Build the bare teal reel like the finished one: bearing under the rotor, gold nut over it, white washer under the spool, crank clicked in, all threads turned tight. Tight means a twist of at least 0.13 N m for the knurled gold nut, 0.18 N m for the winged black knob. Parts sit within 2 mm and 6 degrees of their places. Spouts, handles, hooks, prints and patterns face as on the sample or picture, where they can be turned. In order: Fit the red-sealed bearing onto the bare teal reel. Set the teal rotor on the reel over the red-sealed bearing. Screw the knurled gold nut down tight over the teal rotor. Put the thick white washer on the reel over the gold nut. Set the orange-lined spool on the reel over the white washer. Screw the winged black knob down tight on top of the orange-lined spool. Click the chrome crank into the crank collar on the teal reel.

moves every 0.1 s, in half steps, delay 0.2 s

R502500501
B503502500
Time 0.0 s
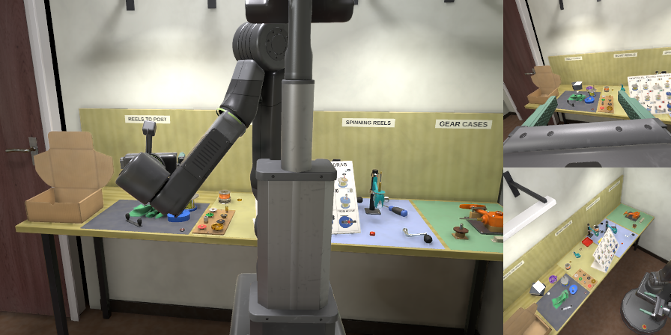C515 R441554479488507599599500512110e506489454

B511507500
R501500506 B523514500
B534520500
B542526501
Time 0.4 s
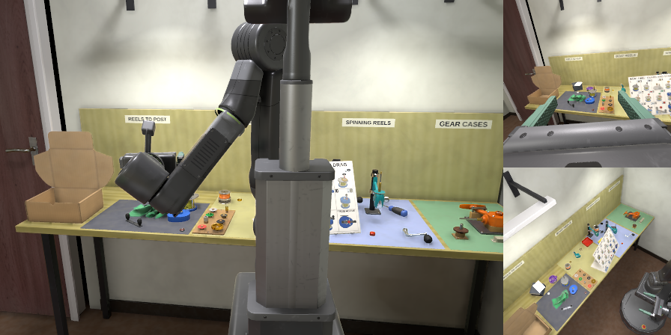C515 R439554481488507599599500512110e505489455

B548530501
B553532500
B554533500
B552532501
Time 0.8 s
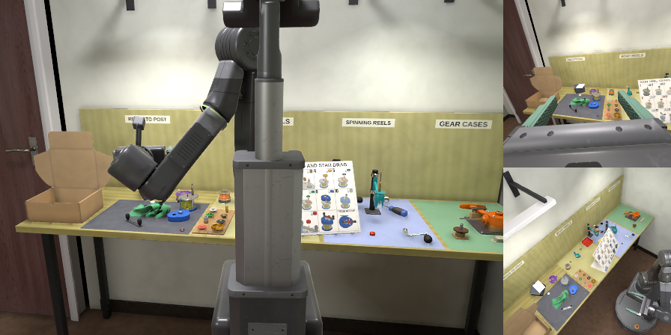C515 R428554501488507599599500512110e495489473

B548530501
B542526500
B534521500
B524514500
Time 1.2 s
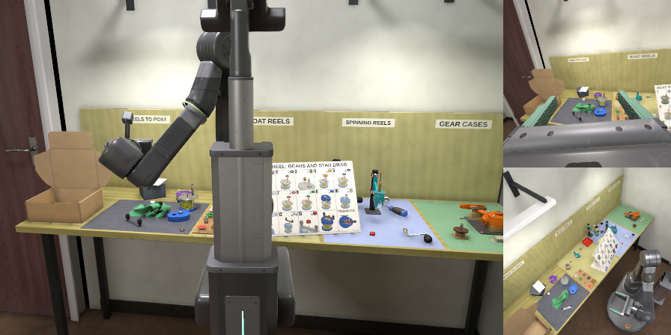C515 R415554523488507599599500512110e482489496

B513507500
hold
hold
hold
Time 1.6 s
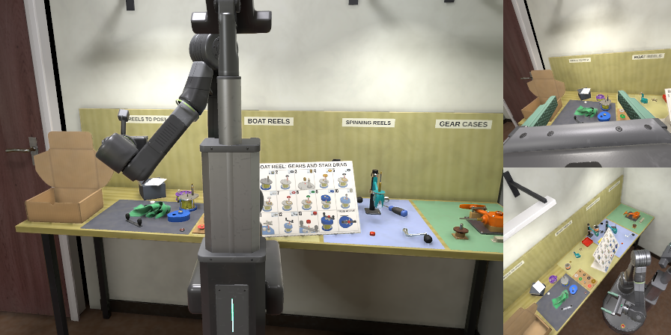C515 R410554533488507599599500512110e476489507

hold
hold
hold
hold
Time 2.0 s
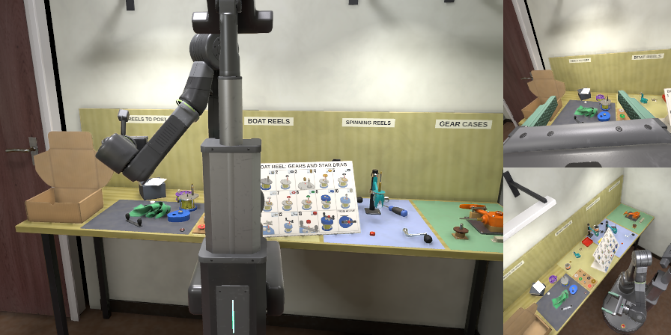C515 R410554532488507599599500512110e475489507

R504508511495498496460
R507520523489498491460
R511534539480494487460
R511548549471490482500
R513556558459486481460
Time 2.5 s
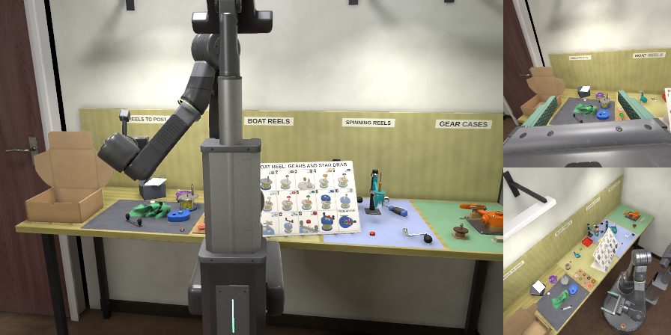C515 R411556534487511599599498513110e477489508

R515562559452482483466
R515564559449480488500
R515566559449480491500
R515566562454484495500
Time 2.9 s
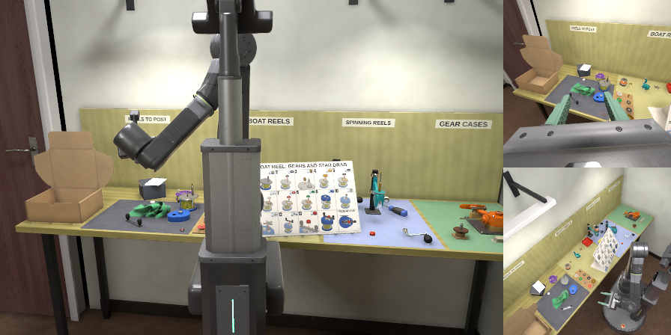C515 R413568546481539590596490524049e490488517

R517564563460488497500
R514556557468492498500
R513546548476498499500
R510534536486500499500
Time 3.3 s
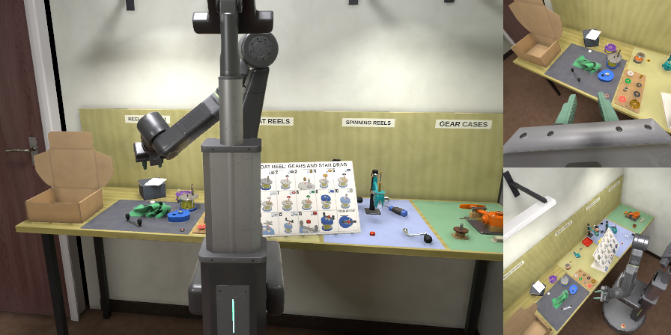C515 R416582559474568569592496538038e504489519

R506522525493502500500
R505510514
R502502504498500499500
hold
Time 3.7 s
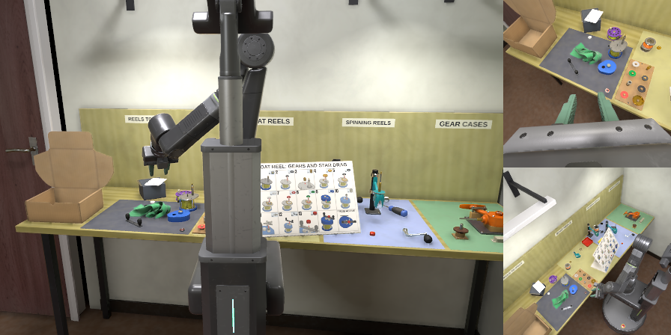C515 R418590567474576560592500539038e502489516

hold
R504506505496508502500
R507512510491518505500
R510520513483530512500
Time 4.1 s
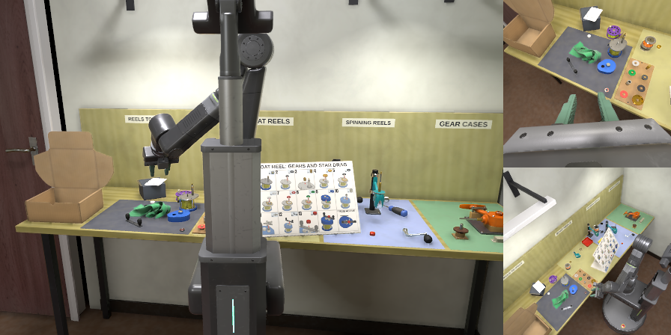C515 R418590567475577559592500539038e502489516

R515526514475544519500
R516532515469558524500
R516536515464570528500
R516536515462576529500
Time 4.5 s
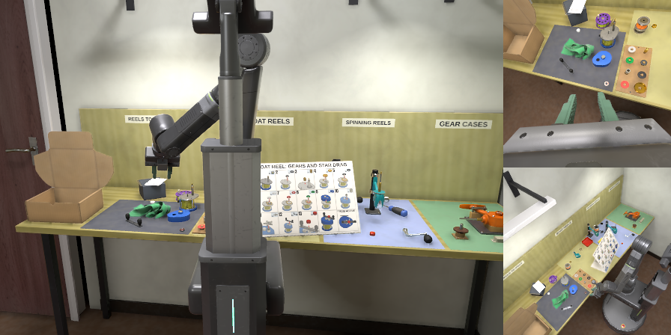C515 R420595570480582554598512517038e498488516

R517534513462580529500
R516532512464582530500
R513530513465584529500
R513530513465584529500
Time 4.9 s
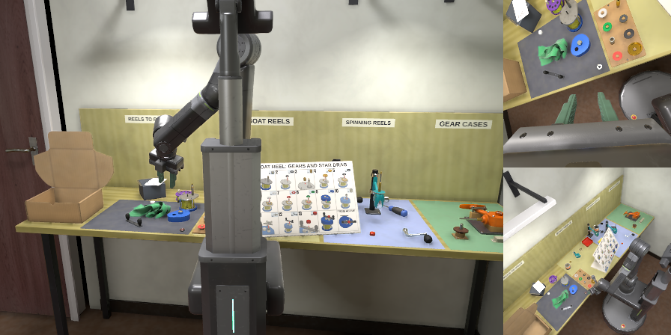C515 R424602573488591539586529458038e491488517

R511528511466586527500
R510526510468586526500
R509524512468586526500
R510526510466586524500
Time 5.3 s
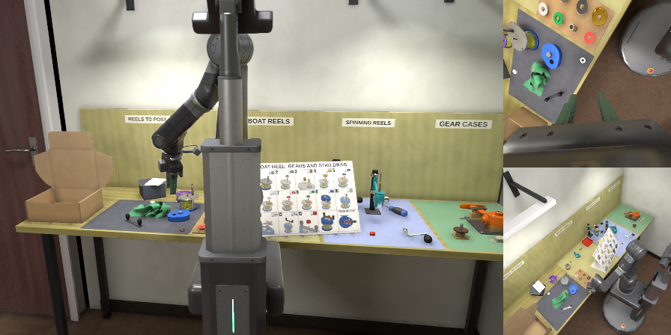C515 R426609575486597522535526410038e485488520

R509524512466588524500
R509524512466588522500
R509524512466588522500
R507524513464588520500
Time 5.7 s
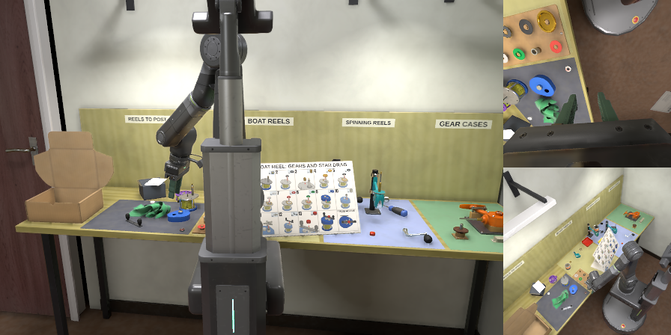C515 R428615578478597509469502405038e480489524

R507522513464588520500
R509522515463588519500
R509522515463586519500
R508524516462586516500
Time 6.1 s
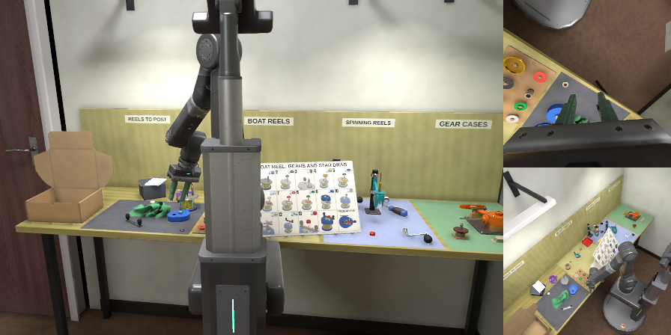C515 R429620580466594502419472448038e476490530

R508524516461588518500
R508524516461588518500
R509524517459586517500
R511526519458586518500
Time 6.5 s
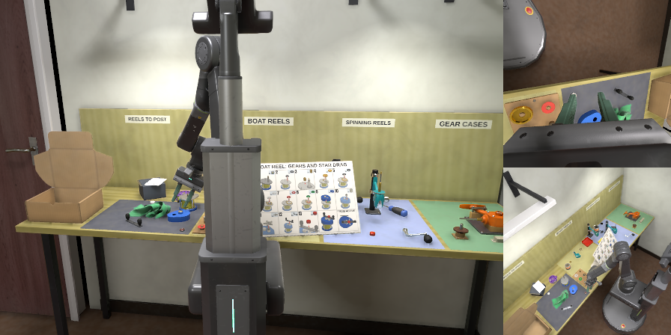C515 R431625584454589502413455518038e474491539

R513528520458586518500
R513530520457586517500
R510532520457586517500
R507534520458580515500
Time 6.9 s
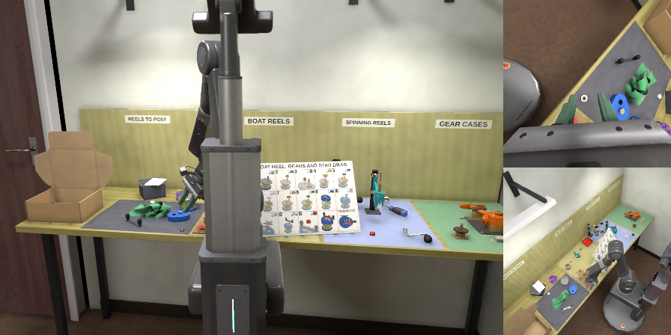C515 R433631588446584508452461578038e473494549

R504536518461572515500
R501538516467558513500
R497540510475540509500
R492536507488522503500
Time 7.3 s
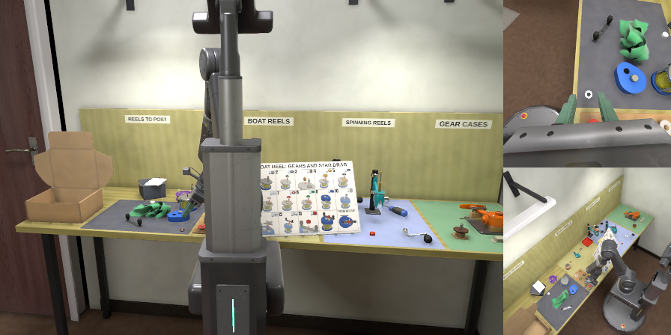C515 R434638592443581516511488599038e472499561

R489530504
R494516501
hold
hold
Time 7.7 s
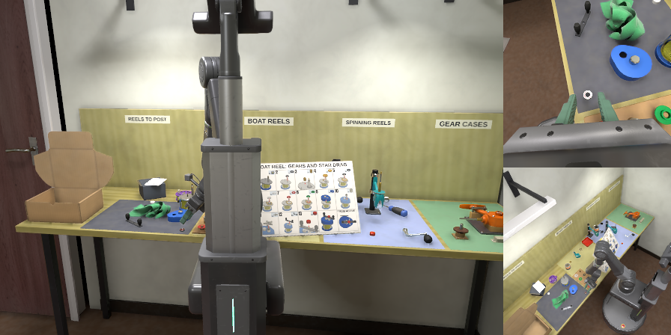C515 R433646595444581518531500595038e470505572

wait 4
R502498497
hold
hold
hold
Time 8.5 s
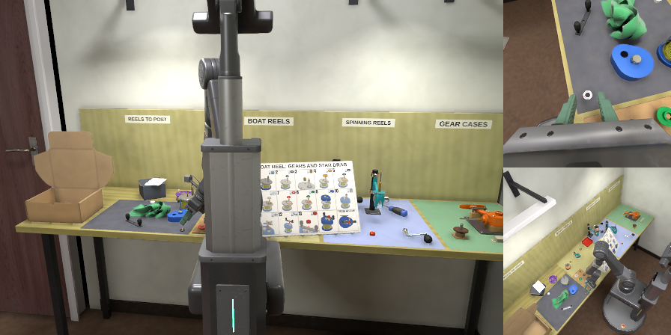C515 R433647594444581518530500595038e469506573

R494510501
R488524503
R482534504499500502500
R481534505
R486528505
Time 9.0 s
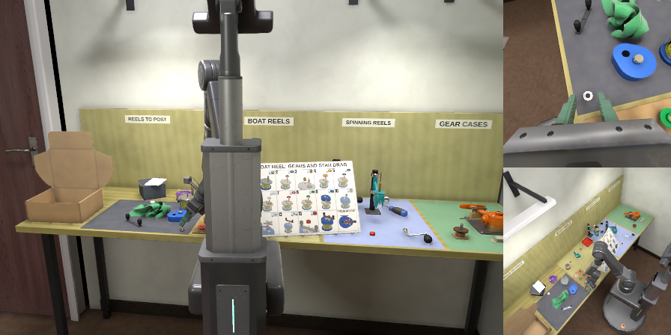C515 R432650595444581518530500595038e468508576

R492518501
R496508499
hold
hold
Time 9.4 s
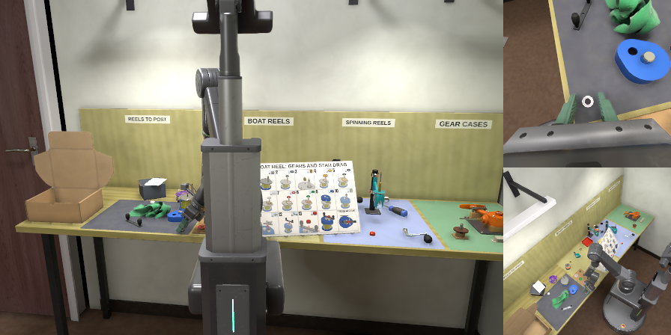C515 R428656596443581517530501595038e465514583

R500502500500500500478
hold
hold
hold
hold
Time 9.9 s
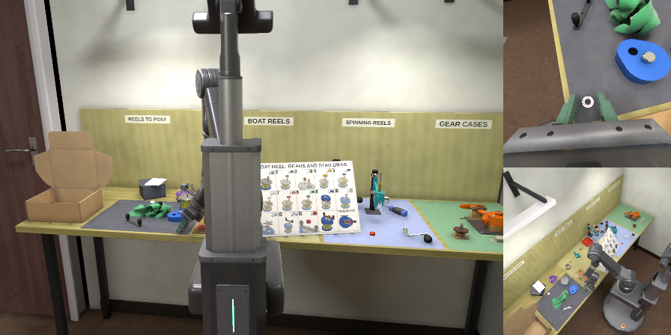C515 R428656596443581518530500595037e465514583

hold
hold
R500502500500500500494
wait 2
R500486500
R506470499
R526452495
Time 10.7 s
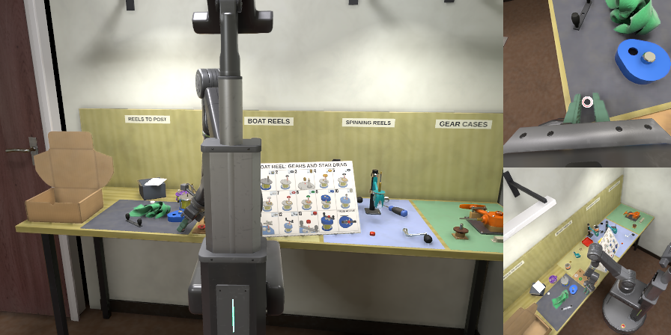C515 R428656596443581518530500595020e465514583

R550444491
R570438488
R581436487
R587434486
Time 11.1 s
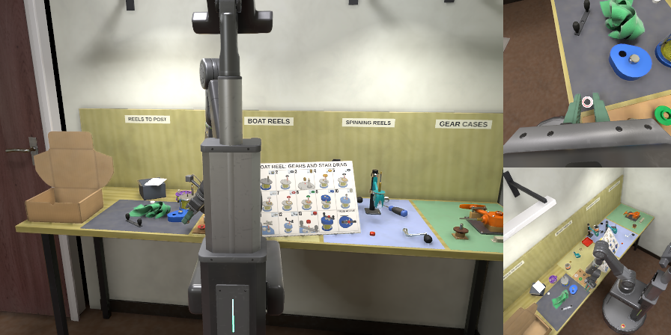C515 R435645595443580518530500595020e470506573

R587436486
R587436486
R587436486
R585436488
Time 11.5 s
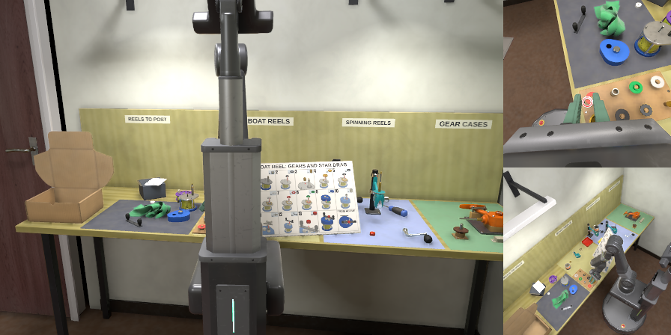C515 R451633593443580518530500595020e483495555

R585436488
R585436488
R585436488501502498500
R587436492505514496500
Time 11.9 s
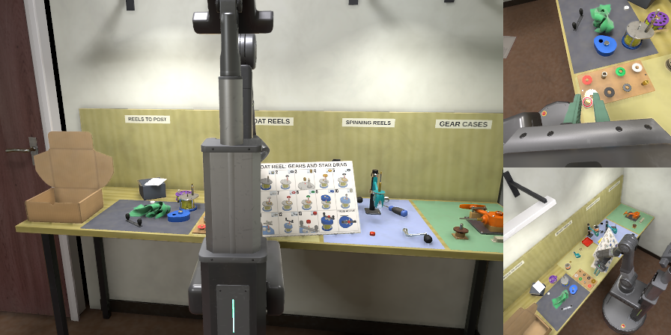C515 R472617589443580518530500595020e491490535

R589436496510530493500
R591436497516542489500
R591436497516550489500
R594438499513552490500
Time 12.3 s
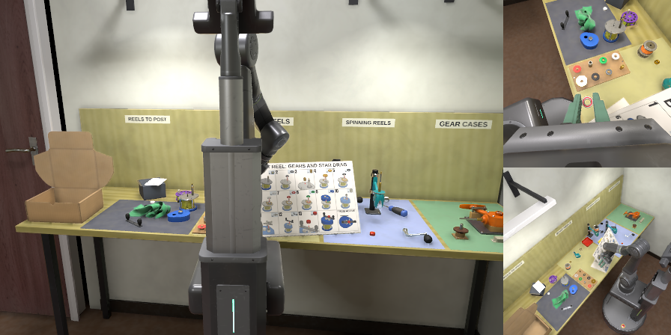C515 R491604587450581530544494590020e489488517

R599442503510552490500
R605450508506552495500
R607456512504554498500
R609464516500552500500
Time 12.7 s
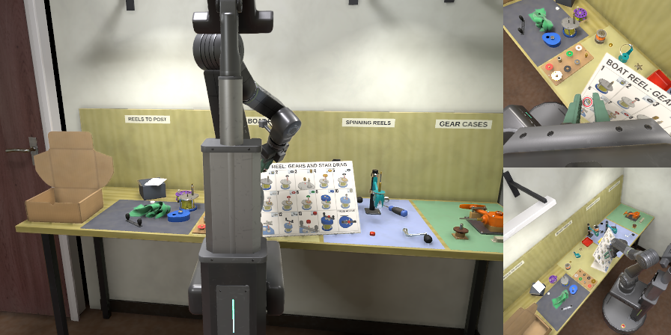C515 R512591587471580553573483566020e479490499

R609470519498550503500
R613480524495548506500
R612488528494546508500
R611496530494544508500
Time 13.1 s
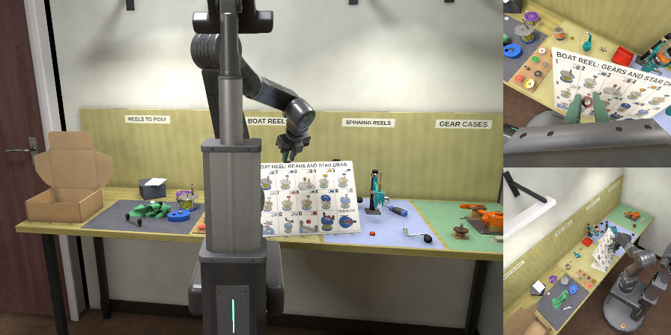C515 R535584590491580559593485535020e477490503

R610500531495542506500
R608500533497540508500
R607500535498540509500
R608502533501538506500
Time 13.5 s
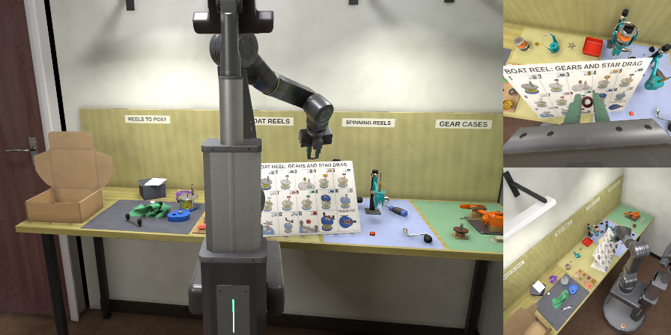C515 R559583595504583556600492504020e487488515

R607502532502536504500
R607500532502534504500
R606500533503532502500
R606500533504530501500
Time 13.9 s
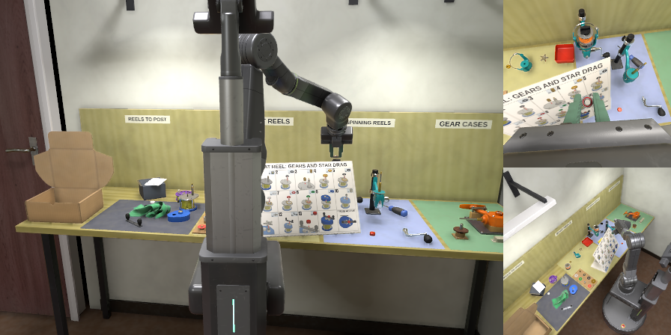C515 R582583602515583554597497477020e501489527

R604498532507528500500
R595498528506524499500
R581500522506520499500
R557500514504512498500
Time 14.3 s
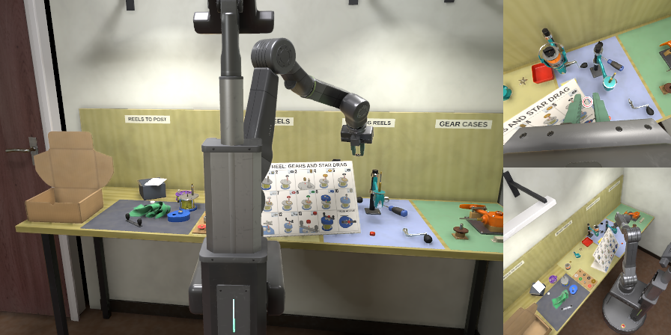C515 R605583609525582552590500457020e515493538

R536498505501506498500
R517496501
hold
hold
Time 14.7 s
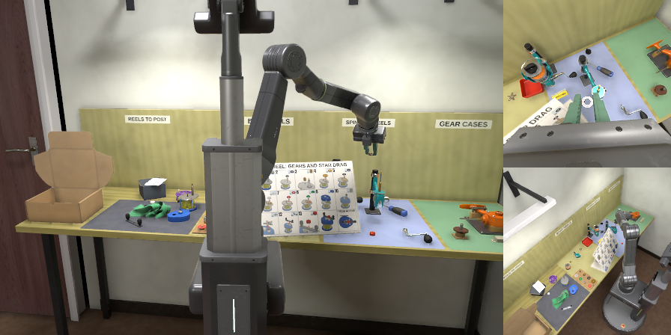C515 R617583611529581551586500450020e523497543

hold
hold
R497498500
R494498501
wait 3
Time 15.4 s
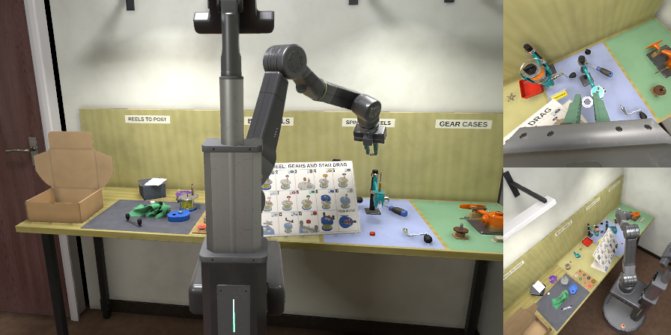C515 R617583612529581551586500450020e524497543

R507506500
R517514501501500498500
R532524502
R538530504
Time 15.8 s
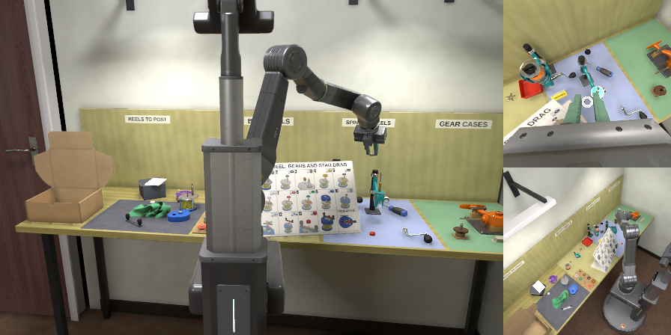C515 R618584612529581551587500450020e524497544

R532540504
R522544501
R511538499
R506526499
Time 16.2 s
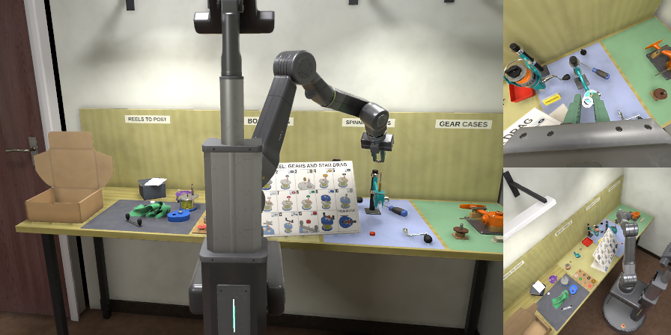C515 R625592613530581551587500450020e531501547

hold
R498502499
hold
hold
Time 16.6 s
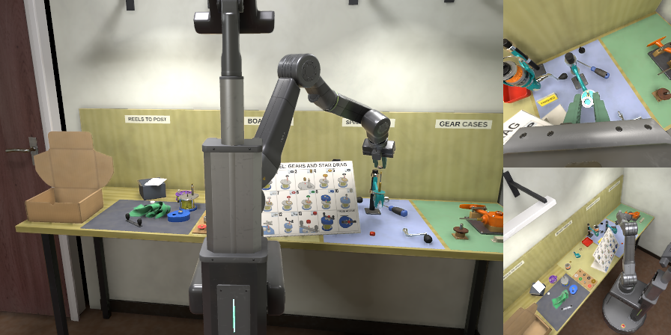C515 R627597613530580551586500450020e535503549

R505506509
R513514520
R515526527
R513534523
R506542512
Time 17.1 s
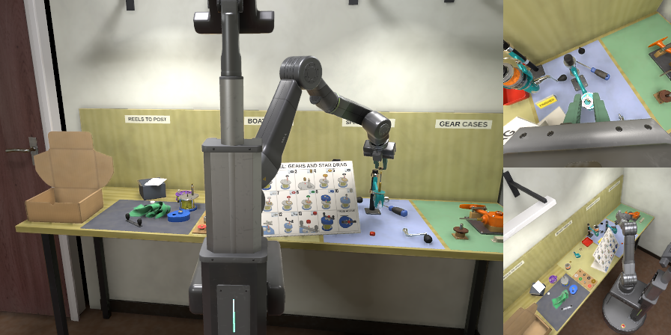C515 R629599616530580551586500450020e537505551

R500544503
R497542498
R497536498
R497526498
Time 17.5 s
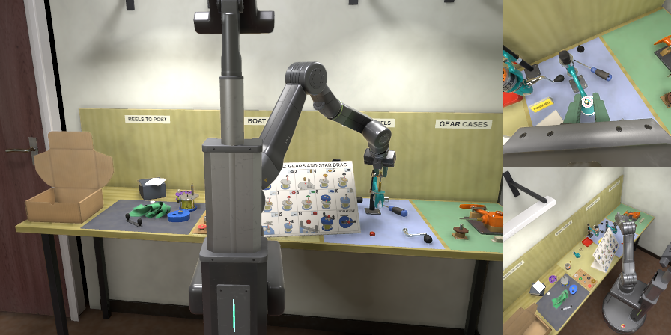C515 R630608618530580551586500450020e541509555

R498518499
R498510499
hold
hold
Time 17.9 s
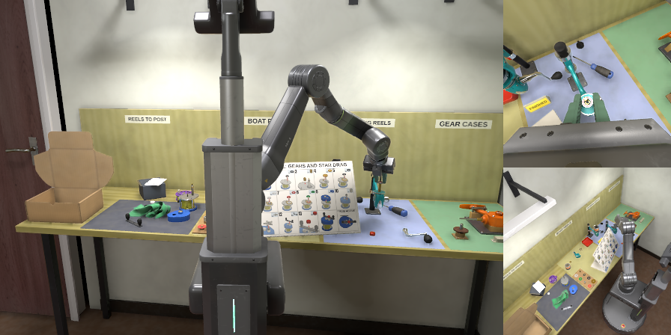C515 R630614618530580551586500450020e544511556

hold
hold
hold
R498496499
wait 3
R498508499
R498520499
R498532499
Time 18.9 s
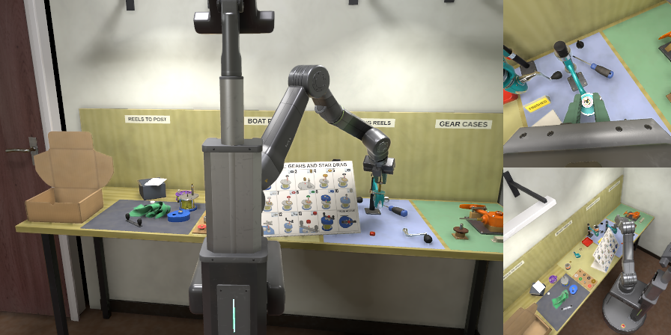C515 R630614618530580551586500450020e544511556

R498534499
R498528499
R498516499
R498506499
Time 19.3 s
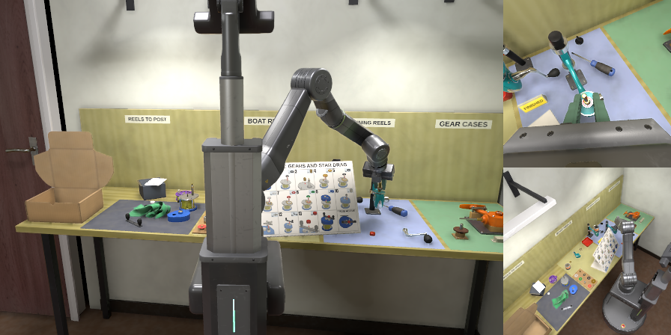C515 R630621618530580551586500450020e546514558

R498502499
hold
hold
R498498499500500500510
R498498499500500500509
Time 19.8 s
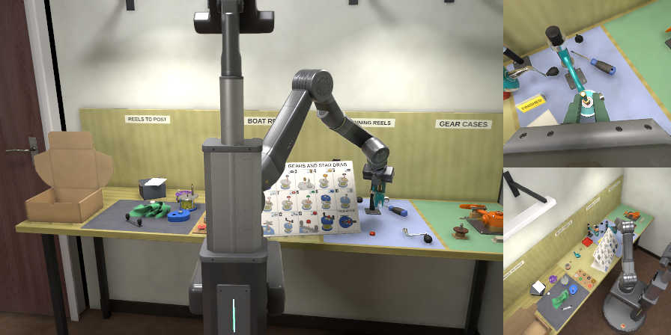C515 R630623618530580551586500450020e547515559

hold
hold
hold
hold
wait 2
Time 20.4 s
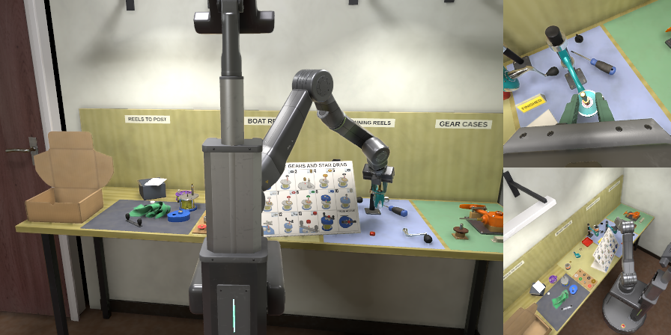C515 R630623618530580551586500450029e547515559

R493486490
R489470481
R482452474500498500500
R478436473500494497522
R478420486497482488500
R482408507493468477500
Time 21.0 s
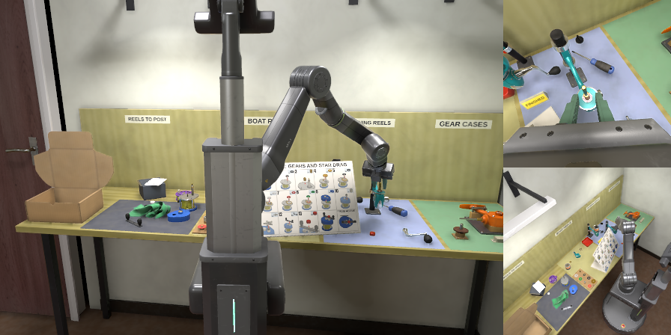C515 R628617615529580552587500450029e544511555

R482400524490458470500
R481394531487452467500
R478392531485446463500
R476396532485442461500
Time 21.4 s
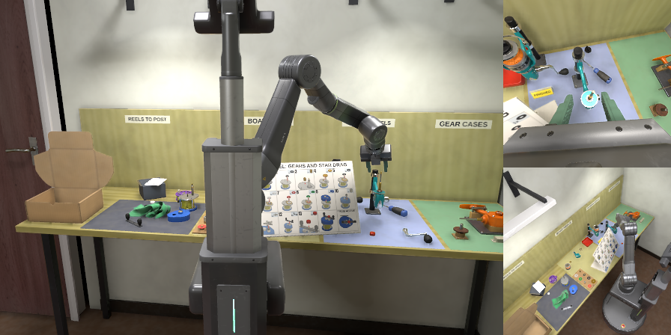C515 R624598615530578554594485470051e534503550

R465402536482440461500
R450412542478436460500
R431430548476430462500
R415450551474426465500
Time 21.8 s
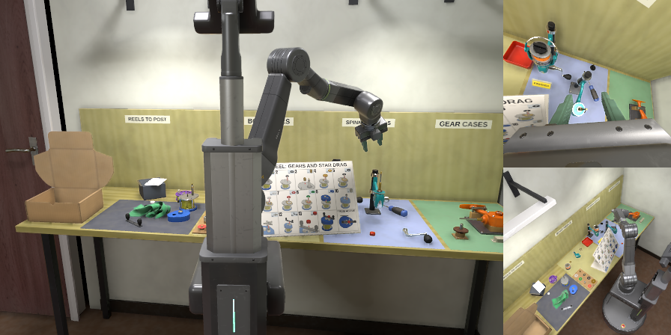C515 R619576623529577557589457514051e526499547

R405474551470422467500
R398492550469420468500
R396508546469418471500
R396514543470416474500
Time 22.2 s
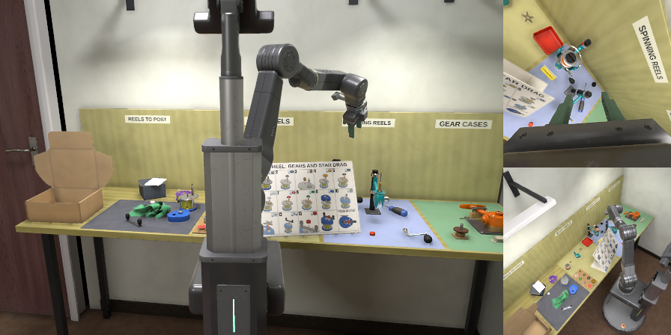C515 R602565634519582554553445564051e518496547

R396518543470416477500
R396518543471416478500
R397518542473416479500
R398516540475418480500
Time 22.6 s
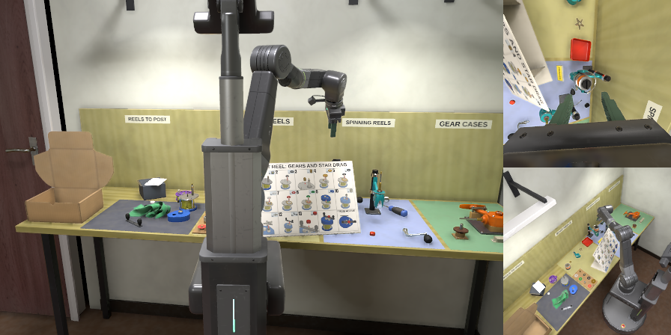C515 R580568644506591542492459591051e513497553

R398516540478420483500
R400516542479420484500
R401520540480424487500
R403526541480428490500
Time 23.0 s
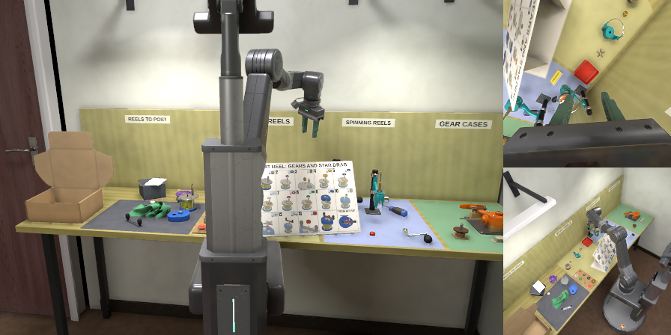C515 R558572653500597525435481573051e508500562

R408538538479434491500
R413552534479442494500
R420566532485460496500
R431576530491478498500
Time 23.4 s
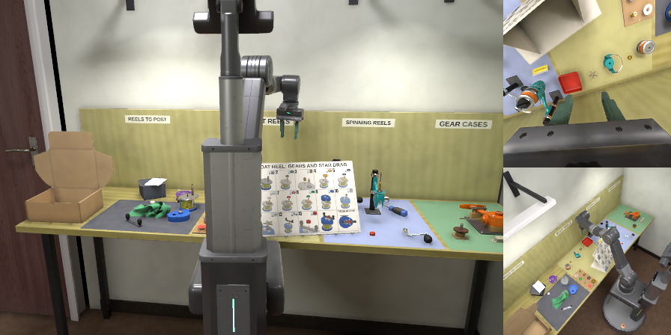C515 R538578663499600509405497530051e502505573

R440584525496490499500
R450592522
R455598519
R461600515
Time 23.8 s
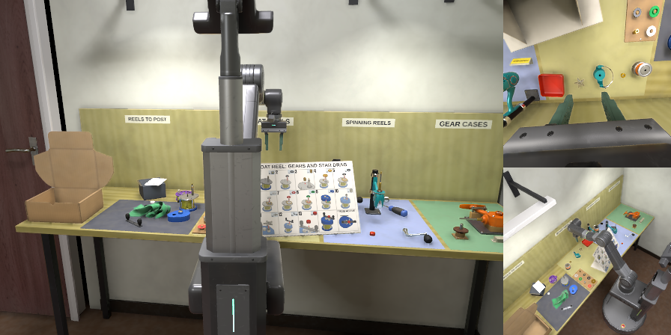C515 R523595670500600500400500510051e497511584

R465596513
R470590512
R478580509
R489568504
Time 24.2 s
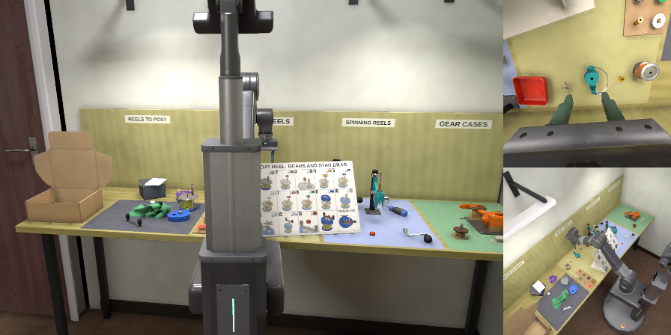C515 R514616674500600500400500510051e493518592

R494550501502500501500
R498534499
R500518497
hold
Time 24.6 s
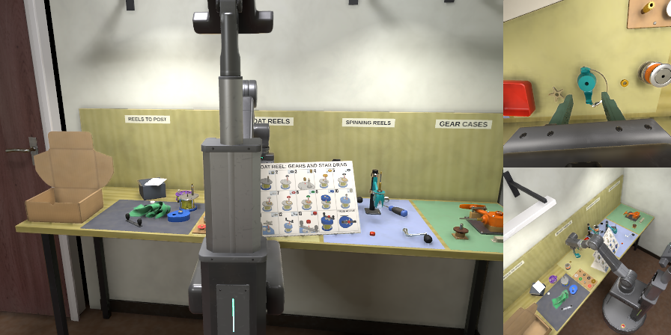C515 R511631675500600500400500510051e492524598

hold
hold
R501510498500498500500
R502522497500496500500
R502534497500494500500
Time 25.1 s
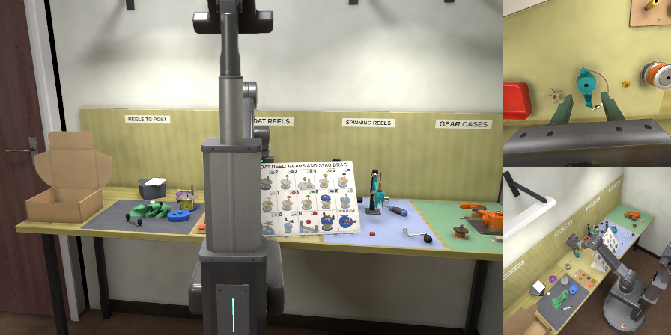C515 R511634675500600500400500510051e492525599

R501540498500494500500
R500544497500496500500
R500542497
R500540497
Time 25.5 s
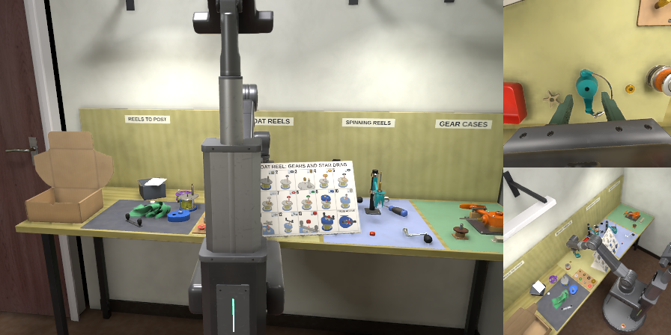C515 R511641675500600500400500506051e492529602

R500534500
R500524497
R500516497
hold
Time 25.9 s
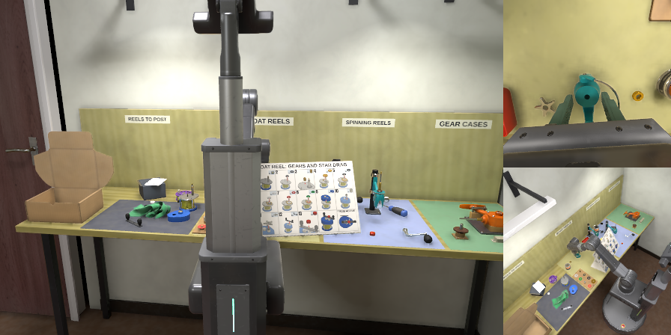C515 R511650675500600500400500505051e493533605

R500502500
R500498500500500500484
hold
R500498497
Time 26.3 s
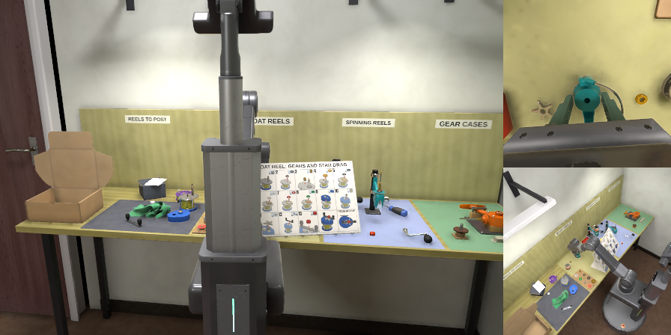C515 R511652675500600500400500505051e493534606

hold
hold
hold
hold
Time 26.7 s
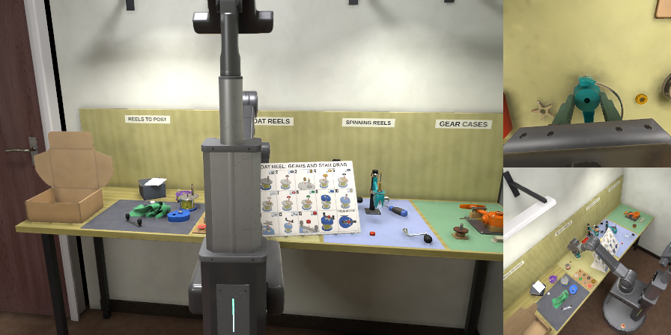C515 R511652675500600500400500505044e493534606

hold
R501482498
R504464498
R517448491501504498500
R532438482501510498500
R555432472500518500500
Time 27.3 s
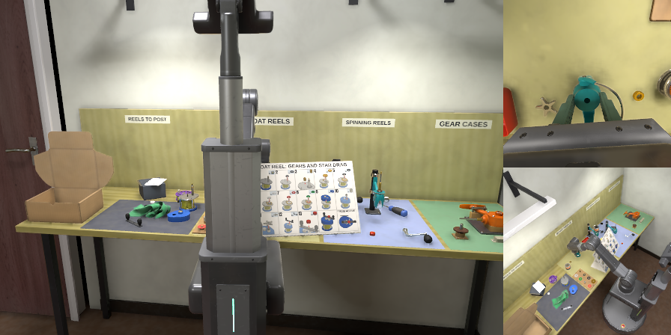C515 R512647675500600500400500506044e493532604

R572432462499526502500
R580434458499530502500
R580432458500530500500
R580432458498532499500
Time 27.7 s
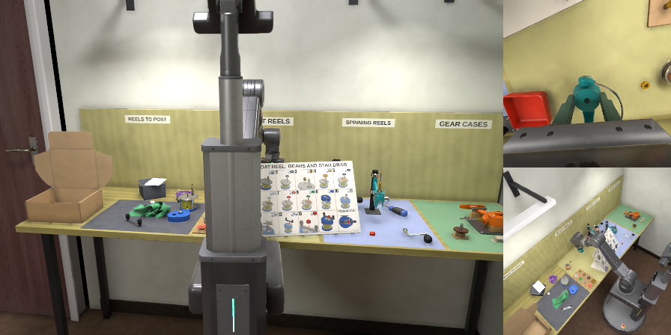C515 R525633668500600500402499521044e498524597

R579432460498534499500
R579432460500534500500
R579432460500536500500
R579432460501536498500
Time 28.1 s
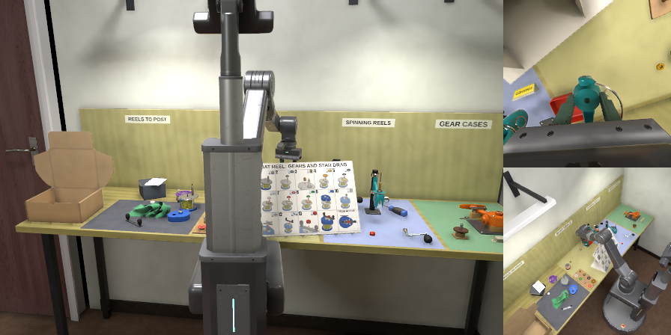C515 R542619660500600500410500544044e506516588

R579432460501536498500
R579432460501536498500
R579432460503538500500
R579432460503538500500
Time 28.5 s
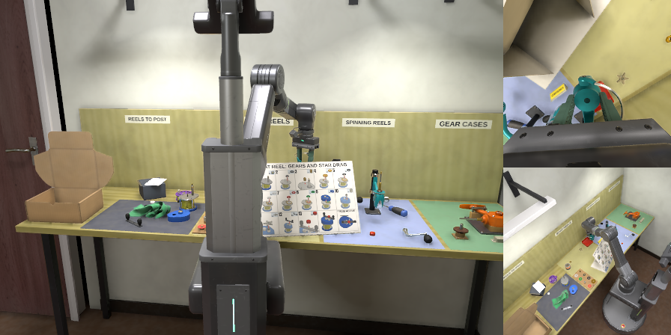C515 R559605651500600501425499567044e513511579

R579430460504536498500
R579432460504536498500
R579432460504536498500
R580434458504536498500
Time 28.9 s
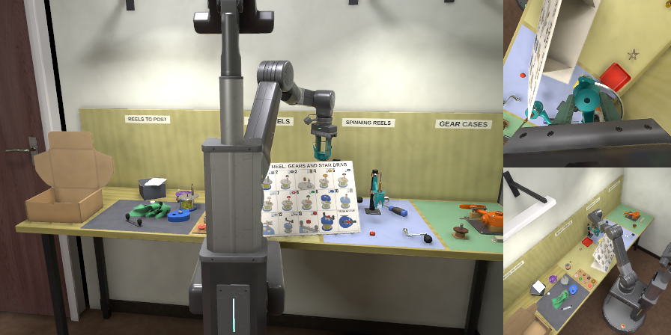C515 R577590643501600504447498585044e519508572

R583438458505536496500
R587450456504536498500
R592466452501536498500
R596486450500536500500
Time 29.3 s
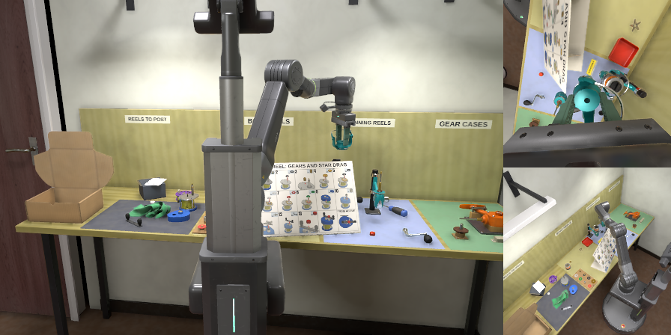C515 R595577634504600506472495596044e525507567

R595500449499534502500
R592514450498532503500
R584526453498530503500
R562540465495522504500
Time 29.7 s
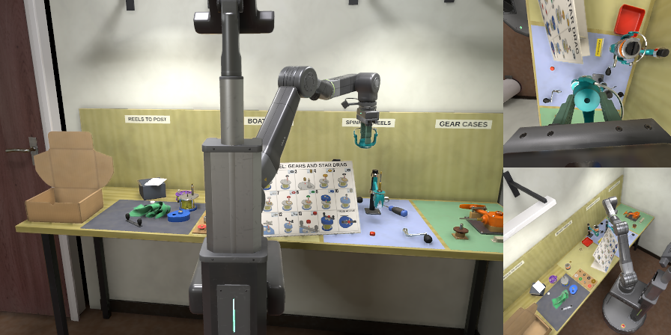C515 R616575624504600505498495600044e537512567

R540550475494514505500
R518558486496508505500
R506560492499504502500
R498550496
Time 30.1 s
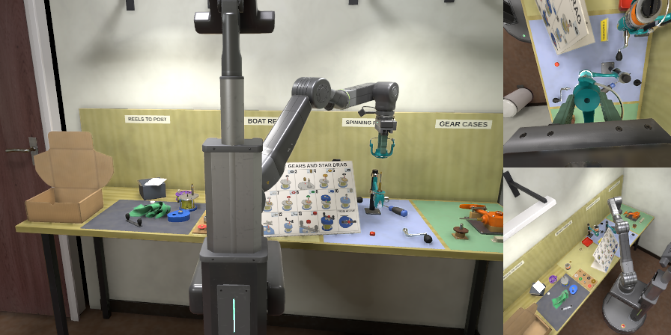C515 R629585617500600501513499599044e548521569

R497536498
R498518499
hold
hold
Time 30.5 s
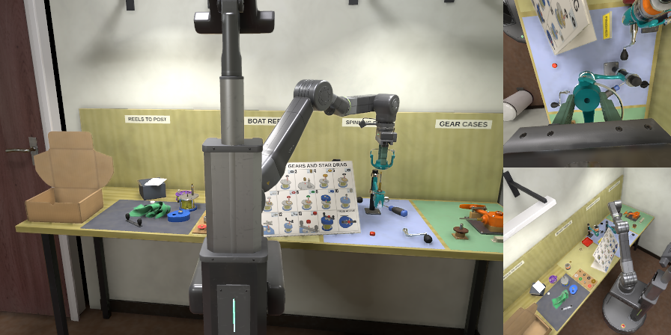C515 R629595617500600500514500599044e550523569

R497496498
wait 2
R497510498
R494522498
R496534499
R497538498
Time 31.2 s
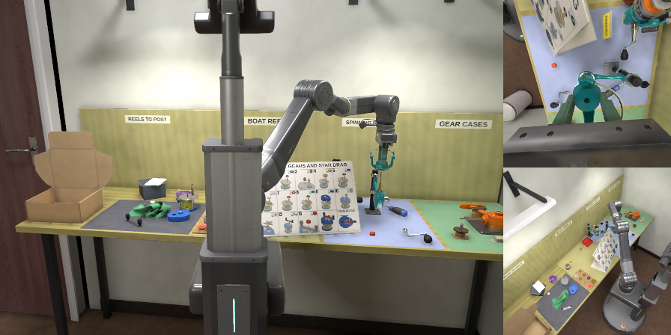C515 R629596617500600501514499599044e550523570

R498542496
R497538498
R498532499
R498524499
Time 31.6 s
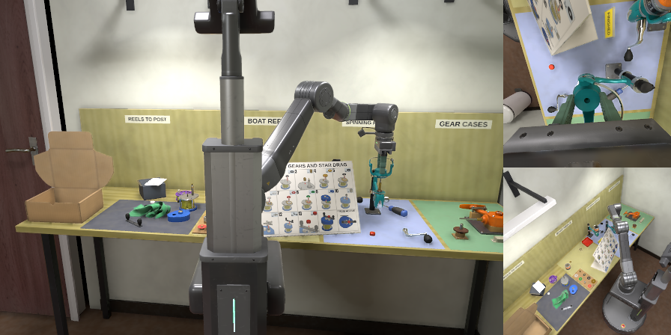C515 R629604617500600500514500599044e551525570

R497518498
R497514498
hold
R496504499
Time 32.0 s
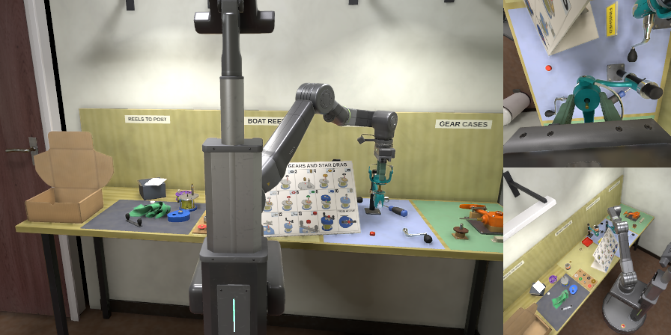C515 R629611617500600500514500599044e552526571

hold
hold
R496506499
R496516499
R496524499
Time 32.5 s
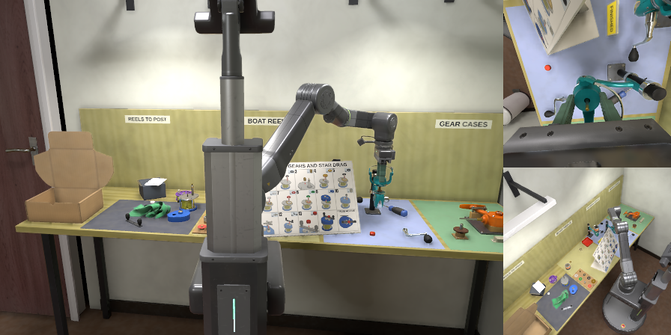C515 R629612616501600500514500599044e552526571

R497526498
R497522498
R496514499
hold
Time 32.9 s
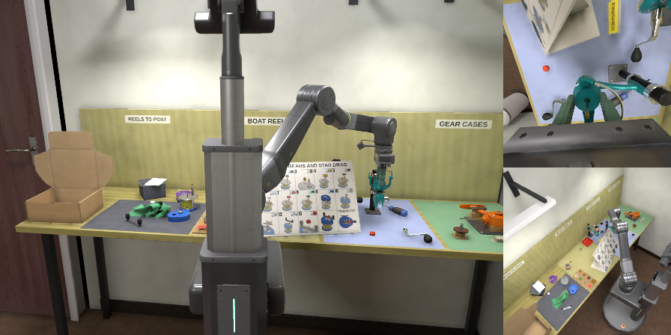C515 R629617616500600500514500599044e553528572

hold
hold
R496498499500500500510
R496498499500500500507
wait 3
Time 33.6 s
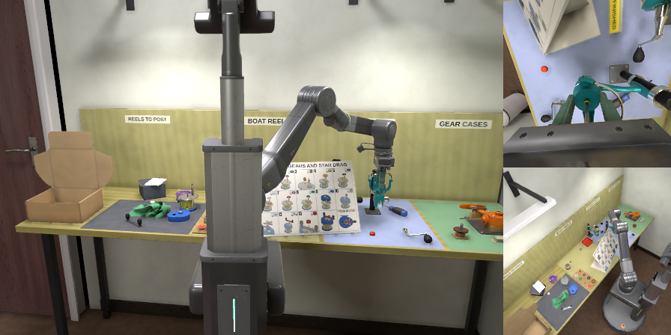C515 R629619616501600500514500599044e553528572

hold
hold
hold
R500482497
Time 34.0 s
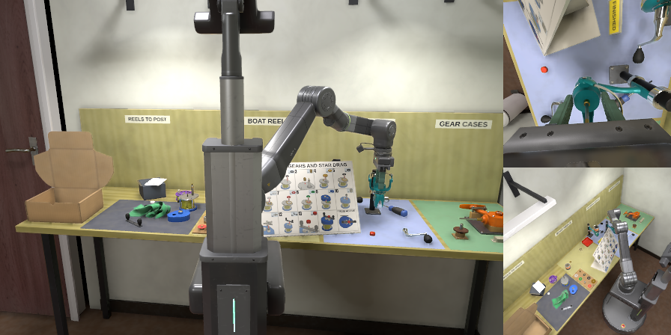C515 R629619617500600500514500599051e553528573

R498462499
R497442498
R493432500500496500483
R480434513501482498500
R462442529501464498500
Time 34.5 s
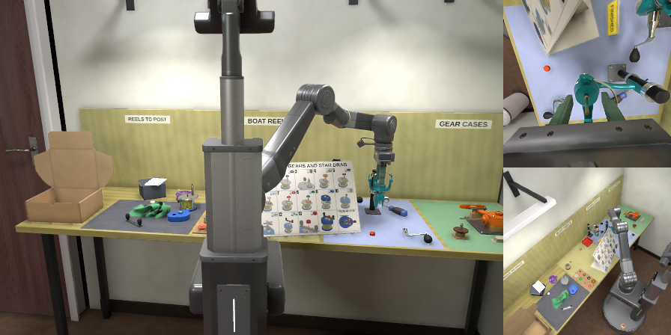C515 R629612617500600500514500599051e552526571

R439460546501440498500
R424474555501422498500
R417480562501410498500
R417480562501402496500
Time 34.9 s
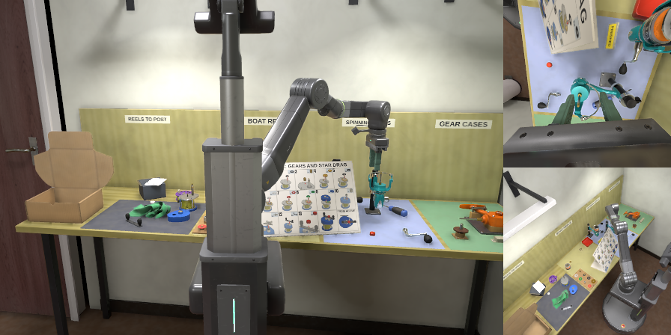C515 R622600623501600501487499599035e545521572

R420482562501400496500
R422480559501400496500
R423482557501400496500
R424482555502398494500
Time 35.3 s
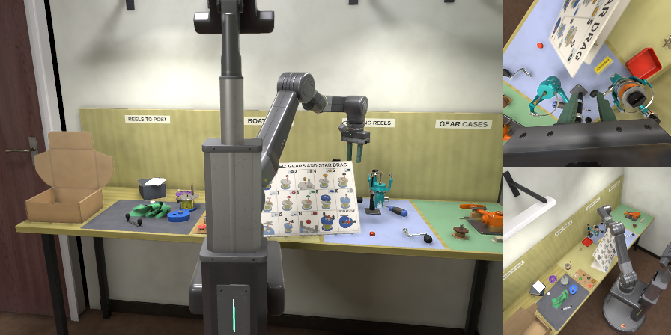C515 R604596637502600503426500567034e535517575

R427482555502398494500
R428484553502400494500
R427488552500400493500
R424492550502398491500
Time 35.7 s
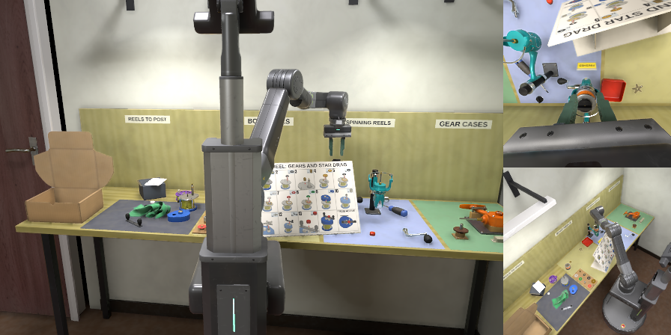C515 R588593649503600506400503497034e526515578

R421498547500398493500
R416504544498400493500
R414514540498400493500
R410522534496400495500
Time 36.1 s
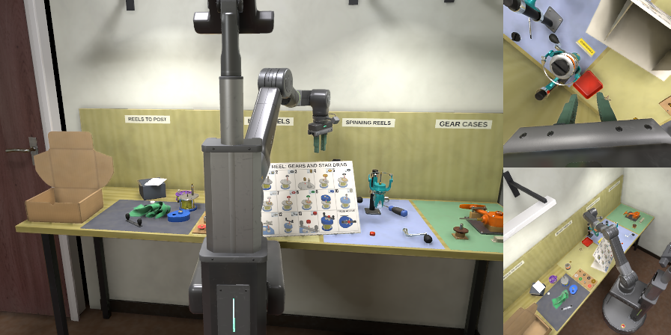C515 R572592661503600509430508429034e519514581

R407530529494400495500
R404538527492400497500
R401546520491406498500
R403552514492416501500
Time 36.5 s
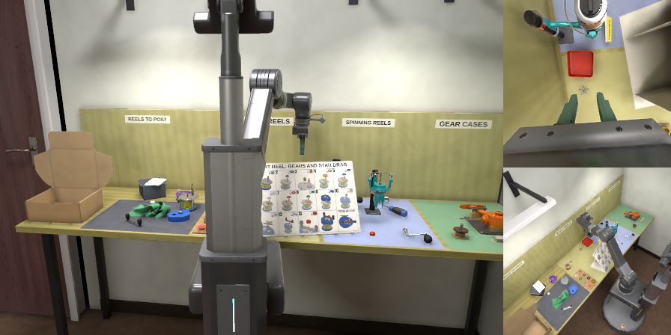C515 R556595668502600507488508401034e511515585

R405554512494440501500
R406556514496464499500
R406554514497484500500
R406554514
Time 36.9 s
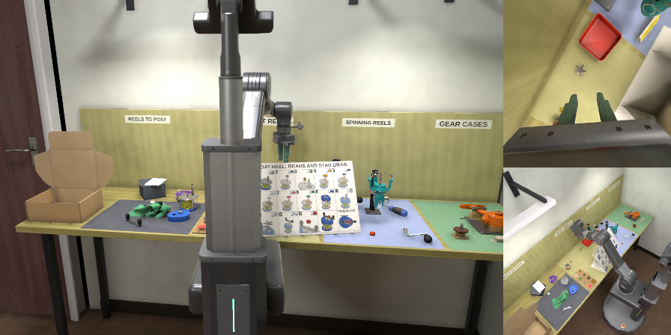C515 R533608673500600501554501416034e502518591

R406556514
R406556514
R406556514
R408556515
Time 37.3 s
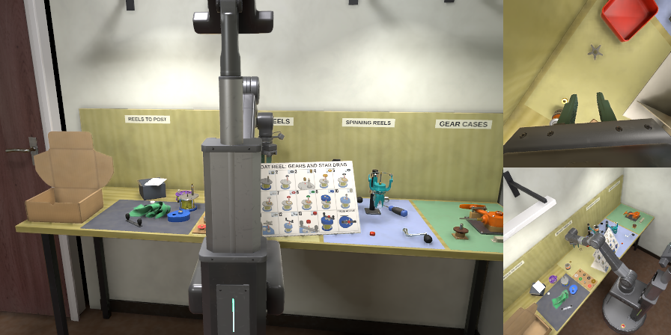C515 R512620677500600499560500420034e493522595

R412556513
R422558513
R444560507
R466558504
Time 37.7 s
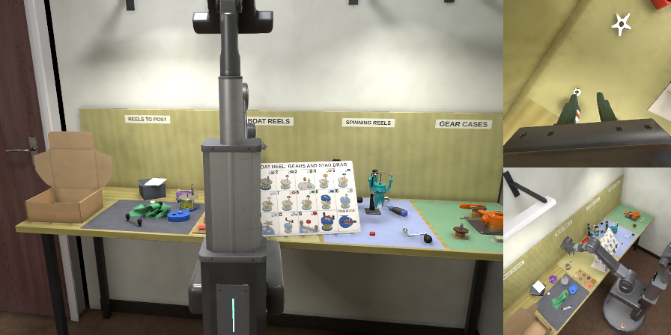C515 R492633680500600499560500420034e483528600

R484548501
R496536499
R501518498
hold
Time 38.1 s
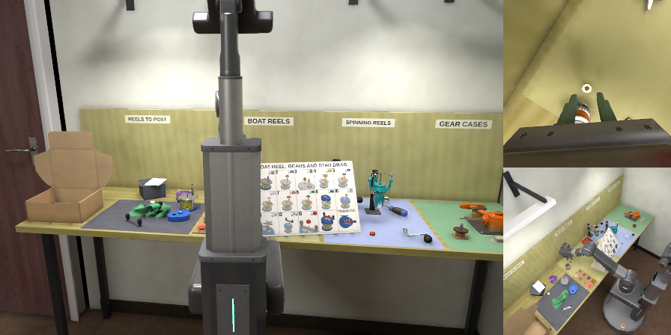C515 R484645682500600499560500420034e478534605

hold
hold
hold
hold
R501498498
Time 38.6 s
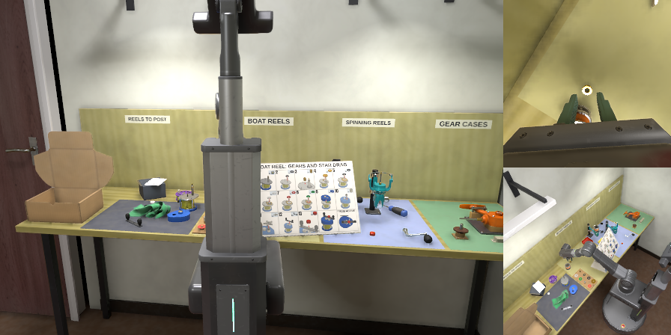C515 R484648682500600500560500420034e478536606

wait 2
R501510498
R500524497
R500536497
R500536497
R501530498
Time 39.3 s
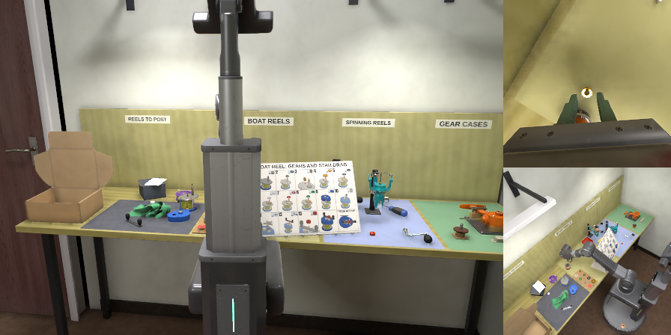C515 R484651682500600500560500420034e478537607

R501518498
hold
hold
R501498498501500498478
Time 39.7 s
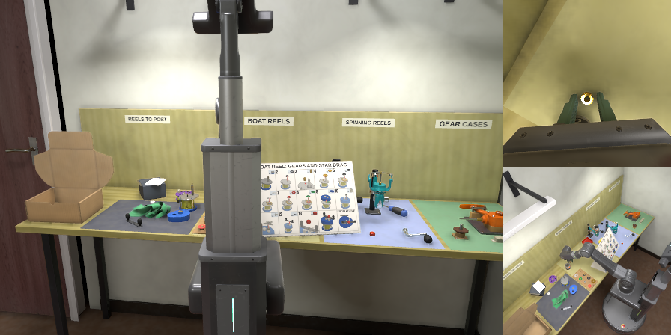C515 R484657681500600500560500420034e477541609

hold
hold
hold
hold
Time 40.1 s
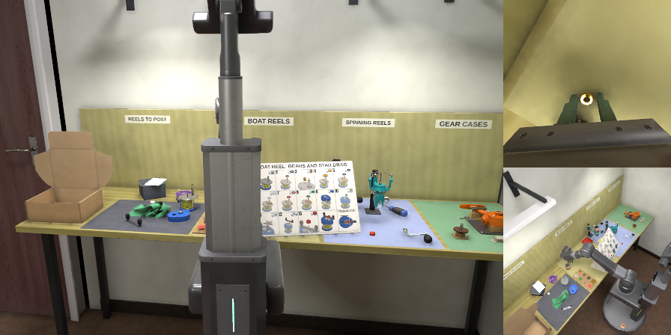C515 R484657681500600500560500420034e477541609

hold
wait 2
R501484498
R508466499502500501500
R530448500502502501500
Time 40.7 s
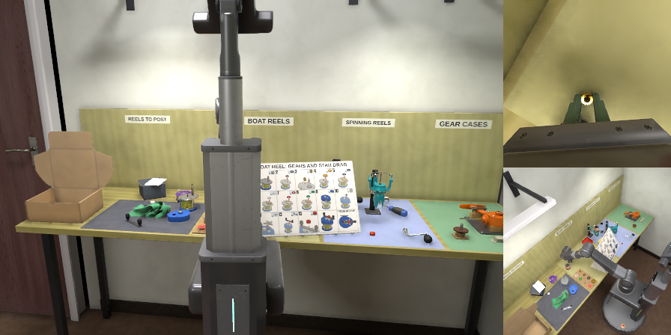C515 R484657681500600500560500420020e477541609

R554440502504504501500
R574436502504506501500
R587434502504506501500
R593434504506506499500
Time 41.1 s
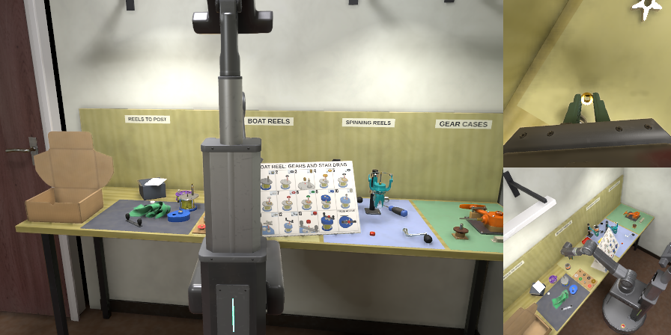C515 R492646682500600502558502419020e481535606

R593434504507506498500
R593434504507506498500
R592434505507504498500
R592434505507504498500
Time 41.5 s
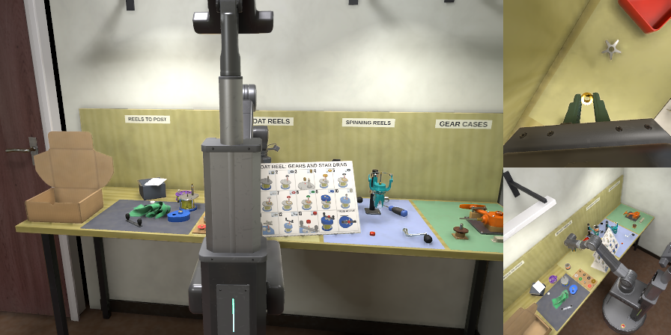C515 R512632683500600507555505416020e491528601

R592434502508504499500
R592434502510502497500
R590434504508502496500
R590434504508502496500
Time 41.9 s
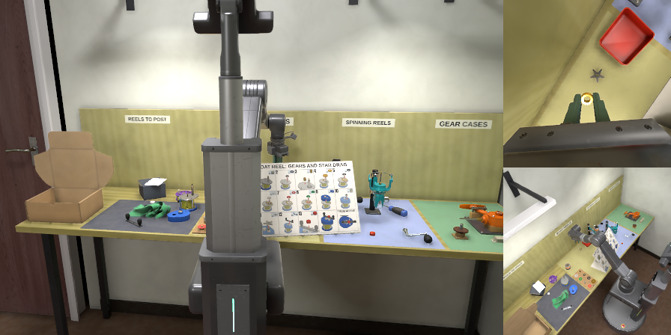C515 R529620684501599511552509415020e501524597

R592436502509502495500
R595440492506502495500
R596444483506502495500
R596452470504502495500
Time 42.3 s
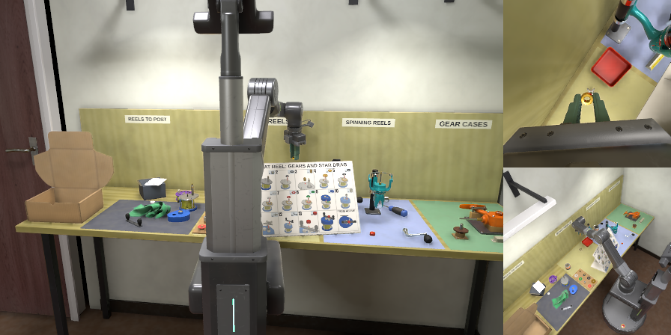C515 R552604685505598518552513415020e509522594

R595460459500502497500
R591472444497504498500
R588484432493504500500
R581492421490504500500
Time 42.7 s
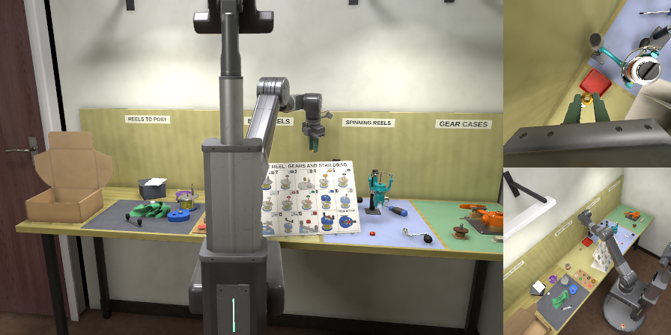C515 R573595678507598519551513415020e518521590

R573500415489506501500
R568504411489506504500
R568506411489504504500
R568506411489506504500
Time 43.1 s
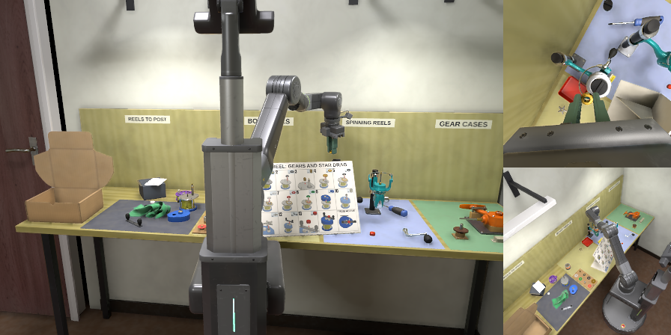C515 R591594661507599512547508412020e527520584

R567506410489508504500
R568508411492508504500
R568508411494508505500
R568506411495508504500
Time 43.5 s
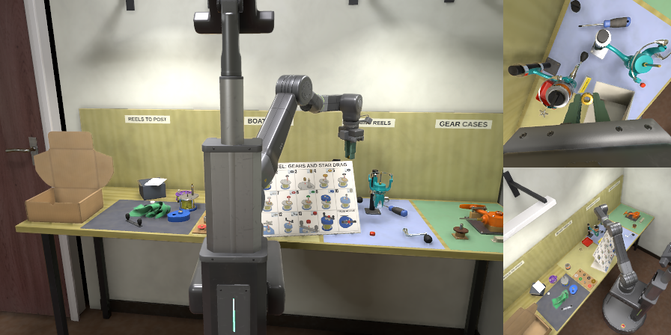C515 R606596642503600505543503410020e535520578

R566506414495510504500
R563508428496510502500
R556510444497508500500
R544510463
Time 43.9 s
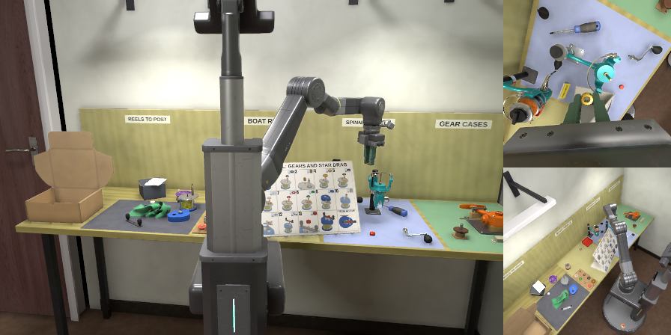C515 R621598623500600501536501407020e544521572

R531506479
R515502491
hold
R497498498
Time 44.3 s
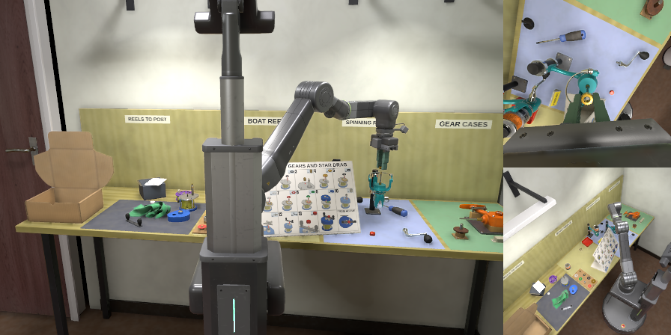C515 R630600617500600500534500406020e551525570

hold
hold
R497508498
R494520498
R494532498
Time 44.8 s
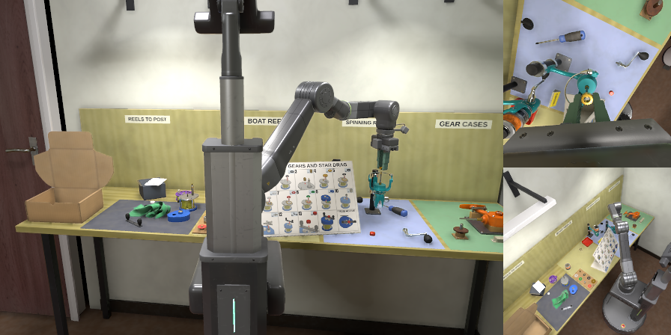C515 R630600617500600500534500406020e551525570

R497536498
R498538499
R497536498
R497530498
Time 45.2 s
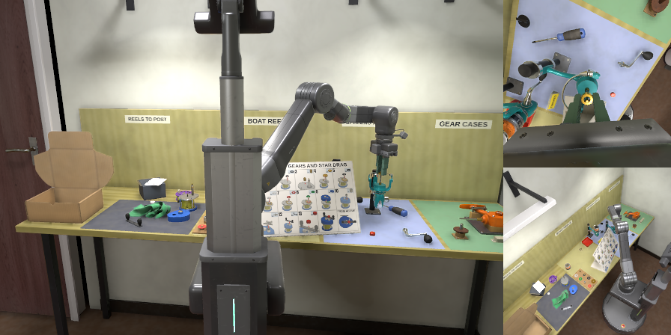C515 R630607617500600500534500406020e552526571

R497522498
R498516499
R498512499
hold
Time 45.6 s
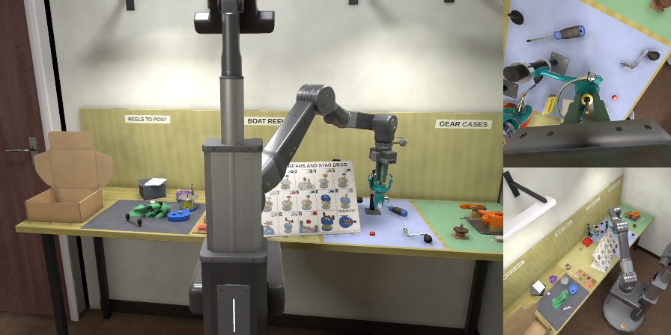C515 R629614616500600500534500406020e553527572

hold
hold
R498508499
hold
R497508498
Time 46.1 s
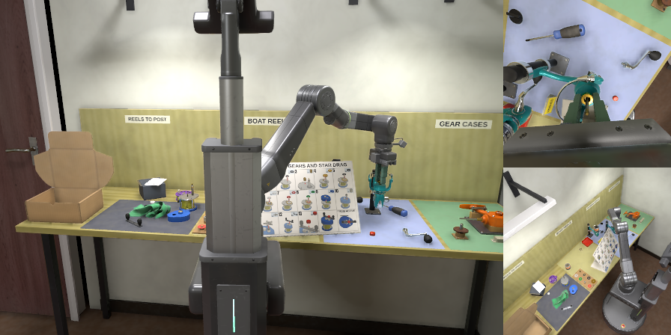C515 R629614616500600500534500406020e553528572

hold
hold
R500500497500526500500
R500500497500556500500
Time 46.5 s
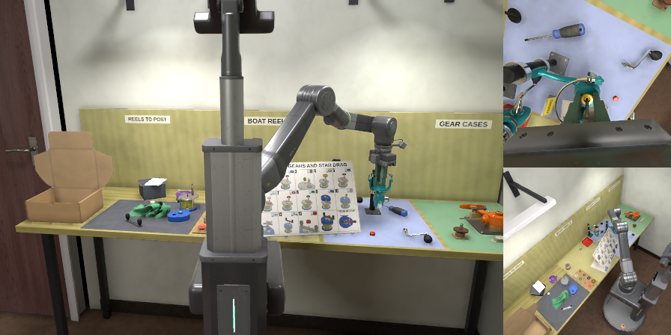C515 R629616616500600500534500406020e553528572

R500500497501580498500
R498500496500596500500
R498500496500604500500
R498500496500606500500
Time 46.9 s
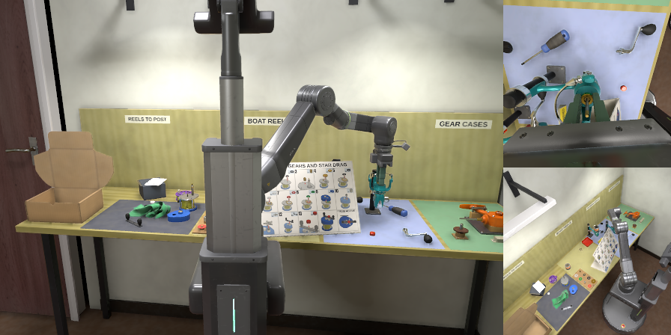C515 R629616616500600500490500400020e553528572

R498500496500606500500
R498500496500606500500
R496500495500608500500
R496500495500608500500
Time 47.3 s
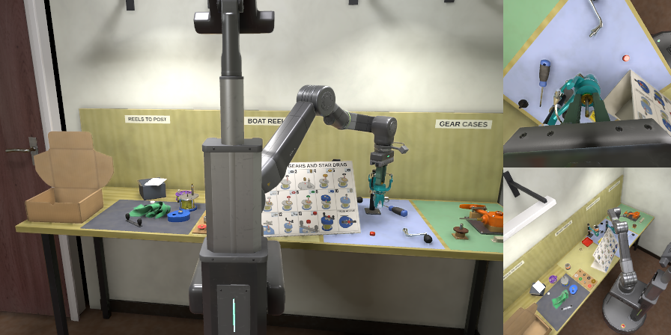C515 R629616617500600500423500436020e553528572

R496500495500606500500
R496500495500606500500
R496500495500606500500
R495500494500606500500
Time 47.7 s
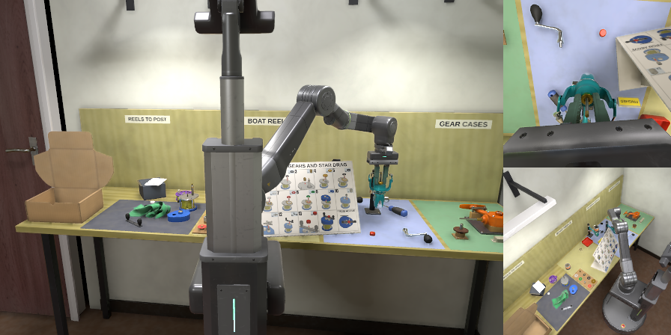C515 R629616617500600500400500509020e553528572

R494500495500606500500
R494500495500606500500
R494500495499606502500
R495500496500608503500
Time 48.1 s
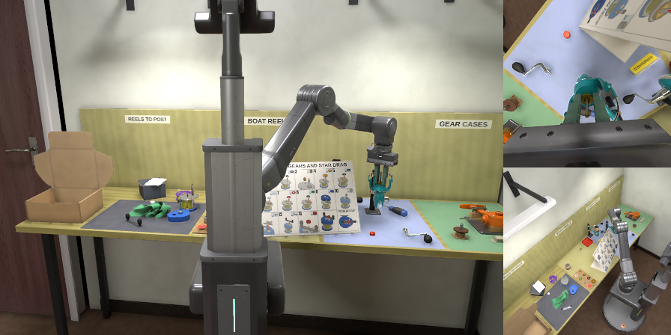C515 R629616617501600501436500577020e553527572

R495500496500608503500
R494500498500606503500
R494500498502606501500
R494500498502606501500
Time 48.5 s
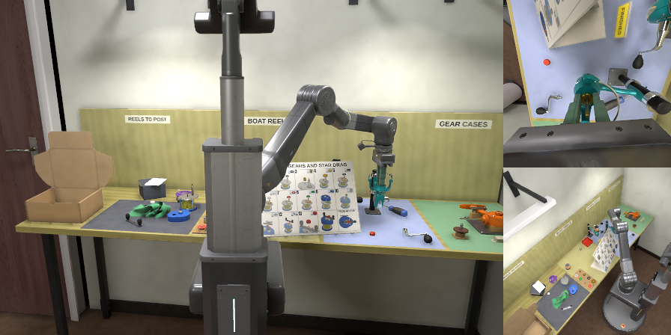C515 R629616616501600500500500600020e553528572

R494500498502606501500
R496500499502606501500
R496500499502606501500
R496500499502606501500
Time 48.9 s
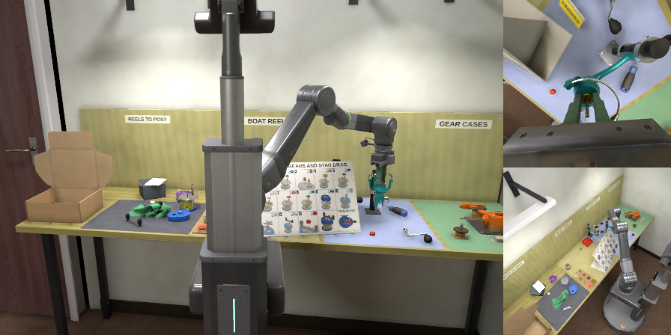C515 R629616616501600500577500564020e553528572

R496500499502606501500
R496500499500606500500
R498500499500606500500
R498500499502600501500
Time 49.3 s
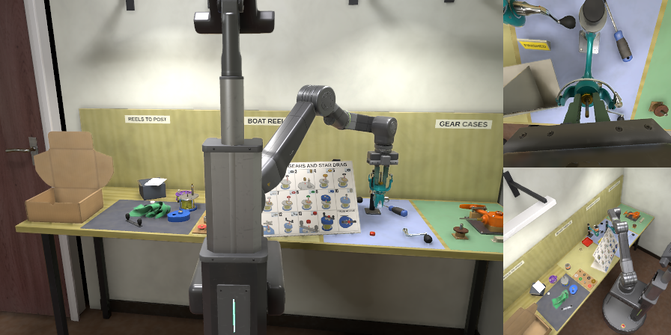C515 R629616616500600500600500491020e553528572

R498500499501564498500
R498500499500524500500
hold
hold
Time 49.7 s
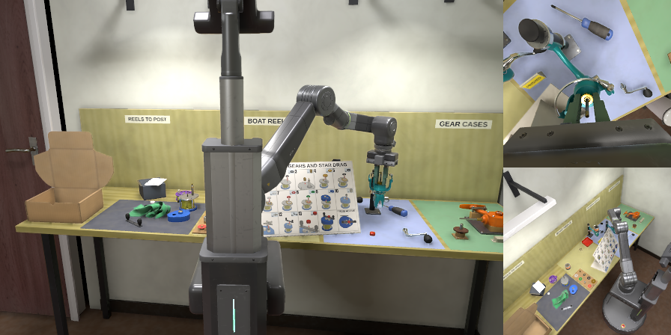C515 R629616616500600500579500439020e553528572

R498500499500500500510
R498500499500500500507
hold
hold
R497496498501496498500
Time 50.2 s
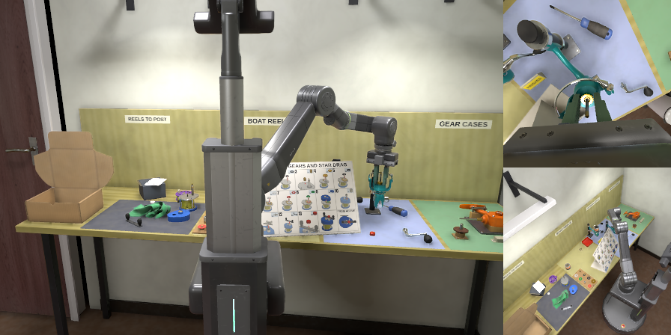C515 R629616616500600500579500439030e553528572

R497494498501474498500
R497496498500446500500
R498498499500420500500
R498498499500402500500
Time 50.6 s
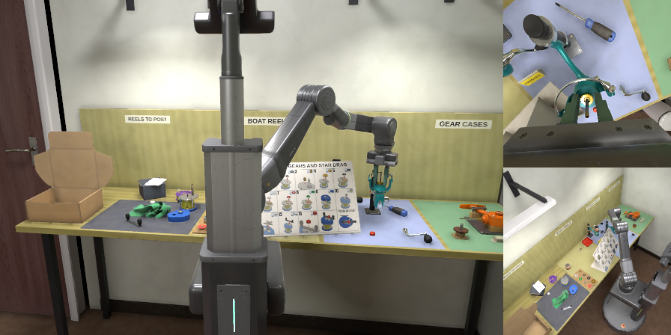C515 R629616616501600500586500450027e553528572

R497498498500394500500
R497498498500394500500
R497498498500394500500
R497498498500392500500
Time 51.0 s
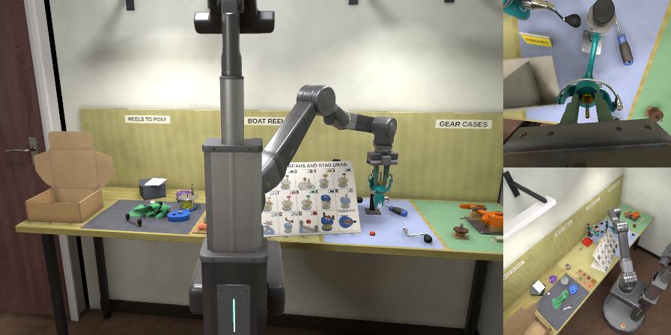C515 R629616616500600500598500520027e553528572

R497498498500392500500
R498498499500392500500
R498498499500392500500
R497498498500392500500
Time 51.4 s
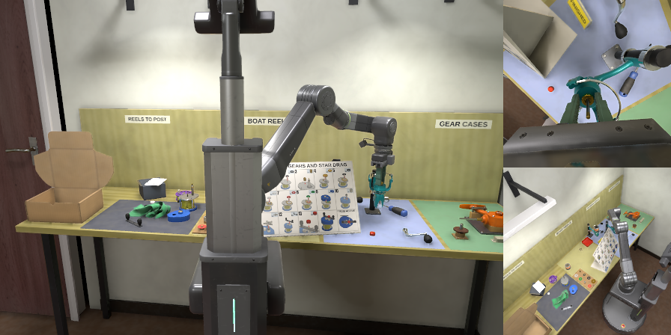C515 R629616616500600500554500584027e553528572

R497498498500394500500
R497496498500394500500
R500498497500392500500
R500498497500392500500
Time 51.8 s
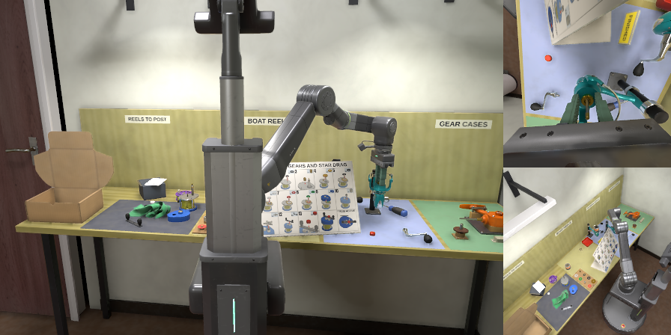C515 R629616616500600500478500597027e553528572

R498498499500392500500
R497498498501394498500
R497498498501394498500
R500498497500392500500
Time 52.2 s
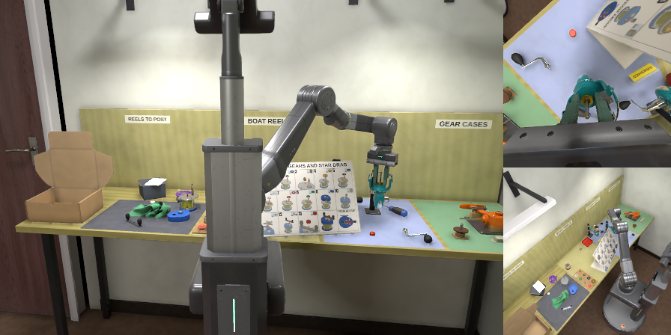C515 R629616616500600500414500551027e553528572

R498498499500392500500
R498498499500392500500
R498496499500392497500
R498498499500394497500
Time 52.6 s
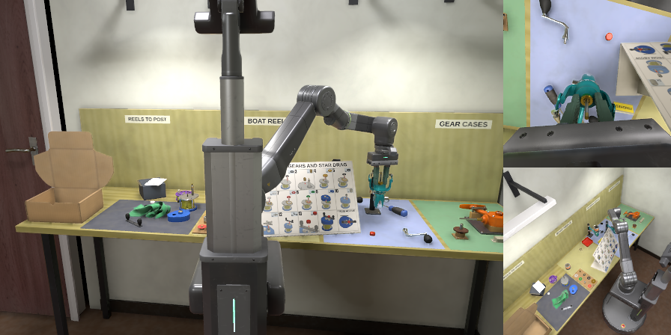C515 R629616616500600500403500474027e553528572

R497498498500394500500
R497498498500392500500
R498498499500392500500
R498498499500392500500
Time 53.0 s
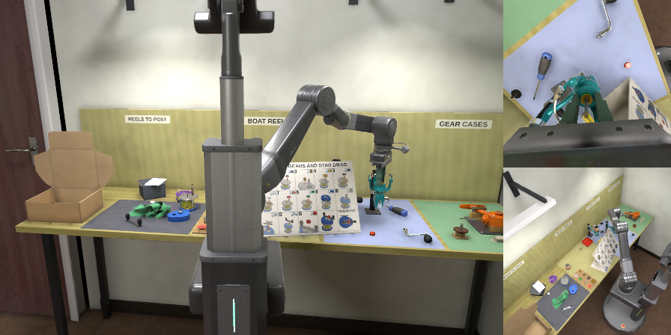C515 R629616616500600500443500418027e553528572

R498498499500394500500
R497498498500400500500
R497498498500436500500
hold
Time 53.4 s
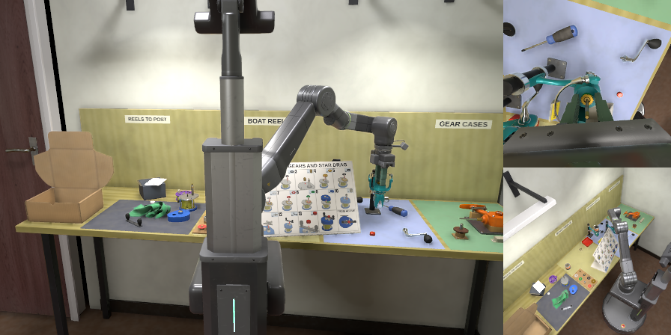C515 R629616616500600500528500404027e553528572

hold
R500496497501500498484
hold
R497498498
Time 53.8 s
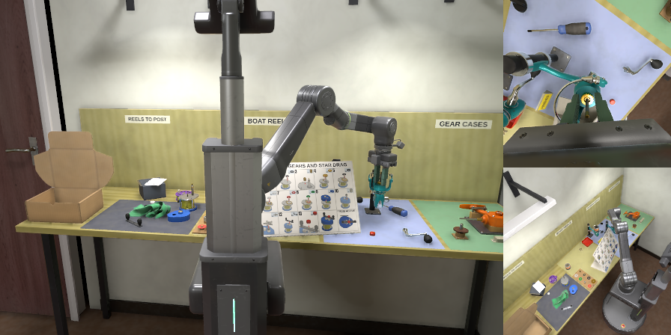C515 R629616616500600500546500411027e553528572

hold
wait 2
R497500498500528500500
R497500498500556500500
R497500498502582501500
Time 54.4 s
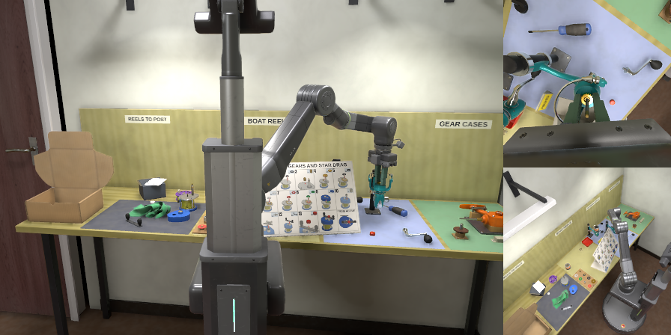C515 R629616616501600500546500411020e553527572

R497500498502598501500
R497500498502606501500
R498500496502608501500
R498500496502610501500
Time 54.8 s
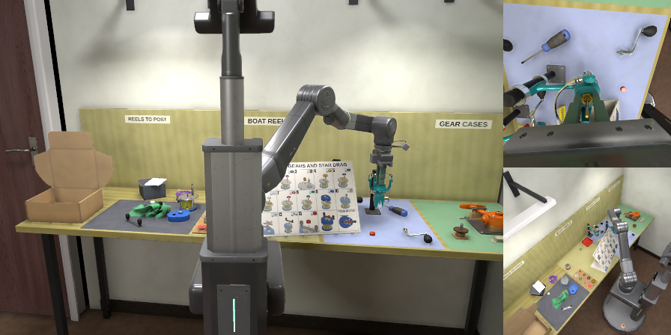C515 R629616616501600500492500400020e553528572

R498500496500610500500
R498500496500608500500
R498500496500608500500
R498500496500610500500
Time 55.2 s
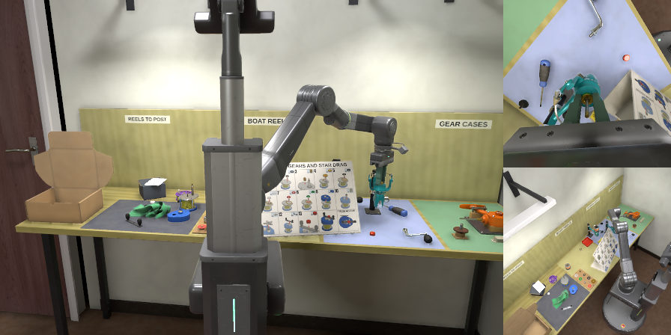C515 R629616617500600500423500437020e553528572

R496500495500610500500
R496500495500608500500
R496500495500608500500
R495500496500608500500
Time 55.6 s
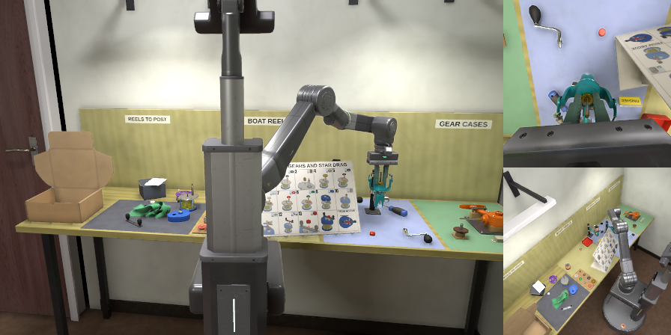C515 R629616617500600500401500512020e553528572

R495500496500608500500
R495500496502610501500
R495500496502610501500
R495500496500608503500
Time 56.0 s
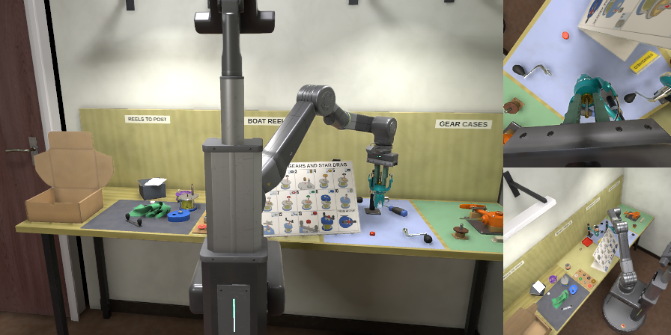C515 R629616617501600500439500579020e553528572

R495500496502608501500
R495500496502608501500
R495500496502608501500
R495500496502610501500
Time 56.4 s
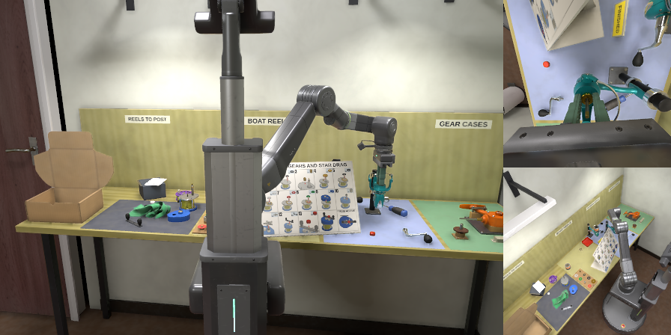C515 R629616616501600500515500599020e553528572

R495500496502610501500
R496500499502608501500
R496500499500608500500
R496500499500608500500
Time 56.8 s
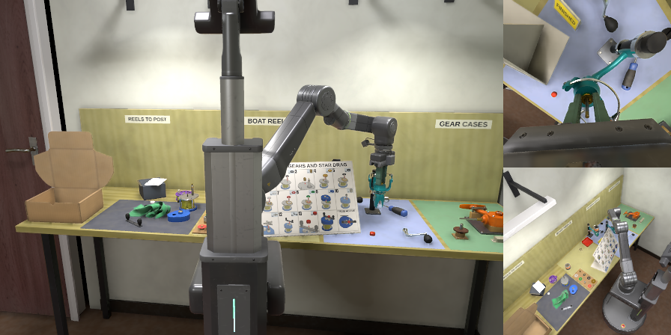C515 R629616616500600500575500566020e553528572

R497500498502608501500
R497500498500608500500
R497498498500602500500
R497498498500564500500
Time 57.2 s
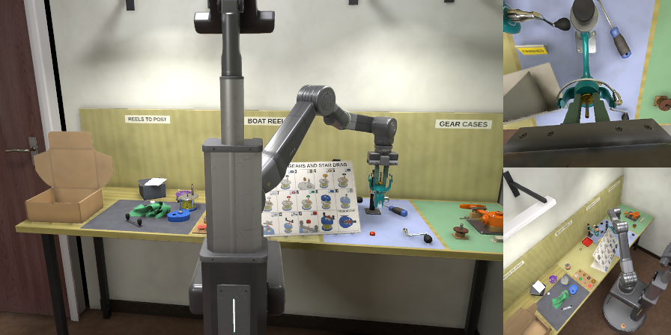C515 R629616616500600500598500482020e553528572

hold
hold
R497498498500500500500
R497498498500500500510
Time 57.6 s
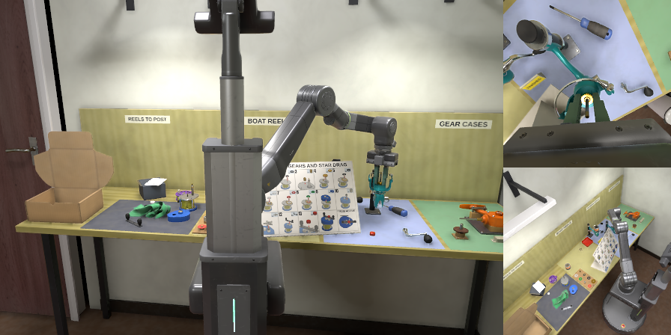C515 R629616616500600500579500438020e553528572

R497498498500500500507
hold
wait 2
R498498499
R498498499500496500500
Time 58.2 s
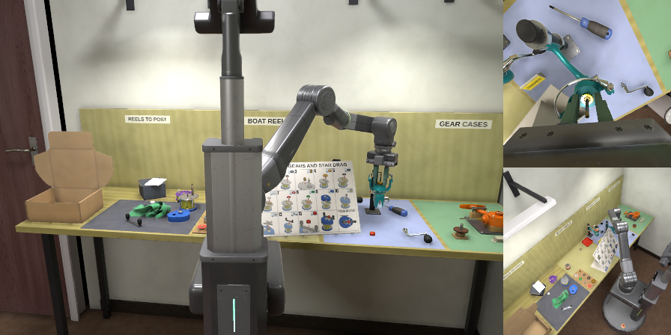C515 R629616616500600500579500438027e553528572

R498498499500474500500
R498498499500446500500
R498498499500420500500
R498498499500402500500
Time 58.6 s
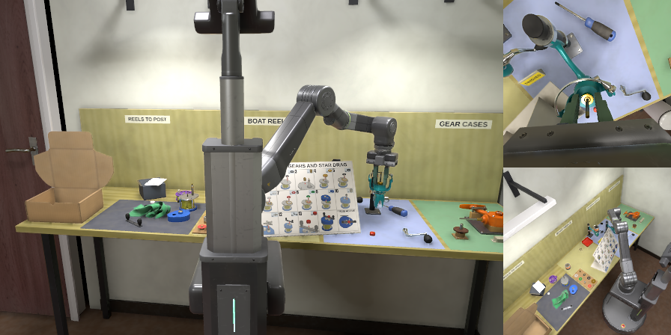C515 R629616616500600500586500449027e553528572

R497498498500394500500
R497498498500392500500
R498498499500392500500
R498498499500394500500
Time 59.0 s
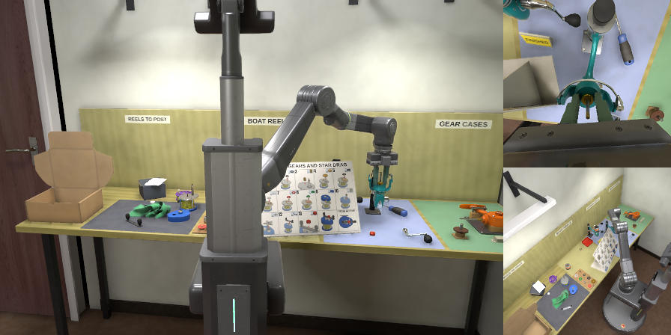C515 R629616616500600500598500519027e553528572

R498498496500394500500
R498496496502392501500
R498496499500392500500
R498498499500392500500
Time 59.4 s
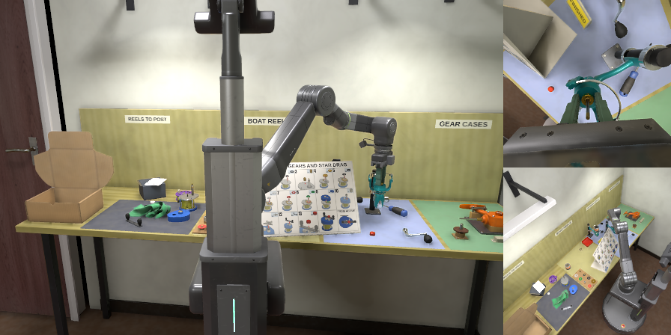C515 R629616616500600500555500584027e553528572

R497500498500392500500
R498498496500394500500
R498498499500394500500
R498498499500392500500
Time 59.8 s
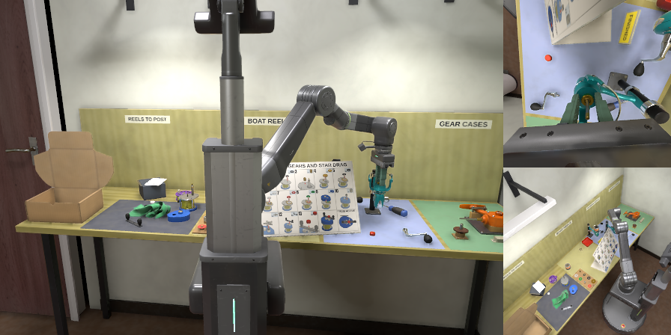C515 R629616616500600500477500597027e553528572

R498498499500392500500
R497496498501392498500
R497498498501394498500
R497498498500394500500
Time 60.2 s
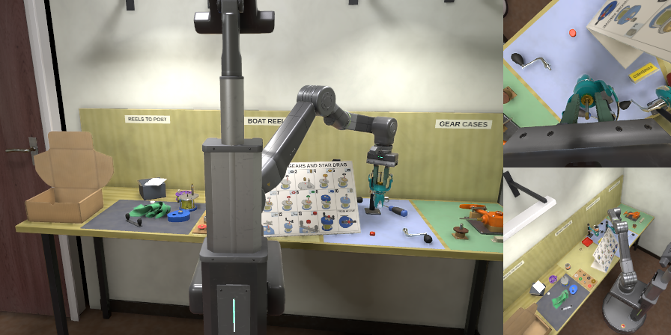C515 R629616616500600500414500552027e553528572

R498498499500392500500
R498498499500392500500
R498498499498392499500
R498498499500392497500
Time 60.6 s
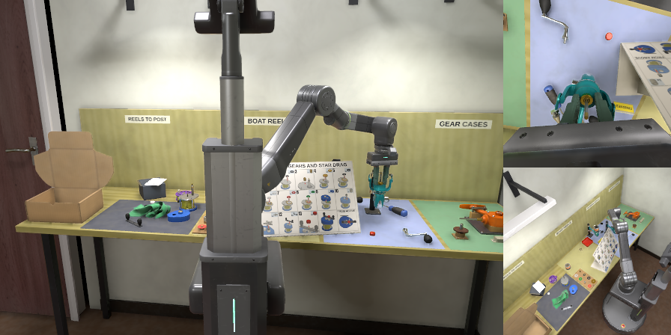C515 R629616616500600500403500474027e553528572

R498498499500392500500
R498496496500394500500
R498498496500394500500
R497498498500392500500
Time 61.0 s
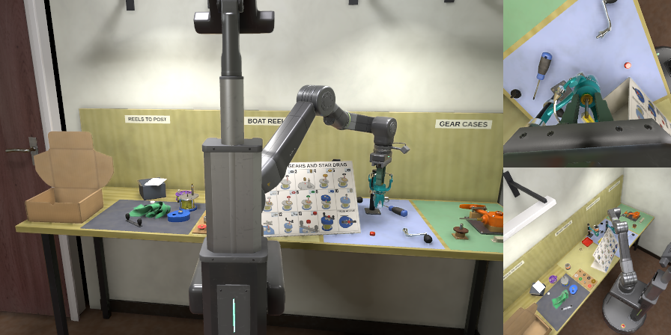C515 R629616616500600500451500413027e553528572

R498498499500392500500
R498498499500400500500
R498498499500438500500
R497498498501478498500
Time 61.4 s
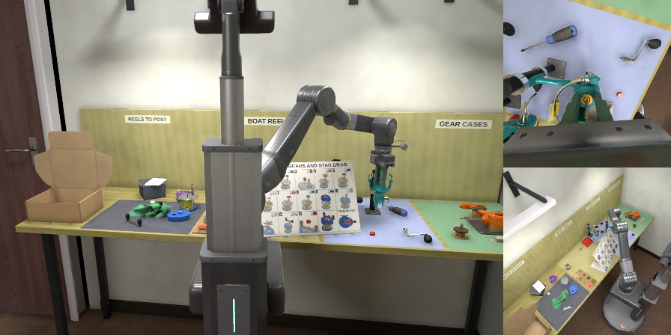C515 R629616616500600500528500404027e553528572

R497498498501496498500
R497496498500500500485
hold
hold
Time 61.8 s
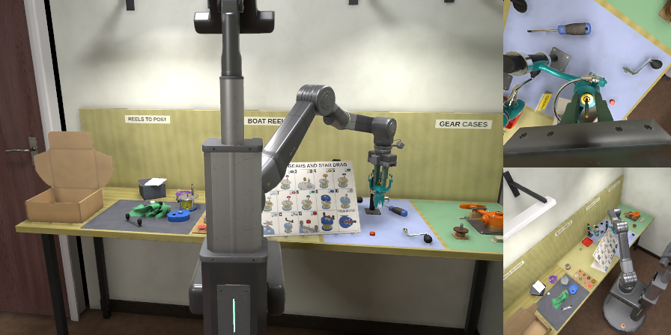C515 R629616616501600500546500411027e553527572

R498498499
hold
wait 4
R498498499500526500500
R498498499500556500500
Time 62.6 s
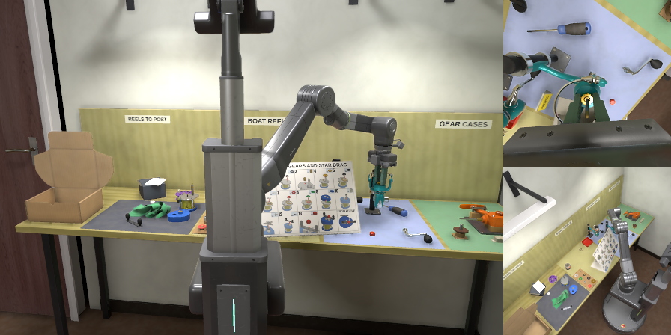C515 R629616616500600500545500411020e553528572

R498498499500582500500
R500498497502598501500
R500498497501606498500
R500498497500608500500
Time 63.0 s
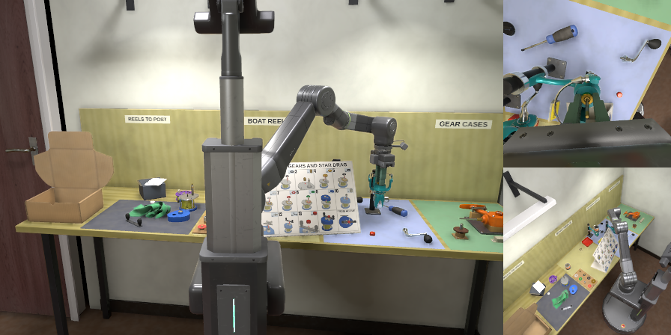C515 R629616616500600500519500402020e553528572

R498498496500606500500
R498498496500606500500
R498498496500608500500
R498498496500608500500
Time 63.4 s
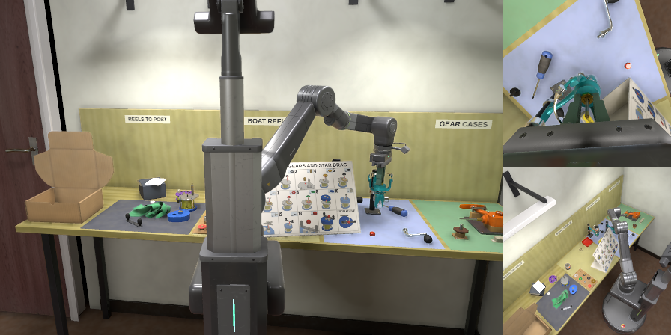C515 R629616617500600500437500423020e553528572

R496498495500608500500
R496498495500608500500
R496498495500608500500
R496498495500608500500
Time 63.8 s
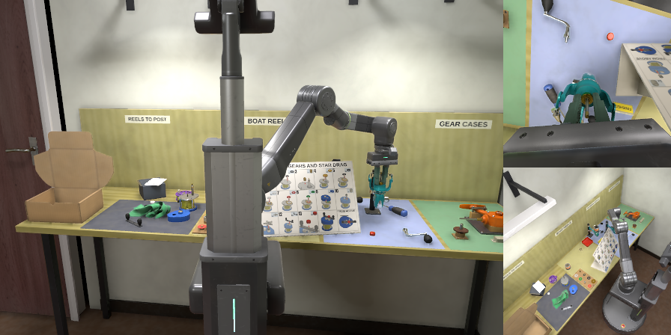C515 R629616617500600500400500492020e553528572

R496498495500606500500
R496498495500606500500
R495498494500608500500
R494498495500608500500
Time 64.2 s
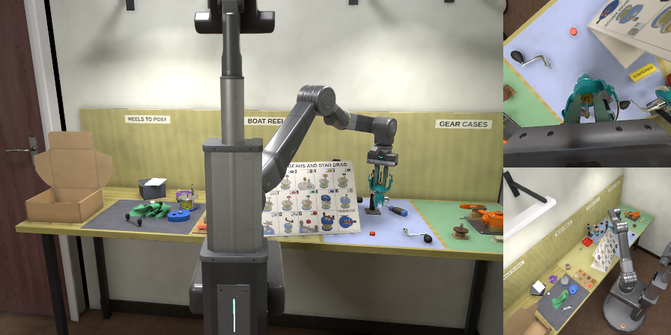C515 R629616617500600500425500566020e553528572

R494498495499608502500
R495498496500608503500
R495498496502606501500
R494496498500606500500
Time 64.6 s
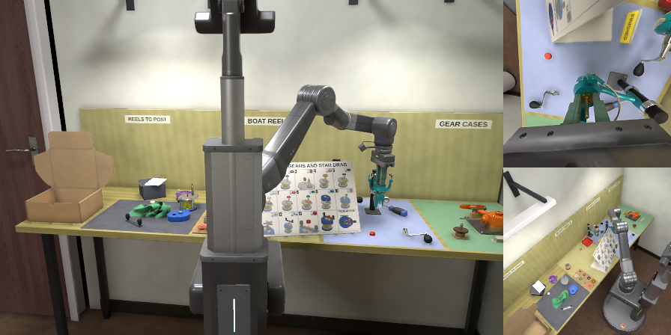C515 R630616616501600500495500600020e553528572

R494496498502608501500
R494496498502608501500
R494496498502608501500
R496496499500608500500
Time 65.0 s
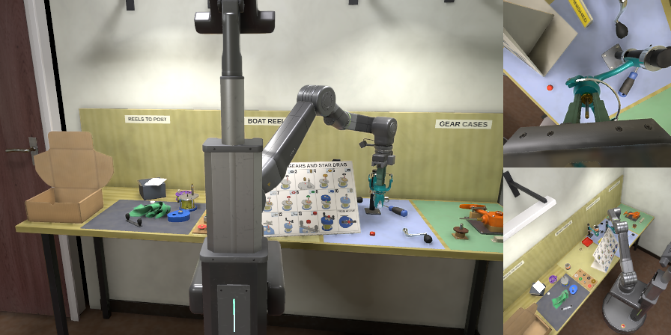C515 R630616616500600500568500573020e553528572

R496496499500608500500
R497496498500610500500
R496498495500610500500
R495498496500602500500
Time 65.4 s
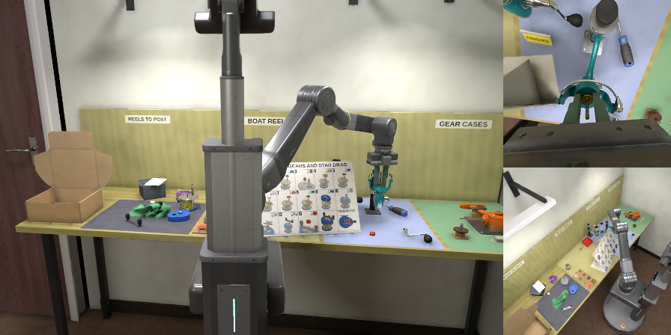C515 R629616617500600500600500503021e553528572

R497498498500566500500
hold
hold
hold
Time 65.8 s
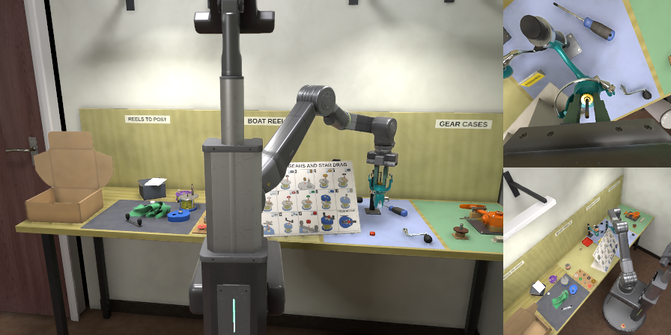C515 R629616616500600500581500441020e553528572

hold
hold
R494498498
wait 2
R494498498500504500510
R495498496500504500507
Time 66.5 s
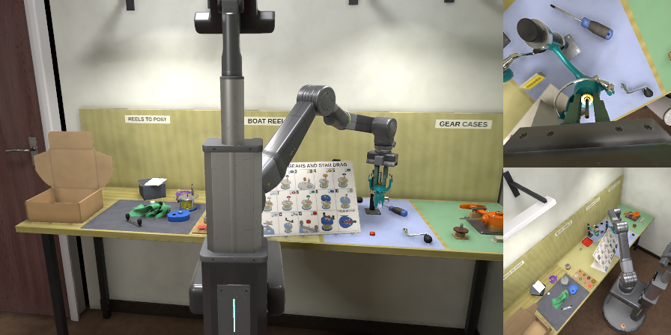C515 R629616616500600500580500440020e553528572

R494498498500502500500
hold
R498496499500498500500
R500498497500478500500
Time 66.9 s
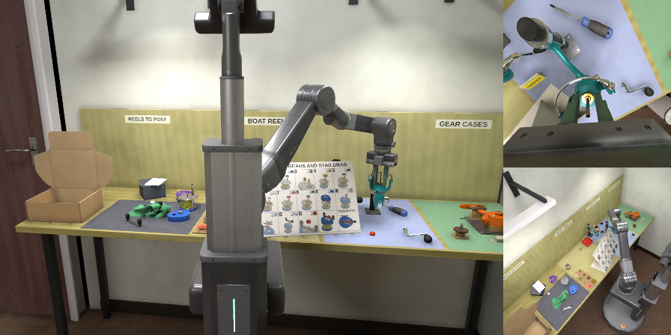C515 R628616616500600500579500439027e553527572

R500498497500456500500
R498498499500434500500
R498498499500420500500
R497498498500412500500
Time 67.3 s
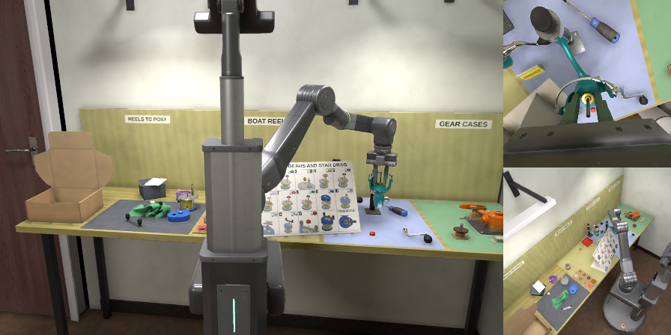C515 R629616616500600500591500458027e553528572

R497498498500418500500
R498498499500448500500
R498498499
hold
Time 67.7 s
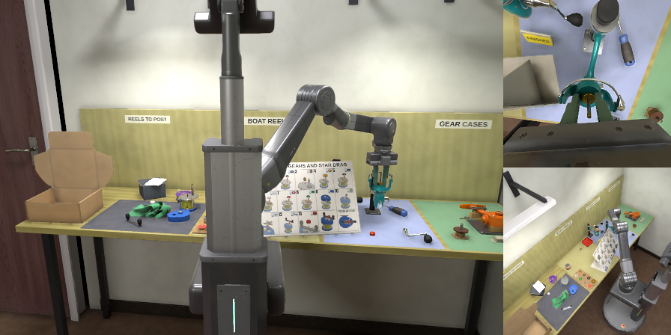C515 R629616616500600500599500516027e553527572

R497496498501500498485
hold
R498498499
hold
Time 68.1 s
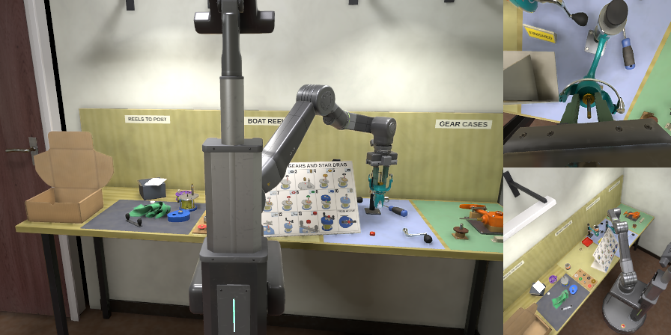C515 R629616616501600500598499520027e552527572

R492498497500500503500
hold
hold
hold
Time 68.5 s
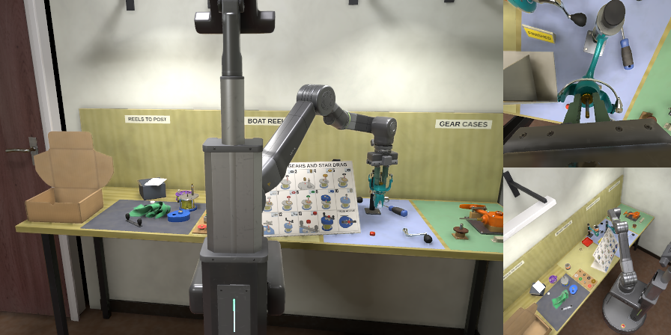C515 R629616616501600500598499520020e552527572

R494498498499520502500
R494498498499536502500
R495498496500528503500
R494498495502512501500
hold
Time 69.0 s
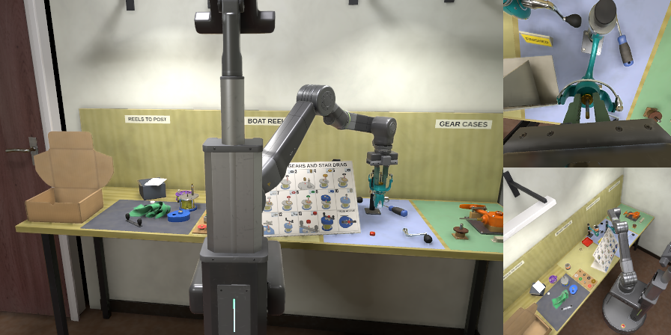C515 R629616617501600500600499508020e552527572

hold
R494498495499502502510
R494498495499502502507
hold
hold
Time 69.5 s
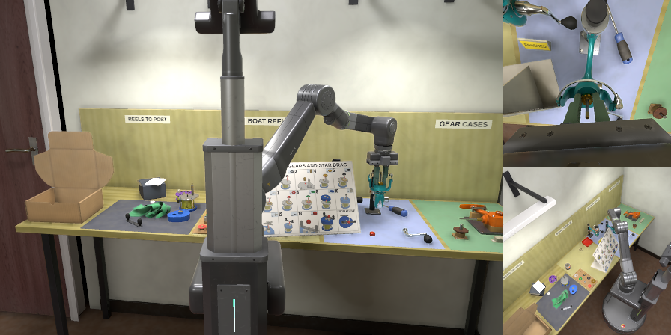C515 R629616617501600501600499503020e552527572

hold
hold
hold
hold
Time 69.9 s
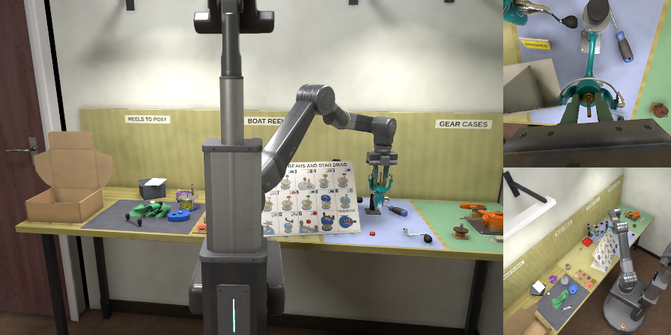C515 R629616616500600501600500503027e552527572

R497482498
R497464498
R496442499
R490428500500496497508
R475416503502484491500
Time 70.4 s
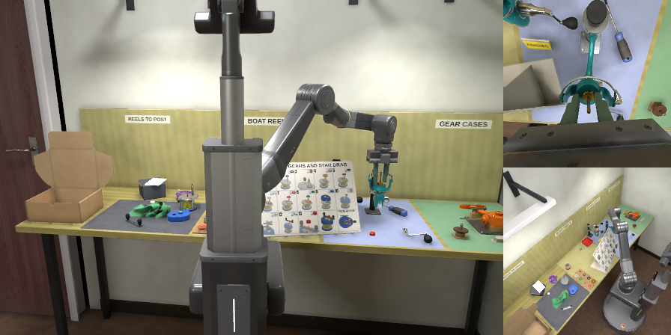C515 R629613616500600501600500503027e552526571

R457412507501472488500
R444408510501464486500
R437408510499460484500
R431412510501458483500
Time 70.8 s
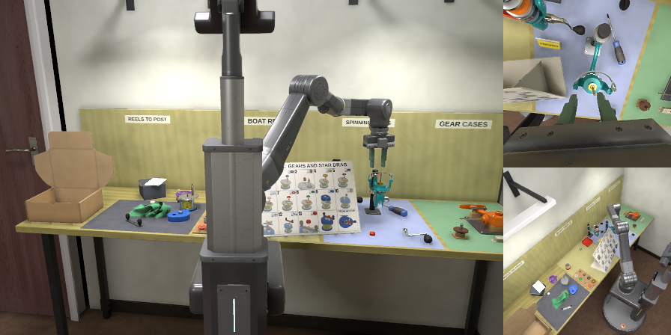C515 R624596617505600502599495514035e544518568

R425418513498454483500
R415430515495450484500
R407444516494448485500
R399460516490444487500
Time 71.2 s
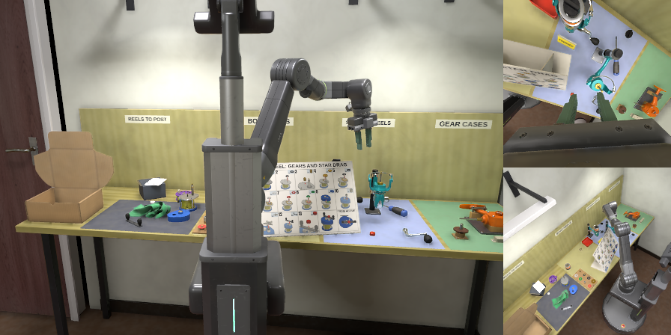C515 R609577620517598504588483544035e528505561

R393474518487440487500
R390488519484438488500
R390494519484436488500
R390496519484432488500
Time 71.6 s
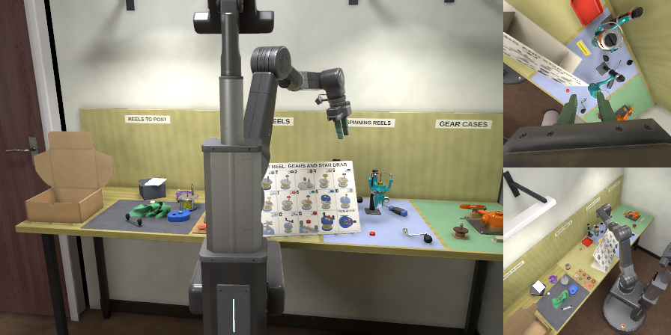C515 R588568624525597506560479577035e512497553

R389498520485430486500
R389498520484430485500
R390498521483428482500
R390498521483426482500
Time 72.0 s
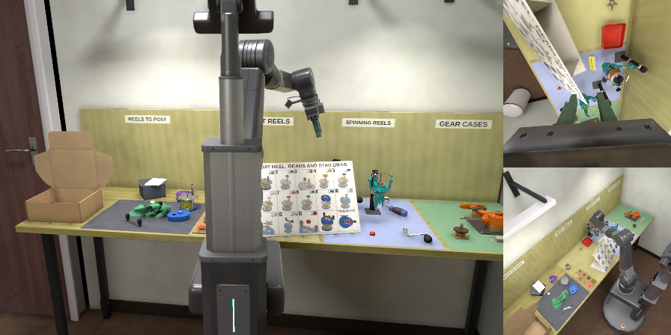C515 R565568629531595509513486598035e500493546

R391498520483426482500
R390498521485424481500
R389498523486424479500
R389498523486424479500
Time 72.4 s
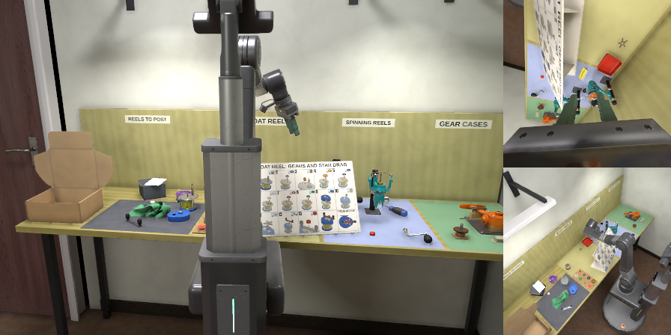C515 R541567634538591516458501591035e493491540

R389498523487422477500
R390498524488422476500
R390496524488424473500
R389498523488426473500
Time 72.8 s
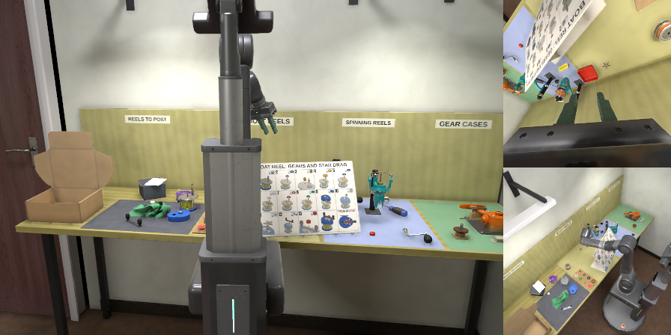C515 R517567639540587529417521552035e488490535

R395498522490432474500
R435500513495456484500
R479500504
hold
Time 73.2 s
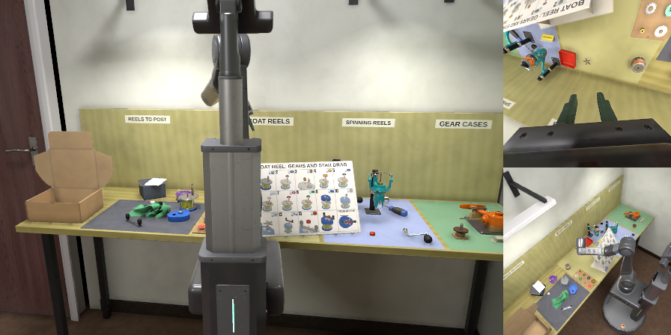C515 R493567645537582543409542500035e484490534

hold
hold
hold
R503498500
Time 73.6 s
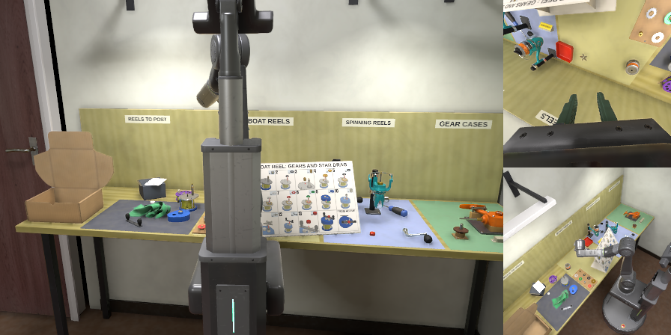C515 R490567645536582545410544493035e484490534

R504500501
R503500500
hold
hold
R453498509497470488500
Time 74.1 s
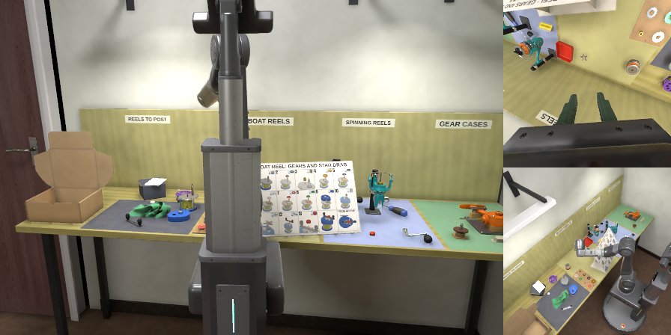C515 R491567646536582545410543493035e484490534

R407498519492440474500
R385498522493430467500
R385498525496432466500
R385498525497434468500
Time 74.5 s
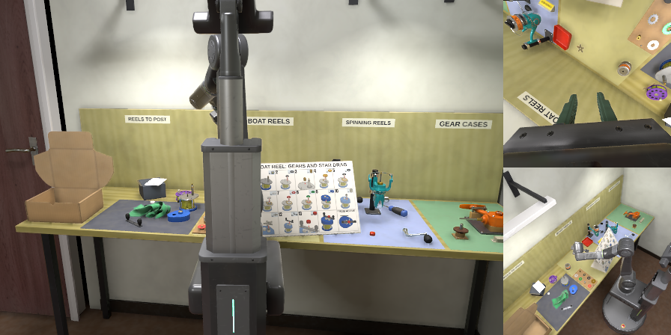C515 R478567648533579552422554468035e482490535

R386498523497434468500
R386498521498436466500
R387500522501440466500
R387508522501442466500
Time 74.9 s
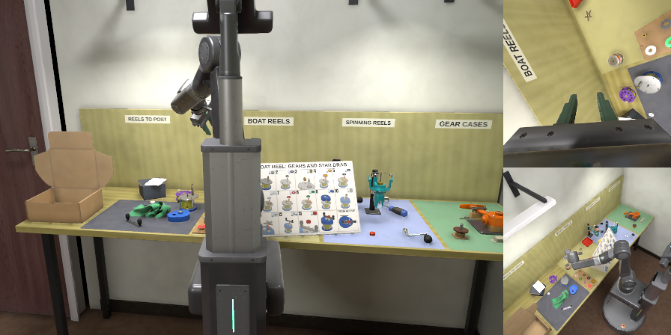C515 R453566654523573564462567437035e476491539

R390520521500444464500
R394534519499446462500
R401550517498448460500
R412564516495450461500
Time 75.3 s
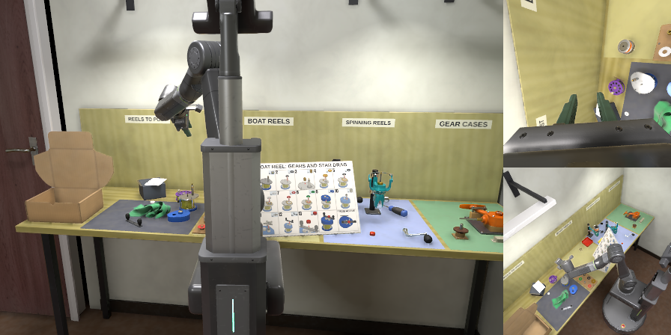C515 R428569659514568572511571430035e467494545

R423576514495452461500
R434586510495454461500
R444594507492458461500
R450598507492460461500
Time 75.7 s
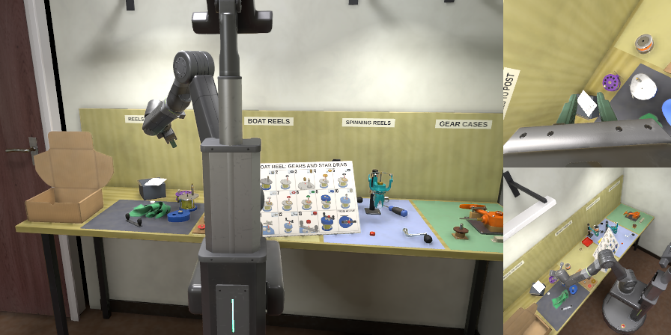C515 R410584662508568573555558440035e455501554

R451600508492460464500
R451598508493460467500
R450598507493462467500
R451598505494464468500
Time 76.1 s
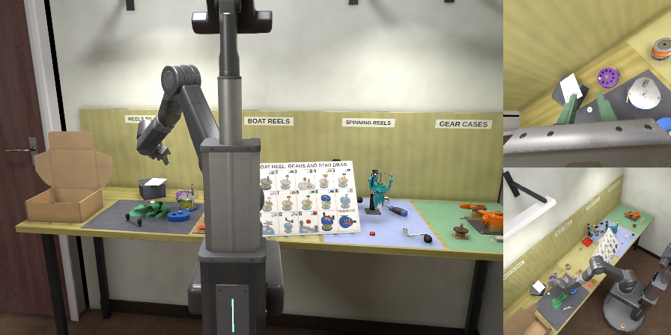C515 R398606664506570571584534459035e443511564

R451598505495466474500
R454594507496468476500
R460590509497470478500
R472580514498478483500
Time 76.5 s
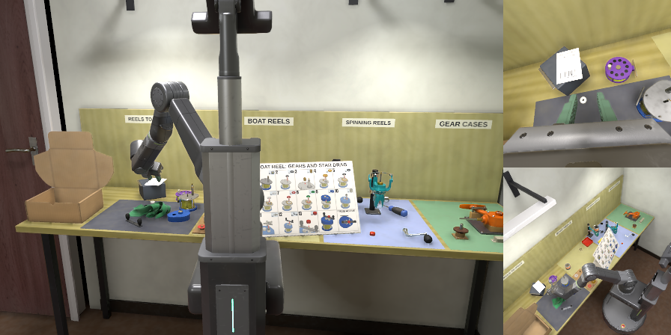C515 R387628666504573569598512482035e431524573

R484566518499486489500
R494548518
R499532514500498500500
R502514507
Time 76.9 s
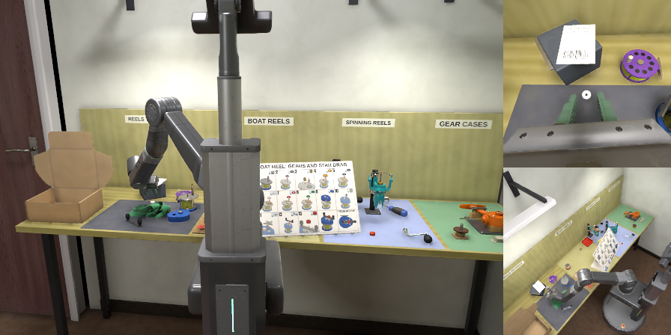C515 R381645670503573568600500497035e423538580

hold
R501498498
hold
hold
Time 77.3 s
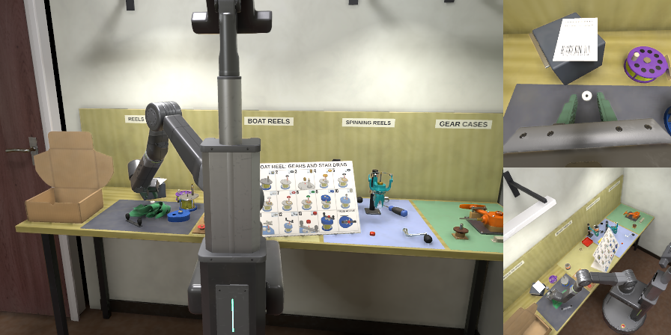C515 R381648671502573568600500497035e422542582

R502506504
R501518511
R501526518
R501528518
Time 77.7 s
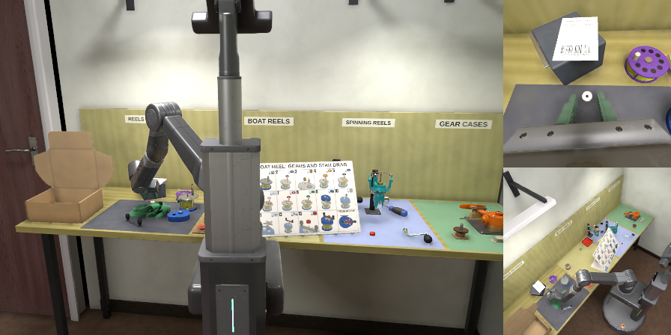C515 R381649672502573568600500497035e422543583

R500522513
R501514508
R502504504
hold
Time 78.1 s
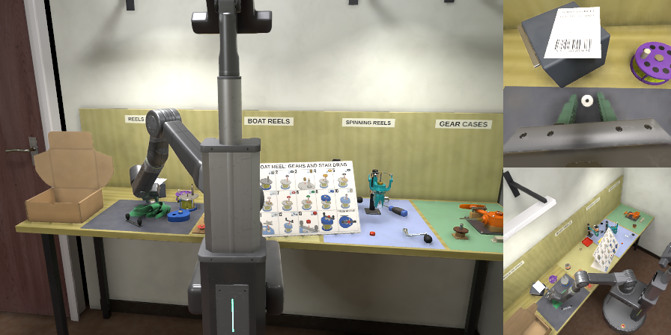C515 R381655676502574568600500497035e421548586

R501498498500500500482
hold
hold
hold
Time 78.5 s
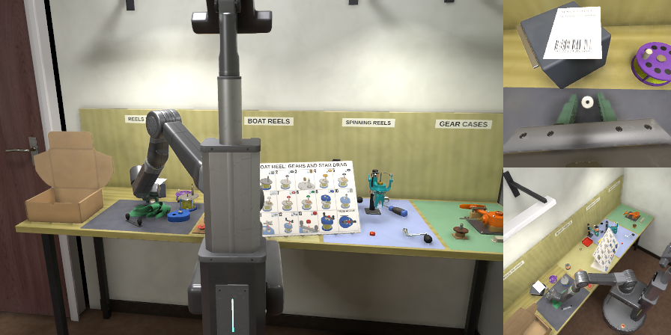C515 R381655677502573568600500497035e421549587

hold
hold
R502498497500500500493
R502498497500500500504
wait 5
R504482498
R510464497
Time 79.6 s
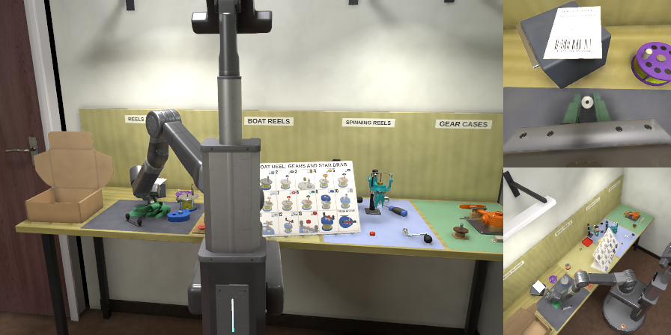C515 R381655676502573568600500497021e421549587

R529446492498510509500
R551436486498524516500
R571430484497534523500
R581428479495538526500
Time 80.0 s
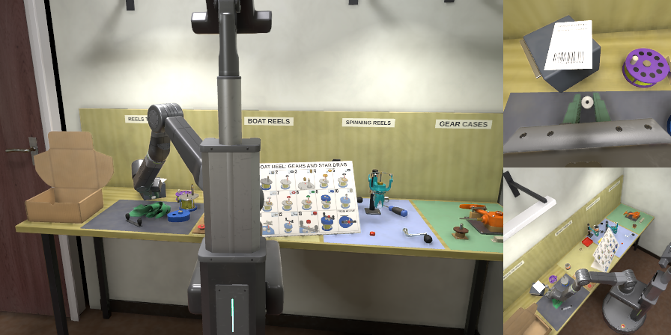C515 R385647675503574567600504492021e424544585

R585426478495542529500
R585426478497546530500
R585426478500550533500
R587426479500552536500
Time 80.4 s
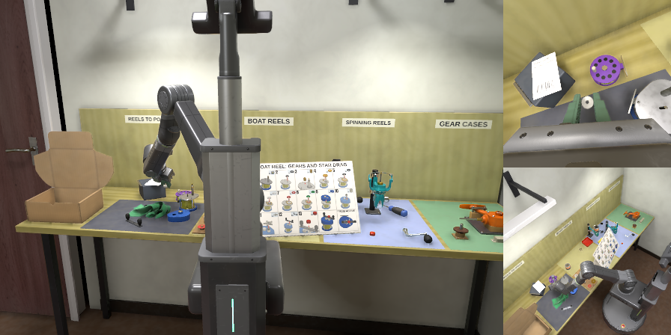C515 R402632671506577564590523463021e434527580

R587426479502552537500
R584426479502554540500
R584426479503556542500
R584426479503558542500
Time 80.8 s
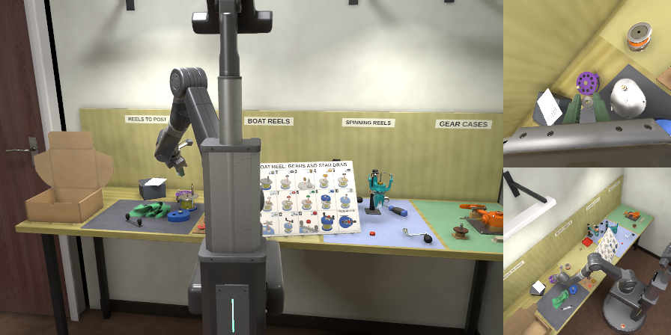C515 R420617667509578561560545434021e447513572

R584426479504560544500
R584426479507562546500
R584428479508562549500
R584428479508564549500
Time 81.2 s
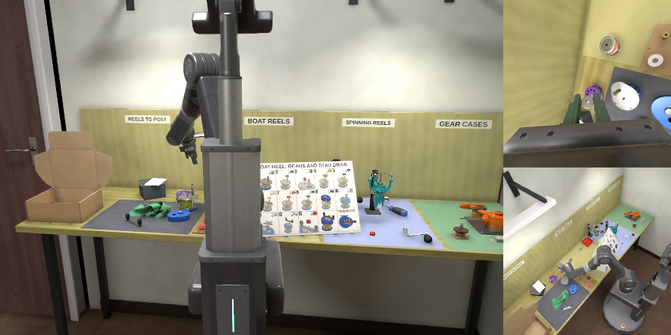C515 R438601663509580560509559420021e461502561

R587432479507566550500
R593436478508566552500
R598444477508568552500
R600452476508570552500
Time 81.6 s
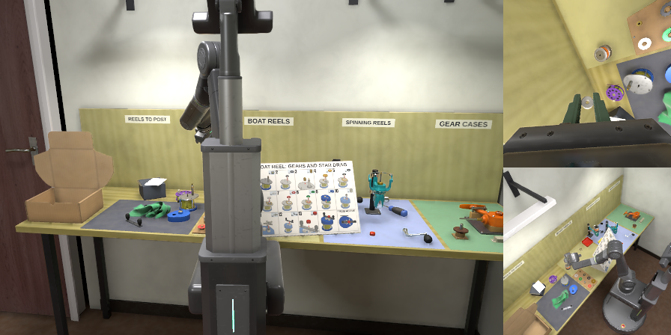C515 R456586658508579560450555434021e473494549

R602464475505572552500
R606472473505574552500
R610482476505576552500
R611488474507576550500
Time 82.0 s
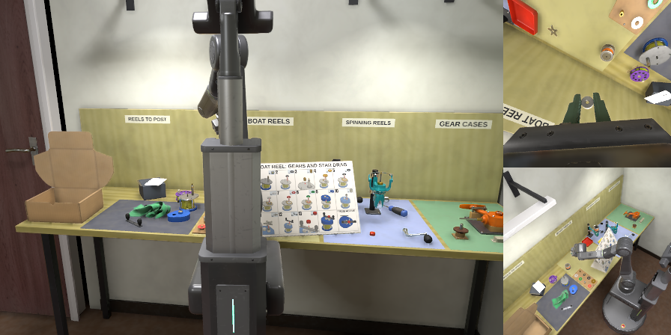C515 R478577653508579560407528476021e483490537

R611494474507578550500
R602498475505572546500
R563500483504546528500
hold
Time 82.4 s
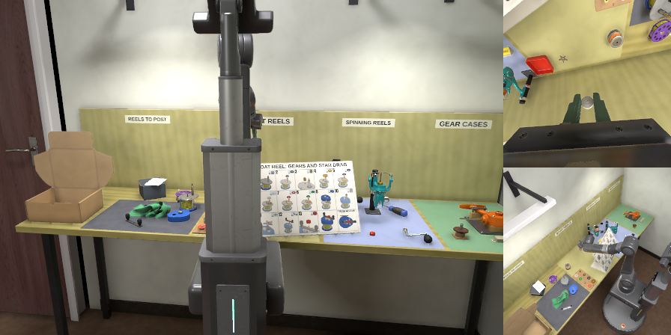C515 R502575648511580559406490532021e488489531

R500500500500502500500
hold
hold
R500498497
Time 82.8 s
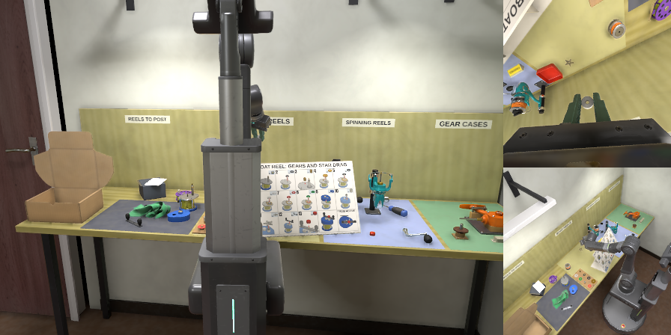C515 R507575646513581558412482544021e489489530

hold
R523498493501518511500
R569500482506550532500
R602500475510572546500
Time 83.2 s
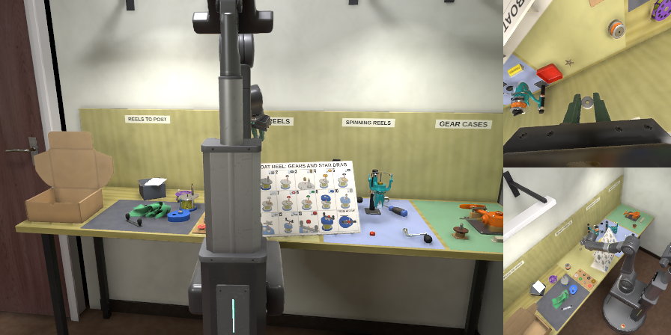C515 R508575646513581558413481545021e489489530

R612498473511578549500
R611498474512578547500
R611500474515578547500
R611500474516578545500
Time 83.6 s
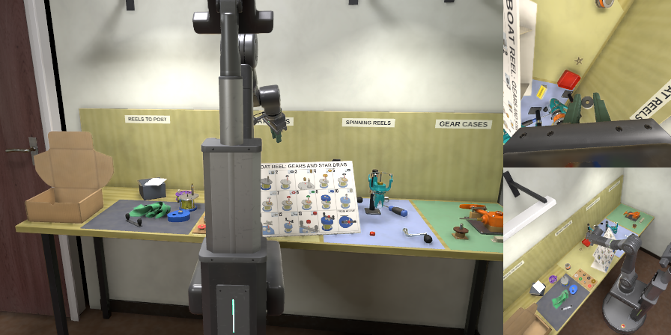C515 R529575641515581556457454578021e491489529

R612500473516576545500
R611498474517574543500
R611498474519572540500
R608498475521570539500
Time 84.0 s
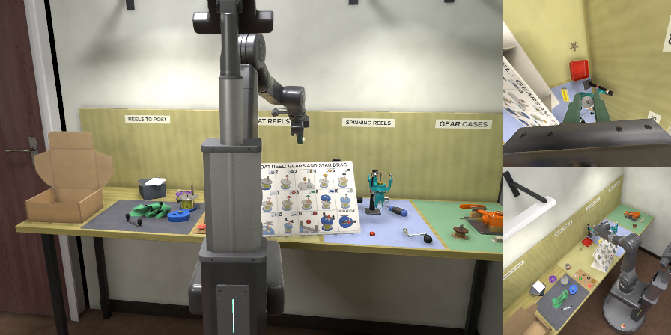C515 R553575636519581556523441577021e495489532

R608498475522568540500
R609500473524566538500
R611502474523562536500
R610504476522560534500
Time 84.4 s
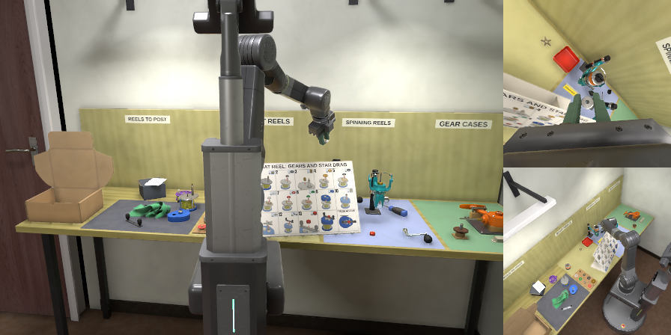C515 R577575630524578558573446542021e502490536

R608506475522558534500
R608510475522554530500
R608512475524550528500
R605516475522548527500
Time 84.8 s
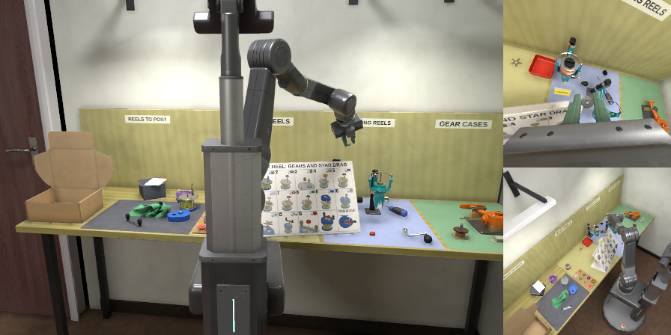C515 R601576625529576558594466497021e512493541

R601520474520544526500
R584530479517538523500
R561544484511530521500
R533556490506518515500
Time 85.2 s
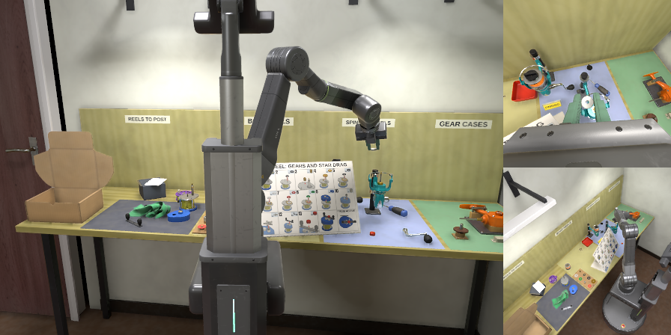C515 R624581620534573559591489461021e526498546

R514562495504508508500
R502556497
R500544497
R497528498
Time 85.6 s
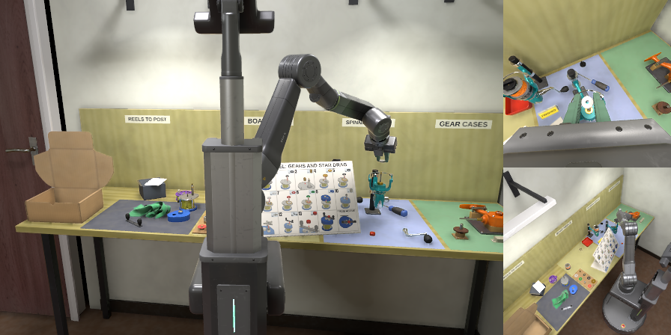C515 R631593618534573559586500450021e535504549

hold
hold
hold
hold
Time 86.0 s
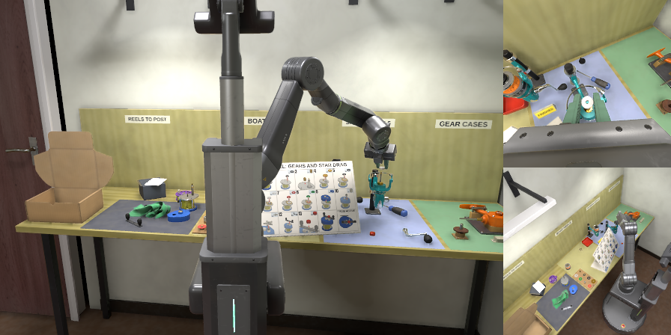C515 R631598618534573559587500450021e538506551

hold
hold
R496498499
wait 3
R497504500
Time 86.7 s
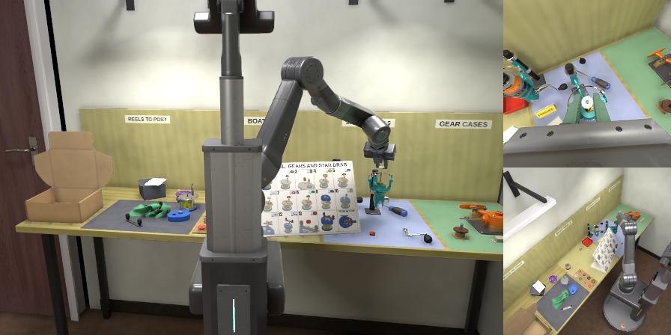C515 R630598618534573559587500450021e538505551

R497510500
R496514499
R497514498
R497512498
R498510499
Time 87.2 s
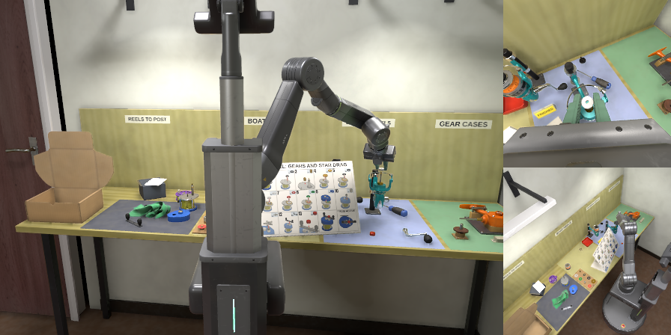C515 R630600618534573559587500450021e538506551

R498506499
hold
hold
R498498499500502500500
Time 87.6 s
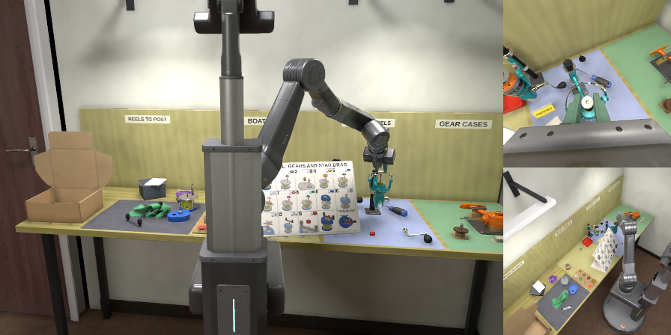C515 R630603618534573559587500450021e539507552

hold
hold
R498510499
R498524499
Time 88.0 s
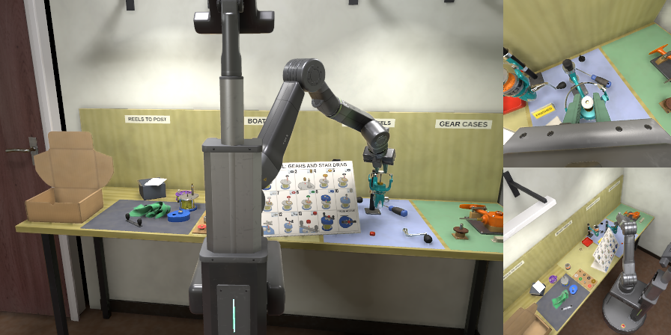C515 R630603618534574558586500449021e539507552

R498534499
R497536498
R496530499
R497518500
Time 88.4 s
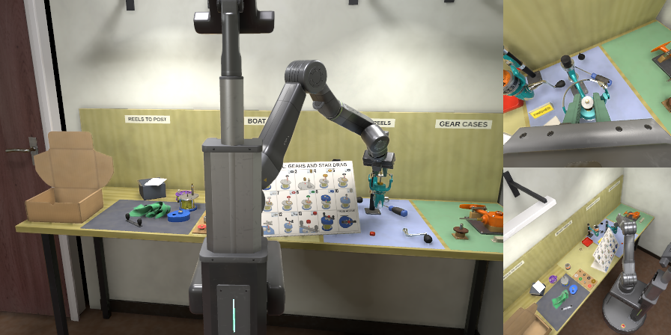C515 R630607618534573558586500449021e541508553

R498506499
hold
hold
hold
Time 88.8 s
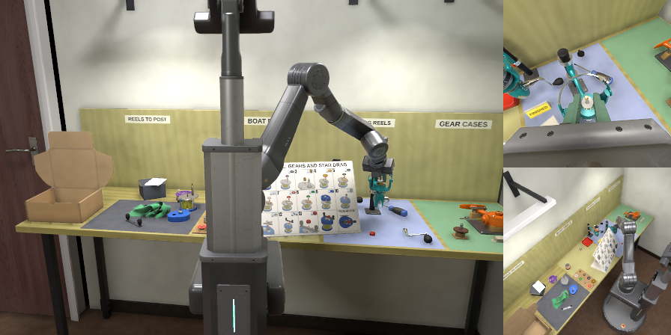C515 R630612618534573558586500449021e543510554

R498498499500500500510
R498498499500500500509
hold
hold
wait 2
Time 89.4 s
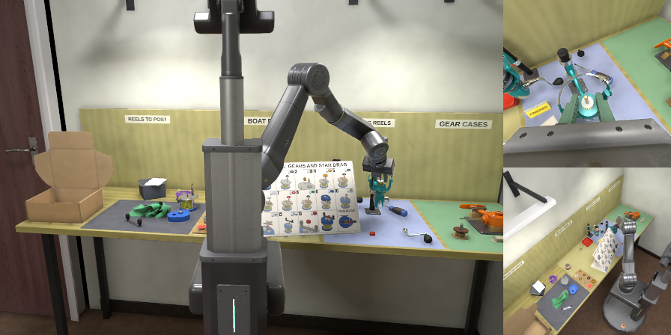C515 R630612618534574558586500449030e543510554

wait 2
R492488491
R486474479
R479456469
R473442466501498498540
R467426480504496495540
R464414498506494489540
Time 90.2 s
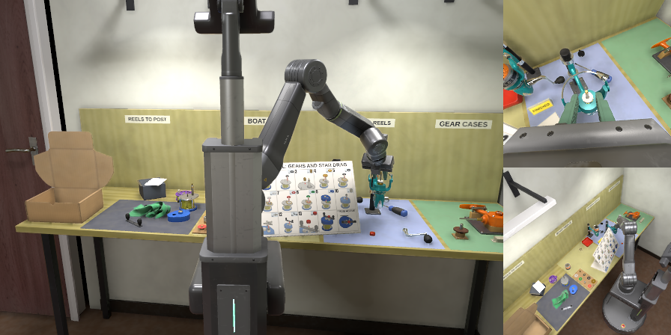C515 R628607615534573558586500449030e540506551

R459404511508492486539
R455398519509492485500
R447402523511490486500
R438412528510486487500
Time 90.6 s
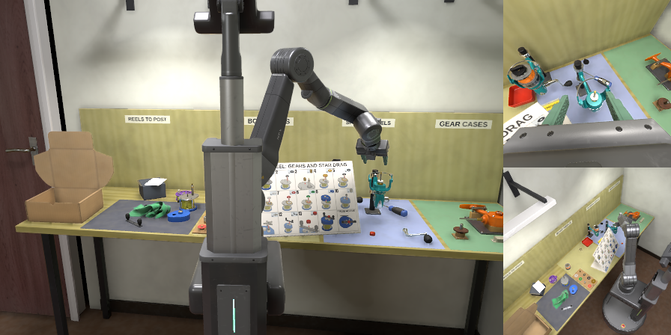C515 R620590613537569563588496453070e527498543

R422428533506482489500
R409446539505480491500
R400466542504478495500
R394484542502478497500
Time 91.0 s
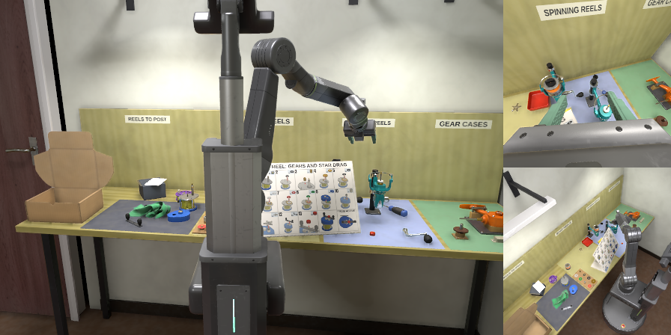C515 R607571619537561570592490461073e513492536

R391494543501476498500
R391498543501474498500
R391498543501474498500
R391498543500474497500
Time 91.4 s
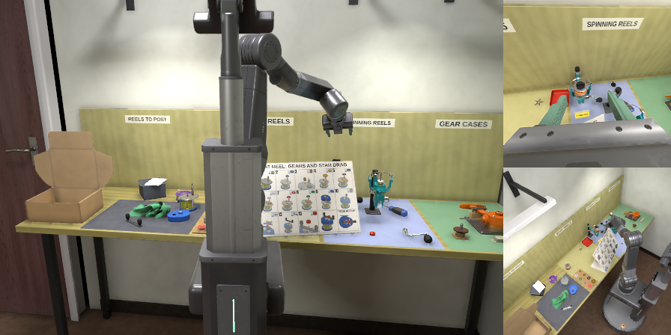C515 R585566628526558577596487476073e503490532

R391498543500474497500
R391500543501472498500
R393500541501472498500
R393498541501472498500
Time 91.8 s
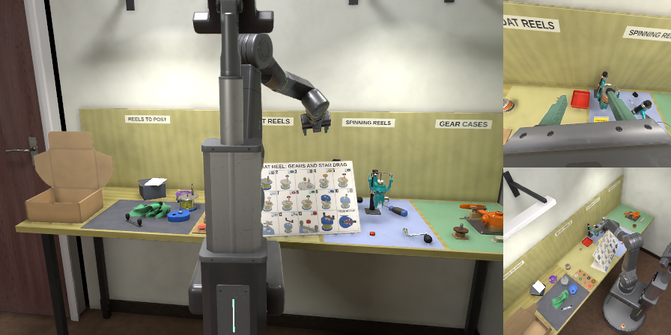C515 R562566638513558580599485495073e498489529

R391498543501472498500
R393498541503472500500
R393498541504472498500
R393498541504474498500
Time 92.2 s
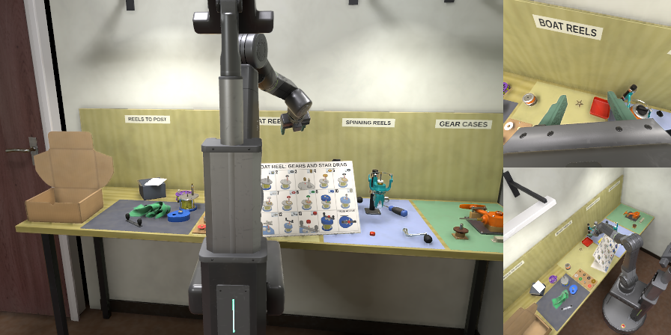C515 R539566647497557582597484515073e495489530

R391504540501474498500
R394514537500474497500
R399530536497474500500
R405544535494476501500
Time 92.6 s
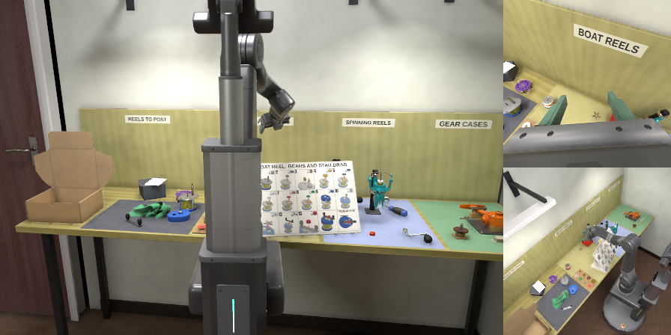C515 R516567656482556581592482534073e494489533

R413562531492478501500
R423576524490480500500
R437586520487484500500
R448594515484486501500
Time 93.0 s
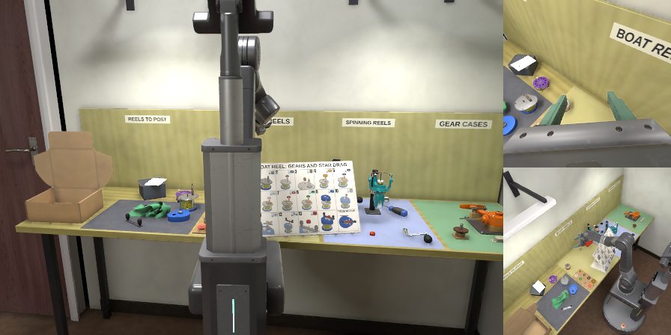C515 R495576664468559574585483550073e493491544

R453600512484488501500
R459602511484490501500
R460602509484490501500
R461602508484490501500
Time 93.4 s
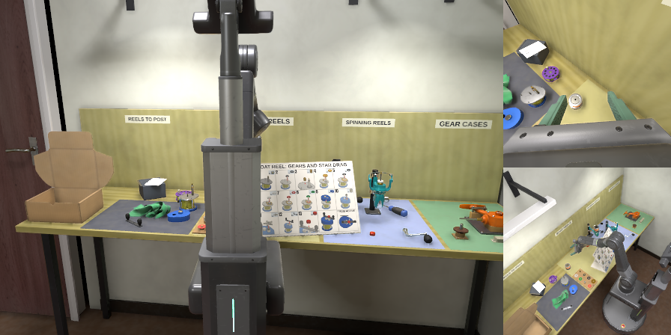C515 R483597668461567563579489561073e492497560

R463598509487492500500
R467590510489492501500
R471576511492494501500
R476564512494496501500
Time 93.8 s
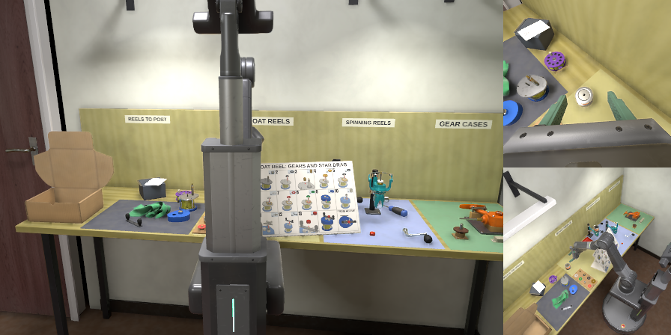C515 R474619671456573552574497567073e490506577

R483546509497498500500
R490532507
R495514504
hold
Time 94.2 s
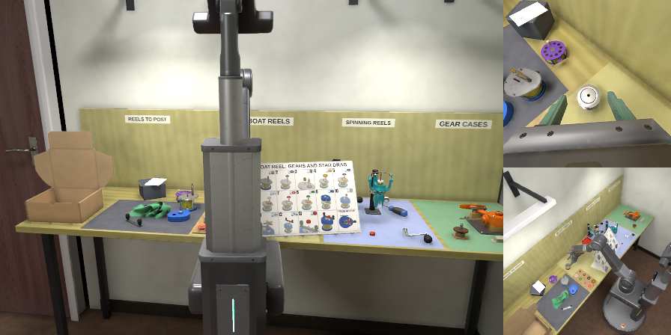C515 R469634674454575547572501569073e488515588

R501498498
hold
hold
hold
hold
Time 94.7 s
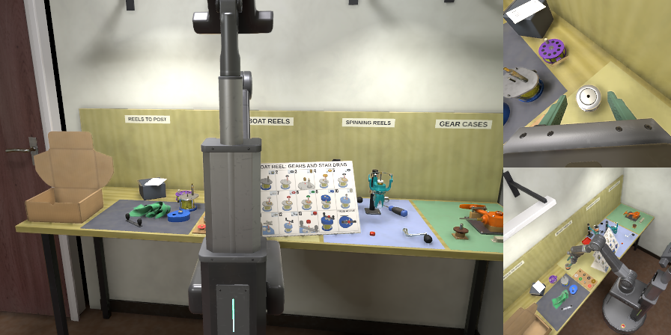C515 R468636674454575547572500569073e487516590

R501498498
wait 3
R496512502
R492524507
R490534510
R489534511
R490528510501498498500
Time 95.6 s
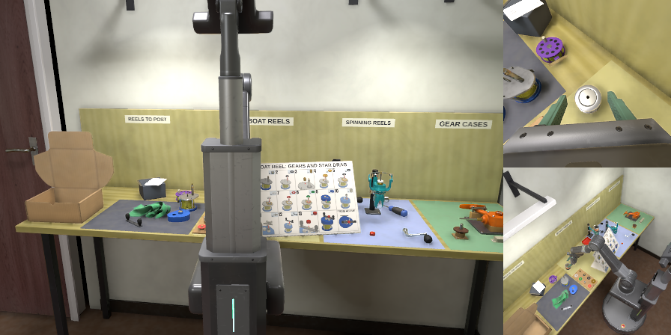C515 R467639676454575547572500569073e487518592

R492518507
R496508502500500500500
hold
hold
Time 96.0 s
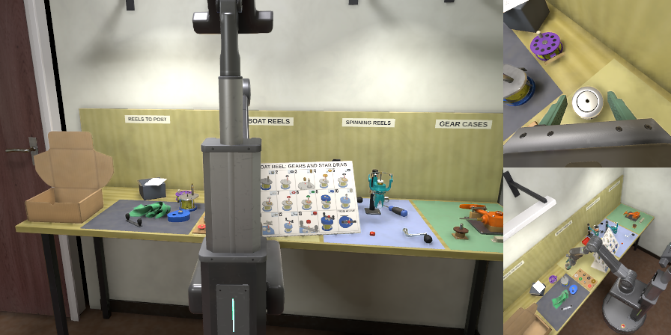C515 R465645678454576547571500570073e486523596

R500498497500500500476
hold
R501498498
hold
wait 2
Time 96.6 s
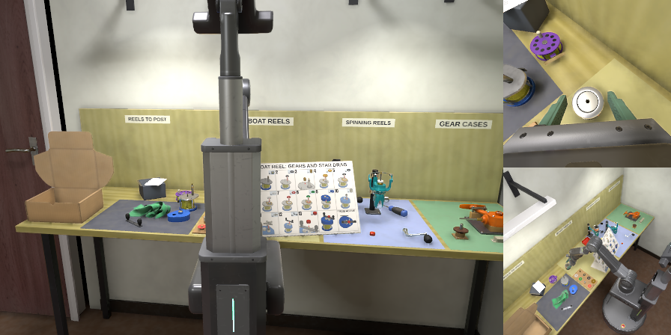C515 R465645678454576547571500570067e486523597

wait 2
R501482498500500500490
R504466495
R517450491
R534444486
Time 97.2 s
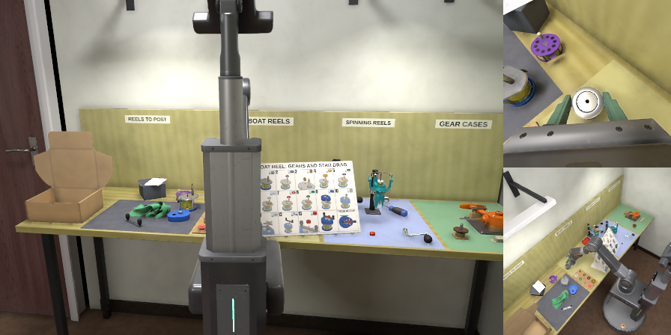C515 R465643678454576547572500570056e486522596

R557440478
R575440472
R584440466
R585442465
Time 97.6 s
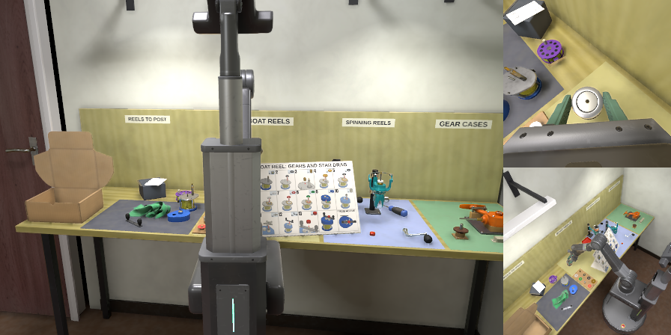C515 R475631674454576547572500570056e489515589

R586442468
R586442468
R584440466
R584440466
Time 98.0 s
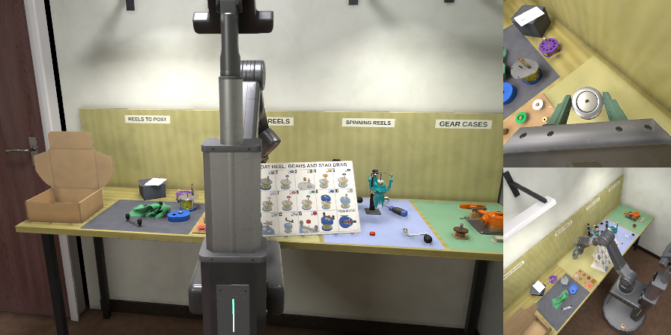C515 R493618667454576547572500570056e498507578

R583440468
R583442468
R584442466
R584440466
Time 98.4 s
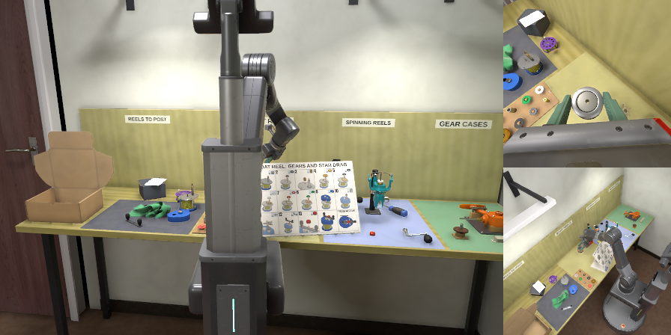C515 R511606660454576547572500570056e505502569

R584442466
R584440469501502498500
R584440469502508497500
R584440469505516496500
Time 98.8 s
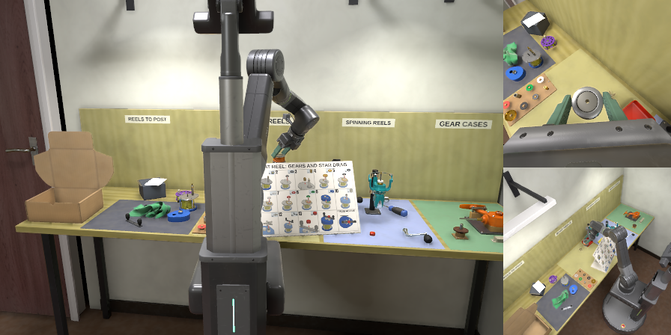C515 R530593653454576547572500570056e510500561

R586440470506522495500
R587442469506526495500
R589440470508528493500
R589440470508528493500
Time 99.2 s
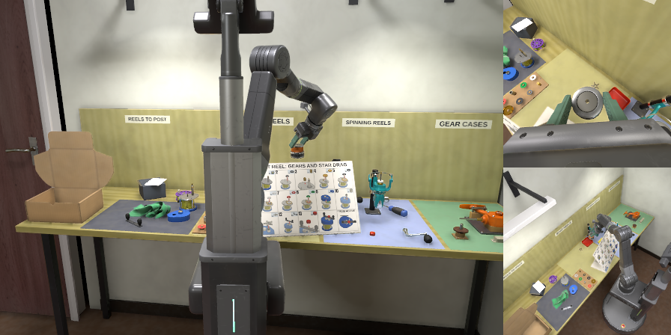C515 R549580647463575555580496560056e513497553

R589442470506528495500
R592446470506530495500
R596454468506530495500
R597466466504532498500
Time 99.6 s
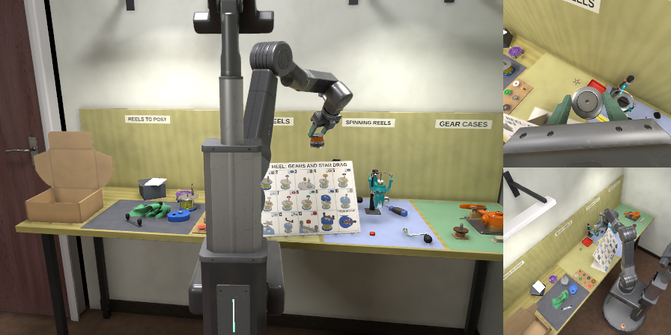C515 R569568641478573565590490542056e514495546

R601484464502532501500
R602500463500530503500
R601518461499528504500
R596530463498528506500
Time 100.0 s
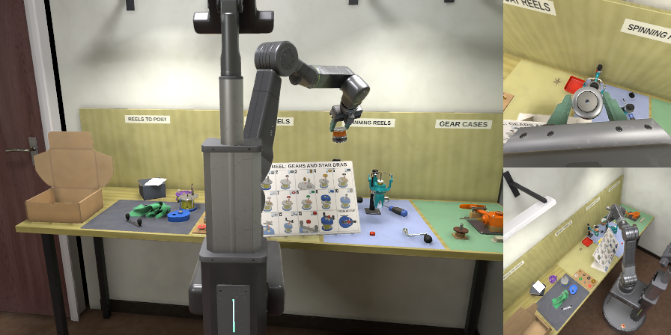C515 R591563633494572570597489519056e517495543

R592542465497528508500
R588548464495526506500
R584550466495522506500
R577550469497520508500
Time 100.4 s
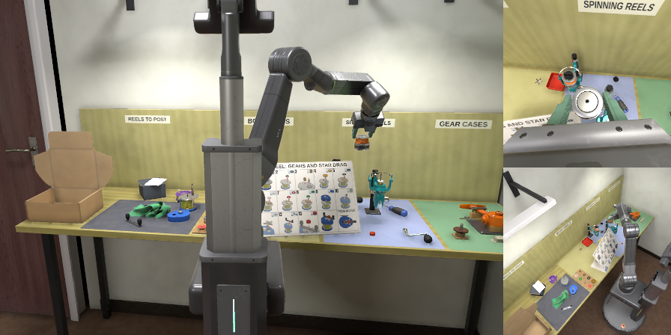C515 R612570625505573568600494499056e528499544

R560554475497516508500
R539552482496510505500
R521542489499504502500
R509530495
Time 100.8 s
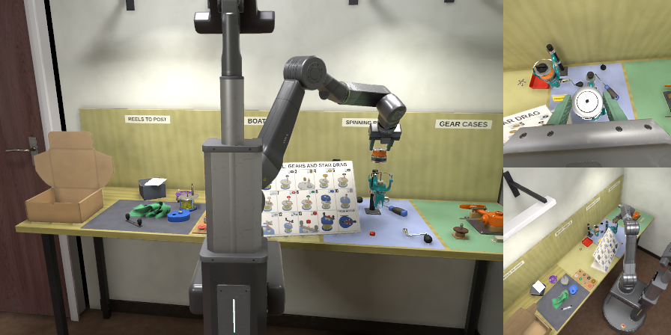C515 R628582619509575565599500486056e539505547

R502516497
hold
hold
hold
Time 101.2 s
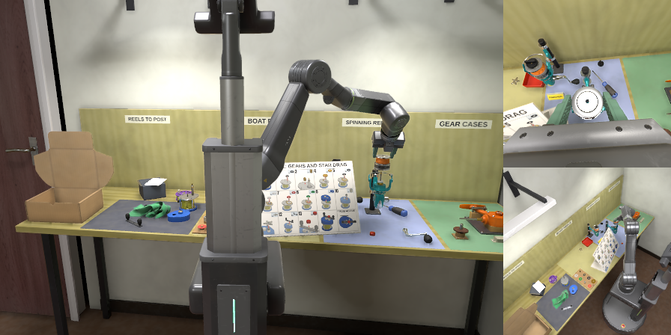C515 R630588618510576565599500485056e543508548

hold
R496498499
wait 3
R496508499
R496520499
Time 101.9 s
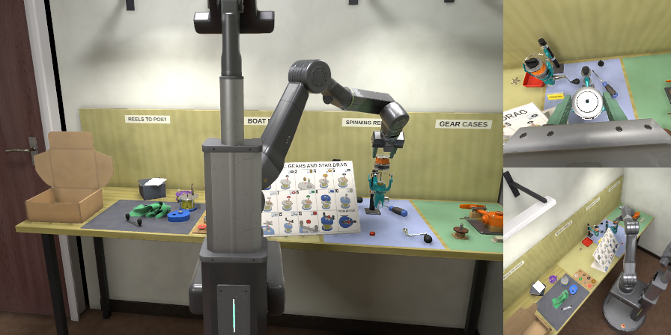C515 R630588618510576565599500485056e543508548

R497530498
R498532499
R498528499
R498520499
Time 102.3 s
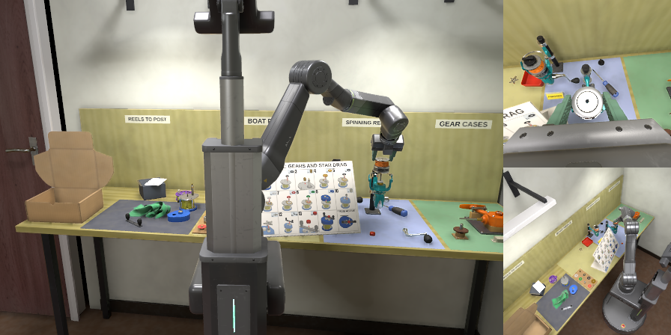C515 R630592618510576565599500485056e544508549

R497514498
R497512498
hold
R498502499
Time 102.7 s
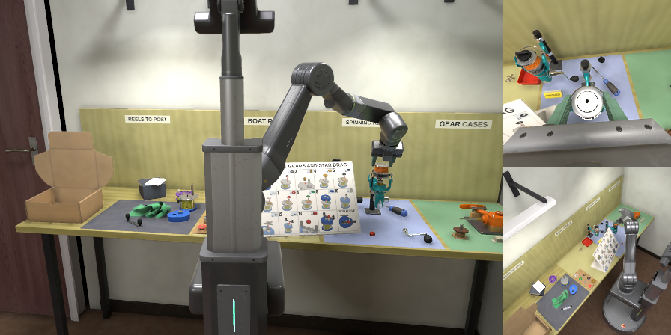C515 R630597618510575565599500485056e546510550

hold
hold
R498508499
R498518499
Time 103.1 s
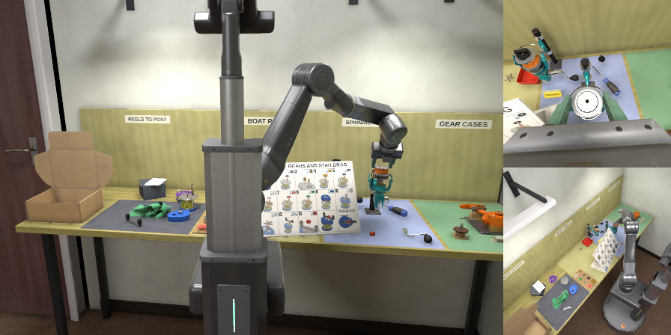C515 R630598618510576565599500485056e546510550

R498528499
R498530499
R496524499
R497514498
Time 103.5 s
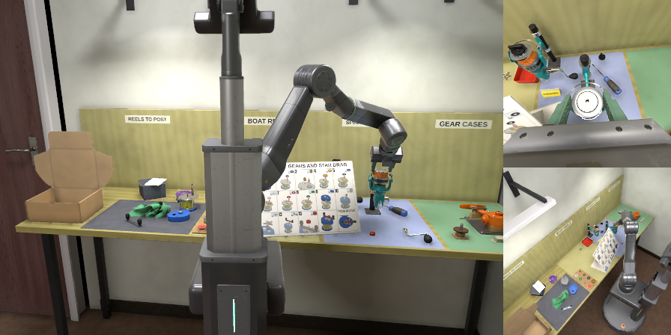C515 R630603618509576565599500485056e547511551

R498506499
hold
hold
hold
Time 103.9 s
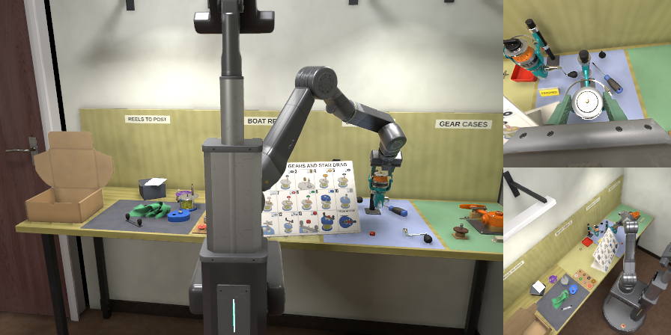C515 R630606618510576565599500485056e549512551

R496498499500500500510
R496498499500500500508
R498498499
hold
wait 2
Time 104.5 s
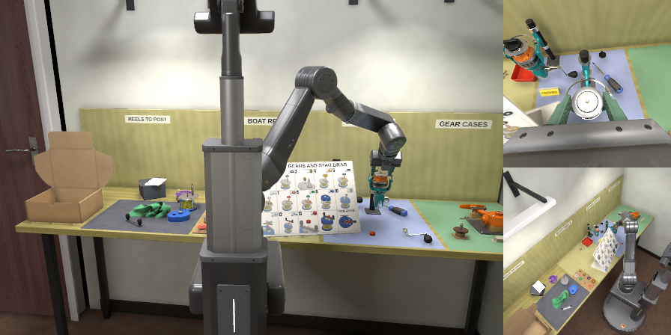C515 R629606618510576565599500485062e549512551

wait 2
R496488489
R493474480500500500485
R487454477501498496500
R478438483500492490500
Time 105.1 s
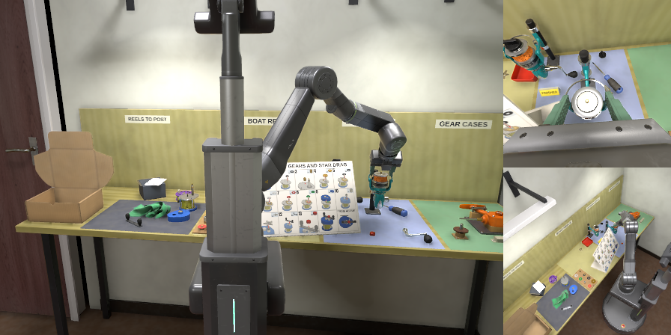C515 R629605618509576565599500485064e548512551

R463426502498484483500
R450420522497476478500
R444416533496470472500
R440420535496468469500
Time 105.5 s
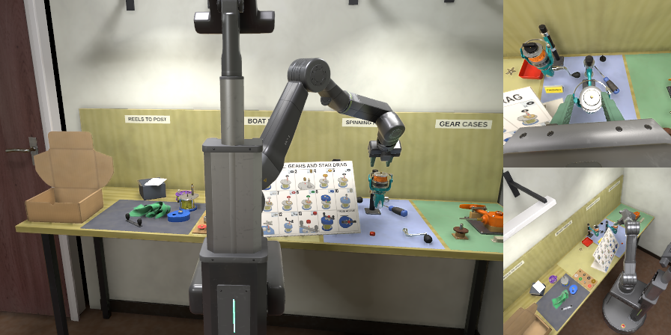C515 R625593615511575565599493491049e541506547

R432432539496464469500
R421448543494460472500
R413472547490458474500
R408494550488456476500
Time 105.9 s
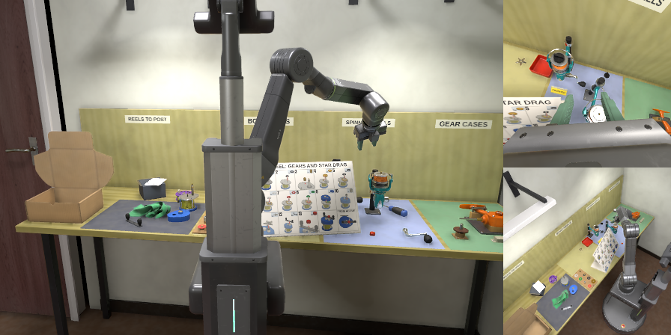C515 R612577623512575566595472515049e527499545

R407514549487454477500
R408526548486454479500
R409532546486454482500
R409534546486454482500
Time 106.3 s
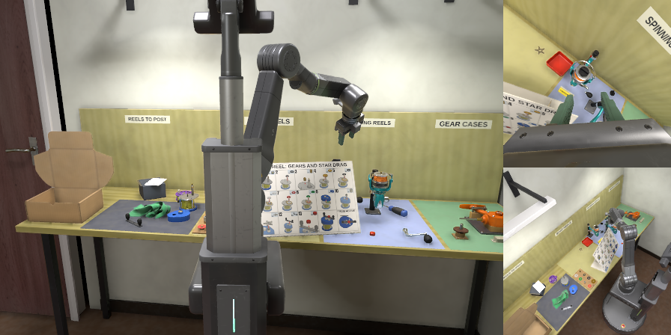C515 R593575634505579562578458547049e519496546

R409534546488454483500
R409532546488454483500
R410532544489456484500
R412532546491458485500
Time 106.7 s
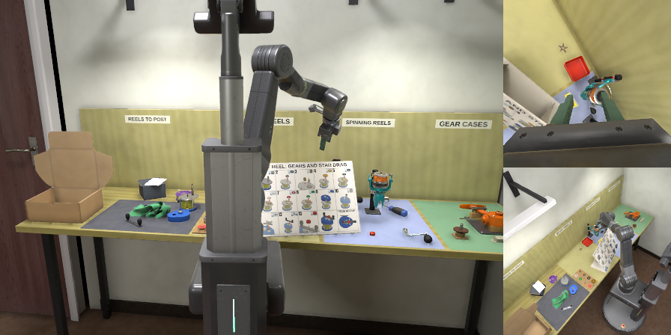C515 R574582644497585553550455574049e514497552

R420528542493464490500
R432524536495470491500
R450514522496480495500
R467508513500488497500
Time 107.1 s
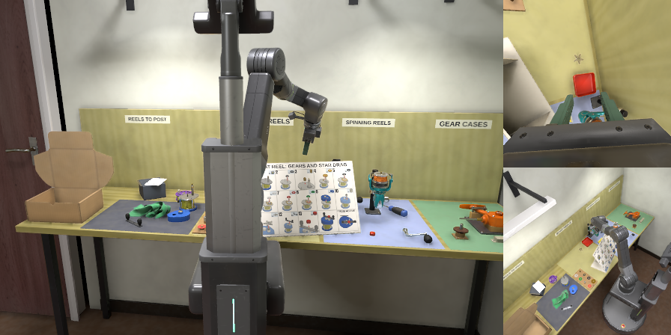C515 R556589654491589545520458588049e510499559

R484502505
R494500501500498500500
hold
hold
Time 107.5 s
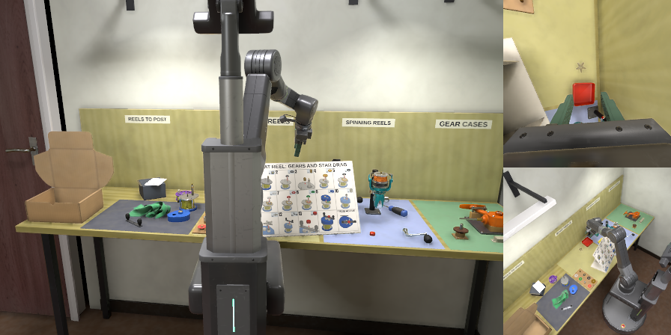C515 R548592658489590542509458591049e508500562

hold
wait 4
B500498500
B499494500
B498489500
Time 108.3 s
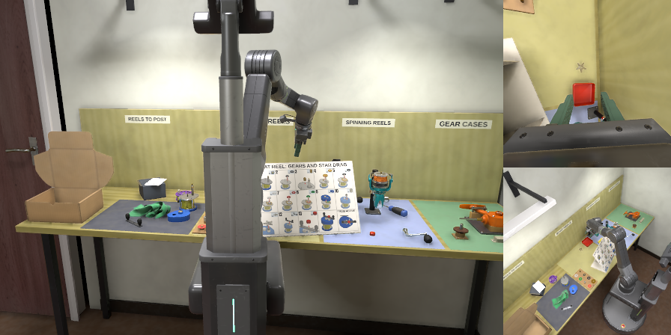C515 R548592658488590542509459591049e509500563

R501498496 B498482500
B497476500
B497470500
B496464500
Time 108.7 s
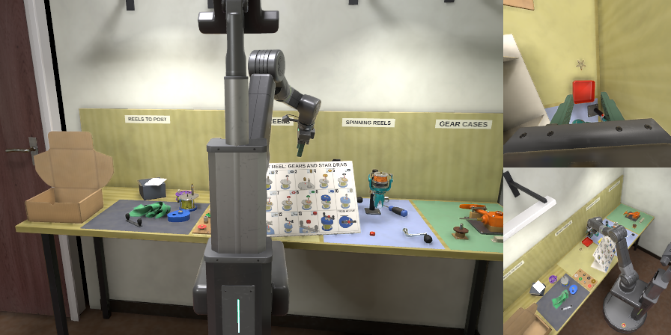C515 R552592657489590542509459591049e513500562

B495459500
B495454500
B494450500
B494445501
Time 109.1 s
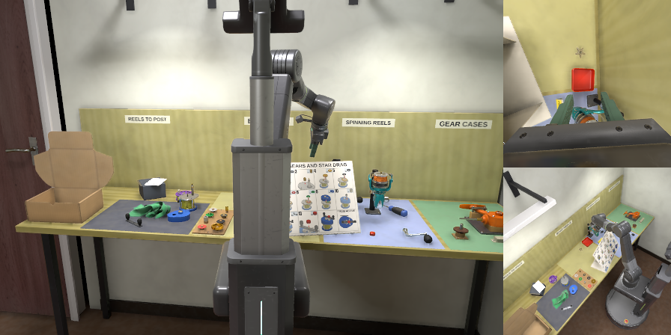C515 R567592655489590542509459591049e528500560

B493441501
B493437500
B492435500
B492432500
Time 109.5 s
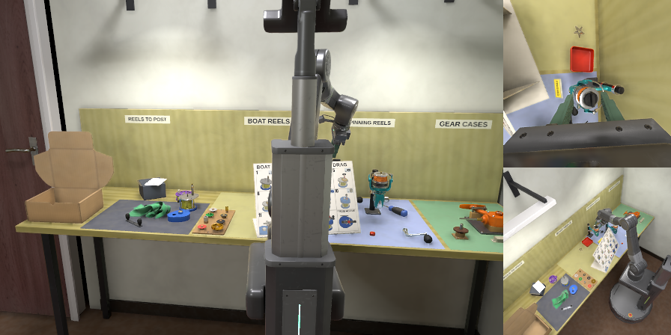C515 R590592652489590542509459591049e551500556

B492430500
B492428500
B492427501
B492426501
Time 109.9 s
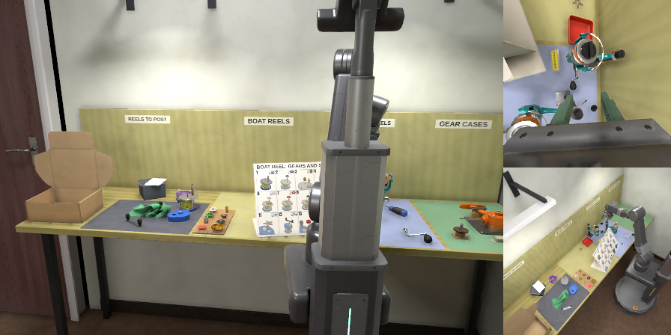C515 R616592648488590542509459591049e580500552

B492427500
B491427500
B491428500
B492429501
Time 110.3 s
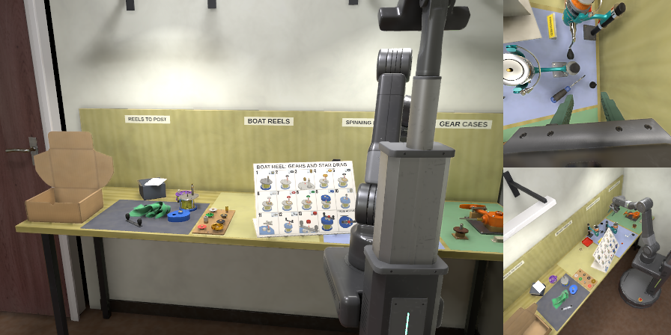C515 R651592644488590542509459591049e612500548

B493432500
B493435500
B493438500
B493440501
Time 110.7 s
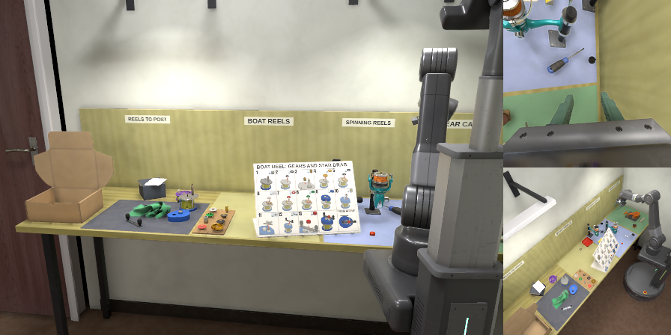C515 R682592640488590542508459591049e642500544

B493444500
B494449500
B495454500
B496459501
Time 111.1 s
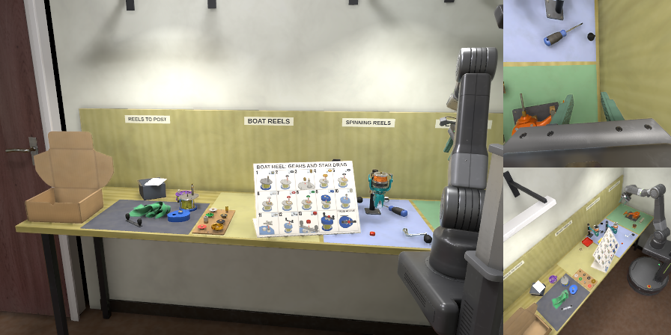C515 R708592636488590542508459591049e668500540

B496464500
B496470500
B497475500
B498481500
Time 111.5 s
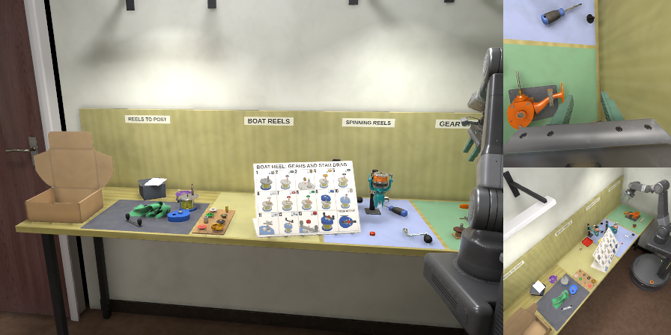C515 R726592634488590542508459591049e686500538

B499488500
B499494500
hold
hold
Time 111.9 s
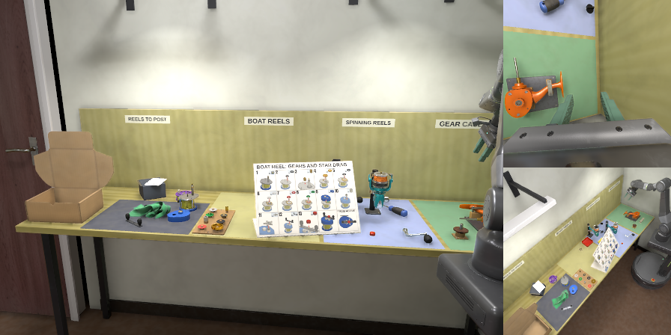C515 R735592633488590542508459591049e695500537

hold
hold
R488502503498494499500
R471510511498488496500
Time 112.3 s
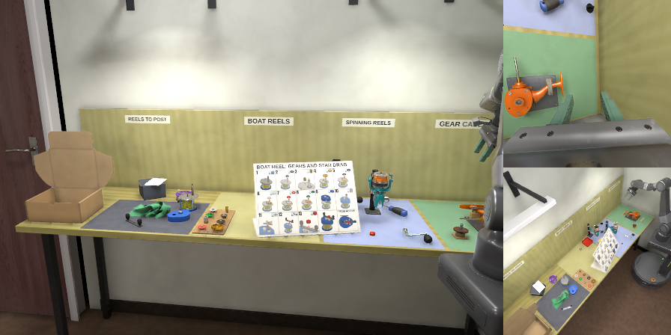C515 R735592632488590542508459591049e696500537

R452522523495480494500
R434534533495470491500
R421544540493460487500
R414548542492454484500
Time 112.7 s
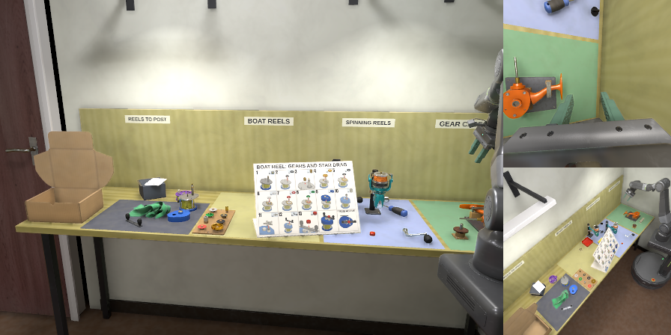C515 R729594635487591539499461592049e694501540

R412550546493450482500
R412548546495448484500
R415548545496448482500
R416548544497446480500
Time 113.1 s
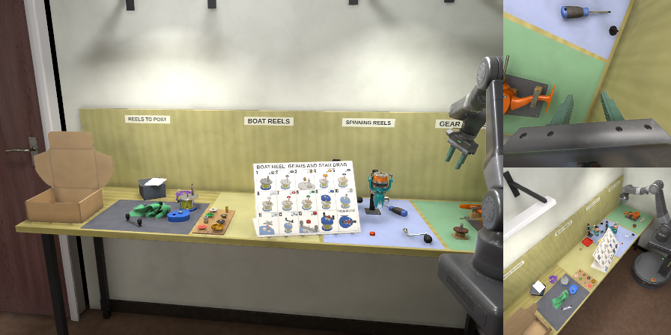C515 R712605645486595529465468588049e688507551

R415548545497446480500
R416548547497448480500
R416548547499450482500
R416548547498450483500
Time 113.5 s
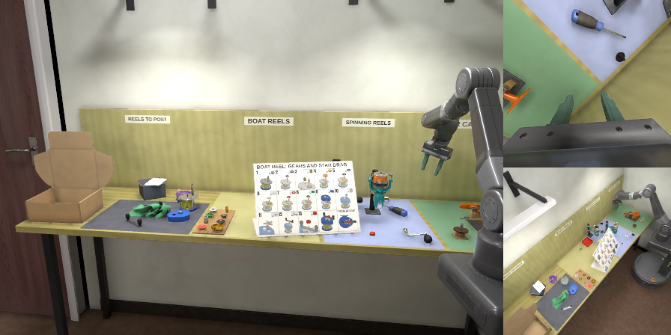C515 R693616655490597521429478567049e680515563

R416548547499452484500
R418550548502454484500
R422550546503460487500
R430552542501466488500
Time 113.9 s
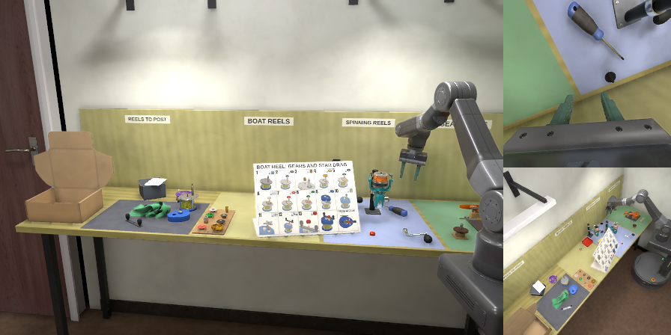C515 R675627666496599517407490536049e669527574

R450554532502474491500
R470556520501484496500
R489546511500494497500
R496534505
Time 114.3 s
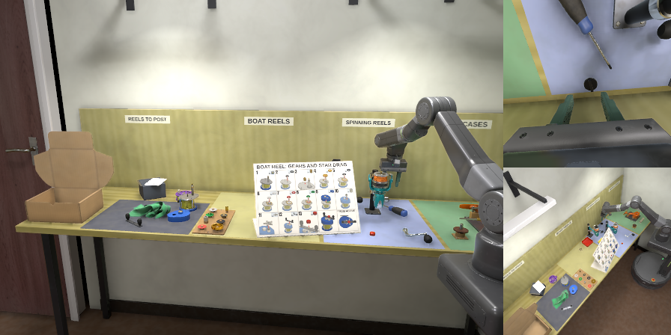C515 R660638675501599517401499511049e659540582

R500516500
R501504498502500501500
hold
hold
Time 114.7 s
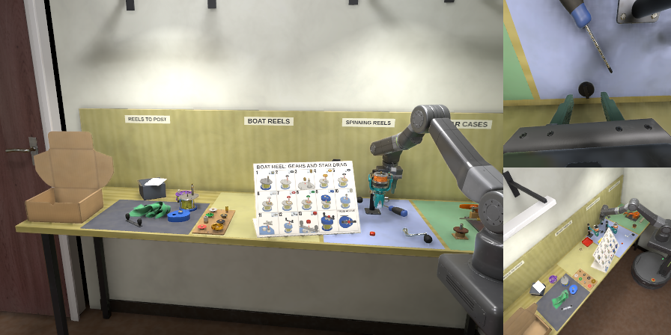C515 R659646677502599516400500508049e658546585

hold
hold
R503498500
hold
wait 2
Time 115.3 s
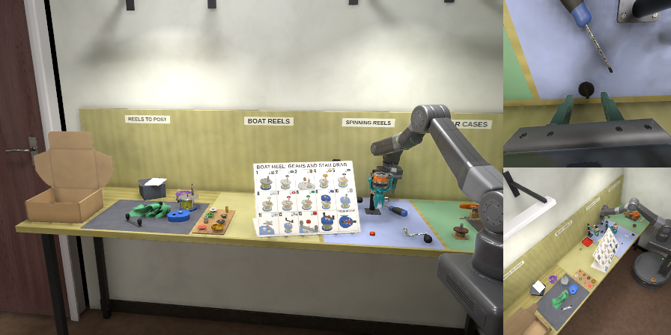C515 R659646677501599517400500508049e658546585

R503512500
R503526502
R502538504
R502540504
R502530504
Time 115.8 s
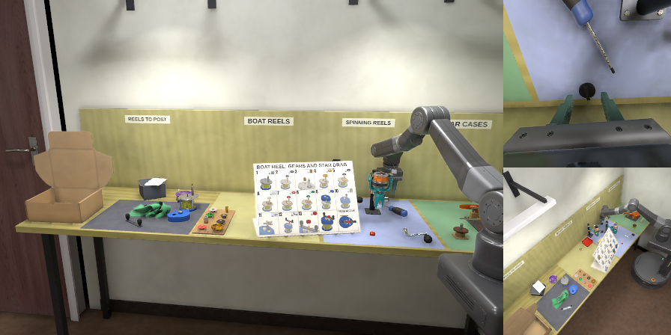C515 R659649678501599517400500508049e658548586

R502518501
R500508500
R501502498
hold
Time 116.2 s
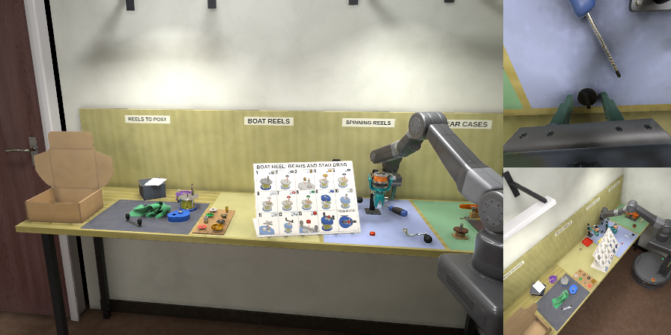C515 R659656679501599517400500508049e658552588

R501498498500500500477
hold
hold
hold
hold
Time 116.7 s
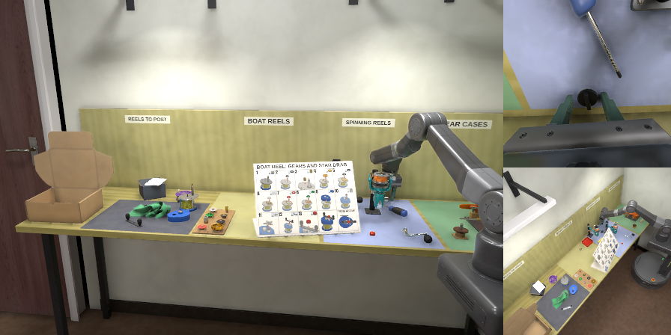C515 R659657679501599517400500508049e658553589

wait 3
R500482497
R499464494500496500500
R495442484500476497500
R488430473498454493500
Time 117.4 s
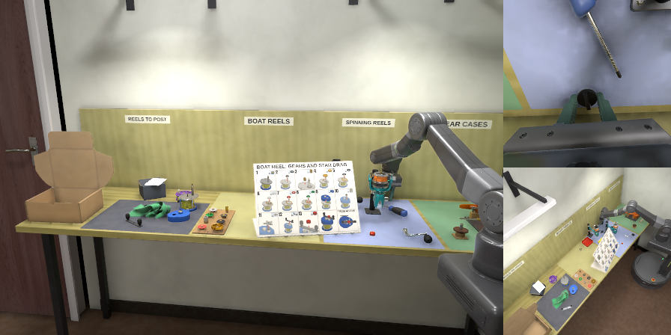C515 R659656679501599517400500508035e658552588

R481418463495432491500
R479414456493416490500
R480412454494406488500
R480416454494400488500
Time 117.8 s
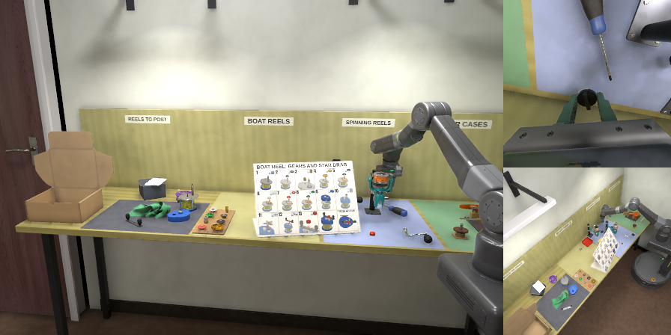C515 R657642674500599515403504476035e657541582

R480418457495398491500
R482422458495398491500
R483424459496398492500
R482426458498396493500
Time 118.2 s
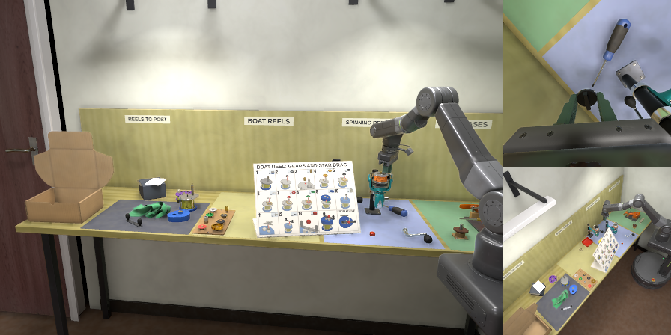C515 R652624665499599511444509418035e657528573

R479428456498396493500
R476434449496398495500
R472446441494398495500
R470456434491398495500
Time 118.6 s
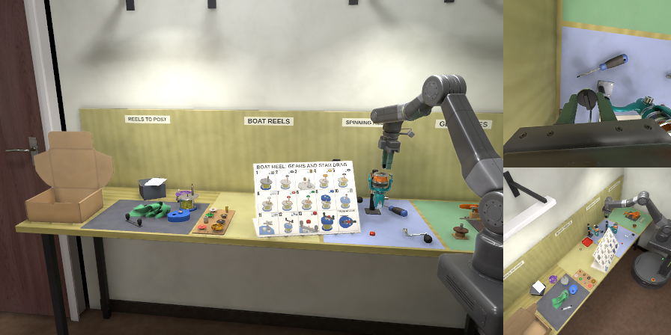C515 R648608656498600508518508402035e657519564

R467470424490398497500
R464482419486400499500
R462492415483404499500
R463498416482412501500
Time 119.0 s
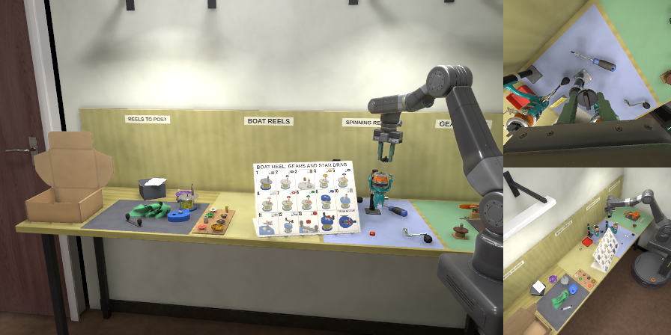C515 R641598642498600500581502441035e655511555

R467502422483426502500
R472506431485442503500
R479506449490466503500
R487506465
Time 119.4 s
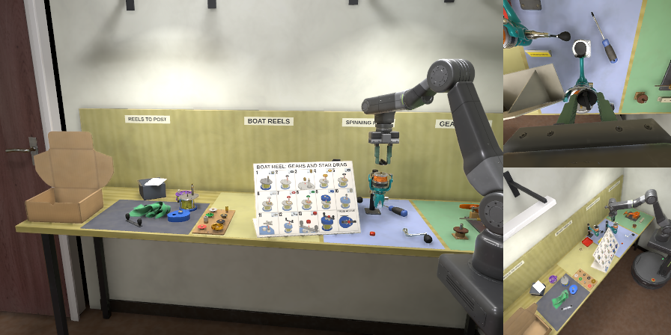C515 R633598625502599487600498502035e652507548

R493504480
hold
hold
hold
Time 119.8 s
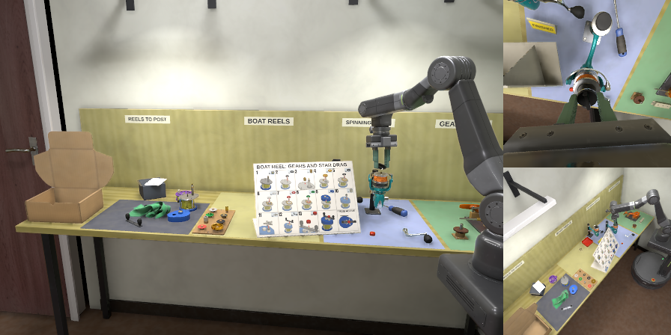C515 R629599616503599483598500517035e650506544

R503506500
R504512498
R502514497
R501512498502500501500
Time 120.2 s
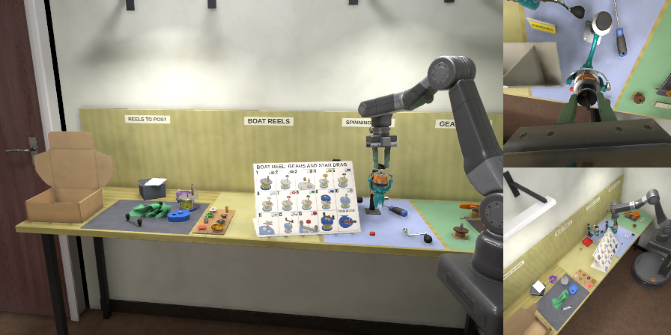C515 R629600617503599483599500517035e650506544

R501512498
R501510498
R502510497
hold
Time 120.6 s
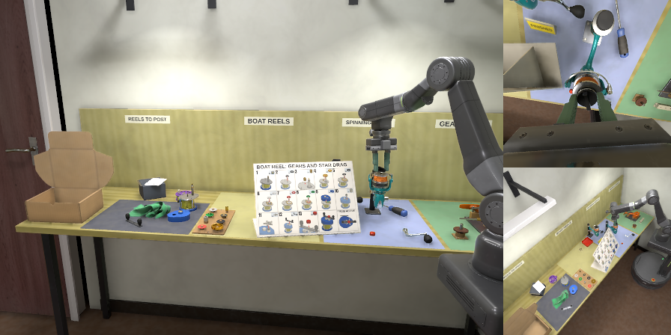C515 R629603617503599484599500517035e650506545

hold
R501510498
R503510500
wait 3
R502510497
hold
hold
R502504497
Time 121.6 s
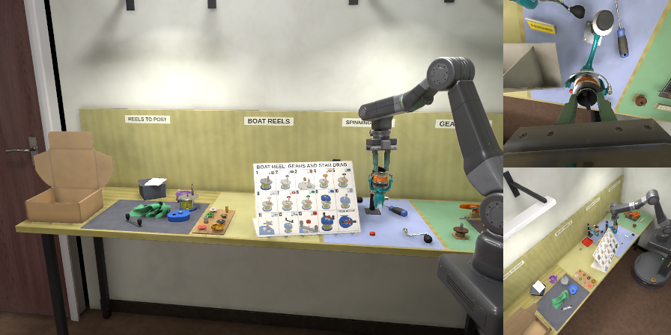C515 R629603617502599484599500517035e650506545

R502500497
hold
hold
R502502497
hold
R502506497
R502510497
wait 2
R502502497
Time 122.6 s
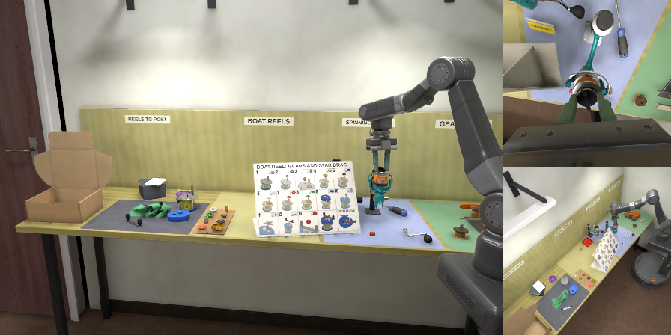C515 R629603617502599484599500517035e650506545

R502496497
hold
hold
R502496497
hold
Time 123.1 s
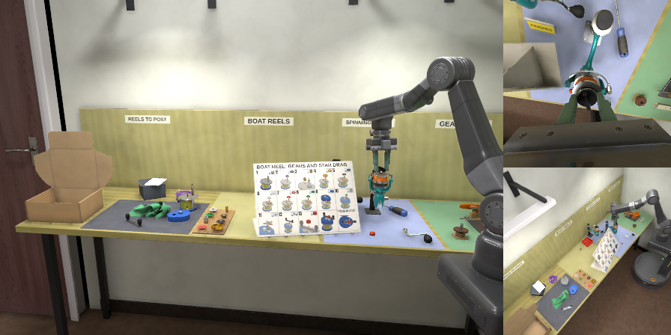C515 R629602617503599484599500517035e650506545

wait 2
R501500498
R501502498
R501504498
R501504498
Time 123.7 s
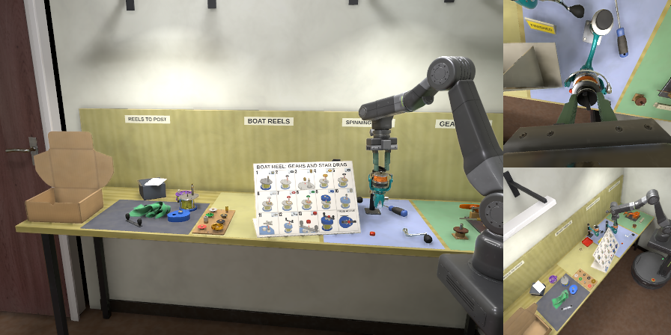C515 R630602616503599484599500517035e650506545

R501506498
R501508498
hold
hold
R501508498500522500500
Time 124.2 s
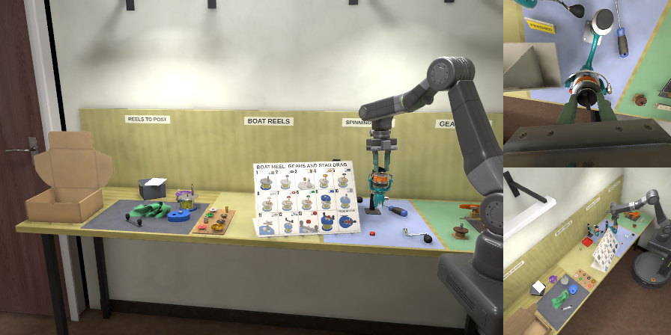C515 R629603616503599484599500517035e650506545

R501508498500548500500
R502508501500574500500
R502508501501592498500
R502504501501600498500
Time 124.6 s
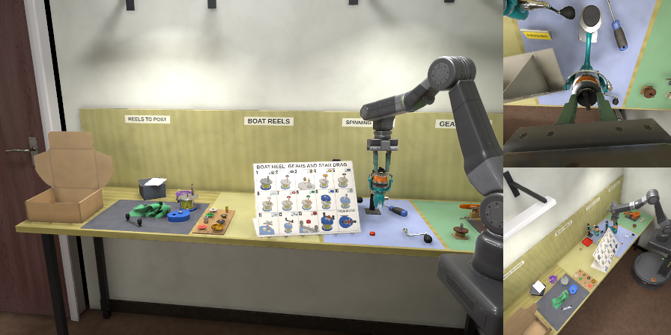C515 R629603616500599483600500500035e651506545

R503502502501602498500
R503502502501602498500
R504502501501602498500
R504502501501600498500
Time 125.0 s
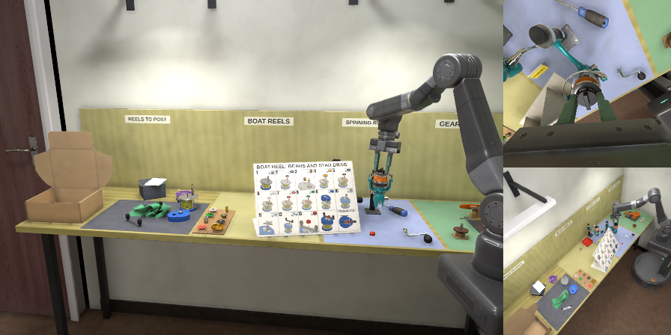C515 R629604616488598488570500429035e654504543

R504502501500594500500
R506502499500560500500
hold
hold
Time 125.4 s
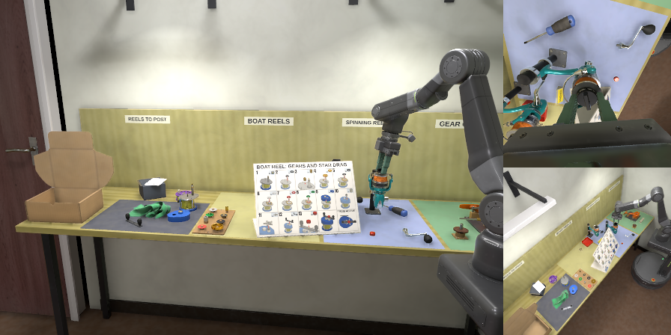C515 R629604616483598499508500400035e656501538

hold
R506502499498542499500
R504502498498584499500
R504502498498600499500
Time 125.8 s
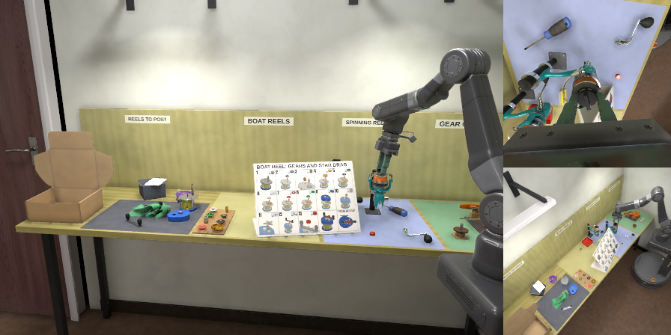C515 R629604617483598500501500400035e657501538

R504502498498602499500
R504502498498602499500
R504502498498602499500
R502502497500602500500
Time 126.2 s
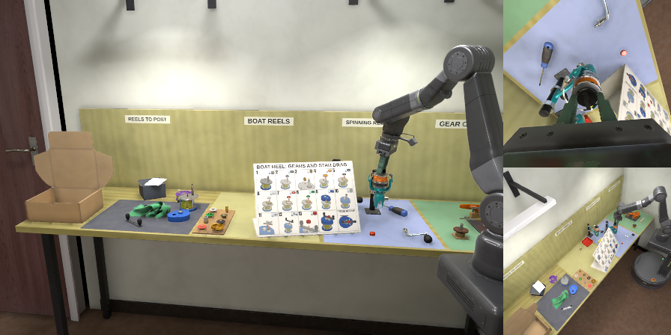C515 R629604617487598512434500425035e657499533

R504502495499600502500
R504502495499600502500
R502502497499602502500
R501502496499602502500
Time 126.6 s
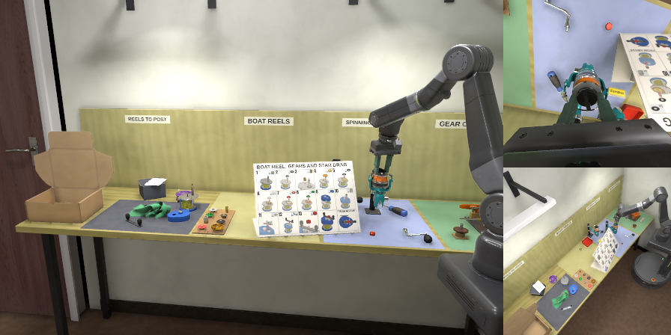C515 R629604617498598517401500489035e655498531

R501502496499602502500
R501502496499602502500
R501502496499600502500
R500502497500600503500
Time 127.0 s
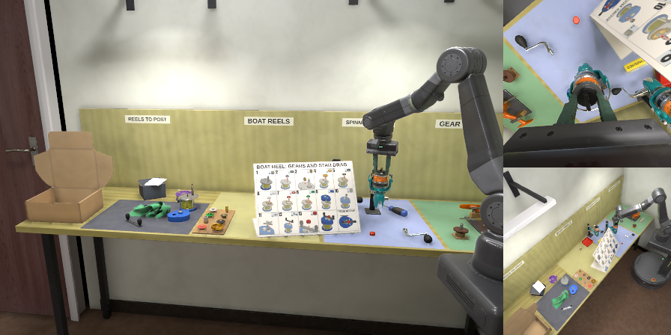C515 R630604617510599514420500560035e651500533

R500502497502602501500
R500502497500602500500
R498502499502602501500
R498502499502602501500
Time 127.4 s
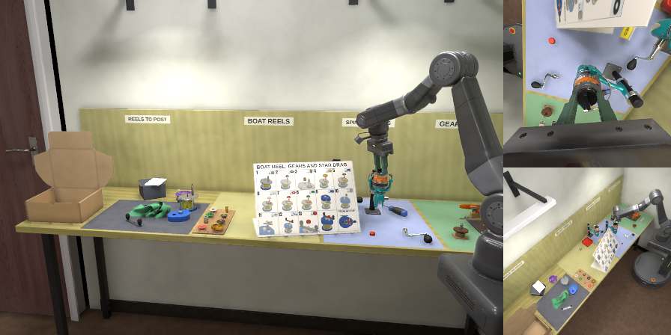C515 R630604617517599503482500598035e648503538

R498502499502600501500
R498502499502592501500
R497502500502580501500
R497502500502548501500
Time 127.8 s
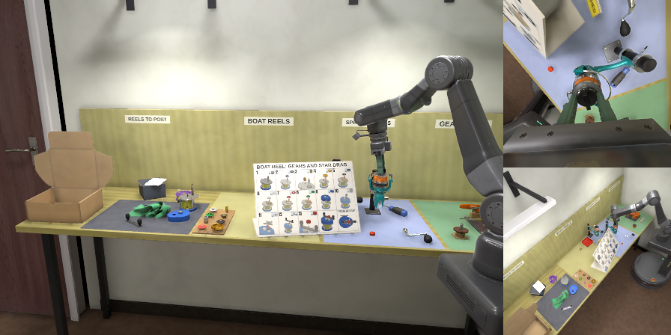C515 R630604616515599492546500589035e647505542

R499502502502518501500
hold
hold
R499502502502500501510
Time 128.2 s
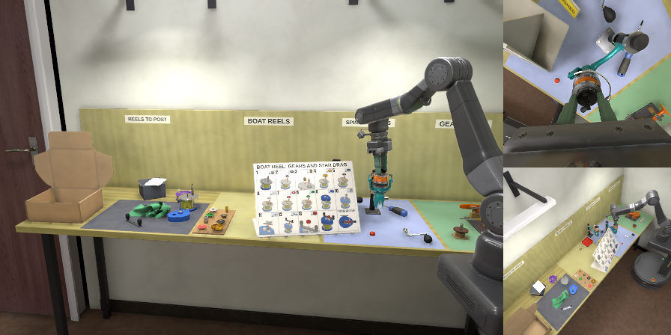C515 R630604616511599487575500566035e648506544

R499502502502500501507
hold
hold
R501498498500496500500
R502496497502474501500
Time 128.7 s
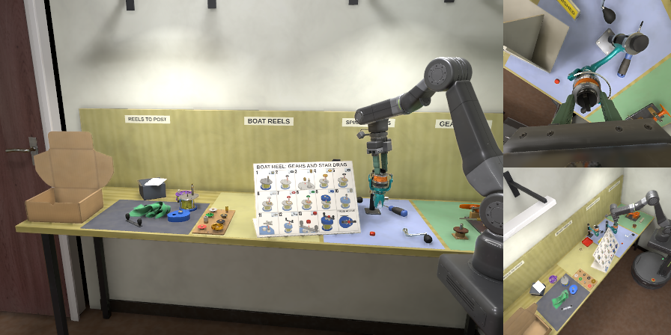C515 R629604617511599487575500566045e648506544

R501498496505446504500
R501498496505420506500
R502498497504402511500
R504498498503396510500
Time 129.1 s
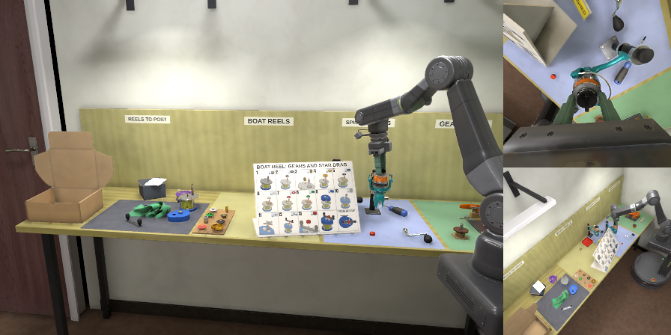C515 R629604616512599492555500584042e648506543

R504498498501394511500
R501498498499394512500
R501498498497394510500
R501498498497392508500
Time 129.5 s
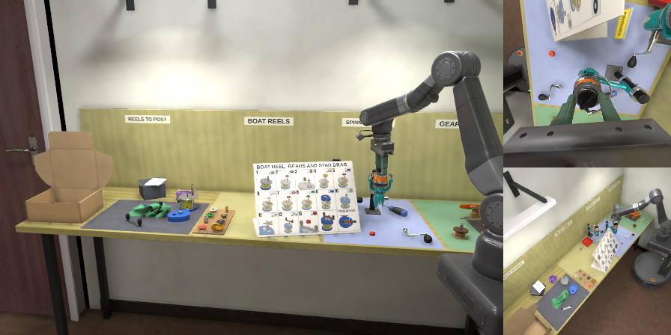C515 R630604616506600501480500598042e650502538

R501498498495392506500
R501500498496394502500
R501500498499394502500
R501498498500392500500
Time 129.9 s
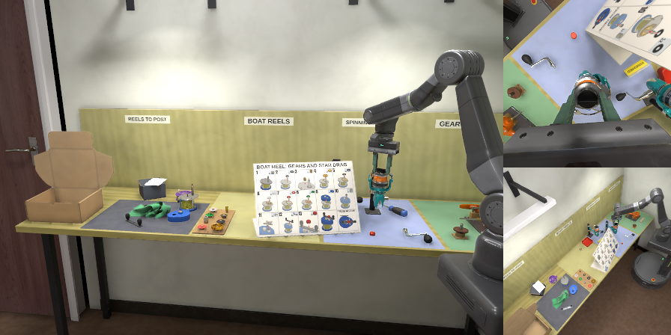C515 R630604617500600500416500554042e652502538

R502496497500392500500
R501498496500394500500
R501498498500394500500
R501498498500392500500
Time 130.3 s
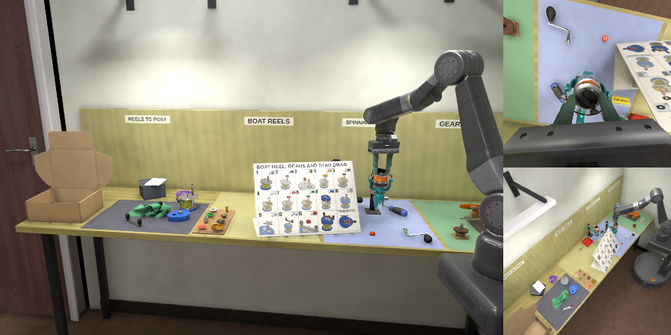C515 R629604616500600500403500478042e652502538

R501498498500392500500
R502498497502394501500
R501498498502394501500
R501498498500394500500
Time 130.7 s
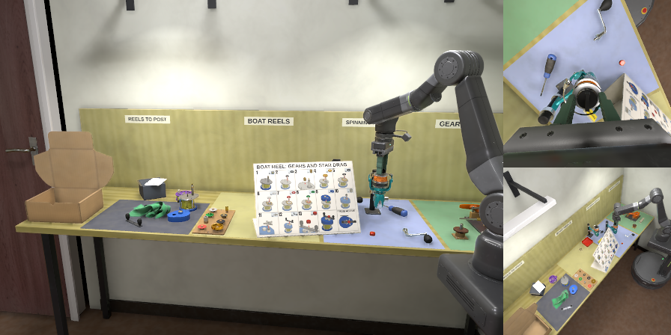C515 R629604617500600500448500415042e652502538

R501500498501392498500
R502500497501392498500
R502498497500394500500
R501498498500394500500
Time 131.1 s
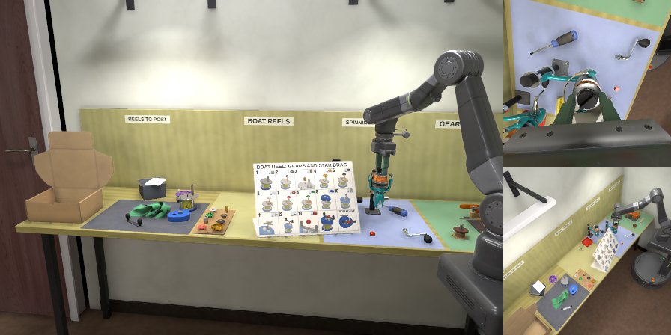C515 R629605617500600500525500403042e652502538

R501498498502394501500
R500498497502392501500
R502498497500392500500
R502498497500394500500
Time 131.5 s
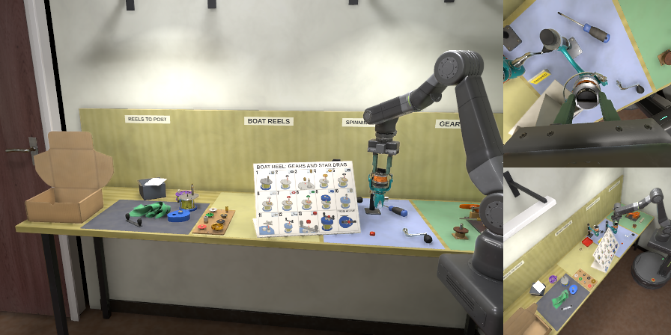C515 R629604617500600500587500450042e652502538

R501498498500402500485
R501498498500438500500
R501498498500476500500
hold
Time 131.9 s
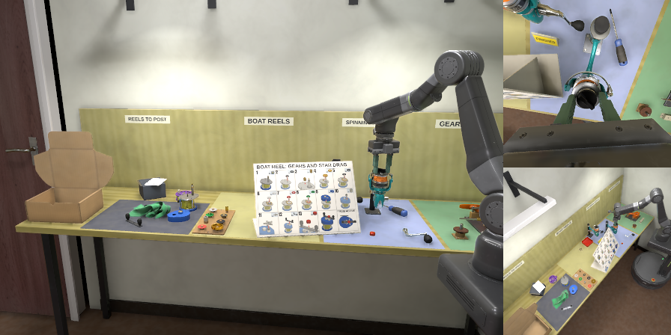C515 R629604617500600500598500521042e652502538

hold
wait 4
R502498497500528500500
R502498497500556500500
R502498497500582500500
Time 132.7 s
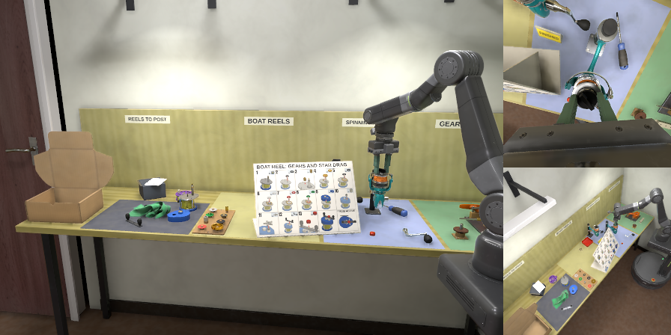C515 R629604617500600500597500525035e652502538

R502498497500598500500
R502498497500606500500
R502498497500608500500
R502498497500608500500
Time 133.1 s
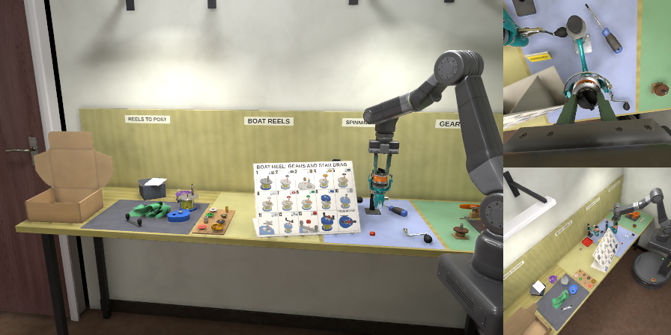C515 R629604617500600500595500470035e652502538

R502498497500608500500
R502498497500608500500
R502498497500606500500
R502498497500606500500
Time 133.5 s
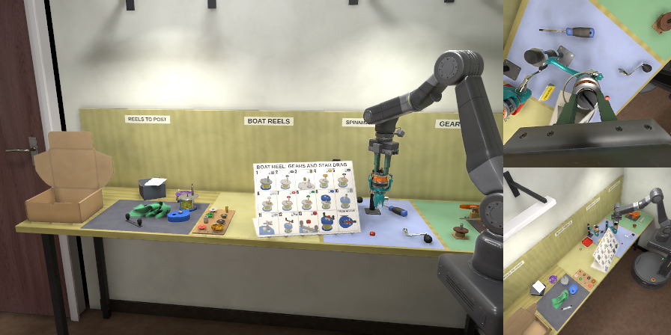C515 R629604617500600500544500410035e652502538

R502498497500608500500
R502498497500608500500
R502498497500608500500
R502498497500608500500
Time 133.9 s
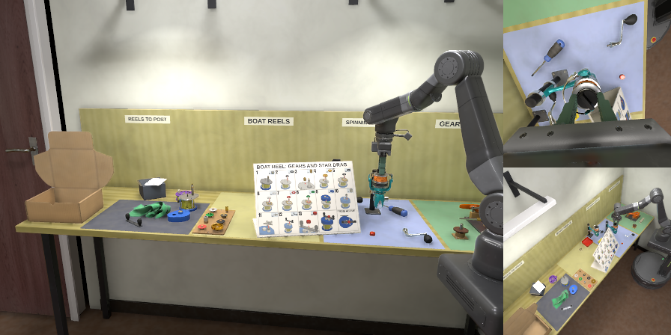C515 R629604617500600500467500406035e652502538

R502498497500608500500
R502498497500608500500
R502498497500608500500
R502498497500608500500
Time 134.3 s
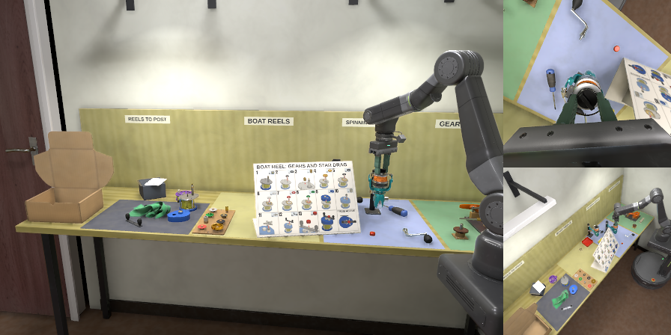C515 R629604617500600500409500459035e652502538

R502498497500608500500
R502498497500608500500
R502498497500608500500
R502498497500608500500
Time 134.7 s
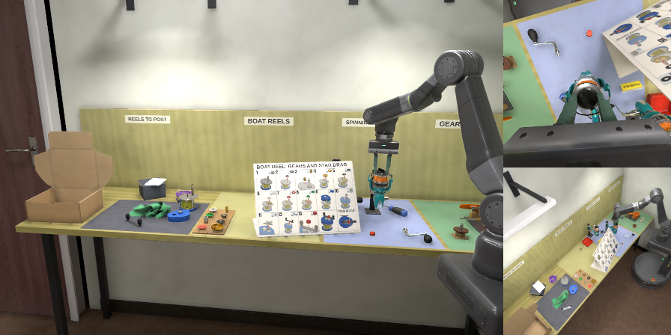C515 R629605617500600500407500537035e652502538

R502498497500608500500
R502498497500606500500
R502498497500606500500
R502498497500608500500
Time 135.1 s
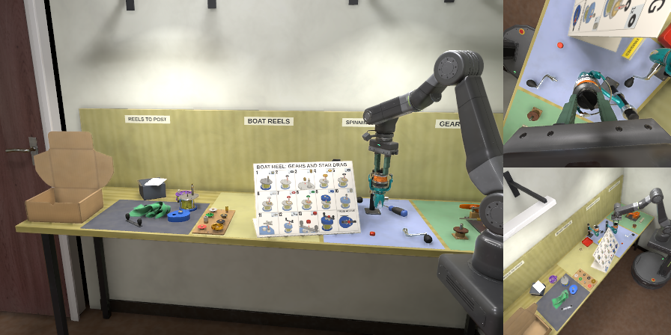C515 R629605617500600500462500593035e652502538

R502498497500608500500
R502498497500608500500
R502498497500600500500
R502498497500564500500
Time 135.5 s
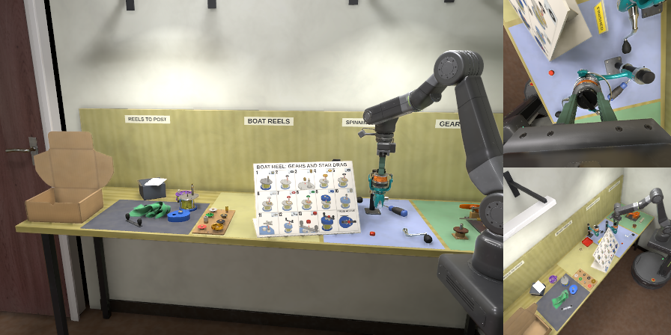C515 R629605617500600500540500592035e652502538

hold
R502498497500504500500
hold
hold
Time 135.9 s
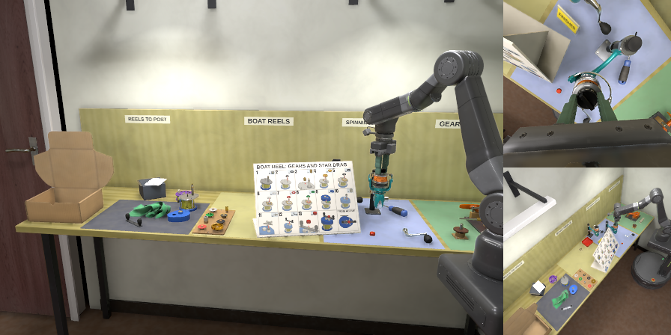C515 R629605617500600500578500562035e652502538

R502498497500498500510
R502498497500498500507
hold
hold
R501498498500494500500
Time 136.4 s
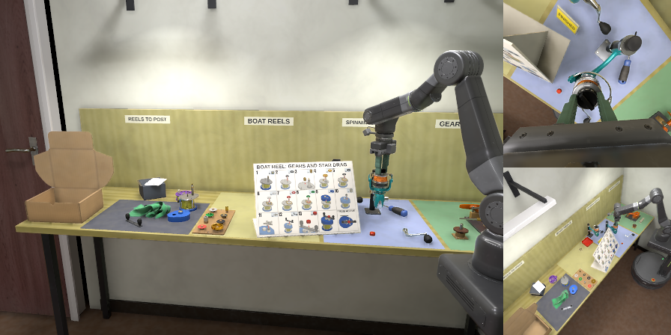C515 R629605616500600500578500562043e652502538

R501498498502474501500
R501498498502446501500
R501498498500420500500
R501498498500402500500
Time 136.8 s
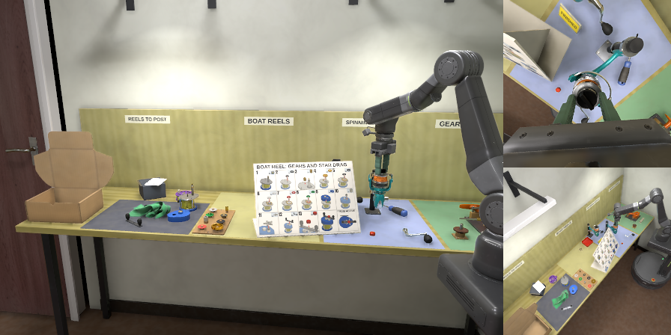C515 R629605616500600500573500568042e652502538

R501498498500394500500
R502498497500392500500
R501500498500392500500
R501498498500392500500
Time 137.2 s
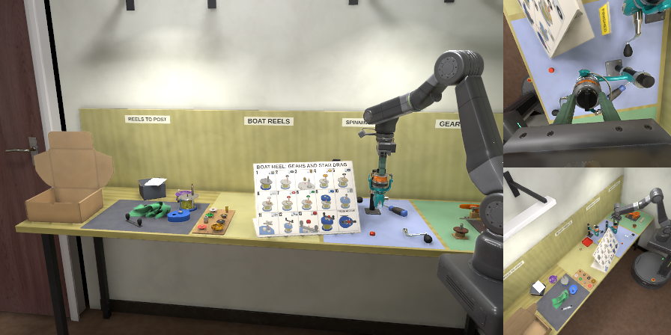C515 R629604617500600500514500599042e652502538

R501498498500392500500
R502498497500394500500
R502498497500394500500
R501498498502392501500
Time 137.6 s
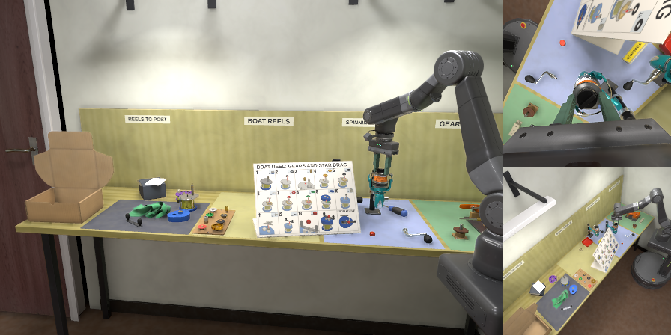C515 R629605617500600500438500578042e652502538

R501498498502392501500
R502498497500392500500
R502498497500392500500
R501498498500392500500
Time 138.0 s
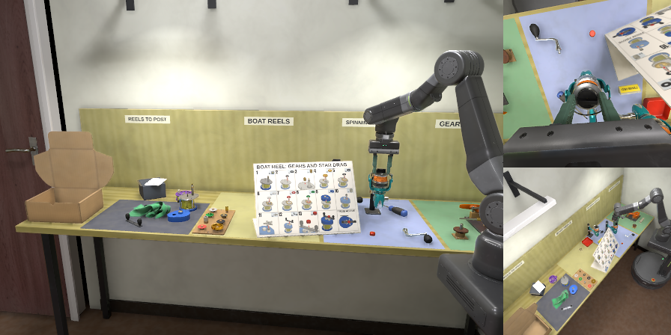C515 R629605617500600500401500510042e652502538

R501498498500392500500
R501498498500394500500
R501498498501394498500
R502498497501392498500
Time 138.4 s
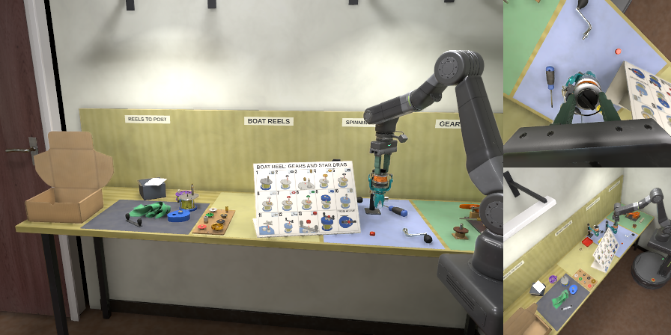C515 R629604617500600500424500435042e652502538

R501498496500392500500
R501498498500392500500
R501500498502392501500
R501500498502392501500
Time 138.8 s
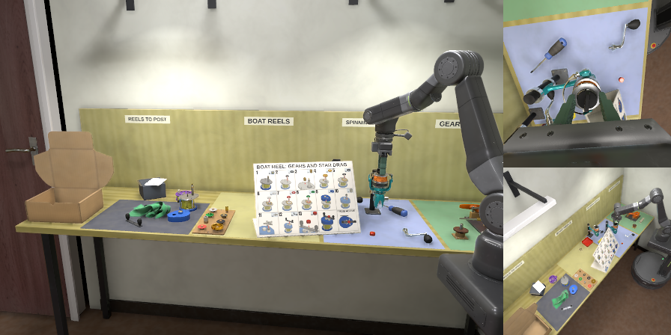C515 R629604616500600500493500400042e652502538

R502498497500394500500
R502498497500394500500
R501498498500392500500
R501498498500392500500
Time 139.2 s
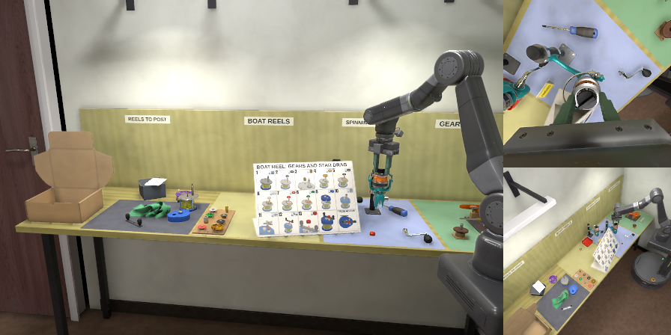C515 R630605616500600500567500426042e652502538

R501498498500392500500
R501498498500400500500
R501498498502438501500
R502498497502476501500
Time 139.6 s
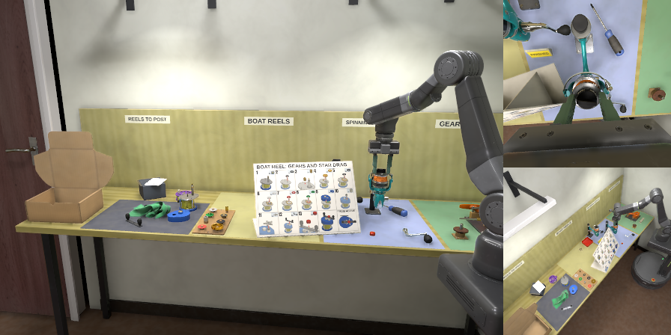C515 R629605617500600500600500497042e652502538

R502498497
R501498498500500500484
hold
hold
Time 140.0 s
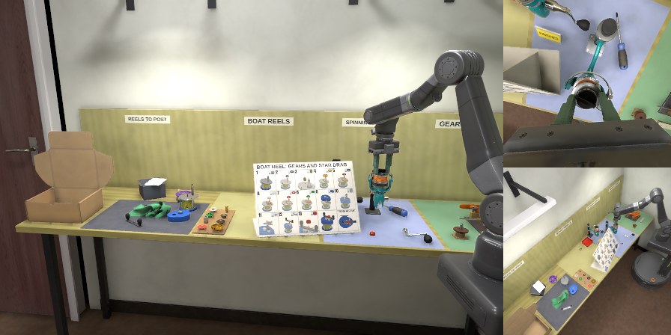C515 R630605617500600500597500525042e652502538

R502498497
hold
hold
R502498497500528500500
R502498497500558500500
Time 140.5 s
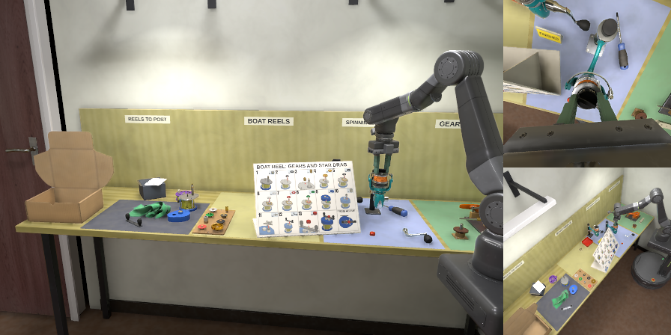C515 R629605617500600500597500525035e652502538

R502498497500582500500
R502498497500598500500
R502498497500606500500
R502498497500606500500
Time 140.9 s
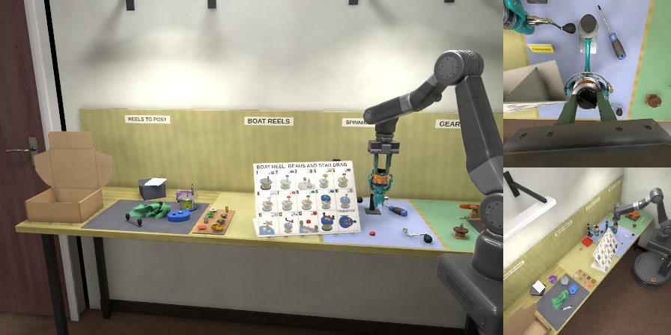C515 R629605617500600500599500488035e652502538

R502498497500606500500
R502498497500608500500
R502498497500608500500
R502498497499608502500
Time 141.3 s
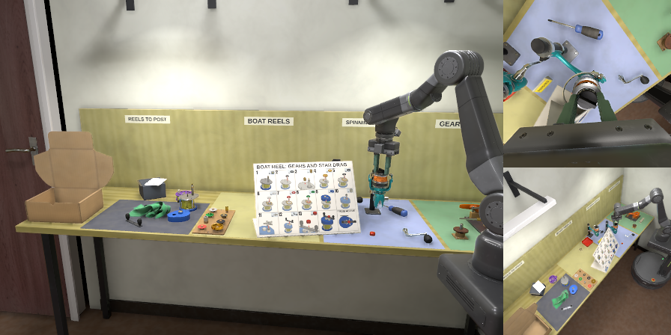C515 R629605617500600500561500421035e652502538

R502498497499608502500
R502498497500608500500
R502498497500608500500
R502498497499608502500
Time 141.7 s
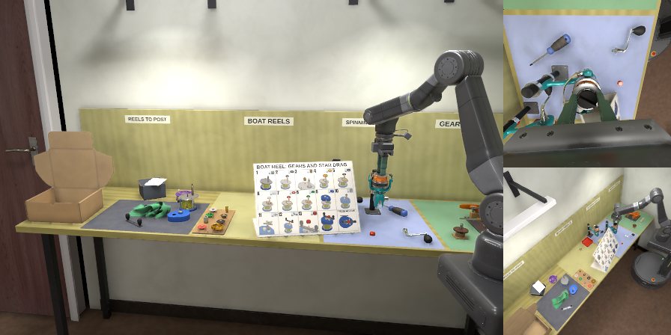C515 R629605617500600500486500401035e652502538

R501498498499608502500
R501498498499608502500
R501498498499608502500
R501498498499608502500
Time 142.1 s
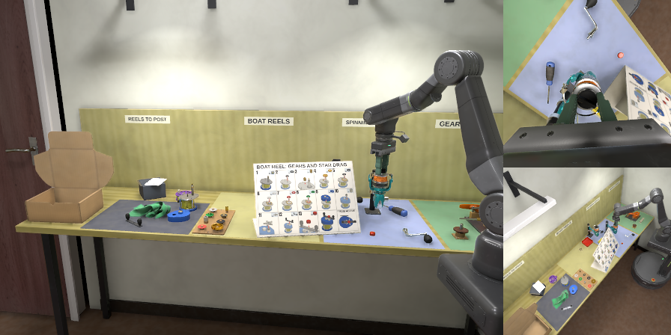C515 R629605616500600500425500434035e652502538

R502498497499608502500
R502498497500606503500
R504498498502606501500
R504498498502608501500
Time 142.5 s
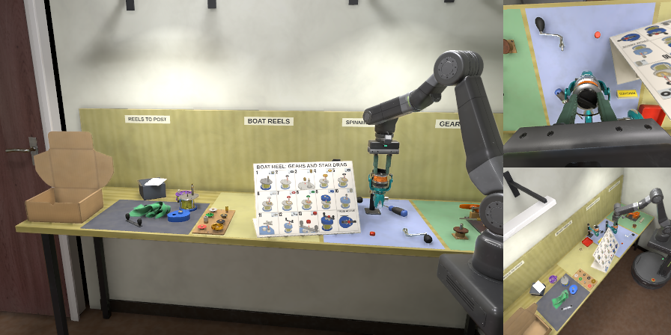C515 R629605616500600500402500518035e652502538

R504498498502608501500
R504498498502608501500
R504498498502608501500
R504498498502608501500
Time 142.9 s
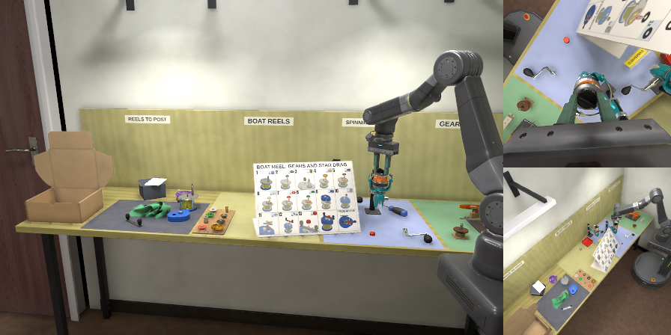C515 R629605616500600500444500583035e652502538

R504498498502608501500
R504498498502608501500
R502496497500608500500
R502496497500600500500
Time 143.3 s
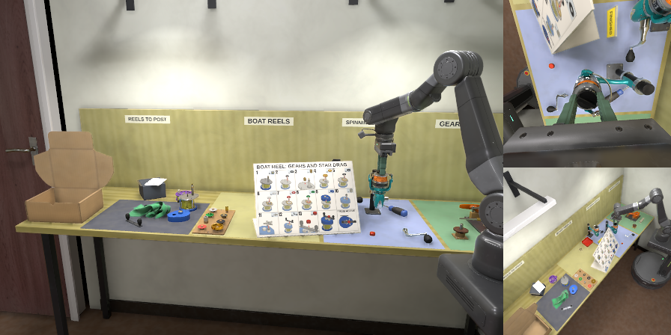C515 R629605617500600500522500598035e652502538

R502496497500564500500
hold
hold
hold
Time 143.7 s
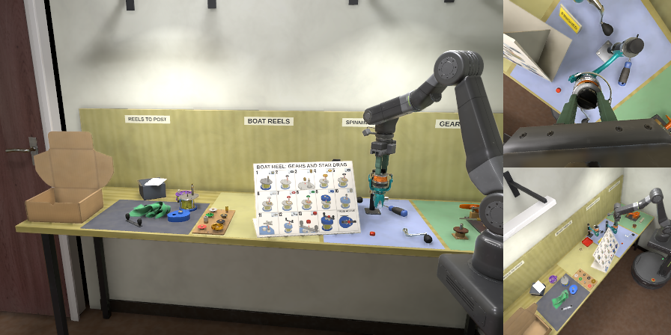C515 R629605617499600500578500563035e652502538

R504496498500500500510
R502496497500500500507
hold
hold
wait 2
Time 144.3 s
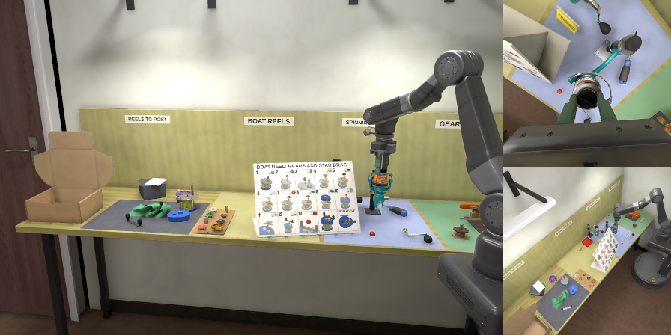C515 R629605617500600500579500561042e652502538

R503500500500484500500
R503500500500458500500
R501498498500432500500
R501498496500410500500
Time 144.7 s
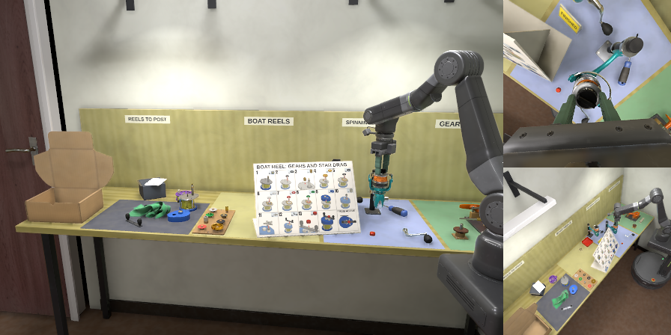C515 R630605617500600500573500568042e652502538

R501498496502398501500
R501498498502394501500
R501498498500392500500
R501498498501392498500
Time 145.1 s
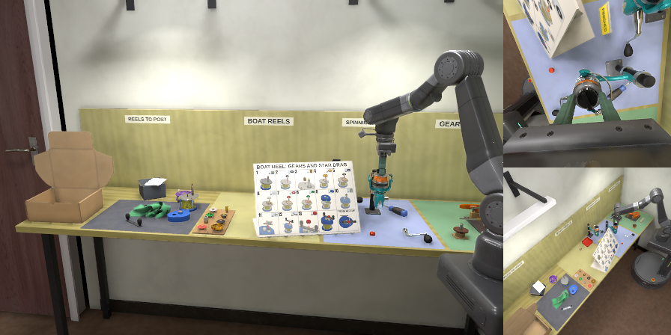C515 R629605616499600500514500599042e652502538

R501498498500392500500
R502498497500392500500
R502498497500392500500
R501498498500394500500
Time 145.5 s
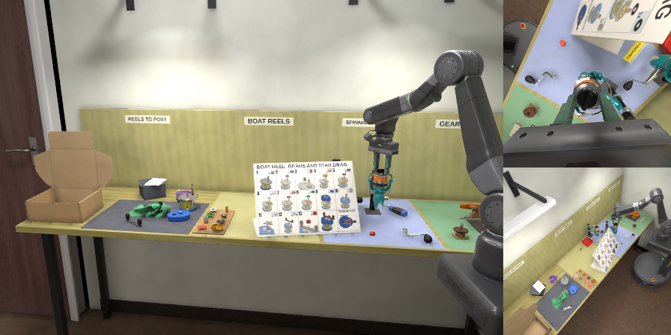C515 R629605617500600500447500585042e652502538

R501498498500394500500
R501500498500392500500
R502498497500392500500
R502498497500392500500
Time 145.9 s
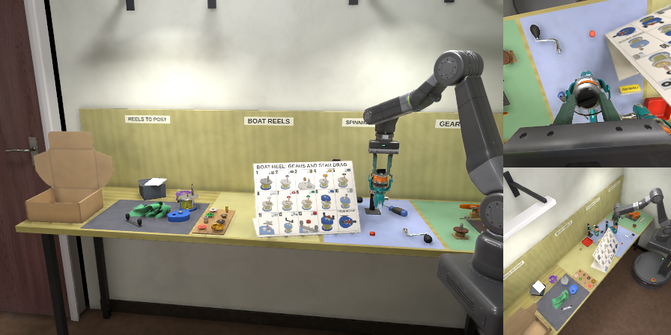C515 R629605617500600500401500511042e652502538

R501498498500392500500
R501498498500392500500
R501498498500394500500
R502498497502394501500
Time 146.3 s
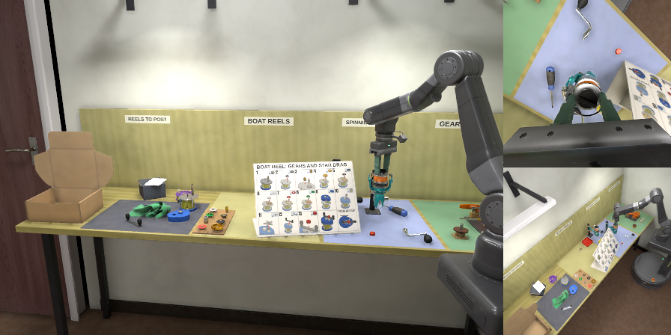C515 R629605617500600500417500444042e652502538

R502498497502392501500
R502498497500392500500
R501498498500392500500
R501498498500392500500
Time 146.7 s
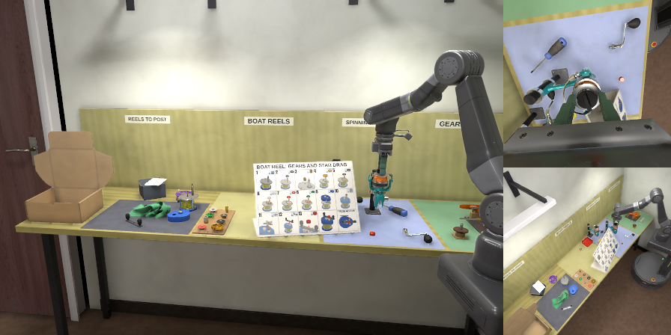C515 R630605616500600500493500400042e652502538

R501498498500392500500
R501498498500392500500
R501498498502394501500
R502498497502394501500
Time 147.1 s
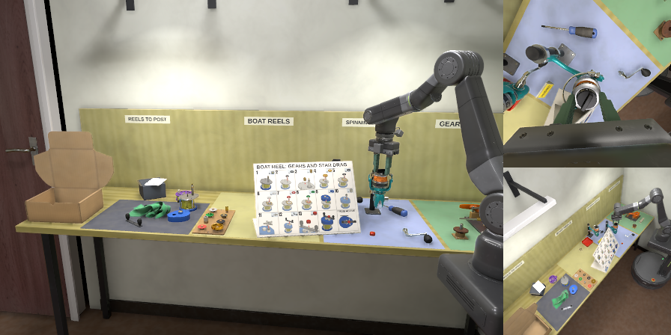C515 R630605617500600500567500426042e652502538

R502498497500392500500
R500498497500392500500
R500500497502416501500
R501498498502460501500
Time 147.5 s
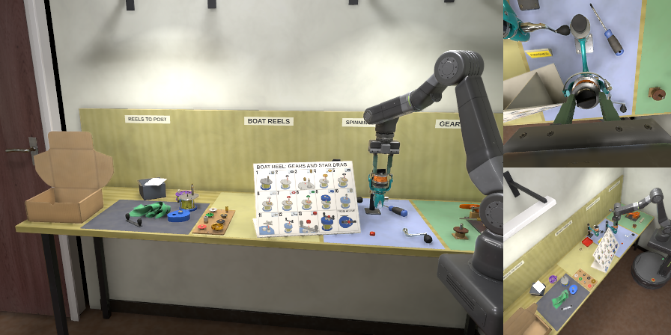C515 R630605617500600500600500496042e652502538

R502498497500490500500
hold
R501498498500500500485
hold
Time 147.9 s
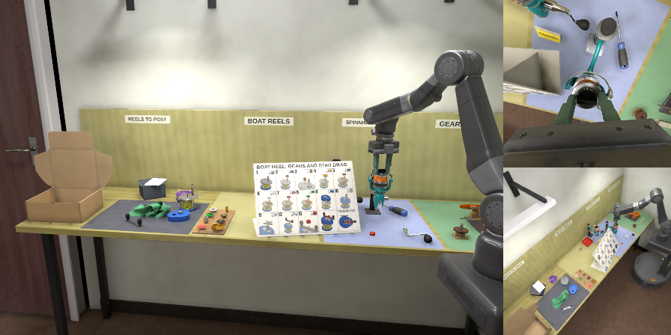C515 R629605616500600500597500524042e652502538

hold
hold
hold
hold
hold
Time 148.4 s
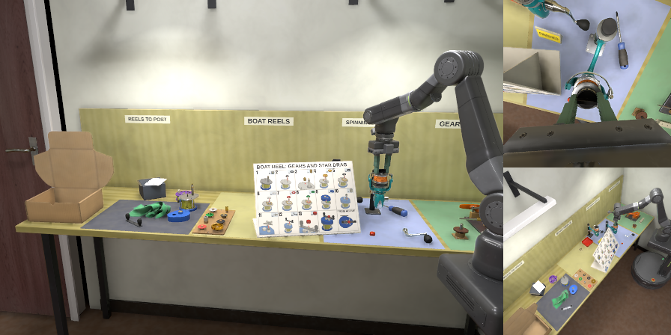C515 R629605617500600500597500524034e652502538

R502498497500500500490
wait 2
R502498497500528500500
R502498497500556500500
R502498497500582500500
R502498497500598500500
R502498497500606500500
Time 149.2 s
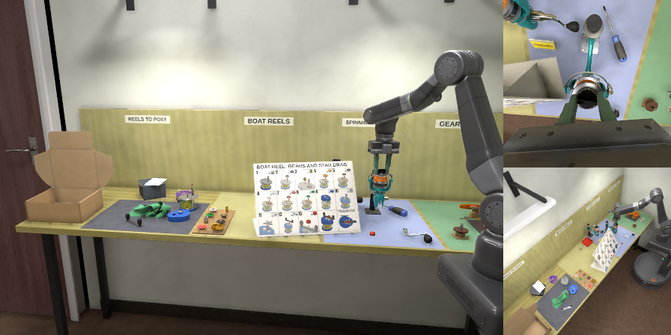C515 R629605617500600500600500497034e652502538

R502498497500608500500
R502498497500608500500
R502498497500606500500
R502498497500606500500
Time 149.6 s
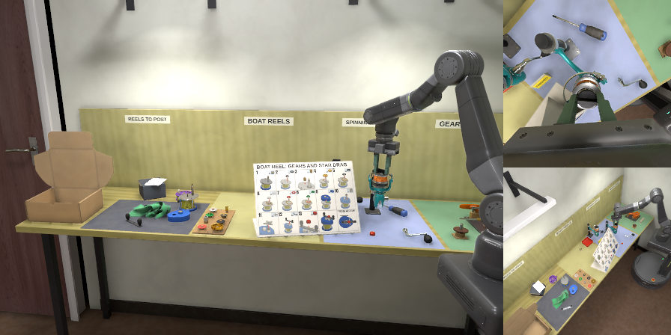C515 R629605617500600500568501427034e652502538

R502498497500608500500
R502498497500608500500
R502498497500608500500
R502498497499608502500
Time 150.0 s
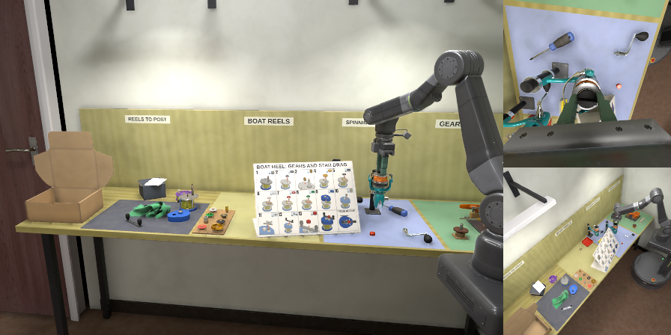C515 R629605617500600501495501400034e652502538

R502498497499608502500
R502498497499608502500
R502498497499608502500
R502498497499608502500
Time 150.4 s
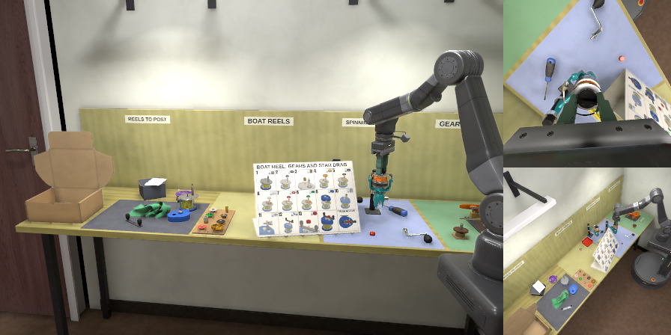C515 R629605617500600501425501434034e652502538

R502498497499608502500
R502498497499606502500
R502498497499606502500
R502498497500608503500
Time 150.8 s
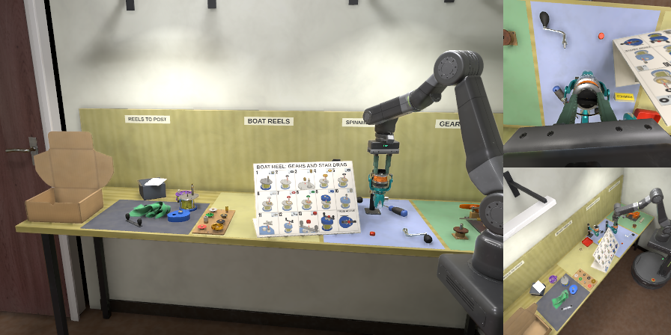C515 R629605617501600500400500509034e652502538

R502498497500608503500
R502498497502608501500
R502498497502608501500
R502498497502608501500
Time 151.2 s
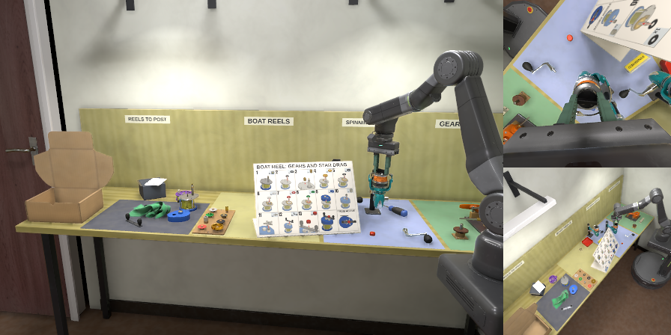C515 R629605617500600500429500571034e652502538

R502498497502608501500
R502498497502608501500
R502498497502608501500
R502498497500608500500
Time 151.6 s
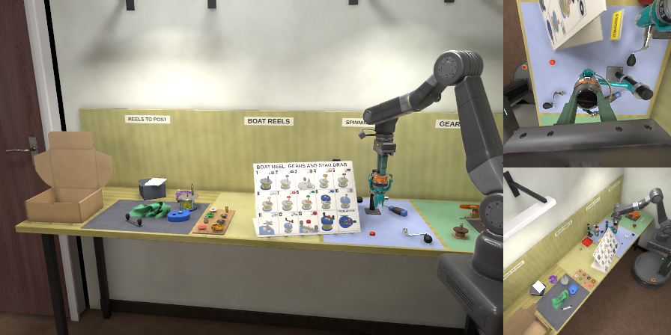C515 R629605617500600500512500599034e652502538

R502498497500600500500
R502498497500562500500
R502498497500522500500
R502498497500504500500
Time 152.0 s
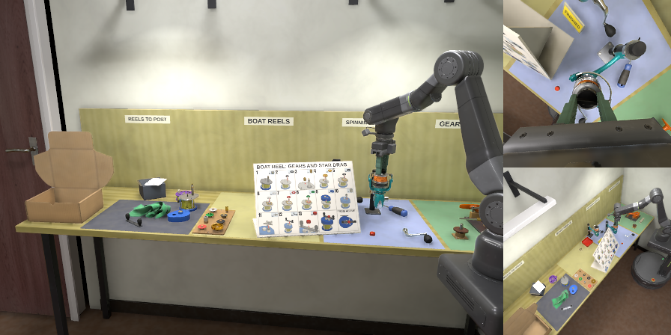C515 R629605617500600500576500565034e652502538

hold
hold
R502498497500498500510
R502498497500498500508
hold
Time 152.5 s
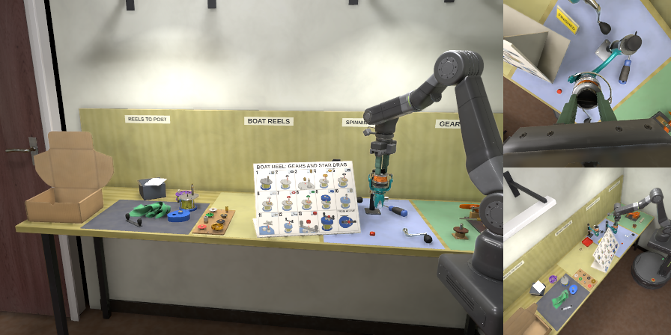C515 R629605617500600500579500562034e652502538

hold
R501498498500496500500
R501498498500474500500
R501498498500446500500
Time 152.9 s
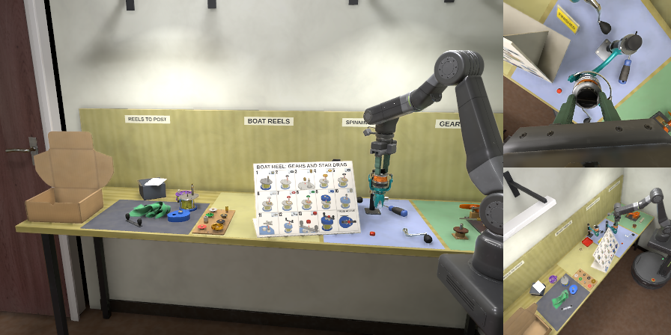C515 R629605616500600500578500562042e652502538

R501498498502418501500
R501498498502400501500
R501498498500394500500
R501498498501392498500
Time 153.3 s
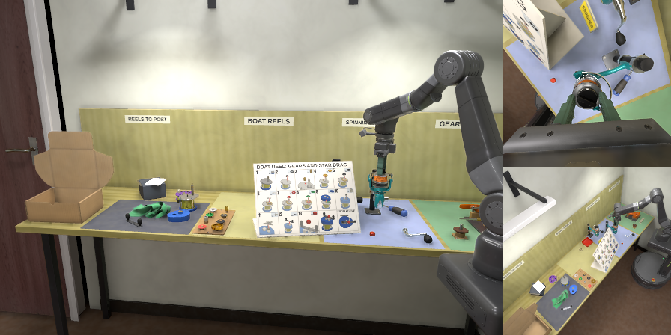C515 R629605616499600500542500591042e652502538

R501498498500392500500
R502498497500392500500
R502498497500392500500
R501498498500392500500
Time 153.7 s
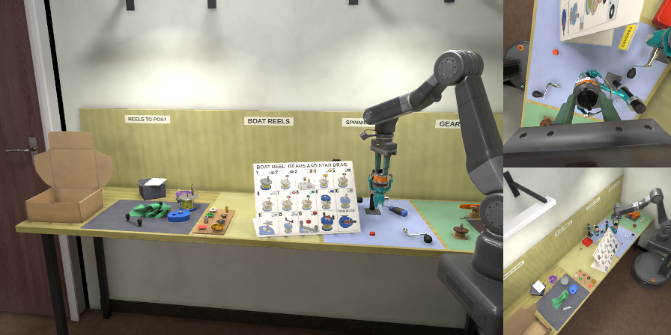C515 R629605617500600500464500593042e652502538

R501498498500392500500
R501498498500392500500
R502498497500392500500
R502498497500392500500
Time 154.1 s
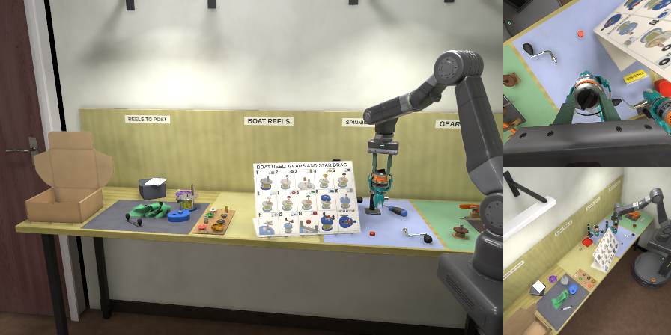C515 R629605617500600500408500539042e652502538

R501498498500392500500
R501498498500392500500
R501498498500392500500
R502498497500392500500
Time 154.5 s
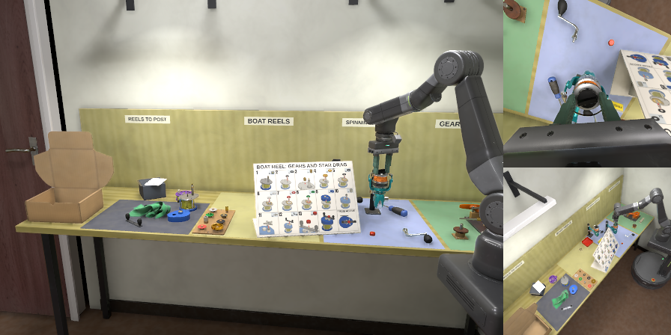C515 R629605617500600500408500460042e652502538

R502498497500392500500
R501498498500394500500
R501498498502394501500
R501500498502392501500
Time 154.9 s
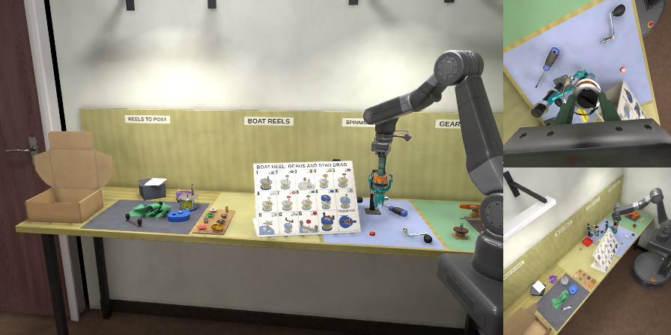C515 R630605616500600500465500406042e652502538

R502498497500392500500
R502498497500392500500
R501498498500392500500
R501498498500398500500
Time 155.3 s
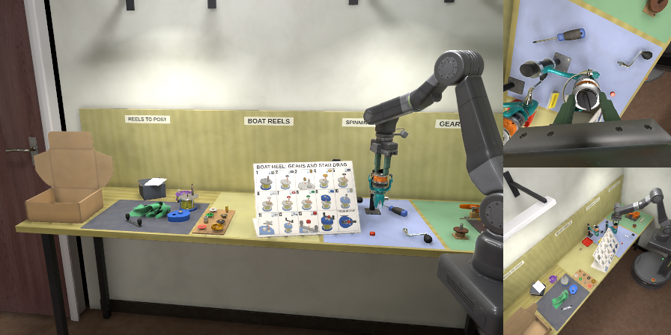C515 R630605616500600500543500410042e652502538

R500498497500436500500
hold
hold
R502498497502500501484
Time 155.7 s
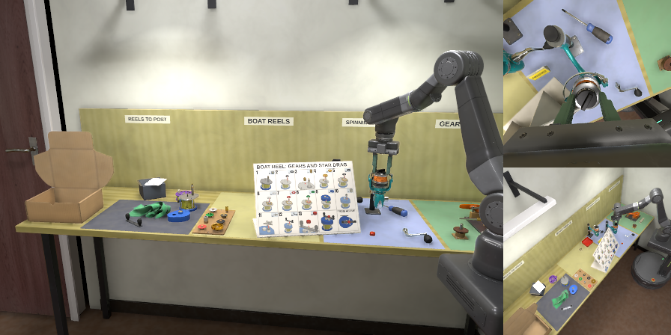C515 R629605616500600500586500449042e652502538

hold
R501498498500500500500
hold
hold
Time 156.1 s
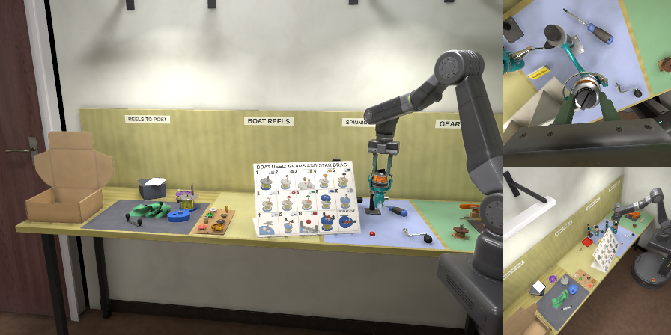C515 R629605616499600500586501449036e652502538

hold
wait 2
R504500498500526500500
R504500498500556500500
R504500498498582499500
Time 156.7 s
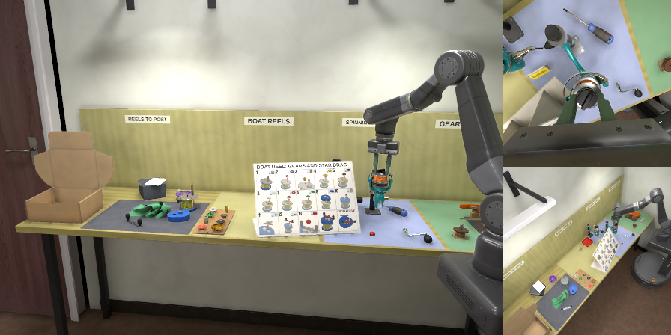C515 R629605616499600500585501447035e652502538

R504500498498600499500
R504498498498608499500
R502498497498608499500
R502498497498608499500
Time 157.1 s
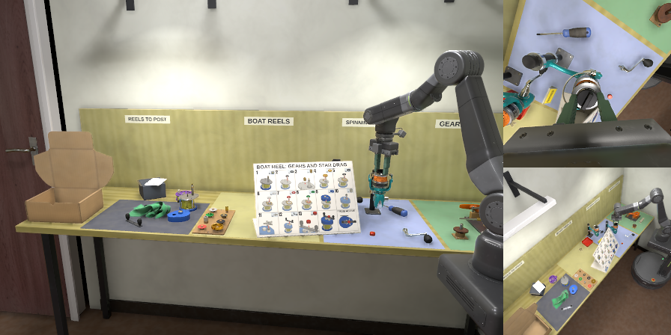C515 R629605617500600501536501407035e652502538

R502498497499608502500
R504498498499608502500
R504498498497602500500
R502498497497564500500
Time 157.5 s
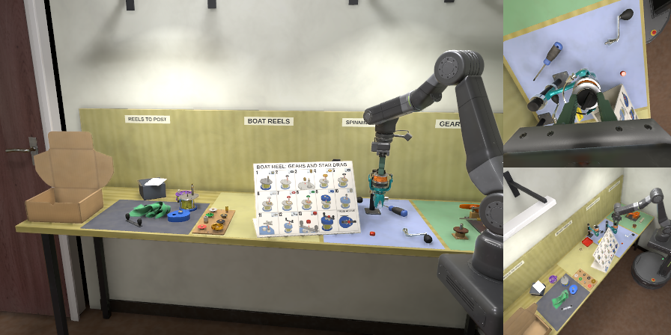C515 R629605617500600501468501405035e652502538

hold
R502498497499504502500
hold
hold
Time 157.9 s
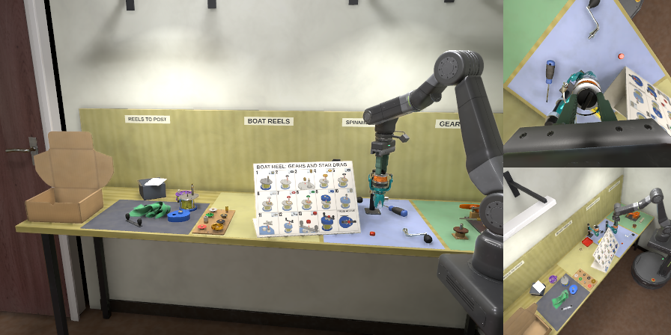C515 R629605617500600501427501431035e652502538

R502498497499500502510
R502498497499500502507
hold
hold
hold
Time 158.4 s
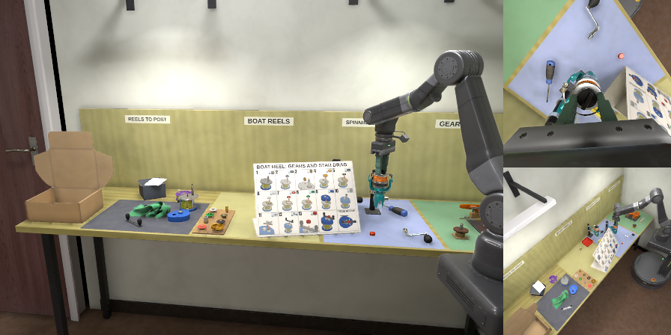C515 R629605617500600501427501432035e652502538

R501498498500506500500
R501498498500512500484
R501498498500510500500
hold
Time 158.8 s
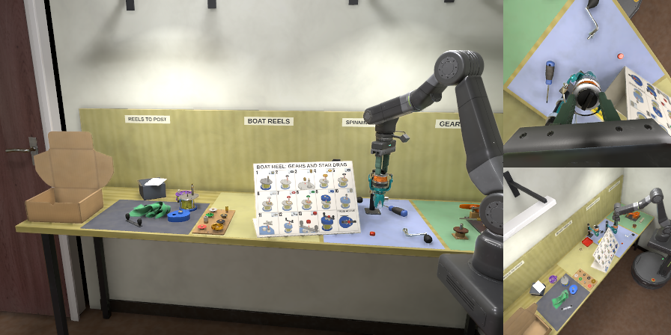C515 R629605617500600500426500433042e652502538

hold
hold
hold
R501498498500526500500
R501498498500554500500
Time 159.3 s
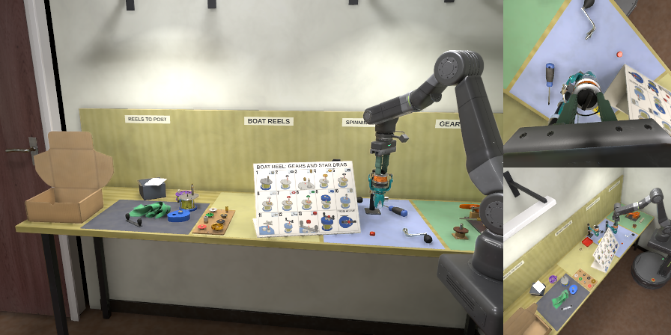C515 R629605616500600500423500436035e652502538

R501498498500578500500
R501498498500594500500
R501498498500602500500
R503498500500604500500
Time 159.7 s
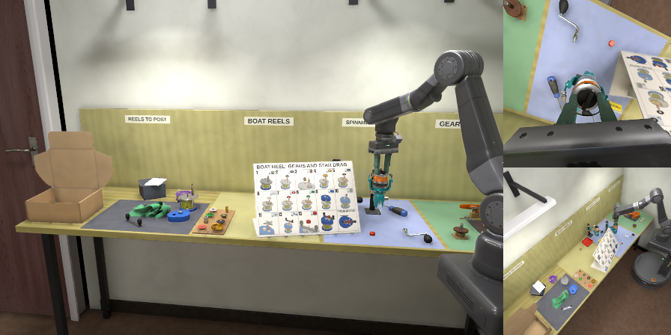C515 R629605616500600500403500476035e652502538

R503498500500604500500
R503498500500604500500
R504498498500606500500
R502498497500608500500
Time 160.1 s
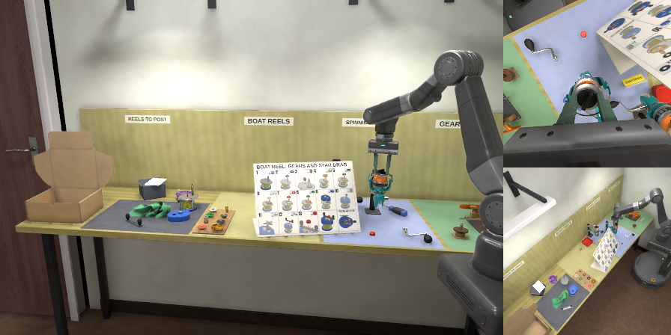C515 R629605616500600500413500549035e652502538

R502498497500608500500
R502498497500608500500
R502498497500610500500
R504498498500604500500
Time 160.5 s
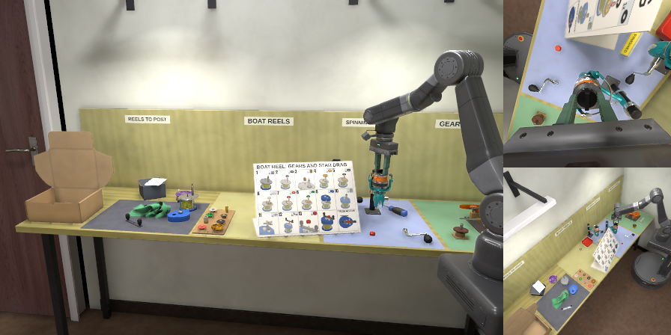C515 R629605617500600500470500595036e652502538

R502498497500568500500
hold
R501498498500510500500
hold
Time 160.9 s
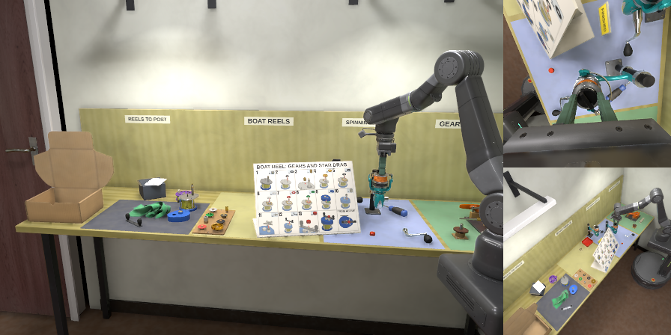C515 R629605616500600500526500597035e652502538

R501498498500504500510
R501498498500504500507
hold
hold
hold
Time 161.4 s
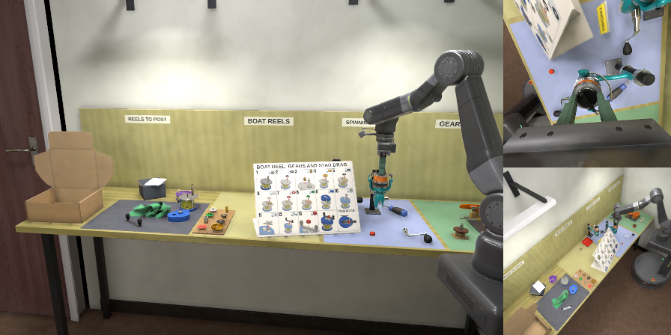C515 R629605616500600500527500596035e652502538

hold
R502498497500496500500
R502496497500472500500
R501492498500448500500
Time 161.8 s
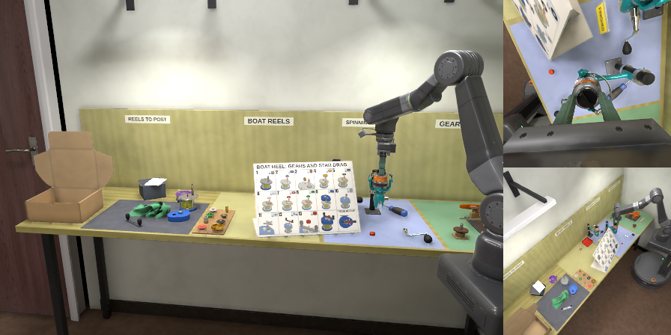C515 R629605617500600500528500596042e652502538

R501490498500436500500
R501490498500438500500
R502492497500462500500
R502496497500486500500
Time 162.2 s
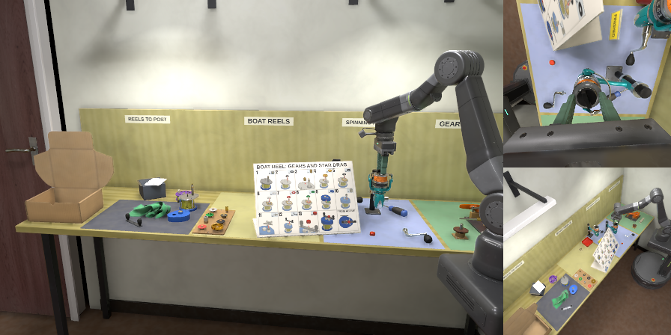C515 R629604617500600500497500600042e652502538

hold
hold
hold
hold
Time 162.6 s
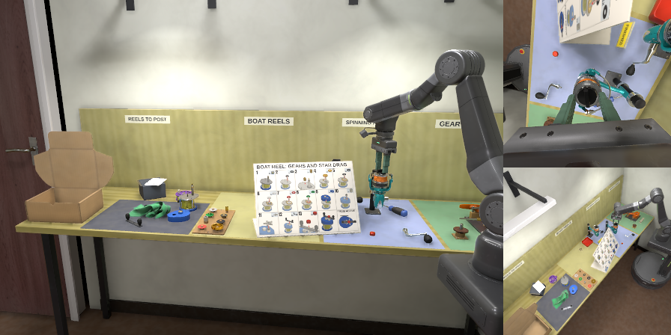C515 R630603617500600500479500598042e653502538

R500498497502498501478
R500498497502498501460
R500498497500498500460
R500498497500500500460
R501498498500500500477
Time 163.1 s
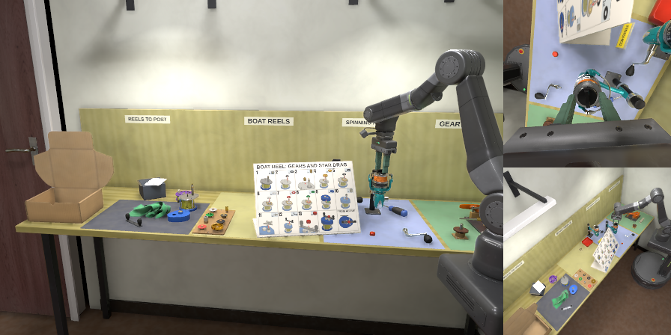C515 R629603616500600500478500598034e653501537

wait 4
R502498497500502500500
R502498497500506500500
R502498497500510500500
R502498497500512500500
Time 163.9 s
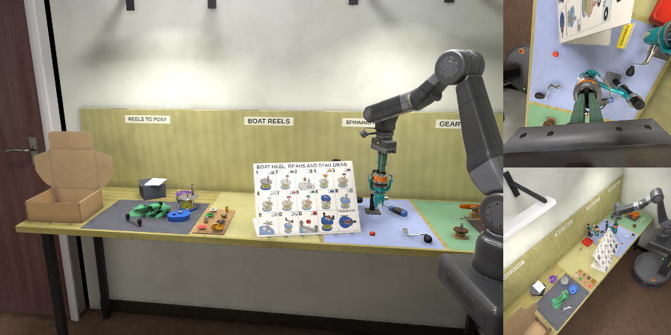C515 R629603616500600500478500598006e653501537

R502498497500514500500
R502498497500516500500
R502498497500518500500
R502498497500520500500
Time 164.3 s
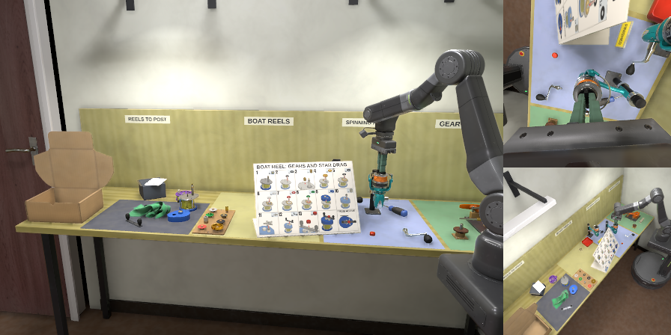C515 R629603616500600500482500598006e653501537

R502498497500520500500
R502498497500520500500
R502498497500520500500
R502498497500520500500
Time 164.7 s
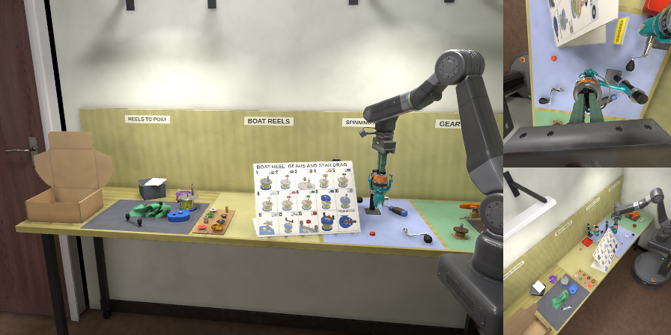C515 R629603616500600500491500600008e653501537

R502498497500520500500
R502498497500520500500
R504498498500520500500
R504498498500520500500
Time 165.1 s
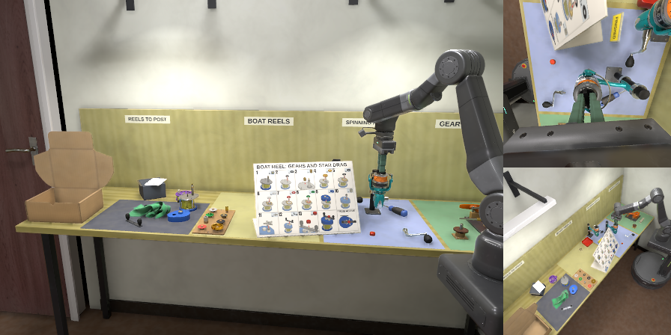C515 R629603616500600500501500600009e653501537

R504498498500522500500
R502498497500522500500
R502498497500520500500
R502498497500520500500
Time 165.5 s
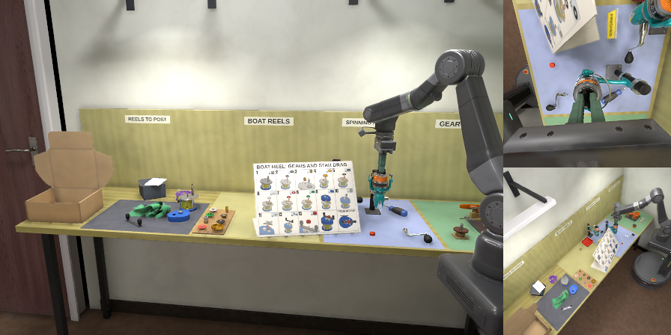C515 R629603616500600500509500600010e653501537

R502498497500522500500
R504498498500522500500
R504498498500522500500
R504498498500522500500
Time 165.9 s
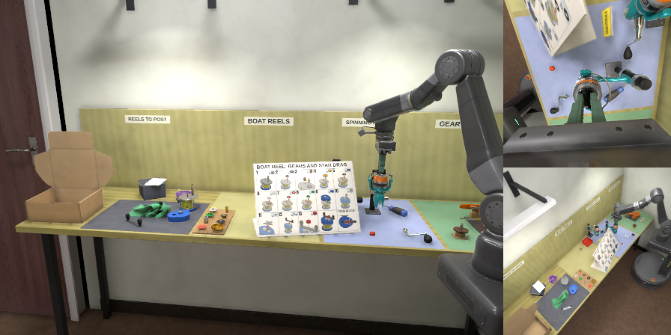C515 R629603616500600500520500598012e653501537

R502498497500522500500
R502498497500522500500
R502498497500524500500
R502498497500524500500
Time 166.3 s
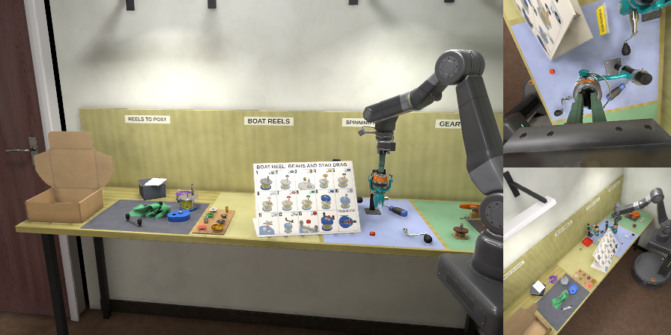C515 R629603617500600500529500596013e652501537

R504498498500522500500
R504498498500522500500
R504498498500524500500
R502498497500524500500
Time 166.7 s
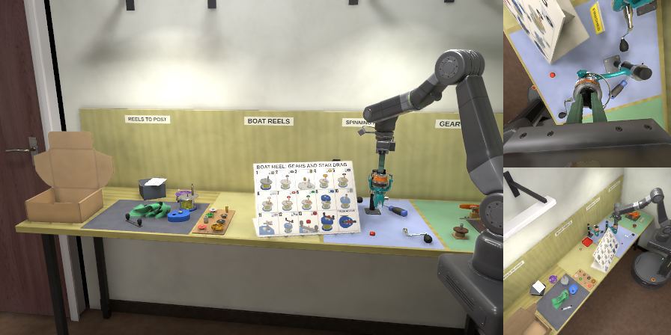C515 R629603617500600500537500593014e652501537

R502498497500524500500
R502498497500524500500
R502498497500526500500
R502498497500526500500
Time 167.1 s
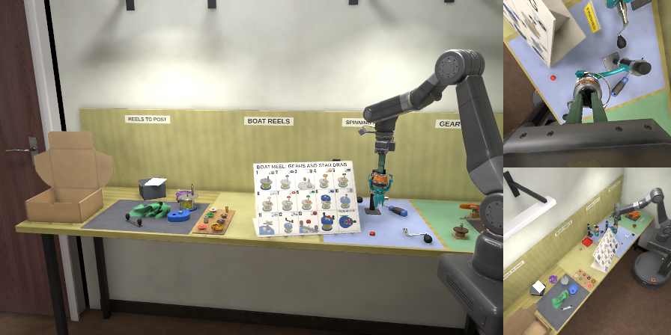C515 R629603617500600500546500589015e652501537

R504498498500522500500
R504498498499520502500
hold
hold
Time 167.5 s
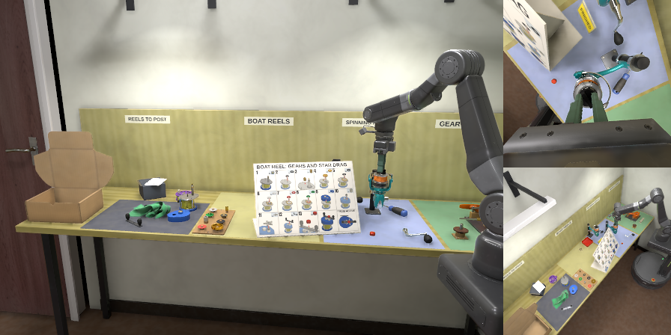C515 R629603617500600501554500584016e652501537

hold
hold
R502498497500508500526
hold
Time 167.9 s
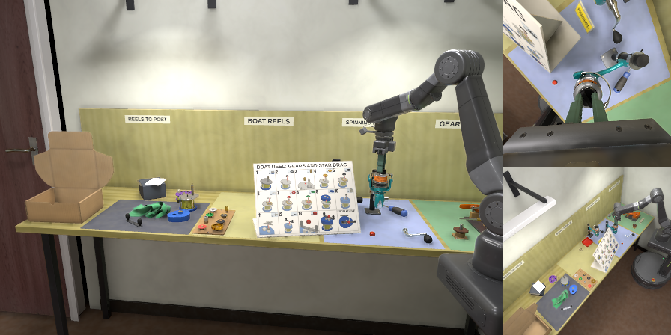C515 R629603617500600500557500582016e652502538

hold
hold
hold
hold
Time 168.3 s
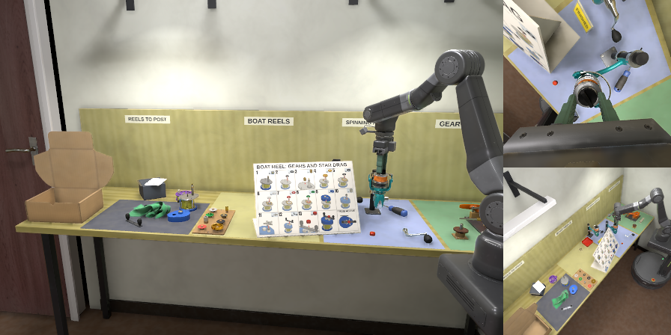C515 R629603616500600500559500581039e652501537

R502484497
R504470495502494501504
R505472494505474506500
R506484492509450512500
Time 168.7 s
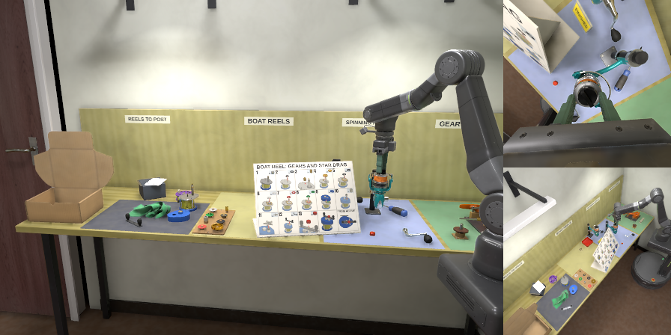C515 R629602616500600500560500580042e653501537

R509492492513430513500
R507496490516416512500
R509496489521410511500
R507498490525406510500
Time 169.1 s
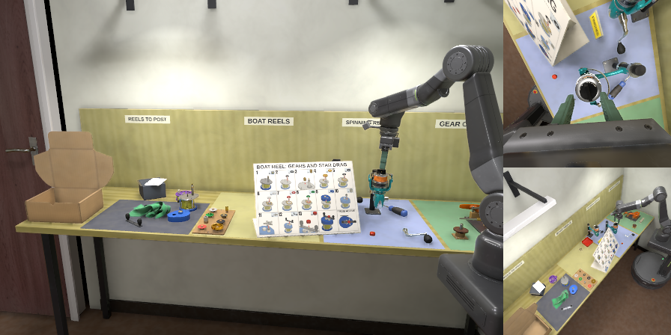C515 R630598615493600505530498595046e656498532

R507500490531406506500
R507502490533406503500
R506502492537406498500
R506502492541408496500
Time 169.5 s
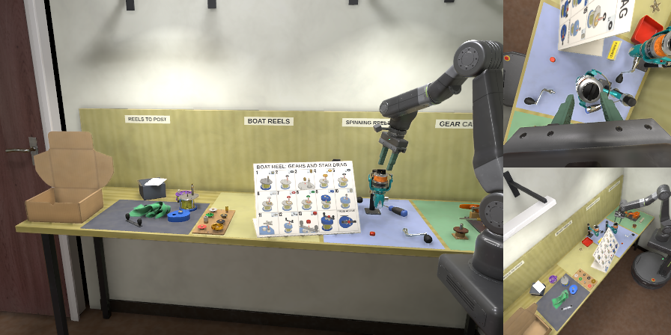C515 R631598614480597514464480591046e661495527

R508504493542410492500
R508504493544410489500
R506506492548412484500
R508506493550414481500
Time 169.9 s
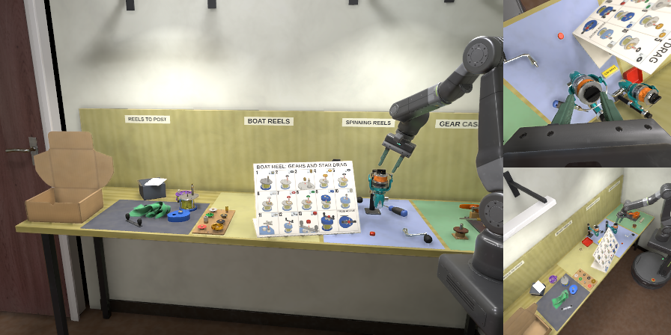C515 R633599612470592524416462539046e665493522

R509506492551416476500
R512508491548420474500
R517516485542432475500
R524524476534448478500
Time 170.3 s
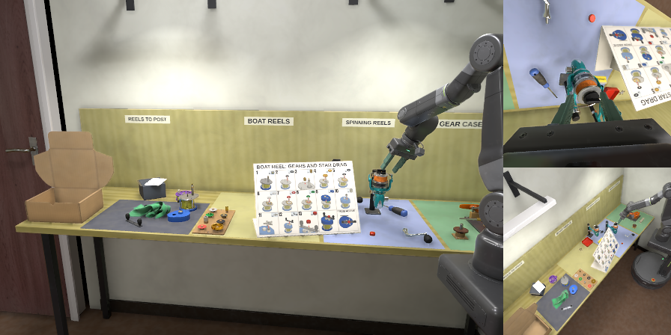C515 R634600611463586535409474468046e667492518

R534538463520470487500
R540548458
R532546469501498498500
R514536485
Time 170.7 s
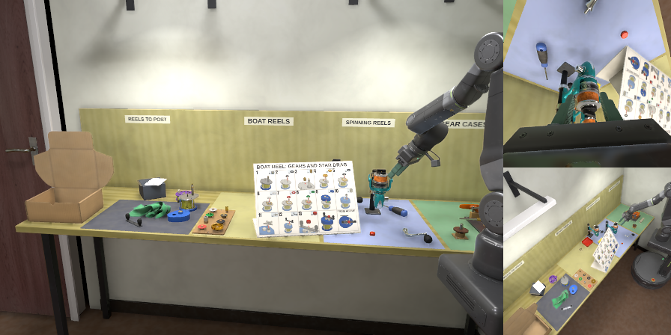C515 R639606606461582541427499432046e669491516

R504520495
R501506498
hold
hold
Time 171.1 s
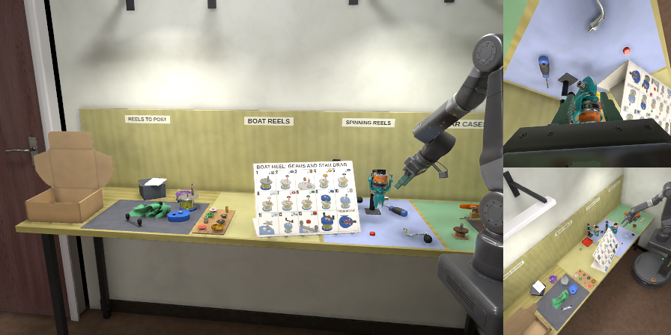C515 R643614602461582541427500431046e669492519

hold
hold
hold
R500500500
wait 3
R495488504500500500496
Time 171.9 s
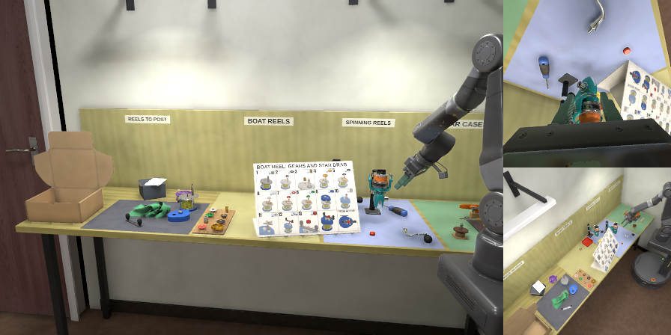C515 R643614602461583541427500431046e669492520

R489474511
R477458523
R466448534501498498500
R461446538497484490500
R464450533491466478500
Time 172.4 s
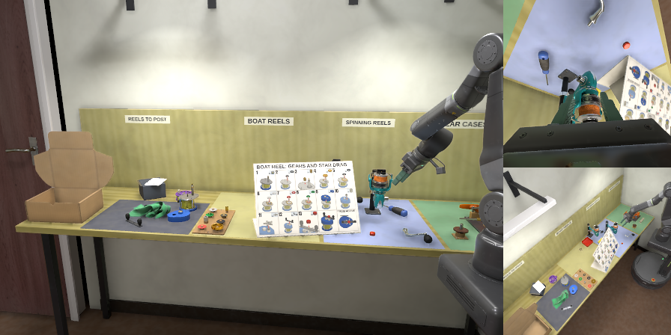C515 R640609605461583541427500431043e669492518

R473462525487454467500
R481472518483448459500
R484484518480450457500
R484494518479454456500
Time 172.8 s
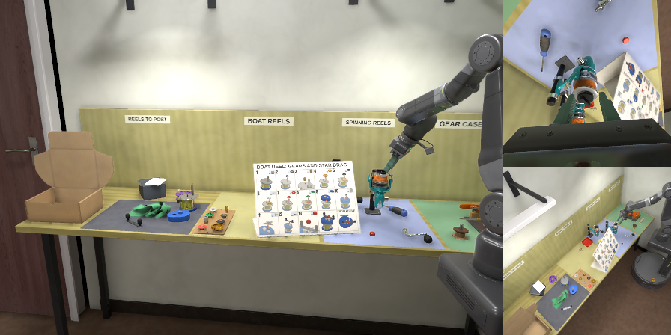C515 R633599612467590528444505417042e665493520

R489510514479462459500
R493522510482472468500
R498528503489484481500
R501526498
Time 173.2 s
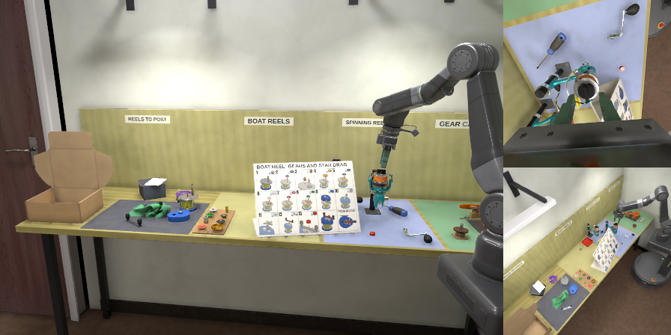C515 R630597616492600506477504403042e656498532

R502514497
R502504497
hold
hold
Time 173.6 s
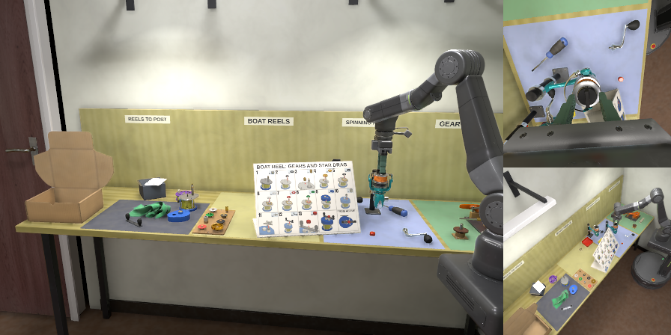C515 R629603617500600500485500401042e652501538

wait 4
R502498497
hold
hold
hold
R501498498500498500478
R500498497500496500460
R500498497500496500460
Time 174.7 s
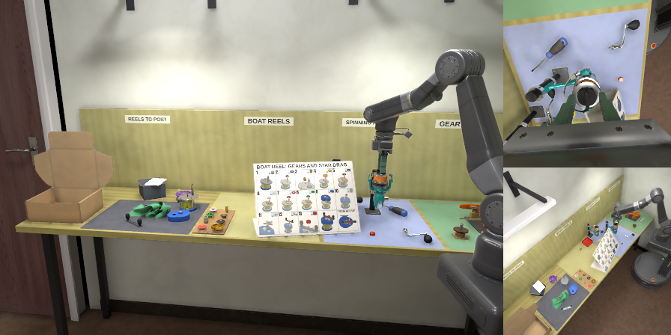C515 R629603616500600500484500401042e653501537

R501498498500498500460
hold
R501498498500500500477
hold
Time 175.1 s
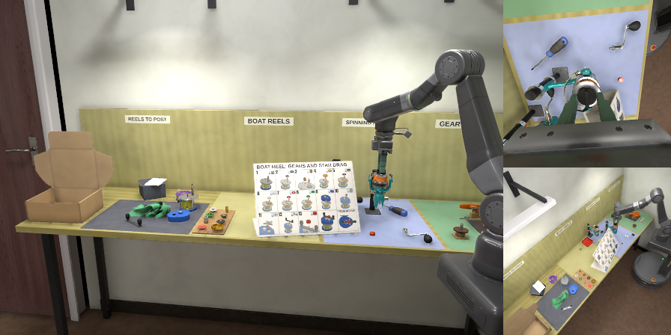C515 R629603617500600500487500401023e652501537

hold
hold
hold
hold
hold
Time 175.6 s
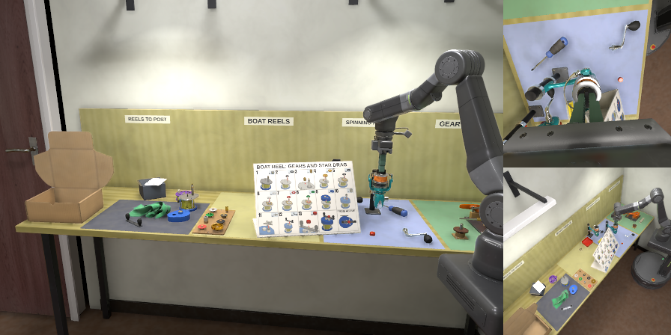C515 R629603617500600500486500401006e652502538

hold
R501498498500502500500
R501498498500508500500
R501498498500512500500
R501498498500514500500
R501498498500518500500
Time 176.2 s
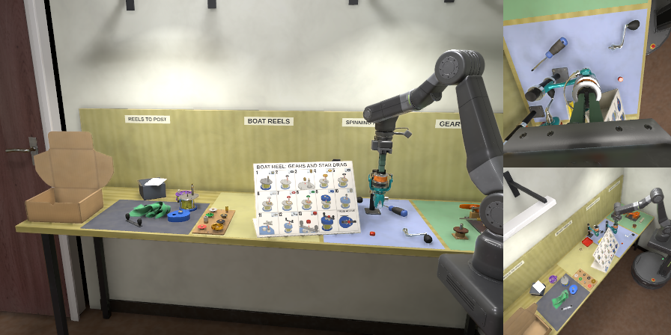C515 R629603617500600500484500401006e652502538

R501498498500520500500
R501498498502522501500
R501498498502522501500
R501498498500522500500
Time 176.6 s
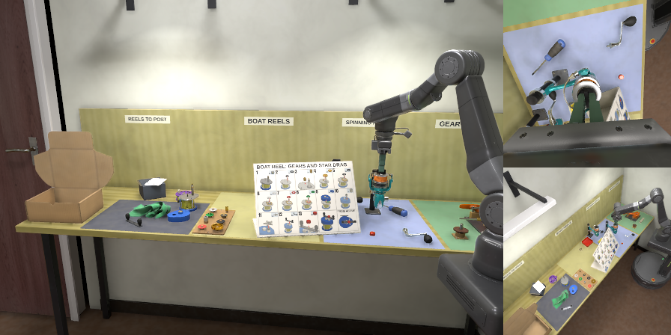C515 R629603617500600500477500403007e652502538

R501498498500522500500
R501498498500522500500
R501498498500522500500
R501498498500522500500
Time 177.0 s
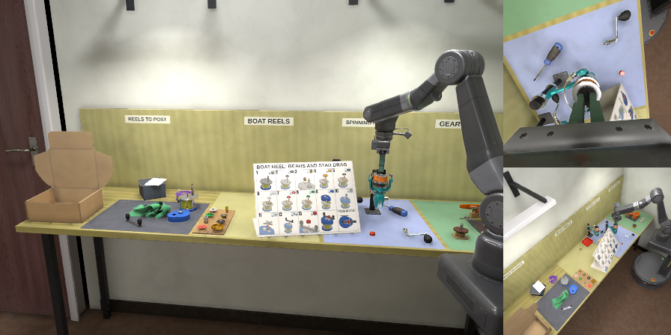C515 R629603617500600500466500406009e652502538

R502498497500522500500
R502498497500522500500
R502498497500522500500
R502498497500522500500
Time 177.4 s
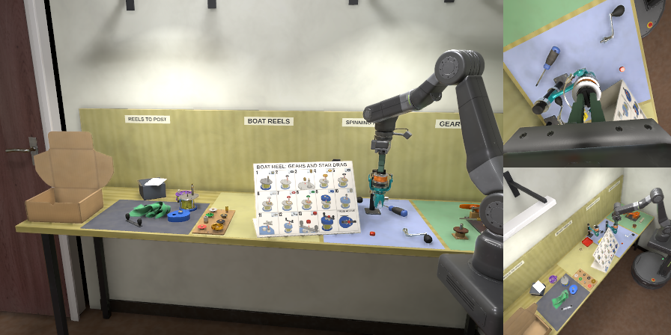C515 R629603617500600500456500410010e652502538

R502498497500524500500
R502498497500524500500
R501498498500524500500
R501498498500524500500
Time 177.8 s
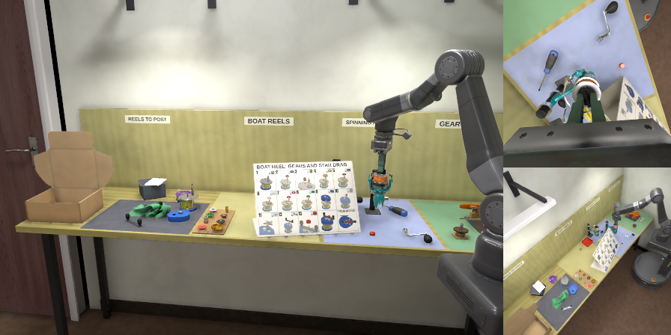C515 R629603617500600500446500416012e652501538

R501498498500524500500
R502498497500524500500
R502498497500524500500
R502498497500524500500
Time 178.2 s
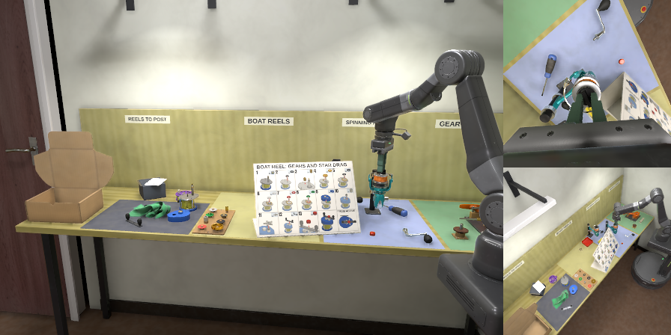C515 R629603617500600500438500422014e652502538

R502498497500524500500
R502498497500522500500
R502498497500520500500
hold
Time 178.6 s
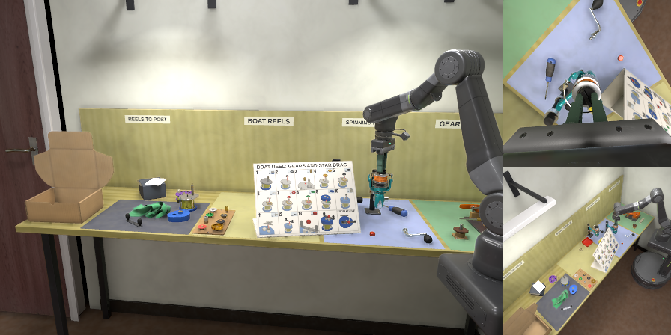C515 R629603617500600500430500429015e652501538

R502498497500514500500
hold
hold
R502498497500510500500
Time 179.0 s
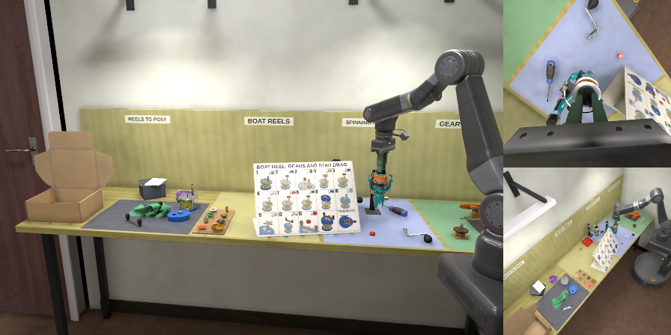C515 R629603617500600500426500432015e652501537

R502498497500512500500
R502498497500516500500
R502498497500520500500
R502498497500522500500
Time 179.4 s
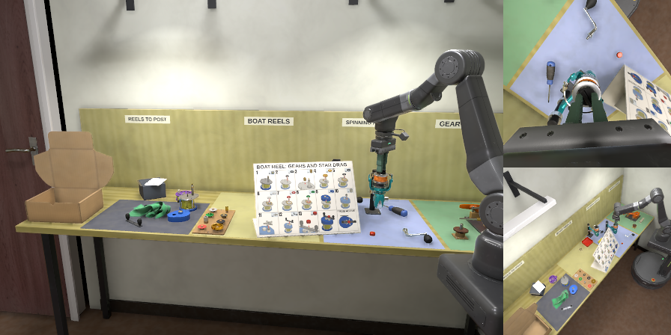C515 R629603617500600500424500435015e652501537

R502498497500524500500
R502498497500524500500
R502498497500524500500
R502498497499524502500
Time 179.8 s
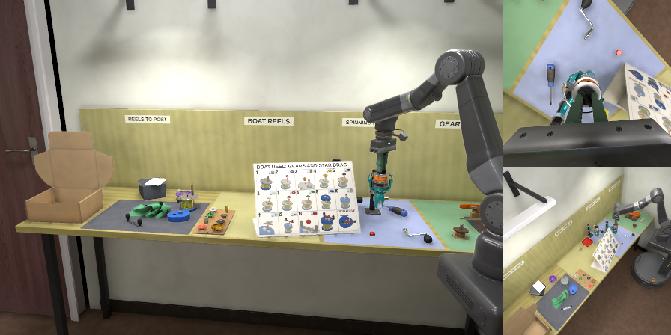C515 R629603617500600500420500440016e652501537

R502498497499524502500
R502498497500524500500
R502498497500522500500
hold
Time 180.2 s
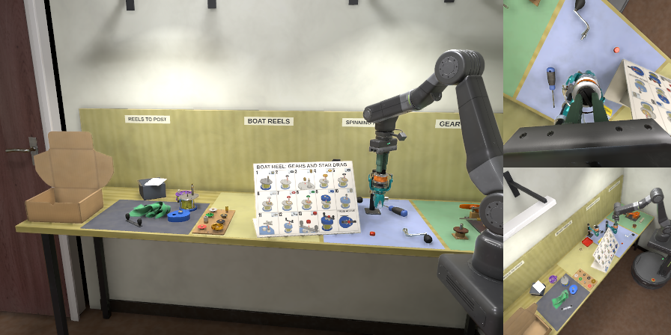C515 R629603617500600500415500447017e653501537

hold
hold
hold
R502498497500508500525
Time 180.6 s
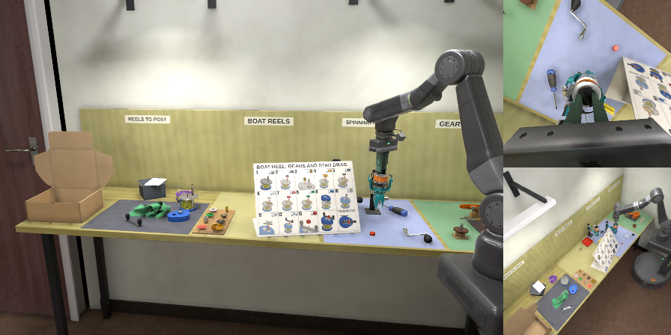C515 R629603617500600500412500452017e653501537

hold
hold
hold
R501498498
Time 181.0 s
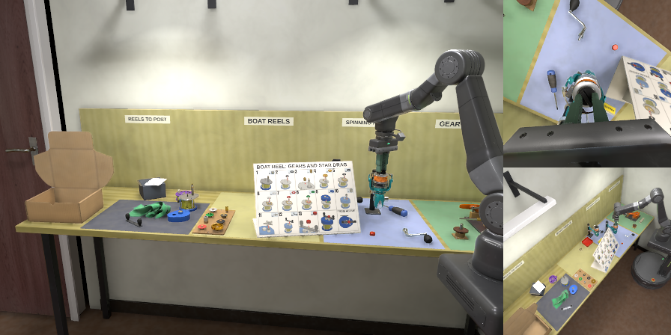C515 R629603617500600500411500454017e653501537

hold
hold
hold
R502498497500500500460
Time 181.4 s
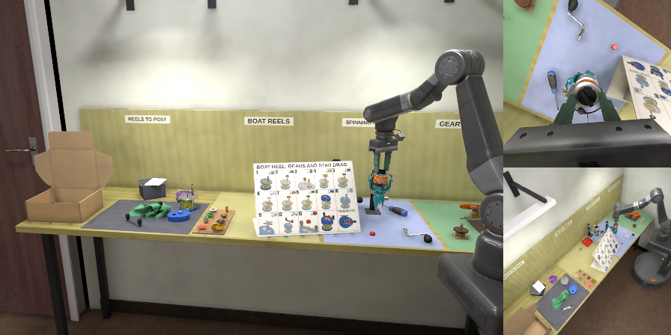C515 R629603617500600500410500455042e652502538

R501498498500500500460
R501498498500500500460
hold
R502498497502500501475
hold
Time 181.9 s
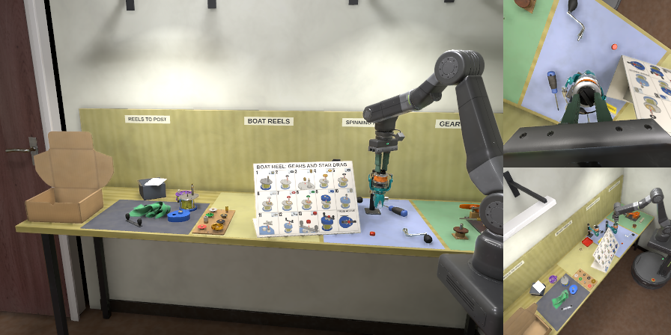C515 R629603617500600500410500456019e652502538

hold
hold
hold
hold
hold
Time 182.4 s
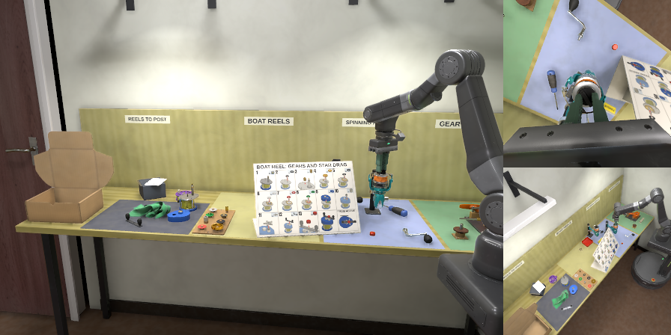C515 R629603617500600500411500454017e653501537

R501498498500508500500
R501498498500510500500
R501498498500514500500
R501498498500518500500
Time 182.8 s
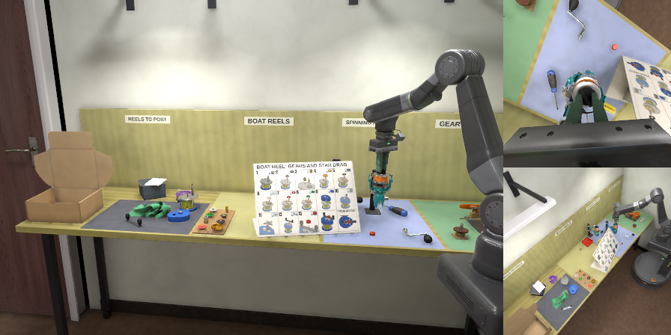C515 R629603617500600500411500455016e653501537

R501498498500518500500
R501498498500518500500
hold
hold
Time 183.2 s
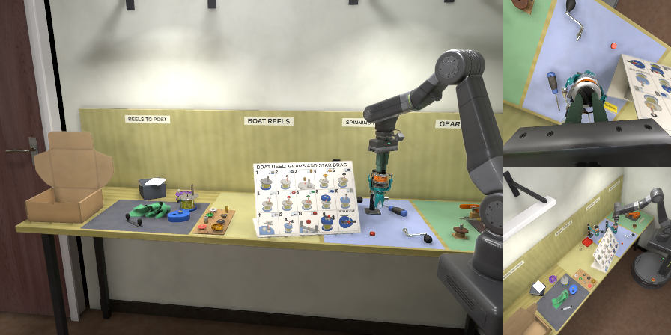C515 R629603617500600500409500459016e652501538

hold
R502498497500508500525
hold
hold
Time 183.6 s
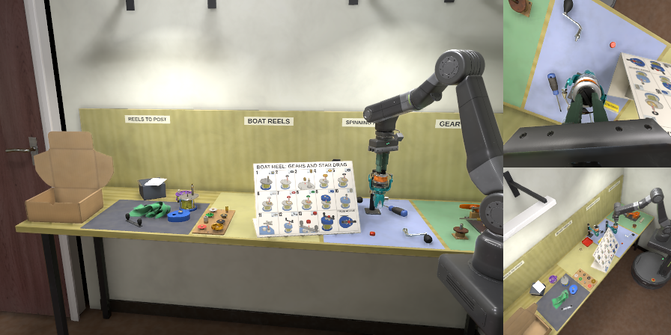C515 R629603617500600500408500462016e653501538

hold
hold
hold
hold
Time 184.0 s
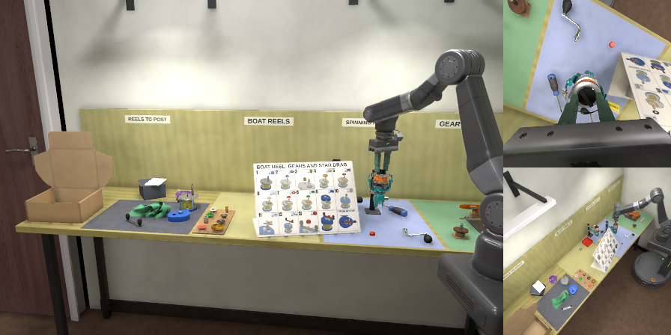C515 R629603617500600500407500463041e653501537

hold
R501482498
R503468492501498498460
R513466467507484490500
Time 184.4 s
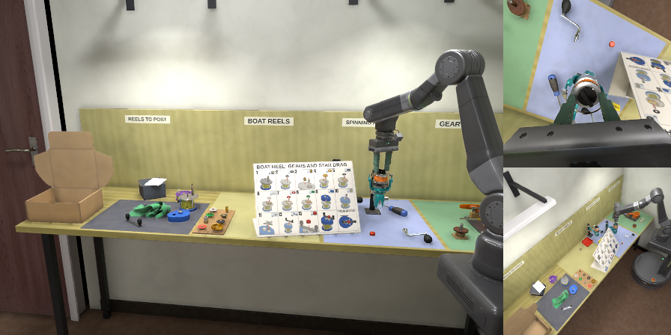C515 R629602616500600500407500464041e653501537

R525476438513468477500
R534496420516450467500
R538516415515438458500
R536534424511430456500
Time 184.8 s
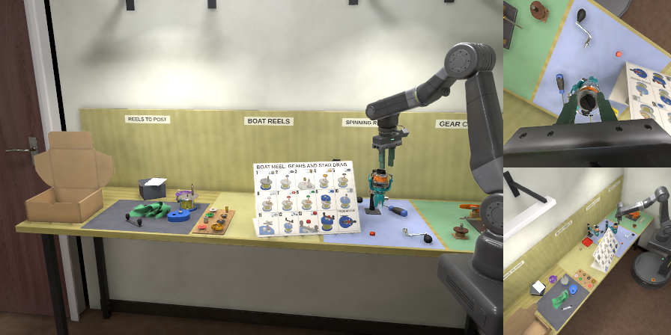C515 R633597608511599507414513450025e655497529

R530544435507424455500
R527548442504420455500
R524548443500418457500
R524550440495416458500
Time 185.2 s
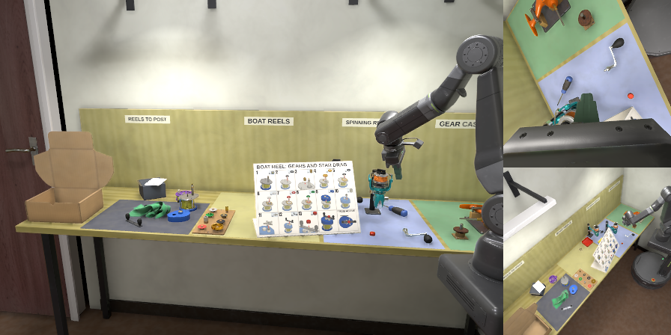C515 R639605592533590527461539417000e655493516

R523554437491414460500
R522558431484412462500
R522562426477414464500
R522566426473424469500
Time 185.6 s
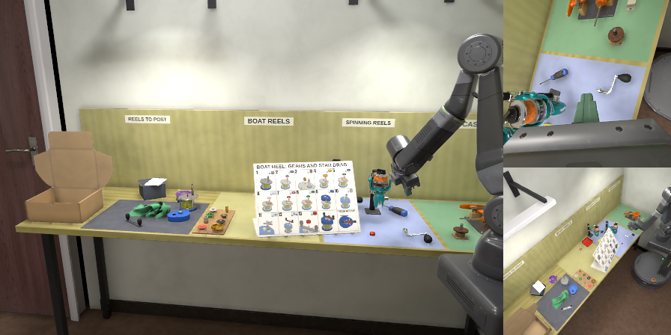C515 R644616579536581546531537412000e653493513

R521566433471436475500
R521566453473456479500
R520566475478474486500
R514554495488490493500
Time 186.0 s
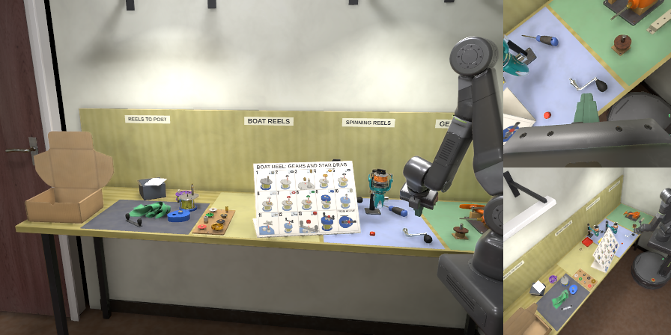C515 R649630564529583548578509438000e650494516

R509538505494498498500
R505520504
hold
hold
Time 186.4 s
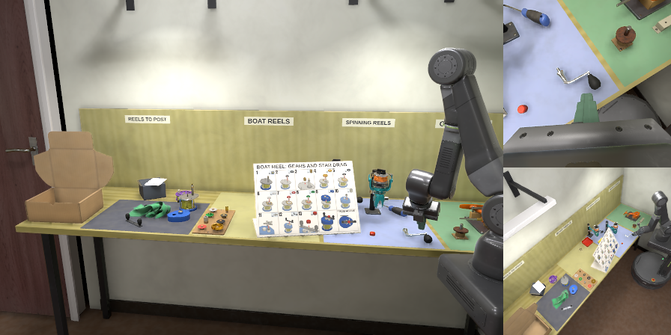C515 R651640563530585543582500443000e643501529

hold
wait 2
R500500503
hold
hold
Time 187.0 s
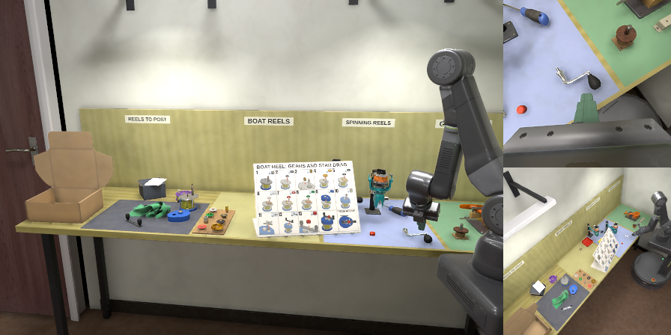C515 R651641563530585543582500443000e642501530

hold
R510502510
R517508521
R526514535500502500500
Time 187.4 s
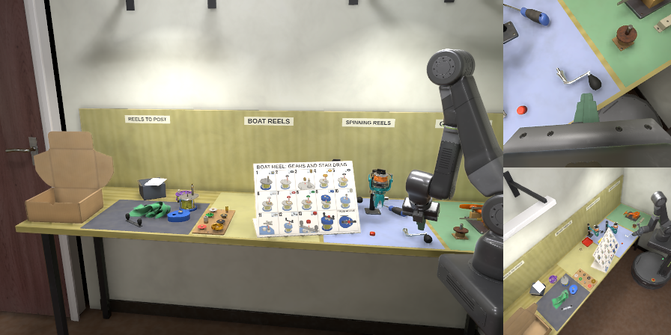C515 R651641563530585543582500443000e642501530

R533518543
R536520545502502501500
R531520542502502501500
R521522529
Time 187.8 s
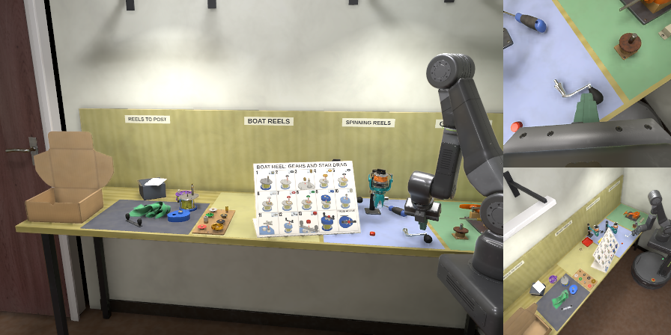C515 R657644571530585542582500442000e647504540

R512522514
R505522506
R502522501
R500520500
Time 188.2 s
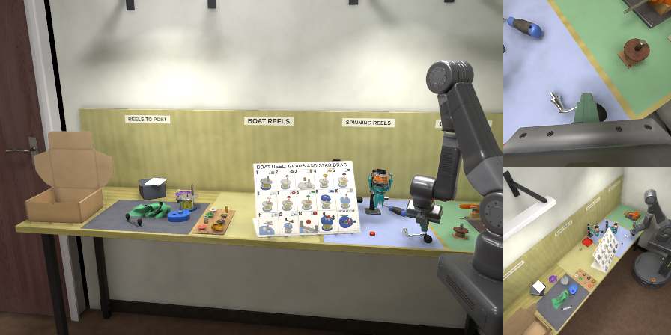C515 R661649577530585543581500442000e652509550

R501518498
R501510498
R501502498
R501490498
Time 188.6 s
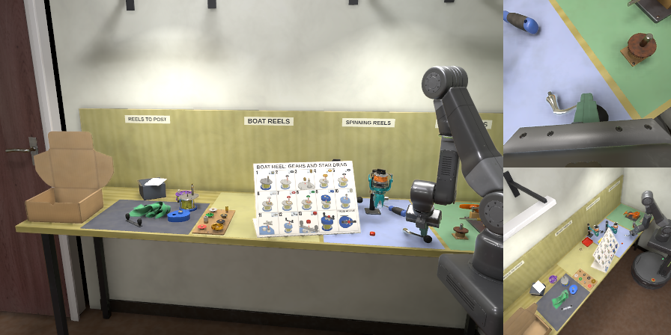C515 R661653577530585543581500442000e652513556

R498476499500500500529
R492466501501492498500
R482464504501480496500
R468472508497464490500
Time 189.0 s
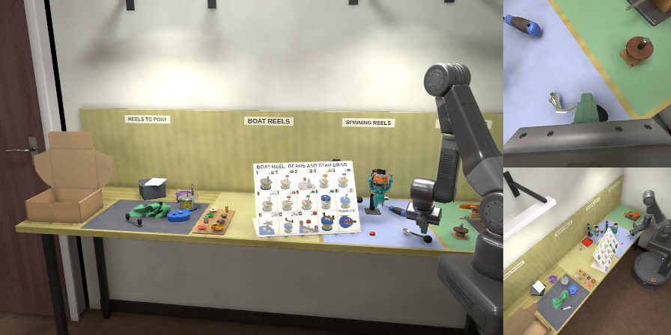C515 R660650578530585543582501442000e652511553

R457482510497450488500
R453486512498446486500
R457488513499452484500
R467494510500466490500
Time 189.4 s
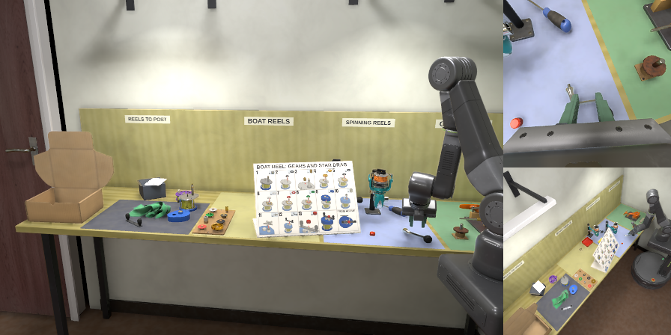C515 R653645579523584550595493469029e652506546

R478502509501480496500
R492502507501490498500
R499500502
R501500498500500500500
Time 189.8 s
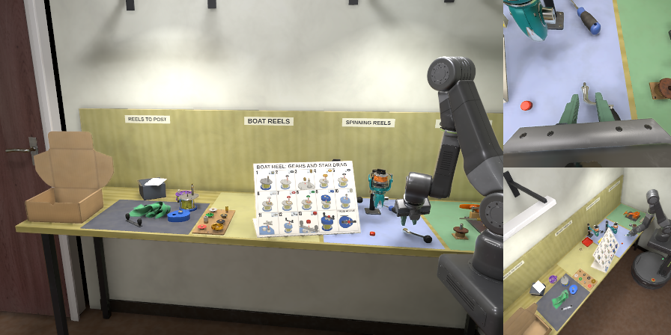C515 R646644582517582554599486491029e651506545

hold
hold
hold
hold
hold
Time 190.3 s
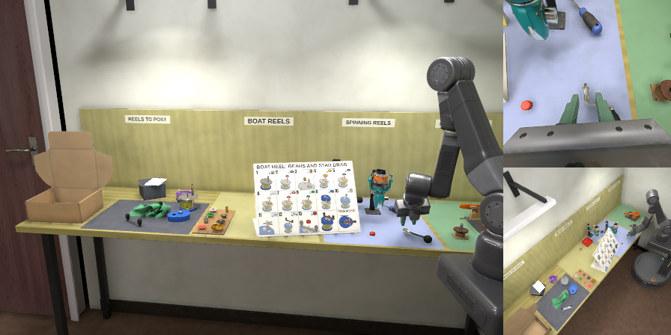C515 R646644582517582554599486491029e651506546

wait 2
R502508501
R502520507
R502530514500498500500
R504534518
R507532518
R506526515
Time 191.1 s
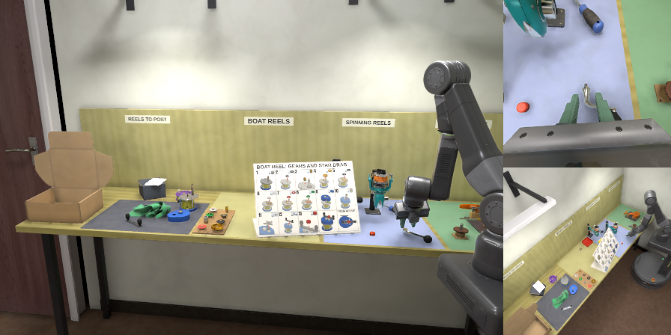C515 R647648584516582555599486492029e650510551

R504518511
R502512507
R502506504
hold
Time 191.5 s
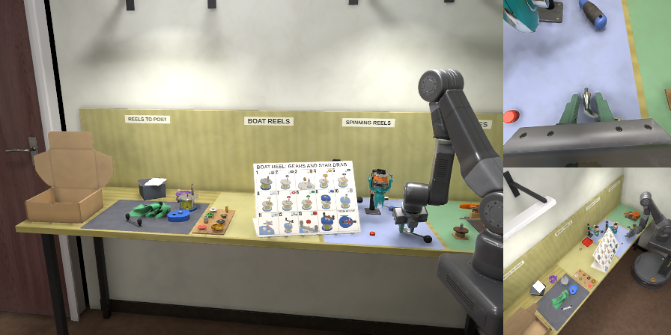C515 R648654587516582555599486492029e650516559

hold
R501498498500500500483
hold
hold
hold
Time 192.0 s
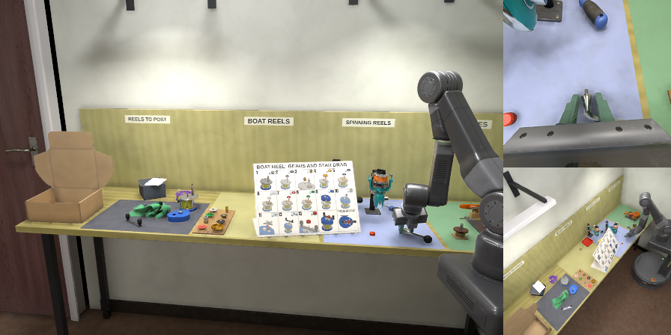C515 R648655588516582555599486492029e650517560

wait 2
R501484498500500500490
R501466498
R506452499503508502500
R512448504508520506500
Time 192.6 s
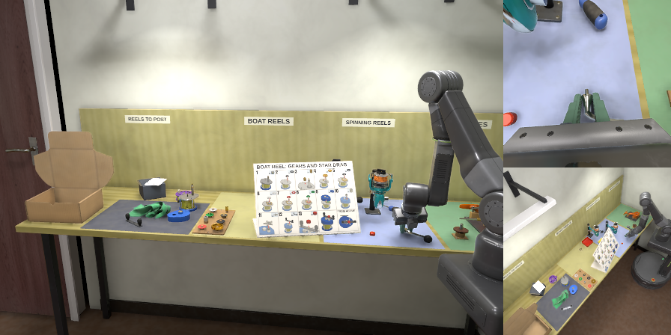C515 R648654588516582554599486492020e651515558

R520450507517540513500
R524456511527560518500
R530460513533572520500
R533460513534580521500
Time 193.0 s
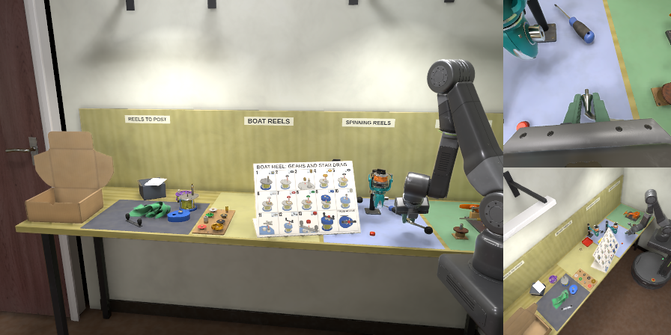C515 R650644589520580557597492476020e652508548

R534464511539582522500
R533466510539582522500
R531470509539582522500
R529472505541582522500
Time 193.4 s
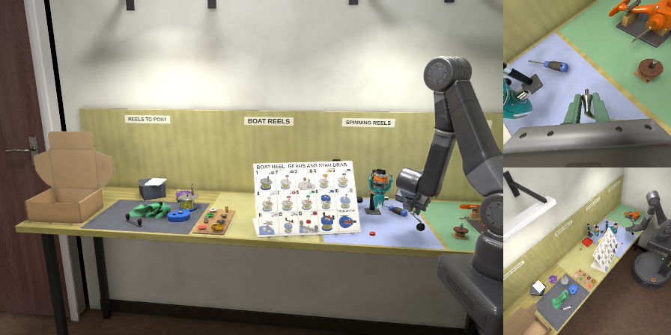C515 R657635592541570558567519429020e646506543

R528474504541582522500
R525474504540580523500
R523476503539580522500
R521480499537580521500
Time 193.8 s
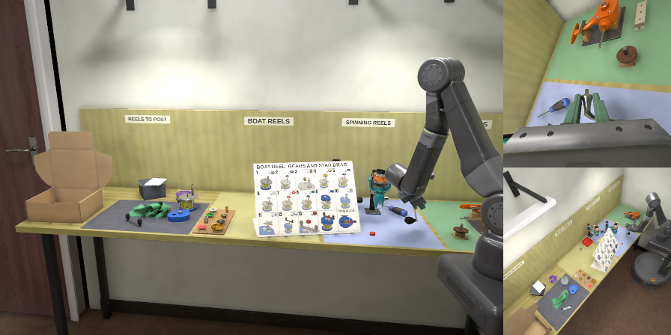C515 R663629593562563546511551415020e641507540

R518482499536580522500
R516484499533580523500
R514486501530580523500
R510486503529580522500
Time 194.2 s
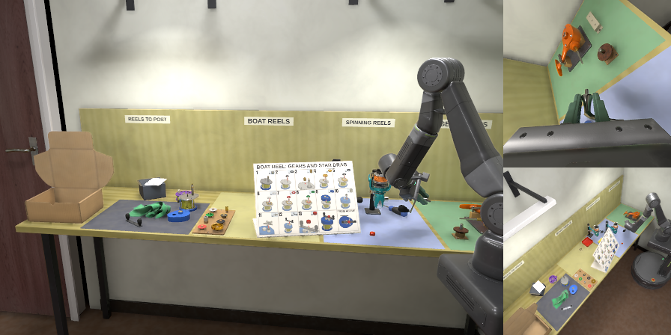C515 R667625594572565523456569442020e641507541

R506488505524580521500
R502490507521580521500
R498494509519578522500
R494496511514578521500
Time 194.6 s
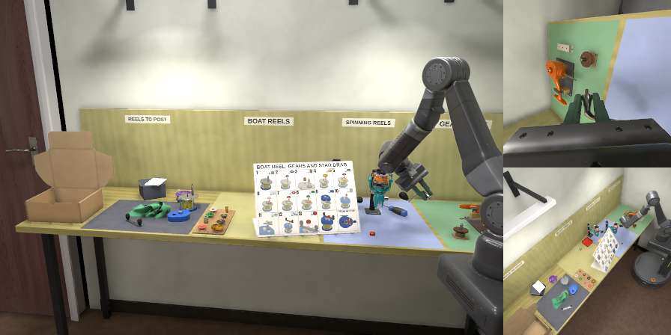C515 R669622595566575495425566495020e647506544

R490500513510578520500
R486502515505576519500
R482504514501574518500
R477506513497574520500
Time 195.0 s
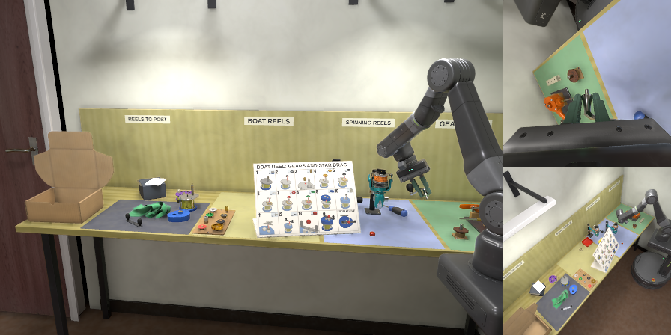C515 R668622597543586471428552547020e653508549

R476508512491572521500
R476508512487570520500
R473508512480568520500
R472508514476566522500
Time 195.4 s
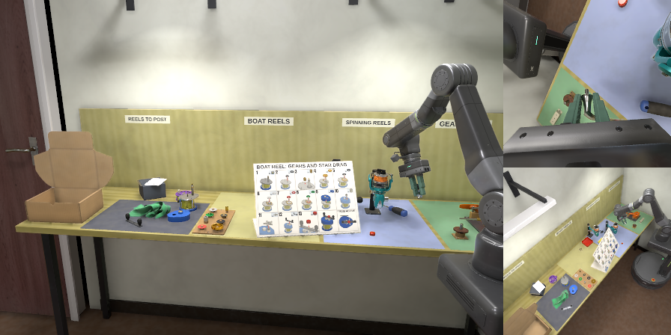C515 R663623601508588454457545578020e660512557

R471506515473564522500
R472506516469560521500
R471506518464556523500
R470506520460554525500
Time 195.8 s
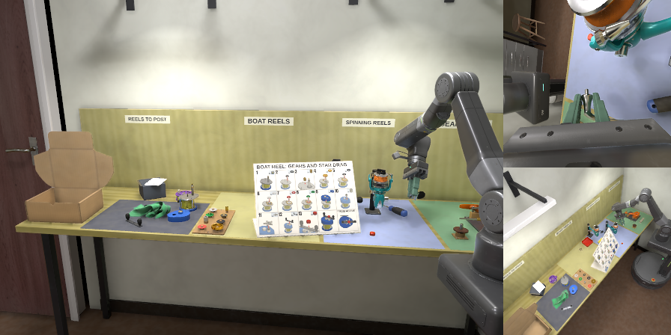C515 R657625604470577445491555583020e668518566

R469506521456550527500
R470508522455544529500
R476510522459536527500
R480514520463528522500
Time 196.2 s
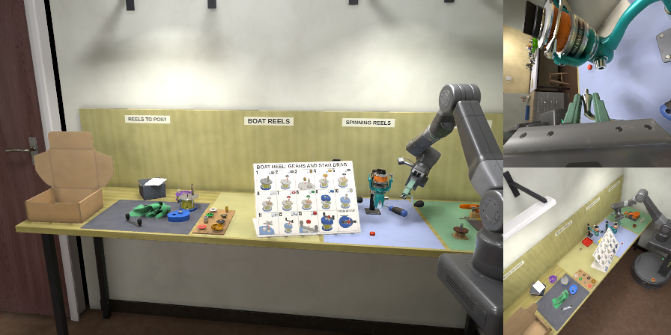C515 R650627609435552445509578563020e676529576

R483520515476516514500
R487524510
R492516504
hold
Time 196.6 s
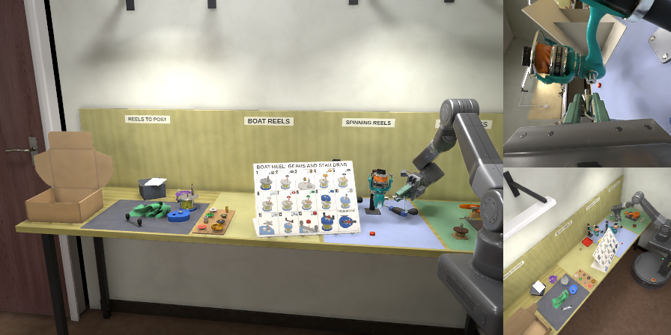C515 R646629613418527449506592539020e682541585

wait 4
R500498497
hold
hold
R496496499
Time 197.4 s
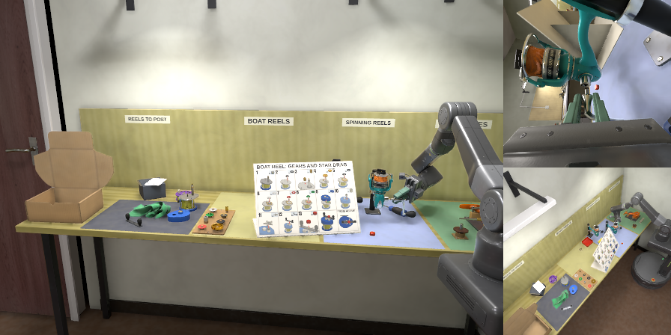C515 R645632614417526450505592538020e681543586

R492494501500502500500
R490496500
R488498499
R487498500
R489498501
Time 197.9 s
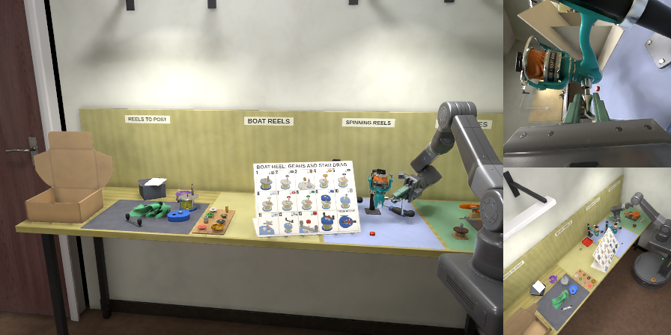C515 R643632614417526450506592538020e681543585

R490498500
R487498500
R487498500
hold
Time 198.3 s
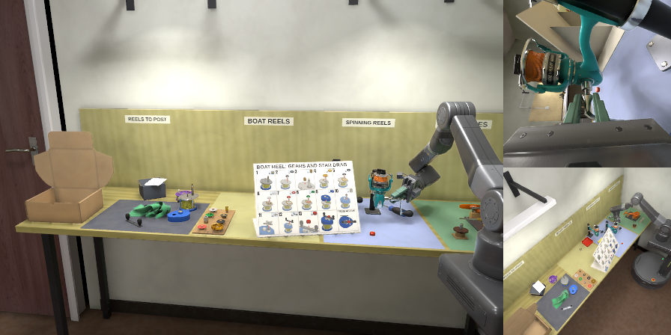C515 R642632615417526450506592538020e680543585

hold
hold
R496496499
R493498500
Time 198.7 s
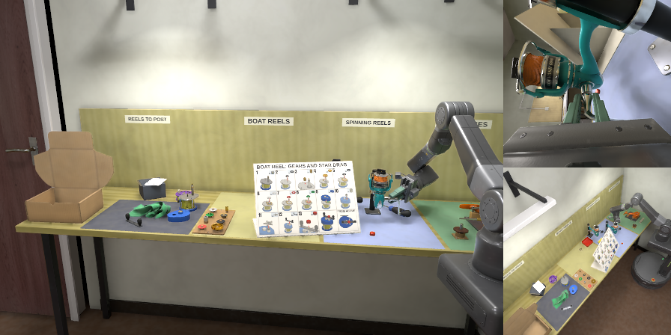C515 R640632615417526450506592538020e679543585

R488498499
R487498500500500500500
R486498502
R484496501
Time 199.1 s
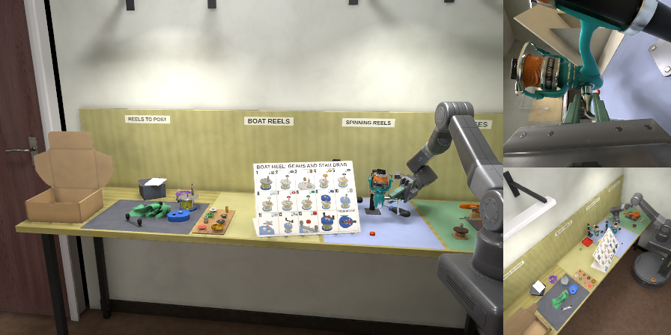C515 R639632615417526450505592539020e678543586

R482496501
R480496503
R478496503
R476496502
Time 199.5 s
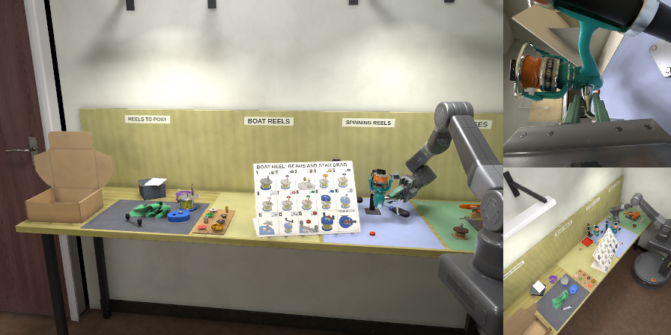C515 R639632615418526449506592538020e678543586

R475496503
hold
hold
R482496501
R489496501
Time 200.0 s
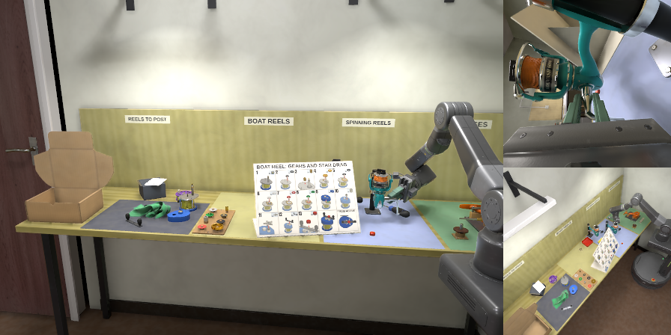C515 R639632615419527448506592538020e677543586

R493496500
R498496499
R498496499
R501496498
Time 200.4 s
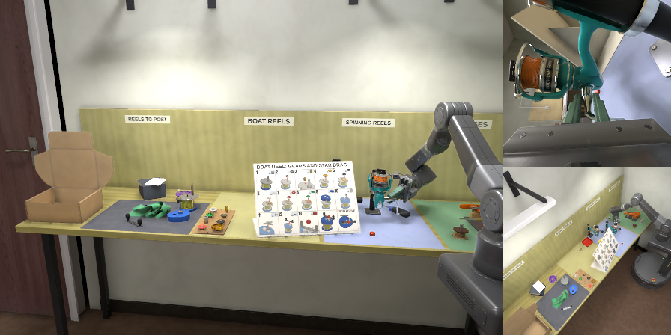C515 R639632615418527449506592538020e677543586

hold
hold
hold
R498496499
R498496499
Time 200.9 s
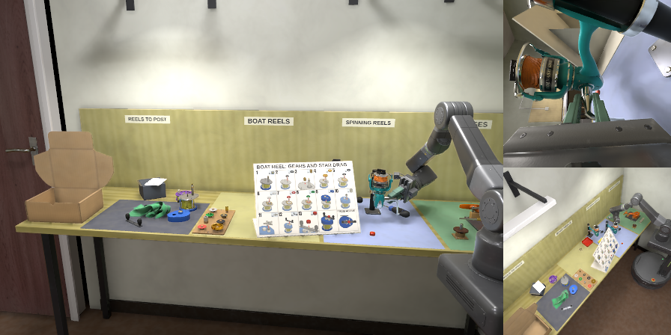C515 R639632615417526450506592538020e678543586

R498496499
hold
hold
R498496499502500501511
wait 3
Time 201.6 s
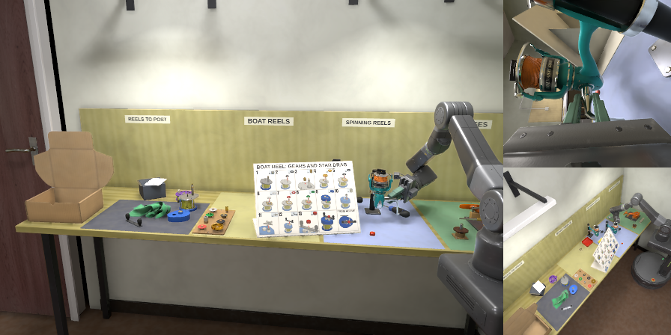C515 R639632615417526450506592538020e678543585

R501500498
hold
hold
hold
R512496504
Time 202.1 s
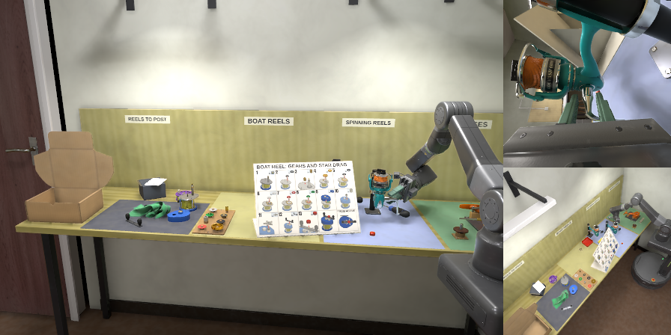C515 R639632615417526450506592539031e678543585

R524492511
R538484519502504497500
R542478525509510495500
R540474521520520487500
R530472513530528478500
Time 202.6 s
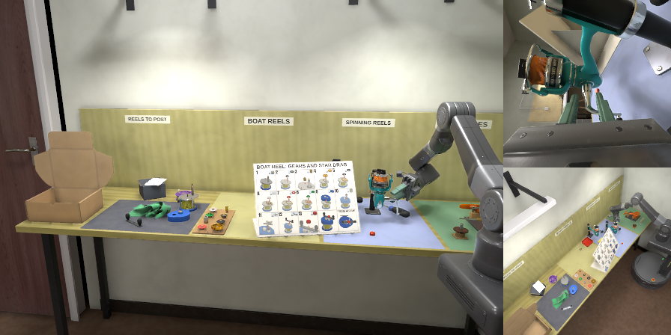C515 R643630618417527451507592539031e681543585

R524470508538532471500
R521472509540530471500
R521474509542526469500
R522472507541524466500
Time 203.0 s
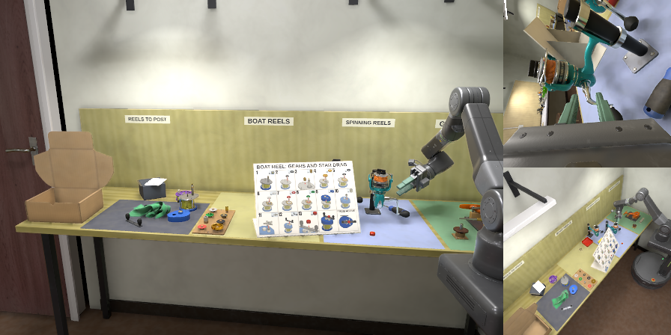C515 R651625621415547475528580553031e685527574

R522470507544522466500
R525470507545518464500
R527466508546516463500
R530462508545516464500
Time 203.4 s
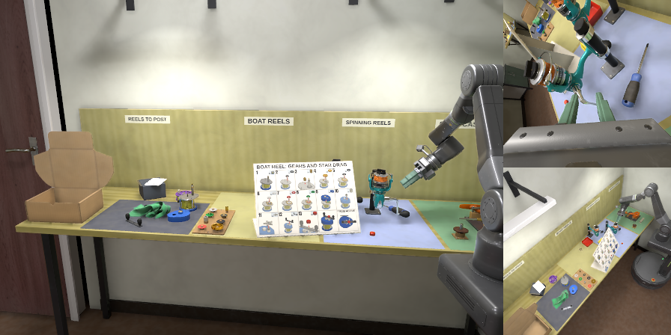C515 R655619623428569508555550567031e682510556

R529458505540514468500
R528458504534510473500
R523464503519504485500
R516474499506502495500
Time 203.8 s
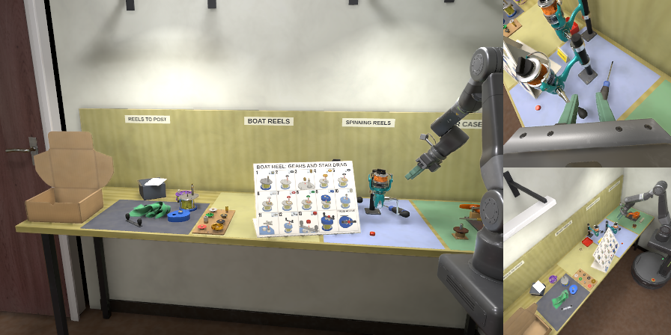C515 R662611625450577539571511570031e678498538

R508486499
R502494497
hold
hold
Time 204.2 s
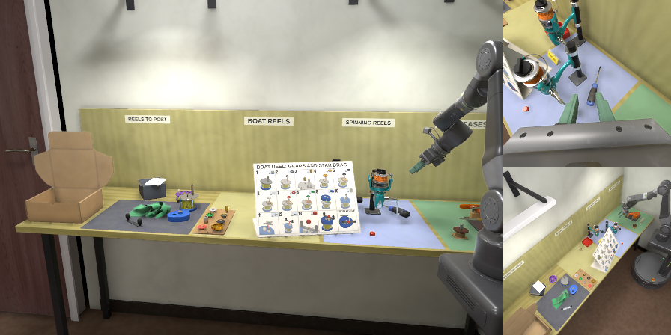C515 R665605625456577547573500568031e678496531

hold
hold
hold
hold
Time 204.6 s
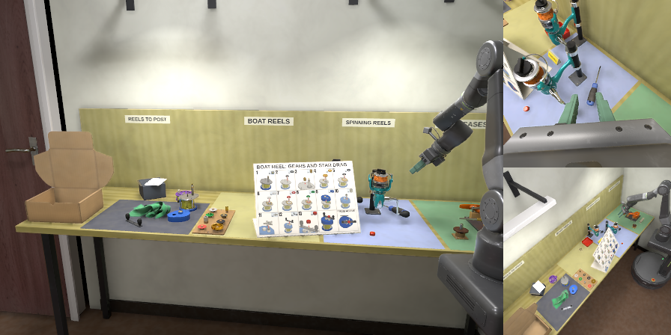C515 R665605625456577547573500568031e678496531

hold
hold
hold
hold
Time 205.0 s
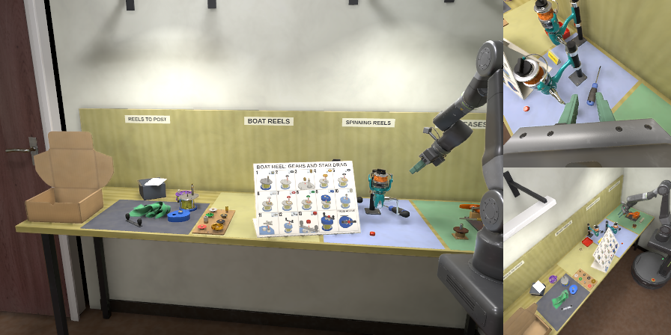C515 R665605625456577547573500568031e678496531

done
